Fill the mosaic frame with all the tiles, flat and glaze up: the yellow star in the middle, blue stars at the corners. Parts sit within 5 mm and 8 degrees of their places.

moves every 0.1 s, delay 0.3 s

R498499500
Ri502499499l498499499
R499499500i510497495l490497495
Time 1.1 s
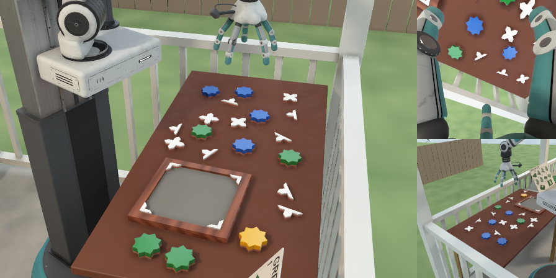C534 R528636571500600500560500580158t500410647i585472647m553573647r447573647l415472647e437528572

Ri519494489l481494489
Ri518494489l482494489
Ri516495489l484495489
Ri512496491l488496491
hold
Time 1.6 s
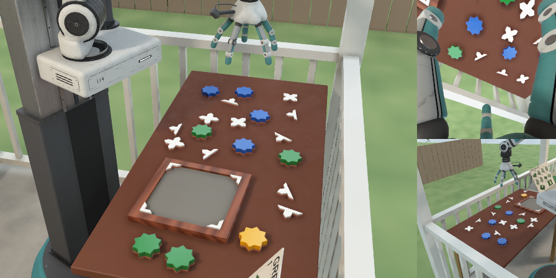C534 R528636571500600500560500580158t500410647i598468640m553573647r447573647l402468640e437528572

hold
R498499500500499500500
R498502504500495500500t500504500m498497500r502497500
R498507510500491500500t500507500m496494500r504494500
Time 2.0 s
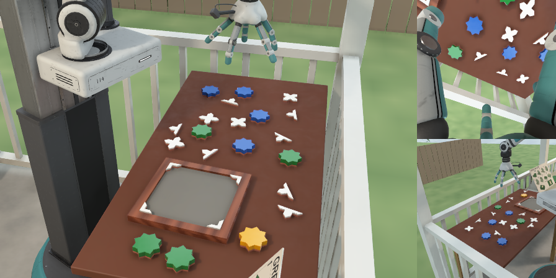C534 R528636571500600500560500580158t500410647i612463630m553573647r447573647l388463630e437528572

R497512517500487500500t500510500m494492500r506492500
R497516523500483500500t500510500m494492500r506492500
R496521529500481499500t500509500m494492500r506492500
R496523532500482499500t500507500m494491500r506491500
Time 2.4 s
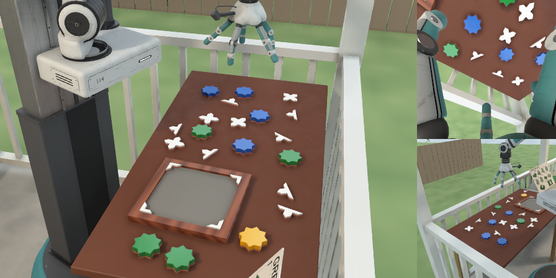C534 R528639574500600500552500585152t500416647i613463629m550568647r450568647l387463629e438528572

R496523533501482500500t500505500m494491500r506491500
R496524533501482500500t500505500m494491500r506491500
R496524533500482500500t500506500m494491500r507491500
R496524534500482500500t500507500m493491500r507491500
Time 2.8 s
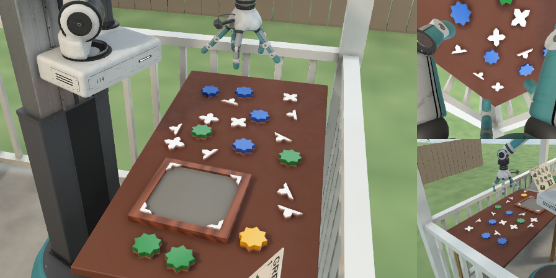C534 R527648587500600499527501596128t500427647i613463629m542558647r458558647l387463629e441530576

R496523534501482500500t500508500m493491500r507491500
R496523533501482499500t500508500m493491500r507491500
R496524533501482499500t500508500m493491500r507491500
R496524533501482500500t500508500m493491500r507491500
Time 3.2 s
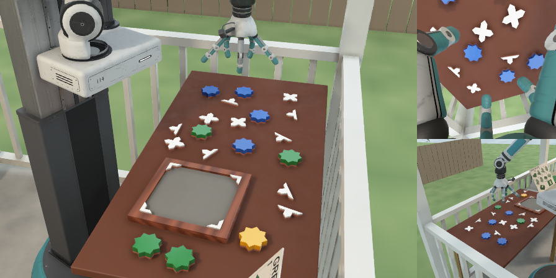C534 R526659601500600499500501600105t500434647i613463629m534547647r466547647l387463629e447533581

R497524533500482500500t500509500m493490500r507490500
R497524533500482500500t500510500m493490500r507490500
R497523533501481500500t500510500m493490500r507490500
R496523532501481500500t500511499m493490499r507490499
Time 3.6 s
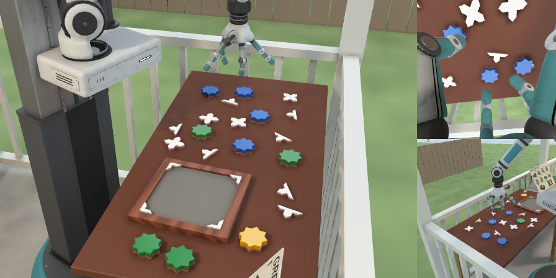C534 R525668614500600500476500597084t500443647i613463629m527538647r473538647l387463629e453537588

R496520528501482499500t500511499m496495499r504495499
R497516523501483499500t500511500m496495500r503495500
R498510516501486499500t500511500m498497500r502497500
R498507510500489500500t500511500
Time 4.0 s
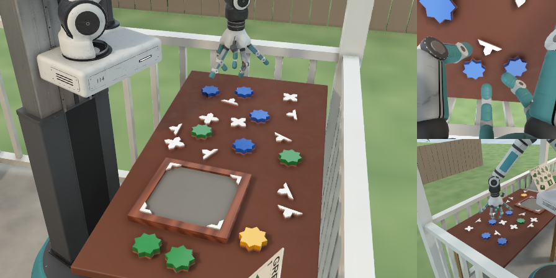C534 R523680630499600500447500585053t500458647i613463629m518525647r482525647l387463629e460543597

R499503504500494500500t500502499i499501501m498497499r502497499l501501501
R499500501t500501500i500501500m500499500r500499500l500501500
Rt500502500i500500499l500500499
Rt500503500i499500501m499499500r501499500l501500501
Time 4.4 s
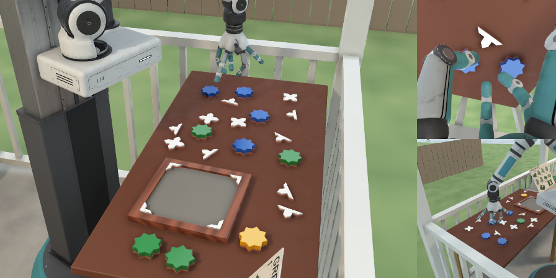C534 R523685637500600500432500573039t500471646i613463629m516522647r484521647l387463629e462547601

Rt500500501i501499499m500501500r500501500l499499499
Rt500500501m500501500
Rt500501500
R498498499
hold
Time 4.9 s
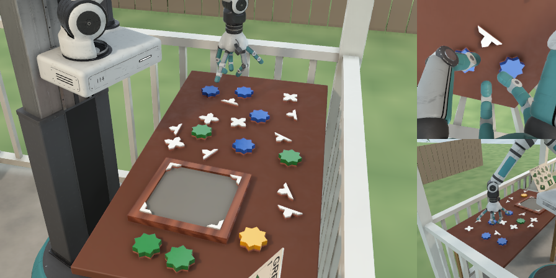C534 R523685637500600500431500573036t500473646i612464629m515520647r485520647l388464629e462547602

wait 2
R499502499
R499508499e501510501
R499516499e501519501
R499522500e501524501
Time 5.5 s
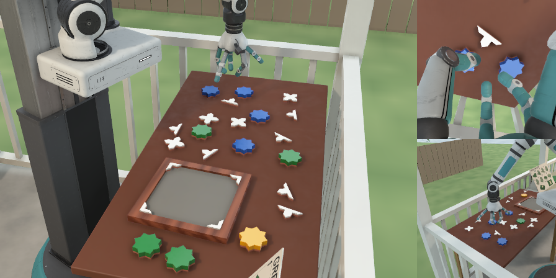C534 R522684637500600500432500573037t500473647i613463629m515521647r485521647l387463629e462547602

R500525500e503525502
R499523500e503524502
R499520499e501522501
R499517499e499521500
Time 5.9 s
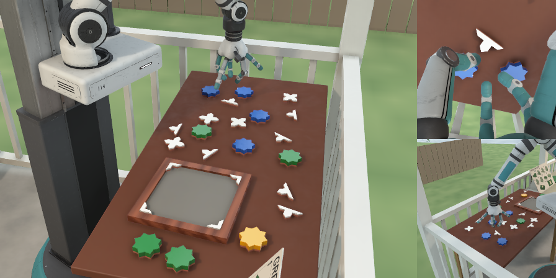C534 R522693637500600500432500573037t500473647i613463629m515521647r485521647l387463629e462553602

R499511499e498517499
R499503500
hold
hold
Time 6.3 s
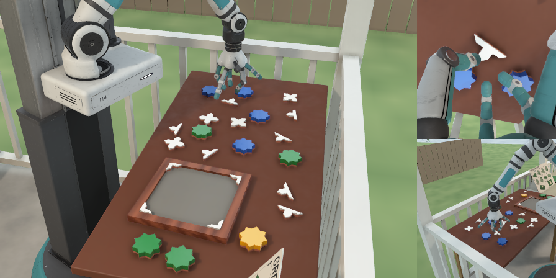C534 R522701636500600500432500573037t500473647i613463629m515521647r485521647l387463629e463562602

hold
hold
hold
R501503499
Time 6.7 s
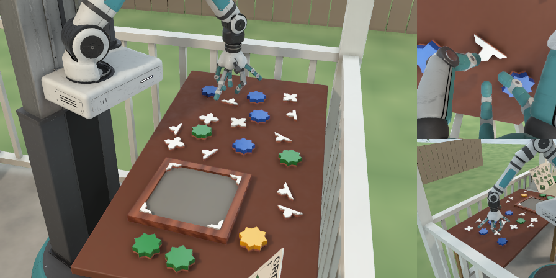C534 R522702637500600500432500573037t500473647i613463629m515521647r485521647l387463629e462564602

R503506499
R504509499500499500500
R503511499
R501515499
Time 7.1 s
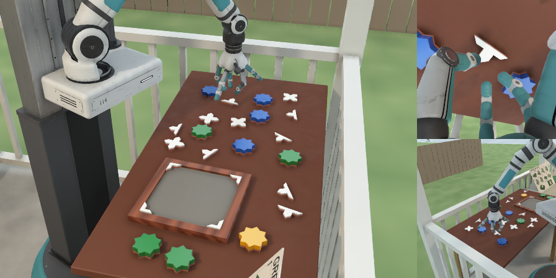C534 R523702636500600500432500573037t500473647i613463629m515521647r485521647l387463629e462565602

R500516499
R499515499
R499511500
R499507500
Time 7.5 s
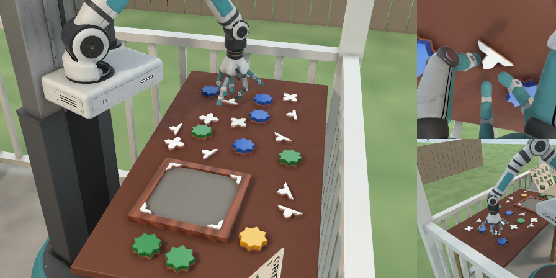C534 R524707636500600500431500572037t500473647i613463629m515521647r485521647l387463629e466568603

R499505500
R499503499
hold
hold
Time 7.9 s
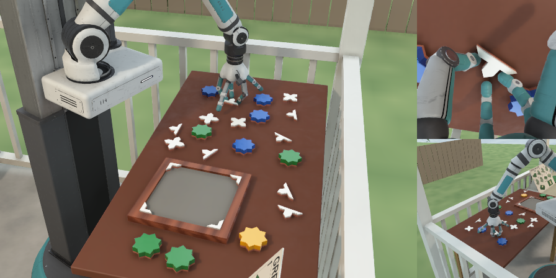C534 R524713636500600500431500572037t500473647i613463629m515521647r485521647l387463629e468571604

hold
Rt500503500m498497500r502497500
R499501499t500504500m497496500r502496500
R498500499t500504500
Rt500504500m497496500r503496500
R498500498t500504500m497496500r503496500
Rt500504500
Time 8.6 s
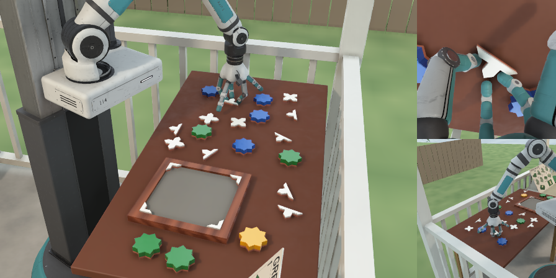C534 R524713636500600500431500572033t500476646i613463629m514520646r486520646l387463629e468571605

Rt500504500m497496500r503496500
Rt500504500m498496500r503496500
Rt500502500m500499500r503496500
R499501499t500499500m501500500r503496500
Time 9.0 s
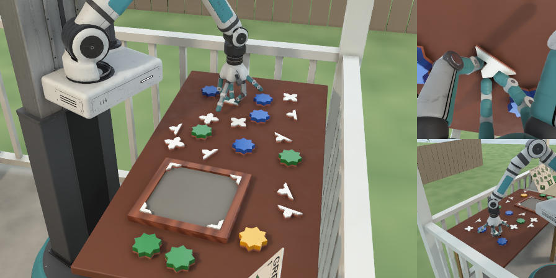C534 R524713636500600500431500572022t500480646i613463629m511516646r488515646l387463629e468571604

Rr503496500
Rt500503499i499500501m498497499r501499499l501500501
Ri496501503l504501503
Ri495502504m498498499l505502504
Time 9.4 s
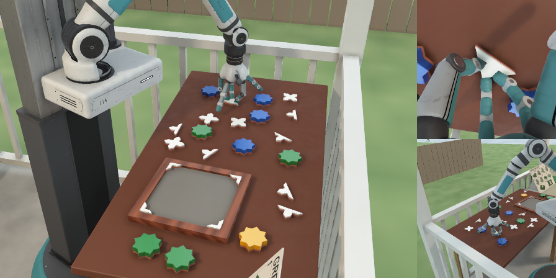C534 R524713636500600500431500572018t500482647i613463629m510515647r491512647l387463629e468571604

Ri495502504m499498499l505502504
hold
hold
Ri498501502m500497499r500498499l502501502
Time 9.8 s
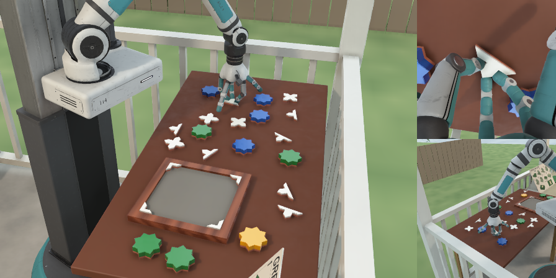C534 R524713636500600500431500572017t500482647i609465632m510514647r492512647l391465632e468571604

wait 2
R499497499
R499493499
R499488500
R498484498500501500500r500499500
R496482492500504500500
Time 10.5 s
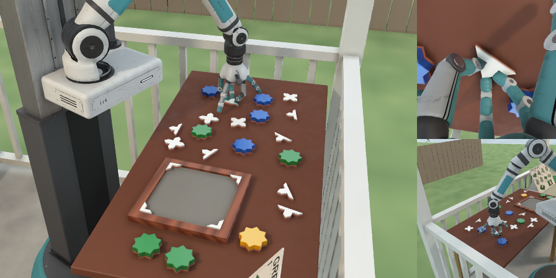C534 R524713636500600500431500572017t500482647i606466635m510514647r491511646l394466635e468571604

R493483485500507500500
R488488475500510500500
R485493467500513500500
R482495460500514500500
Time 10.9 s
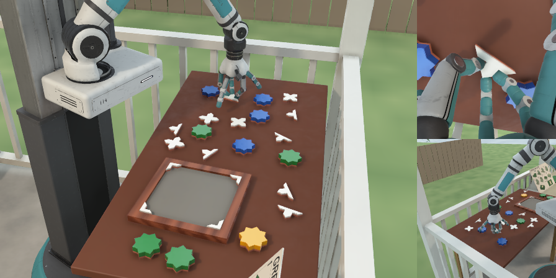C534 R524708635500600500432500573017t500482647i606466635m510514647r491511646l394466635e465567602

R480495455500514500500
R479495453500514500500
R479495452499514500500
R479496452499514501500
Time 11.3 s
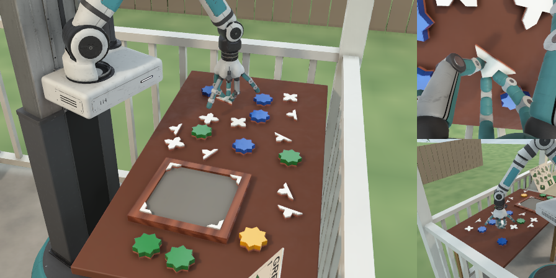C534 R518703621500600500447500585017t500482647i606466635m510514647r491511647l394466635e460560595

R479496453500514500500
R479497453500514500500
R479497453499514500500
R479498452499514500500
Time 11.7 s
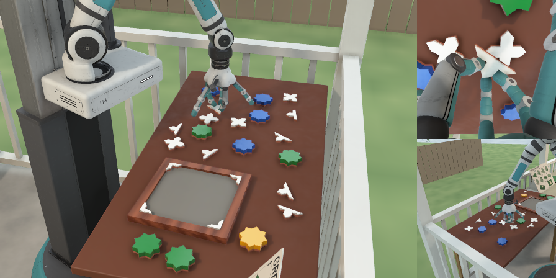C534 R510702601500600500466500594017t500482647i606466635m510514647r491511647l394466635e455554585

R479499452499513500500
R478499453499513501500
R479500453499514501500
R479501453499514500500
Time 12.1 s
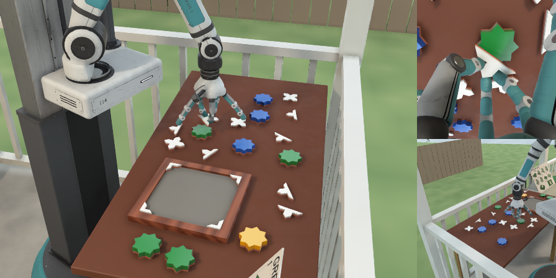C534 R501701580501600501486499599017t500482647i606466635m510514647r491511647l394466635e449550575

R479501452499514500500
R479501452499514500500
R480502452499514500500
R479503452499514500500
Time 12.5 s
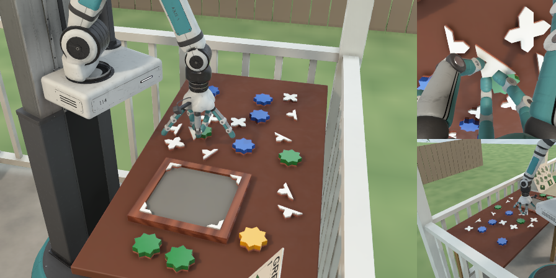C534 R493701560500600501507499600017t500482647i606466635m510514647r491511647l394466635e445549567

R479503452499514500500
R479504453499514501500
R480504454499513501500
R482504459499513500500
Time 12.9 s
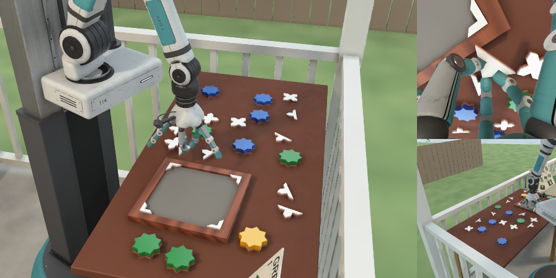C534 R485702542500600501525499597017t500482647i606466635m510514647r491511647l394466635e442549558

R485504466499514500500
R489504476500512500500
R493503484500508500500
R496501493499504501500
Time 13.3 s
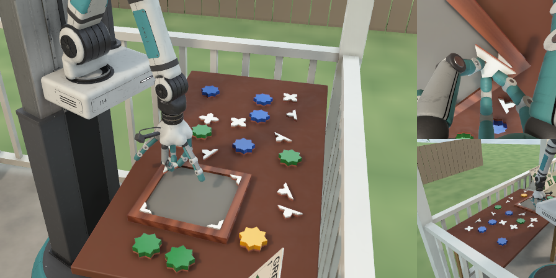C534 R476704520500600500547500588017t500482647i606466635m510514647r491511647l394466635e440550549

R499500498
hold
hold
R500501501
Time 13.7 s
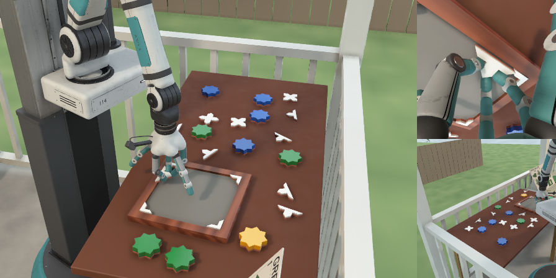C534 R473706513500600500558500581017t500482647i606466635m510514647r491511647l394466635e440552544

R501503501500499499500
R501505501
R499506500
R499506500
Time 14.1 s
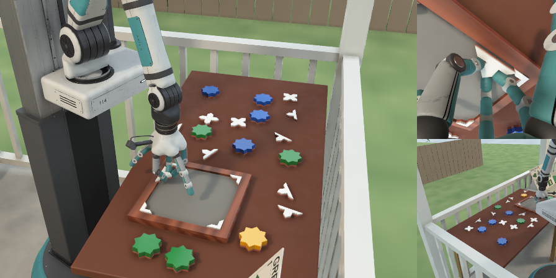C534 R473706513499600500558500581017t500482647i606466635m510514647r491511647l394466635e441552544

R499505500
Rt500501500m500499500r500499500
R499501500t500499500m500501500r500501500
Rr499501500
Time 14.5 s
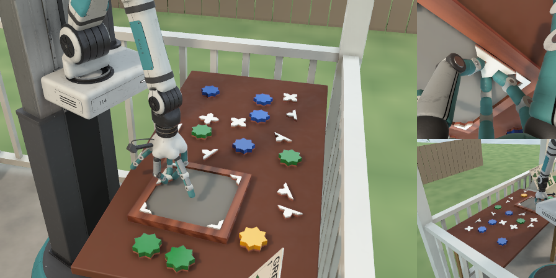C534 R474708513500600500557500582017t500482647i606466635m510514647r491511647l394466635e443553542

Rt500499500m501501500r499501500
Rt500498500r499501500
Rt500496500m502502500r498503500
Rt500493500i502499498m504504500r495507500l498499498
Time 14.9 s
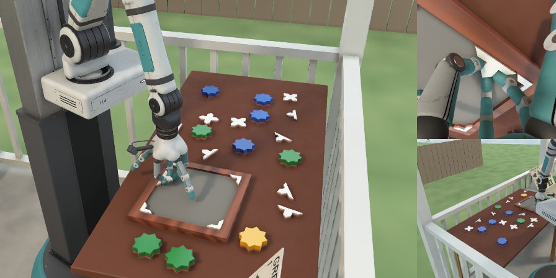C534 R474710513500600500557500582018t500481647i606466635m510515647r491512647l394466635e443554541

Rt500496500i505498496m503504500r496506500l495498496
Ri505498495m502502500l495498495
R499500501i505498496l495498496
hold
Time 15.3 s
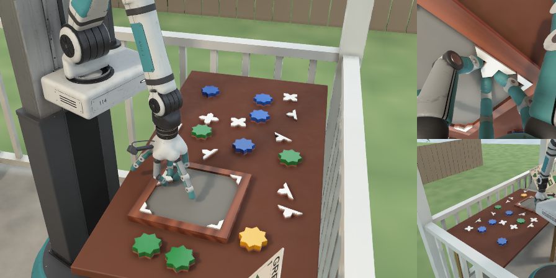C534 R474710513500600500557500582025t500477647i606466635m512517647r489515647l394466635e443554541

hold
Rt500500499
hold
R499497500
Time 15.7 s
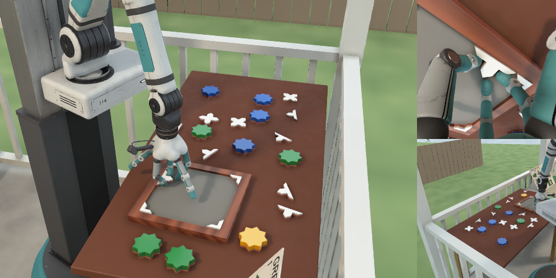C534 R474710513500600500557500582032t500475647i613463629m514519647r486519647l387463629e444554542

R499493500t500501500m500501500
R501489503500499500500t500498501m502503500r498503500
R505487510500498500500
R511488519500496500500t500498500
R517491527500495500500
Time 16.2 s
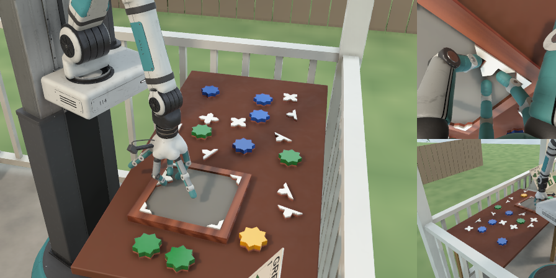C534 R474709513500600500557500582031t500475646i613463629m514519647r486519647l387463629e443553542

R521494535500494500500
R525494542500494500500
R527495545501494500500
R527496545501494499500
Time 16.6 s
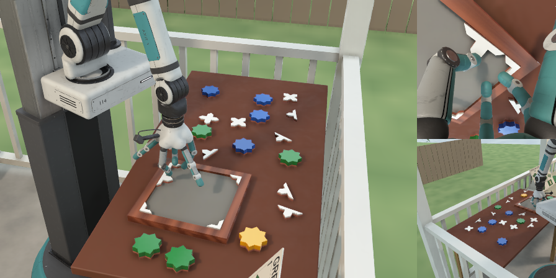C534 R478704521500600500553500585037t500474647i613463629m516521647r484521647l387463629e442551549

R525498541501494499500
R521499536501494499500
R516500527501495500500
R511500518501496500500
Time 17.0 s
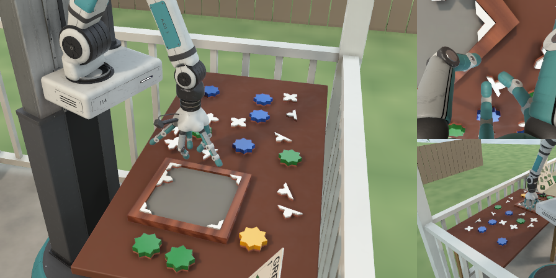C534 R490702539500600499545501589037t500474647i613463629m516522647r484522647l387463629e445550558

R506500510501497499500
hold
hold
R499499499500500500500
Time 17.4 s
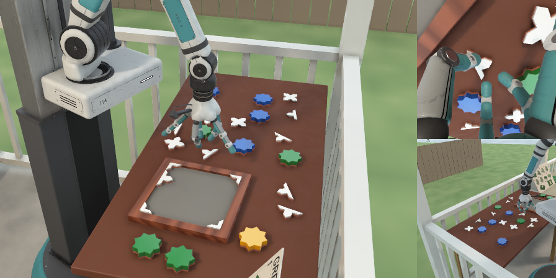C534 R497702551499600499539501592037t500474647i613463629m516522647r484522647l387463629e449551563

hold
hold
R499505500
R499512499t500502500m499498500r501498500
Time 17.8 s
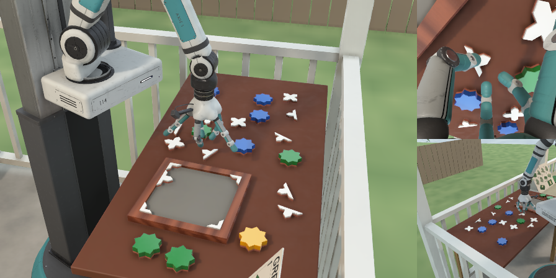C534 R498702553500600500537500593037t500474647i613463629m516522647r484522647l387463629e449551564

R499517499t500505500m497496500r503496500
R500517499500499500500m497496500
R499515500t500505500m496495500r503496500
R499512500t500505500m496495500r503496500
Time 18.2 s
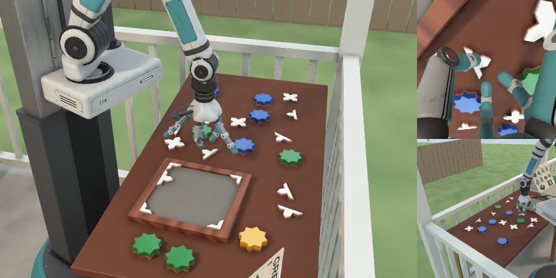C534 R498705553500600500537500593037t500474646i613463629m516521647r484521647l387463629e452552563

R499508499t500505500m496495500r503496500
R499504499t500505500m496495500r504495500
R499501499t500505500m496495499r504495499
Rt500499500m496495500r500500499
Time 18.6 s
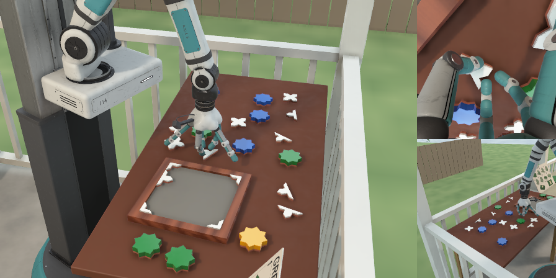C534 R498711553500600500536500593026t500479647i613463629m512517647r487517647l387463629e458556562

Rt500502499m499498499r502497499
R499501500t500504498i499501501m499498498r502496498l501501501
Ri498501502l502501502
Ri497501502l503501502
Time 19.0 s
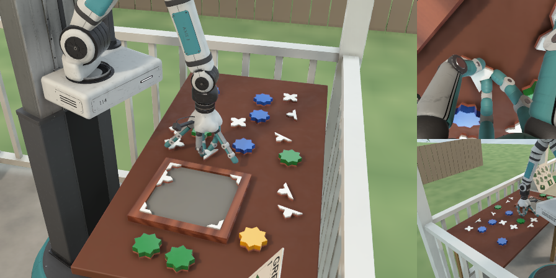C534 R499713552500600500536500593017t500483648i613463629m509512648r490515648l387463629e459557561

Ri497501502l503501502
Ri497501502l503501502
R498500500i497501503r501497499l503501503
R498497500
R498493500
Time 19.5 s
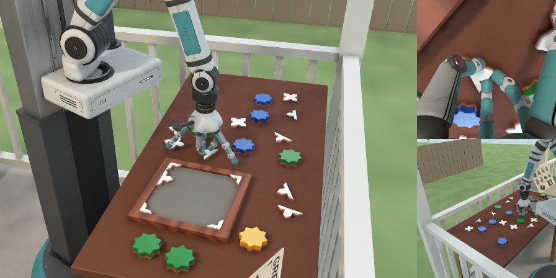C534 R499713552500600500536500593017t500483647i609465633m509512647r490515647l391465633e459557561

R499488500
R499484498500501500500i500500499r501496498l500500499
R498482492500505500500
R497482484500510500500i500500499l500500499
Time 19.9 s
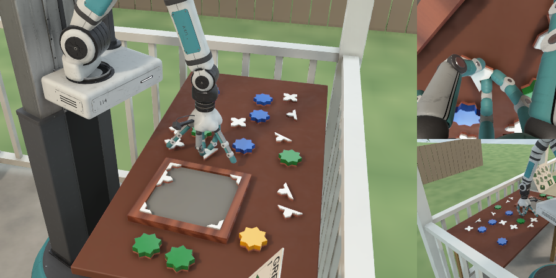C534 R498712552500600500536500593017t500483647i607465635m509512647r490515648l393465635e458556561

R496487474500515500500
R496491465500518500500
R496493456500519500500
R496494450500519500500
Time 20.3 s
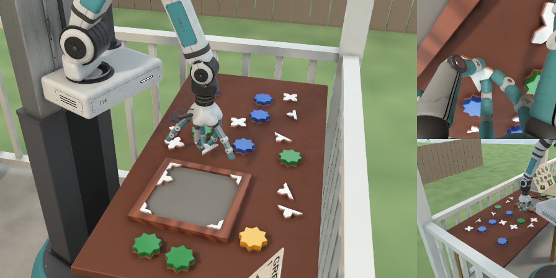C534 R498704548500600500546500589017t500483647i606466634m509512647r489515647l394466634e452553561

R495495449500519500500
R495496449499519500500
R494497449499520500500
R494499448499520500500
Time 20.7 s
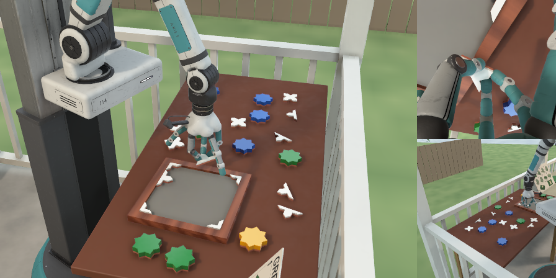C534 R497702531500600501566500575017t500483647i606466634m509512647r489515647l394466634e449553554

R495501448499519500500
R495503449499519500500
R495504449499519500500
R495505450499519500500
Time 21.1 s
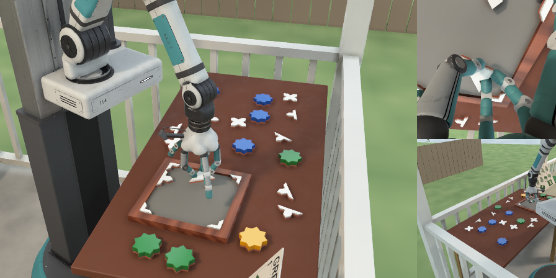C534 R495701506500600500587500549017t500483647i606466634m509512647r489514647l394466634e448555544

R495506457500519500500
R496506465500519500500
R497505476499516500500
R498503485499512500500
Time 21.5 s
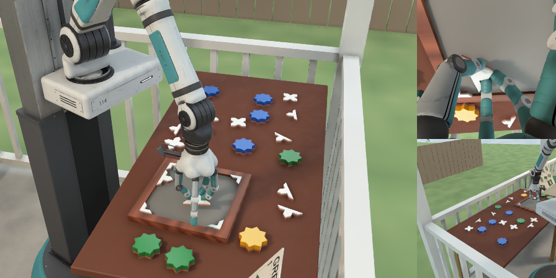C534 R494703484500600500597500523017t500483647i606466634m509512647r489514647l394466634e449561533

R499501493499506500500
hold
hold
hold
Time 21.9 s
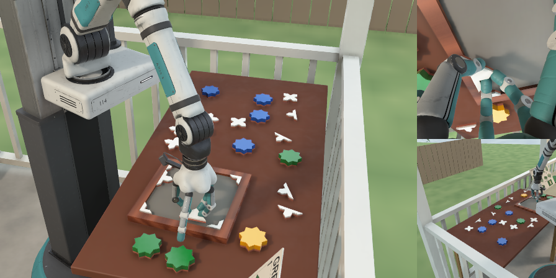C534 R493706475500600500600500503017t500483647i606466634m509512647r489514647l394466634e450566526

hold
R499501500
R499503500
R499505500
R499506500
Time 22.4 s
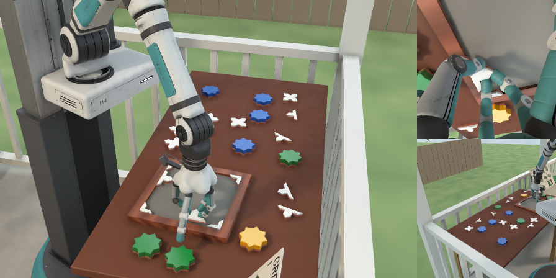C534 R493706475500600500600500501017t500483647i606466634m509512647r489514647l394466634e450566526

R499506500
R499505500t500503498i500500501m499499500r501497499l500500501
R499503501t500501500i500500501m500499500r500499500l500500501
R499501502t500499500i499500500m500500499r500501500l501500500
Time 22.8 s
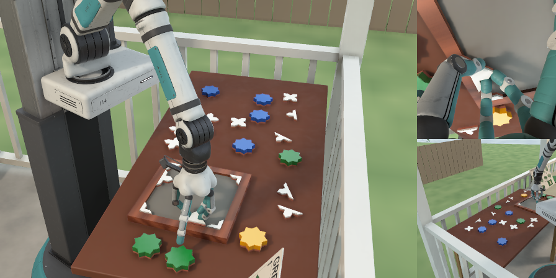C534 R493708475500600500600500501017t500483647i606466634m509512647r489514647l394466634e451567525

Ri500500499m500500499l500500499
Rt500499500i500500499m501501500r499501500l500500499
Rt500499500m501502500r499501500
Rt500496500m502503500r498503500
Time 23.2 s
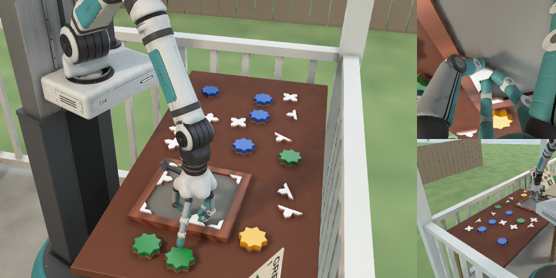C534 R493710475500600500600500501018t500482648i606466635m509512647r489515648l394466635e452568524

Rt500492500i502499499m505506500r495506500l498499499
Rt500492499i504499498r495507499l496499498
Ri505498496m503504500r496505499l495498496
Rt500498499i504499497r499501500l496499497
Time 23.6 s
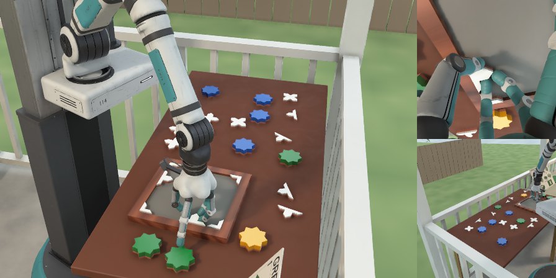C534 R493710475500600500600500501021t500481647i606466634m510514647r489516647l394466634e452568524

R500495500t500501500i503499497l497499497
R500490501500499500500t500502500r502498500
R503488507500496500500m501501500
R507488514501492499500t500500501m501502500r501500500
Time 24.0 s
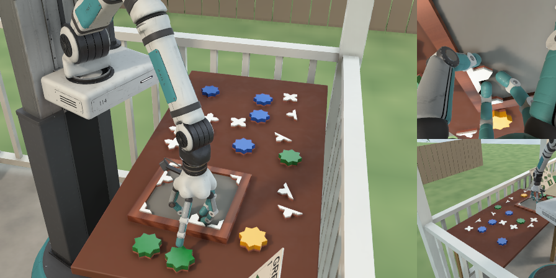C534 R493710475500600500600500501035t500474646i611464631m514518646r484522646l389464631e452568524

R513491523501488499500t500498500i502499498m502502500r499501500l498499498
R518494531501485500500m501502500
R523495538501484500500t500499500
R525496542501484500500i504499496l496499496
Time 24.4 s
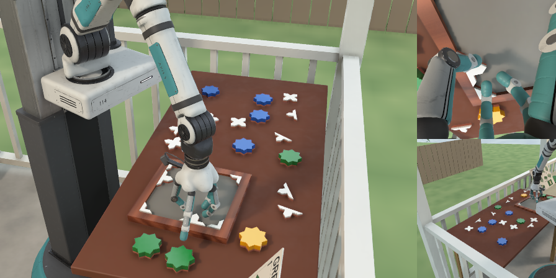C534 R495706478500600500600500508033t500475646i609464632m514520646r486520646l391464632e451565527

R526496544501484500500
R526495544501484500500
R525496545501484500500
R525497545502484500500
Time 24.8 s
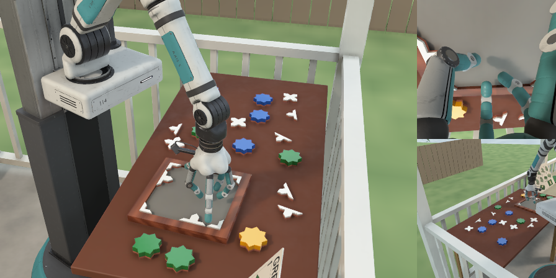C534 R504704493500600501595500530037t500473647i610464632m515521646r485521646l390464632e455563535

R526497544502484499500
R526497544502484499500
R526497544501485500500
R526497544501485500500
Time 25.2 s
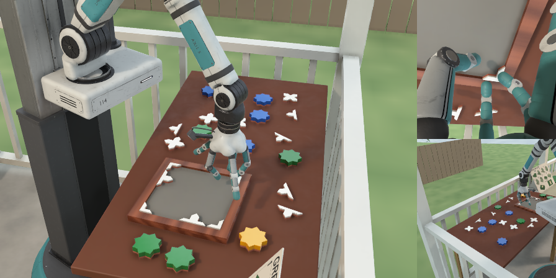C534 R516702513499600502585500552037t500474647i610464632m515521646r485521646l390464632e459562544

R526497544501484500500
R525497544502484500500
R526497543502484500500
R526498544501484500500
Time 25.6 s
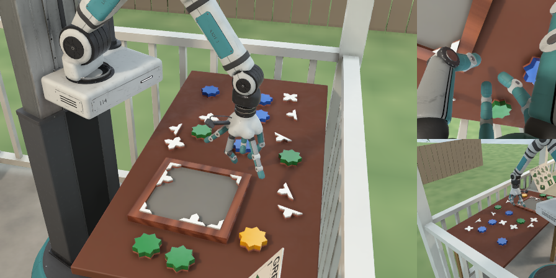C534 R527701532498600503571499570037t500474647i610464632m515521646r485521646l390464632e465563553

R526498544501484500500
R525498544501484500500
R525499544501484500500
R526500544501484500500
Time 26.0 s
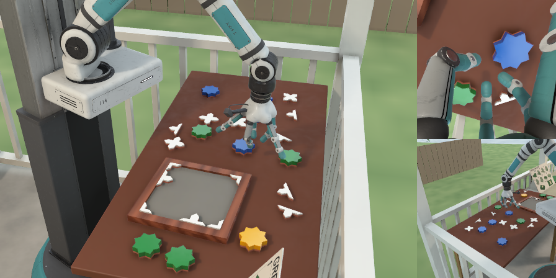C534 R537701549496600504555499584037t500474647i610464632m515521646r485521646l390464632e470566562

R526500544501485501500
R526500544501485501500
R526500544501484500500
R525501544501484500500
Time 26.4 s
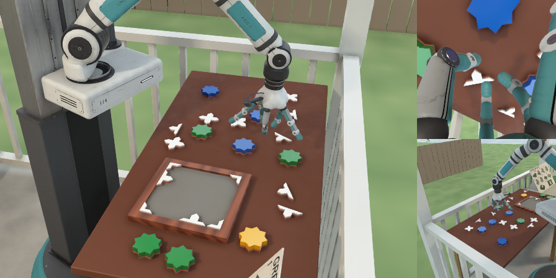C534 R550701571494600503530498595037t500474647i610464632m515521646r485521646l390464632e477571571

R525501544501484500500
R525501543501484500500
R522501537501484500500
R517500530501485501500
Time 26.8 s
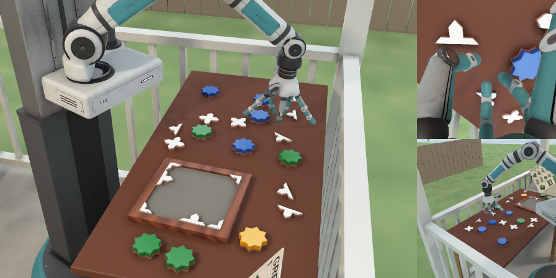C534 R561701590492600503507498600037t500474647i610464632m515521646r485521646l390464632e483580580

R511500521501488500500
R507499514500491500500
R503499507500495500500
R500499502
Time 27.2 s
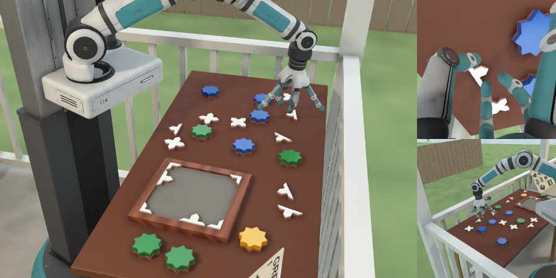C534 R570702605490600501486497599037t500474647i610464632m515521646r485521646l390464632e489591588

hold
hold
hold
hold
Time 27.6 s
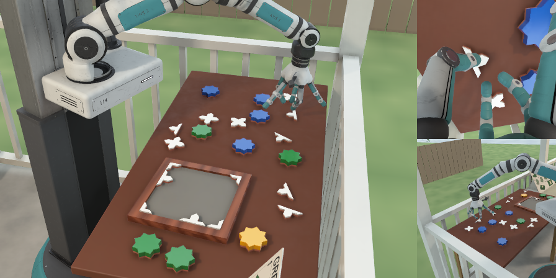C534 R573702610490599500475497597037t500474647i610464632m515521646r485521646l390464632e490595590

R499498499
hold
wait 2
R498505500
R498511501500499500500t500502500i503499497m499499500r501499500l497499497
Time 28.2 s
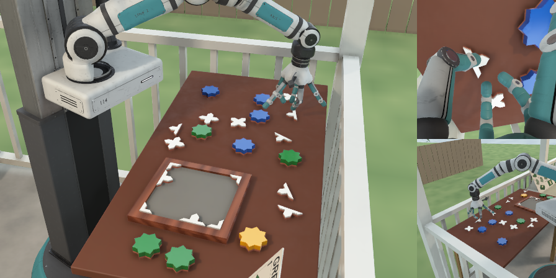C534 R573702610490599501475497597037t500474647i610464632m515521646r485521646l390464632e490594590

R498516501t500505500m497496500r503496500
R499517500t500505500
R499516500t500505500m497496500r503496500
R499512500t500505500m497496500r503496500
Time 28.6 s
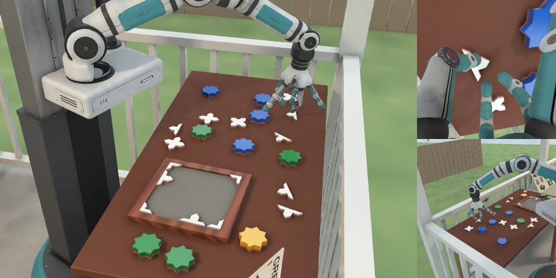C534 R573706610490599501474497597035t500475647i610464632m515521646r485521646l390464632e491596590

R499507500501500499500t500505500m497496500r503496500l498499498
R499503499t500505500m497496500r503496500
R499501499m497496500r502498500
Rt500500499m497495500r500500499
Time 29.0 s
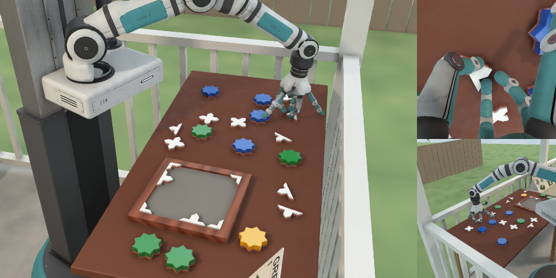C534 R573712610489599500474497597025t500480647i611464631m512517647r488517647l389464631e492600590

Rt500499499
Rt500504499i502499498m499498499r502497499
Ri500500499r502496499l501500500
Ri499500500l501501501
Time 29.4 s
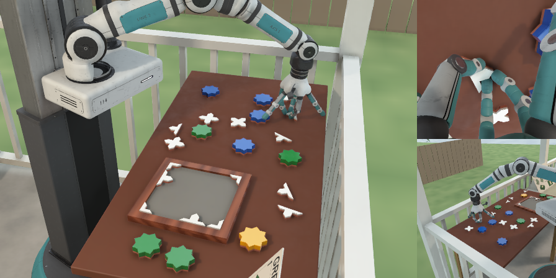C534 R574713610490600501474496597018t500483647i611464631m509512647r490516647l389464631e492600590

Ri499500501l501501501
Rt500503498m499498498
R498500500
R498497500
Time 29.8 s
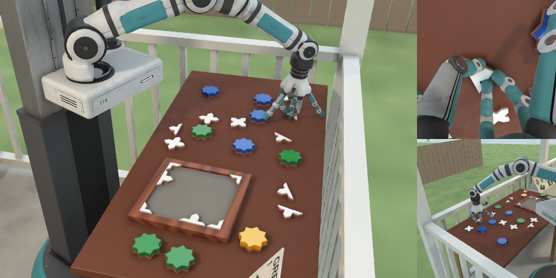C534 R574713610490600501474496597017t500484647i607465634m509512647r490515647l392465633e492600590

R498493500
R499487500
R498483499
R495479493i499500500m499499500l499499499
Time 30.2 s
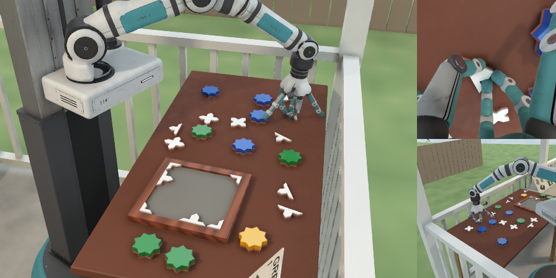C534 R574712610490600501474496597017t500484647i609464633m509512646r490515647l392465634e492600590

R491478486500501500500
R487481476500502500500
R483487469500503500500i498501502
R479492461
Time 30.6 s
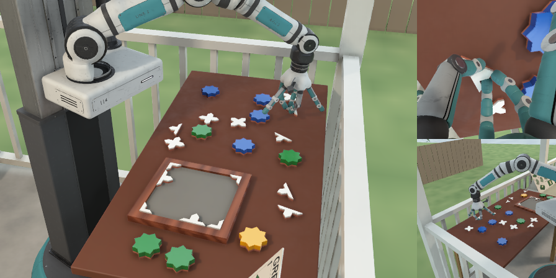C534 R573705608490600501474496597017t500484647i608465633m509512647r490515647l393465634e491596589

R476494457499502500500
R475495455499503500500
R475495455
R475495454500502501500
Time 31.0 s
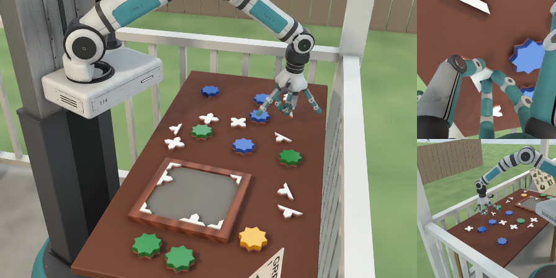C534 R567701596490600502477496597017t500484647i607465634m509512647r490515647l392465634e486585583

R475496454500502501500
R475496455500503500500
R475497455
R475497455499502500500
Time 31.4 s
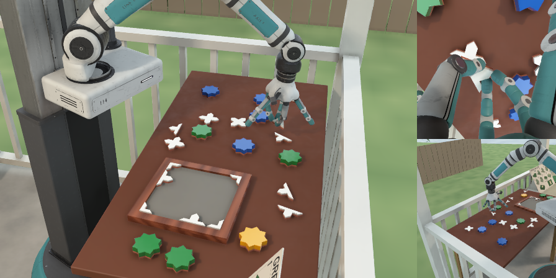C534 R555699574490599502481496598017t500484647i606465635m509512647r490515647l392465634e481576574

R475498455499503500500
R475498455
R475499455500502501500
R475499455500503501500
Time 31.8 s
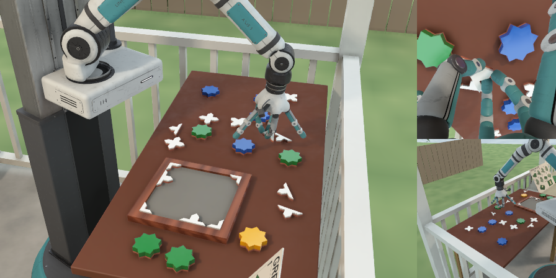C534 R545698555491600502485496599017t500484647i606465635m509512647r490515647l392465634e475570565

R476500455
R476500455499502500500
R475501455499503500500
R475501454
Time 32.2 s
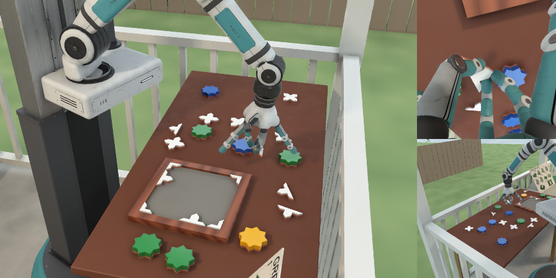C534 R535698535490599503489496599017t500484647i606465635m509512647r490515647l392465634e470567556

R475502454500502500500
R475504455500502500500
R475506455499503500500
R475507455
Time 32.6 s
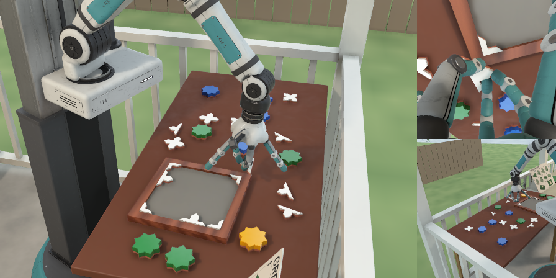C534 R525699515490599503492496600017t500484647i606465635m509512647r490515647l392465634e466566547

R476508456499502500500
R479507462500503500500
R482506469
R488504478499502500500
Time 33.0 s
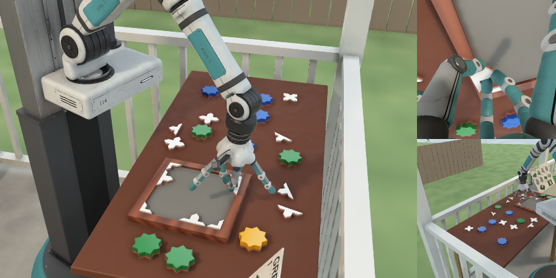C534 R517702498490599503495496600017t500484647i606465635m509512647r490515647l392465634e462568537

R492504486
R496501494
R498499498
hold
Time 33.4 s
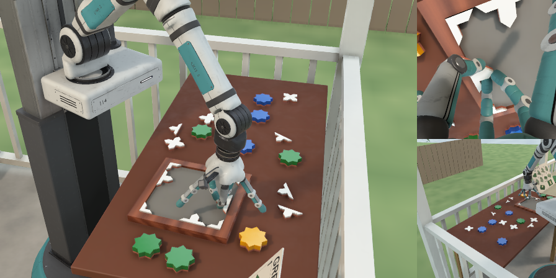C534 R509705484490599504498496600017t500484647i606465635m509512647r490515647l392465634e460571529

hold
R499501500500501500500
R500504500500502500500
R500506500
R499507500
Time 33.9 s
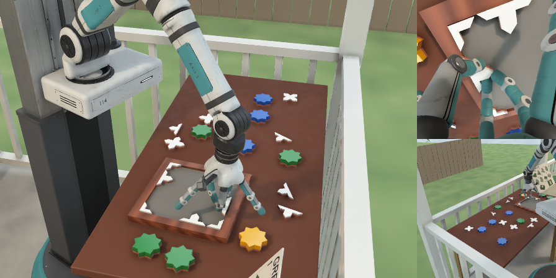C534 R509705482490599503499497600017t500484647i606465635m509512647r490515647l392465634e460571529

R498506500
R499505500t500503499r500497499
R499503500t500501500m500499500r500499500
R498502501t500499500m500501500r500501500
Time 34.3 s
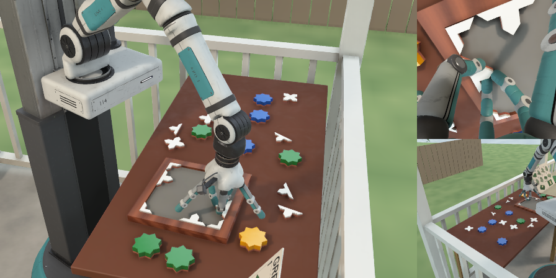C534 R509708482490599503500497600017t500484647i606465635m509512647r490515647l392465634e461573528

Rm500501500
Rt500499500m501501500r499501500
Rt500498500m501501500r499501500
Rt500496500m502503500r497503500
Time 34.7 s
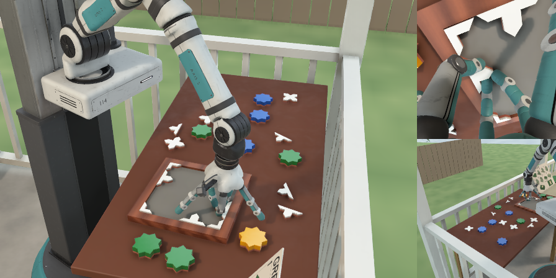C534 R509710482490599503500497600018t500483647i606465635m509513647r490516647l392465634e462573527

Rt500492500i502499498m505506500r495506500l498500499
R499499500t500491500i505499496m504505500r494507500l497499497
R499495500t500492500i506498495l496499497
R499491500500500499500
R498488500500500498500t500501500i502499498r499500500l498499498
R498488500499500497500t500503500i501500499r501498500
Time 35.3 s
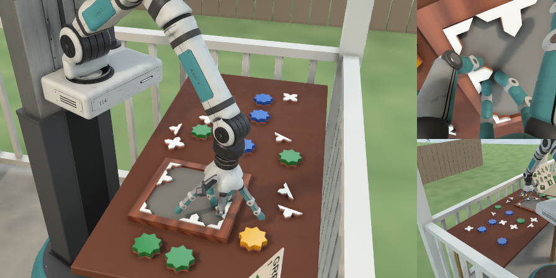C534 R509710483490599503500497600030t500477646i607465634m513518647r486520646l391465633e462574527

R498489500498500496500i501500499r502496500l498499498
R499490501498500495500t500502500r502497500
R499492501499500495500
R499494500499500496500l499500499
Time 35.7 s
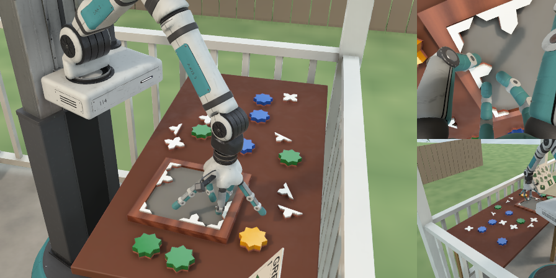C534 R509706482493600502500498600035t500474646i611464631m514519647r484522647l389464631e460570529

hold
hold
R499499500
Rl498499498
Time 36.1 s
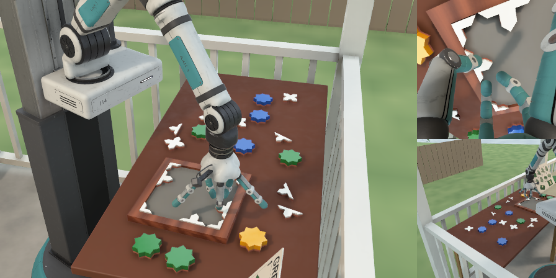C534 R509703483499600501500499600032t500476646i611464631m514519647r486519647l387463629e456567531

B500498502
B501491511
Rl499500499 B502478526
B503463543
B504451556
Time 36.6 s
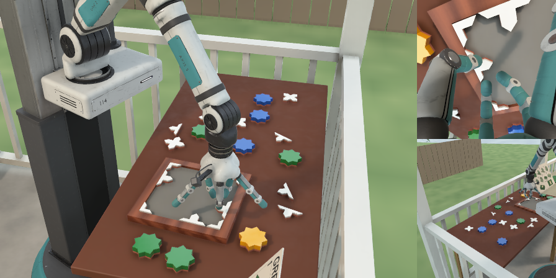C534 R509702482500600500500500600031t500476646i611464631m514519647r486519646l388464630e456567531

B506444564
B507441568
B507442569
B506447564
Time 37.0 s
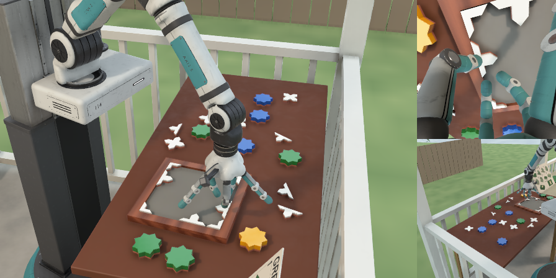C534 R512702484500600500489500599031t500476646i611464631m514519647r486519646l388464630e454567525

B505454555
B503465542
B502478527
B501492511
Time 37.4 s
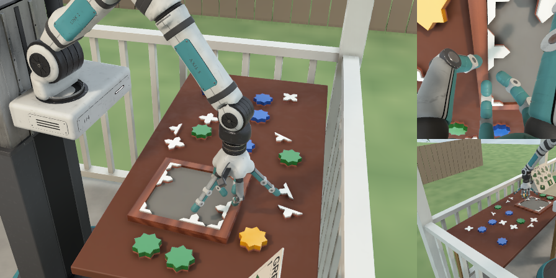C534 R518702486500600500469500595031t500476646i611464631m514519647r486519646l389464631e453567516

hold
hold
hold
hold
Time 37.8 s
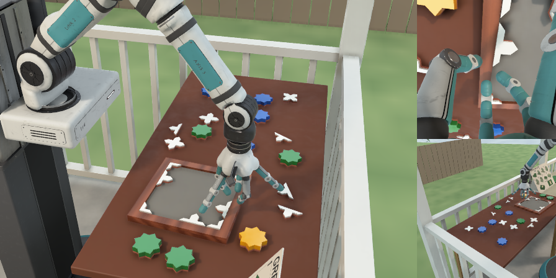C534 R520702488500600500461500592031t500476646i611464631m514519647r486519646l389464631e453567512

hold
hold
hold
R499499499500501500500
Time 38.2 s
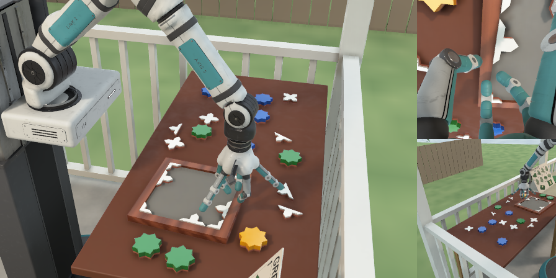C534 R520702488500600500461500592031t500476646i611464631m514519647r486519646l389464631e453567512

R501498493500505500500t500497500m502502499r499502500
R504497484500509500500
R507495474500513500500
R509494466500517500500m501501500
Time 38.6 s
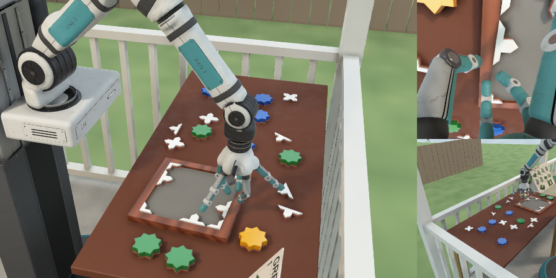C534 R520702488500600500461500592031t500476646i611464631m514519647r486519646l389464631e453567512

R511494458500519500500
R513494453500518499500
R514495451500518499500
R514497451500518500500
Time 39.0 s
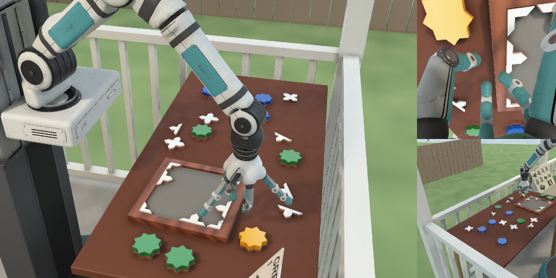C534 R524700476499600500483500599036t500473646i611464631m516521646r485521646l389464631e454569507

R514499451499518500500
R514501452499518500500
R514503452499519500500
R513505453500519499500
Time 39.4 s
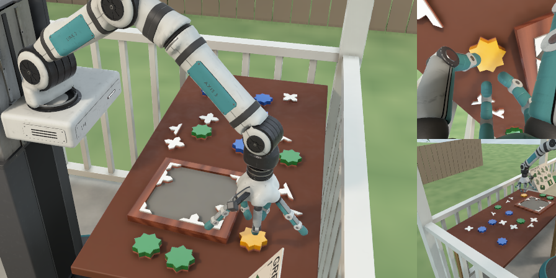C534 R531699455500600501510499599036t500473646i611464631m516521646r485521647l389464631e457577498

R511505459500518499500
R509503467499517500500
R507502477499515500500
R505501485499511499500
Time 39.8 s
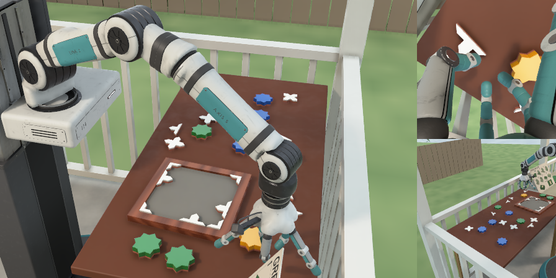C534 R537701435500600501537499593036t500473646i611464631m516521646r485521647l389464631e461592487

R501500493499506499500
hold
R499499501500500500500
hold
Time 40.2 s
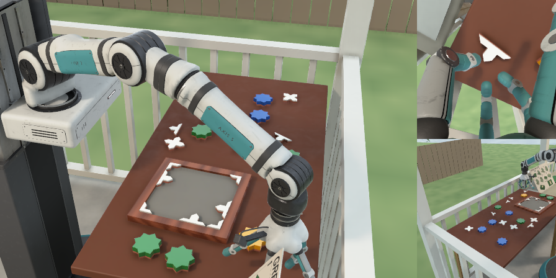C534 R540702426500600500554500584036t500473646i611464631m516521646r485521647l389464631e463603482

hold
hold
hold
hold
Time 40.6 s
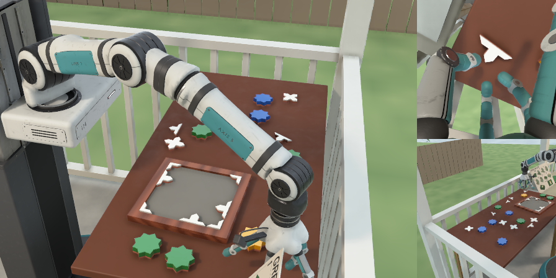C534 R540702425500600500555500583036t500473646i611464631m516521646r485521647l389464631e463604482

R499499502
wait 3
R499505501
R498512501t500501500m499500500r501499500
R498517501t500505500m497497500r503496500
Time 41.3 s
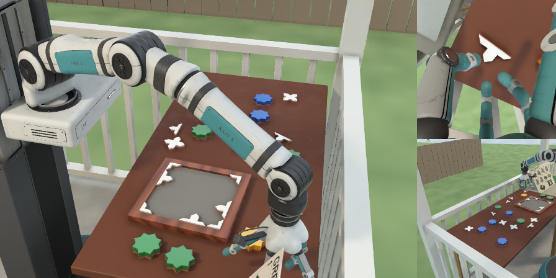C534 R540702426500600500555500583036t500473646i611464631m516521646r485521647l389464631e463604482

R498517500
R498516501t500505500m498497500r503496500
R498512501t500505500m498496500r503496500
R499507501t500505500m498496500r503496500
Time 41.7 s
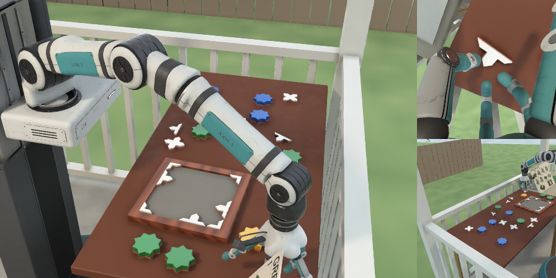C534 R540707426500600500555500583034t500475646i611464631m515520646r485520647l389464631e464606482

R499504501t500505500m497496500r503496500
Rt500505500m497496500r503496500
R498500501t500499500m500501500r503495500
Rr503495500
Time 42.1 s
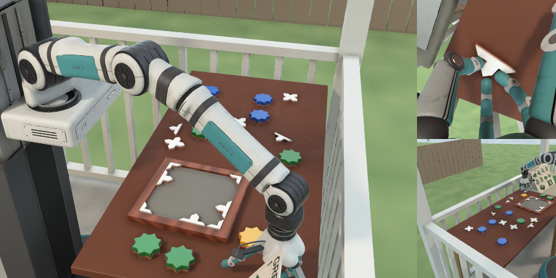C534 R540713426500600500555500583022t500482646i611464631m512516646r489515647l389464631e464609481

Rt500502499m499498499r501499499
Rt500505498i500500499m498497499r501499498l500500499
Ri499500501l501500501
Rt500504499l501500501
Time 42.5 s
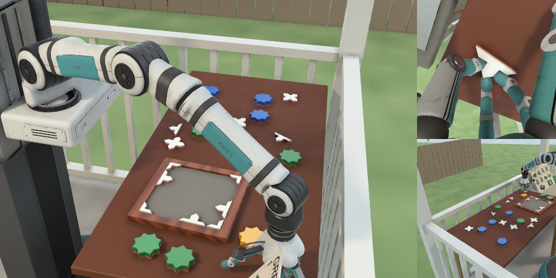C534 R540713426500600500555500583018t500483647i611464631m511516647r491512647l389464631e464609481

Rm499497499
R499499501i500500499
R499496501i499500500l501500501
R499492500
R499487500i497501502m499496499r500498500
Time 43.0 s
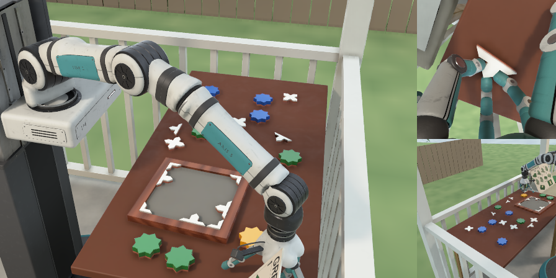C534 R539713426500600500555500583017t500484647i609464632m510515647r492512646l391464632e464609481

R498484501
R494481506
R488482512
R481486519
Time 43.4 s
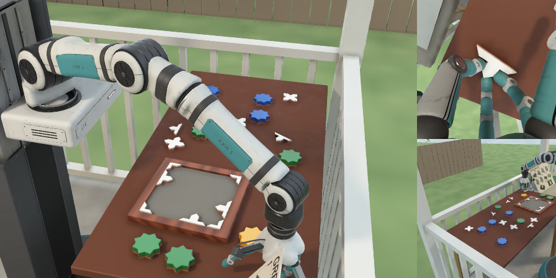C534 R539711426500600500555500583017t500484647i608465633m511515647r492512647l391464633e464607481

R474491526
R468493532
R465494535500501500500
R463494536
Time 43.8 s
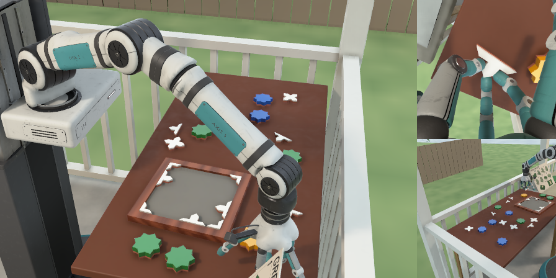C534 R535704430500600500555500583017t500484647i605465635m511515647r491512647l391464633e461595484

R462495537
R463496537
R463497537501501501500
R462498537
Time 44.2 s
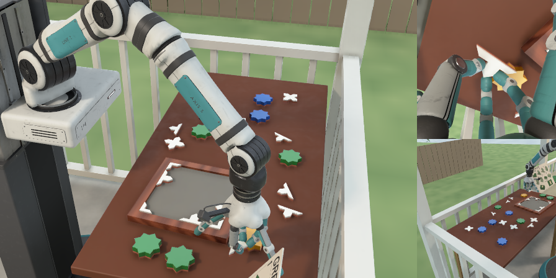C534 R520702444501600499556500583017t500484647i605466635m511515647r492512647l391464633e453577491

R462499537
R463501536
R463502536
R463502536
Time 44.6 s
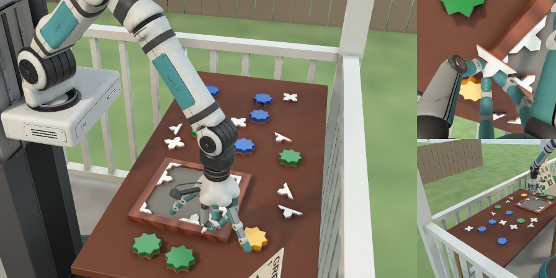C534 R504701460500600500557500582017t500484647i605466635m511515647r492512647l391464633e445565499

R463503536500501500500
R463504536
R464505535
R468505531
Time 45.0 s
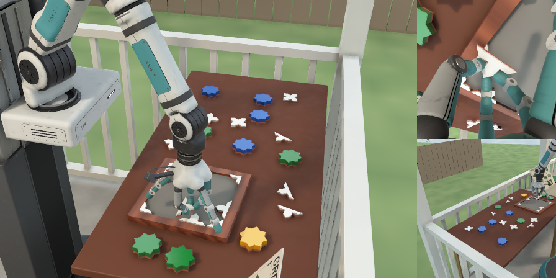C534 R490701474500600500557500582017t500484647i605466635m511515647r492512647l391464633e437556507

R474505525
R481504517501501501500
R488503511
R494502505
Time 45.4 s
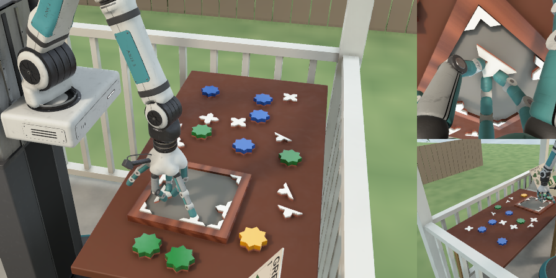C534 R473704490500600499557500582017t500484647i605466635m511515647r492512647l391464633e430551513

hold
hold
hold
hold
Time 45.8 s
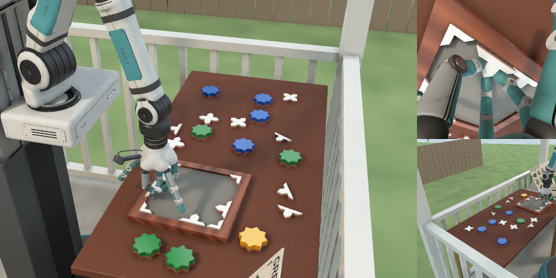C534 R468705496500600500558500581017t500484647i605466635m511515647r492512647l391464633e429551515

hold
R500500499
hold
R499499499
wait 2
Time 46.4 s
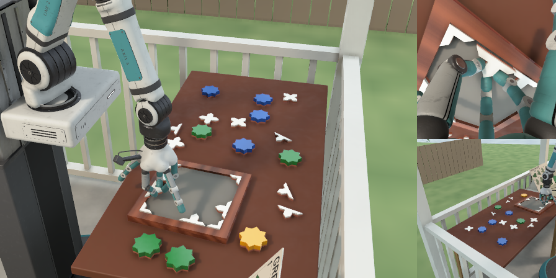C534 R468706496500600500558500581017t500484647i605466635m511515647r492512647l391464633e430551515

R499502499
R500504499500499499500
R500505499
R499506500
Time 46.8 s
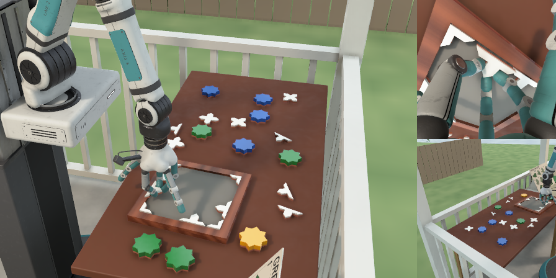C534 R468706495500600500558500581017t500484647i605466635m511515647r492512647l391464633e429551515

R499506500
R499505500t500502499m499497499r500499500
Rt500501500m500499500r500499500
R500501499t500499500m500501500r500501500
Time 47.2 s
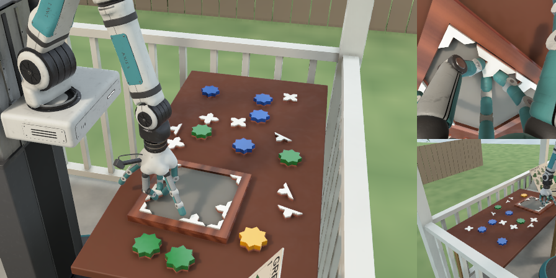C534 R468708495500600500557500582017t500484647i605466635m511515647r492512647l391464633e432552514

hold
Rt500499500m501501500r499501500
Rt500499500m501501500r499501500
Rt500497500m502503500r498503500
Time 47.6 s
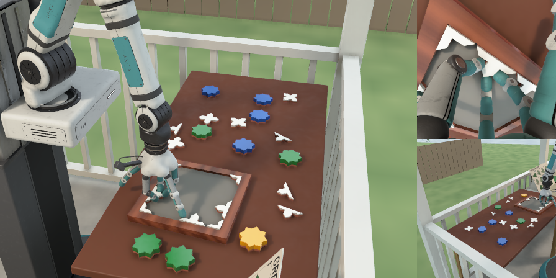C534 R468710495500600500557500582018t500483648i605466635m511516648r491512647l391464633e433553513

Rt500494499i502499498m504505499r495507499l499500499
R499499500i505499497m503503499l497499498
R499495500i505499496l497499497
R499491501t500499500i504499497m500499500r499502500l496499497
R499488508500498500500t500497500i502499498m501501500r498503500
R499488516499495500500
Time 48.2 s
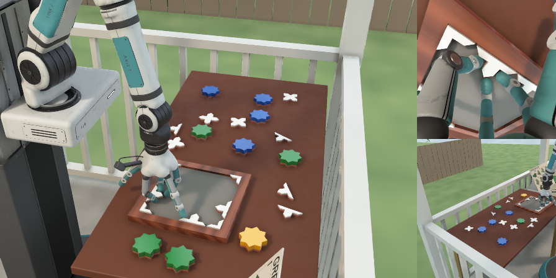C534 R468710495500600500557500582029t500477647i608465633m514520647r488517646l391464633e433553513

R499490527499492499500
R501493536499491499500l499500498
R503494544499490499500
R505494550499490499500l497499497
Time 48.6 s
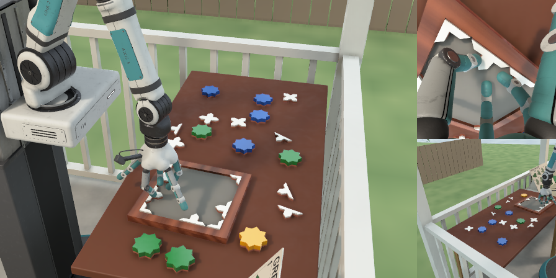C534 R468705499500600499554500584035t500474647i611464631m515520647r485521646l388464630e429550517

R506494552500490499500
R505495553500490499500l496499496
R502496554500490499500
R499496554500490499500
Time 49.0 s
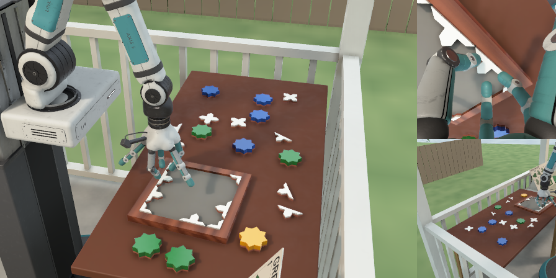C534 R470703517502600497542502591037t500473647i612463630m515521647r485522646l390464632e426548526

R496497553501490498500l498499498
R494498552501490498500
R495499552500491499500l497499497
R499500553500491499500
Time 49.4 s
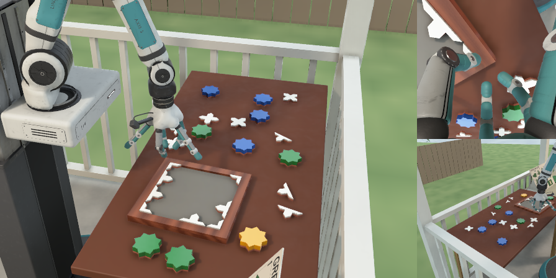C534 R471701540504600496528503596037t500473647i612463630m515521647r485522646l389464631e424547536

R501502553501490499500
R501503551501490499500
R501503545500490499500
R501502536500490499500
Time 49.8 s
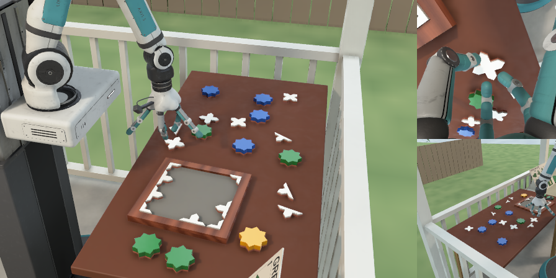C534 R469700560506600496516503599037t500473647i612463630m515521647r485522646l389464631e423547545

R500501525501492499500
R499500516501494499500
R500500507
hold
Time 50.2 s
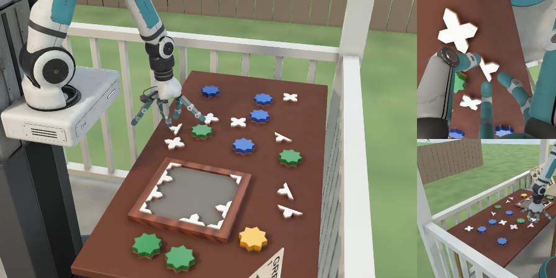C534 R469702580508600496501504600037t500473647i612463630m515521647r485522646l389464631e425550555

hold
R499499499
R499500499
R499506499
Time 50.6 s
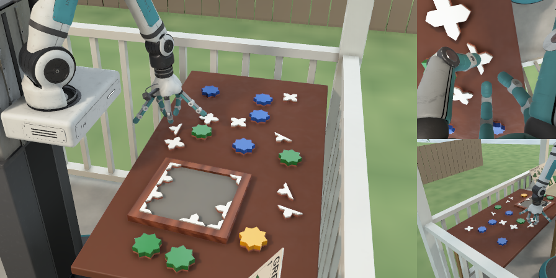C534 R470702586510599497494504600037t500473647i612463630m515521647r485522646l389464631e425551557

R500512499501499500500t500502500m499499500r500499500l498499498
R500516498t500505500m497496500r502496500
R500518498t500505500
R500516499t500505500m497496500r503497500l499500499
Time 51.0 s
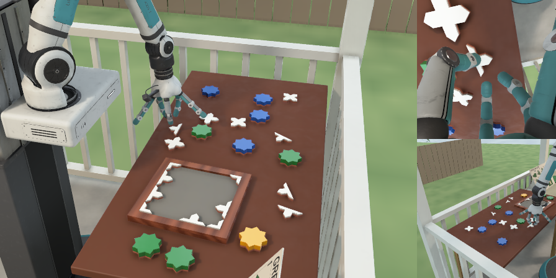C534 R469704586510599497494503600037t500473647i612463630m515521647r485522646l389464631e426551557

R500512499t500505500m497496500r503497500
R500507499t500505500m497496500r503497500
R500504499t500505500m497495500r503496500
Rt500505500m497495500r503496500
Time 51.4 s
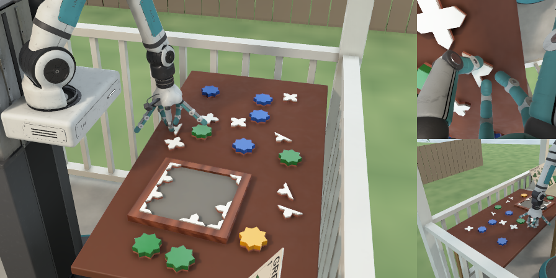C534 R470711586509600498493503600026t500479647i612463630m512517647r487518646l388463629e432555561

Rt500500499m497496500r499500500
Rt500502499m499499500r501498499
Rt500504498i499501501m499499499r502497498l501500500
Ri498501502m500500499l501500501
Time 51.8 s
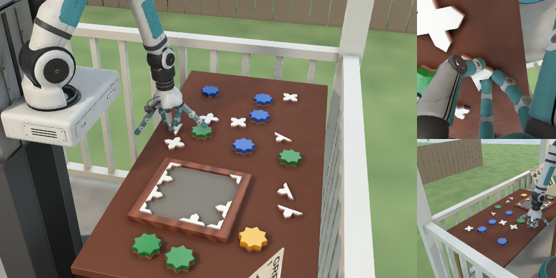C534 R470713586510600498493502600017t500483648i612463630m509512647r489515647l389464631e433556563

Ri497501502r502498499l501500501
hold
hold
R499497499
R499493499i503499497r501497499l501500501
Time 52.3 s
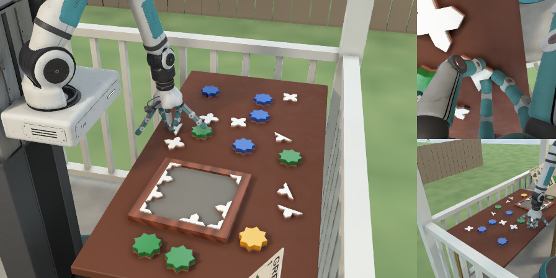C534 R470713586510600498493502600017t500484647i610464632m509512646r489515647l391465633e433556563

R500488499
R500484498
R502480493
R506479486
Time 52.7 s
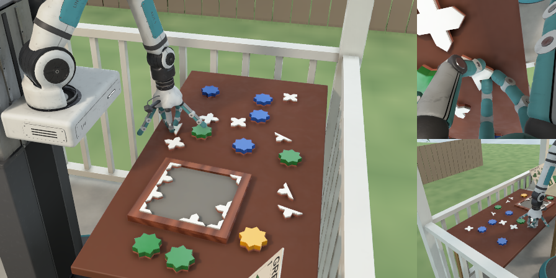C534 R470712586510600498493502600017t500484647i605466636m509512646r489516647l391464632e432556562

R511482477
R514486469499501500500
R518490461
R521493457500501500500
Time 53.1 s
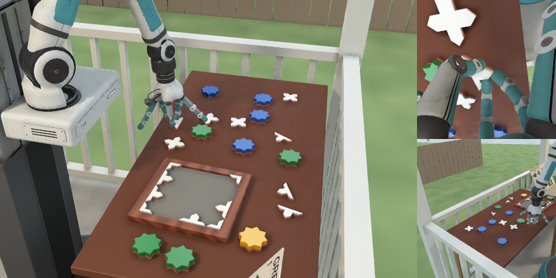C534 R472704583510600498493502600018t500484647i605466636m509512646r489516647l391464633e427551556

R522494455
R522495455499501499500
R521496455499501499500
R521497455
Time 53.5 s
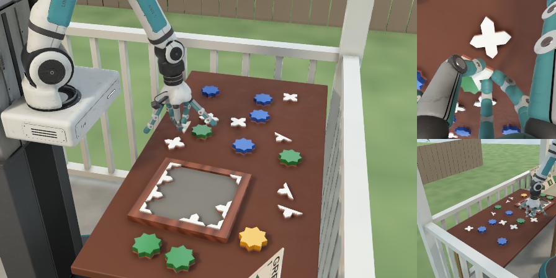C534 R479700568509600498494502600018t500484647i605466636m509512646r489516647l391464633e427549547

R521498455499501500500
R521499455
R521501455
R521502455500501499500
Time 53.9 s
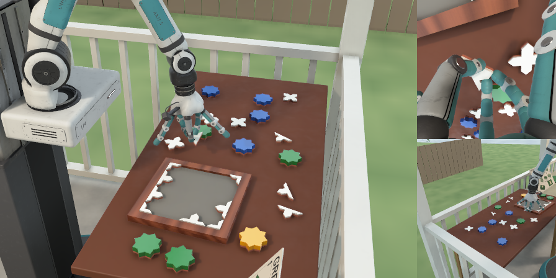C534 R488698551510600498495502600018t500484647i605466636m509512646r489516647l391464633e430549539

R521505456
R521508455499501500500
R521509455499501500500
R521509456
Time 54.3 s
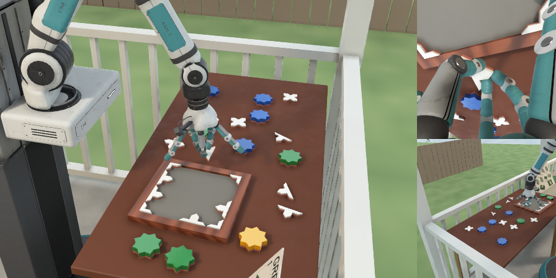C534 R499699530510600498497502600018t500484647i605466636m509512646r489516647l391464633e436552532

R517508462499501499500
R514506469
R509504479
R505503486500501500500
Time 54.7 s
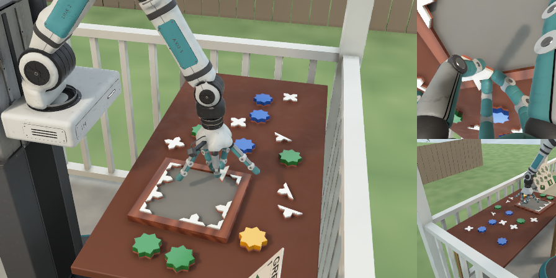C534 R509703511509600498498502600018t500484647i605466636m509512646r489516647l391464633e445558523

R502501493
hold
hold
hold
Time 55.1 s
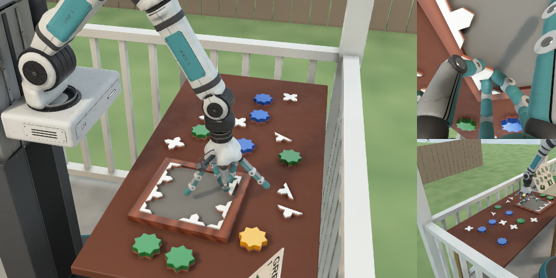C534 R513705502510600497498503600018t500484647i605466636m509512646r489516647l391464633e449561518

hold
R499501499
R500504498
R500506498
R499507499
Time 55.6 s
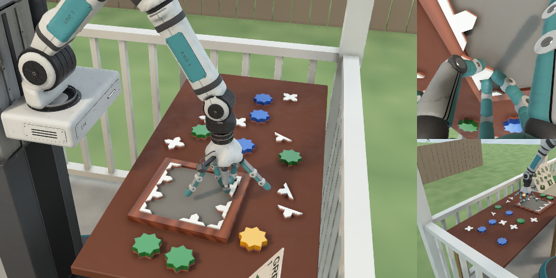C534 R514705500509600497499503600018t500484647i605466636m509512646r489516647l391464633e449561518

R498506500
R499504500t500502499i503499497
R499503500t500501500i501500499m499500500r500499500
R498502500t500499500i501500500m500500499r499500500
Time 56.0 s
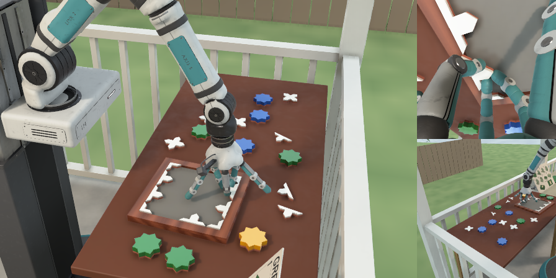C534 R514708500509600497499503600017t500484647i605466636m509512646r489516647l391464633e451563517

Rm500501500r499501500
Rt500499500m501501500
Rt500499500m501502501r499501500
Rt500497500m503504501r498503500
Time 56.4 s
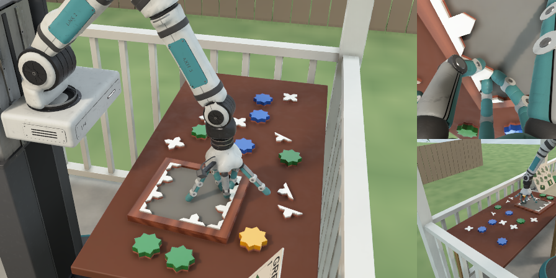C534 R514710500509600497499503600018t500484647i603467638m509512646r489516647l391464633e451564517

Rt500493500i503499498m506508501r497505500l499500499
Ri505498496m507509501r498503500l497499498
R499495500i506498495m507508501r499501500l497499497
R500491500t500500499i505498495m505506501r500499499l496499497
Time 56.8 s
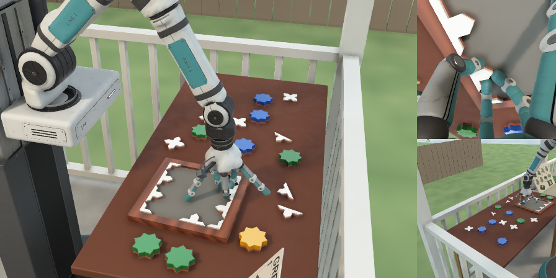C534 R514710500509600497499503600022t500481647i605466636m509514646r487518647l391464633e451564517

R506487500500497500500t500498499m503504500r498501499
R513486500500494501500m500501500
R522490501500491502500i504499496m499499500
R531494502501489502500i504499496l498500498
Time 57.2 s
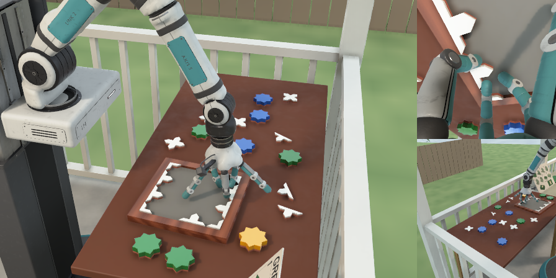C534 R514708500509600497499503600034t500476647i610464632m516522647r486520647l388463630e450563517

R538495503501488502500
R542494504501487502500l498499498
R544495504500487503500l497499497
R543496503500488502500
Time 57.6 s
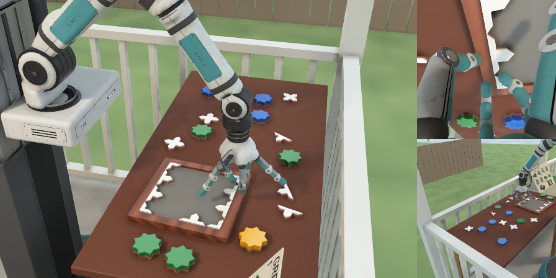C534 R525704501507600499485502599037t500474646i609465632m516522646r484521646l389464631e453565518

R537497503500488502500l499500499
R530498502500488502500
R521499501500490501500l499499499
R513499501500493501500l498499498
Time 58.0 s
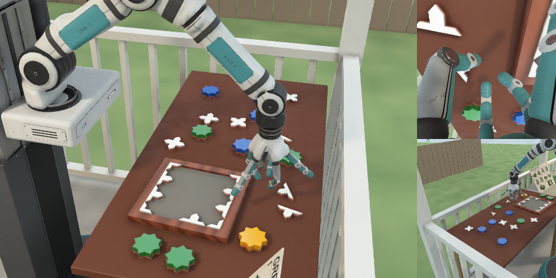C534 R544702503503600500466501594037t500474646i609465633m516521646r484521646l388464630e463575519

R505499500
Rl499500499
hold
hold
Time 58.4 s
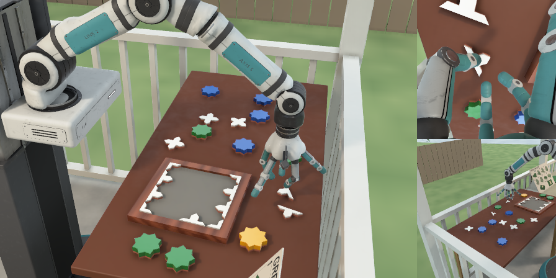C534 R552702504500600500454500589037t500474646i609465633m516521646r484521646l388463630e468583519

R493498497500502500500
R486497494500505500500
R478495489500508499500
R471494486500510500500
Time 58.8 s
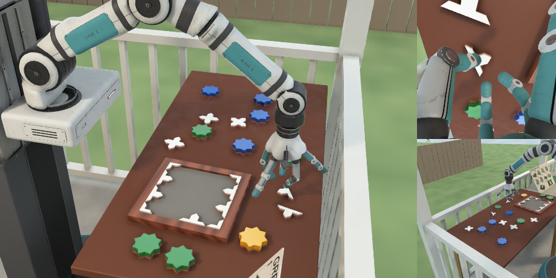C534 R552702504500600500455500589037t500474646i609465633m516521646r484521646l387463629e469583519

R464494483500510500500
R460495482500510500500
R458496481500510500500
R458498481500510500500
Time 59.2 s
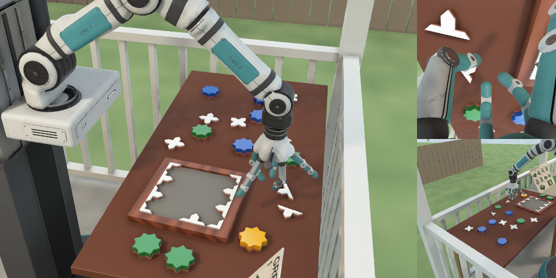C534 R542701499500600500466500594037t500474646i609465633m516521646r484521646l387463629e464577517

R458501481500510500500
R459503481500511501500
R464503484500511501500
R471503487500510500500
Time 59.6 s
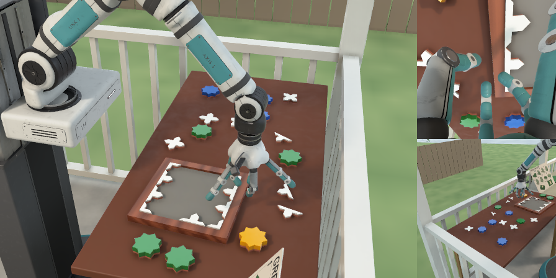C534 R525700491501600500480500598037t500474646i609465633m516521646r484521646l387463629e455568514

R479502491500508500500
R486501494500506500500
R493500497
hold
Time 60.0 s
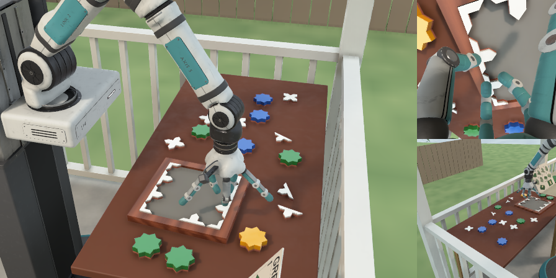C534 R511701485501600500496500600037t500474646i609465633m516521646r484521646l387463629e448563511

hold
R499500500
hold
R499504500
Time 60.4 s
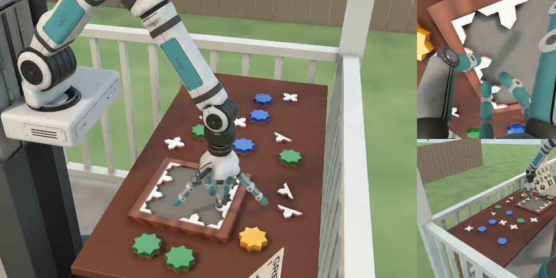C534 R509702483501600500499500600037t500474646i609465633m516521646r484521646l387463629e447562510

R499509500500500501500t500501500m499499500r501500500
R499513500t500504500m497496500r503497500
R499513500
R499511500t500504500m497496500r502497500
R499509500t500504500m497496500r502497500
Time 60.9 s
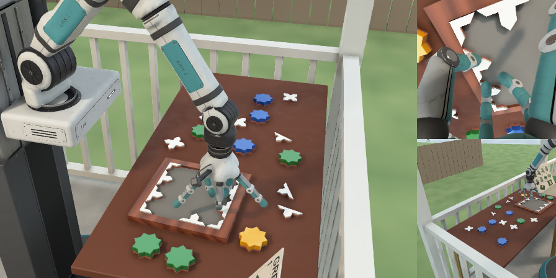C534 R508704483500600500499500600036t500474646i609465633m515521646r484521646l387463629e448563509

R500506500t500504500m497496500r502497500
R500503500t500504500m497496500r502497500
Rt500504500m497496500r503496500
R499500499t500504500m497496500
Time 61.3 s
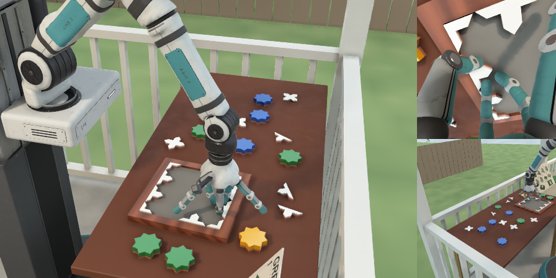C534 R509709484499600500499500600027t500479646i609465633m512517647r487518646l387463629e451566508

Rt500499500m497496500r499500500
Rt500501500m499499500r500499500
Rt500503499i502499498m499498499r502497499l502501502
Rt500504498i501499499m500499499l504501503
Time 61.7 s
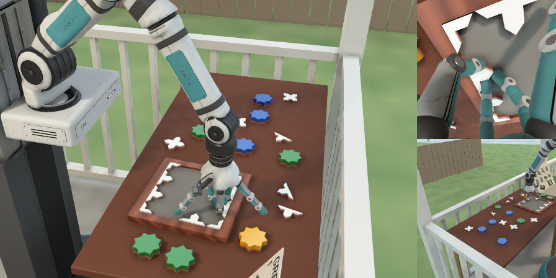C534 R509710484500600500499500600018t500483647i609465633m509512647r489515647l387463629e452567508

Ri501500499l504501504
Ri501500499m499498499r501498499l505501504
Rt500503499
R499498500
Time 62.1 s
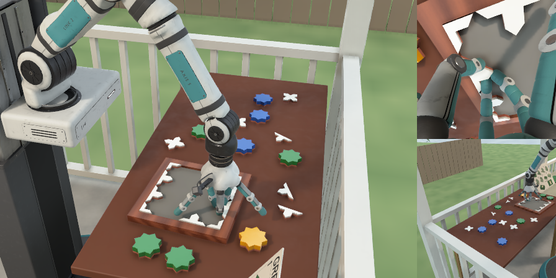C534 R509710483500600500499500600017t500483647i609465633m509512647r489515647l390464631e452567508

R499494500
R499489500i502499498
R499485500
R498488499
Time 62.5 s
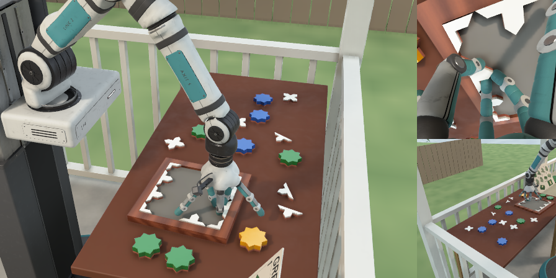C534 R509709483499600500499500600017t500483647i607465635m509512647r489515647l394465635e451567508

R498494498
R498500498
R498502498
hold
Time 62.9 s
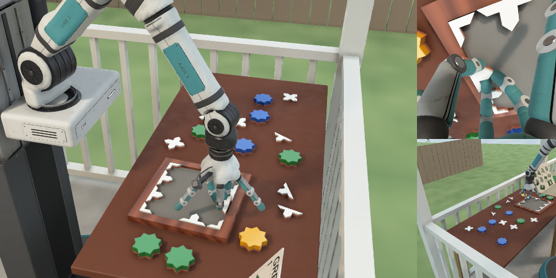C534 R509705483500600500499500600017t500483647i606465635m509512647r489515647l394465635e449564509

hold
R499499500500500499500
Rm500498499r500497499l501501501
hold
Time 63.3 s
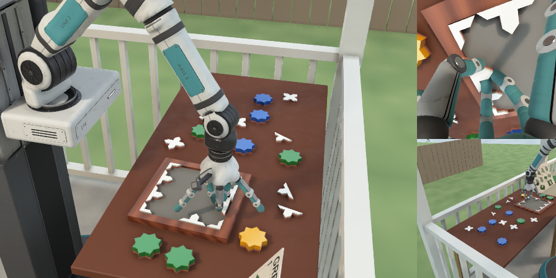C534 R508705483499600500499500600017t500483647i606465635m509512647r489515647l394465635e449564509

hold
R499501499
R499503499500501500500
R499505499
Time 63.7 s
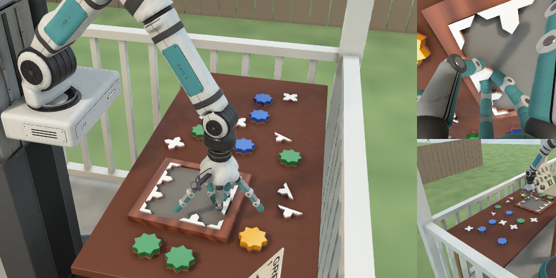C534 R508705483500600500499500600017t500483647i606465635m509511647r489515647l394466635e449564509

R499507499
R499507499
R499505500i502499498m500499499
R499503500t500501500i501500499m500499500r500499500
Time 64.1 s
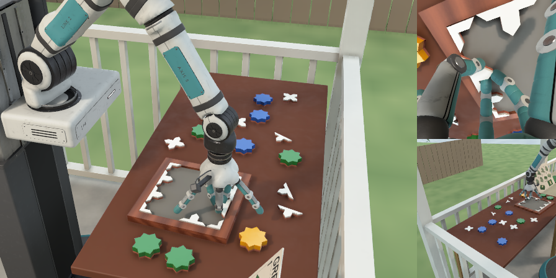C534 R508707482500600500500500600017t500483647i606465635m509511647r489515647l395466636e450565508

R498502501t500499500i501500500m500501500r500501500
Ri501500499
Rt500499500m501501500r499501500
Rt500499500r499501500
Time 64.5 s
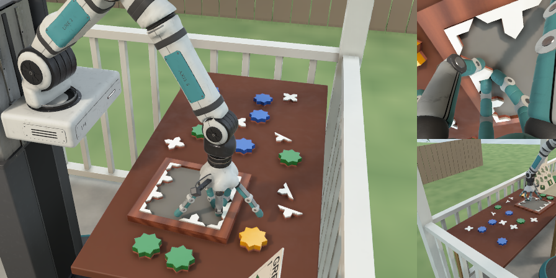C534 R508710482500600500500500600018t500483647i605466636m509512647r488515647l395466636e451566507

Rt500497500m502502500r498502500
Rt500493500i502499499m504506500r496506500l498499499
Rt500492500i504499497m504506500r495507500l496498496
R499496499t500493500i504499496l495498495
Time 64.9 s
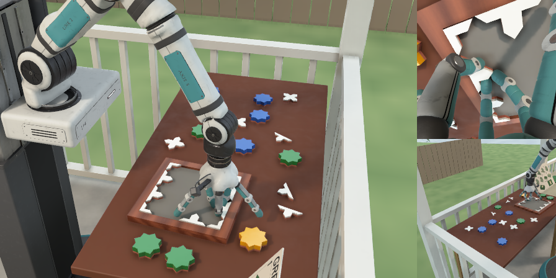C534 R508710483500600500500500600020t500482647i606466635m509513647r488516647l395466636e451566508

R500491500i504499497l495498496
R505487502500498500500t500497500m503504500r499502500
R511486505500495500500t500499500m502503500r501500500l497499498
R520489509500492500500t500501500i502499498r501499500
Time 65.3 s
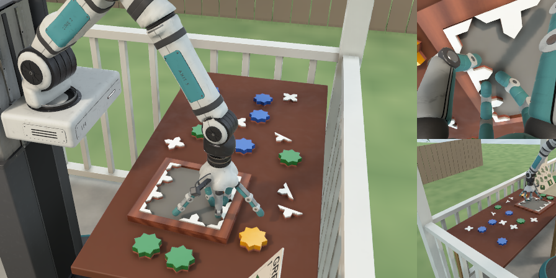C534 R508709483500600500500500600033t500475647i609465633m513518647r484521647l392465633e451566508

R527492513500490500500
R534495517500490500500
R538495519500490500500
R540495519500489500500
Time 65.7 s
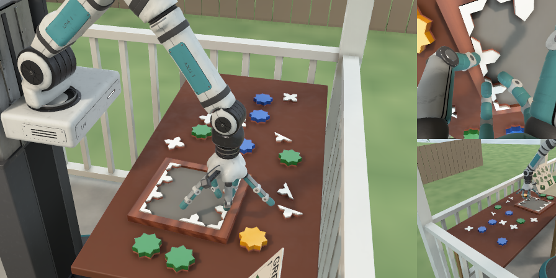C534 R515704486500600500491500600038t500473647i612464630m515521647r484522647l387463629e451565510

R540495519501489499500
R540497519501490499500
R539498519500490499500
R535499516500490500500
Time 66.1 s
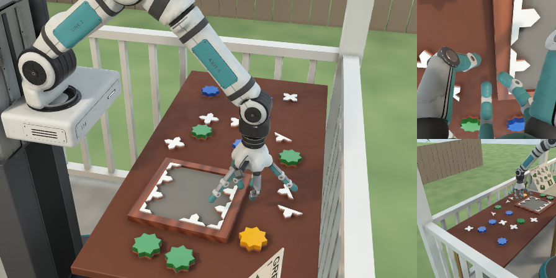C534 R531702494499600500476500597037t500474647i613463629m515521647r484522647l388463630e458570514

R528500513500490500500
R519500509500491499500
R512499506500493499500
R506499502
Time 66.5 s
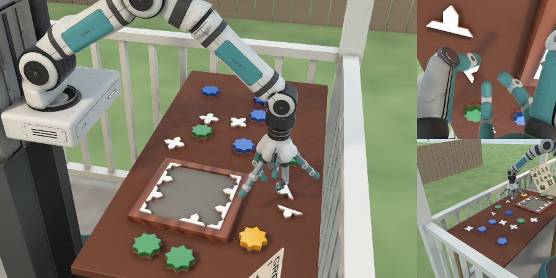C534 R548702502499600500461500592037t500474647i613463629m515521647r484522647l388463630e466579518

hold
hold
hold
hold
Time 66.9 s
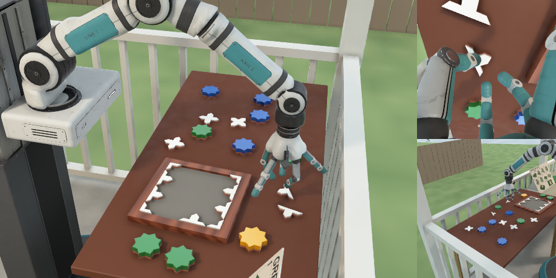C534 R553702504500600500454500589037t500474647i613463629m515521647r484522647l388463630e469583519

hold
R498505500
R498512500501499500500t500502500m499498500r501498500
R498517500t500505500m497496500r503496500
R499517499t500505500m497496500r503496500
R499515499t500505500m497496500r503496500
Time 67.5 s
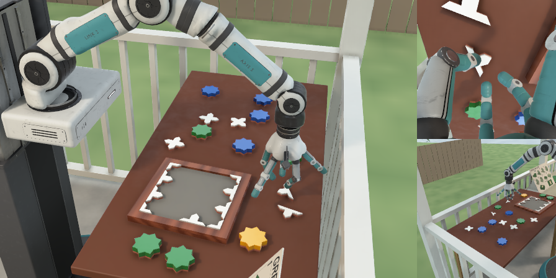C534 R553702504500600500454500589037t500474647i613463629m515521647r484522647l388463630e469583519

R500512499t500505500m497495500r503496500
R500508499t500505500m497496500r503496500
R499504500t500505500m496495500r504495500
R499500500t500505500m496495500r502497500
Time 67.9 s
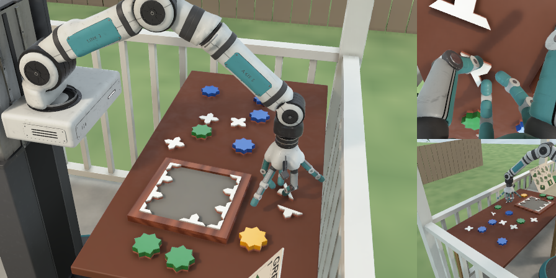C534 R552710504499600501453499588028t500478647i613463629m513518647r486518647l388463630e471588518

R499500500t500500499m496495499r500500499
Rr500500499
Rt500504498i499500501m498498498r503495498l500501500
Ri497501502m499499499l501501501
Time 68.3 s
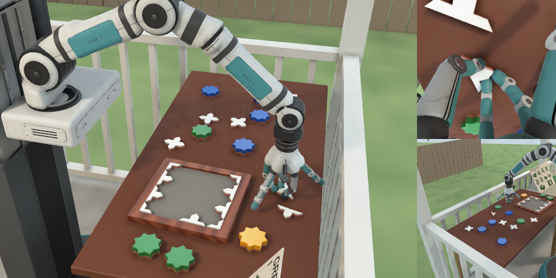C534 R553713504500600501453499588017t500483648i613463629m509512647r489515648l388463630e472589518

Rr503496499l502501502
Ri497501503
Ri497501503r502496498
hold
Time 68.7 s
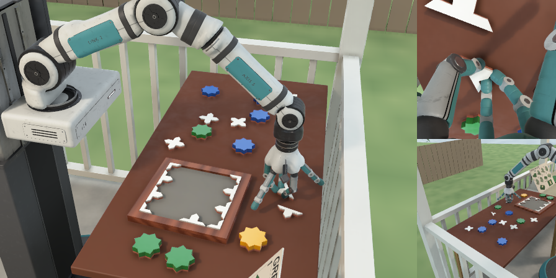C534 R553713504500600501453499588016t500483647i611464630m508511647r490514647l390465632e472589518

R499497499
R499493499
R499487499
R497483499500501499500
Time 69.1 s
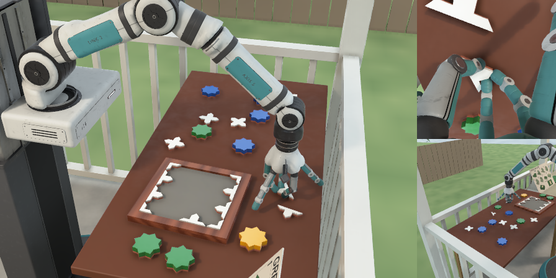C534 R553713504500600501453499588016t500483647i608465633m508512647r490514647l391465633e472589518

R494482499500505500500
R491483497500510500500
R485488495500514500500
R480492493500518500500
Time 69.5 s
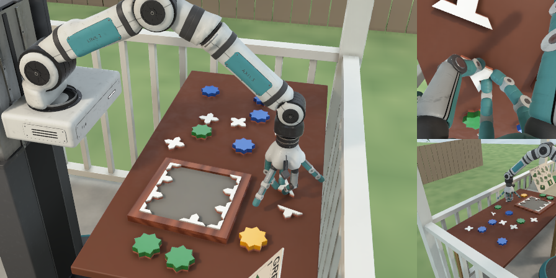C534 R553710504500600500453500589016t500483647i607465634m508512647r490515647l391465633e471586518

R475495492500519500500
R473496492500519500500
R471495492500519500500
R471495491500519500500
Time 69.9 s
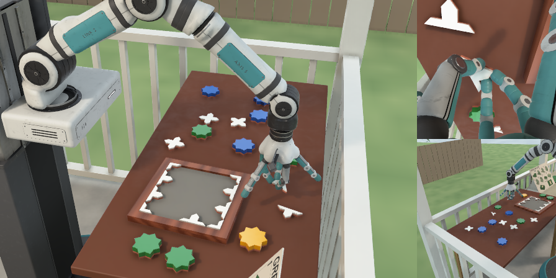C534 R547704502500600500472500596016t500483647i607465634m508512647r490515647l391465633e466580518

R472496491500519501500
R472496492500519501500
R472497492500519500500
R471497491500519500500
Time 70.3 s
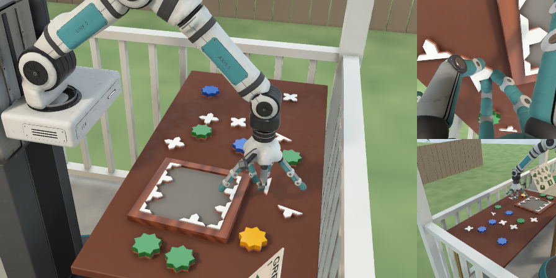C534 R535702499501600500501500600016t500483647i607465634m508512647r490515647l391465633e460572517

R471497491500519500500
R472498491500519500500
R472499492500519500500
R471499492500519501500
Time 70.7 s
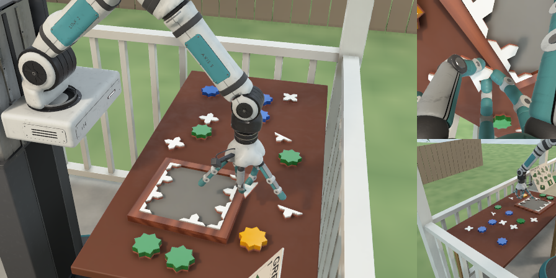C534 R524701495500600500529500596016t500483647i607465634m508512647r490515647l391465633e454566515

R471499491500519501500m500498499r501495498l501500500
R472500491500519500500
R472501491500519500500
R471501492500519500500
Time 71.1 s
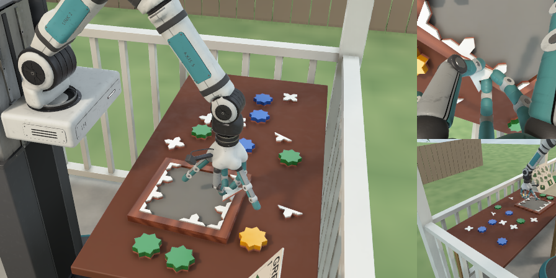C534 R512701491500600500555500583016t500483647i607465634m508512647r490515647l391465633e448562514

R472502492500519500500
R472502492500519501500
R472502491500519501500
R471503492500519500500
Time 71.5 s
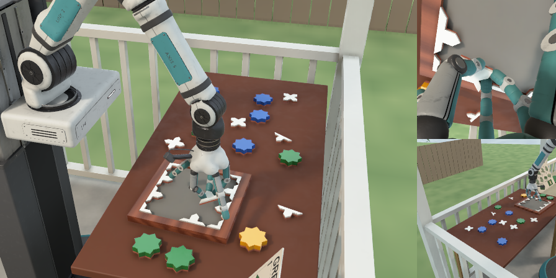C534 R500701488500600500577500564017t500483647i607465634m509511647r489514647l396466637e442558512

R471503492500519500500
R472503492500519500500
R476504493500519500500
R480504494500519500500
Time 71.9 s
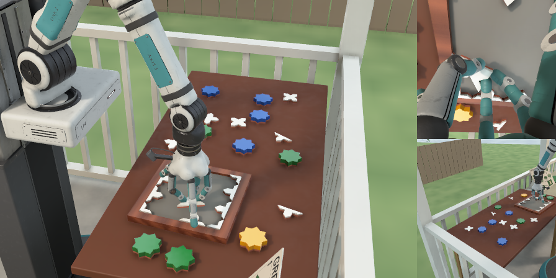C534 R488703484500600500592500540017t500483647i607465634m509511647r489514647l396466637e437556510

R486503496499516501500
R490503498499512501500
R495501499500506500500
R498500499
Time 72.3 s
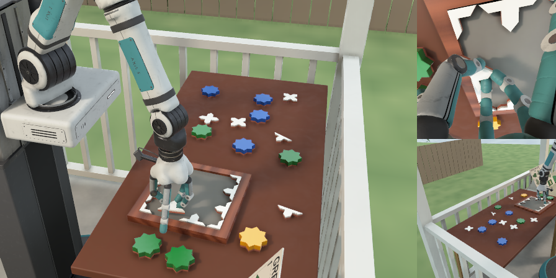C534 R478705481500600500599500512017t500483647i607465634m509511647r489514647l396466637e434554508

hold
hold
R499501500
R499504500
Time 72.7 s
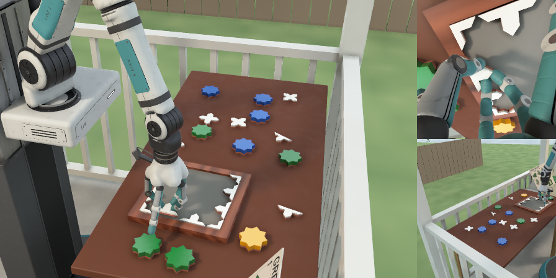C534 R476705480500600500600500501017t500483647i607465634m509511647r489514647l396466637e433554508

R500506500500499500500
R500506500
R499506500
R498505500m499499500r501497499l496499497
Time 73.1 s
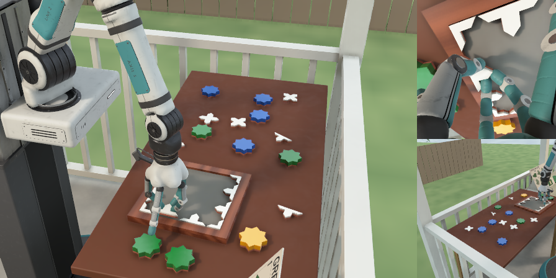C534 R476706480500600500600500501017t500483647i607465634m509511647r489514647l396466637e434555507

R499503501t500501500m500499500r500499500l499500499
R500501501t500499500m501500500r499500500l501500500
Rm501501500r500501500l501500501
R499501500t500499500r499501500l503501502
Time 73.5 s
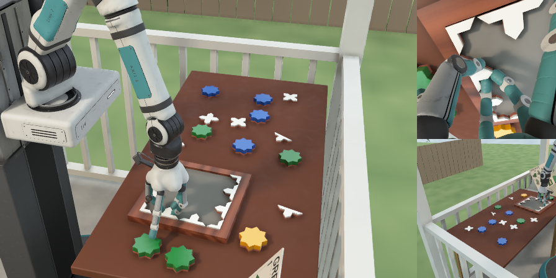C534 R476709480499600500600501502017t500483647i607465634m509511647r489514647l396466637e436556506

Rt500499500m501502500r499502500
Rt500496500m502503500r498504500l502501502
Rt500492500i502499498m505507500r496507500l497499498
R499499500t500491500i504499497m505507500r495507500l492497494
R499495500t500493500i505499496m504507500r496506500
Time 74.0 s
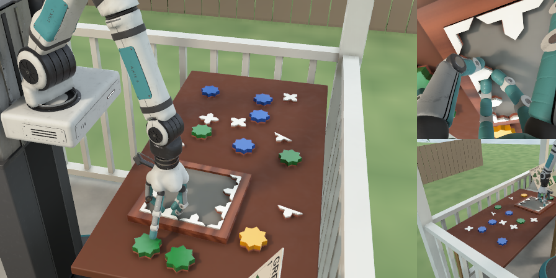C534 R476710481500600500600500502019t500482648i607465634m509512647r489515647l398467638e436557506

R500491500500501499500t500499499m501503500r499502500l496498496
R506487500500504499500t500499500i502499498m502503500r499501500l496499497
R514486500500507500500t500500499r500499500l496499497
R526489500500510500500
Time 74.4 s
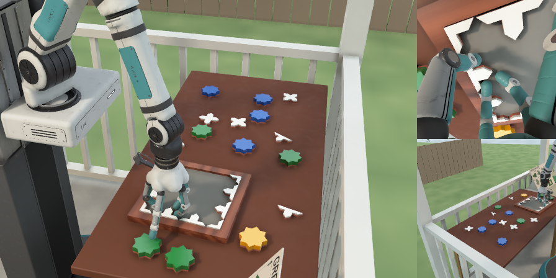C534 R476710481500600500600501502033t500474647i609464632m513518647r485521647l394466635e436556506

R535492499499512500500i502500498l496499496
R543494499499513500500t500500501l497499497
R548494499500513500500t500500501i502499498
R551495499500513499500i503499497
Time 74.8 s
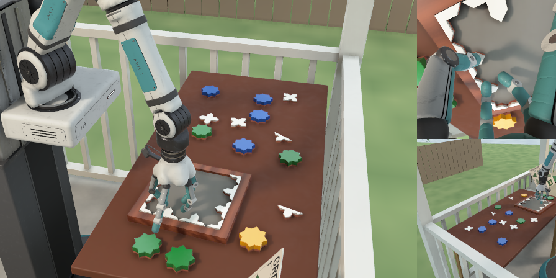C534 R480705481500600500600500495037t500473646i611464631m515521647r484522647l391465633e435555508

R551495499499514499500
R550496499499514500500i501500499
R550496499500513500500
R550498498500513499500i501499498
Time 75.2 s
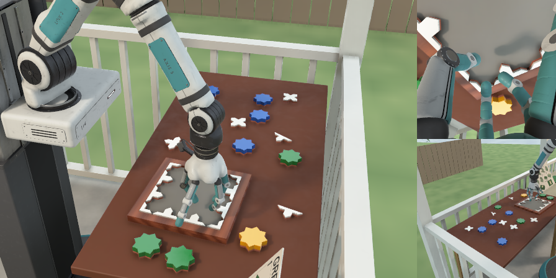C534 R503702480500600499596500473037t500473647i612464630m516522647r484521647l388464630e444561509

R551499499499513499500i502499498
R551500499499513499500i503499497
R549501499499513499500
R542502498499514499500i502500498
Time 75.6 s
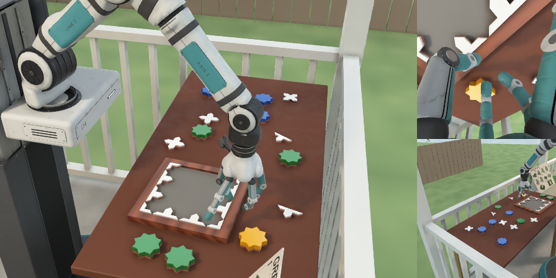C534 R525701480499600498589500454037t500473647i611464631m516522647r484521647l388464630e455570509

R534502499499513499500
R524501499500511500500i502499498
R515500499500508500500
R507499499500504499500
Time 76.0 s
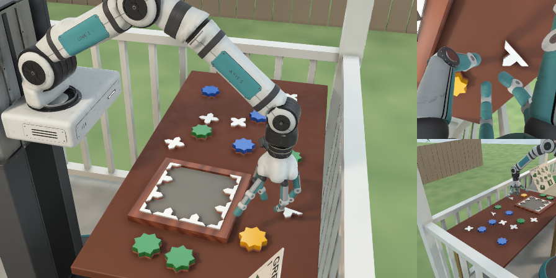C534 R546702480498600497578499437037t500473647i612464630m516522647r484521647l388464629e466583509

R501499500i500500499
hold
hold
R499505499
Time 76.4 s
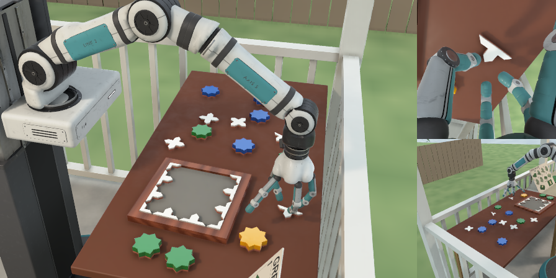C534 R554702480498600497569499428037t500473647i613463629m516522647r484521647l388464629e470589509

R499512499t500503500i501500500m499498500r502498500
R499517499t500506500m497496500r504496500
R499518500m497496500r504496500
R499516500t500506500m497495500r504495500
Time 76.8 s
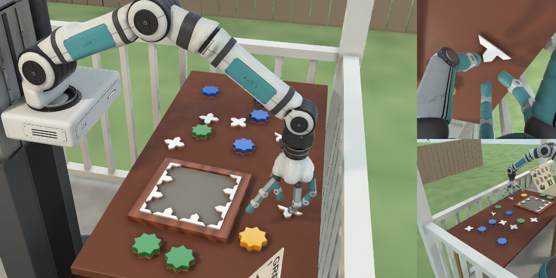C534 R554702480498600497569499428037t500473647i612464629m516522647r484521647l388464629e470590509

R499512501t500506500m496495500r503495500
R499507500t500506500m496495500r503495500
R499504500t500506499m496495499r504495499
R499502500t500501499m499499499r504495499
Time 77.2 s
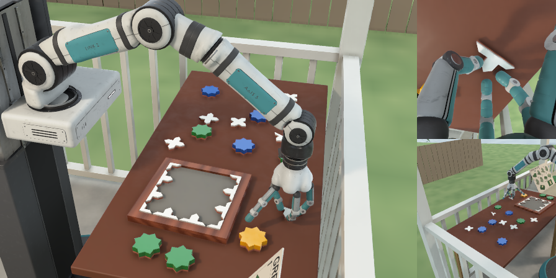C534 R554711480498600497569499428026t500480647i613463629m513518647r488517647l388464629e472594508

Rt500500499r504495499
Rt500504498m498496498r501498499l501500501
Ri498501502r500499499l503501503
Ri497501503l505501504
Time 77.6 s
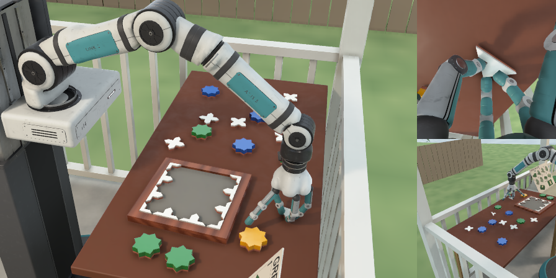C534 R554713480498600497569499428017t500484647i613463629m510515648r491512647l388464629e473595508

Rr501499499l503501503
hold
Ri498500501l502501502
R499500500l501500500
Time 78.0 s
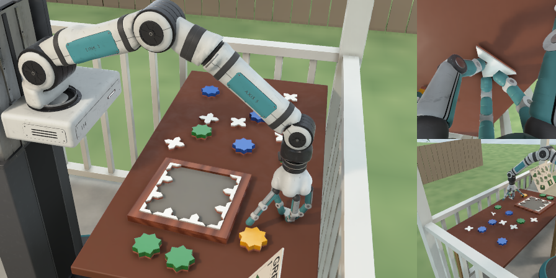C534 R554713480498600497569499428017t500484647i612464631m510515647r491512647l390464632e473595508

R499497500
R499494500i497501502l499500499
R499488500l502501501
R498483500
R493481504500499500500
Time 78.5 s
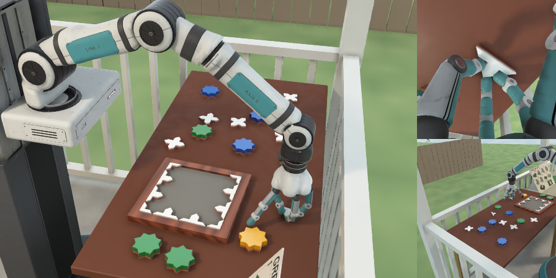C534 R554713480498600497569499428017t500484647i608465633m510515647r491512647l393465634e473595508

R487483508500498500500
R481486514500497500500
R474491519500497500500
R468494523500497500500
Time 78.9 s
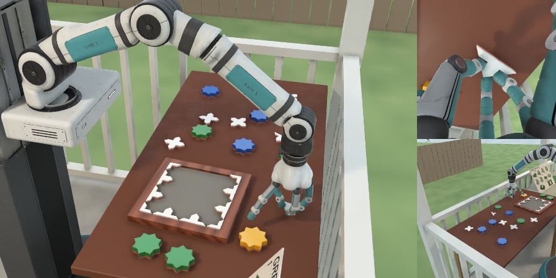C534 R553707481498600497570499428017t500484647i606465635m510515647r491512647l395466635e471591509

R464494526500497500500
R462495527500496501500
R462497527500496501500
R463500527501497500500
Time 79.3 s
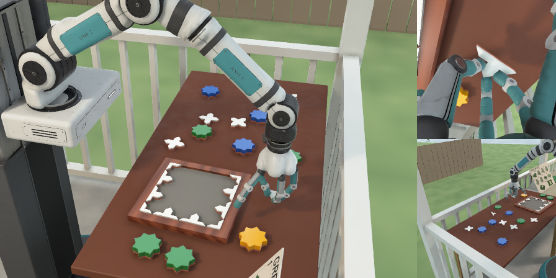C534 R543703488499600496573498431017t500484647i606465635m510515647r491512647l395466635e464579513

R463501528501497500500
R463502527500497501500
R464504526500496501500
R468505523501496500500
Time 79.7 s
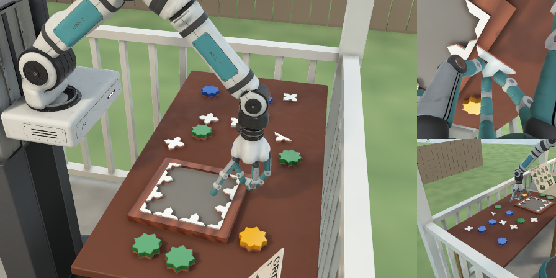C534 R527702500499600496576498435017t500484647i606465635m510515647r491512647l395466635e456568518

R473505518501497500500
R481504512500498500500
R488503508500498500500
R494501504
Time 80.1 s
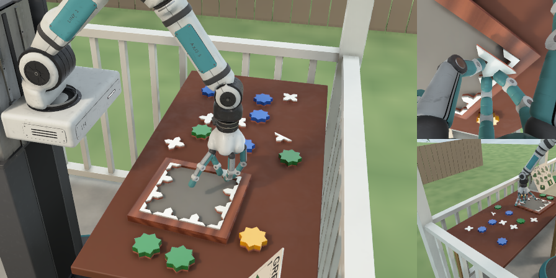C534 R512704511499600496580499440017t500484647i606465635m510515647r491512647l395466635e450561524

hold
hold
R499501499500499500500
R498503499500498500500
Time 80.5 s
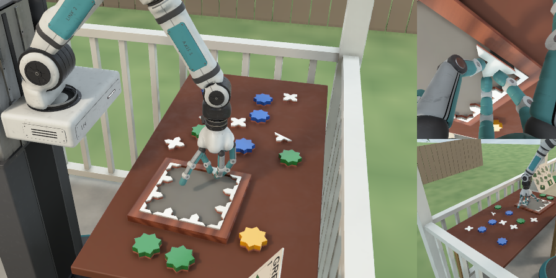C534 R506705515499600496581498442017t500484647i606465635m510515647r491512647l395466635e448560525

R498505499
R498506499
R499505499
R499504499t500503499m499497499r500498499
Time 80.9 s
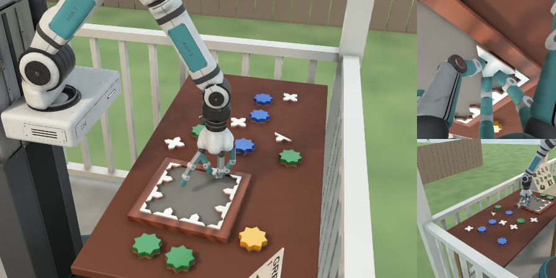C534 R506706515499600496582499443017t500484647i606465635m510515647r491512647l395466635e448560525

R499502499t500501500m500499500r500499500
R499501499t500499500m500501500r500501500
Rr500501500
Rm501501500r499501500
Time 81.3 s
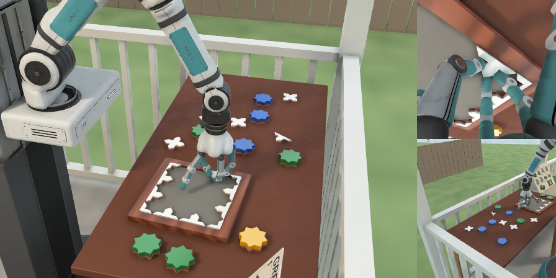C534 R506709515499600496582499443017t500484647i606465635m510515647r491512647l395466635e450561525

Rt500499500r499501500
Rt500497500m502502500r498503500
Rt500494499i502499498m504504499r496506499l497499498
Ri505499497m503503499l495498497
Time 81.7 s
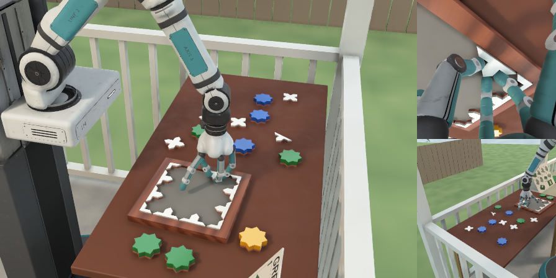C534 R506709515499600496582499443020t500482647i606465635m511517648r491513647l395466635e450562525

R499495499i505498496r497504500l495498496
R500491500t500499500i504499496m500499500l496499497
R504488505500502500500t500497500i503499498m501502500r497503500l498500498
R510488511500504500500l496499496
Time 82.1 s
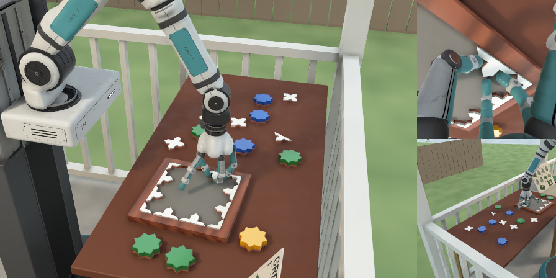C534 R506709515499600496582499443030t500477646i609464632m514520647r487518646l391464632e450562525

R517491518499506500500l497499497
R524493524499507500500l496499496
R529494530499508501500
R533493533499508501500l497499497
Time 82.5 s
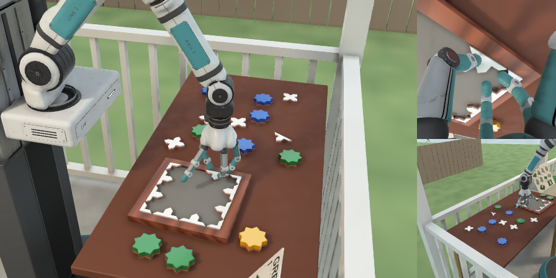C534 R509705518499600496580498440035t500474646i613463629m515521647r485521646l390464632e449560526

R534494535500508500500
R535494535500508500500
R535495535499508500500
R535496535499508500500
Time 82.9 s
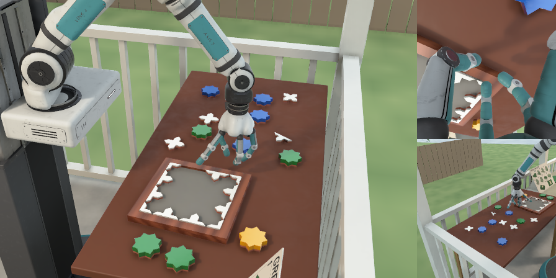C534 R520702530497600494574498432037t500474646i613463629m515522647r484521646l389464631e454564533

R534497535500508500500
R534499535500508500500
R534501535500508500500
R533502534499508500500
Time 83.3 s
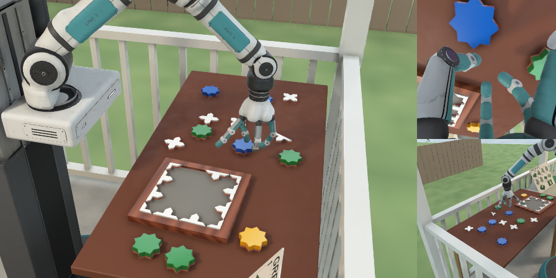C534 R538701548495600493564498423037t500474646i613463629m515522647r484521646l389464631e461572540

R529502530499508500500
R524502524500508500500
R516501516500507500500
R509500510500505499500
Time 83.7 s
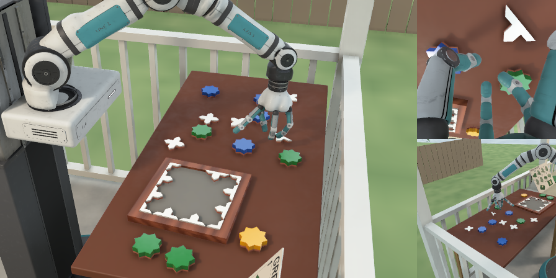C534 R551701561494600493555497416037t500474646i613463629m515522647r484521646l389464631e469585548

R504499505
hold
hold
hold
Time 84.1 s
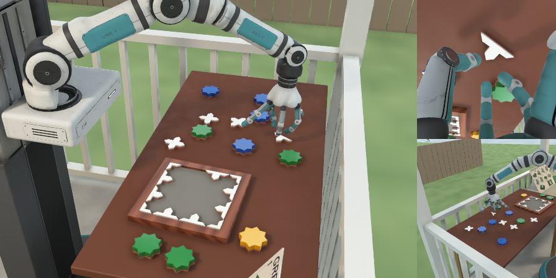C534 R559702570493599492546497411037t500474646i613463629m515522647r484521646l389464631e474595552

hold
hold
R499498498
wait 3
R498505500
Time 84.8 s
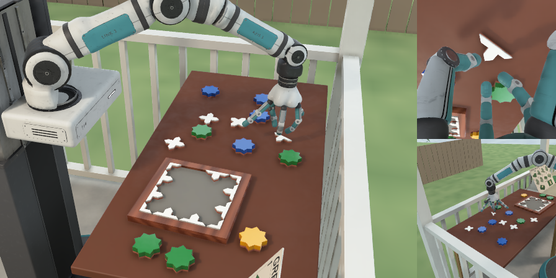C534 R559702570493599493546497411037t500474646i613463629m515522647r484521646l389464631e474595552

R498512500t500501500m499498500r501499500l499499498
R498517500500500501500t500505500m497495500r503497500
R499517500
R499515500t500505500m497495500r503497500
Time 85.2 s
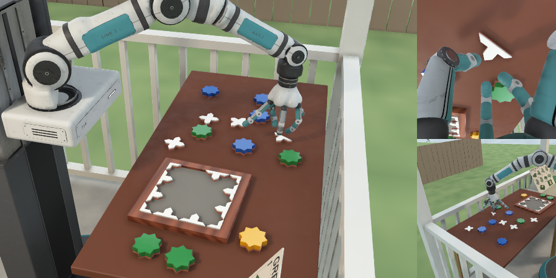C534 R559703570493600493546497411037t500474646i613463629m515522647r484521646l389464631e474595552

R499512500t500505500m497495499r503496500
R499508500t500505500m496495499
R499504500t500505500m497496500r503496500
Rt500499500m500501500r503496500
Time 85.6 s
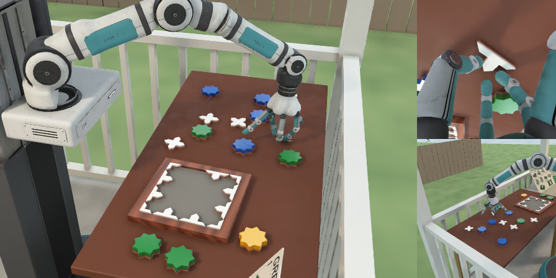C534 R559710570492599493546497411027t500479646i613463629m513517647r487519646l391464633e476600552

Rt500499500r503496500
Rr503496500
Rm501500500r503496500
Rr503495500
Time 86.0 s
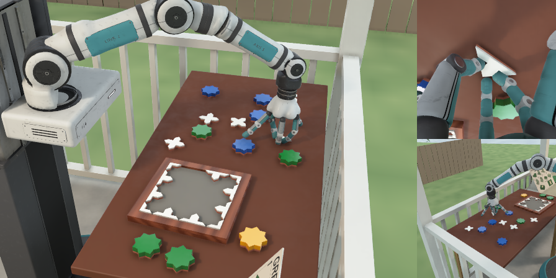C534 R559713570492599493546497411019t500482647i613463629m510515647r490514647l391464633e476602553

Rt500502499m500499499r501498499l496499496
Ri497501503m499498499l498499498
Ri495502504l498500499
R500499499l499500499
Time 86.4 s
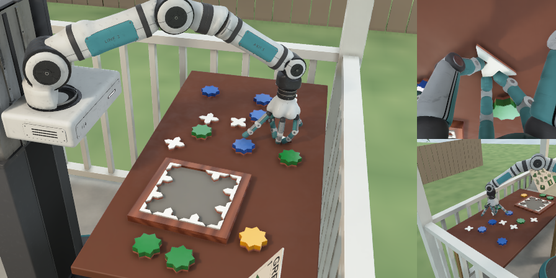C534 R559713570492599493546497411017t500482647i613463629m511515647r492511648l391464633e476602553

R500496499i497501503l499500499
R499492499i498501502
R499487500t500502499l503501502
R498483499i499500501m500499500
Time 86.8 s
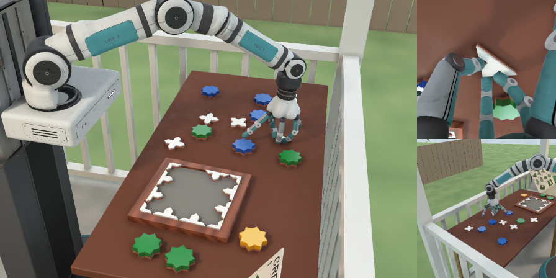C534 R559713570492599493546497411017t500482646i608465633m511515646r492511647l391465633e477602553

R492480495500498500500i499500501l503501502
R485478490500496500500
R478480485500495500500i502499498
R471484481500494500500
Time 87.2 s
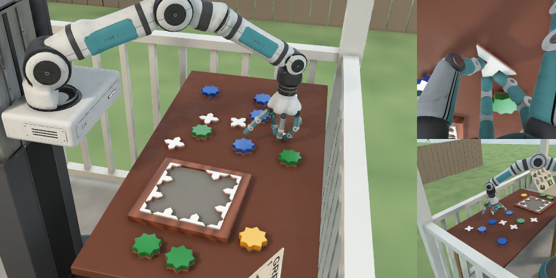C534 R559709570492599493546497411017t500482646i607466635m511515646r492511647l393465634e476599552

R464489476500493500500
R459492473500493500500
R457494471500493500500
R458494471500493500500
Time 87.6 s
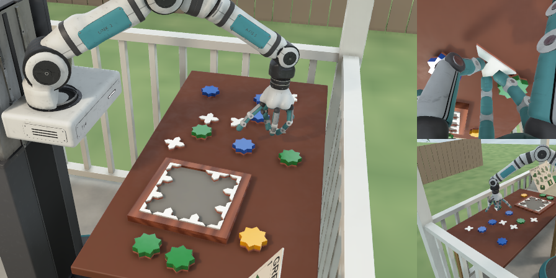C534 R551701564493599492552497415017t500482646i607465635m511515647r492511647l395466635e470586549

R458496471500493501500
R458498472500493501500
R458499472500493500500
R458500471500493500500
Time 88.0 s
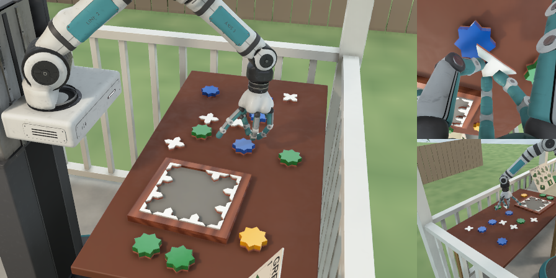C534 R536699554495600492560497420017t500482646i606465635m511515647r492511647l395466635e459571544

R457505471499494501500
R457509472499494501500
R458510472500493500500
R459509472500493500500m499498499r500498499
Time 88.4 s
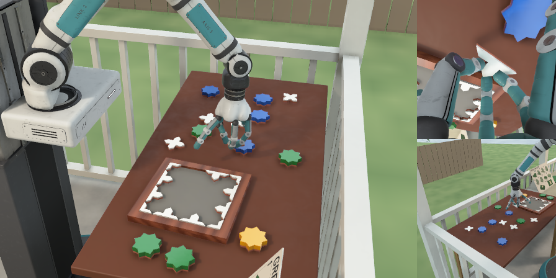C534 R518698542496600491568497427017t500482646i606465635m511515647r492511647l395466635e450561538

R464507475500493500500
R471506480500493500500
R479505486500495500500
R486503491499496500500
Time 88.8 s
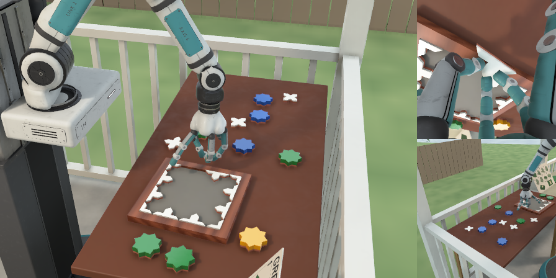C534 R500702529496600491575497434017t500482646i606465635m511515647r492511647l395466635e443556533

R492501496
hold
hold
hold
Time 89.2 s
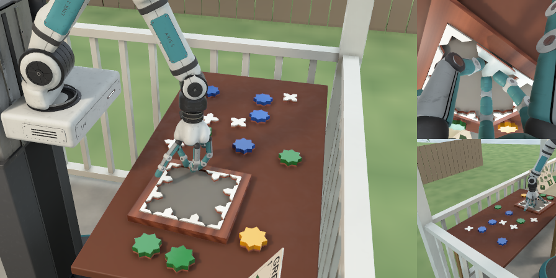C534 R489705521497599490581496442017t500482646i606465635m511515646r492511647l395466635e440554530

R500501499500498500500
R500503498500496500500
R499505498
R499506499
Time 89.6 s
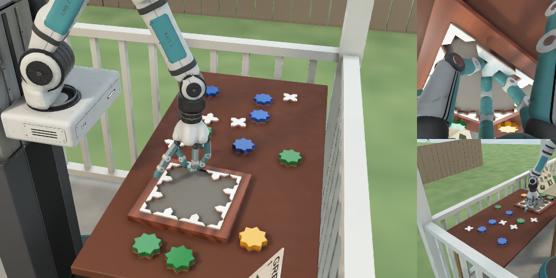C534 R488705521497599490581496442017t500482646i606465635m511515646r492511647l395466635e440554530

R499506499
R499505499t500501499i502500499r500499499
R499503499501500500500t500501500i501500500m500499500r500499500
Rt500499500m500501500r500501500
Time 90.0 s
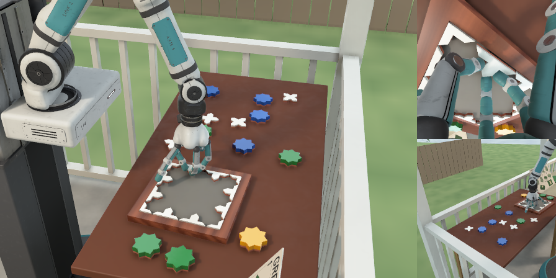C534 R489708521497599490583496445017t500482646i606465635m511515646r492511647l395466635e442555530

Rm501501500
Rt500499500m501501500r499501500
Rt500499500m501501500r499501500
Rt500497500m502503500r498503500
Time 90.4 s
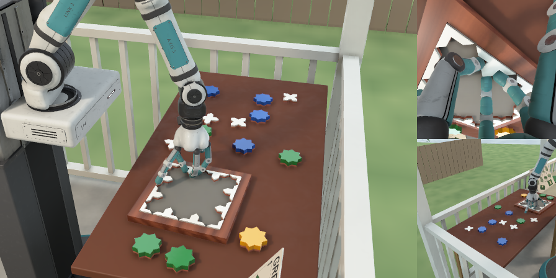C534 R489709521497599490584497445018t500481647i607465634m511515647r492511647l395466635e444556529

Rt500495500i504499497m503504500r495507500l496499497
Rt500497500i505498496m502503500l495498496
R499496499l494498495
R498491500i504499496
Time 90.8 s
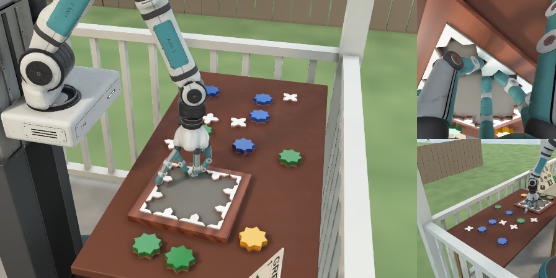C534 R489709521497599490583497445023t500479647i606466635m512517646r491513647l395466635e444556529

R496488506500501500500t500496500m502503500r497504500l497499498
R494488514501503500500t500493500m504506500r495506500
R492490525502504499500t500491500i503499498m505507500r494508500
R490492533503505499500m504506500
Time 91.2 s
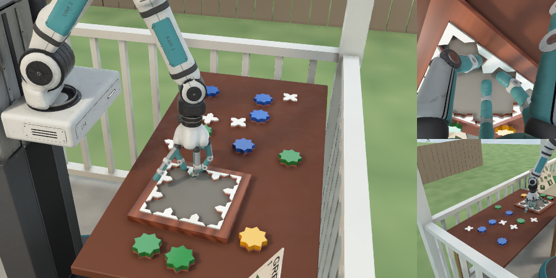C534 R489707521497600490583497445031t500476647i609464632m514519646r487519647l389464630e442555529

R488493542503506499500i503499497
R486494547503506499500
R485495550503506499500
R484497549503506499500
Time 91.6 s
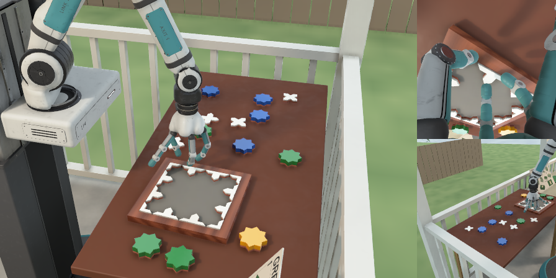C534 R485703533498600493580498439049t500467647i611464631m519526646r481526647l387463629e437552534

R486498543503505499500
R488500536503505499500
R492500525503505499500
R495500516503504500500
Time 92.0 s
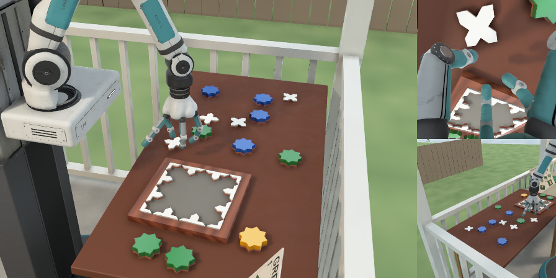C534 R479702554499600496574498432050t500467647i612464630m519527646r480527647l387463629e432550542

R497500508502502500500
hold
R499499499
hold
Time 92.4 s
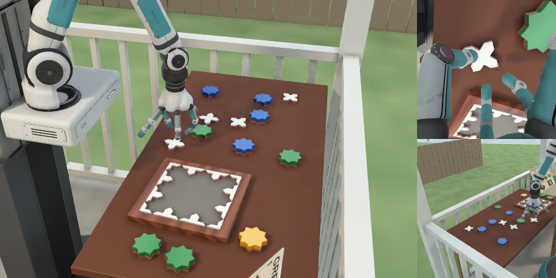C534 R476702564500600500569500428050t500467647i612464630m519527646r480527647l387463629e430550546

R499500499
R500505499
R500511499
R500516499
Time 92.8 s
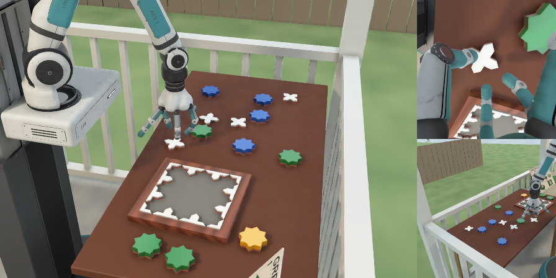C534 R476702565500600500569500428050t500467647i612464630m519527646r480527647l387463629e430550546

R500518499t500501500m500499500r501499500
R499517499t500505500m498496500r503496500
R499513499
R499508499t500505500m497496500r503496500
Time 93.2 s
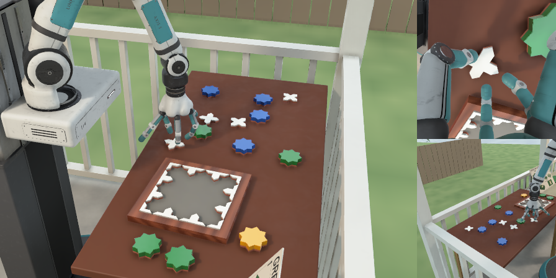C534 R476707564500600500569500428050t500467647i612464630m519527646r480527647l387463629e434552548

R499504499t500505500m497496500r503496500
Rt500505500m497496500r503496500
Rt500501500m499499500r502498500
Rt500502499i498500501m499499499r502498499l501501501
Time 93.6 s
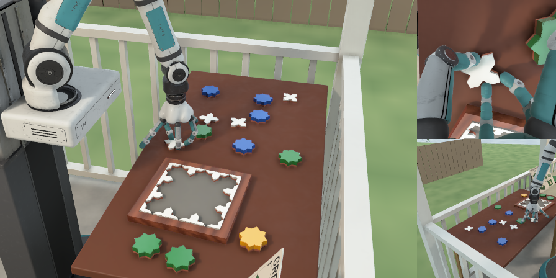C534 R476713564500600500569500428040t500472647i612464630m517523646r483523647l387463629e440556550

Ri496501503l503501503
Ri495501504l504501503
Ri497501503l504501503
hold
Rt500502499i497501503r501498499l503501503
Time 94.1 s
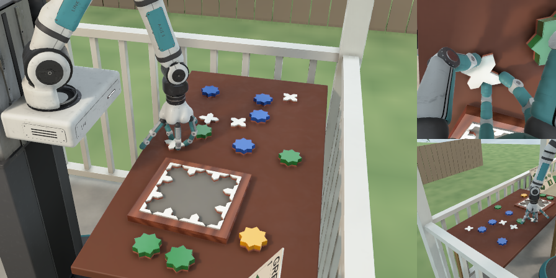C534 R476713564500600500569500428038t500474647i610464631m517522647r484522647l389464631e440556550

hold
R499497499
R499493499i500501500l499500499
R499488500
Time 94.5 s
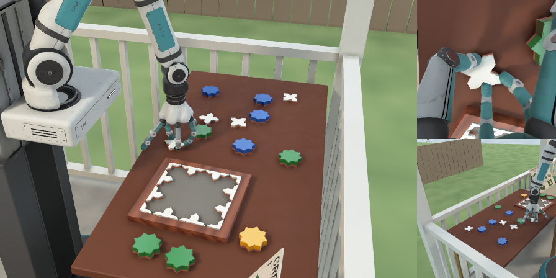C534 R476713564500600500569500428038t500474647i607465634m517522646r484522647l393465634e440556550

R499484499
R500482493i499500500
R502482484500499500500
R504486474
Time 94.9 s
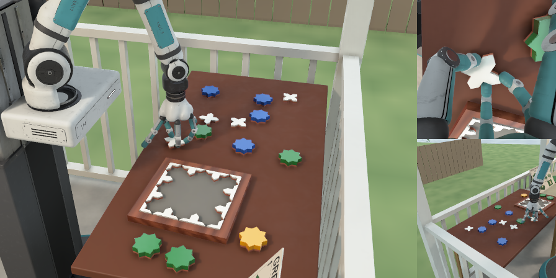C534 R476711564500600500569500428038t500474647i606466636m517522646r484522647l394466636e438555549

R506491466500498500500
R507494458
R508495452500498500500
R508497449
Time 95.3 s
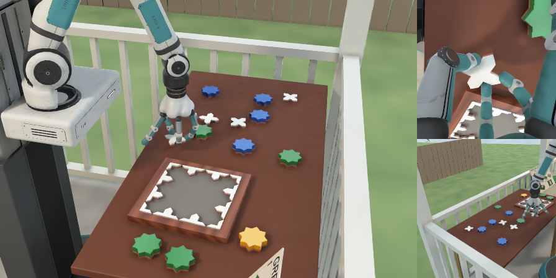C534 R478703556500600500570500429038t500474647i604466636m517522646r484522647l395466636e432551544

R509499449499498500500
R509501449
R508504450499498500500
R507505456
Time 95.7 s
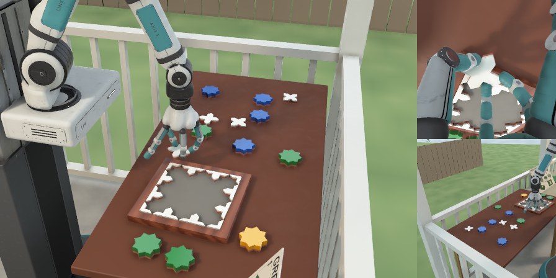C534 R482702536500600501572501431038t500474647i604466636m517522646r484522647l395466636e432550535

R506506463499498499500
R504505474
R502504483499499500500
R501501491
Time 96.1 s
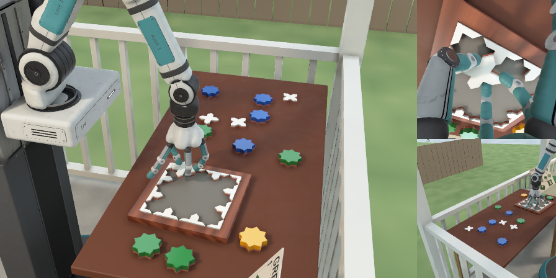C534 R486704517500600501574501433038t500474647i604466636m517522646r484522647l395466636e436552526

hold
R499499500
hold
Rr502499499
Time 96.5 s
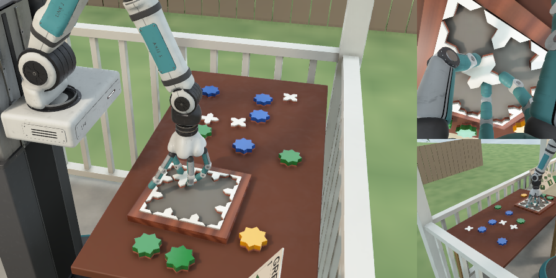C534 R487705510500600500575500434038t500474647i604466636m517522646r484522647l395466636e438554522

hold
hold
R499499500
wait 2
R499501500
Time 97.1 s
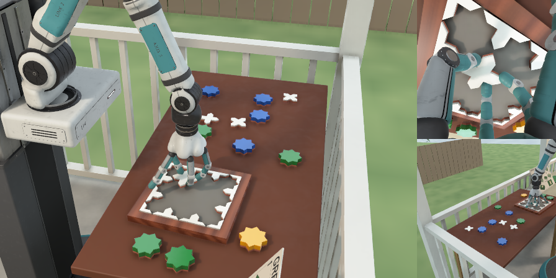C534 R487705510500600500575500434038t500474647i604466636m517522646r484522647l395466636e438554522

R499504500500501500500
R498506500
R498506500
R499505500
R499504500l497499498
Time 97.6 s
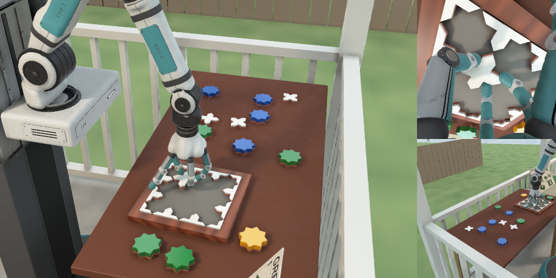C534 R487706511500600500574500433038t500474647i604466636m517522646r484522647l395466636e439554522

R499503499t500501500m499500500r500499500l499500499
Rt500499500m500501500r500501500l501500500
R499500499m501501500l501500501
Rt500499500m501501500r499501500l503501502
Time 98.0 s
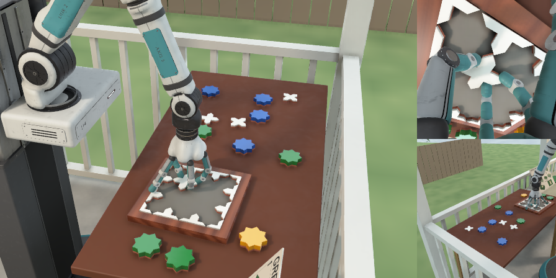C534 R487709511500600500574500433038t500474647i604466636m517522646r484522647l394466636e442556521

Rt500498500m501501500r499501500
Rt500496500m502503500r498503500l501500501
Ri503499498m501502500l496499498
R499498500i506498496l493498494
R499495500i506498495l494498494
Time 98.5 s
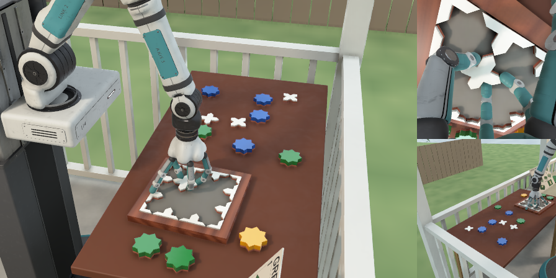C534 R487710511500600500574500433041t500472647i604466636m518523647r483523647l397467638e442556521

R499492500i504498496l496499497
R499490499i502499498l496498496
R499489499i502499498
R499488499r500499500l495498496
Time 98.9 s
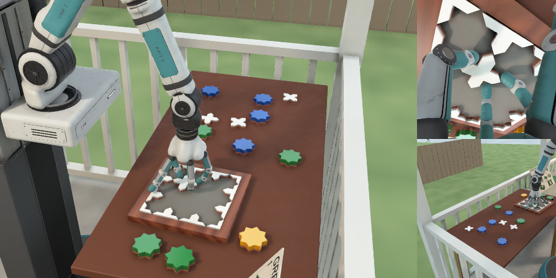C534 R487708511500600500574500433047t500469647i610464632m519525647r482526647l394466635e441556521

R499490500i503499497
R499492500
R499495500
R499497499i504499497
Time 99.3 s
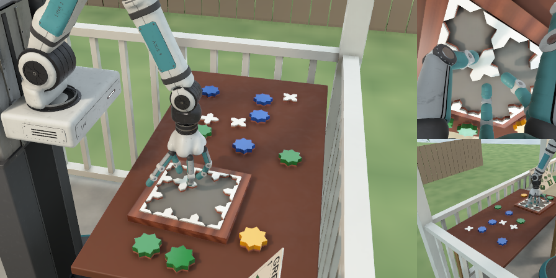C534 R487704511500600500574500433047t500469647i609464632m519525647r481526647l388463630e438553522

hold
Ri502500498
Ri501500499
B500501499
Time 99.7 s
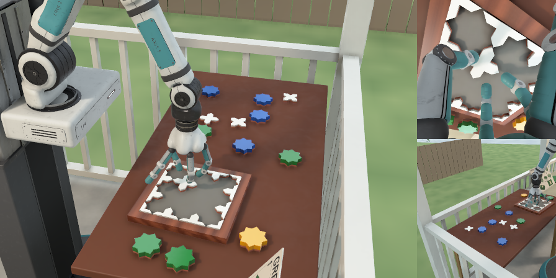C534 R487702511500600500574500433046t500469647i612464630m519525647r482525647l388463630e436552523

B500508491
B499519477
B499532461
B500543449
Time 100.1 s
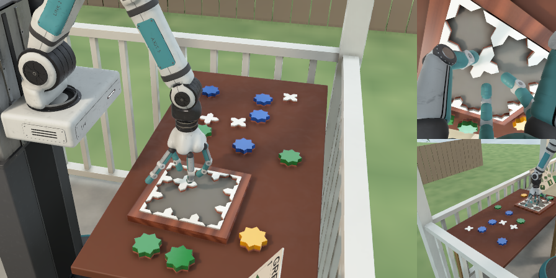C534 R487702510500600500574500433046t500469647i613464629m519525647r482525647l388463630e436552523

B501552440
B501556434
B501556432
B501553435
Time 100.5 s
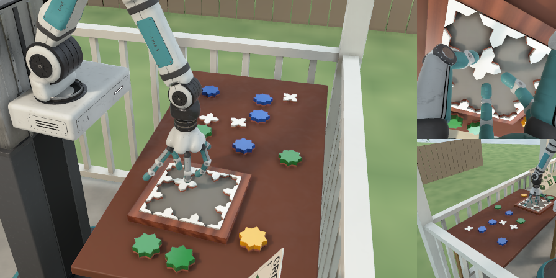C534 R486702511500600500567500426046t500469647i613464629m519525647r482525647l388463630e437552529

B500547443
B500538453
B500527466
B500515481
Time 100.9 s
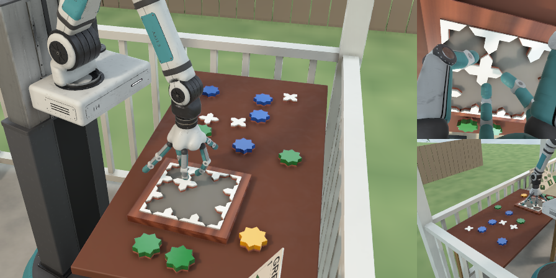C534 R487702515500600500549500413046t500469647i613464629m519525647r482525647l388463630e441552541

hold
hold
hold
hold
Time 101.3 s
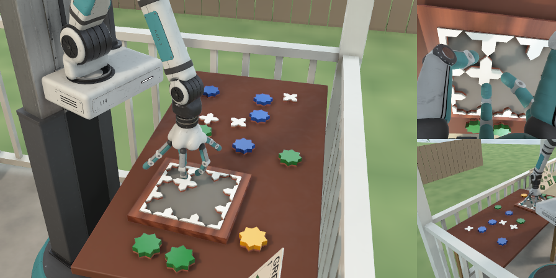C534 R487702515499600500541500409046t500469647i613464629m519525647r482525647l388463630e445552546

hold
hold
hold
hold
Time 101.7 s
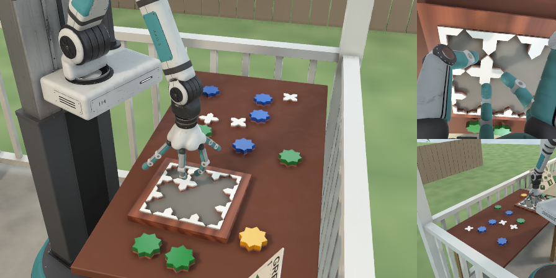C534 R487702515500600500541500409046t500469647i613464629m519525647r482525647l388463630e444552546

R500498507500501500500t500498500m501502500r499502500
R501497516500502500500
R503495526500503500500
R504494535500503500500
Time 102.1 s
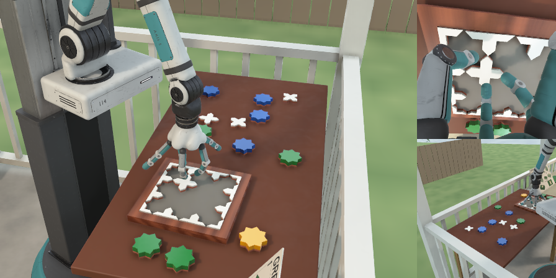C534 R487702515499600500541500409046t500469647i613464629m519525647r482525647l388463630e445552546

R506494543500503499500
R507494547500504499500
R507494549501504500500
R507495550501503500500
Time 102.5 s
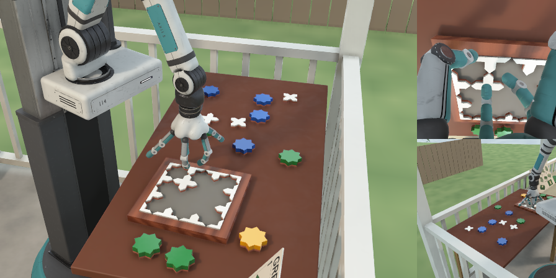C534 R489700528499600499537500407050t500467647i613464629m520527647r481527647l388463630e444550552

R506496550501503500500
R506498550501504500500
R507499550501504500500
R507501550501504499500
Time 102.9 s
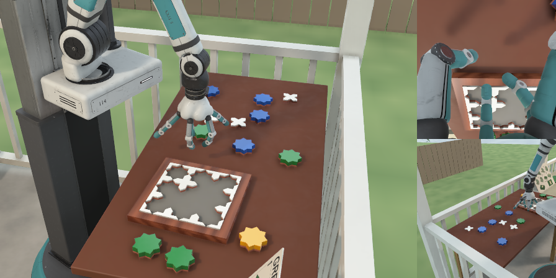C534 R492699546500600499533499406050t500467647i613464629m520527647r481527647l388463630e442548562

R507502549501504499500
R507503549501503500500
R508504550501503500500
R507505549501504500500
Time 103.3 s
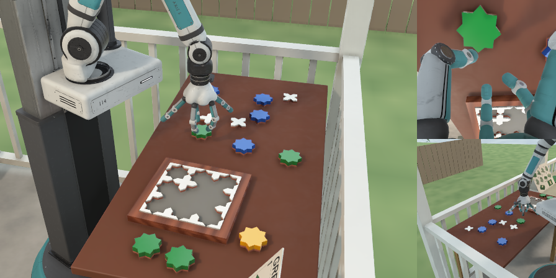C534 R495699571500600499527499404050t500467647i613464629m520527647r481527647l388463630e443548570

R506505543501504500500
R505504534501503500500
R504503524501503499500
R502502515
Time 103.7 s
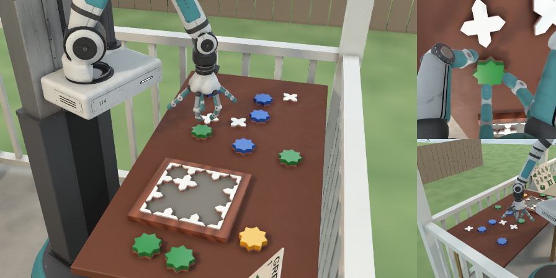C534 R498701592500600499522499402050t500467647i613464629m520527647r481527647l388463630e447550579

R500500507501501500500
hold
hold
hold
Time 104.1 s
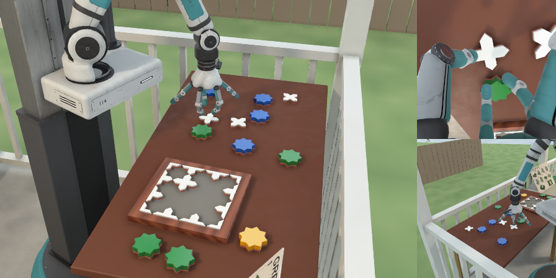C534 R499702601500600499518499402050t500467647i613464629m520527647r481527647l388463630e450552584

hold
hold
R499500499
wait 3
R500505499
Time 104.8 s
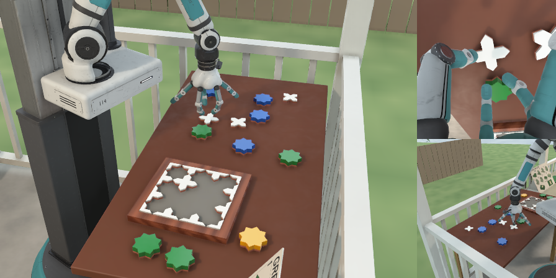C534 R499702601500600500518500402050t500467647i613464629m520527647r481527647l388463630e450552584

R500512499
R500517499
R500518499t500502500m499498500r502497500
R499516499t500506500m497496500r504495500
R499512499m497496500
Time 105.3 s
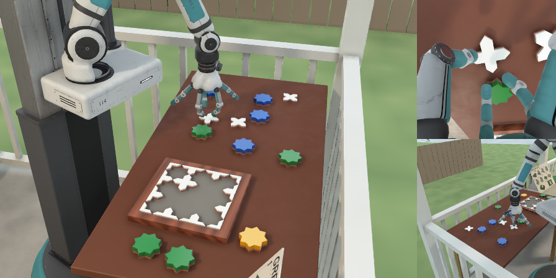C534 R500705601500600500518500402050t500467647i613464629m520527647r481527647l388463630e452553585

R499508500t500506500m497496500r504495500
R500504500t500506500m497496500r504495500
Rt500501500m497496500r502497499
Rt500502499i498500502m498498499r502497498l500500499
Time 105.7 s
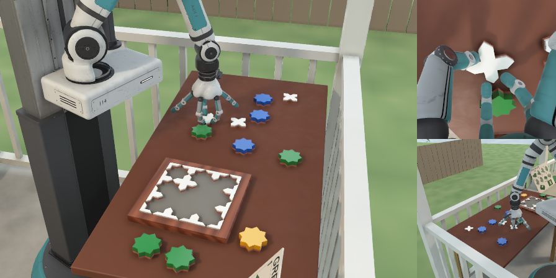C534 R500712601500600500518500402042t500472647i613464629m518524647r483523647l388463630e458557587

Rt500503498i496501504l501501501
Ri495502505l502501502
Ri497501502m499499499
hold
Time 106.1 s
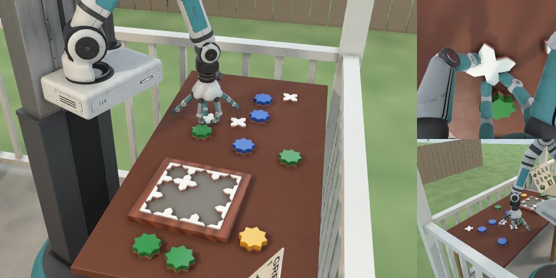C534 R500713601500600500518500402037t500473647i613464629m516522647r484521647l389464631e459558587

hold
R499497499
R499493499
R499487500t500502499i503499497l501500500
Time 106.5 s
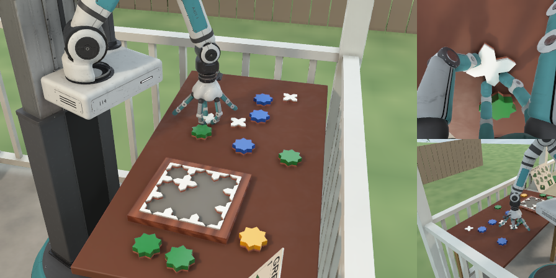C534 R500713601500600500518500402037t500474647i608465634m516522647r484521647l391465633e459558587

R498484499
R497482492
R496483484
R494487473500501500500
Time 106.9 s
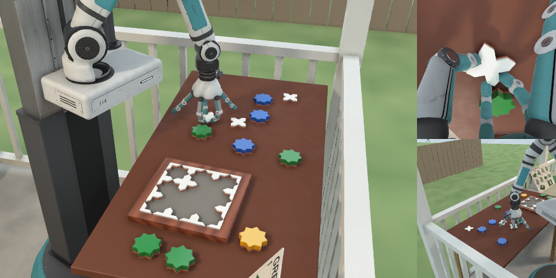C534 R500711601500600500518500402037t500474647i605466636m517522647r484521647l391465633e457556587

R492492464
R489494456500501500500t500503499r503499499
R488495451
R488495449500501500500
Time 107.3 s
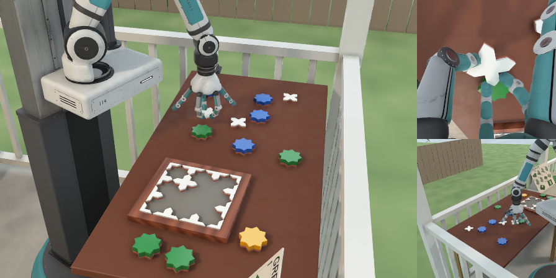C534 R499704594500600500518500402038t500474647i604466637m517522647r484521647l396466637e451552582

R488495449
R489496449499501500500
R488497448
R488497448
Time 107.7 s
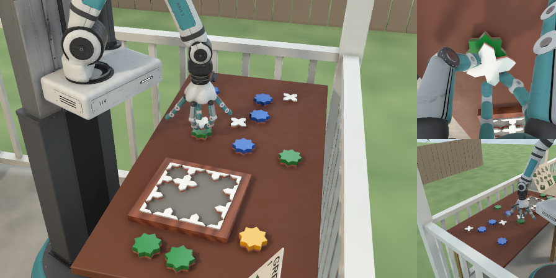C534 R494702574500600501516501401038t500474647i604466637m517522647r485522647l396466637e446549572

R488498448499501500500
R488499448m497498499r501497499
R488500448
R488501448499501500500
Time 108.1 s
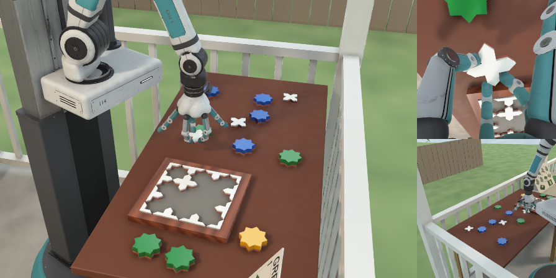C534 R490701552500600501515501401038t500474647i604466637m517522647r485522647l396466637e443548563

R489502448
R489503448
R488504448499501500500
R488504448
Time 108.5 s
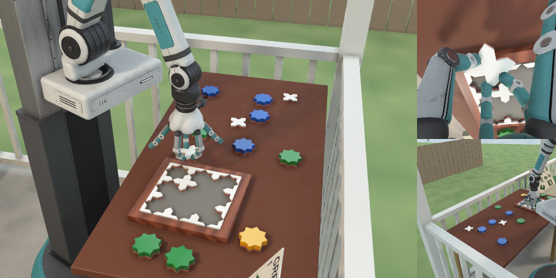C534 R485701530500600501514501401037t500474647i604466637m516522647r484521647l396466637e442549554

R488504450
R490505456499501500500
R492505464
R494504475r503499499
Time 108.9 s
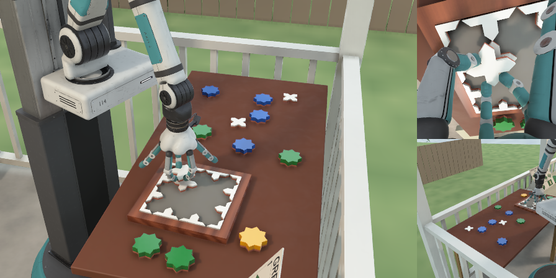C534 R481703508500600501512501401037t500474647i604466637m516522647r484521647l396466637e442553543

R495503484
R497501493
hold
R500499500
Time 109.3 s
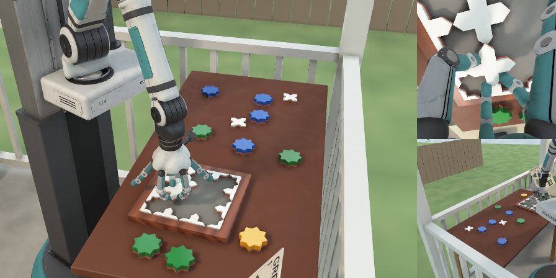C534 R478705493500600501511501401037t500474647i604466637m516522647r484521647l396466637e442556534

hold
hold
hold
R499499501
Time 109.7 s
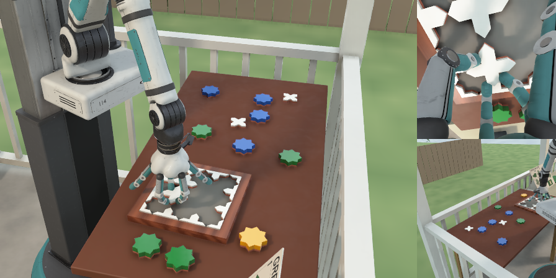C534 R477705490500600500512500401038t500474647i604466637m516522647r485522647l396466637e442557533

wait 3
R499501501500501500500
R499503501
R499505501
R499506500
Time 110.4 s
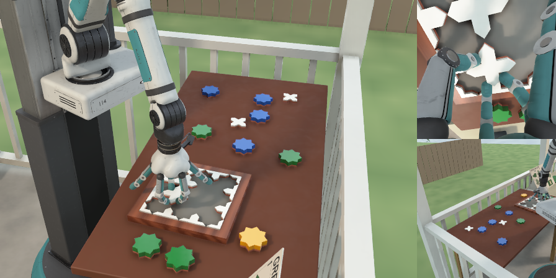C534 R477705490500600500511500401038t500474647i604466637m516522647r485522647l396466637e442557533

R499506500
R499505500t500502499i504499497m498499499r501498499l496499497
R499503500t500501500i501500499m499500500r500499500l499500499
R499501500t500499500i499500500m500501500r500501500l501500500
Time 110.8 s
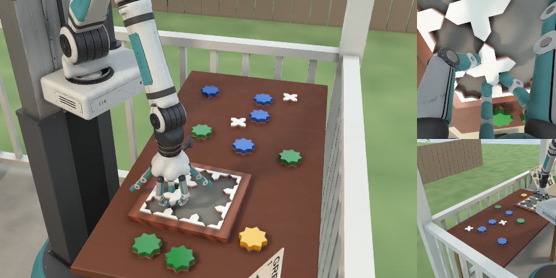C534 R477708491500600500511500401038t500474647i604466637m516522647r485522647l396466637e443558532

Ri499500501m501501500r500501500l501500501
Rt500499500i497501502r500501500l503501502
Rt500498500m501501500r499501500
Rt500496500i498501502m502503500r498503500l502501502
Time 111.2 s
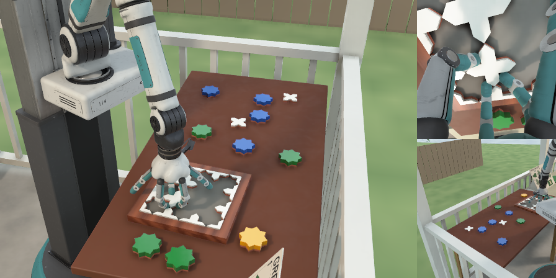C534 R477710491500600500511500401039t500473647i603467637m517523647r484522647l396466637e444559531

hold
Ri506498496m501501500l494498496
R499495501i508497493l492497493
R500490502500501500500t500499500i505498495m500501500r499501500l492497493
R502488508500502500500t500498500m501501500r499502500l493498494
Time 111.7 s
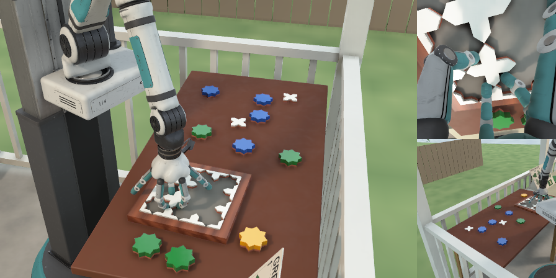C534 R477710491500600500511500401045t500470647i602467638m519525647r482525647l398467638e444559531

R506488516500503500500i504499497l494498494
R512490526500505500500l496499496
R516493535500506500500l497499497
R519495543500506500500i504499497
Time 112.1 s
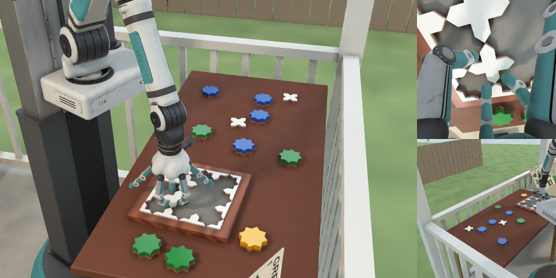C534 R478706492500600500509500400048t500468647i605466636m519526647r481526647l391464633e443557533

R521495547500506500500i504499497
R522495549501506499500i504498496
R522495548501507499500
R521496549501507500500
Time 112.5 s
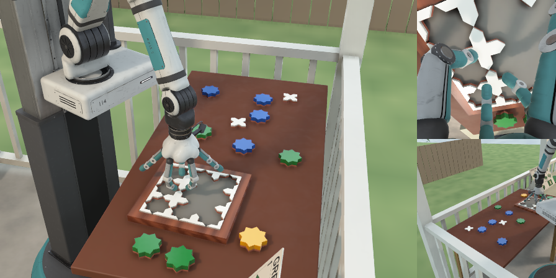C534 R484703506500600499501499400050t500467647i609465633m520527647r481527647l390464631e444554542

R522496549500506500500
R522497549500506499500
R521497548501506499500
R521497548501506499500
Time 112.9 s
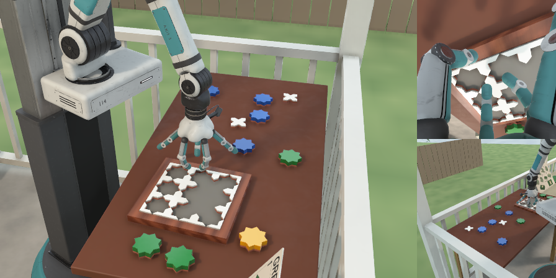C534 R492702525500600500492500400050t500467647i611464631m520527647r481527647l389464631e447552552

R522498548501506500500
R522499549501507500500
R522499549501507499500
R522500548501506499500
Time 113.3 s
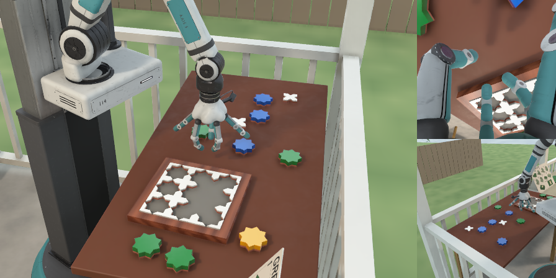C534 R503701548500600499482499402050t500467647i611464631m520527647r481527647l389464631e450552562

R522501548501506500500
R522501548501506500500
R521501547501506499500
R518502541501506499500
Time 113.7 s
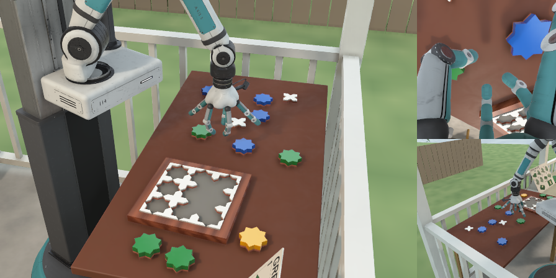C534 R513701570500600499473499404050t500467647i611464631m520527647r481527647l389464631e455554571

R514501533501506500500
R509501522501505500500
R505500513500504499500
R502499506
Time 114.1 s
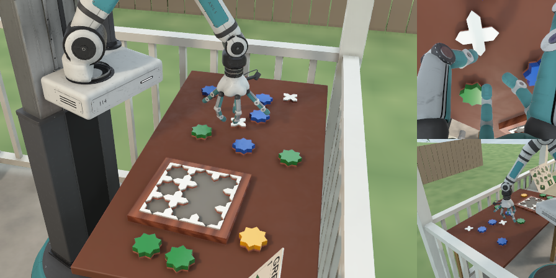C534 R521701588500600499465499406050t500467647i611464631m520527647r481527647l389464631e461558580

hold
R499499499501500500500
hold
hold
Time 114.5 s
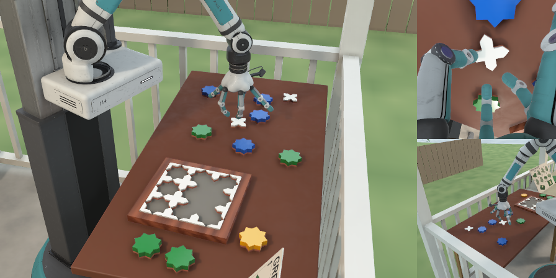C534 R525702596500600499459499409050t500467647i611464631m520527647r481527647l389464631e463559583

R499499500
hold
R499503500
R499509500
R499515499
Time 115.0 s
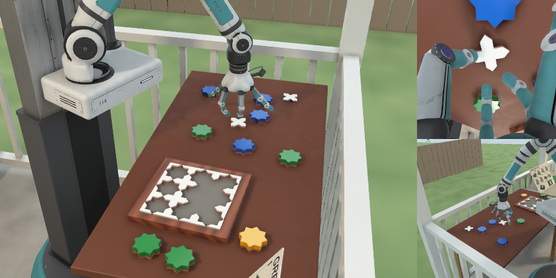C534 R525702597500600500458500409050t500467647i611464631m520527647r481527647l389464631e463559583

R499518499500499500500t500501500m499499500r501498500
R499517500t500505500m497497500r503495500
R498514500t500506500m496496500r504494500
R498509500t500506500m496495500r504494500
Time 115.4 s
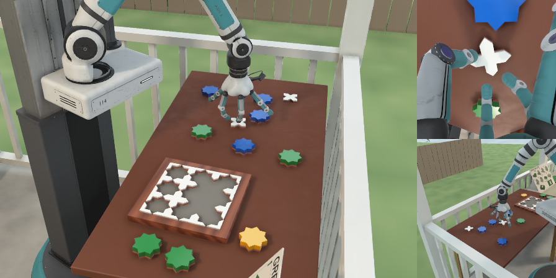C534 R525706597500600500459500409050t500467647i611464631m520527647r481527647l389464631e465562583

R499505499t500506500m497495500r504494499
R499502500t500503500m498497500r501499499
Rt500503498i501500499m498498498r503497498l500500499
Ri499501501l501500501
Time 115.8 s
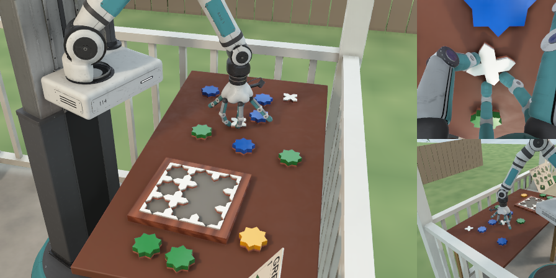C534 R525712597500600500459500409039t500473647i611464631m517523647r484522647l389464631e469565584

Rl501501501
Rt500502499i499500501m498498499
Rl501500500
Rl502500501
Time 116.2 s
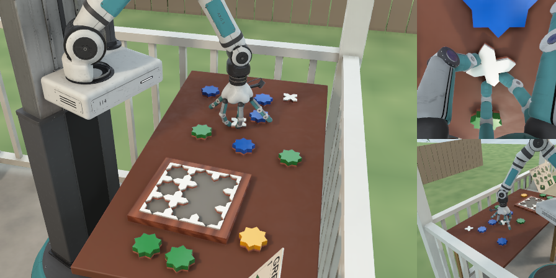C534 R525713597500600500459500409037t500474646i609465633m516522646r484521647l391464633e470565584

Rl503501503
hold
R499498499
R499494499l499500499
R498490500
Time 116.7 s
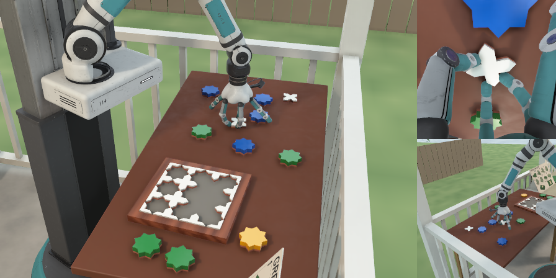C534 R525713597500600500459500409037t500474646i609464633m516522646r485521647l392465634e470565584

R498485500
R497482495500499500500
R496481488500497500500
R494484479500496500500
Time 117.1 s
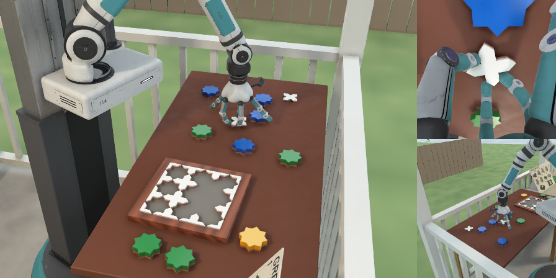C534 R525711597500600500459500409037t500473646i609464633m516522647r485521647l394466635e468564584

R491489470500494500500
R489493462500493500500
R487494456500493500500
R486494452499493500500
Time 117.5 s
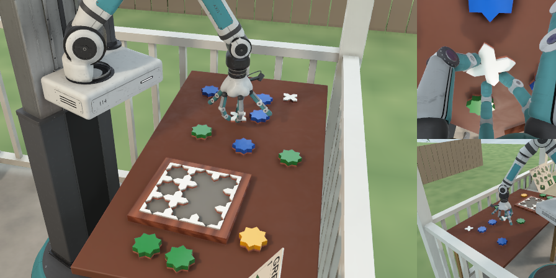C534 R524704592500600500463500407037t500473646i609464633m516522647r485521647l395466636e464560581

R485495451499493500500
R485496452500493500500
R486496452500493500500
R486497452499493500500
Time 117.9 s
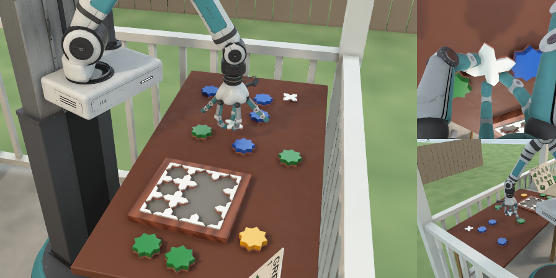C534 R519702573500600500473500404037t500473646i609464633m516522647r485521647l395466636e459556572

R486498452499493500500
R486500452499493500500i499501500m497499499r503498499
R485501452499493500500
R486501452499493500500
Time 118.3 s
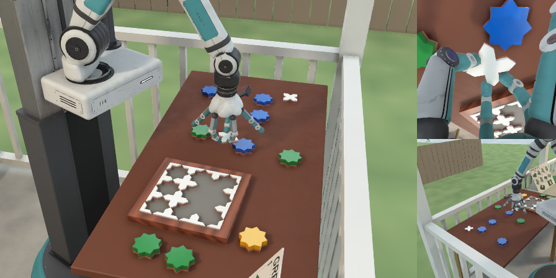C534 R514701553500600501483501401037t500473646i609464633m516522647r485521647l395466636e456555563

R486502452500493500500i498501502
R486503452500494500500
R485505452499494500500
R487505456499493500500
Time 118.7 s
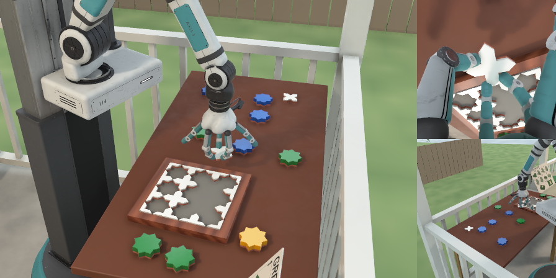C534 R509701534500600500492500400037t500474646i607465634m516522647r485521647l395466636e454555554

R489505464499493500500
R491504473499494500500
R493503482500495500500
R496501490500497500500
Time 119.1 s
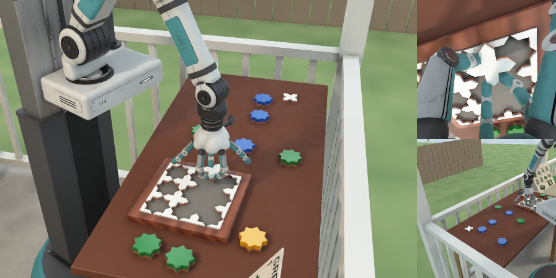C534 R503704512500600501504501400038t500474646i605466636m516522647r485521647l395466636e453558543

hold
R499499500
hold
hold
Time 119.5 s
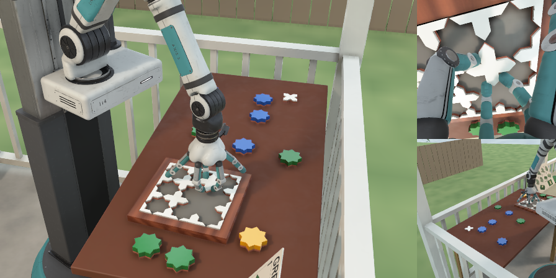C534 R501705503500600501511501401038t500474646i605466636m516522647r485521647l395466636e453560539

R499500500
R498502500
R498505500
R499506500
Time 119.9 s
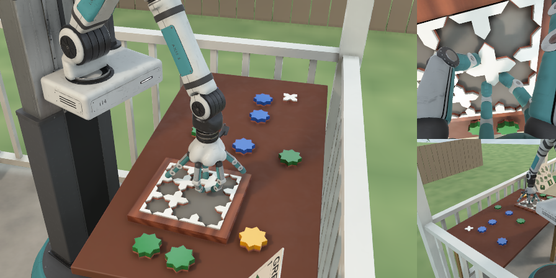C534 R501705503500600500511500401038t500474646i605466636m516522647r485521647l395466636e453560539

R499506500
R499505500
R499503500t500501500m499499500r501499500l499499499
R499502500t500499500m500501500r500501500l499500500
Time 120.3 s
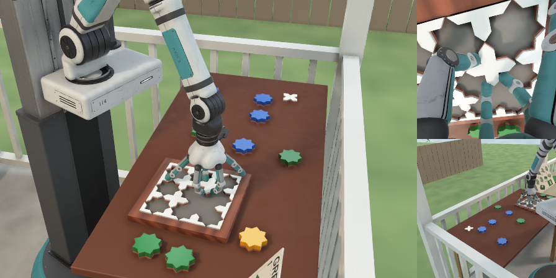C534 R500708503500600500511500401038t500474646i605466636m516522647r485521647l395466636e455561538

hold
Rt500499500m500501500r499501500
Rt500499500m501501500r499501500l500500501
Rt500498500m501502500r499502500l500499500
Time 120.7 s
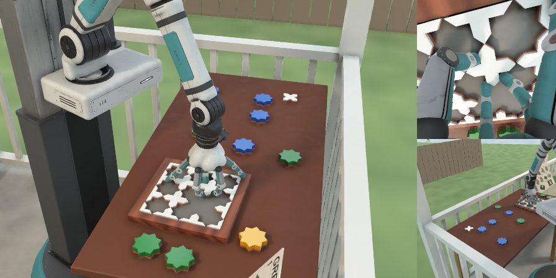C534 R500710503500600500511500401039t500473647i605466636m517523647r484522647l395466636e456562537

Rt500496500m502503500r498503500l500500501
Rt500497500i502499499m501502500r498503500l499500499
R499496500
R499492500t500501500m500499500
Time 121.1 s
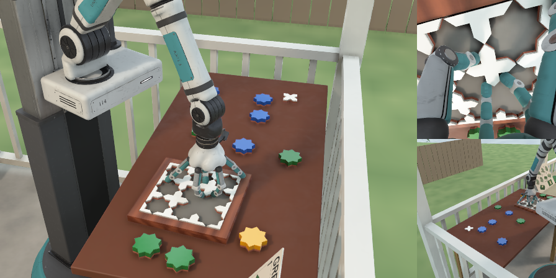C534 R500710503500600500511500401042t500471647i605466636m518524647r483523647l394466636e456562537

R501489504t500498500i503499498m501501500r498502500l496499497
R505488511500502500500i504499496l495498496
R510490520500504500500i504499496m501502500l495498496
R515493529500505500500
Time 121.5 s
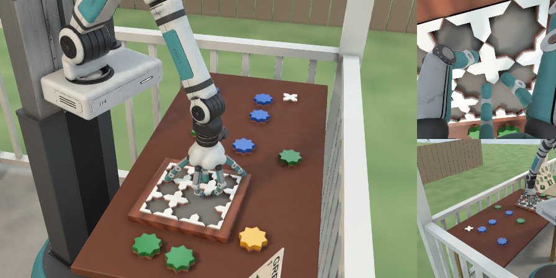C534 R501708503500600500511500401046t500469647i607465634m518525647r481526647l394466635e455561538

R520495536500505499500i502499498r500500499l498499498
R523496542500505499500
R524496545500506500500
R524495546500506500500
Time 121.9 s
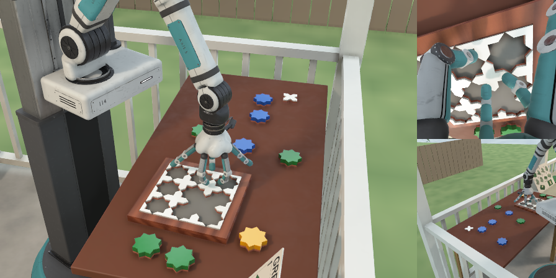C534 R505704511500600500506500400051t500467647i608465634m519527647r480527647l389464631e455559543

R525495546501506500500
R525496545501505499500
R524497545501505499500
R524497546501506500500
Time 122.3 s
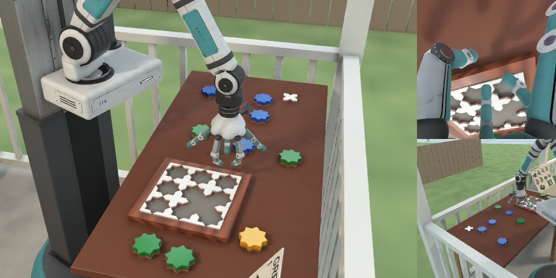C534 R517703532500600499496499400051t500467647i607465634m520527647r480527646l387463629e459558552

R525497546500506500500
R525497545500505499500
R524497545501505499500
R524497545501506500500
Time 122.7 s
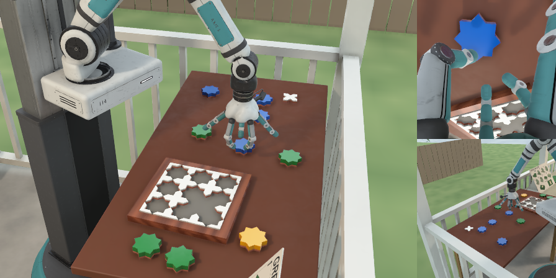C534 R528702552499600500488500401051t500467647i607465634m520527647r480527646l387463629e463560562

R524497546501506500500
R525498546500506499500
R525498545500506499500
R524498545501505500500
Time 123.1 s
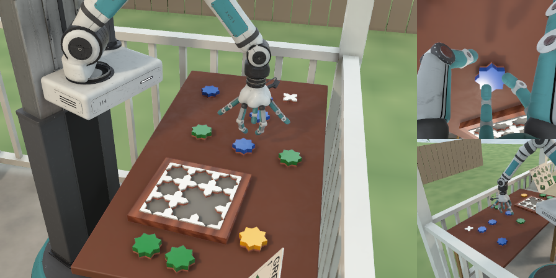C534 R538701572499600500479499402051t500467647i607465634m520527647r480527646l387463629e468563571

R524499545501505500500
R525499546500506499500
R525499546500506499500
R524500545501505499500
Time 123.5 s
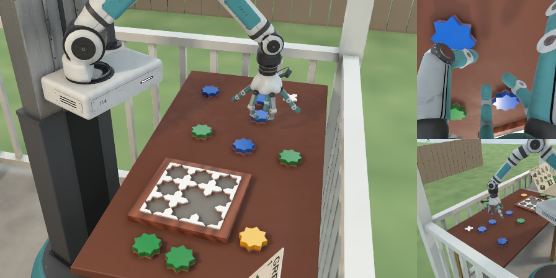C534 R549701592499600500471499404051t500467647i607465634m520527647r480527646l387463629e474568580

R524500545501505500500
R524500545501506500500
R524501546500506499500
R524501546500506499500
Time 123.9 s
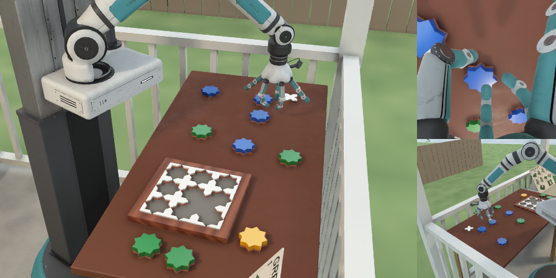C534 R560701612500600500463500407051t500467647i607465634m520527647r480527646l387463629e479577589

R522501541500505499500
R519501534501505499500
R513500525501505499500
R508499517501504500500
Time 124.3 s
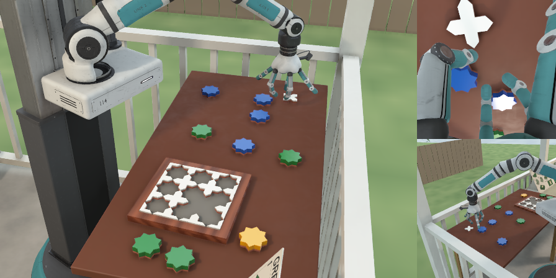C534 R570702630500600499456499410051t500467647i607465634m520527647r480527646l387463629e485590599

R504499509500503500500
R501499503
R499499500500500499500
hold
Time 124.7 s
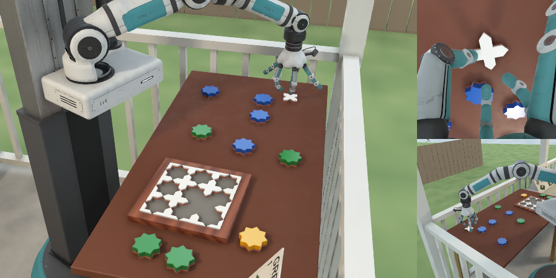C534 R576702642499600500450500414051t500467647i607465634m520527647r480527646l387463629e488602604

hold
R498503499
R498509499
R498514499501500500500
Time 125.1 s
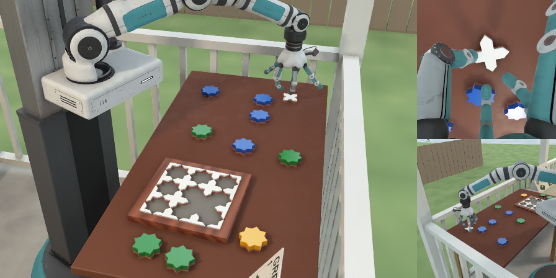C534 R577702642500600500449500414051t500467647i607465634m520527647r480527646l387463629e489603605

R498517499i506498495m500499500
R498516499t500504500m497496500r502498500
R498514500t500505500m497495500r503497500
R499508500t500505500m497495500r503497500
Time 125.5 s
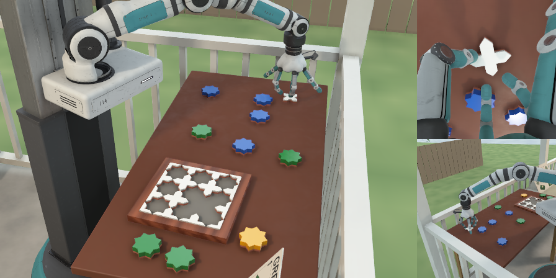C534 R577707642500600500449500414051t500467647i607465634m520527647r480527646l387463629e489605605

R499505500t500505500m496495500r503496500
Rt500505500m496495500r502496500
Rt500505500m498498500r502496500
Rt500502499m498498499r501499500
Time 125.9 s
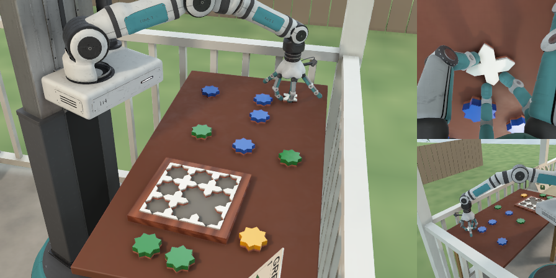C534 R577713642500600500449500414041t500472647i611464631m517522647r483524646l387463629e490609605

Rt500503498i499500500m498497498r502499499l502501502
Ri499500501l503501503
Ri498501501
Rt500502499m498498499l503501502
hold
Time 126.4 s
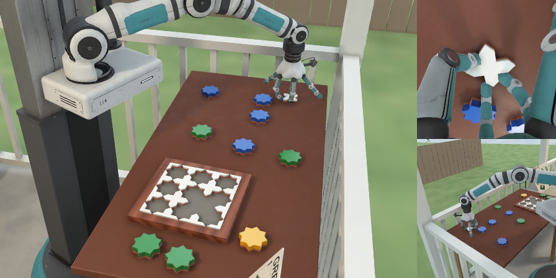C534 R577713642500600500449500414038t500474647i611464631m515521647r483523647l388464630e490609605

Ri497501502l501500501
R498497499i498501502l503501503
R498494499
R499489500i498500502l501500500
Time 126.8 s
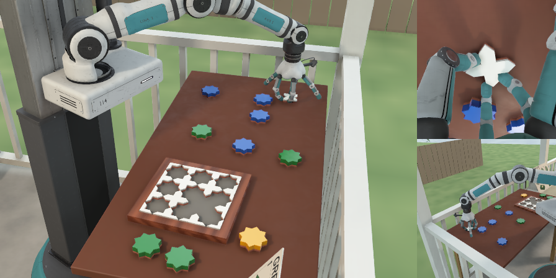C534 R577713642500600500449500414038t500474647i608465633m515521647r483523647l392465633e490609605

R499484500
R496482496500499500500
R493482489500497500500
R488486480500496500500
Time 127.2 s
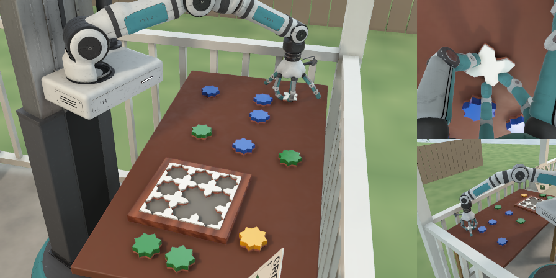C534 R577711642500600500449500414038t500473647i606466635m515521647r483523647l394466635e490608605

R484491472500496500500
R479494464500495500500
R476495458500495500500
R475495455500495500500
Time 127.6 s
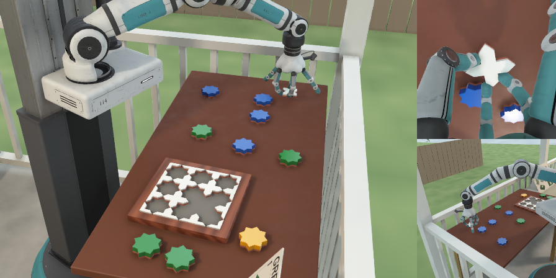C534 R575705639500600500451500413038t500473647i605466636m515521647r483523647l396466637e488599602

R475495454499495500500
R475495455499495500500
R474496455500495500500
R474496455500495500500
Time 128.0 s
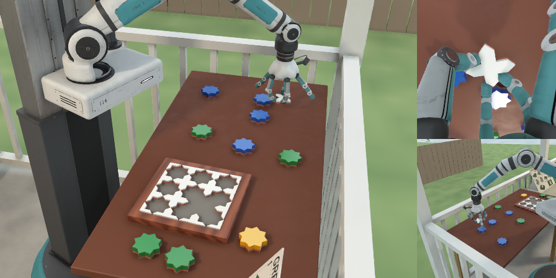C534 R565703620500600501459501409038t500473647i605466636m515521647r483523647l397466637e483584594

R475496455500495501500
R475496455499495501500
R475497455499495500500
R475497455500495500500
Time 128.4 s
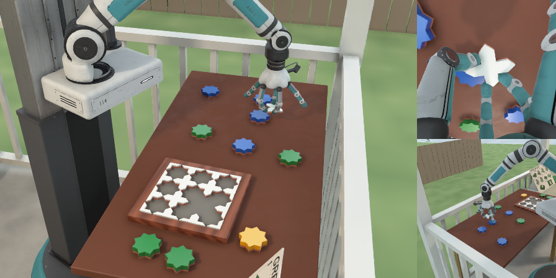C534 R555702601501600501466501406038t500473647i605466636m515521647r483523647l397466637e478573585

R474498454500496500500
R475498454499495500500
R475498455499495500500
R474498456500495501500
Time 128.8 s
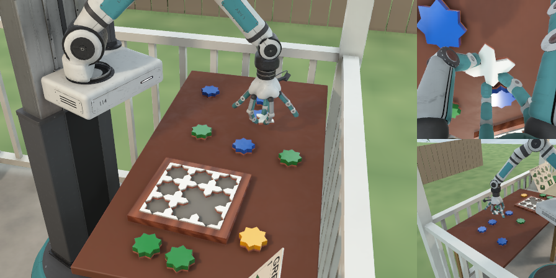C534 R545701581500600501473501404038t500473647i605466636m515521647r483523647l397466637e472566576

R474499455500495500500
R475500455499495500500
R475500455499495500500
R475500455499495500500
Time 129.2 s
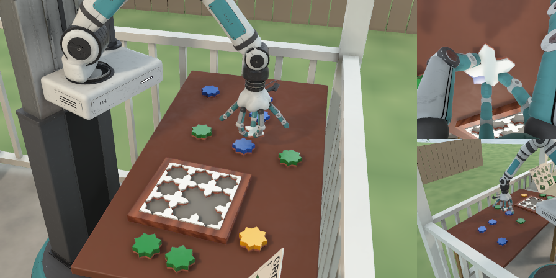C534 R535701562500600501480501402038t500473647i605466636m515521647r483523647l397466637e467562567

R475500455500495500500
R474501455500495500500
R474501454499496500500
R475501455499496501500
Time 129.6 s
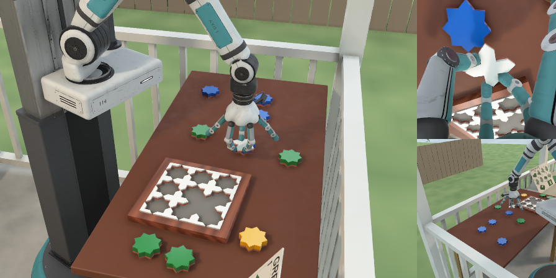C534 R526701544500600500487501401038t500473647i605466636m515521647r483523647l397466637e462559558

R475501455499495501500
R475502455500495500500
R475503455500495500500
R475503455499495500500
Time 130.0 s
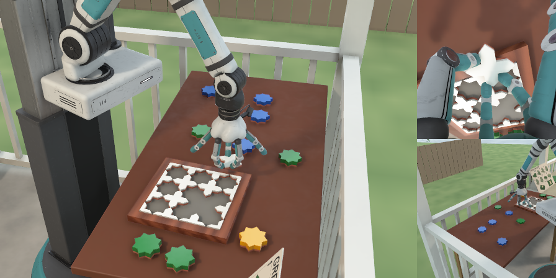C534 R514702522500600500494500400038t500473647i605466636m515521647r483523647l397466637e458559549

R474502455499495500500
R476502459499495500500
R480503465499495500500
R486503475500496500500
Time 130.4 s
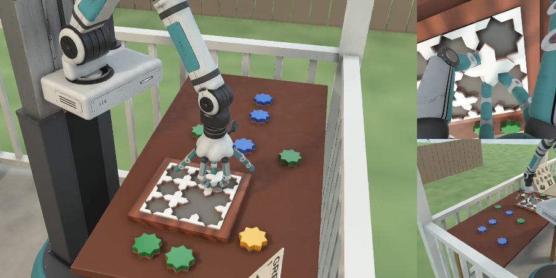C534 R504703503500600501502501400038t500473647i605466636m515521647r483523647l397466637e454560539

R491502483500497500500
R494501491499498500500
hold
R499499500
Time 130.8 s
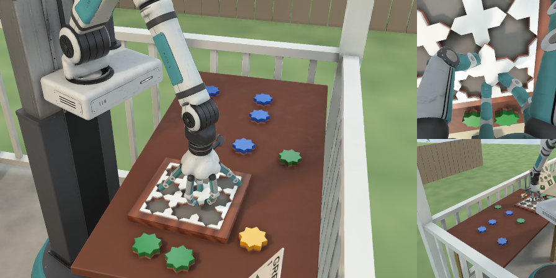C534 R496705487500600501509501400038t500473647i605466636m515521647r483523647l397466637e451562532

hold
hold
R499500501500499500500
R500502501500497500500
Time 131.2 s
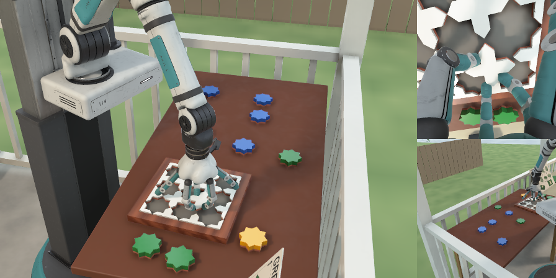C534 R495705485500600500511500401038t500473647i605466636m515521647r483523647l397466637e451563530

R500505500500497500500
R500506500
R499506500
R499505500r502499499l496499497
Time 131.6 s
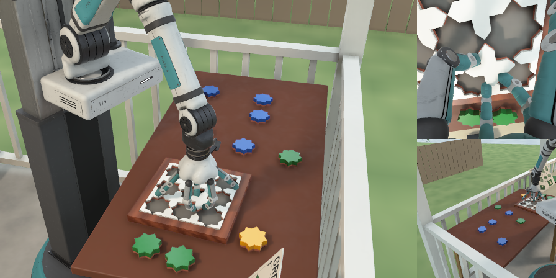C534 R495706485500600500514500401038t500473647i605466636m515521647r483523647l397466637e451563530

R499504500t500501500m499499500r501500500l498499498
R499502500t500499500m500501500r499500500l501500500
Rl501500501
Rt500499500m501501500r499501500l503501503
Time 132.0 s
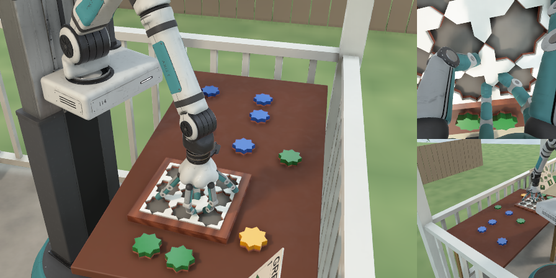C534 R495709485500600500514500401038t500473647i605466636m515521647r483523647l396466637e452565529

Rt500499500m501501500
Rt500498500m501502500r499502500l501500500
Rt500496500m502503500r498503500
Rt500497500
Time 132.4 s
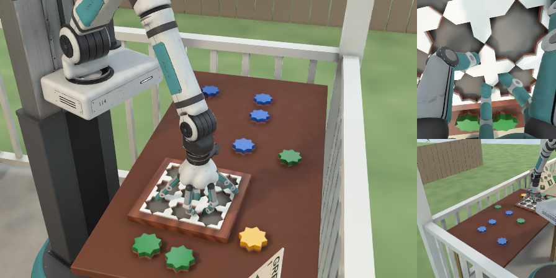C534 R495710485500600500514500401040t500472647i605466636m516522647r482523647l396466637e453565529

R499498500r498503500l496499497
R499494500r499503500
R496489498t500498500i501500499m502503500r499503500l494498495
R492486492500502500500t500494500i505499496m504506500r497505500
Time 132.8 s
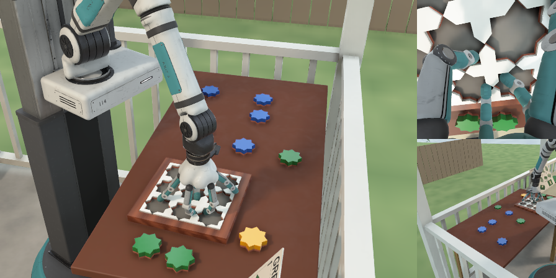C534 R495710485500600500514500401046t500469647i605466636m518524647r481525646l401467640e453565529

R485487485500503500500t500491499i506498495m506508499r495507500l490497492
R478490477500504500500t500490499i506498495m506509499r494508500l490497492
R471493471500505500500t500493500i504499496r496505500l492498494
R466495466500506500500r498502500
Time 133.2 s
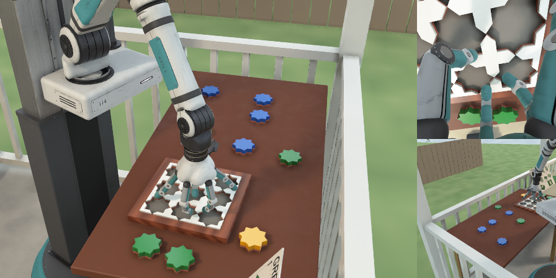C534 R493705483500600500513500401055t500465647i607465634m520528647r479529647l400467639e450563529

R464496463500506500500m501501500l496499496
R463496461500506500500l496499496
R465497464500505500500
R470498470500505501500i501500500
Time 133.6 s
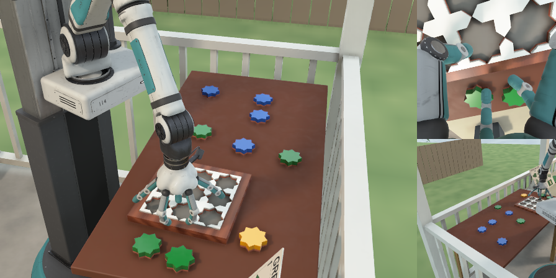C534 R481703469500600500505500400071t500456647i612464630m525535646r474535647l391465633e444562525

R477500477500505501500
R485500484499504500500
R491499491499503500500
hold
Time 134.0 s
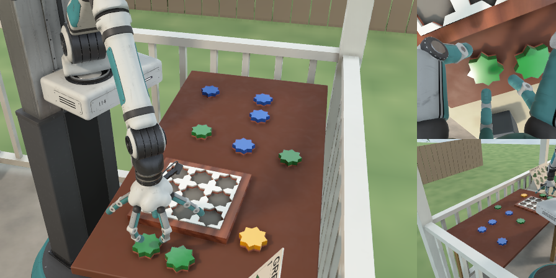C534 R467702455500600501497501400071t500456647i613463629m526535646r474535647l388464629e437565518

hold
R500500501
hold
R500502501
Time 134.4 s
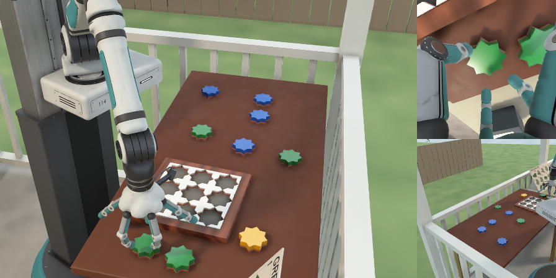C534 R464702451500600500493500400071t500456647i613464629m526535646r474535647l387464629e435566516

R500506501
R500511501
R500514501
R500514502t500503500m499498500r502498500
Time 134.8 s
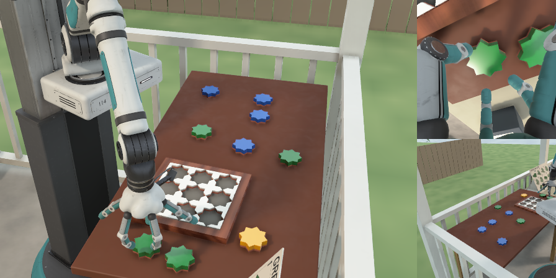C534 R464703451500600500493500400071t500456647i613464629m526535646r474535647l387464629e436566516

R499511501t500505500m497496500r503496500
R499508501t500505500r503496500
R499505501t500505500m497497500r503496500
R500502501t500505500m497497500r503496500
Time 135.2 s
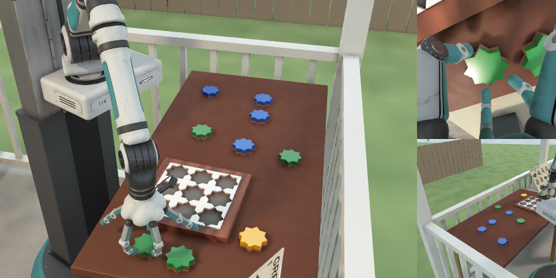C534 R465709451500600500493500400069t500458647i613464629m525534646r475534647l387464629e437569513

Rt500505500m498497500r503496500
Rt500501500m501500500r501500500
Rt500504499i499500501m499498500r502498499l502500502
Rt500505498i496501504m497497499r503497498l505501504
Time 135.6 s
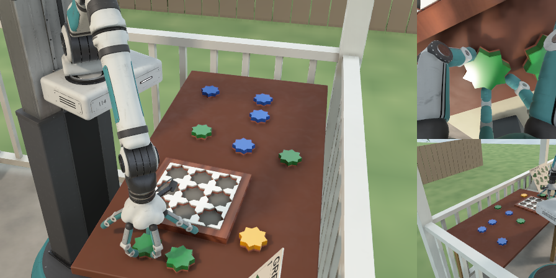C534 R465711452500600500493500400058t500464647i613464629m522531646r477530647l387464629e437571512

Ri494502505m496496499r503496499l506502505
Rt500505498i494502505r503496499l506502505
R499499500i495501504l506502505
Ri494502504l506502505
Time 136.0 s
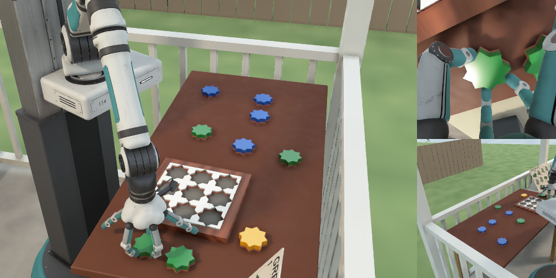C534 R465711452500600500493500400058t500465647i612464630m523530647r478530647l389464631e438571512

R499498500l506502504
R500494501
R500490501i496501503l503501502
R500485501l502501502
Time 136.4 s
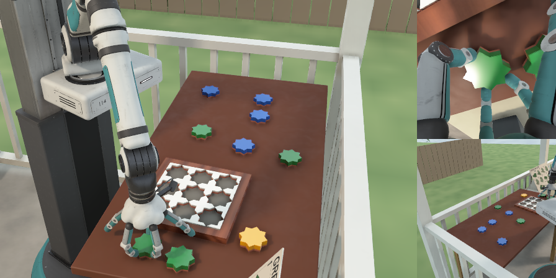C534 R464711451500600500493500400057t500465647i605466636m522530647r478529647l396466637e437571512

R501482504500499500500
R506480509500498500500
R512483517500497500500r504496499l500500499
R519488526500496500500
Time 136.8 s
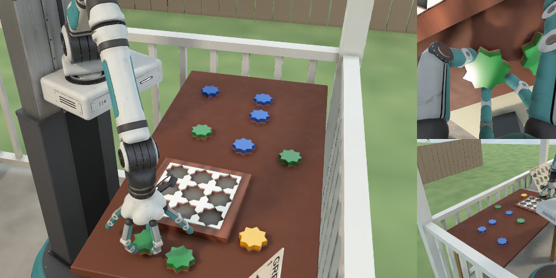C534 R465708451500600500493500400057t500465646i600468640m522530647r478530647l401468640e437569513

R524494534500495500500
R529498540500495500500m496497499l501500500
R529499540500495500500
R525499535501495500500
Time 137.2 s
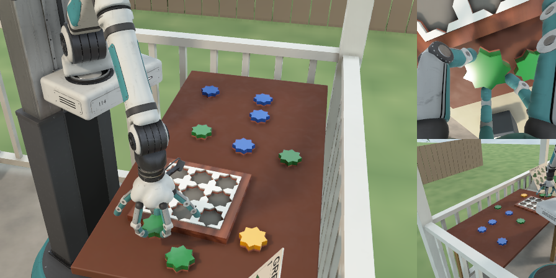C534 R471701460500600500499500400057t500465646i598468641m522530647r478530647l402468640e438564520

R519499527501496499500
R512500519501497499500
R507499511500498500500
R502499504500499500500
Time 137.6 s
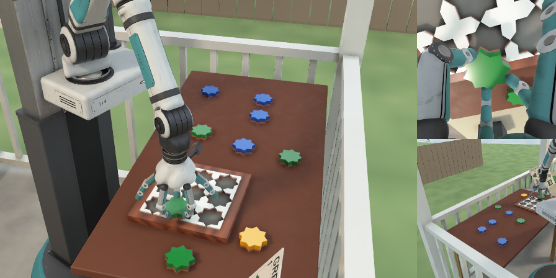C534 R483701476500600500506500400057t500465646i598468641m522530647r478530647l403468640e443560528

hold
hold
R499498500
R499499500
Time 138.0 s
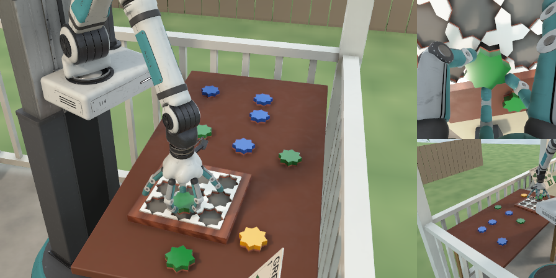C534 R485701480500600500509500400057t500465646i598468641m522530647r478530647l403468640e445560530

R500502500
R500504500
R500506500
R499506500
R499505500
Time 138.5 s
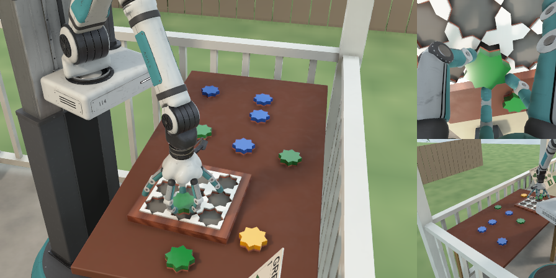C534 R485702480500600500509500400057t500465646i598468641m522530647r478530647l403468640e445560530

R499504500
R499504501
R499504501t500502500m497498499r503498499
Rt500501500m499500500r501500500
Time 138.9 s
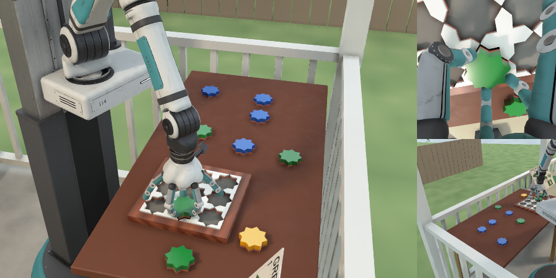C534 R486705480500600500509500400057t500465646i598468641m522530647r478530647l403468640e446562528

R499500500t500499500m500501500r500501500
Rm501501500r499501500
Rt500499500m501501500r499501500
Rt500499500m501501500r499501500
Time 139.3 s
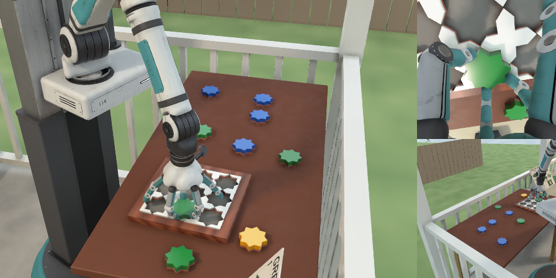C534 R486707480500600500509500400058t500464647i598468641m522530647r478530647l403468640e447563527

hold
R499498500t500499500i504499497l496499497
R499494500t500499500i509497493m499499500l490497494
R498490498t500497499i511496492m500500499r500501499l488496492
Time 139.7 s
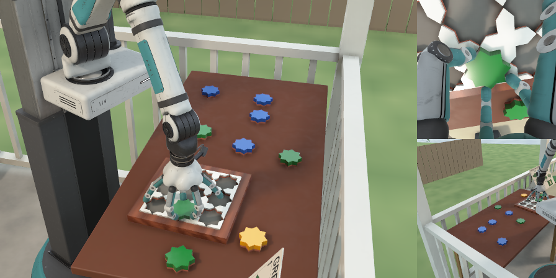C534 R486707480500600500509500400060t500463647i598468641m523532647r477531647l403468640e447563527

R498488492500499500500t500494499i510497492m502503499r498504499l490497493
R499489483500498500500t500495500l494498495
R499492473500497500500i504499497m502503500
R498495466500496500500l498499498
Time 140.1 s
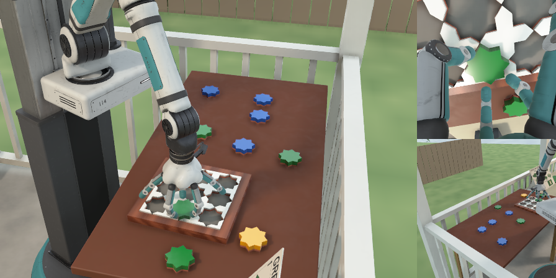C534 R485704479500600500509500400063t500461646i607465634m523532647r476532647l393465634e446562528

R498497460500496500500
R498498456500497500500l499500499
R498500455500497500500i502499498
R498501459499497500500
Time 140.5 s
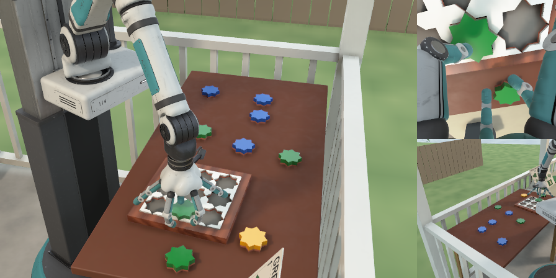C534 R485701469500600500513500401071t500456647i612463630m525535646r474535646l389464630e445563524

R498501465499497500500
R499501473499497500500i501500499
R499500482500497499500
R499500490
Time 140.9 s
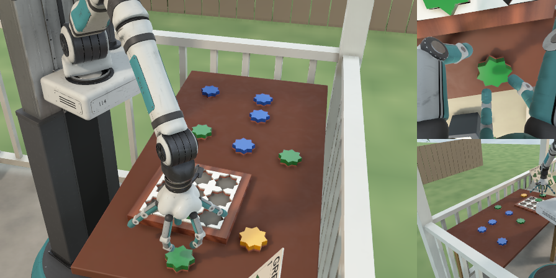C534 R485702448500600500518501402071t500456647i613463629m526535646r474535646l388464629e445571515

hold
hold
hold
hold
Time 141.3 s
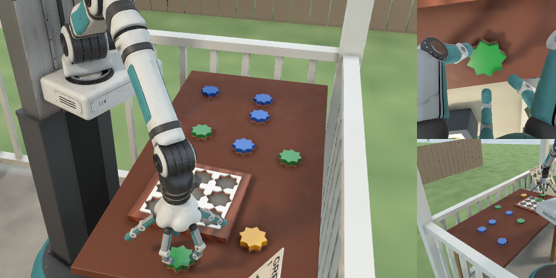C534 R485702441500600501521501402071t500456647i613463629m526535646r474535646l388464629e445576510

R500504501499500501500
R500509501
R500513501
R499514501t500502500m499499500r501499500
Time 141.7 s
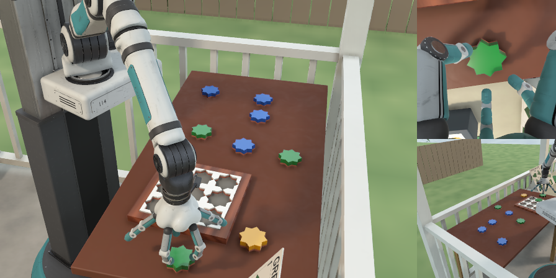C534 R485702441500600500521500402071t500456647i613463629m526535646r474535646l388464629e445576510

R499513501t500505500m497496500r503496500
R499510501t500505500
R500505500t500505500m497496500r503496500
R500503500t500505500m497496500r503496500
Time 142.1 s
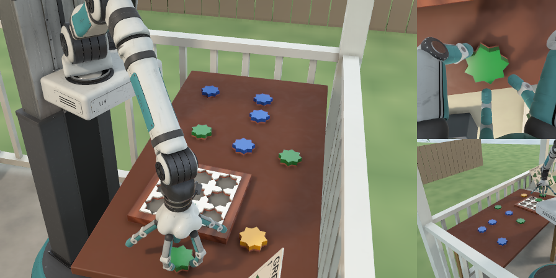C534 R485708441499600500521500402069t500458647i613463629m525535646r475535646l388464629e447579509

Rt500505500m497496500r503496500
R499500501t500501500m500500501r500499500
Rt500504499i498501502m498498499r502498499l501500501
Rt500504498i495502505m498497498r502497498l506502505
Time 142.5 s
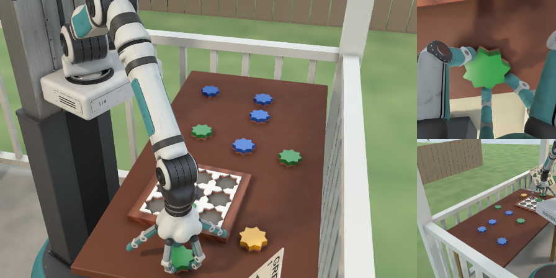C534 R485711441500600500521500402058t500464647i613463629m522530647r478530647l388464629e447581508

Rt500506498i494502505m497496498r503496498
Ri494502505r503496499l506502505
Rt500505499i495501504l506502505
Ri494502505l506502505
R499499501m497496499l506502504
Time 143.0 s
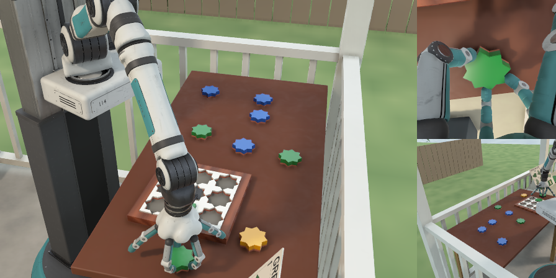C534 R485711441500600500521500402057t500464646i609465632m522530646r478530646l392465633e447581508

R499496501i497501502
R499492501i500500499
R500487500i501499499r504496499l502501501
R501482501i498500501
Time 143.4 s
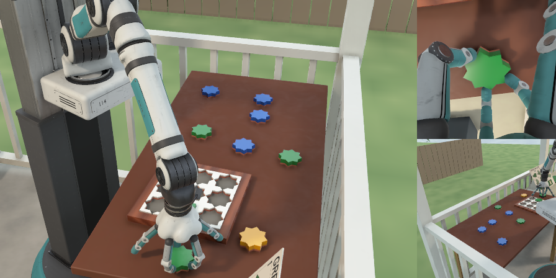C534 R485711441499600500521500402057t500465647i602467638m522530646r478530646l400467639e447581508

R503478507i496501503
R506477515500501500500i497501502m496497499
R511480525500502500500
R515485533500503500500
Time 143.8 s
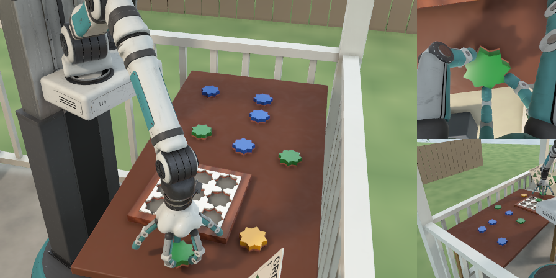C534 R485705441500600500521500402057t500464647i601467638m522530647r478530647l402468640e446578509

R519490541500503500500i499501500
R521493545500503500500
R521496547500503500500
R521498547501503500500
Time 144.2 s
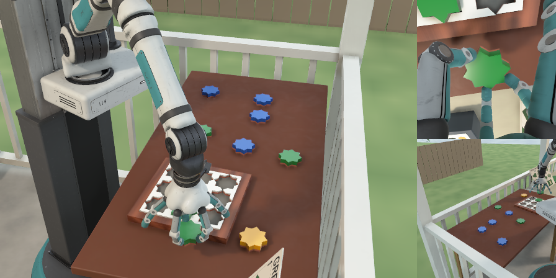C534 R491698453500600499518500402057t500464647i599468640m522530647r478530647l402468640e447571517

R522501547501502499500
R521504546501502499500
R518506540500503500500
R514505532500503500500
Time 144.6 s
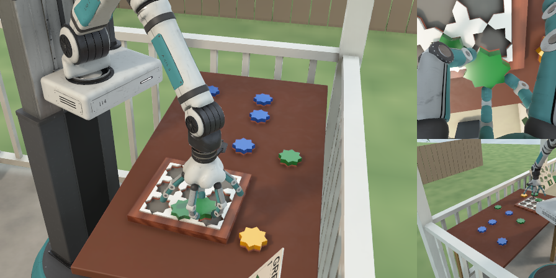C534 R499698471499600499514499401057t500464647i598469640m522530647r478530647l402468640e450565527

R510504523501502499500
R505502515501502499500
R502500507
hold
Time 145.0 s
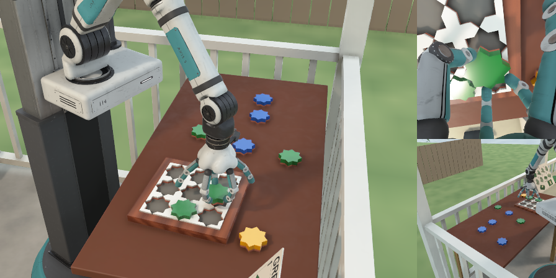C534 R507700489499600499510499401057t500464647i598469640m522530647r478530647l402468640e454563534

hold
hold
hold
R499501499
R499504499
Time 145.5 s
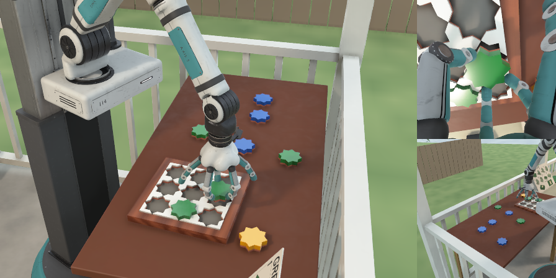C534 R509701492500600500509500400057t500464647i598469640m522530647r478530647l402468640e455563535

R499506499
R499506500
R499506500
R499505500
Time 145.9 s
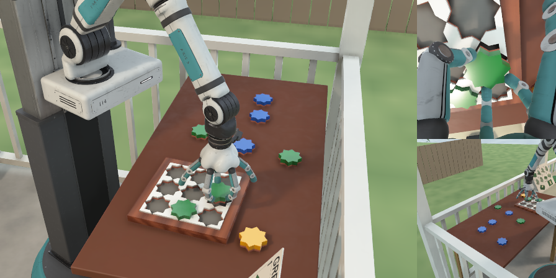C534 R509703492500600500509500400057t500464647i598469640m522530647r478530647l402468640e456563535

R499504500
R499504500t500504499m497497499r503497499
R498503500t500501500m499499500r501499500
Rt500499500m500501500r500501500
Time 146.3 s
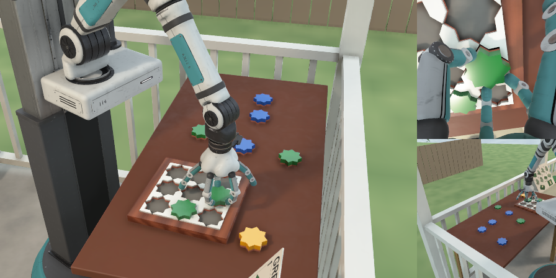C534 R509706492500600500509500400057t500464647i598469640m522530647r478530647l402468640e457565534

R498500500m500501500
Rt500499500m500501500r499501500
Rt500499500m501501500r499501500
Rt500498500m501502500r499502500
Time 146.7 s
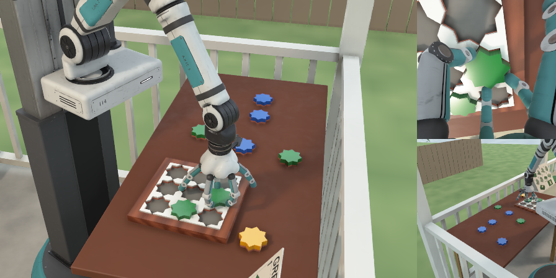C534 R509707492500600500509500400059t500463647i598469640m522531647r478531647l402468640e458566533

R499499500r499502500
R499495500m501502500
R499491501500499500500t500499500m501502500r498502500
R501488508500498500500t500495500i507498495m503504500r497503500l493498495
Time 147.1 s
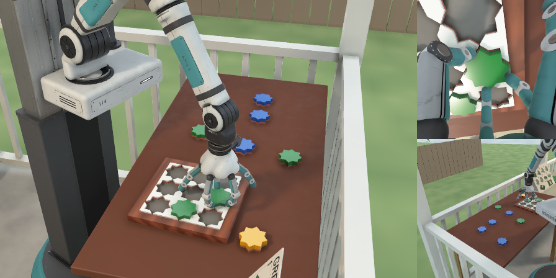C534 R509707492500600500509500400061t500462647i598469640m523531647r477532647l402468640e458566533

R505487516500497500500i509497494m502503500l490497493
R508489527500497500500i509497494r499502500l488496492
R510492536500496500500i507497495l491497493
R514493544500495500500i506498495
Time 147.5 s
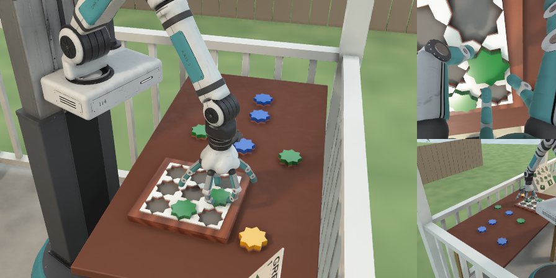C534 R509704493500600500510500400066t500460647i599468639m524534647r476534647l401468640e457564535

R515494549500495500500
R516495551500495500500i503499497
R516497551501495499500l499499499
R516499551501495499500
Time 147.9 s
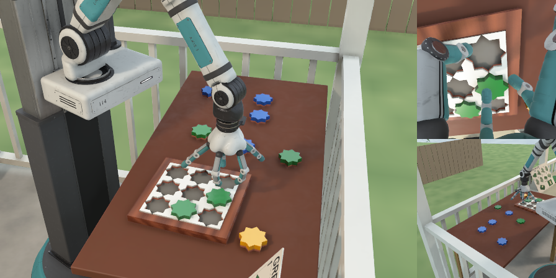C534 R515700510500600499517499401071t500456647i610464631m526535647r475536647l389464630e457560543

R515501551501495500500
R516503551501495500500
R515504550501495500500
R513503544500495500500
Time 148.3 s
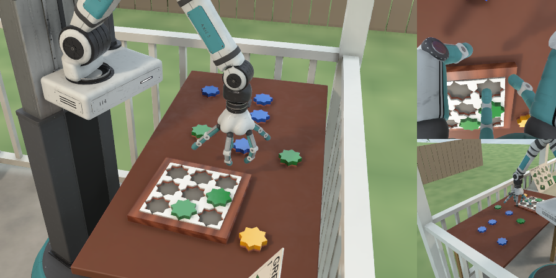C534 R522700533500600499524499403071t500456647i612464629m526536647r475536647l387463629e459559553

R510502535500495499500
R507502524501496499500
R504501515501497500500
R501500507
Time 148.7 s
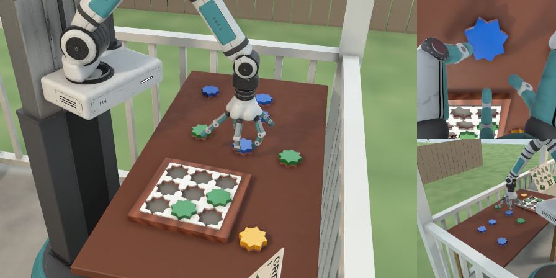C534 R528701553500600499531499405071t500456647i613464629m526536647r475536647l387463629e464560562

hold
R499499500
hold
hold
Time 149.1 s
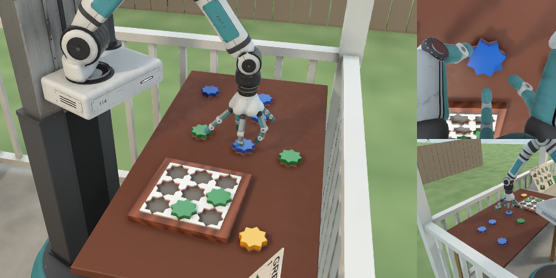C534 R530702559500600500535500406071t500456647i613464629m526536647r475536647l387463629e465561566

hold
hold
R498499499
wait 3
R499504500
R499509500500499499500
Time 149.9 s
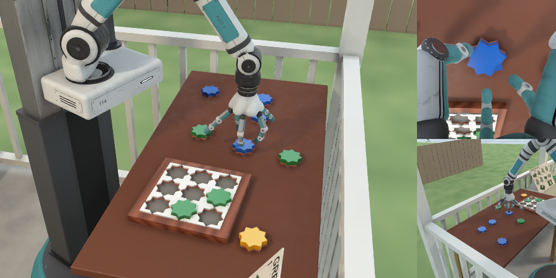C534 R530702559500600500535500406071t500456647i613464629m526536647r475536647l387463629e465561566

R499513501
R499513501t500503500m499498500r501498500
R499512500t500506500m497495500r503495500
R499509499t500506500
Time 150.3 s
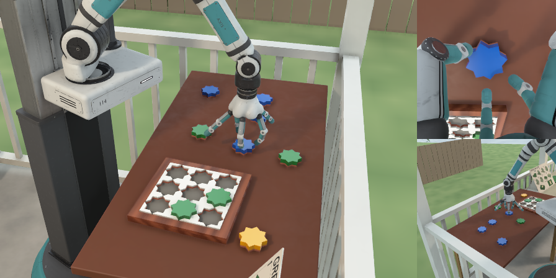C534 R530705559500600500535500406071t500456647i613464629m526536647r475536647l387463629e466562565

R498506500t500506500m496495500r503495500
R499503500t500506500m496495500r503495500
R499501500t500506500m496495500r504495500
Rt500503499m498498499r502498499
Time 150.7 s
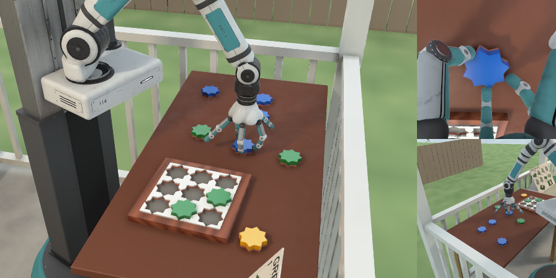C534 R530710559500600500535500406061t500462647i613464629m523531647r477532647l387463629e470564565

Rt500505497i496501504m497497498r503497498l504502504
Ri494502505l506502505
Ri494502505l506502505
Ri494502505l506502505
Rt500505499i494502505l506502505
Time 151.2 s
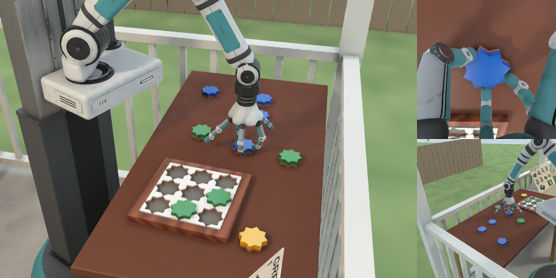C534 R530711559501600500535500406057t500464648i612464629m522530647r478530647l387463629e470565565

Ri494502504l506502505
R499499500
R499496500i497501502l501500500
R499492500i497501502l498499499
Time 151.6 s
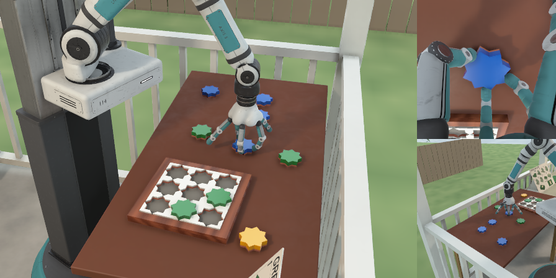C534 R530711559500600500535500406057t500465646i605466636m522529647r478530647l395466636e470565565

R499487500l499500499
R498483499l502501501
R496479493500497500500r504497499l502501501
R495477485500494500500l502501501
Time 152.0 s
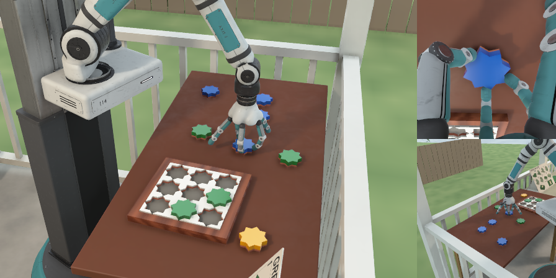C534 R530710559500600500535500406057t500465647i600468640m522530647r478530647l399467639e470564565

R491480476500492500500l502501501
R489486469500490500500
R486490462500489501500
R485494457500489501500
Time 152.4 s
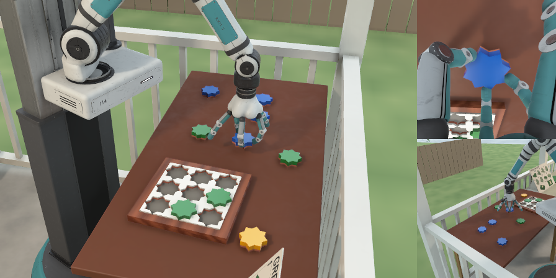C534 R529702556500600500540500408057t500465647i598468641m522530647r478530647l400468639e464560564

R484496454500489500500
R484498454500489500500
R484501455499489500500
R484504456499489500500
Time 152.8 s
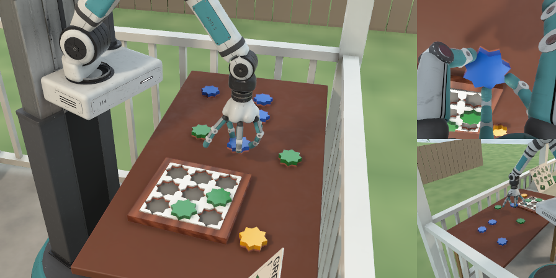C534 R524698540500600500553500415057t500465647i598468641m522530647r478530647l402469640e460558558

R486505461500489500500
R488505468500489500500
R492504478499491500500
R495502486499494500500
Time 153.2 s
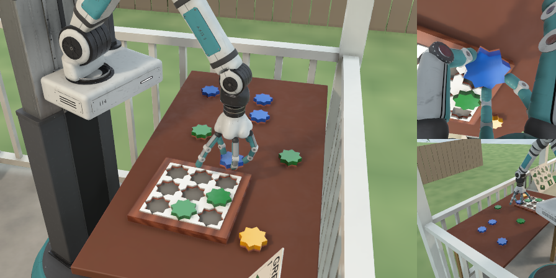C534 R518699521500600500567500425057t500465647i598468641m522530647r478530647l402469640e458559549

R497501494499497500500
hold
hold
R498498500
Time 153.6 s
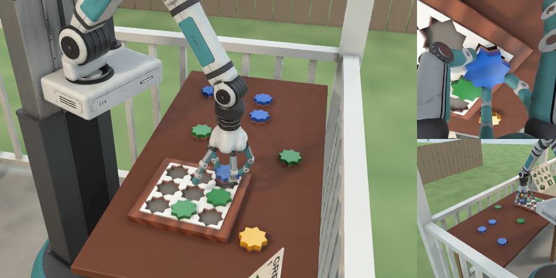C534 R515701510500600500576500435057t500465647i598468641m522530647r478530647l402469640e458561544

hold
hold
R499501500500499500500
R499503500
R499505500500499500500
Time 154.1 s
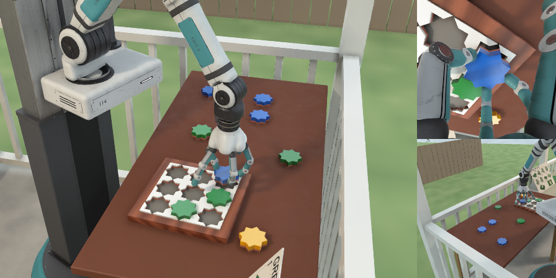C534 R514701510500600500576500436057t500465647i598468641m522530647r478530647l402469640e458561543

R499506500
R499506500
R499505500
R499504500
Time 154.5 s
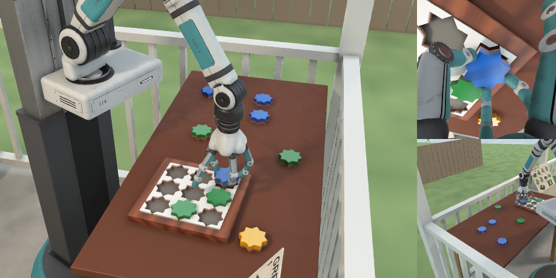C534 R514703510500600500577500436057t500465647i598468641m522530647r478530647l402469640e459561543

R498503500t500504499m497498499r502497499
R498502499t500501500m499499500r501499500
R498501499t500499500m501500500r500501500
Rm501501500r500501500
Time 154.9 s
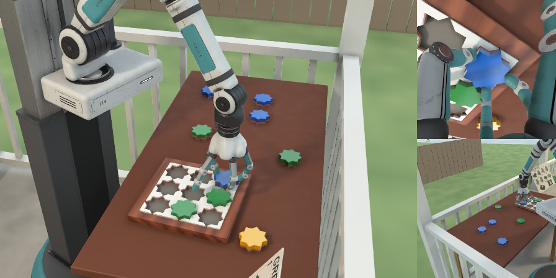C534 R514706510499600500577500437057t500465647i598468641m522530647r478530647l402469640e460563542

Rt500499500
Rm500501500r499501500
Rt500499500m501502500r499502500
R499499500
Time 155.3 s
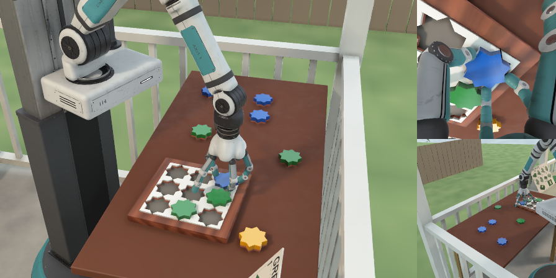C534 R514707510500600500577500437059t500463647i598468641m523530647r477531647l402469640e461563542

R499495500
R500491501t500498500i507498495r500500499l493498496
R504488504500503499500t500495500i511497492m501503500r498502500l490496493
R511488508500508499500t500494500i511496492m502503500r498503500l489496492
R519490513501512500500i508497493l492497493
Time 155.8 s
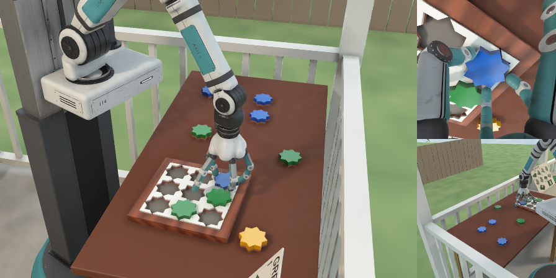C534 R514706510500600500577500437063t500462647i598468641m524532647r476533647l402469640e460563542

R526493517501513500500i505498495r499501500
R532494521500514500500l498499498
R536495524500515500500i503499498l496499496
R539495526500515500500i501500499l496499496
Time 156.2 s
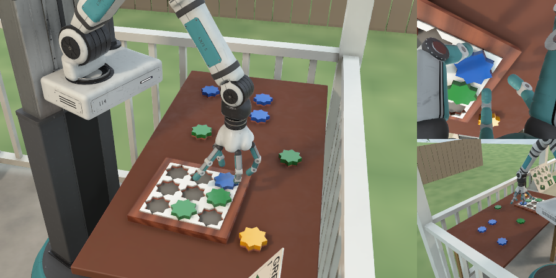C534 R521702514500600500568500427071t500456647i609464632m526535647r475535647l390464632e460562545

R538497526500515499500l497499497
R538499525500515499500i499500501l497499497
R538501525500515499500
R538502525500515500500
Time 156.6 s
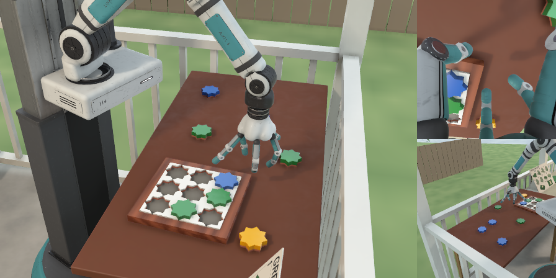C534 R537700525499600500551500414072t500456647i613463629m526535647r474535647l389464631e467566549

R537502524501514500500
R532502521501514499500i501500499
R525502518500514499500
R517501512500512499500
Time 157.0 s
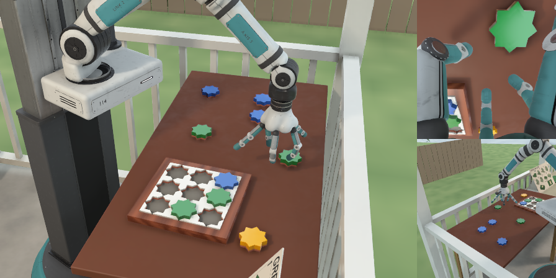C534 R554701536499600500530500405072t500456647i612463630m526535647r474535647l388464630e476572554

R511500508500509499500
R505500503500505499500i502499498
hold
hold
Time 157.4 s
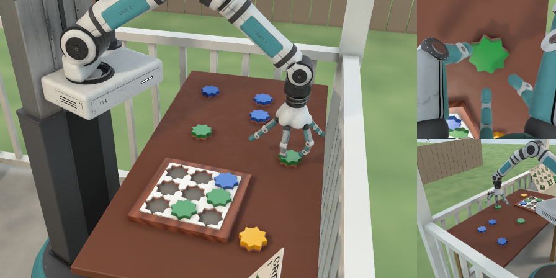C534 R564702543500600500512500401072t500456647i611464631m526535647r474535647l388464630e482579558

Ri501500499
R498499500
R498504500
R498509500
R499513500
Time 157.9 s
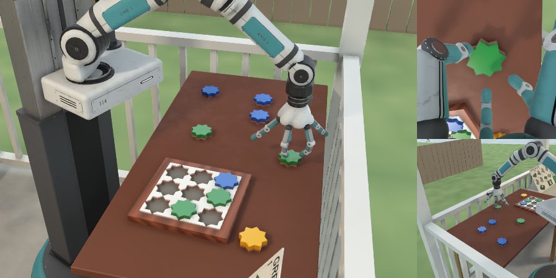C534 R565702543500600500509500400072t500456647i613463629m526535647r474535647l388464630e483580558

R499513500t500503500m498498500r502498500l499499499
R499512500t500507500m496495500r503496500
R498509500r503496500
R498506500t500507500m497495500r503495500l499500499
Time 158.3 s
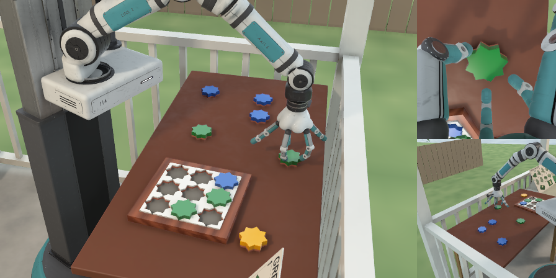C534 R565707543500600500509500400071t500456647i611464631m526535647r474535647l388464630e484582558

R498503500t500507500m496495500r503495500
Rt500502500m499499500r503495500
Rt500504498i501500499m498497499r502498499
Rt500506497i498501501m497496498r503497498l502501501
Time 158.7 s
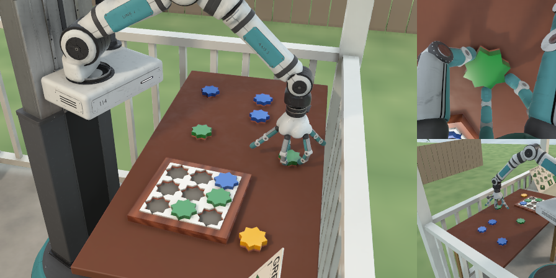C534 R565711543500600500509500400059t500464647i611464631m522530647r477531647l388463630e485584558

R499500500i496501503l504501503
Ri496501503l504501504
Ri498500501
Rl500501500
hold
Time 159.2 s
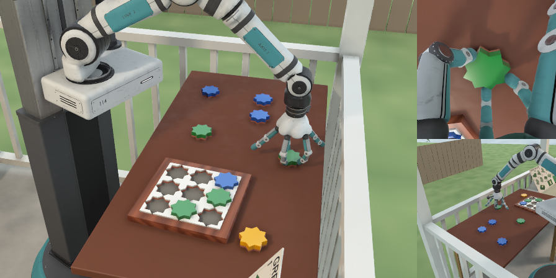C534 R565711543500600500509500400057t500465647i607465634m522530647r478530647l393465634e486585558

Rt500505499i503499498l502501502
R499496500l503501502
R499492500
R499487500
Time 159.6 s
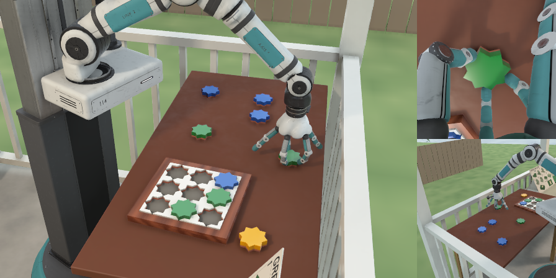C534 R565711543500600500509500400057t500465647i601467639m522530647r478530647l395467636e486585558

R497482499t500505498m496497499l502500501
R492478497r503497499l503500502
R485477494
R476480490
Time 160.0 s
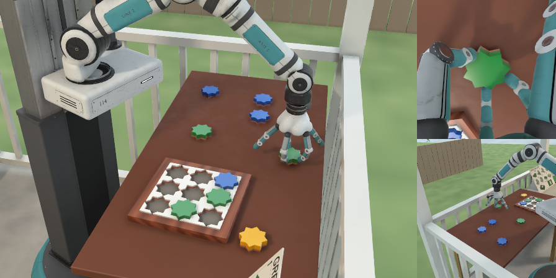C534 R565708543500600500509500400057t500465647i604466637m522530647r478530647l398467638e485583558

R468485487
R460489485
R455492483
R453494482
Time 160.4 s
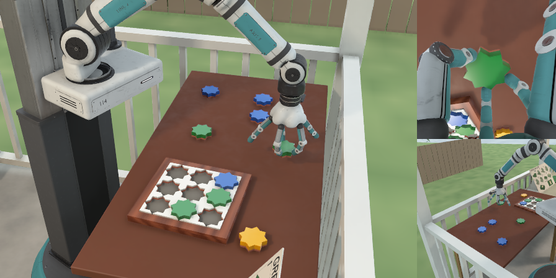C534 R557699540501600500509500400057t500465647i604466637m522530647r478530647l401468640e479575557

R454495481
R454497482500500501500
R453498482
R453500482
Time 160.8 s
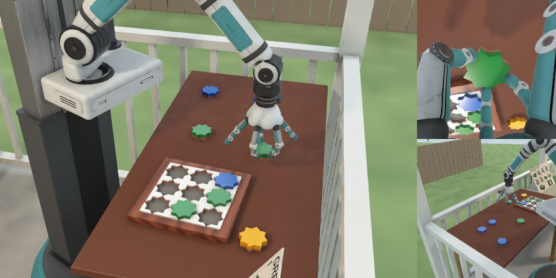C534 R539697533501600500509500400057t500465647i604466637m522530647r478530647l401468640e468565555

R454502482
R454504482
R455505482
R460506485
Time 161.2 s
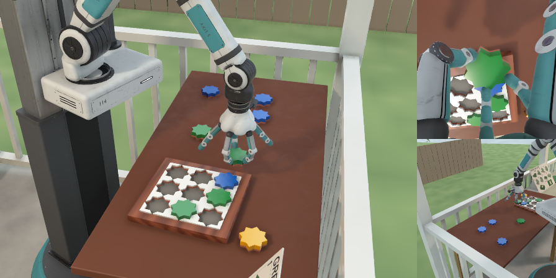C534 R519697525500600500509500400057t500465647i604466637m522530647r478530647l401468640e458558552

R467506488
R477504491
R485503494
R492501497m496495498r504497499
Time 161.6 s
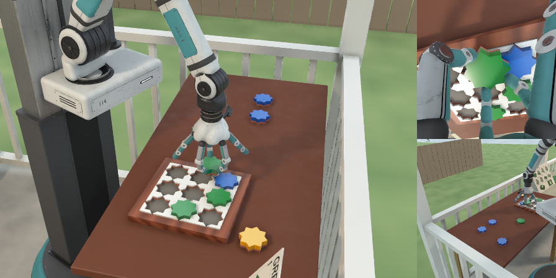C534 R502700518500600500509500400057t500465647i604466637m522530647r478530647l401468640e451555548

hold
hold
hold
R499501500
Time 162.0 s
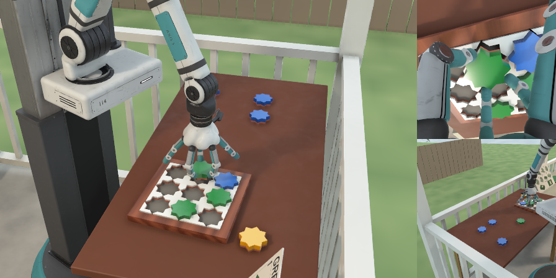C534 R496701515500600500509500400057t500465647i604466637m522530647r478531647l401468640e449554547

R500504500
R500506500
R499506500
R499506500
R499505500
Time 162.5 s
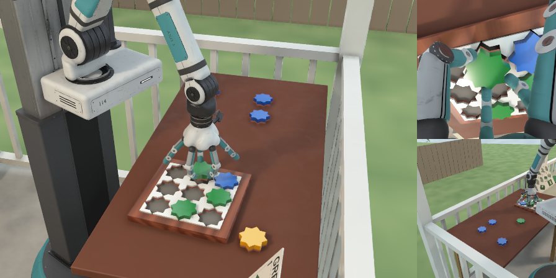C534 R497702515500600500509500400057t500465647i604466637m522530647r478531647l401468640e449555546

R499504500
R498504500t500503499m497497499r503497499
R498503501t500501500m499499500r501499500
Rt500499500m500501500r500501500
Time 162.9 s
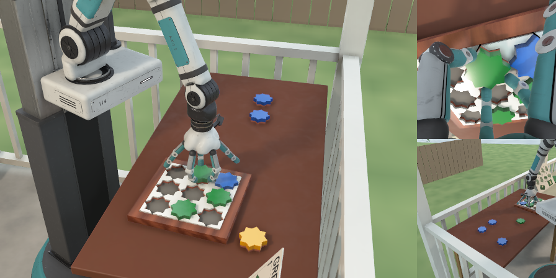C534 R497705515500600500509500400057t500465647i604466637m522530647r478531647l401468640e452556545

Rr500501500
Rt500499500m501501500r500501500
R499500499m501501500r499501500
Rt500498500m501501500r499502500
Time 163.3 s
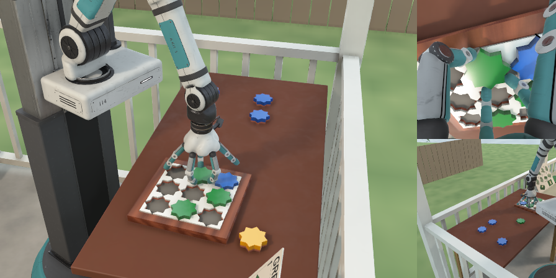C534 R497707516500600500509500400059t500464647i604466637m522531647r477531647l401468640e452557544

R499499500m501502500
R499496500m501502500r499502500
R498491501t500499500i502499498l497499498
R499488507t500496500i505498496m502503500r498503500l492498494
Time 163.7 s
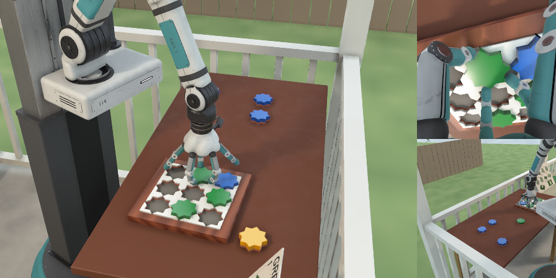C534 R497707515500600500509500400061t500462647i604466637m523531647r476532647l401468640e453557544

R500488515500499500500t500495500i505499496l490497492
R500491526i504499497l491497492
R501494535i504499496l493498494
R502495543i504499496r500500499
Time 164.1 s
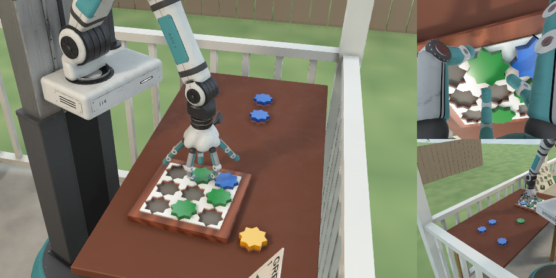C534 R497704518500600500509500400067t500460647i605465636m524534647r475535647l397466637e451555546

R502495549i505499496l497499498
R501495552
R501496552501499499500i502499498
R502496552
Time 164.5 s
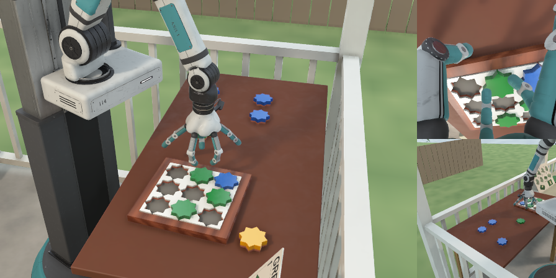C534 R498701534500600499510499400071t500457647i610464632m525535647r474536647l388464630e449552554

R502496552
R503497552
R502498552501499500500
R502498552
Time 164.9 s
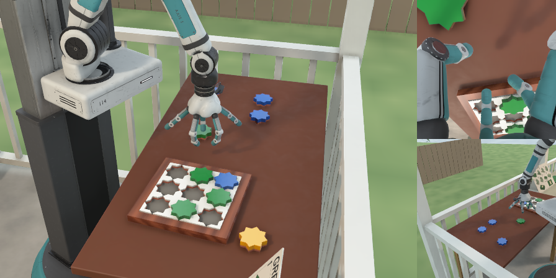C534 R498700556500600499511499401071t500457647i613463629m525535647r474536646l387463629e447550564

R502498552
R502499552
R503500552
R503501553501499500500
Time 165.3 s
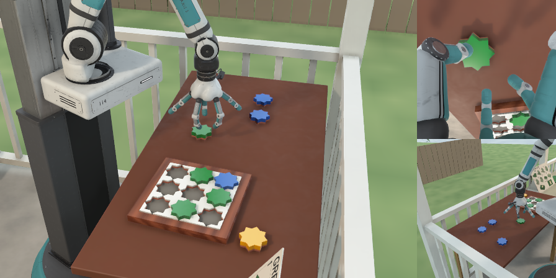C534 R500699579500600499511499401071t500457647i613463629m525535647r474536646l387463629e446549573

R502501553
R502501552
R503502552
R503502552
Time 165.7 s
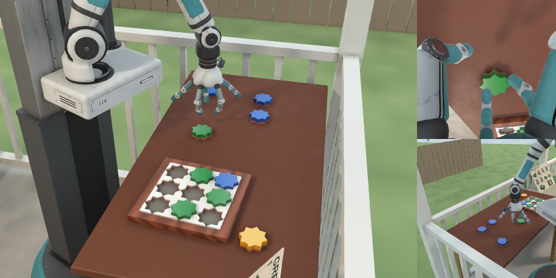C534 R500699601500600499512499401071t500457647i613463629m525535647r474536646l387463629e448551583

R503502552501499500500
R503502552
R502503550
R502502544
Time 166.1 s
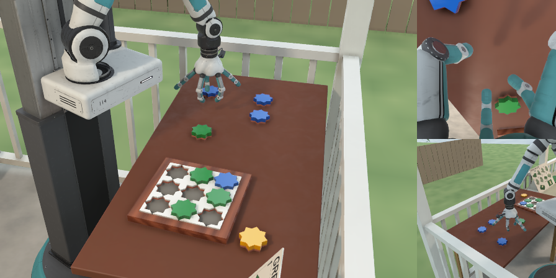C534 R502700624500600499512499401071t500457647i613463629m525535647r474536646l387463629e450554593

R502502536
R501501526
R500500517501499500500
R500499508
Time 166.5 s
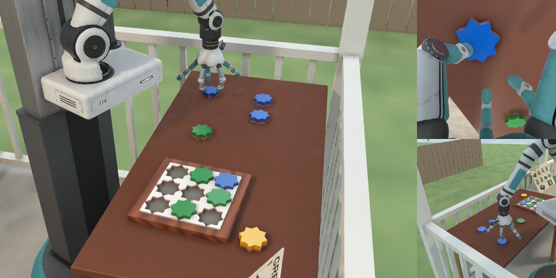C534 R503702645500600500513500401071t500457647i613463629m525535647r474536646l387463629e452559604

hold
hold
hold
hold
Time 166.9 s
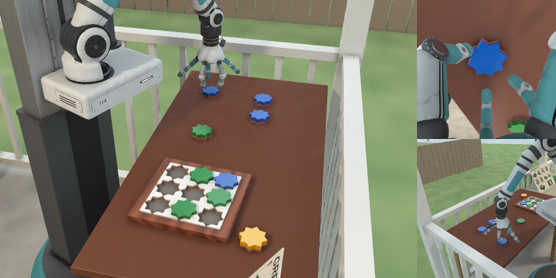C534 R503702651500600500514500401071t500457647i613463629m525535647r474536646l387463629e453561608

hold
R500500499
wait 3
R500504499
R500509499
R499513499499500500500
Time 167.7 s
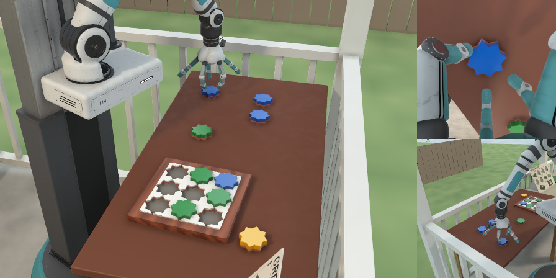C534 R503702651500600500514500401071t500457647i613463629m525535647r474536646l387463629e453561608

R499514499t500503499m499498499r501499500
R499513499t500506499m497495499r502496500
R499510499t500506500m497495500
R499506499t500505500m497496500r502497500
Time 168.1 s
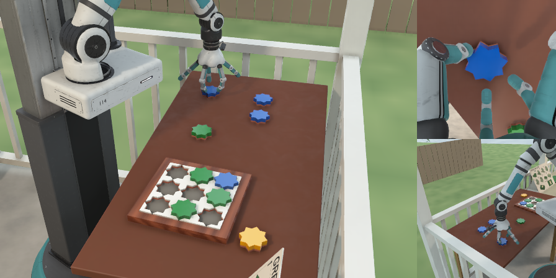C534 R503706651500600500514500401071t500457647i613463629m525535647r474536646l387463629e455563609

R500503499t500504500m497496500r503497500
Rt500505500m497496500r503497500
Rt500501500m499500500r500501500
Rt500503499i498501502m498498499r501498500l501500501
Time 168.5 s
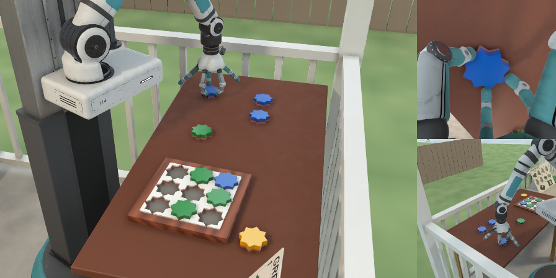C534 R503711651500600499514499401060t500463647i613463629m522530647r476532646l387463629e457566611

Rt500504498i494502505m498497498r502497499l504501503
Rt500505499m497495499r503496499l506502505
Rt500504499i494502505l506502505
Ri494502504m497496499l506502505
Ri494502504l506502505
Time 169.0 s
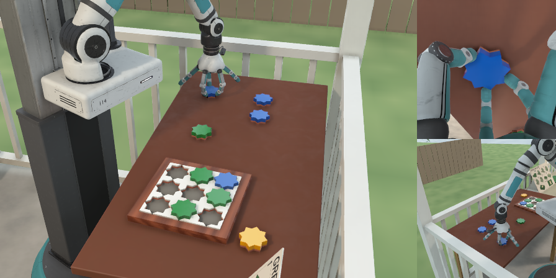C534 R503711651500600499514499401058t500465647i612464630m521530647r477531647l388463630e457566611

R499499500i495502504l506502504
R499496500
R499493499i497501502r503497499
R499488499i496501502l503501501
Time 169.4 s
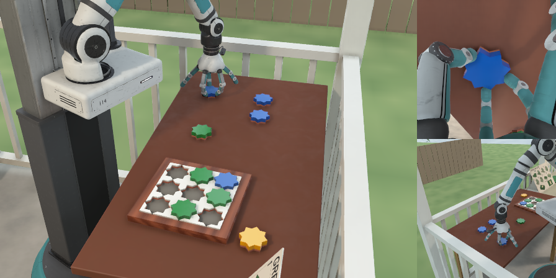C534 R503711651500600499514499401057t500465647i603466637m521529647r477531646l396466637e457566611

R499483498
R498479492
R497478484
R495482474500501500500
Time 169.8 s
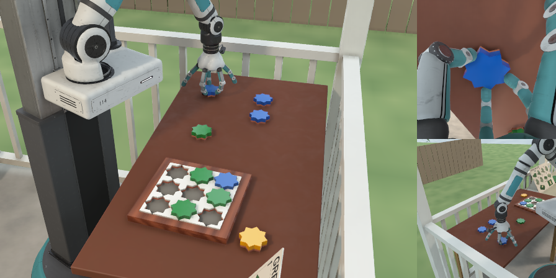C534 R503709651500600499514499401057t500465647i600468639m521529647r477531646l401467639e456565610

R493488465
R491492457
R490494452
R489495449500501500500
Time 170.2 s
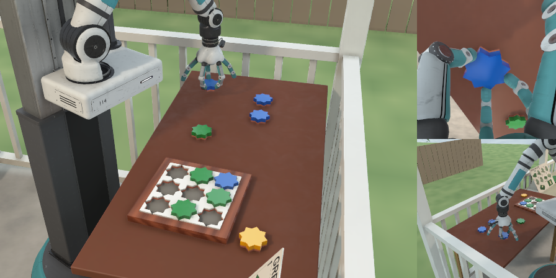C534 R502701646500600500514500401057t500465647i597468640m521529647r477531646l403468640e451558604

R489495449
R489495450
R490496450
R490497449499501500500
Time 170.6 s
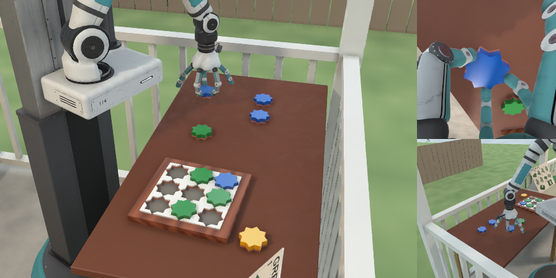C534 R498698625500600500513500401057t500465647i597468640m521529647r477531646l403468640e447552593

R489497449
R489498450
R489498450
R490499450
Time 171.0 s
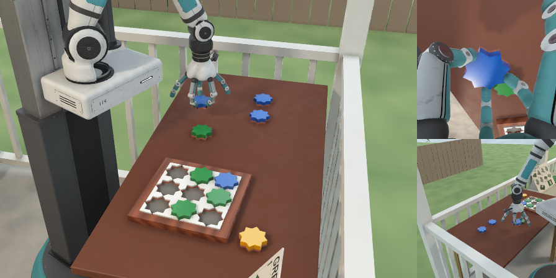C534 R494696603500600500512500401057t500465647i597468640m521529647r477531646l403468640e442548583

R490500449499501500500
R490501449
R490500449
R489501449
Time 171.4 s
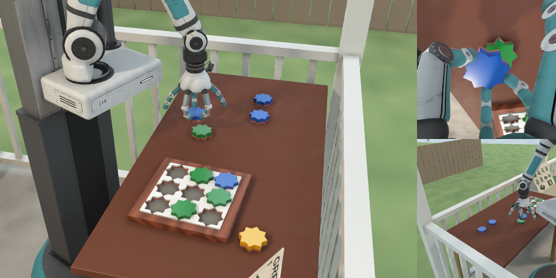C534 R490696581500600500512500401057t500465647i597468640m521529647r477531646l403468640e438546575

R489502449
R490503450499501500500
R490503449
R490503449
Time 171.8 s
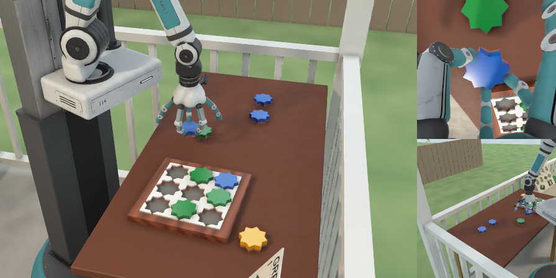C534 R486697560500600500511500401057t500465647i597468640m521529647r477531646l403468640e436546567

R490503450
R491504456
R493505464499501500500
R495504475
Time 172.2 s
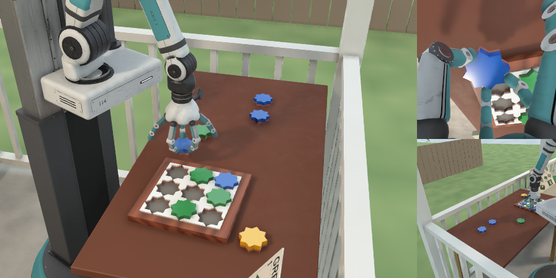C534 R482698538500600500510500400057t500465647i597468640m521529647r477531646l403468640e437547559

R496503484
R498501492
R499500497500500500500
R499499500
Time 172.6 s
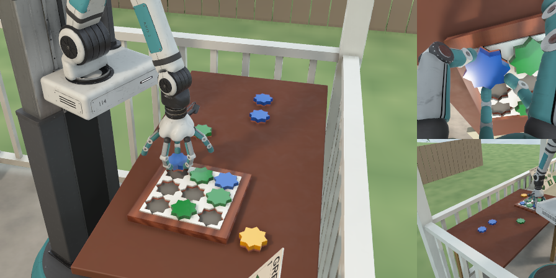C534 R479700524500600500509500400057t500465647i597468640m521529647r477531646l403468640e439549551

hold
hold
Rr504498499
R499499501
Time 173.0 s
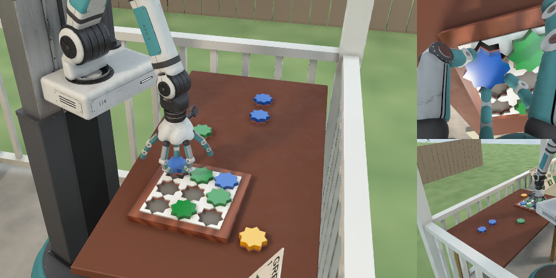C534 R479701521500600500509500400057t500465647i597468640m521529647r477531646l403468640e439549550

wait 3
R499501500
R499504500500499500500m496497498r503497499
R499506500
R499506500
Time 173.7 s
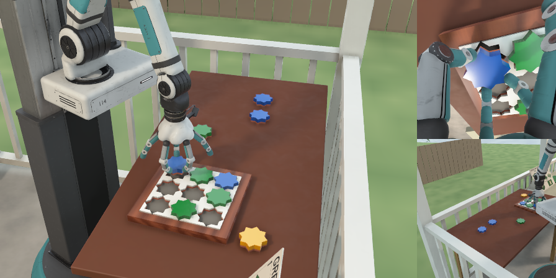C534 R479701521500600500509500400057t500465647i597468640m522529647r478531646l403468640e439549550

R499506500
R499505500
R499504500
R498504500t500503499m497498499r502498499
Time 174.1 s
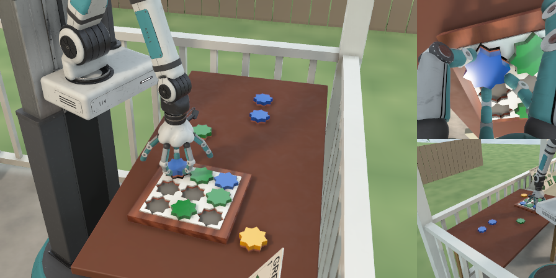C534 R479704521500600500510500400057t500465647i597468640m521529646r477531646l403468640e442551549

R498503500t500501500m499499500r501499500
R499502500t500499500m501500500r500501500
R499500500m500501500r500501500
Rt500499500m501501500r500501500
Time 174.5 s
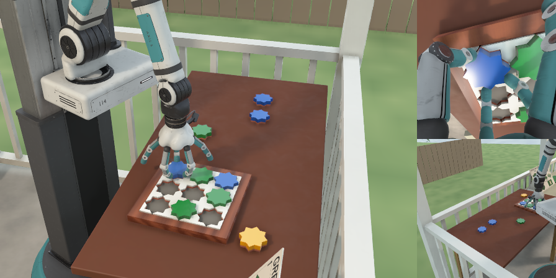C534 R479706521500600500510500400057t500465647i597468640m521529646r477531646l403468640e444552547

Rt500499500r499501500
Rm500501500
hold
R499495500i501500499r501500500l499500499
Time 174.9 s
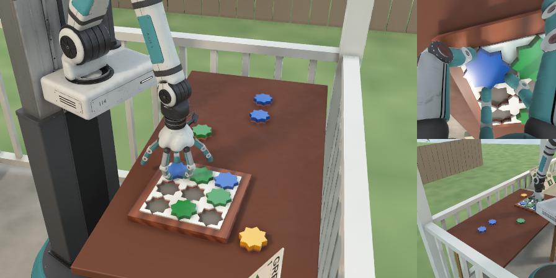C534 R479707521500600500510500400060t500464647i597468640m522530647r477532647l403468640e444552547

R499491501t500498500i508497495m501501500r501500500l492498495
R501488507500497500500t500494500i509497494m503503500r498503500l491497495
R503488514500494500500i509497494m503504500l488496492
R506490523500491500500i508498494r498502500l492497494
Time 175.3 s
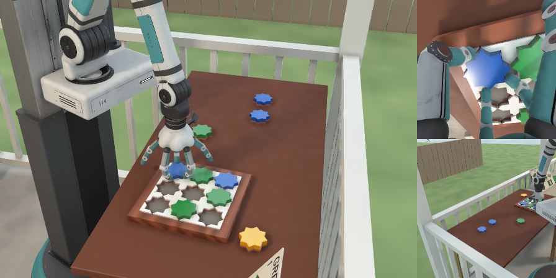C534 R479706521500600500510500400062t500463647i597468640m522531647r476533647l403468640e444552547

R508493531500489500500i507498495l495498495
R510494538500488500500l497499497
R512495543500488499500i502499498
R513496545501488499500
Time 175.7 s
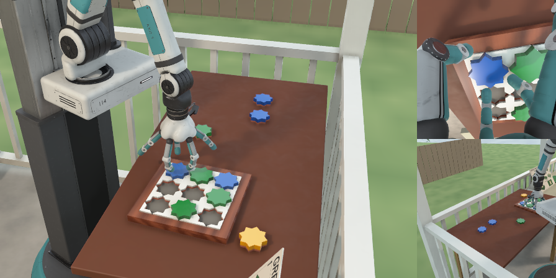C534 R481702527500600500518500402070t500457647i608465633m525535647r474535647l390464632e441549552

R512497545501488500500i502499498
R513499545501488500500
R513501545501488500500
R513503545501488500500i501500499
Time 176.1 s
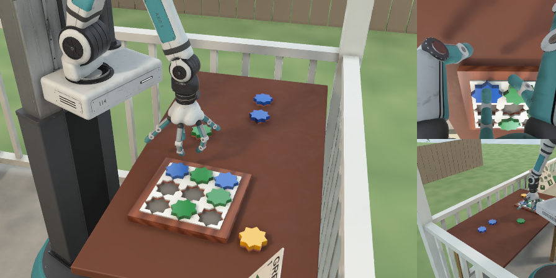C534 R486700545500600499535499406071t500457647i611464631m526535647r474535647l388463630e440547561

R512503543501488500500
R511503538501488499500
R509502531501488499500
R506502522501490500500
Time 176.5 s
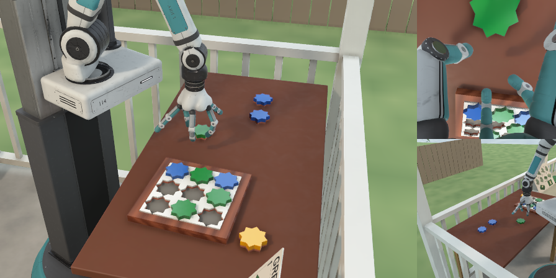C534 R491700564500600499551499414071t500457647i613463629m526535647r474535647l388463630e443548569

R503501514501493500500
R501500506501496500500
hold
hold
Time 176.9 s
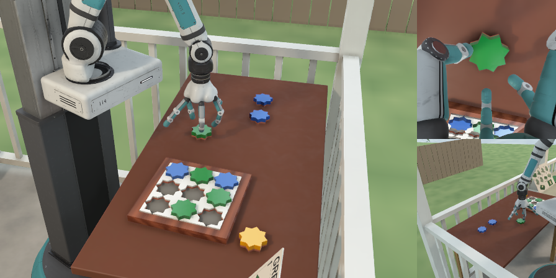C534 R495702578500600499565500424071t500457647i613463629m526535647r474535647l388463630e447549574

hold
hold
R499505500
R499510500
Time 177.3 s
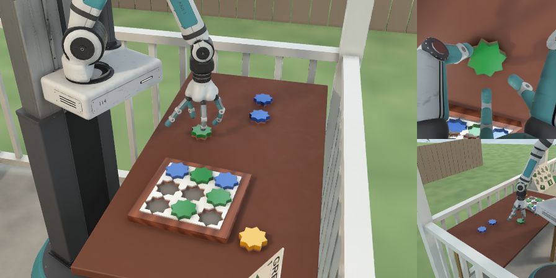C534 R496702580500600500568500426071t500457647i613463629m526535647r474535647l388463630e447550575

R500514500
R500514499t500503500m499498500r501498500
R499513499t500506500m497496500r503496500
R499510499t500506500m497496500r503496500
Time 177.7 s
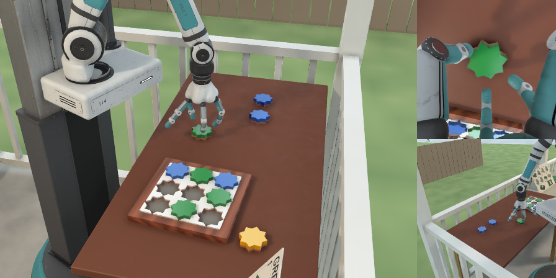C534 R496704580500600500568500426071t500457647i613463629m526535647r474535647l388463630e450551575

R499506500t500506500m497496500r503496500
R499503500t500506500m497496500r503496500
Rt500501500m497496500r503496500
Rt500502499m499499499r501499499
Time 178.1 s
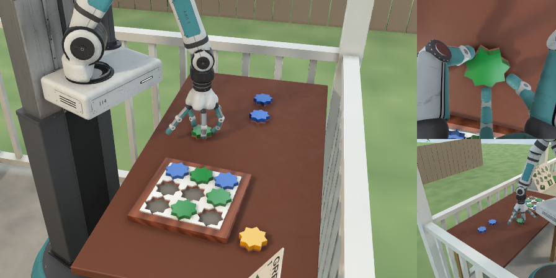C534 R496710580500600500568500426064t500461647i613463629m524533647r476533647l388463630e455554576

Rt500506497i497501503m497496498r503496498l503501503
Ri494502505l506502505
Rt500506498i494502505m497497499
Rt500505499i494502505l506502505
Ri494502505l506502505
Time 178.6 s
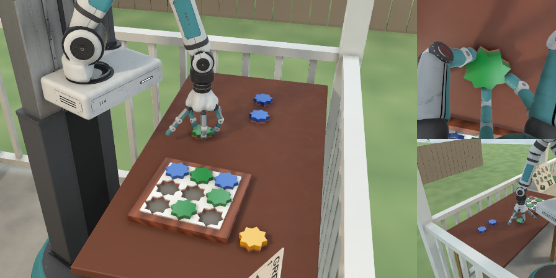C534 R496711580500600500568500426057t500465647i613463629m522530647r478530647l388463630e456554576

Ri494502505r503497499l506502505
hold
R499496500
R499492500i500500499l500501500
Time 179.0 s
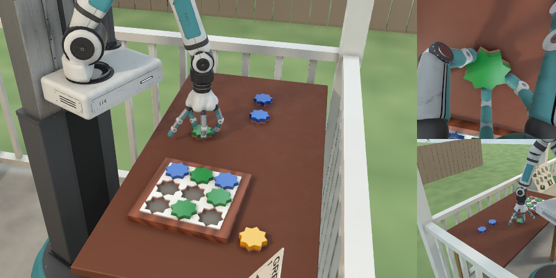C534 R496711580500600500568500426057t500465647i605466636m522530647r478530646l395466636e456554576

R499487499
R499483498i500500499l499500499
R497479492500496499500i497501502l501500500
R494478485500492500500
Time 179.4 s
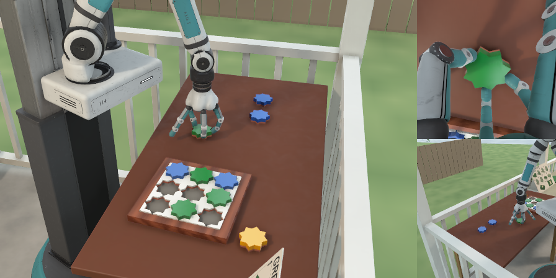C534 R496710580500600500568500426057t500465647i601467639m522530647r478530647l399467639e455554576

R491480474500489500500l503500502
R489484465500487500500
R486489457500485500500
R484492452499485500500
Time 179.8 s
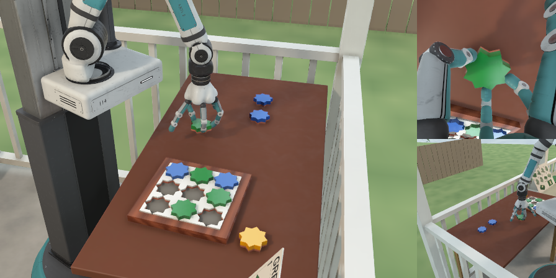C534 R495702576500600500572500430057t500465647i599468640m522530647r478530647l400468639e447549573

R483494449499485500500
R483495449499485500500
R484497449499485500500
R484499450499485500500
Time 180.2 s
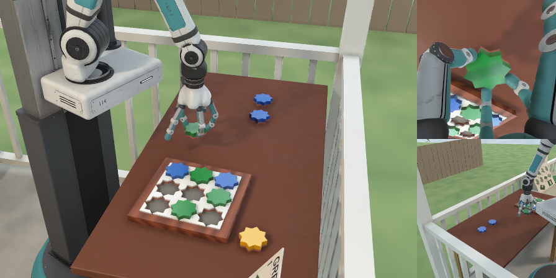C534 R490697559500600501585500447057t500465647i598468641m522530647r478530647l402468641e439546567

R484501449499485501500
R483503449499485501500
R483505449499485500500
R484507450499485500500
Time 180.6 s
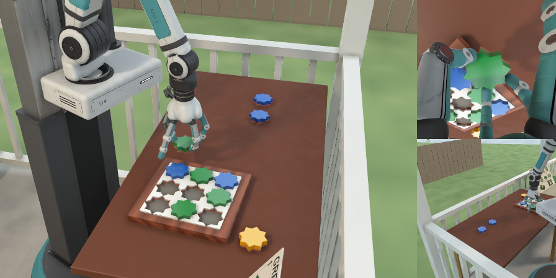C534 R483696537501600501594499467057t500465647i598468641m522530647r478530647l402468641e436546560

R486507456499485500500
R488507464499486500500
R492505475499488500500
R495503484499491500500
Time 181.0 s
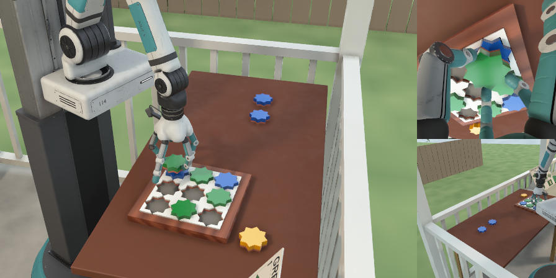C534 R477698516500600501599500489057t500465647i598468641m522530647r478530647l402468641e437549549

R497501493499495500500
hold
hold
hold
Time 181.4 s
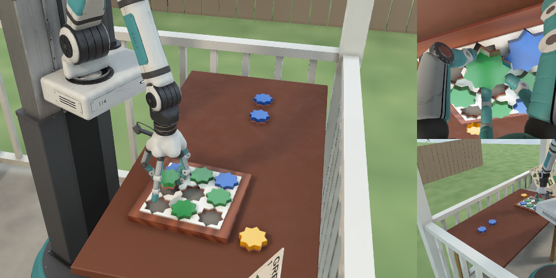C534 R474701505500600501600500506057t500465647i598468641m522530647r478530647l402468641e438551542

R499501500
R499503500
R499505500
R499506500
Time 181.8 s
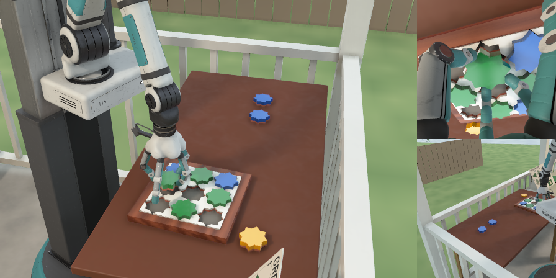C534 R473701503500600500600500509057t500465647i598468641m522530647r478530647l402468641e438551542

R499506500
R499505500
R499504500
R498504501t500503499m497498499r503498499
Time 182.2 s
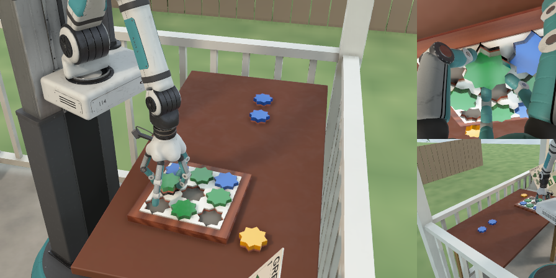C534 R473704503500600500600500508057t500465647i598468641m522530647r478530647l402468641e439553540

R498503501t500501500m499499500r501499500
Rt500499500m501500500r499500500
R499500500m501501500r499501500
Rt500499500
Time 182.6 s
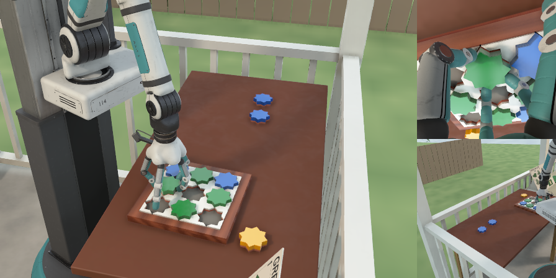C534 R474706503500600500600500508057t500465647i598468641m522530647r478530647l402468641e441554539

Rt500499500m501502500r499501500
Rt500498500r499502500
R499499500
R499496500
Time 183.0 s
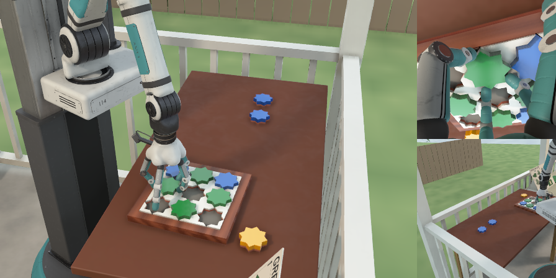C534 R473707503500600500600500508060t500464647i598468641m523531647r477531647l402468641e441554538

R499492501t500498500i503499498l497499498
R503489505500499500500t500495500i509497494m502503500r498503500l491497494
R508488511t500494500i511496492m502504500l489497492
R514490520i510497492m502503500r499502500l491497493
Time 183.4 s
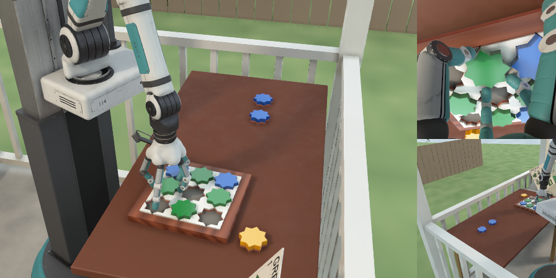C534 R473706503500600500600500508063t500462647i598468641m524532647r476533647l402468641e441554539

R520493528i507498494l493498494
R525495536
R528495541l497499497
R530495543501499500500i501499499
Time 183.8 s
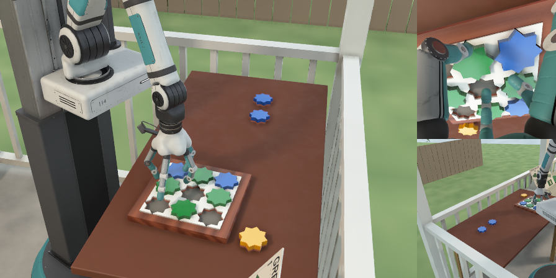C534 R477702508500600500600500509071t500457647i608465634m526535647r474535647l392465634e440551544

R530495543
R530496542i501500499l498499498
R531496542500499499500l497499497
R531497542
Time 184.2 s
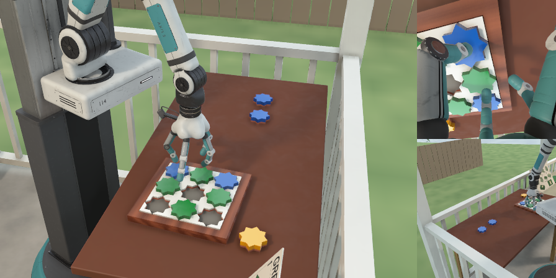C534 R490700527499600500600501510072t500456647i612463630m526536647r474535647l389464631e444550552

R530498543
R530498542
R530499542501499500500
R531500542
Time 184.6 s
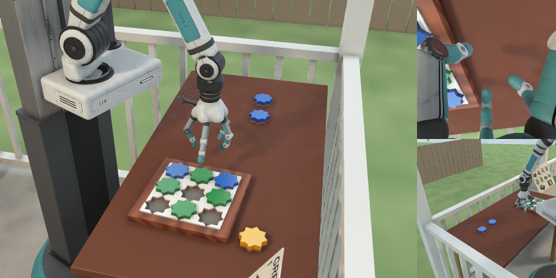C534 R502699543500600499599501511072t500456647i613464629m526536647r474535647l388463630e449551560

R531501542
R530501542501499499500
R530501542
R530502542
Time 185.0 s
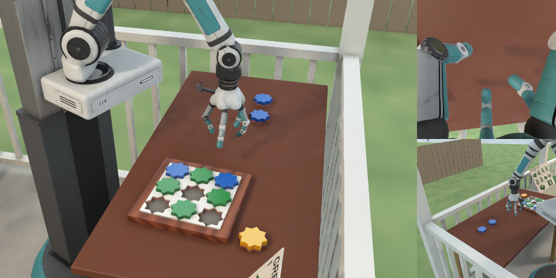C534 R517699564499600499599501512072t500456647i613464629m526536647r474535647l388463630e456554568

R530502542
R530502543
R530502542501499499500
R526502537
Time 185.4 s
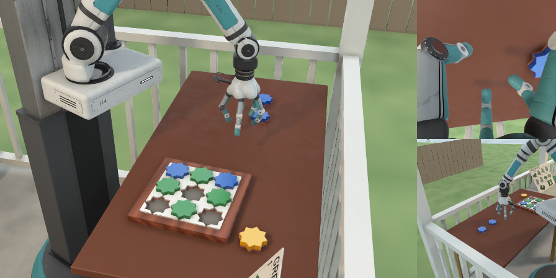C534 R530700583499600499599501512072t500456647i613464629m526536647r474535647l388463630e463559575

R521502531
R515501522
R510500514500499500500
R504499507
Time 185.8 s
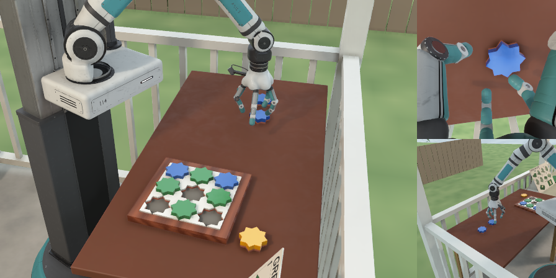C534 R543702600500600500599500513072t500456647i613464629m526536647r474535647l388463630e471566584

hold
hold
hold
hold
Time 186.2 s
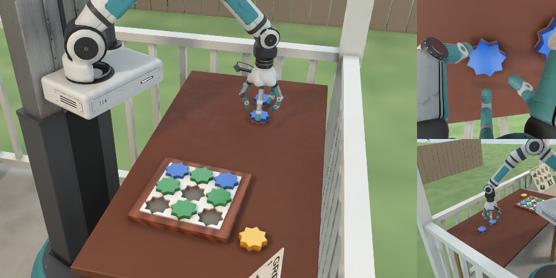C534 R547702606499600500599501514072t500456647i613464629m526536647r474535647l388463630e474570587

hold
R499499499
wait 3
R498504500
R498509500
R498513501
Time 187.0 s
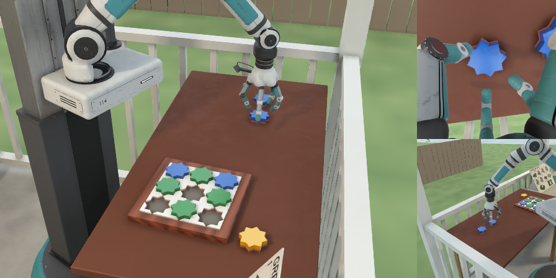C534 R547702605500600500599500514072t500456647i613464629m526536647r474535647l388463630e474570587

R499514501501500499500t500503500m499498500r501498500l499500499
R499512500t500506500m497495500r503496500
R498509499r503496500
R498505500t500506500m497496500r503496500
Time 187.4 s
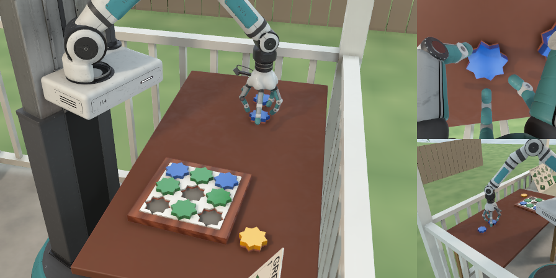C534 R547705605500600500599500514072t500456647i613464629m526536647r474535647l388463630e475572588

R499503500t500506500m496496500r503496500
R499501500t500506500m496496500r503495500
Rt500502500m499499500r501499500
Rt500505498i498500502m498497498r503497498l499500499
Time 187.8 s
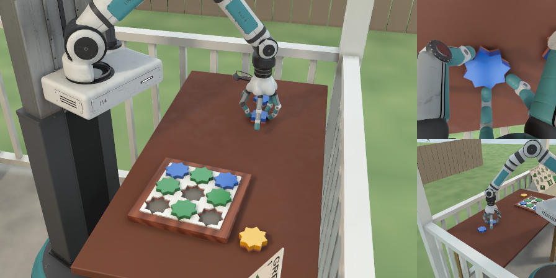C534 R546710606500600501599500514061t500462647i613464629m523531647r477532647l389464631e477574588

Ri494502505m497496498r504496498l502501501
Rl503501503
Ri494502505r503496499l503501503
Ri494502505
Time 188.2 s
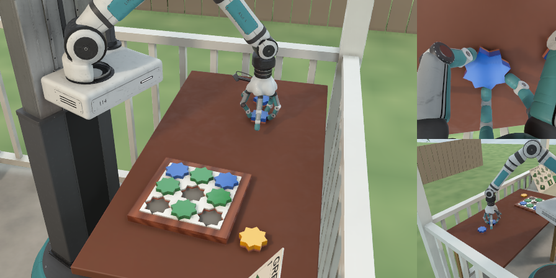C534 R547711606500600501599499514057t500465647i612464630m522530647r478530647l390464632e477574588

Ri494502505l502500501
Ri494502504l501500501
R499496499
R499492499
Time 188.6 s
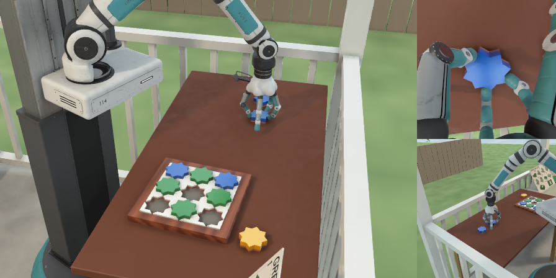C534 R547711606500600501599500514057t500465647i606466635m522530647r478530647l394466636e478574588

R499487500i498501501
R498483499
R496478493
R494477484500501500500
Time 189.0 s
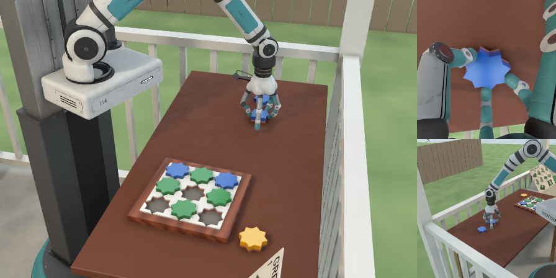C534 R547709605500600501599500514057t500465647i600468639m522530647r478530647l397466637e477574588

R491481474
R487487465
R484491457
R482493452
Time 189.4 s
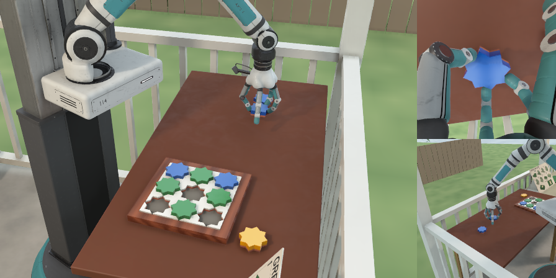C534 R545702602500600501599499514057t500465647i598469640m522530647r478530647l396466637e473569585

R481494450499501500500
R482495450
R482496450
R481496449
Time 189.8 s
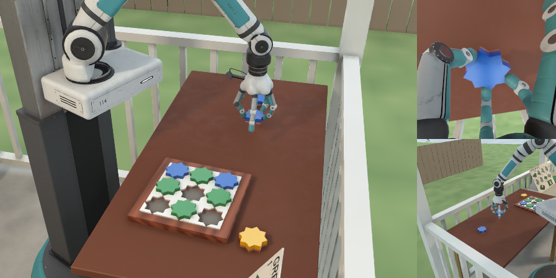C534 R539698582500600501599499513057t500465647i598469640m522530647r478530647l396466637e468563577

R481496449500501500500
R481496450
R481497450
R482497450
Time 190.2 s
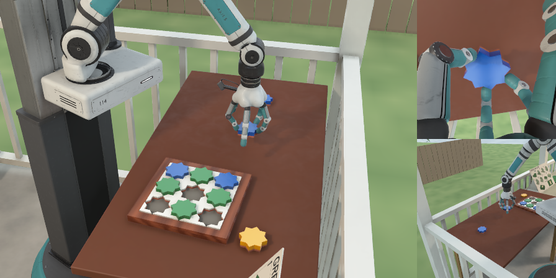C534 R532697563501600501599499513057t500465647i598469640m522530647r478530647l396466637e463559567

R482499450499501501500
R481499450
R481500450
R482500449
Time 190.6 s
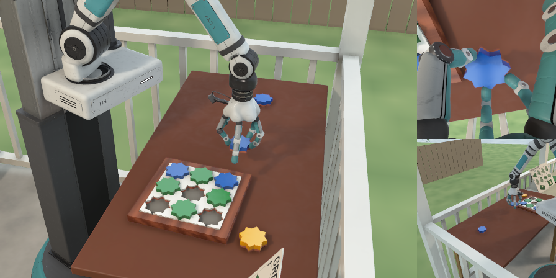C534 R524696538501600501599499512057t500465647i598469640m522530647r478530647l396466637e459557558

R482501449499501500500
R482501450
R481502450i499500501m497497499r504497498
R481502450
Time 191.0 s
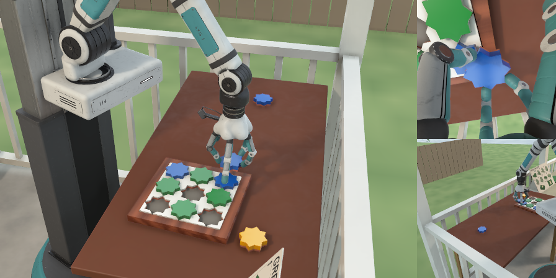C534 R517697516500600501599500511057t500465647i598469640m522530647r478530647l396466637e457558549

R482503450500501500500
R482503451
R484504457
R487504465
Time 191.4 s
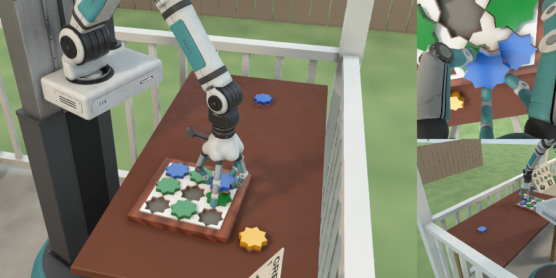C534 R510698495500600501599500510057t500465647i598469641m522530647r478530646l396466637e455561539

R491503476499501500500
R494502485
R496501493
hold
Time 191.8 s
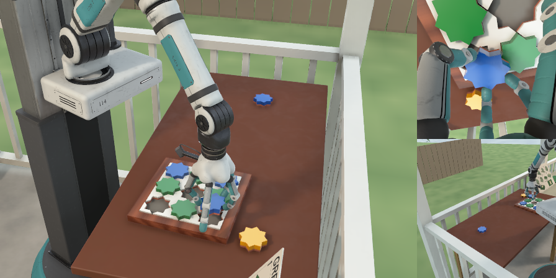C534 R505700479500600501600500509057t500465647i597469641m522530647r478530646l396466637e453565529

hold
hold
hold
hold
R500498501
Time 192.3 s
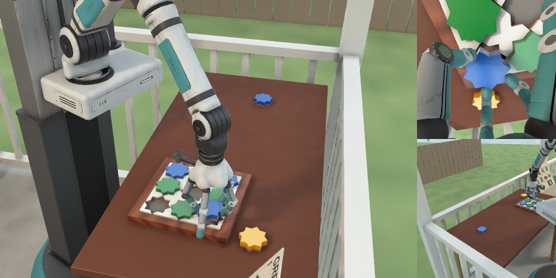C534 R503701474500600500600500509057t500465647i597469641m522530647r478530646l396466637e453567527

hold
hold
R499499501
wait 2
R499501500
R499503500
R498505500
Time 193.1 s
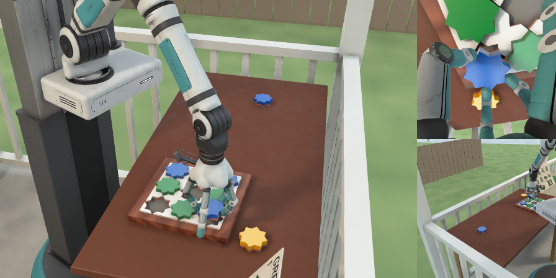C534 R503701475500600500600500508057t500465647i597469641m522530647r478530646l396466637e453567527

R498506500
R499506500
R499505500
R499504501
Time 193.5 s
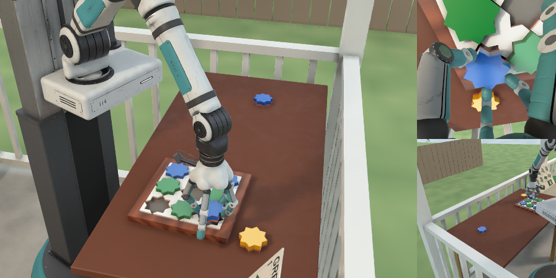C534 R503703475500600500600500509057t500465647i597469641m522530647r478530646l396466637e454567526

R499504501t500504499m497498499r502498499
R499503501t500501500m499499500r501499500
Rt500499500m501500500r500501500l499500500
Rm501501500
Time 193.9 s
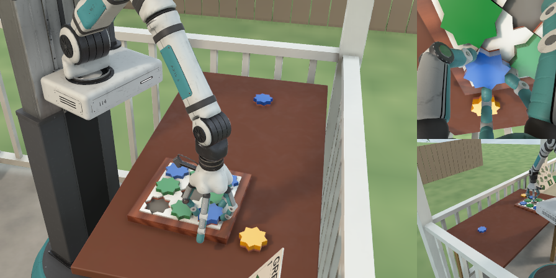C534 R503706475500600500600500508057t500465647i597469641m522530647r478530646l396466637e455569525

Rt500499500r500501500
R499500500t500499500m500501500r499501500l500500501
Rm500501500
R499499500
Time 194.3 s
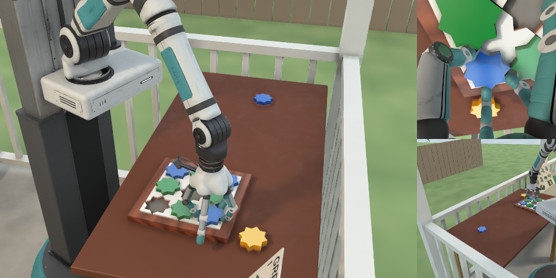C534 R503707475500600500600500508060t500464647i597469641m523531647r477531647l397466637e455569525

R499495500t500499500l501500500
R500491500m501501500r501499500
R505488497t500494500i507497495m503504500r498502500l494498496
R512488492i511496492r498503500l491497493
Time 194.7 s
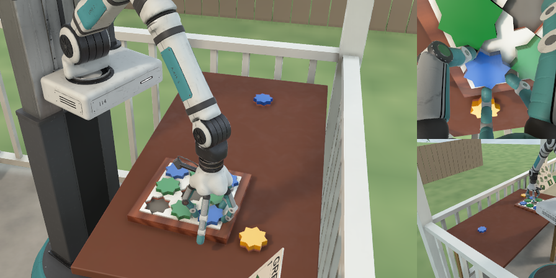C534 R503707475500600500600500509061t500463647i597469641m523532647r477532647l397467638e455569525

R520490486501501500500i512496491l493498494
R527494481i509497493m500501500
R534497477501501501500i505498495l494498495
R537499475501501501500i503499497
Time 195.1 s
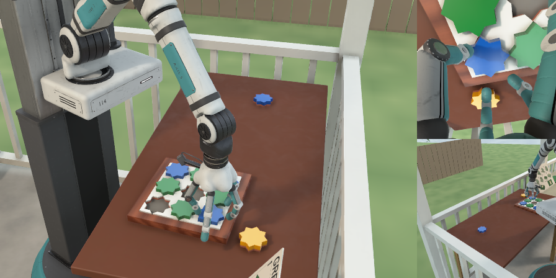C534 R507702472500600500600500508069t500458647i605466636m526535647r475534647l394465636e455569525

R534501478501502500500
R527501482501502500500i504499496
R518500487i504499496l499500499
R512500492
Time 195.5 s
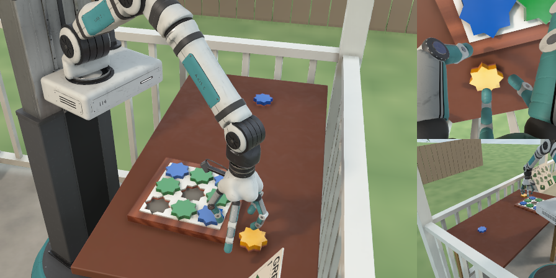C534 R522702463498600503600501506071t500457647i610464632m526535647r475535647l389464630e462579521

R505499497500500499500
R501499499
hold
hold
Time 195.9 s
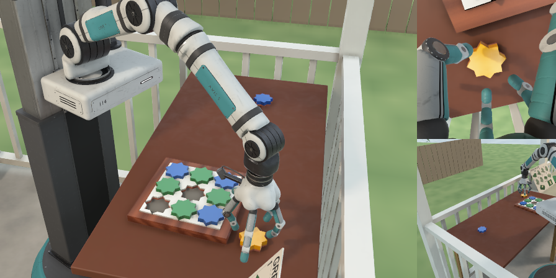C534 R530702458498600504600502505071t500457647i610464632m526535647r475535647l388464629e467588517

R499504500
R499509500
R499513501
R499514501t500503500i503499497m499498500r501498500
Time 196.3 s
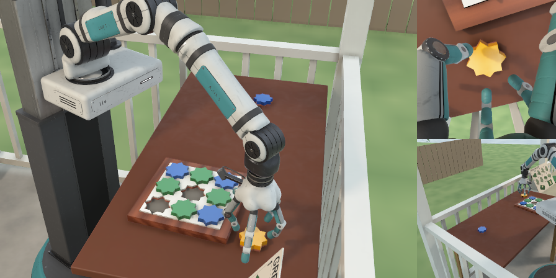C534 R530702458499600504600501505071t500457647i610464632m526535647r475535647l387463629e467589517

R498513501t500506500m497495500r503495500
R499509500t500506500m497495500
R499505500t500506500m496495500r503496500
R499503500t500506500m496495500r503496500
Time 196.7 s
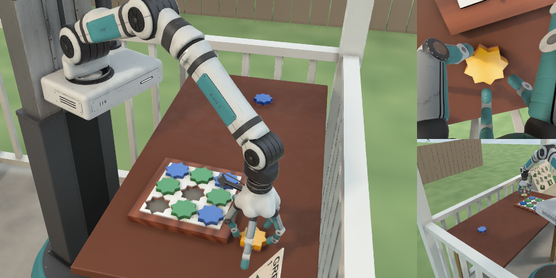C534 R530708458499600504600501505068t500458647i610464632m525535647r475534647l387463629e468591516

Rt500502500m498498500r503496500
Rt500504498i502499498m498497499r502497499l501500501
Rt500506497i499500501m497496498r503497498l506502505
Ri497501503
Rt500505498i496502503l506502505
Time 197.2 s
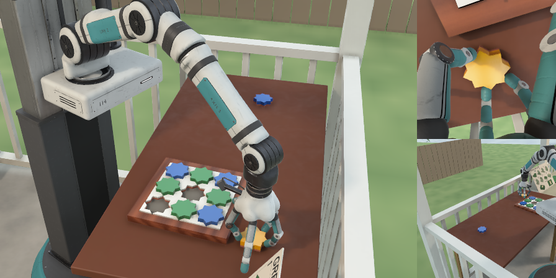C534 R530710458499600503600501505058t500464648i610464632m522530647r478530647l387463629e469593515

Ri496502503l506502505
Ri497501503l506502505
Ri494502504l506502504
hold
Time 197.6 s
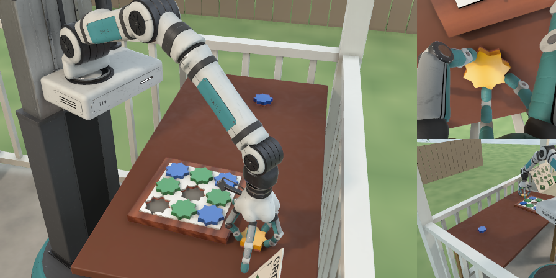C534 R530711458499600504600501505057t500465646i607465634m522530647r478530646l393465634e469593515

R499497500
R499493500t500505499i496501502l502501501
R499487500
R498482501500501500500
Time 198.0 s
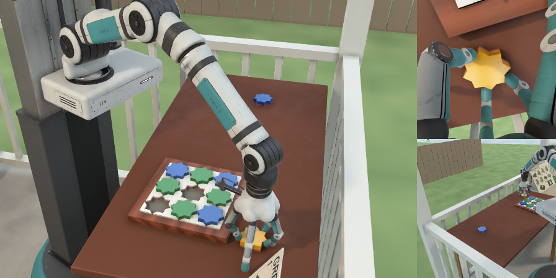C534 R530711458499600504600501505057t500465646i601467638m522530647r478530646l400468639e469593515

R494478506500504500500
R488477512500508500500
R481480520500512500500
R475485526501515500500
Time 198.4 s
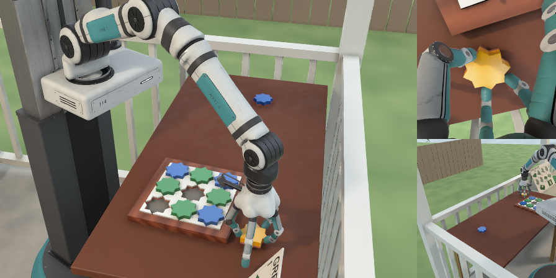C534 R530706458499600504600501505057t500465647i597468640m522530647r478530646l402468640e468590516

R469490532501516500500
R465493535500516500500
R464496537500516500500
R464499538500516500500
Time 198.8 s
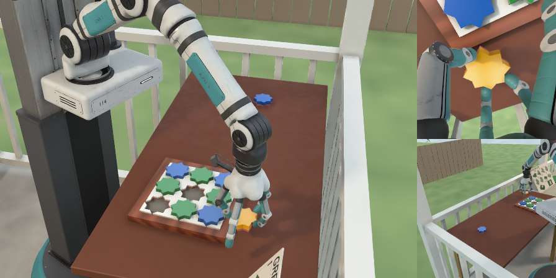C534 R524699464499600504600501491057t500465647i597468641m522530647r478530646l402468640e462578522

R464502538501516501500
R464504537501516501500
R469506532501516500500
R474506526500516500500
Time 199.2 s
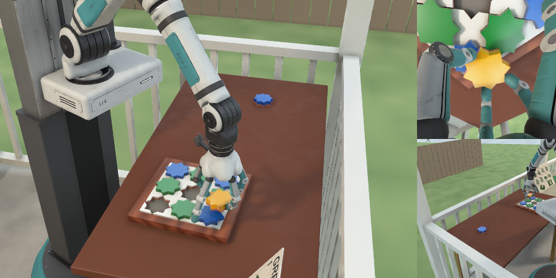C534 R507698481501600503593500464057t500465647i597468641m522530647r478530646l402468640e453565530

R482504518500513500500
R488502511500510500500
R494501505
R497499502501501501500
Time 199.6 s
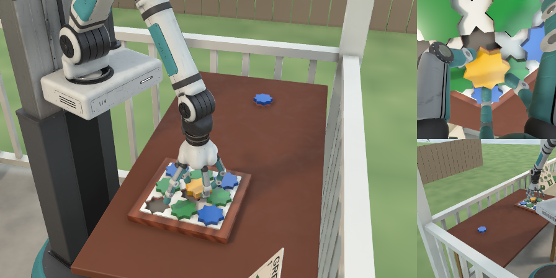C534 R495700494502600504584501446057t500465647i597468641m522530647r478530646l402468640e447558536

Rm496497498l501500501
R499499500500500500500
R499499500
hold
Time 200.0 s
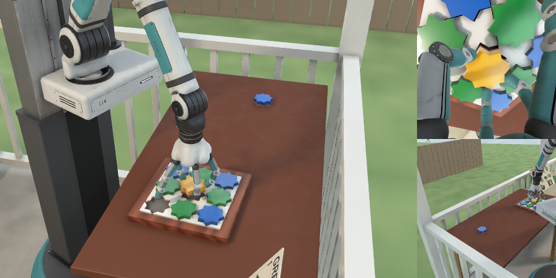C534 R491701498502600503577501436057t500465647i597468641m522530647r478530646l402468640e446557537

hold
R499501499
R499504498
R500505499
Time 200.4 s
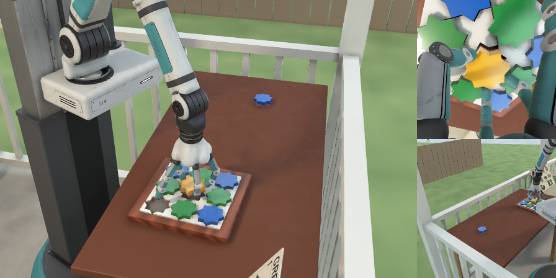C534 R491701498501600504577501436057t500465647i597468641m522530646r478530646l403468641e446557537

R499506500
R499505500
R499505500
R498504501
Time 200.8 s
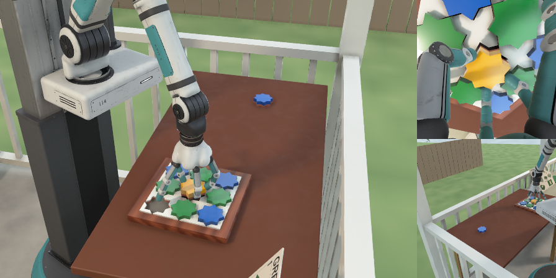C534 R491703497501600504577501436057t500465647i597468641m522530646r478530646l403468641e447558536

R498504501t500504498m498498499r502498499
R498502501t500501500m499499500r501499500
R498501501t500499500m500501500r500501500
Rm500501500
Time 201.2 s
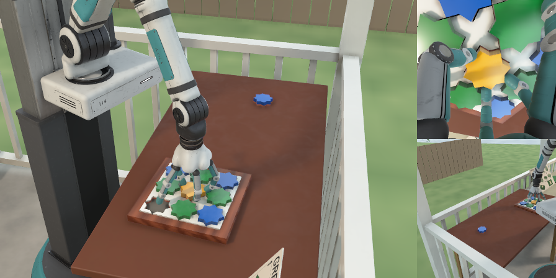C534 R491706497501600504577501436057t500465647i597468641m522530646r478530646l403468641e449559535

R499499500t500499500m500501500r499501500
Rt500499500m500501500r499501500
hold
hold
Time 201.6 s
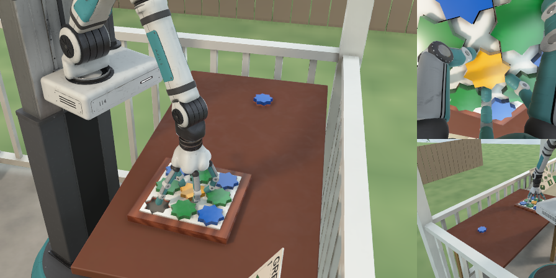C534 R491707498501600504577501436060t500464647i597468641m523531647r477531647l403468641e449559535

R499495500m501501500
R500491501t500499500m501502500
R502489507500499500500t500494500i504499497m503505500r497504500l496499497
R505490515500498500500t500494500i509497494m503504500l490497493
R511492525500498500500i512496492m502502500r498503500l489496492
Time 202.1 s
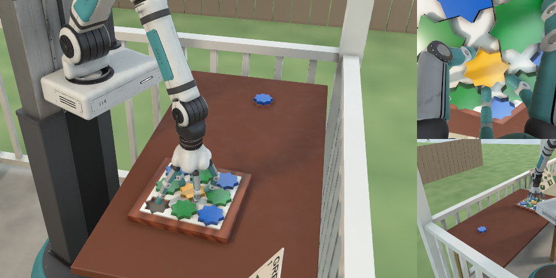C534 R491705498501600504577501436061t500463647i597468641m523532647r476532647l403468641e449559535

R515495535500497500500i510497493l490497493
R518496542500497500500i507498495l493498494
R521495547500497500500
R521495549500497500500i502499498
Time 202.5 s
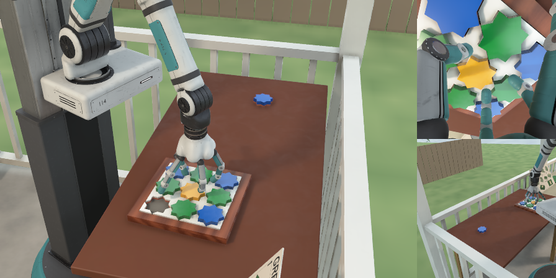C534 R495702506501600504578501438071t500457647i608465634m526535647r474535647l393465634e448556540

R522495549i501499498
R521496548500497499500i502499498l499499499
R521497548i503499497
R521497549500497500500
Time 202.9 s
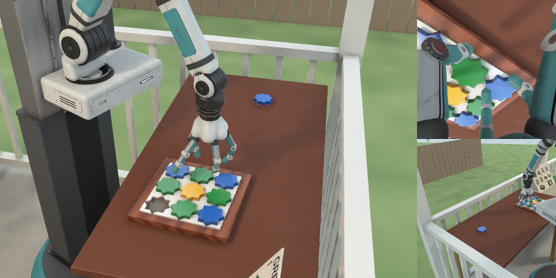C534 R502701523501600503581501441071t500456647i611464631m526535647r474535647l388464630e451554550

R522497549501497500500i502500498
R522498549501497500500
R521498548500497500500i502499498
R521498548500497499500
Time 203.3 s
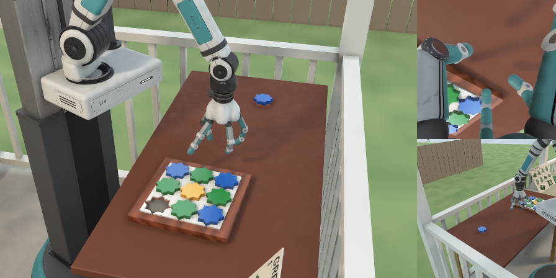C534 R513699547500600502583501445071t500456647i612464630m526535647r474535647l387463629e454554559

R522499548501497499500
R522500548501497500500i501500499
R522500549500497500500
R521500549500497500500
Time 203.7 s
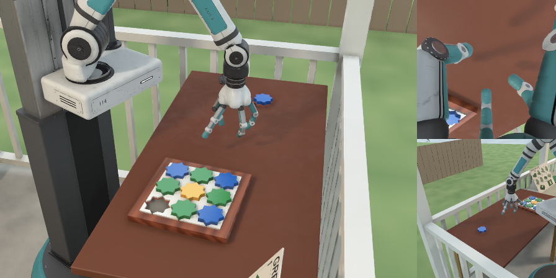C534 R523699568501600501586500448071t500456647i612463629m526535647r474535647l387463629e458556569

R521500548500497499500
R521501548501497499500
R521502548501497500500
R521502548500497500500
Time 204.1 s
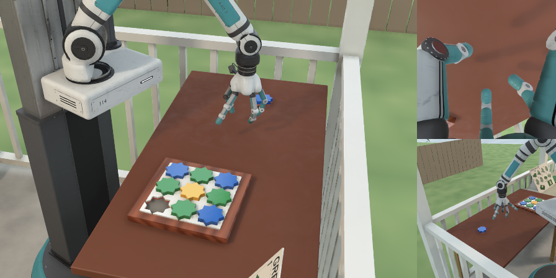C534 R532699590500600501588501452071t500456647i613463629m526535647r474535647l387463629e464560578

R522501549500497499500
R522502549500497499500
R520502547
R517502541500498500500
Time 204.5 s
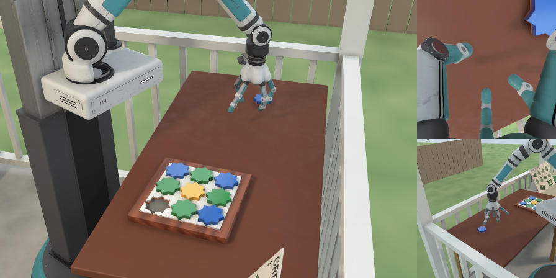C534 R542701611500600500590500456071t500456647i613463629m526535647r474535647l387463629e470566588

R514501533501497500500
R510501523501497499500
R506500515500498499500
R502499507
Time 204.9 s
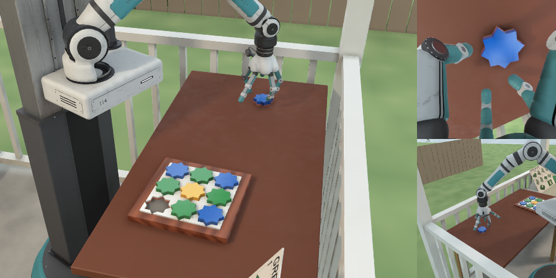C534 R550702630500600500591500459071t500456647i613463629m526535647r474535647l387463629e475575598

hold
hold
hold
hold
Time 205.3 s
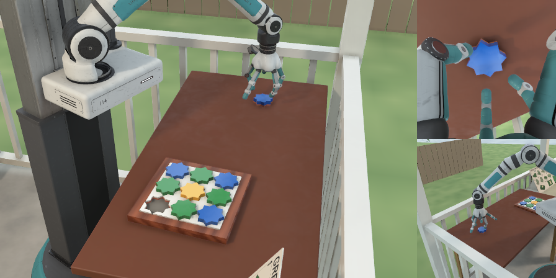C534 R553702636500600500592500461071t500456647i613463629m526535647r474535647l387463629e477580601

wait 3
R499504499
R498509499
R498513499
R499513500t500503500m499499500r501499500
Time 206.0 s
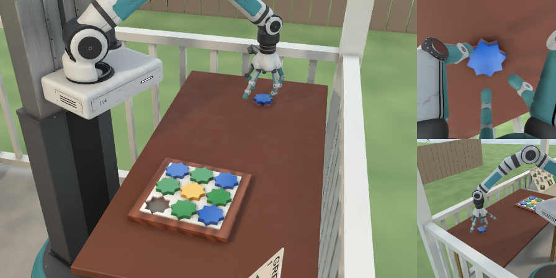C534 R553702636500600500592500461071t500456647i613463629m526535647r474535647l387463629e477579601

R499512500t500506500m497496500r503496500
R499509500t500506500
R499506500t500506500m497496500r503496500
R499503500t500506500m497496500r503496500
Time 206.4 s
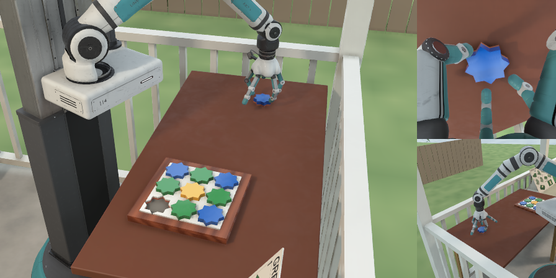C534 R553707635500600500592500461071t500457647i613463629m526535647r474535647l387463629e479582602

Rt500506500m497496500r503496500
Rt500502499m499500500r501500500
Rt500504498i498501502m498497499r502497499l502501502
Rt500505497i495502505m497496498r503496498l506502505
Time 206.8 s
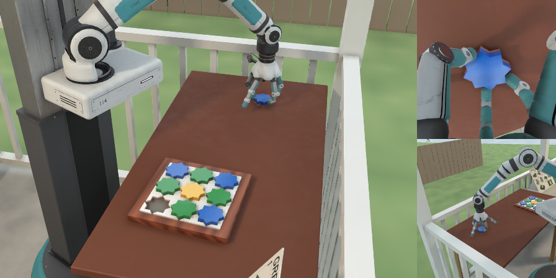C534 R553711636500600500592500461058t500465647i613463629m523531647r477531647l387463629e480584603

Rt500506498i494502505
Ri494502505l506502505
Ri495501504l506502505
Ri494502504l506502505
R499498499l506502504
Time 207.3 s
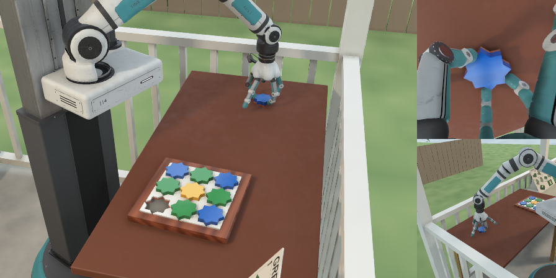C534 R553711636500600500592500461057t500466647i609465633m522530647r478530647l392465633e480584603

R499495499
R499492500i496501503l503501502
R499487500l502501501
R498483499
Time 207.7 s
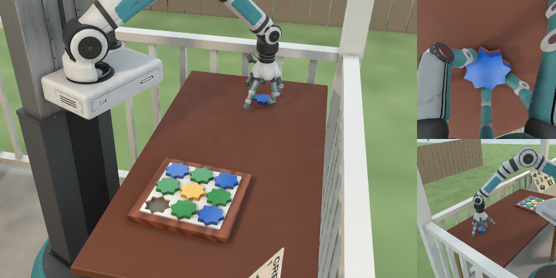C534 R553711635500600500592500461057t500466647i603467637m522530647r478530646l397466638e480584602

R494479493500499500500
R490477485500497501500
R485482476500497500500
R481488468500497500500
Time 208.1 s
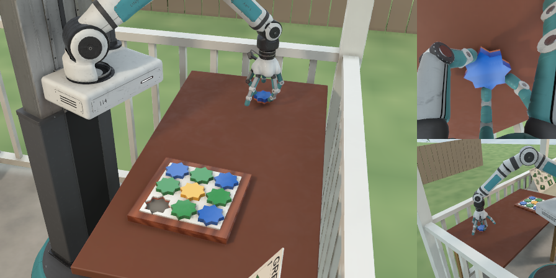C534 R553706635500600500592500461057t500466647i598468641m522530647r478530646l402468640e478581602

R476492461500496500500
R474494456500496500500
R472495454500496500500
R472495454500496501500
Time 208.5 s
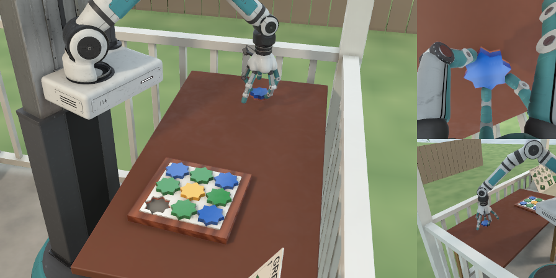C534 R547700626500600500594500465057t500466647i598468641m522530647r478530646l402468640e473572596

R472495454500496501500
R472496454499496500500
R472496454499496500500
R472496454499496500500
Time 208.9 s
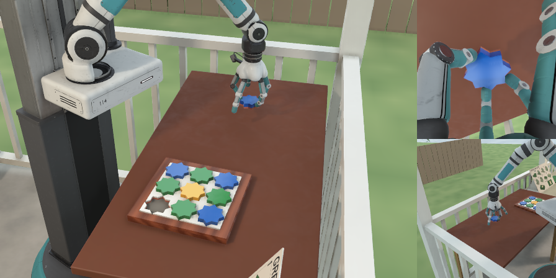C534 R538698609500600501596500471057t500466647i598468641m522530647r478530646l402468640e466563587

R472497454500496500500
R472497454500496500500
R472497454499496500500
R472498454499496500500
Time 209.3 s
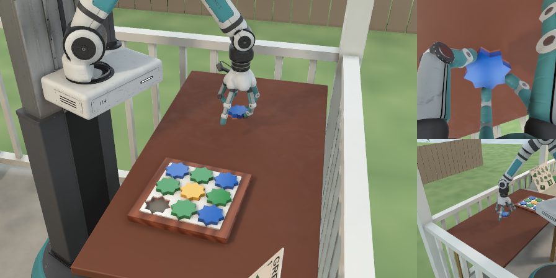C534 R525697586500600500597500477057t500466647i598468641m522530647r478530646l402468640e459556578

R472498454499497501500
R472498454499497501500
R472499454500496500500
R472500454500496500500
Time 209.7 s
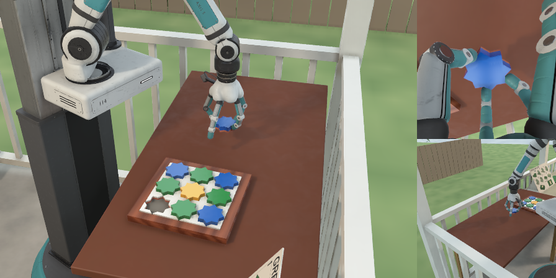C534 R513696566500600501599500483057t500466647i598468641m522530647r478530646l402468640e452552569

R472500454499496500500i501500499m496496499r504497499
R473500454499496500500
R472500454499496500500
R472501454499496500500t500505499i499500500
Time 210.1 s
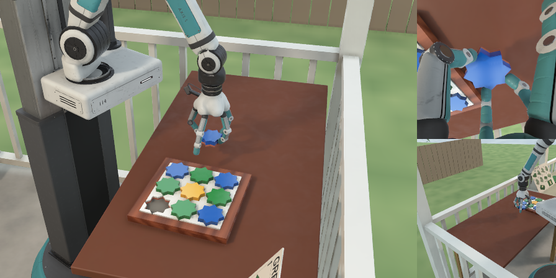C534 R502696546500600501599500489057t500466647i598468641m522530647r478530646l402468640e446550561

R473501454499496501500
R473502454499497501500
R473502453499497500500
R472502453499496500500
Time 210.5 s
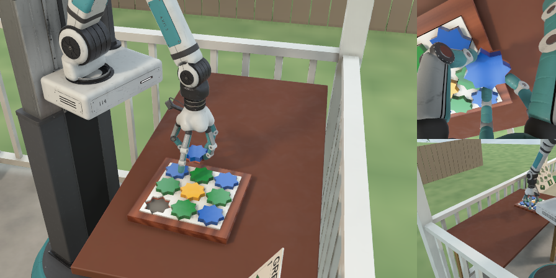C534 R491697527501600501600499495057t500466647i598468640m522531647r478531647l402468640e442549554

R472502453499496500500
R473502454499496500500
R477503460499496501500
R481504468500496501500
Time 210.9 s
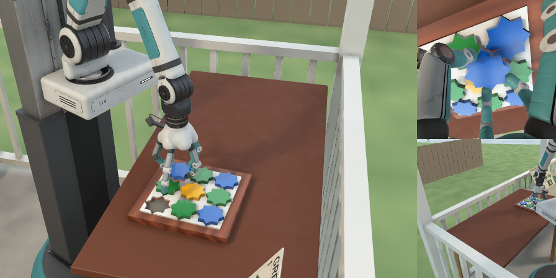C534 R479698507500600501600500501057t500466647i597468641m522531647r478531647l402468640e439551545

R487503477500497500500
R491502485499498500500
R496501493
hold
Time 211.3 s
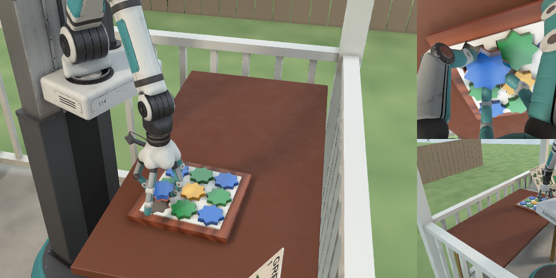C534 R470700489500600501600500507057t500466647i597468641m522531647r478531647l402468640e436553536

hold
R499498501
R499499501
R499501501
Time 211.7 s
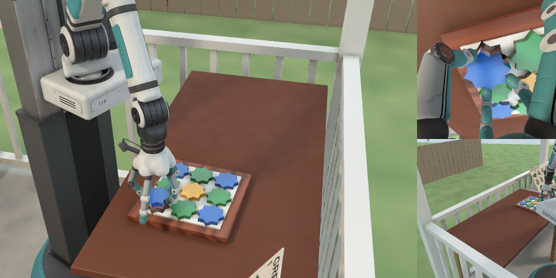C534 R468701485500600500600500509057t500466647i597468641m522531647r478531647l402468640e436555533

R499504501
R499505501
R500506501
R500506501
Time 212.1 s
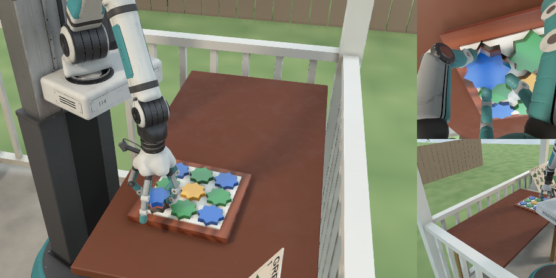C534 R468702485500600500600500509057t500466647i597468641m522531647r478531647l402468640e436555533

R499505500
R499504500
R499504501t500503499m497497499r503497499
R499503501t500501500m499499500r501499500
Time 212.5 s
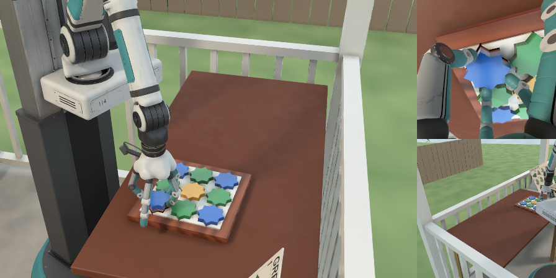C534 R468705486500600500600500509057t500466647i597468641m522531647r478531647l402468640e438556531

Rt500499500m500501500r500501500
R499500501r500501500
Rm501501500r500502500
Rt500499500m501501500r499502500
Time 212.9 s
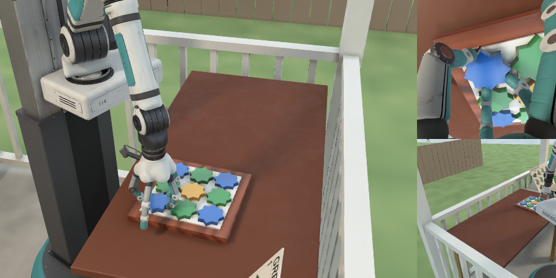C534 R468707486500600500600500509057t500465647i597468641m522531647r478530647l402468640e438557530

Rt500498500m502502500r499503500
Rr499504500
Rr499504500
hold
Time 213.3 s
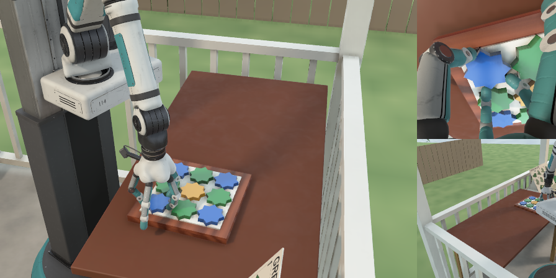C534 R468707486500600500600500508060t500464647i597468641m523532647r477531647l402468640e438557530

R500500501r499504501
Rr499505501
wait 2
R499496501r500506501
R499491501t500499500m500501500r499507501
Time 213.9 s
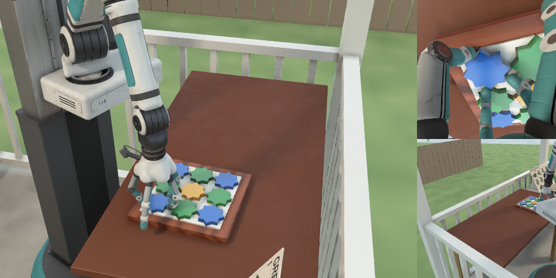C534 R468707486500600500600500508063t500462647i597468641m525533647r476532646l402468640e438557530

R500484503t500494499i506498496m502504499r497509500l494498496
R502479505t500491500i510497494m504506500r494510500l491497494
R503480509t500489500i510497493m506508500r494506500l489496492
R503483511t500489500i509497493m507509500r494505500l492497494
R504484514t500489500m507509500r494505500l494498495
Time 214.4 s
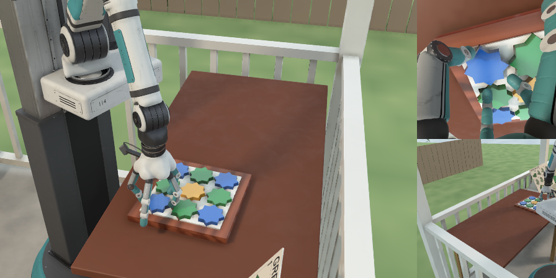C534 R468705486500600500600500508067t500462647i597468641m525534647r475537647l402468640e437555532

R505484515t500489500i507498494m507510500r493507500l496499497
R505484516t500489500i504499496m507510500r493509500
R505485516t500489500i503499497m507510500r493509500
R505484516t500489499m507509499r493510499l499500499
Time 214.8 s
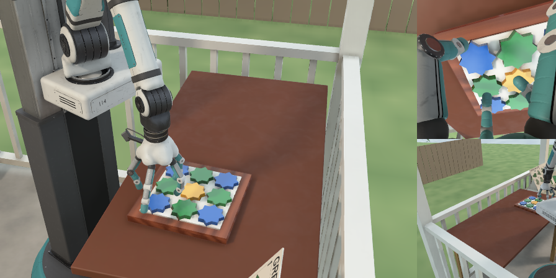C534 R470696491500600500600500509093t500447647i608465634m532544647r468545647l390464632e434551540

R505484516t500489499m507509499r493509499
R504485514t500488500m507509500r493510500
R504485511t500489500m507510500r493509500
R503484507t500491500m507509500r493509500
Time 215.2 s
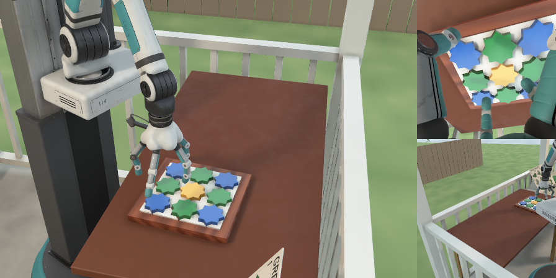C534 R472689498500600500600500509121t500433647i612464630m540556647r459556647l388464630e431548547

R501485505t500492500m506508500r495508500
R500491503t500493500r497505500
R499497501t500495500
Rt500496500
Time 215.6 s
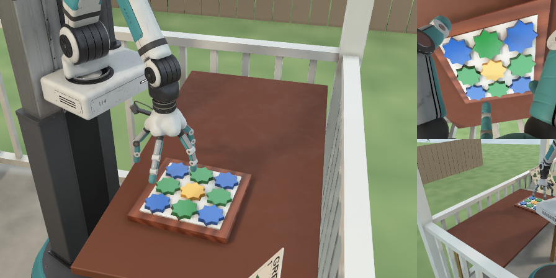C534 R474684502500600500600500509147t500420647i613463629m548566647r451566647l387463629e427545554

Rt500498500
hold
hold
hold
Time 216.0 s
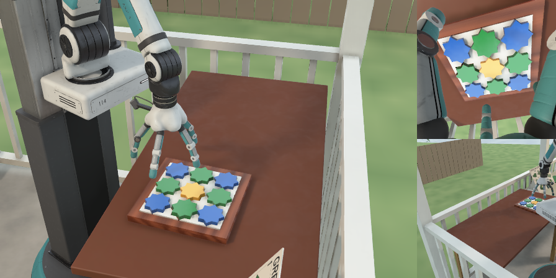C534 R474681504500600500600500509158t500412647i613463629m553573647r447573647l387463629e426545555

R499499500
hold
hold
hold
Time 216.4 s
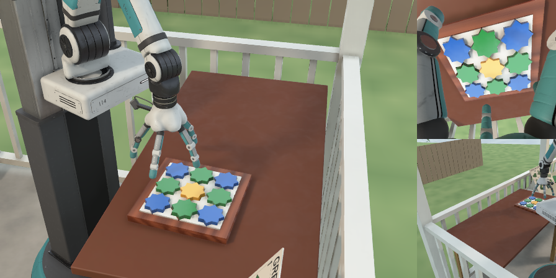C534 R474681503500600500600500509158t500410647i613463629m553573647r447573647l387463629e426545555

hold
hold
hold
hold
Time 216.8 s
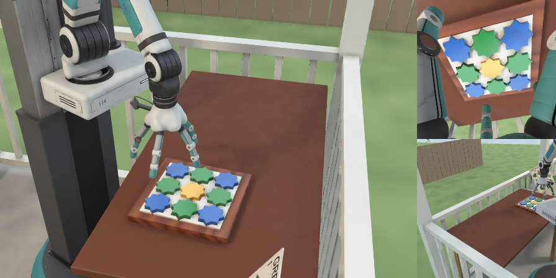C534 R474681503500600500600500509158t500410647i613463629m553573647r447573647l387463629e426545555

done
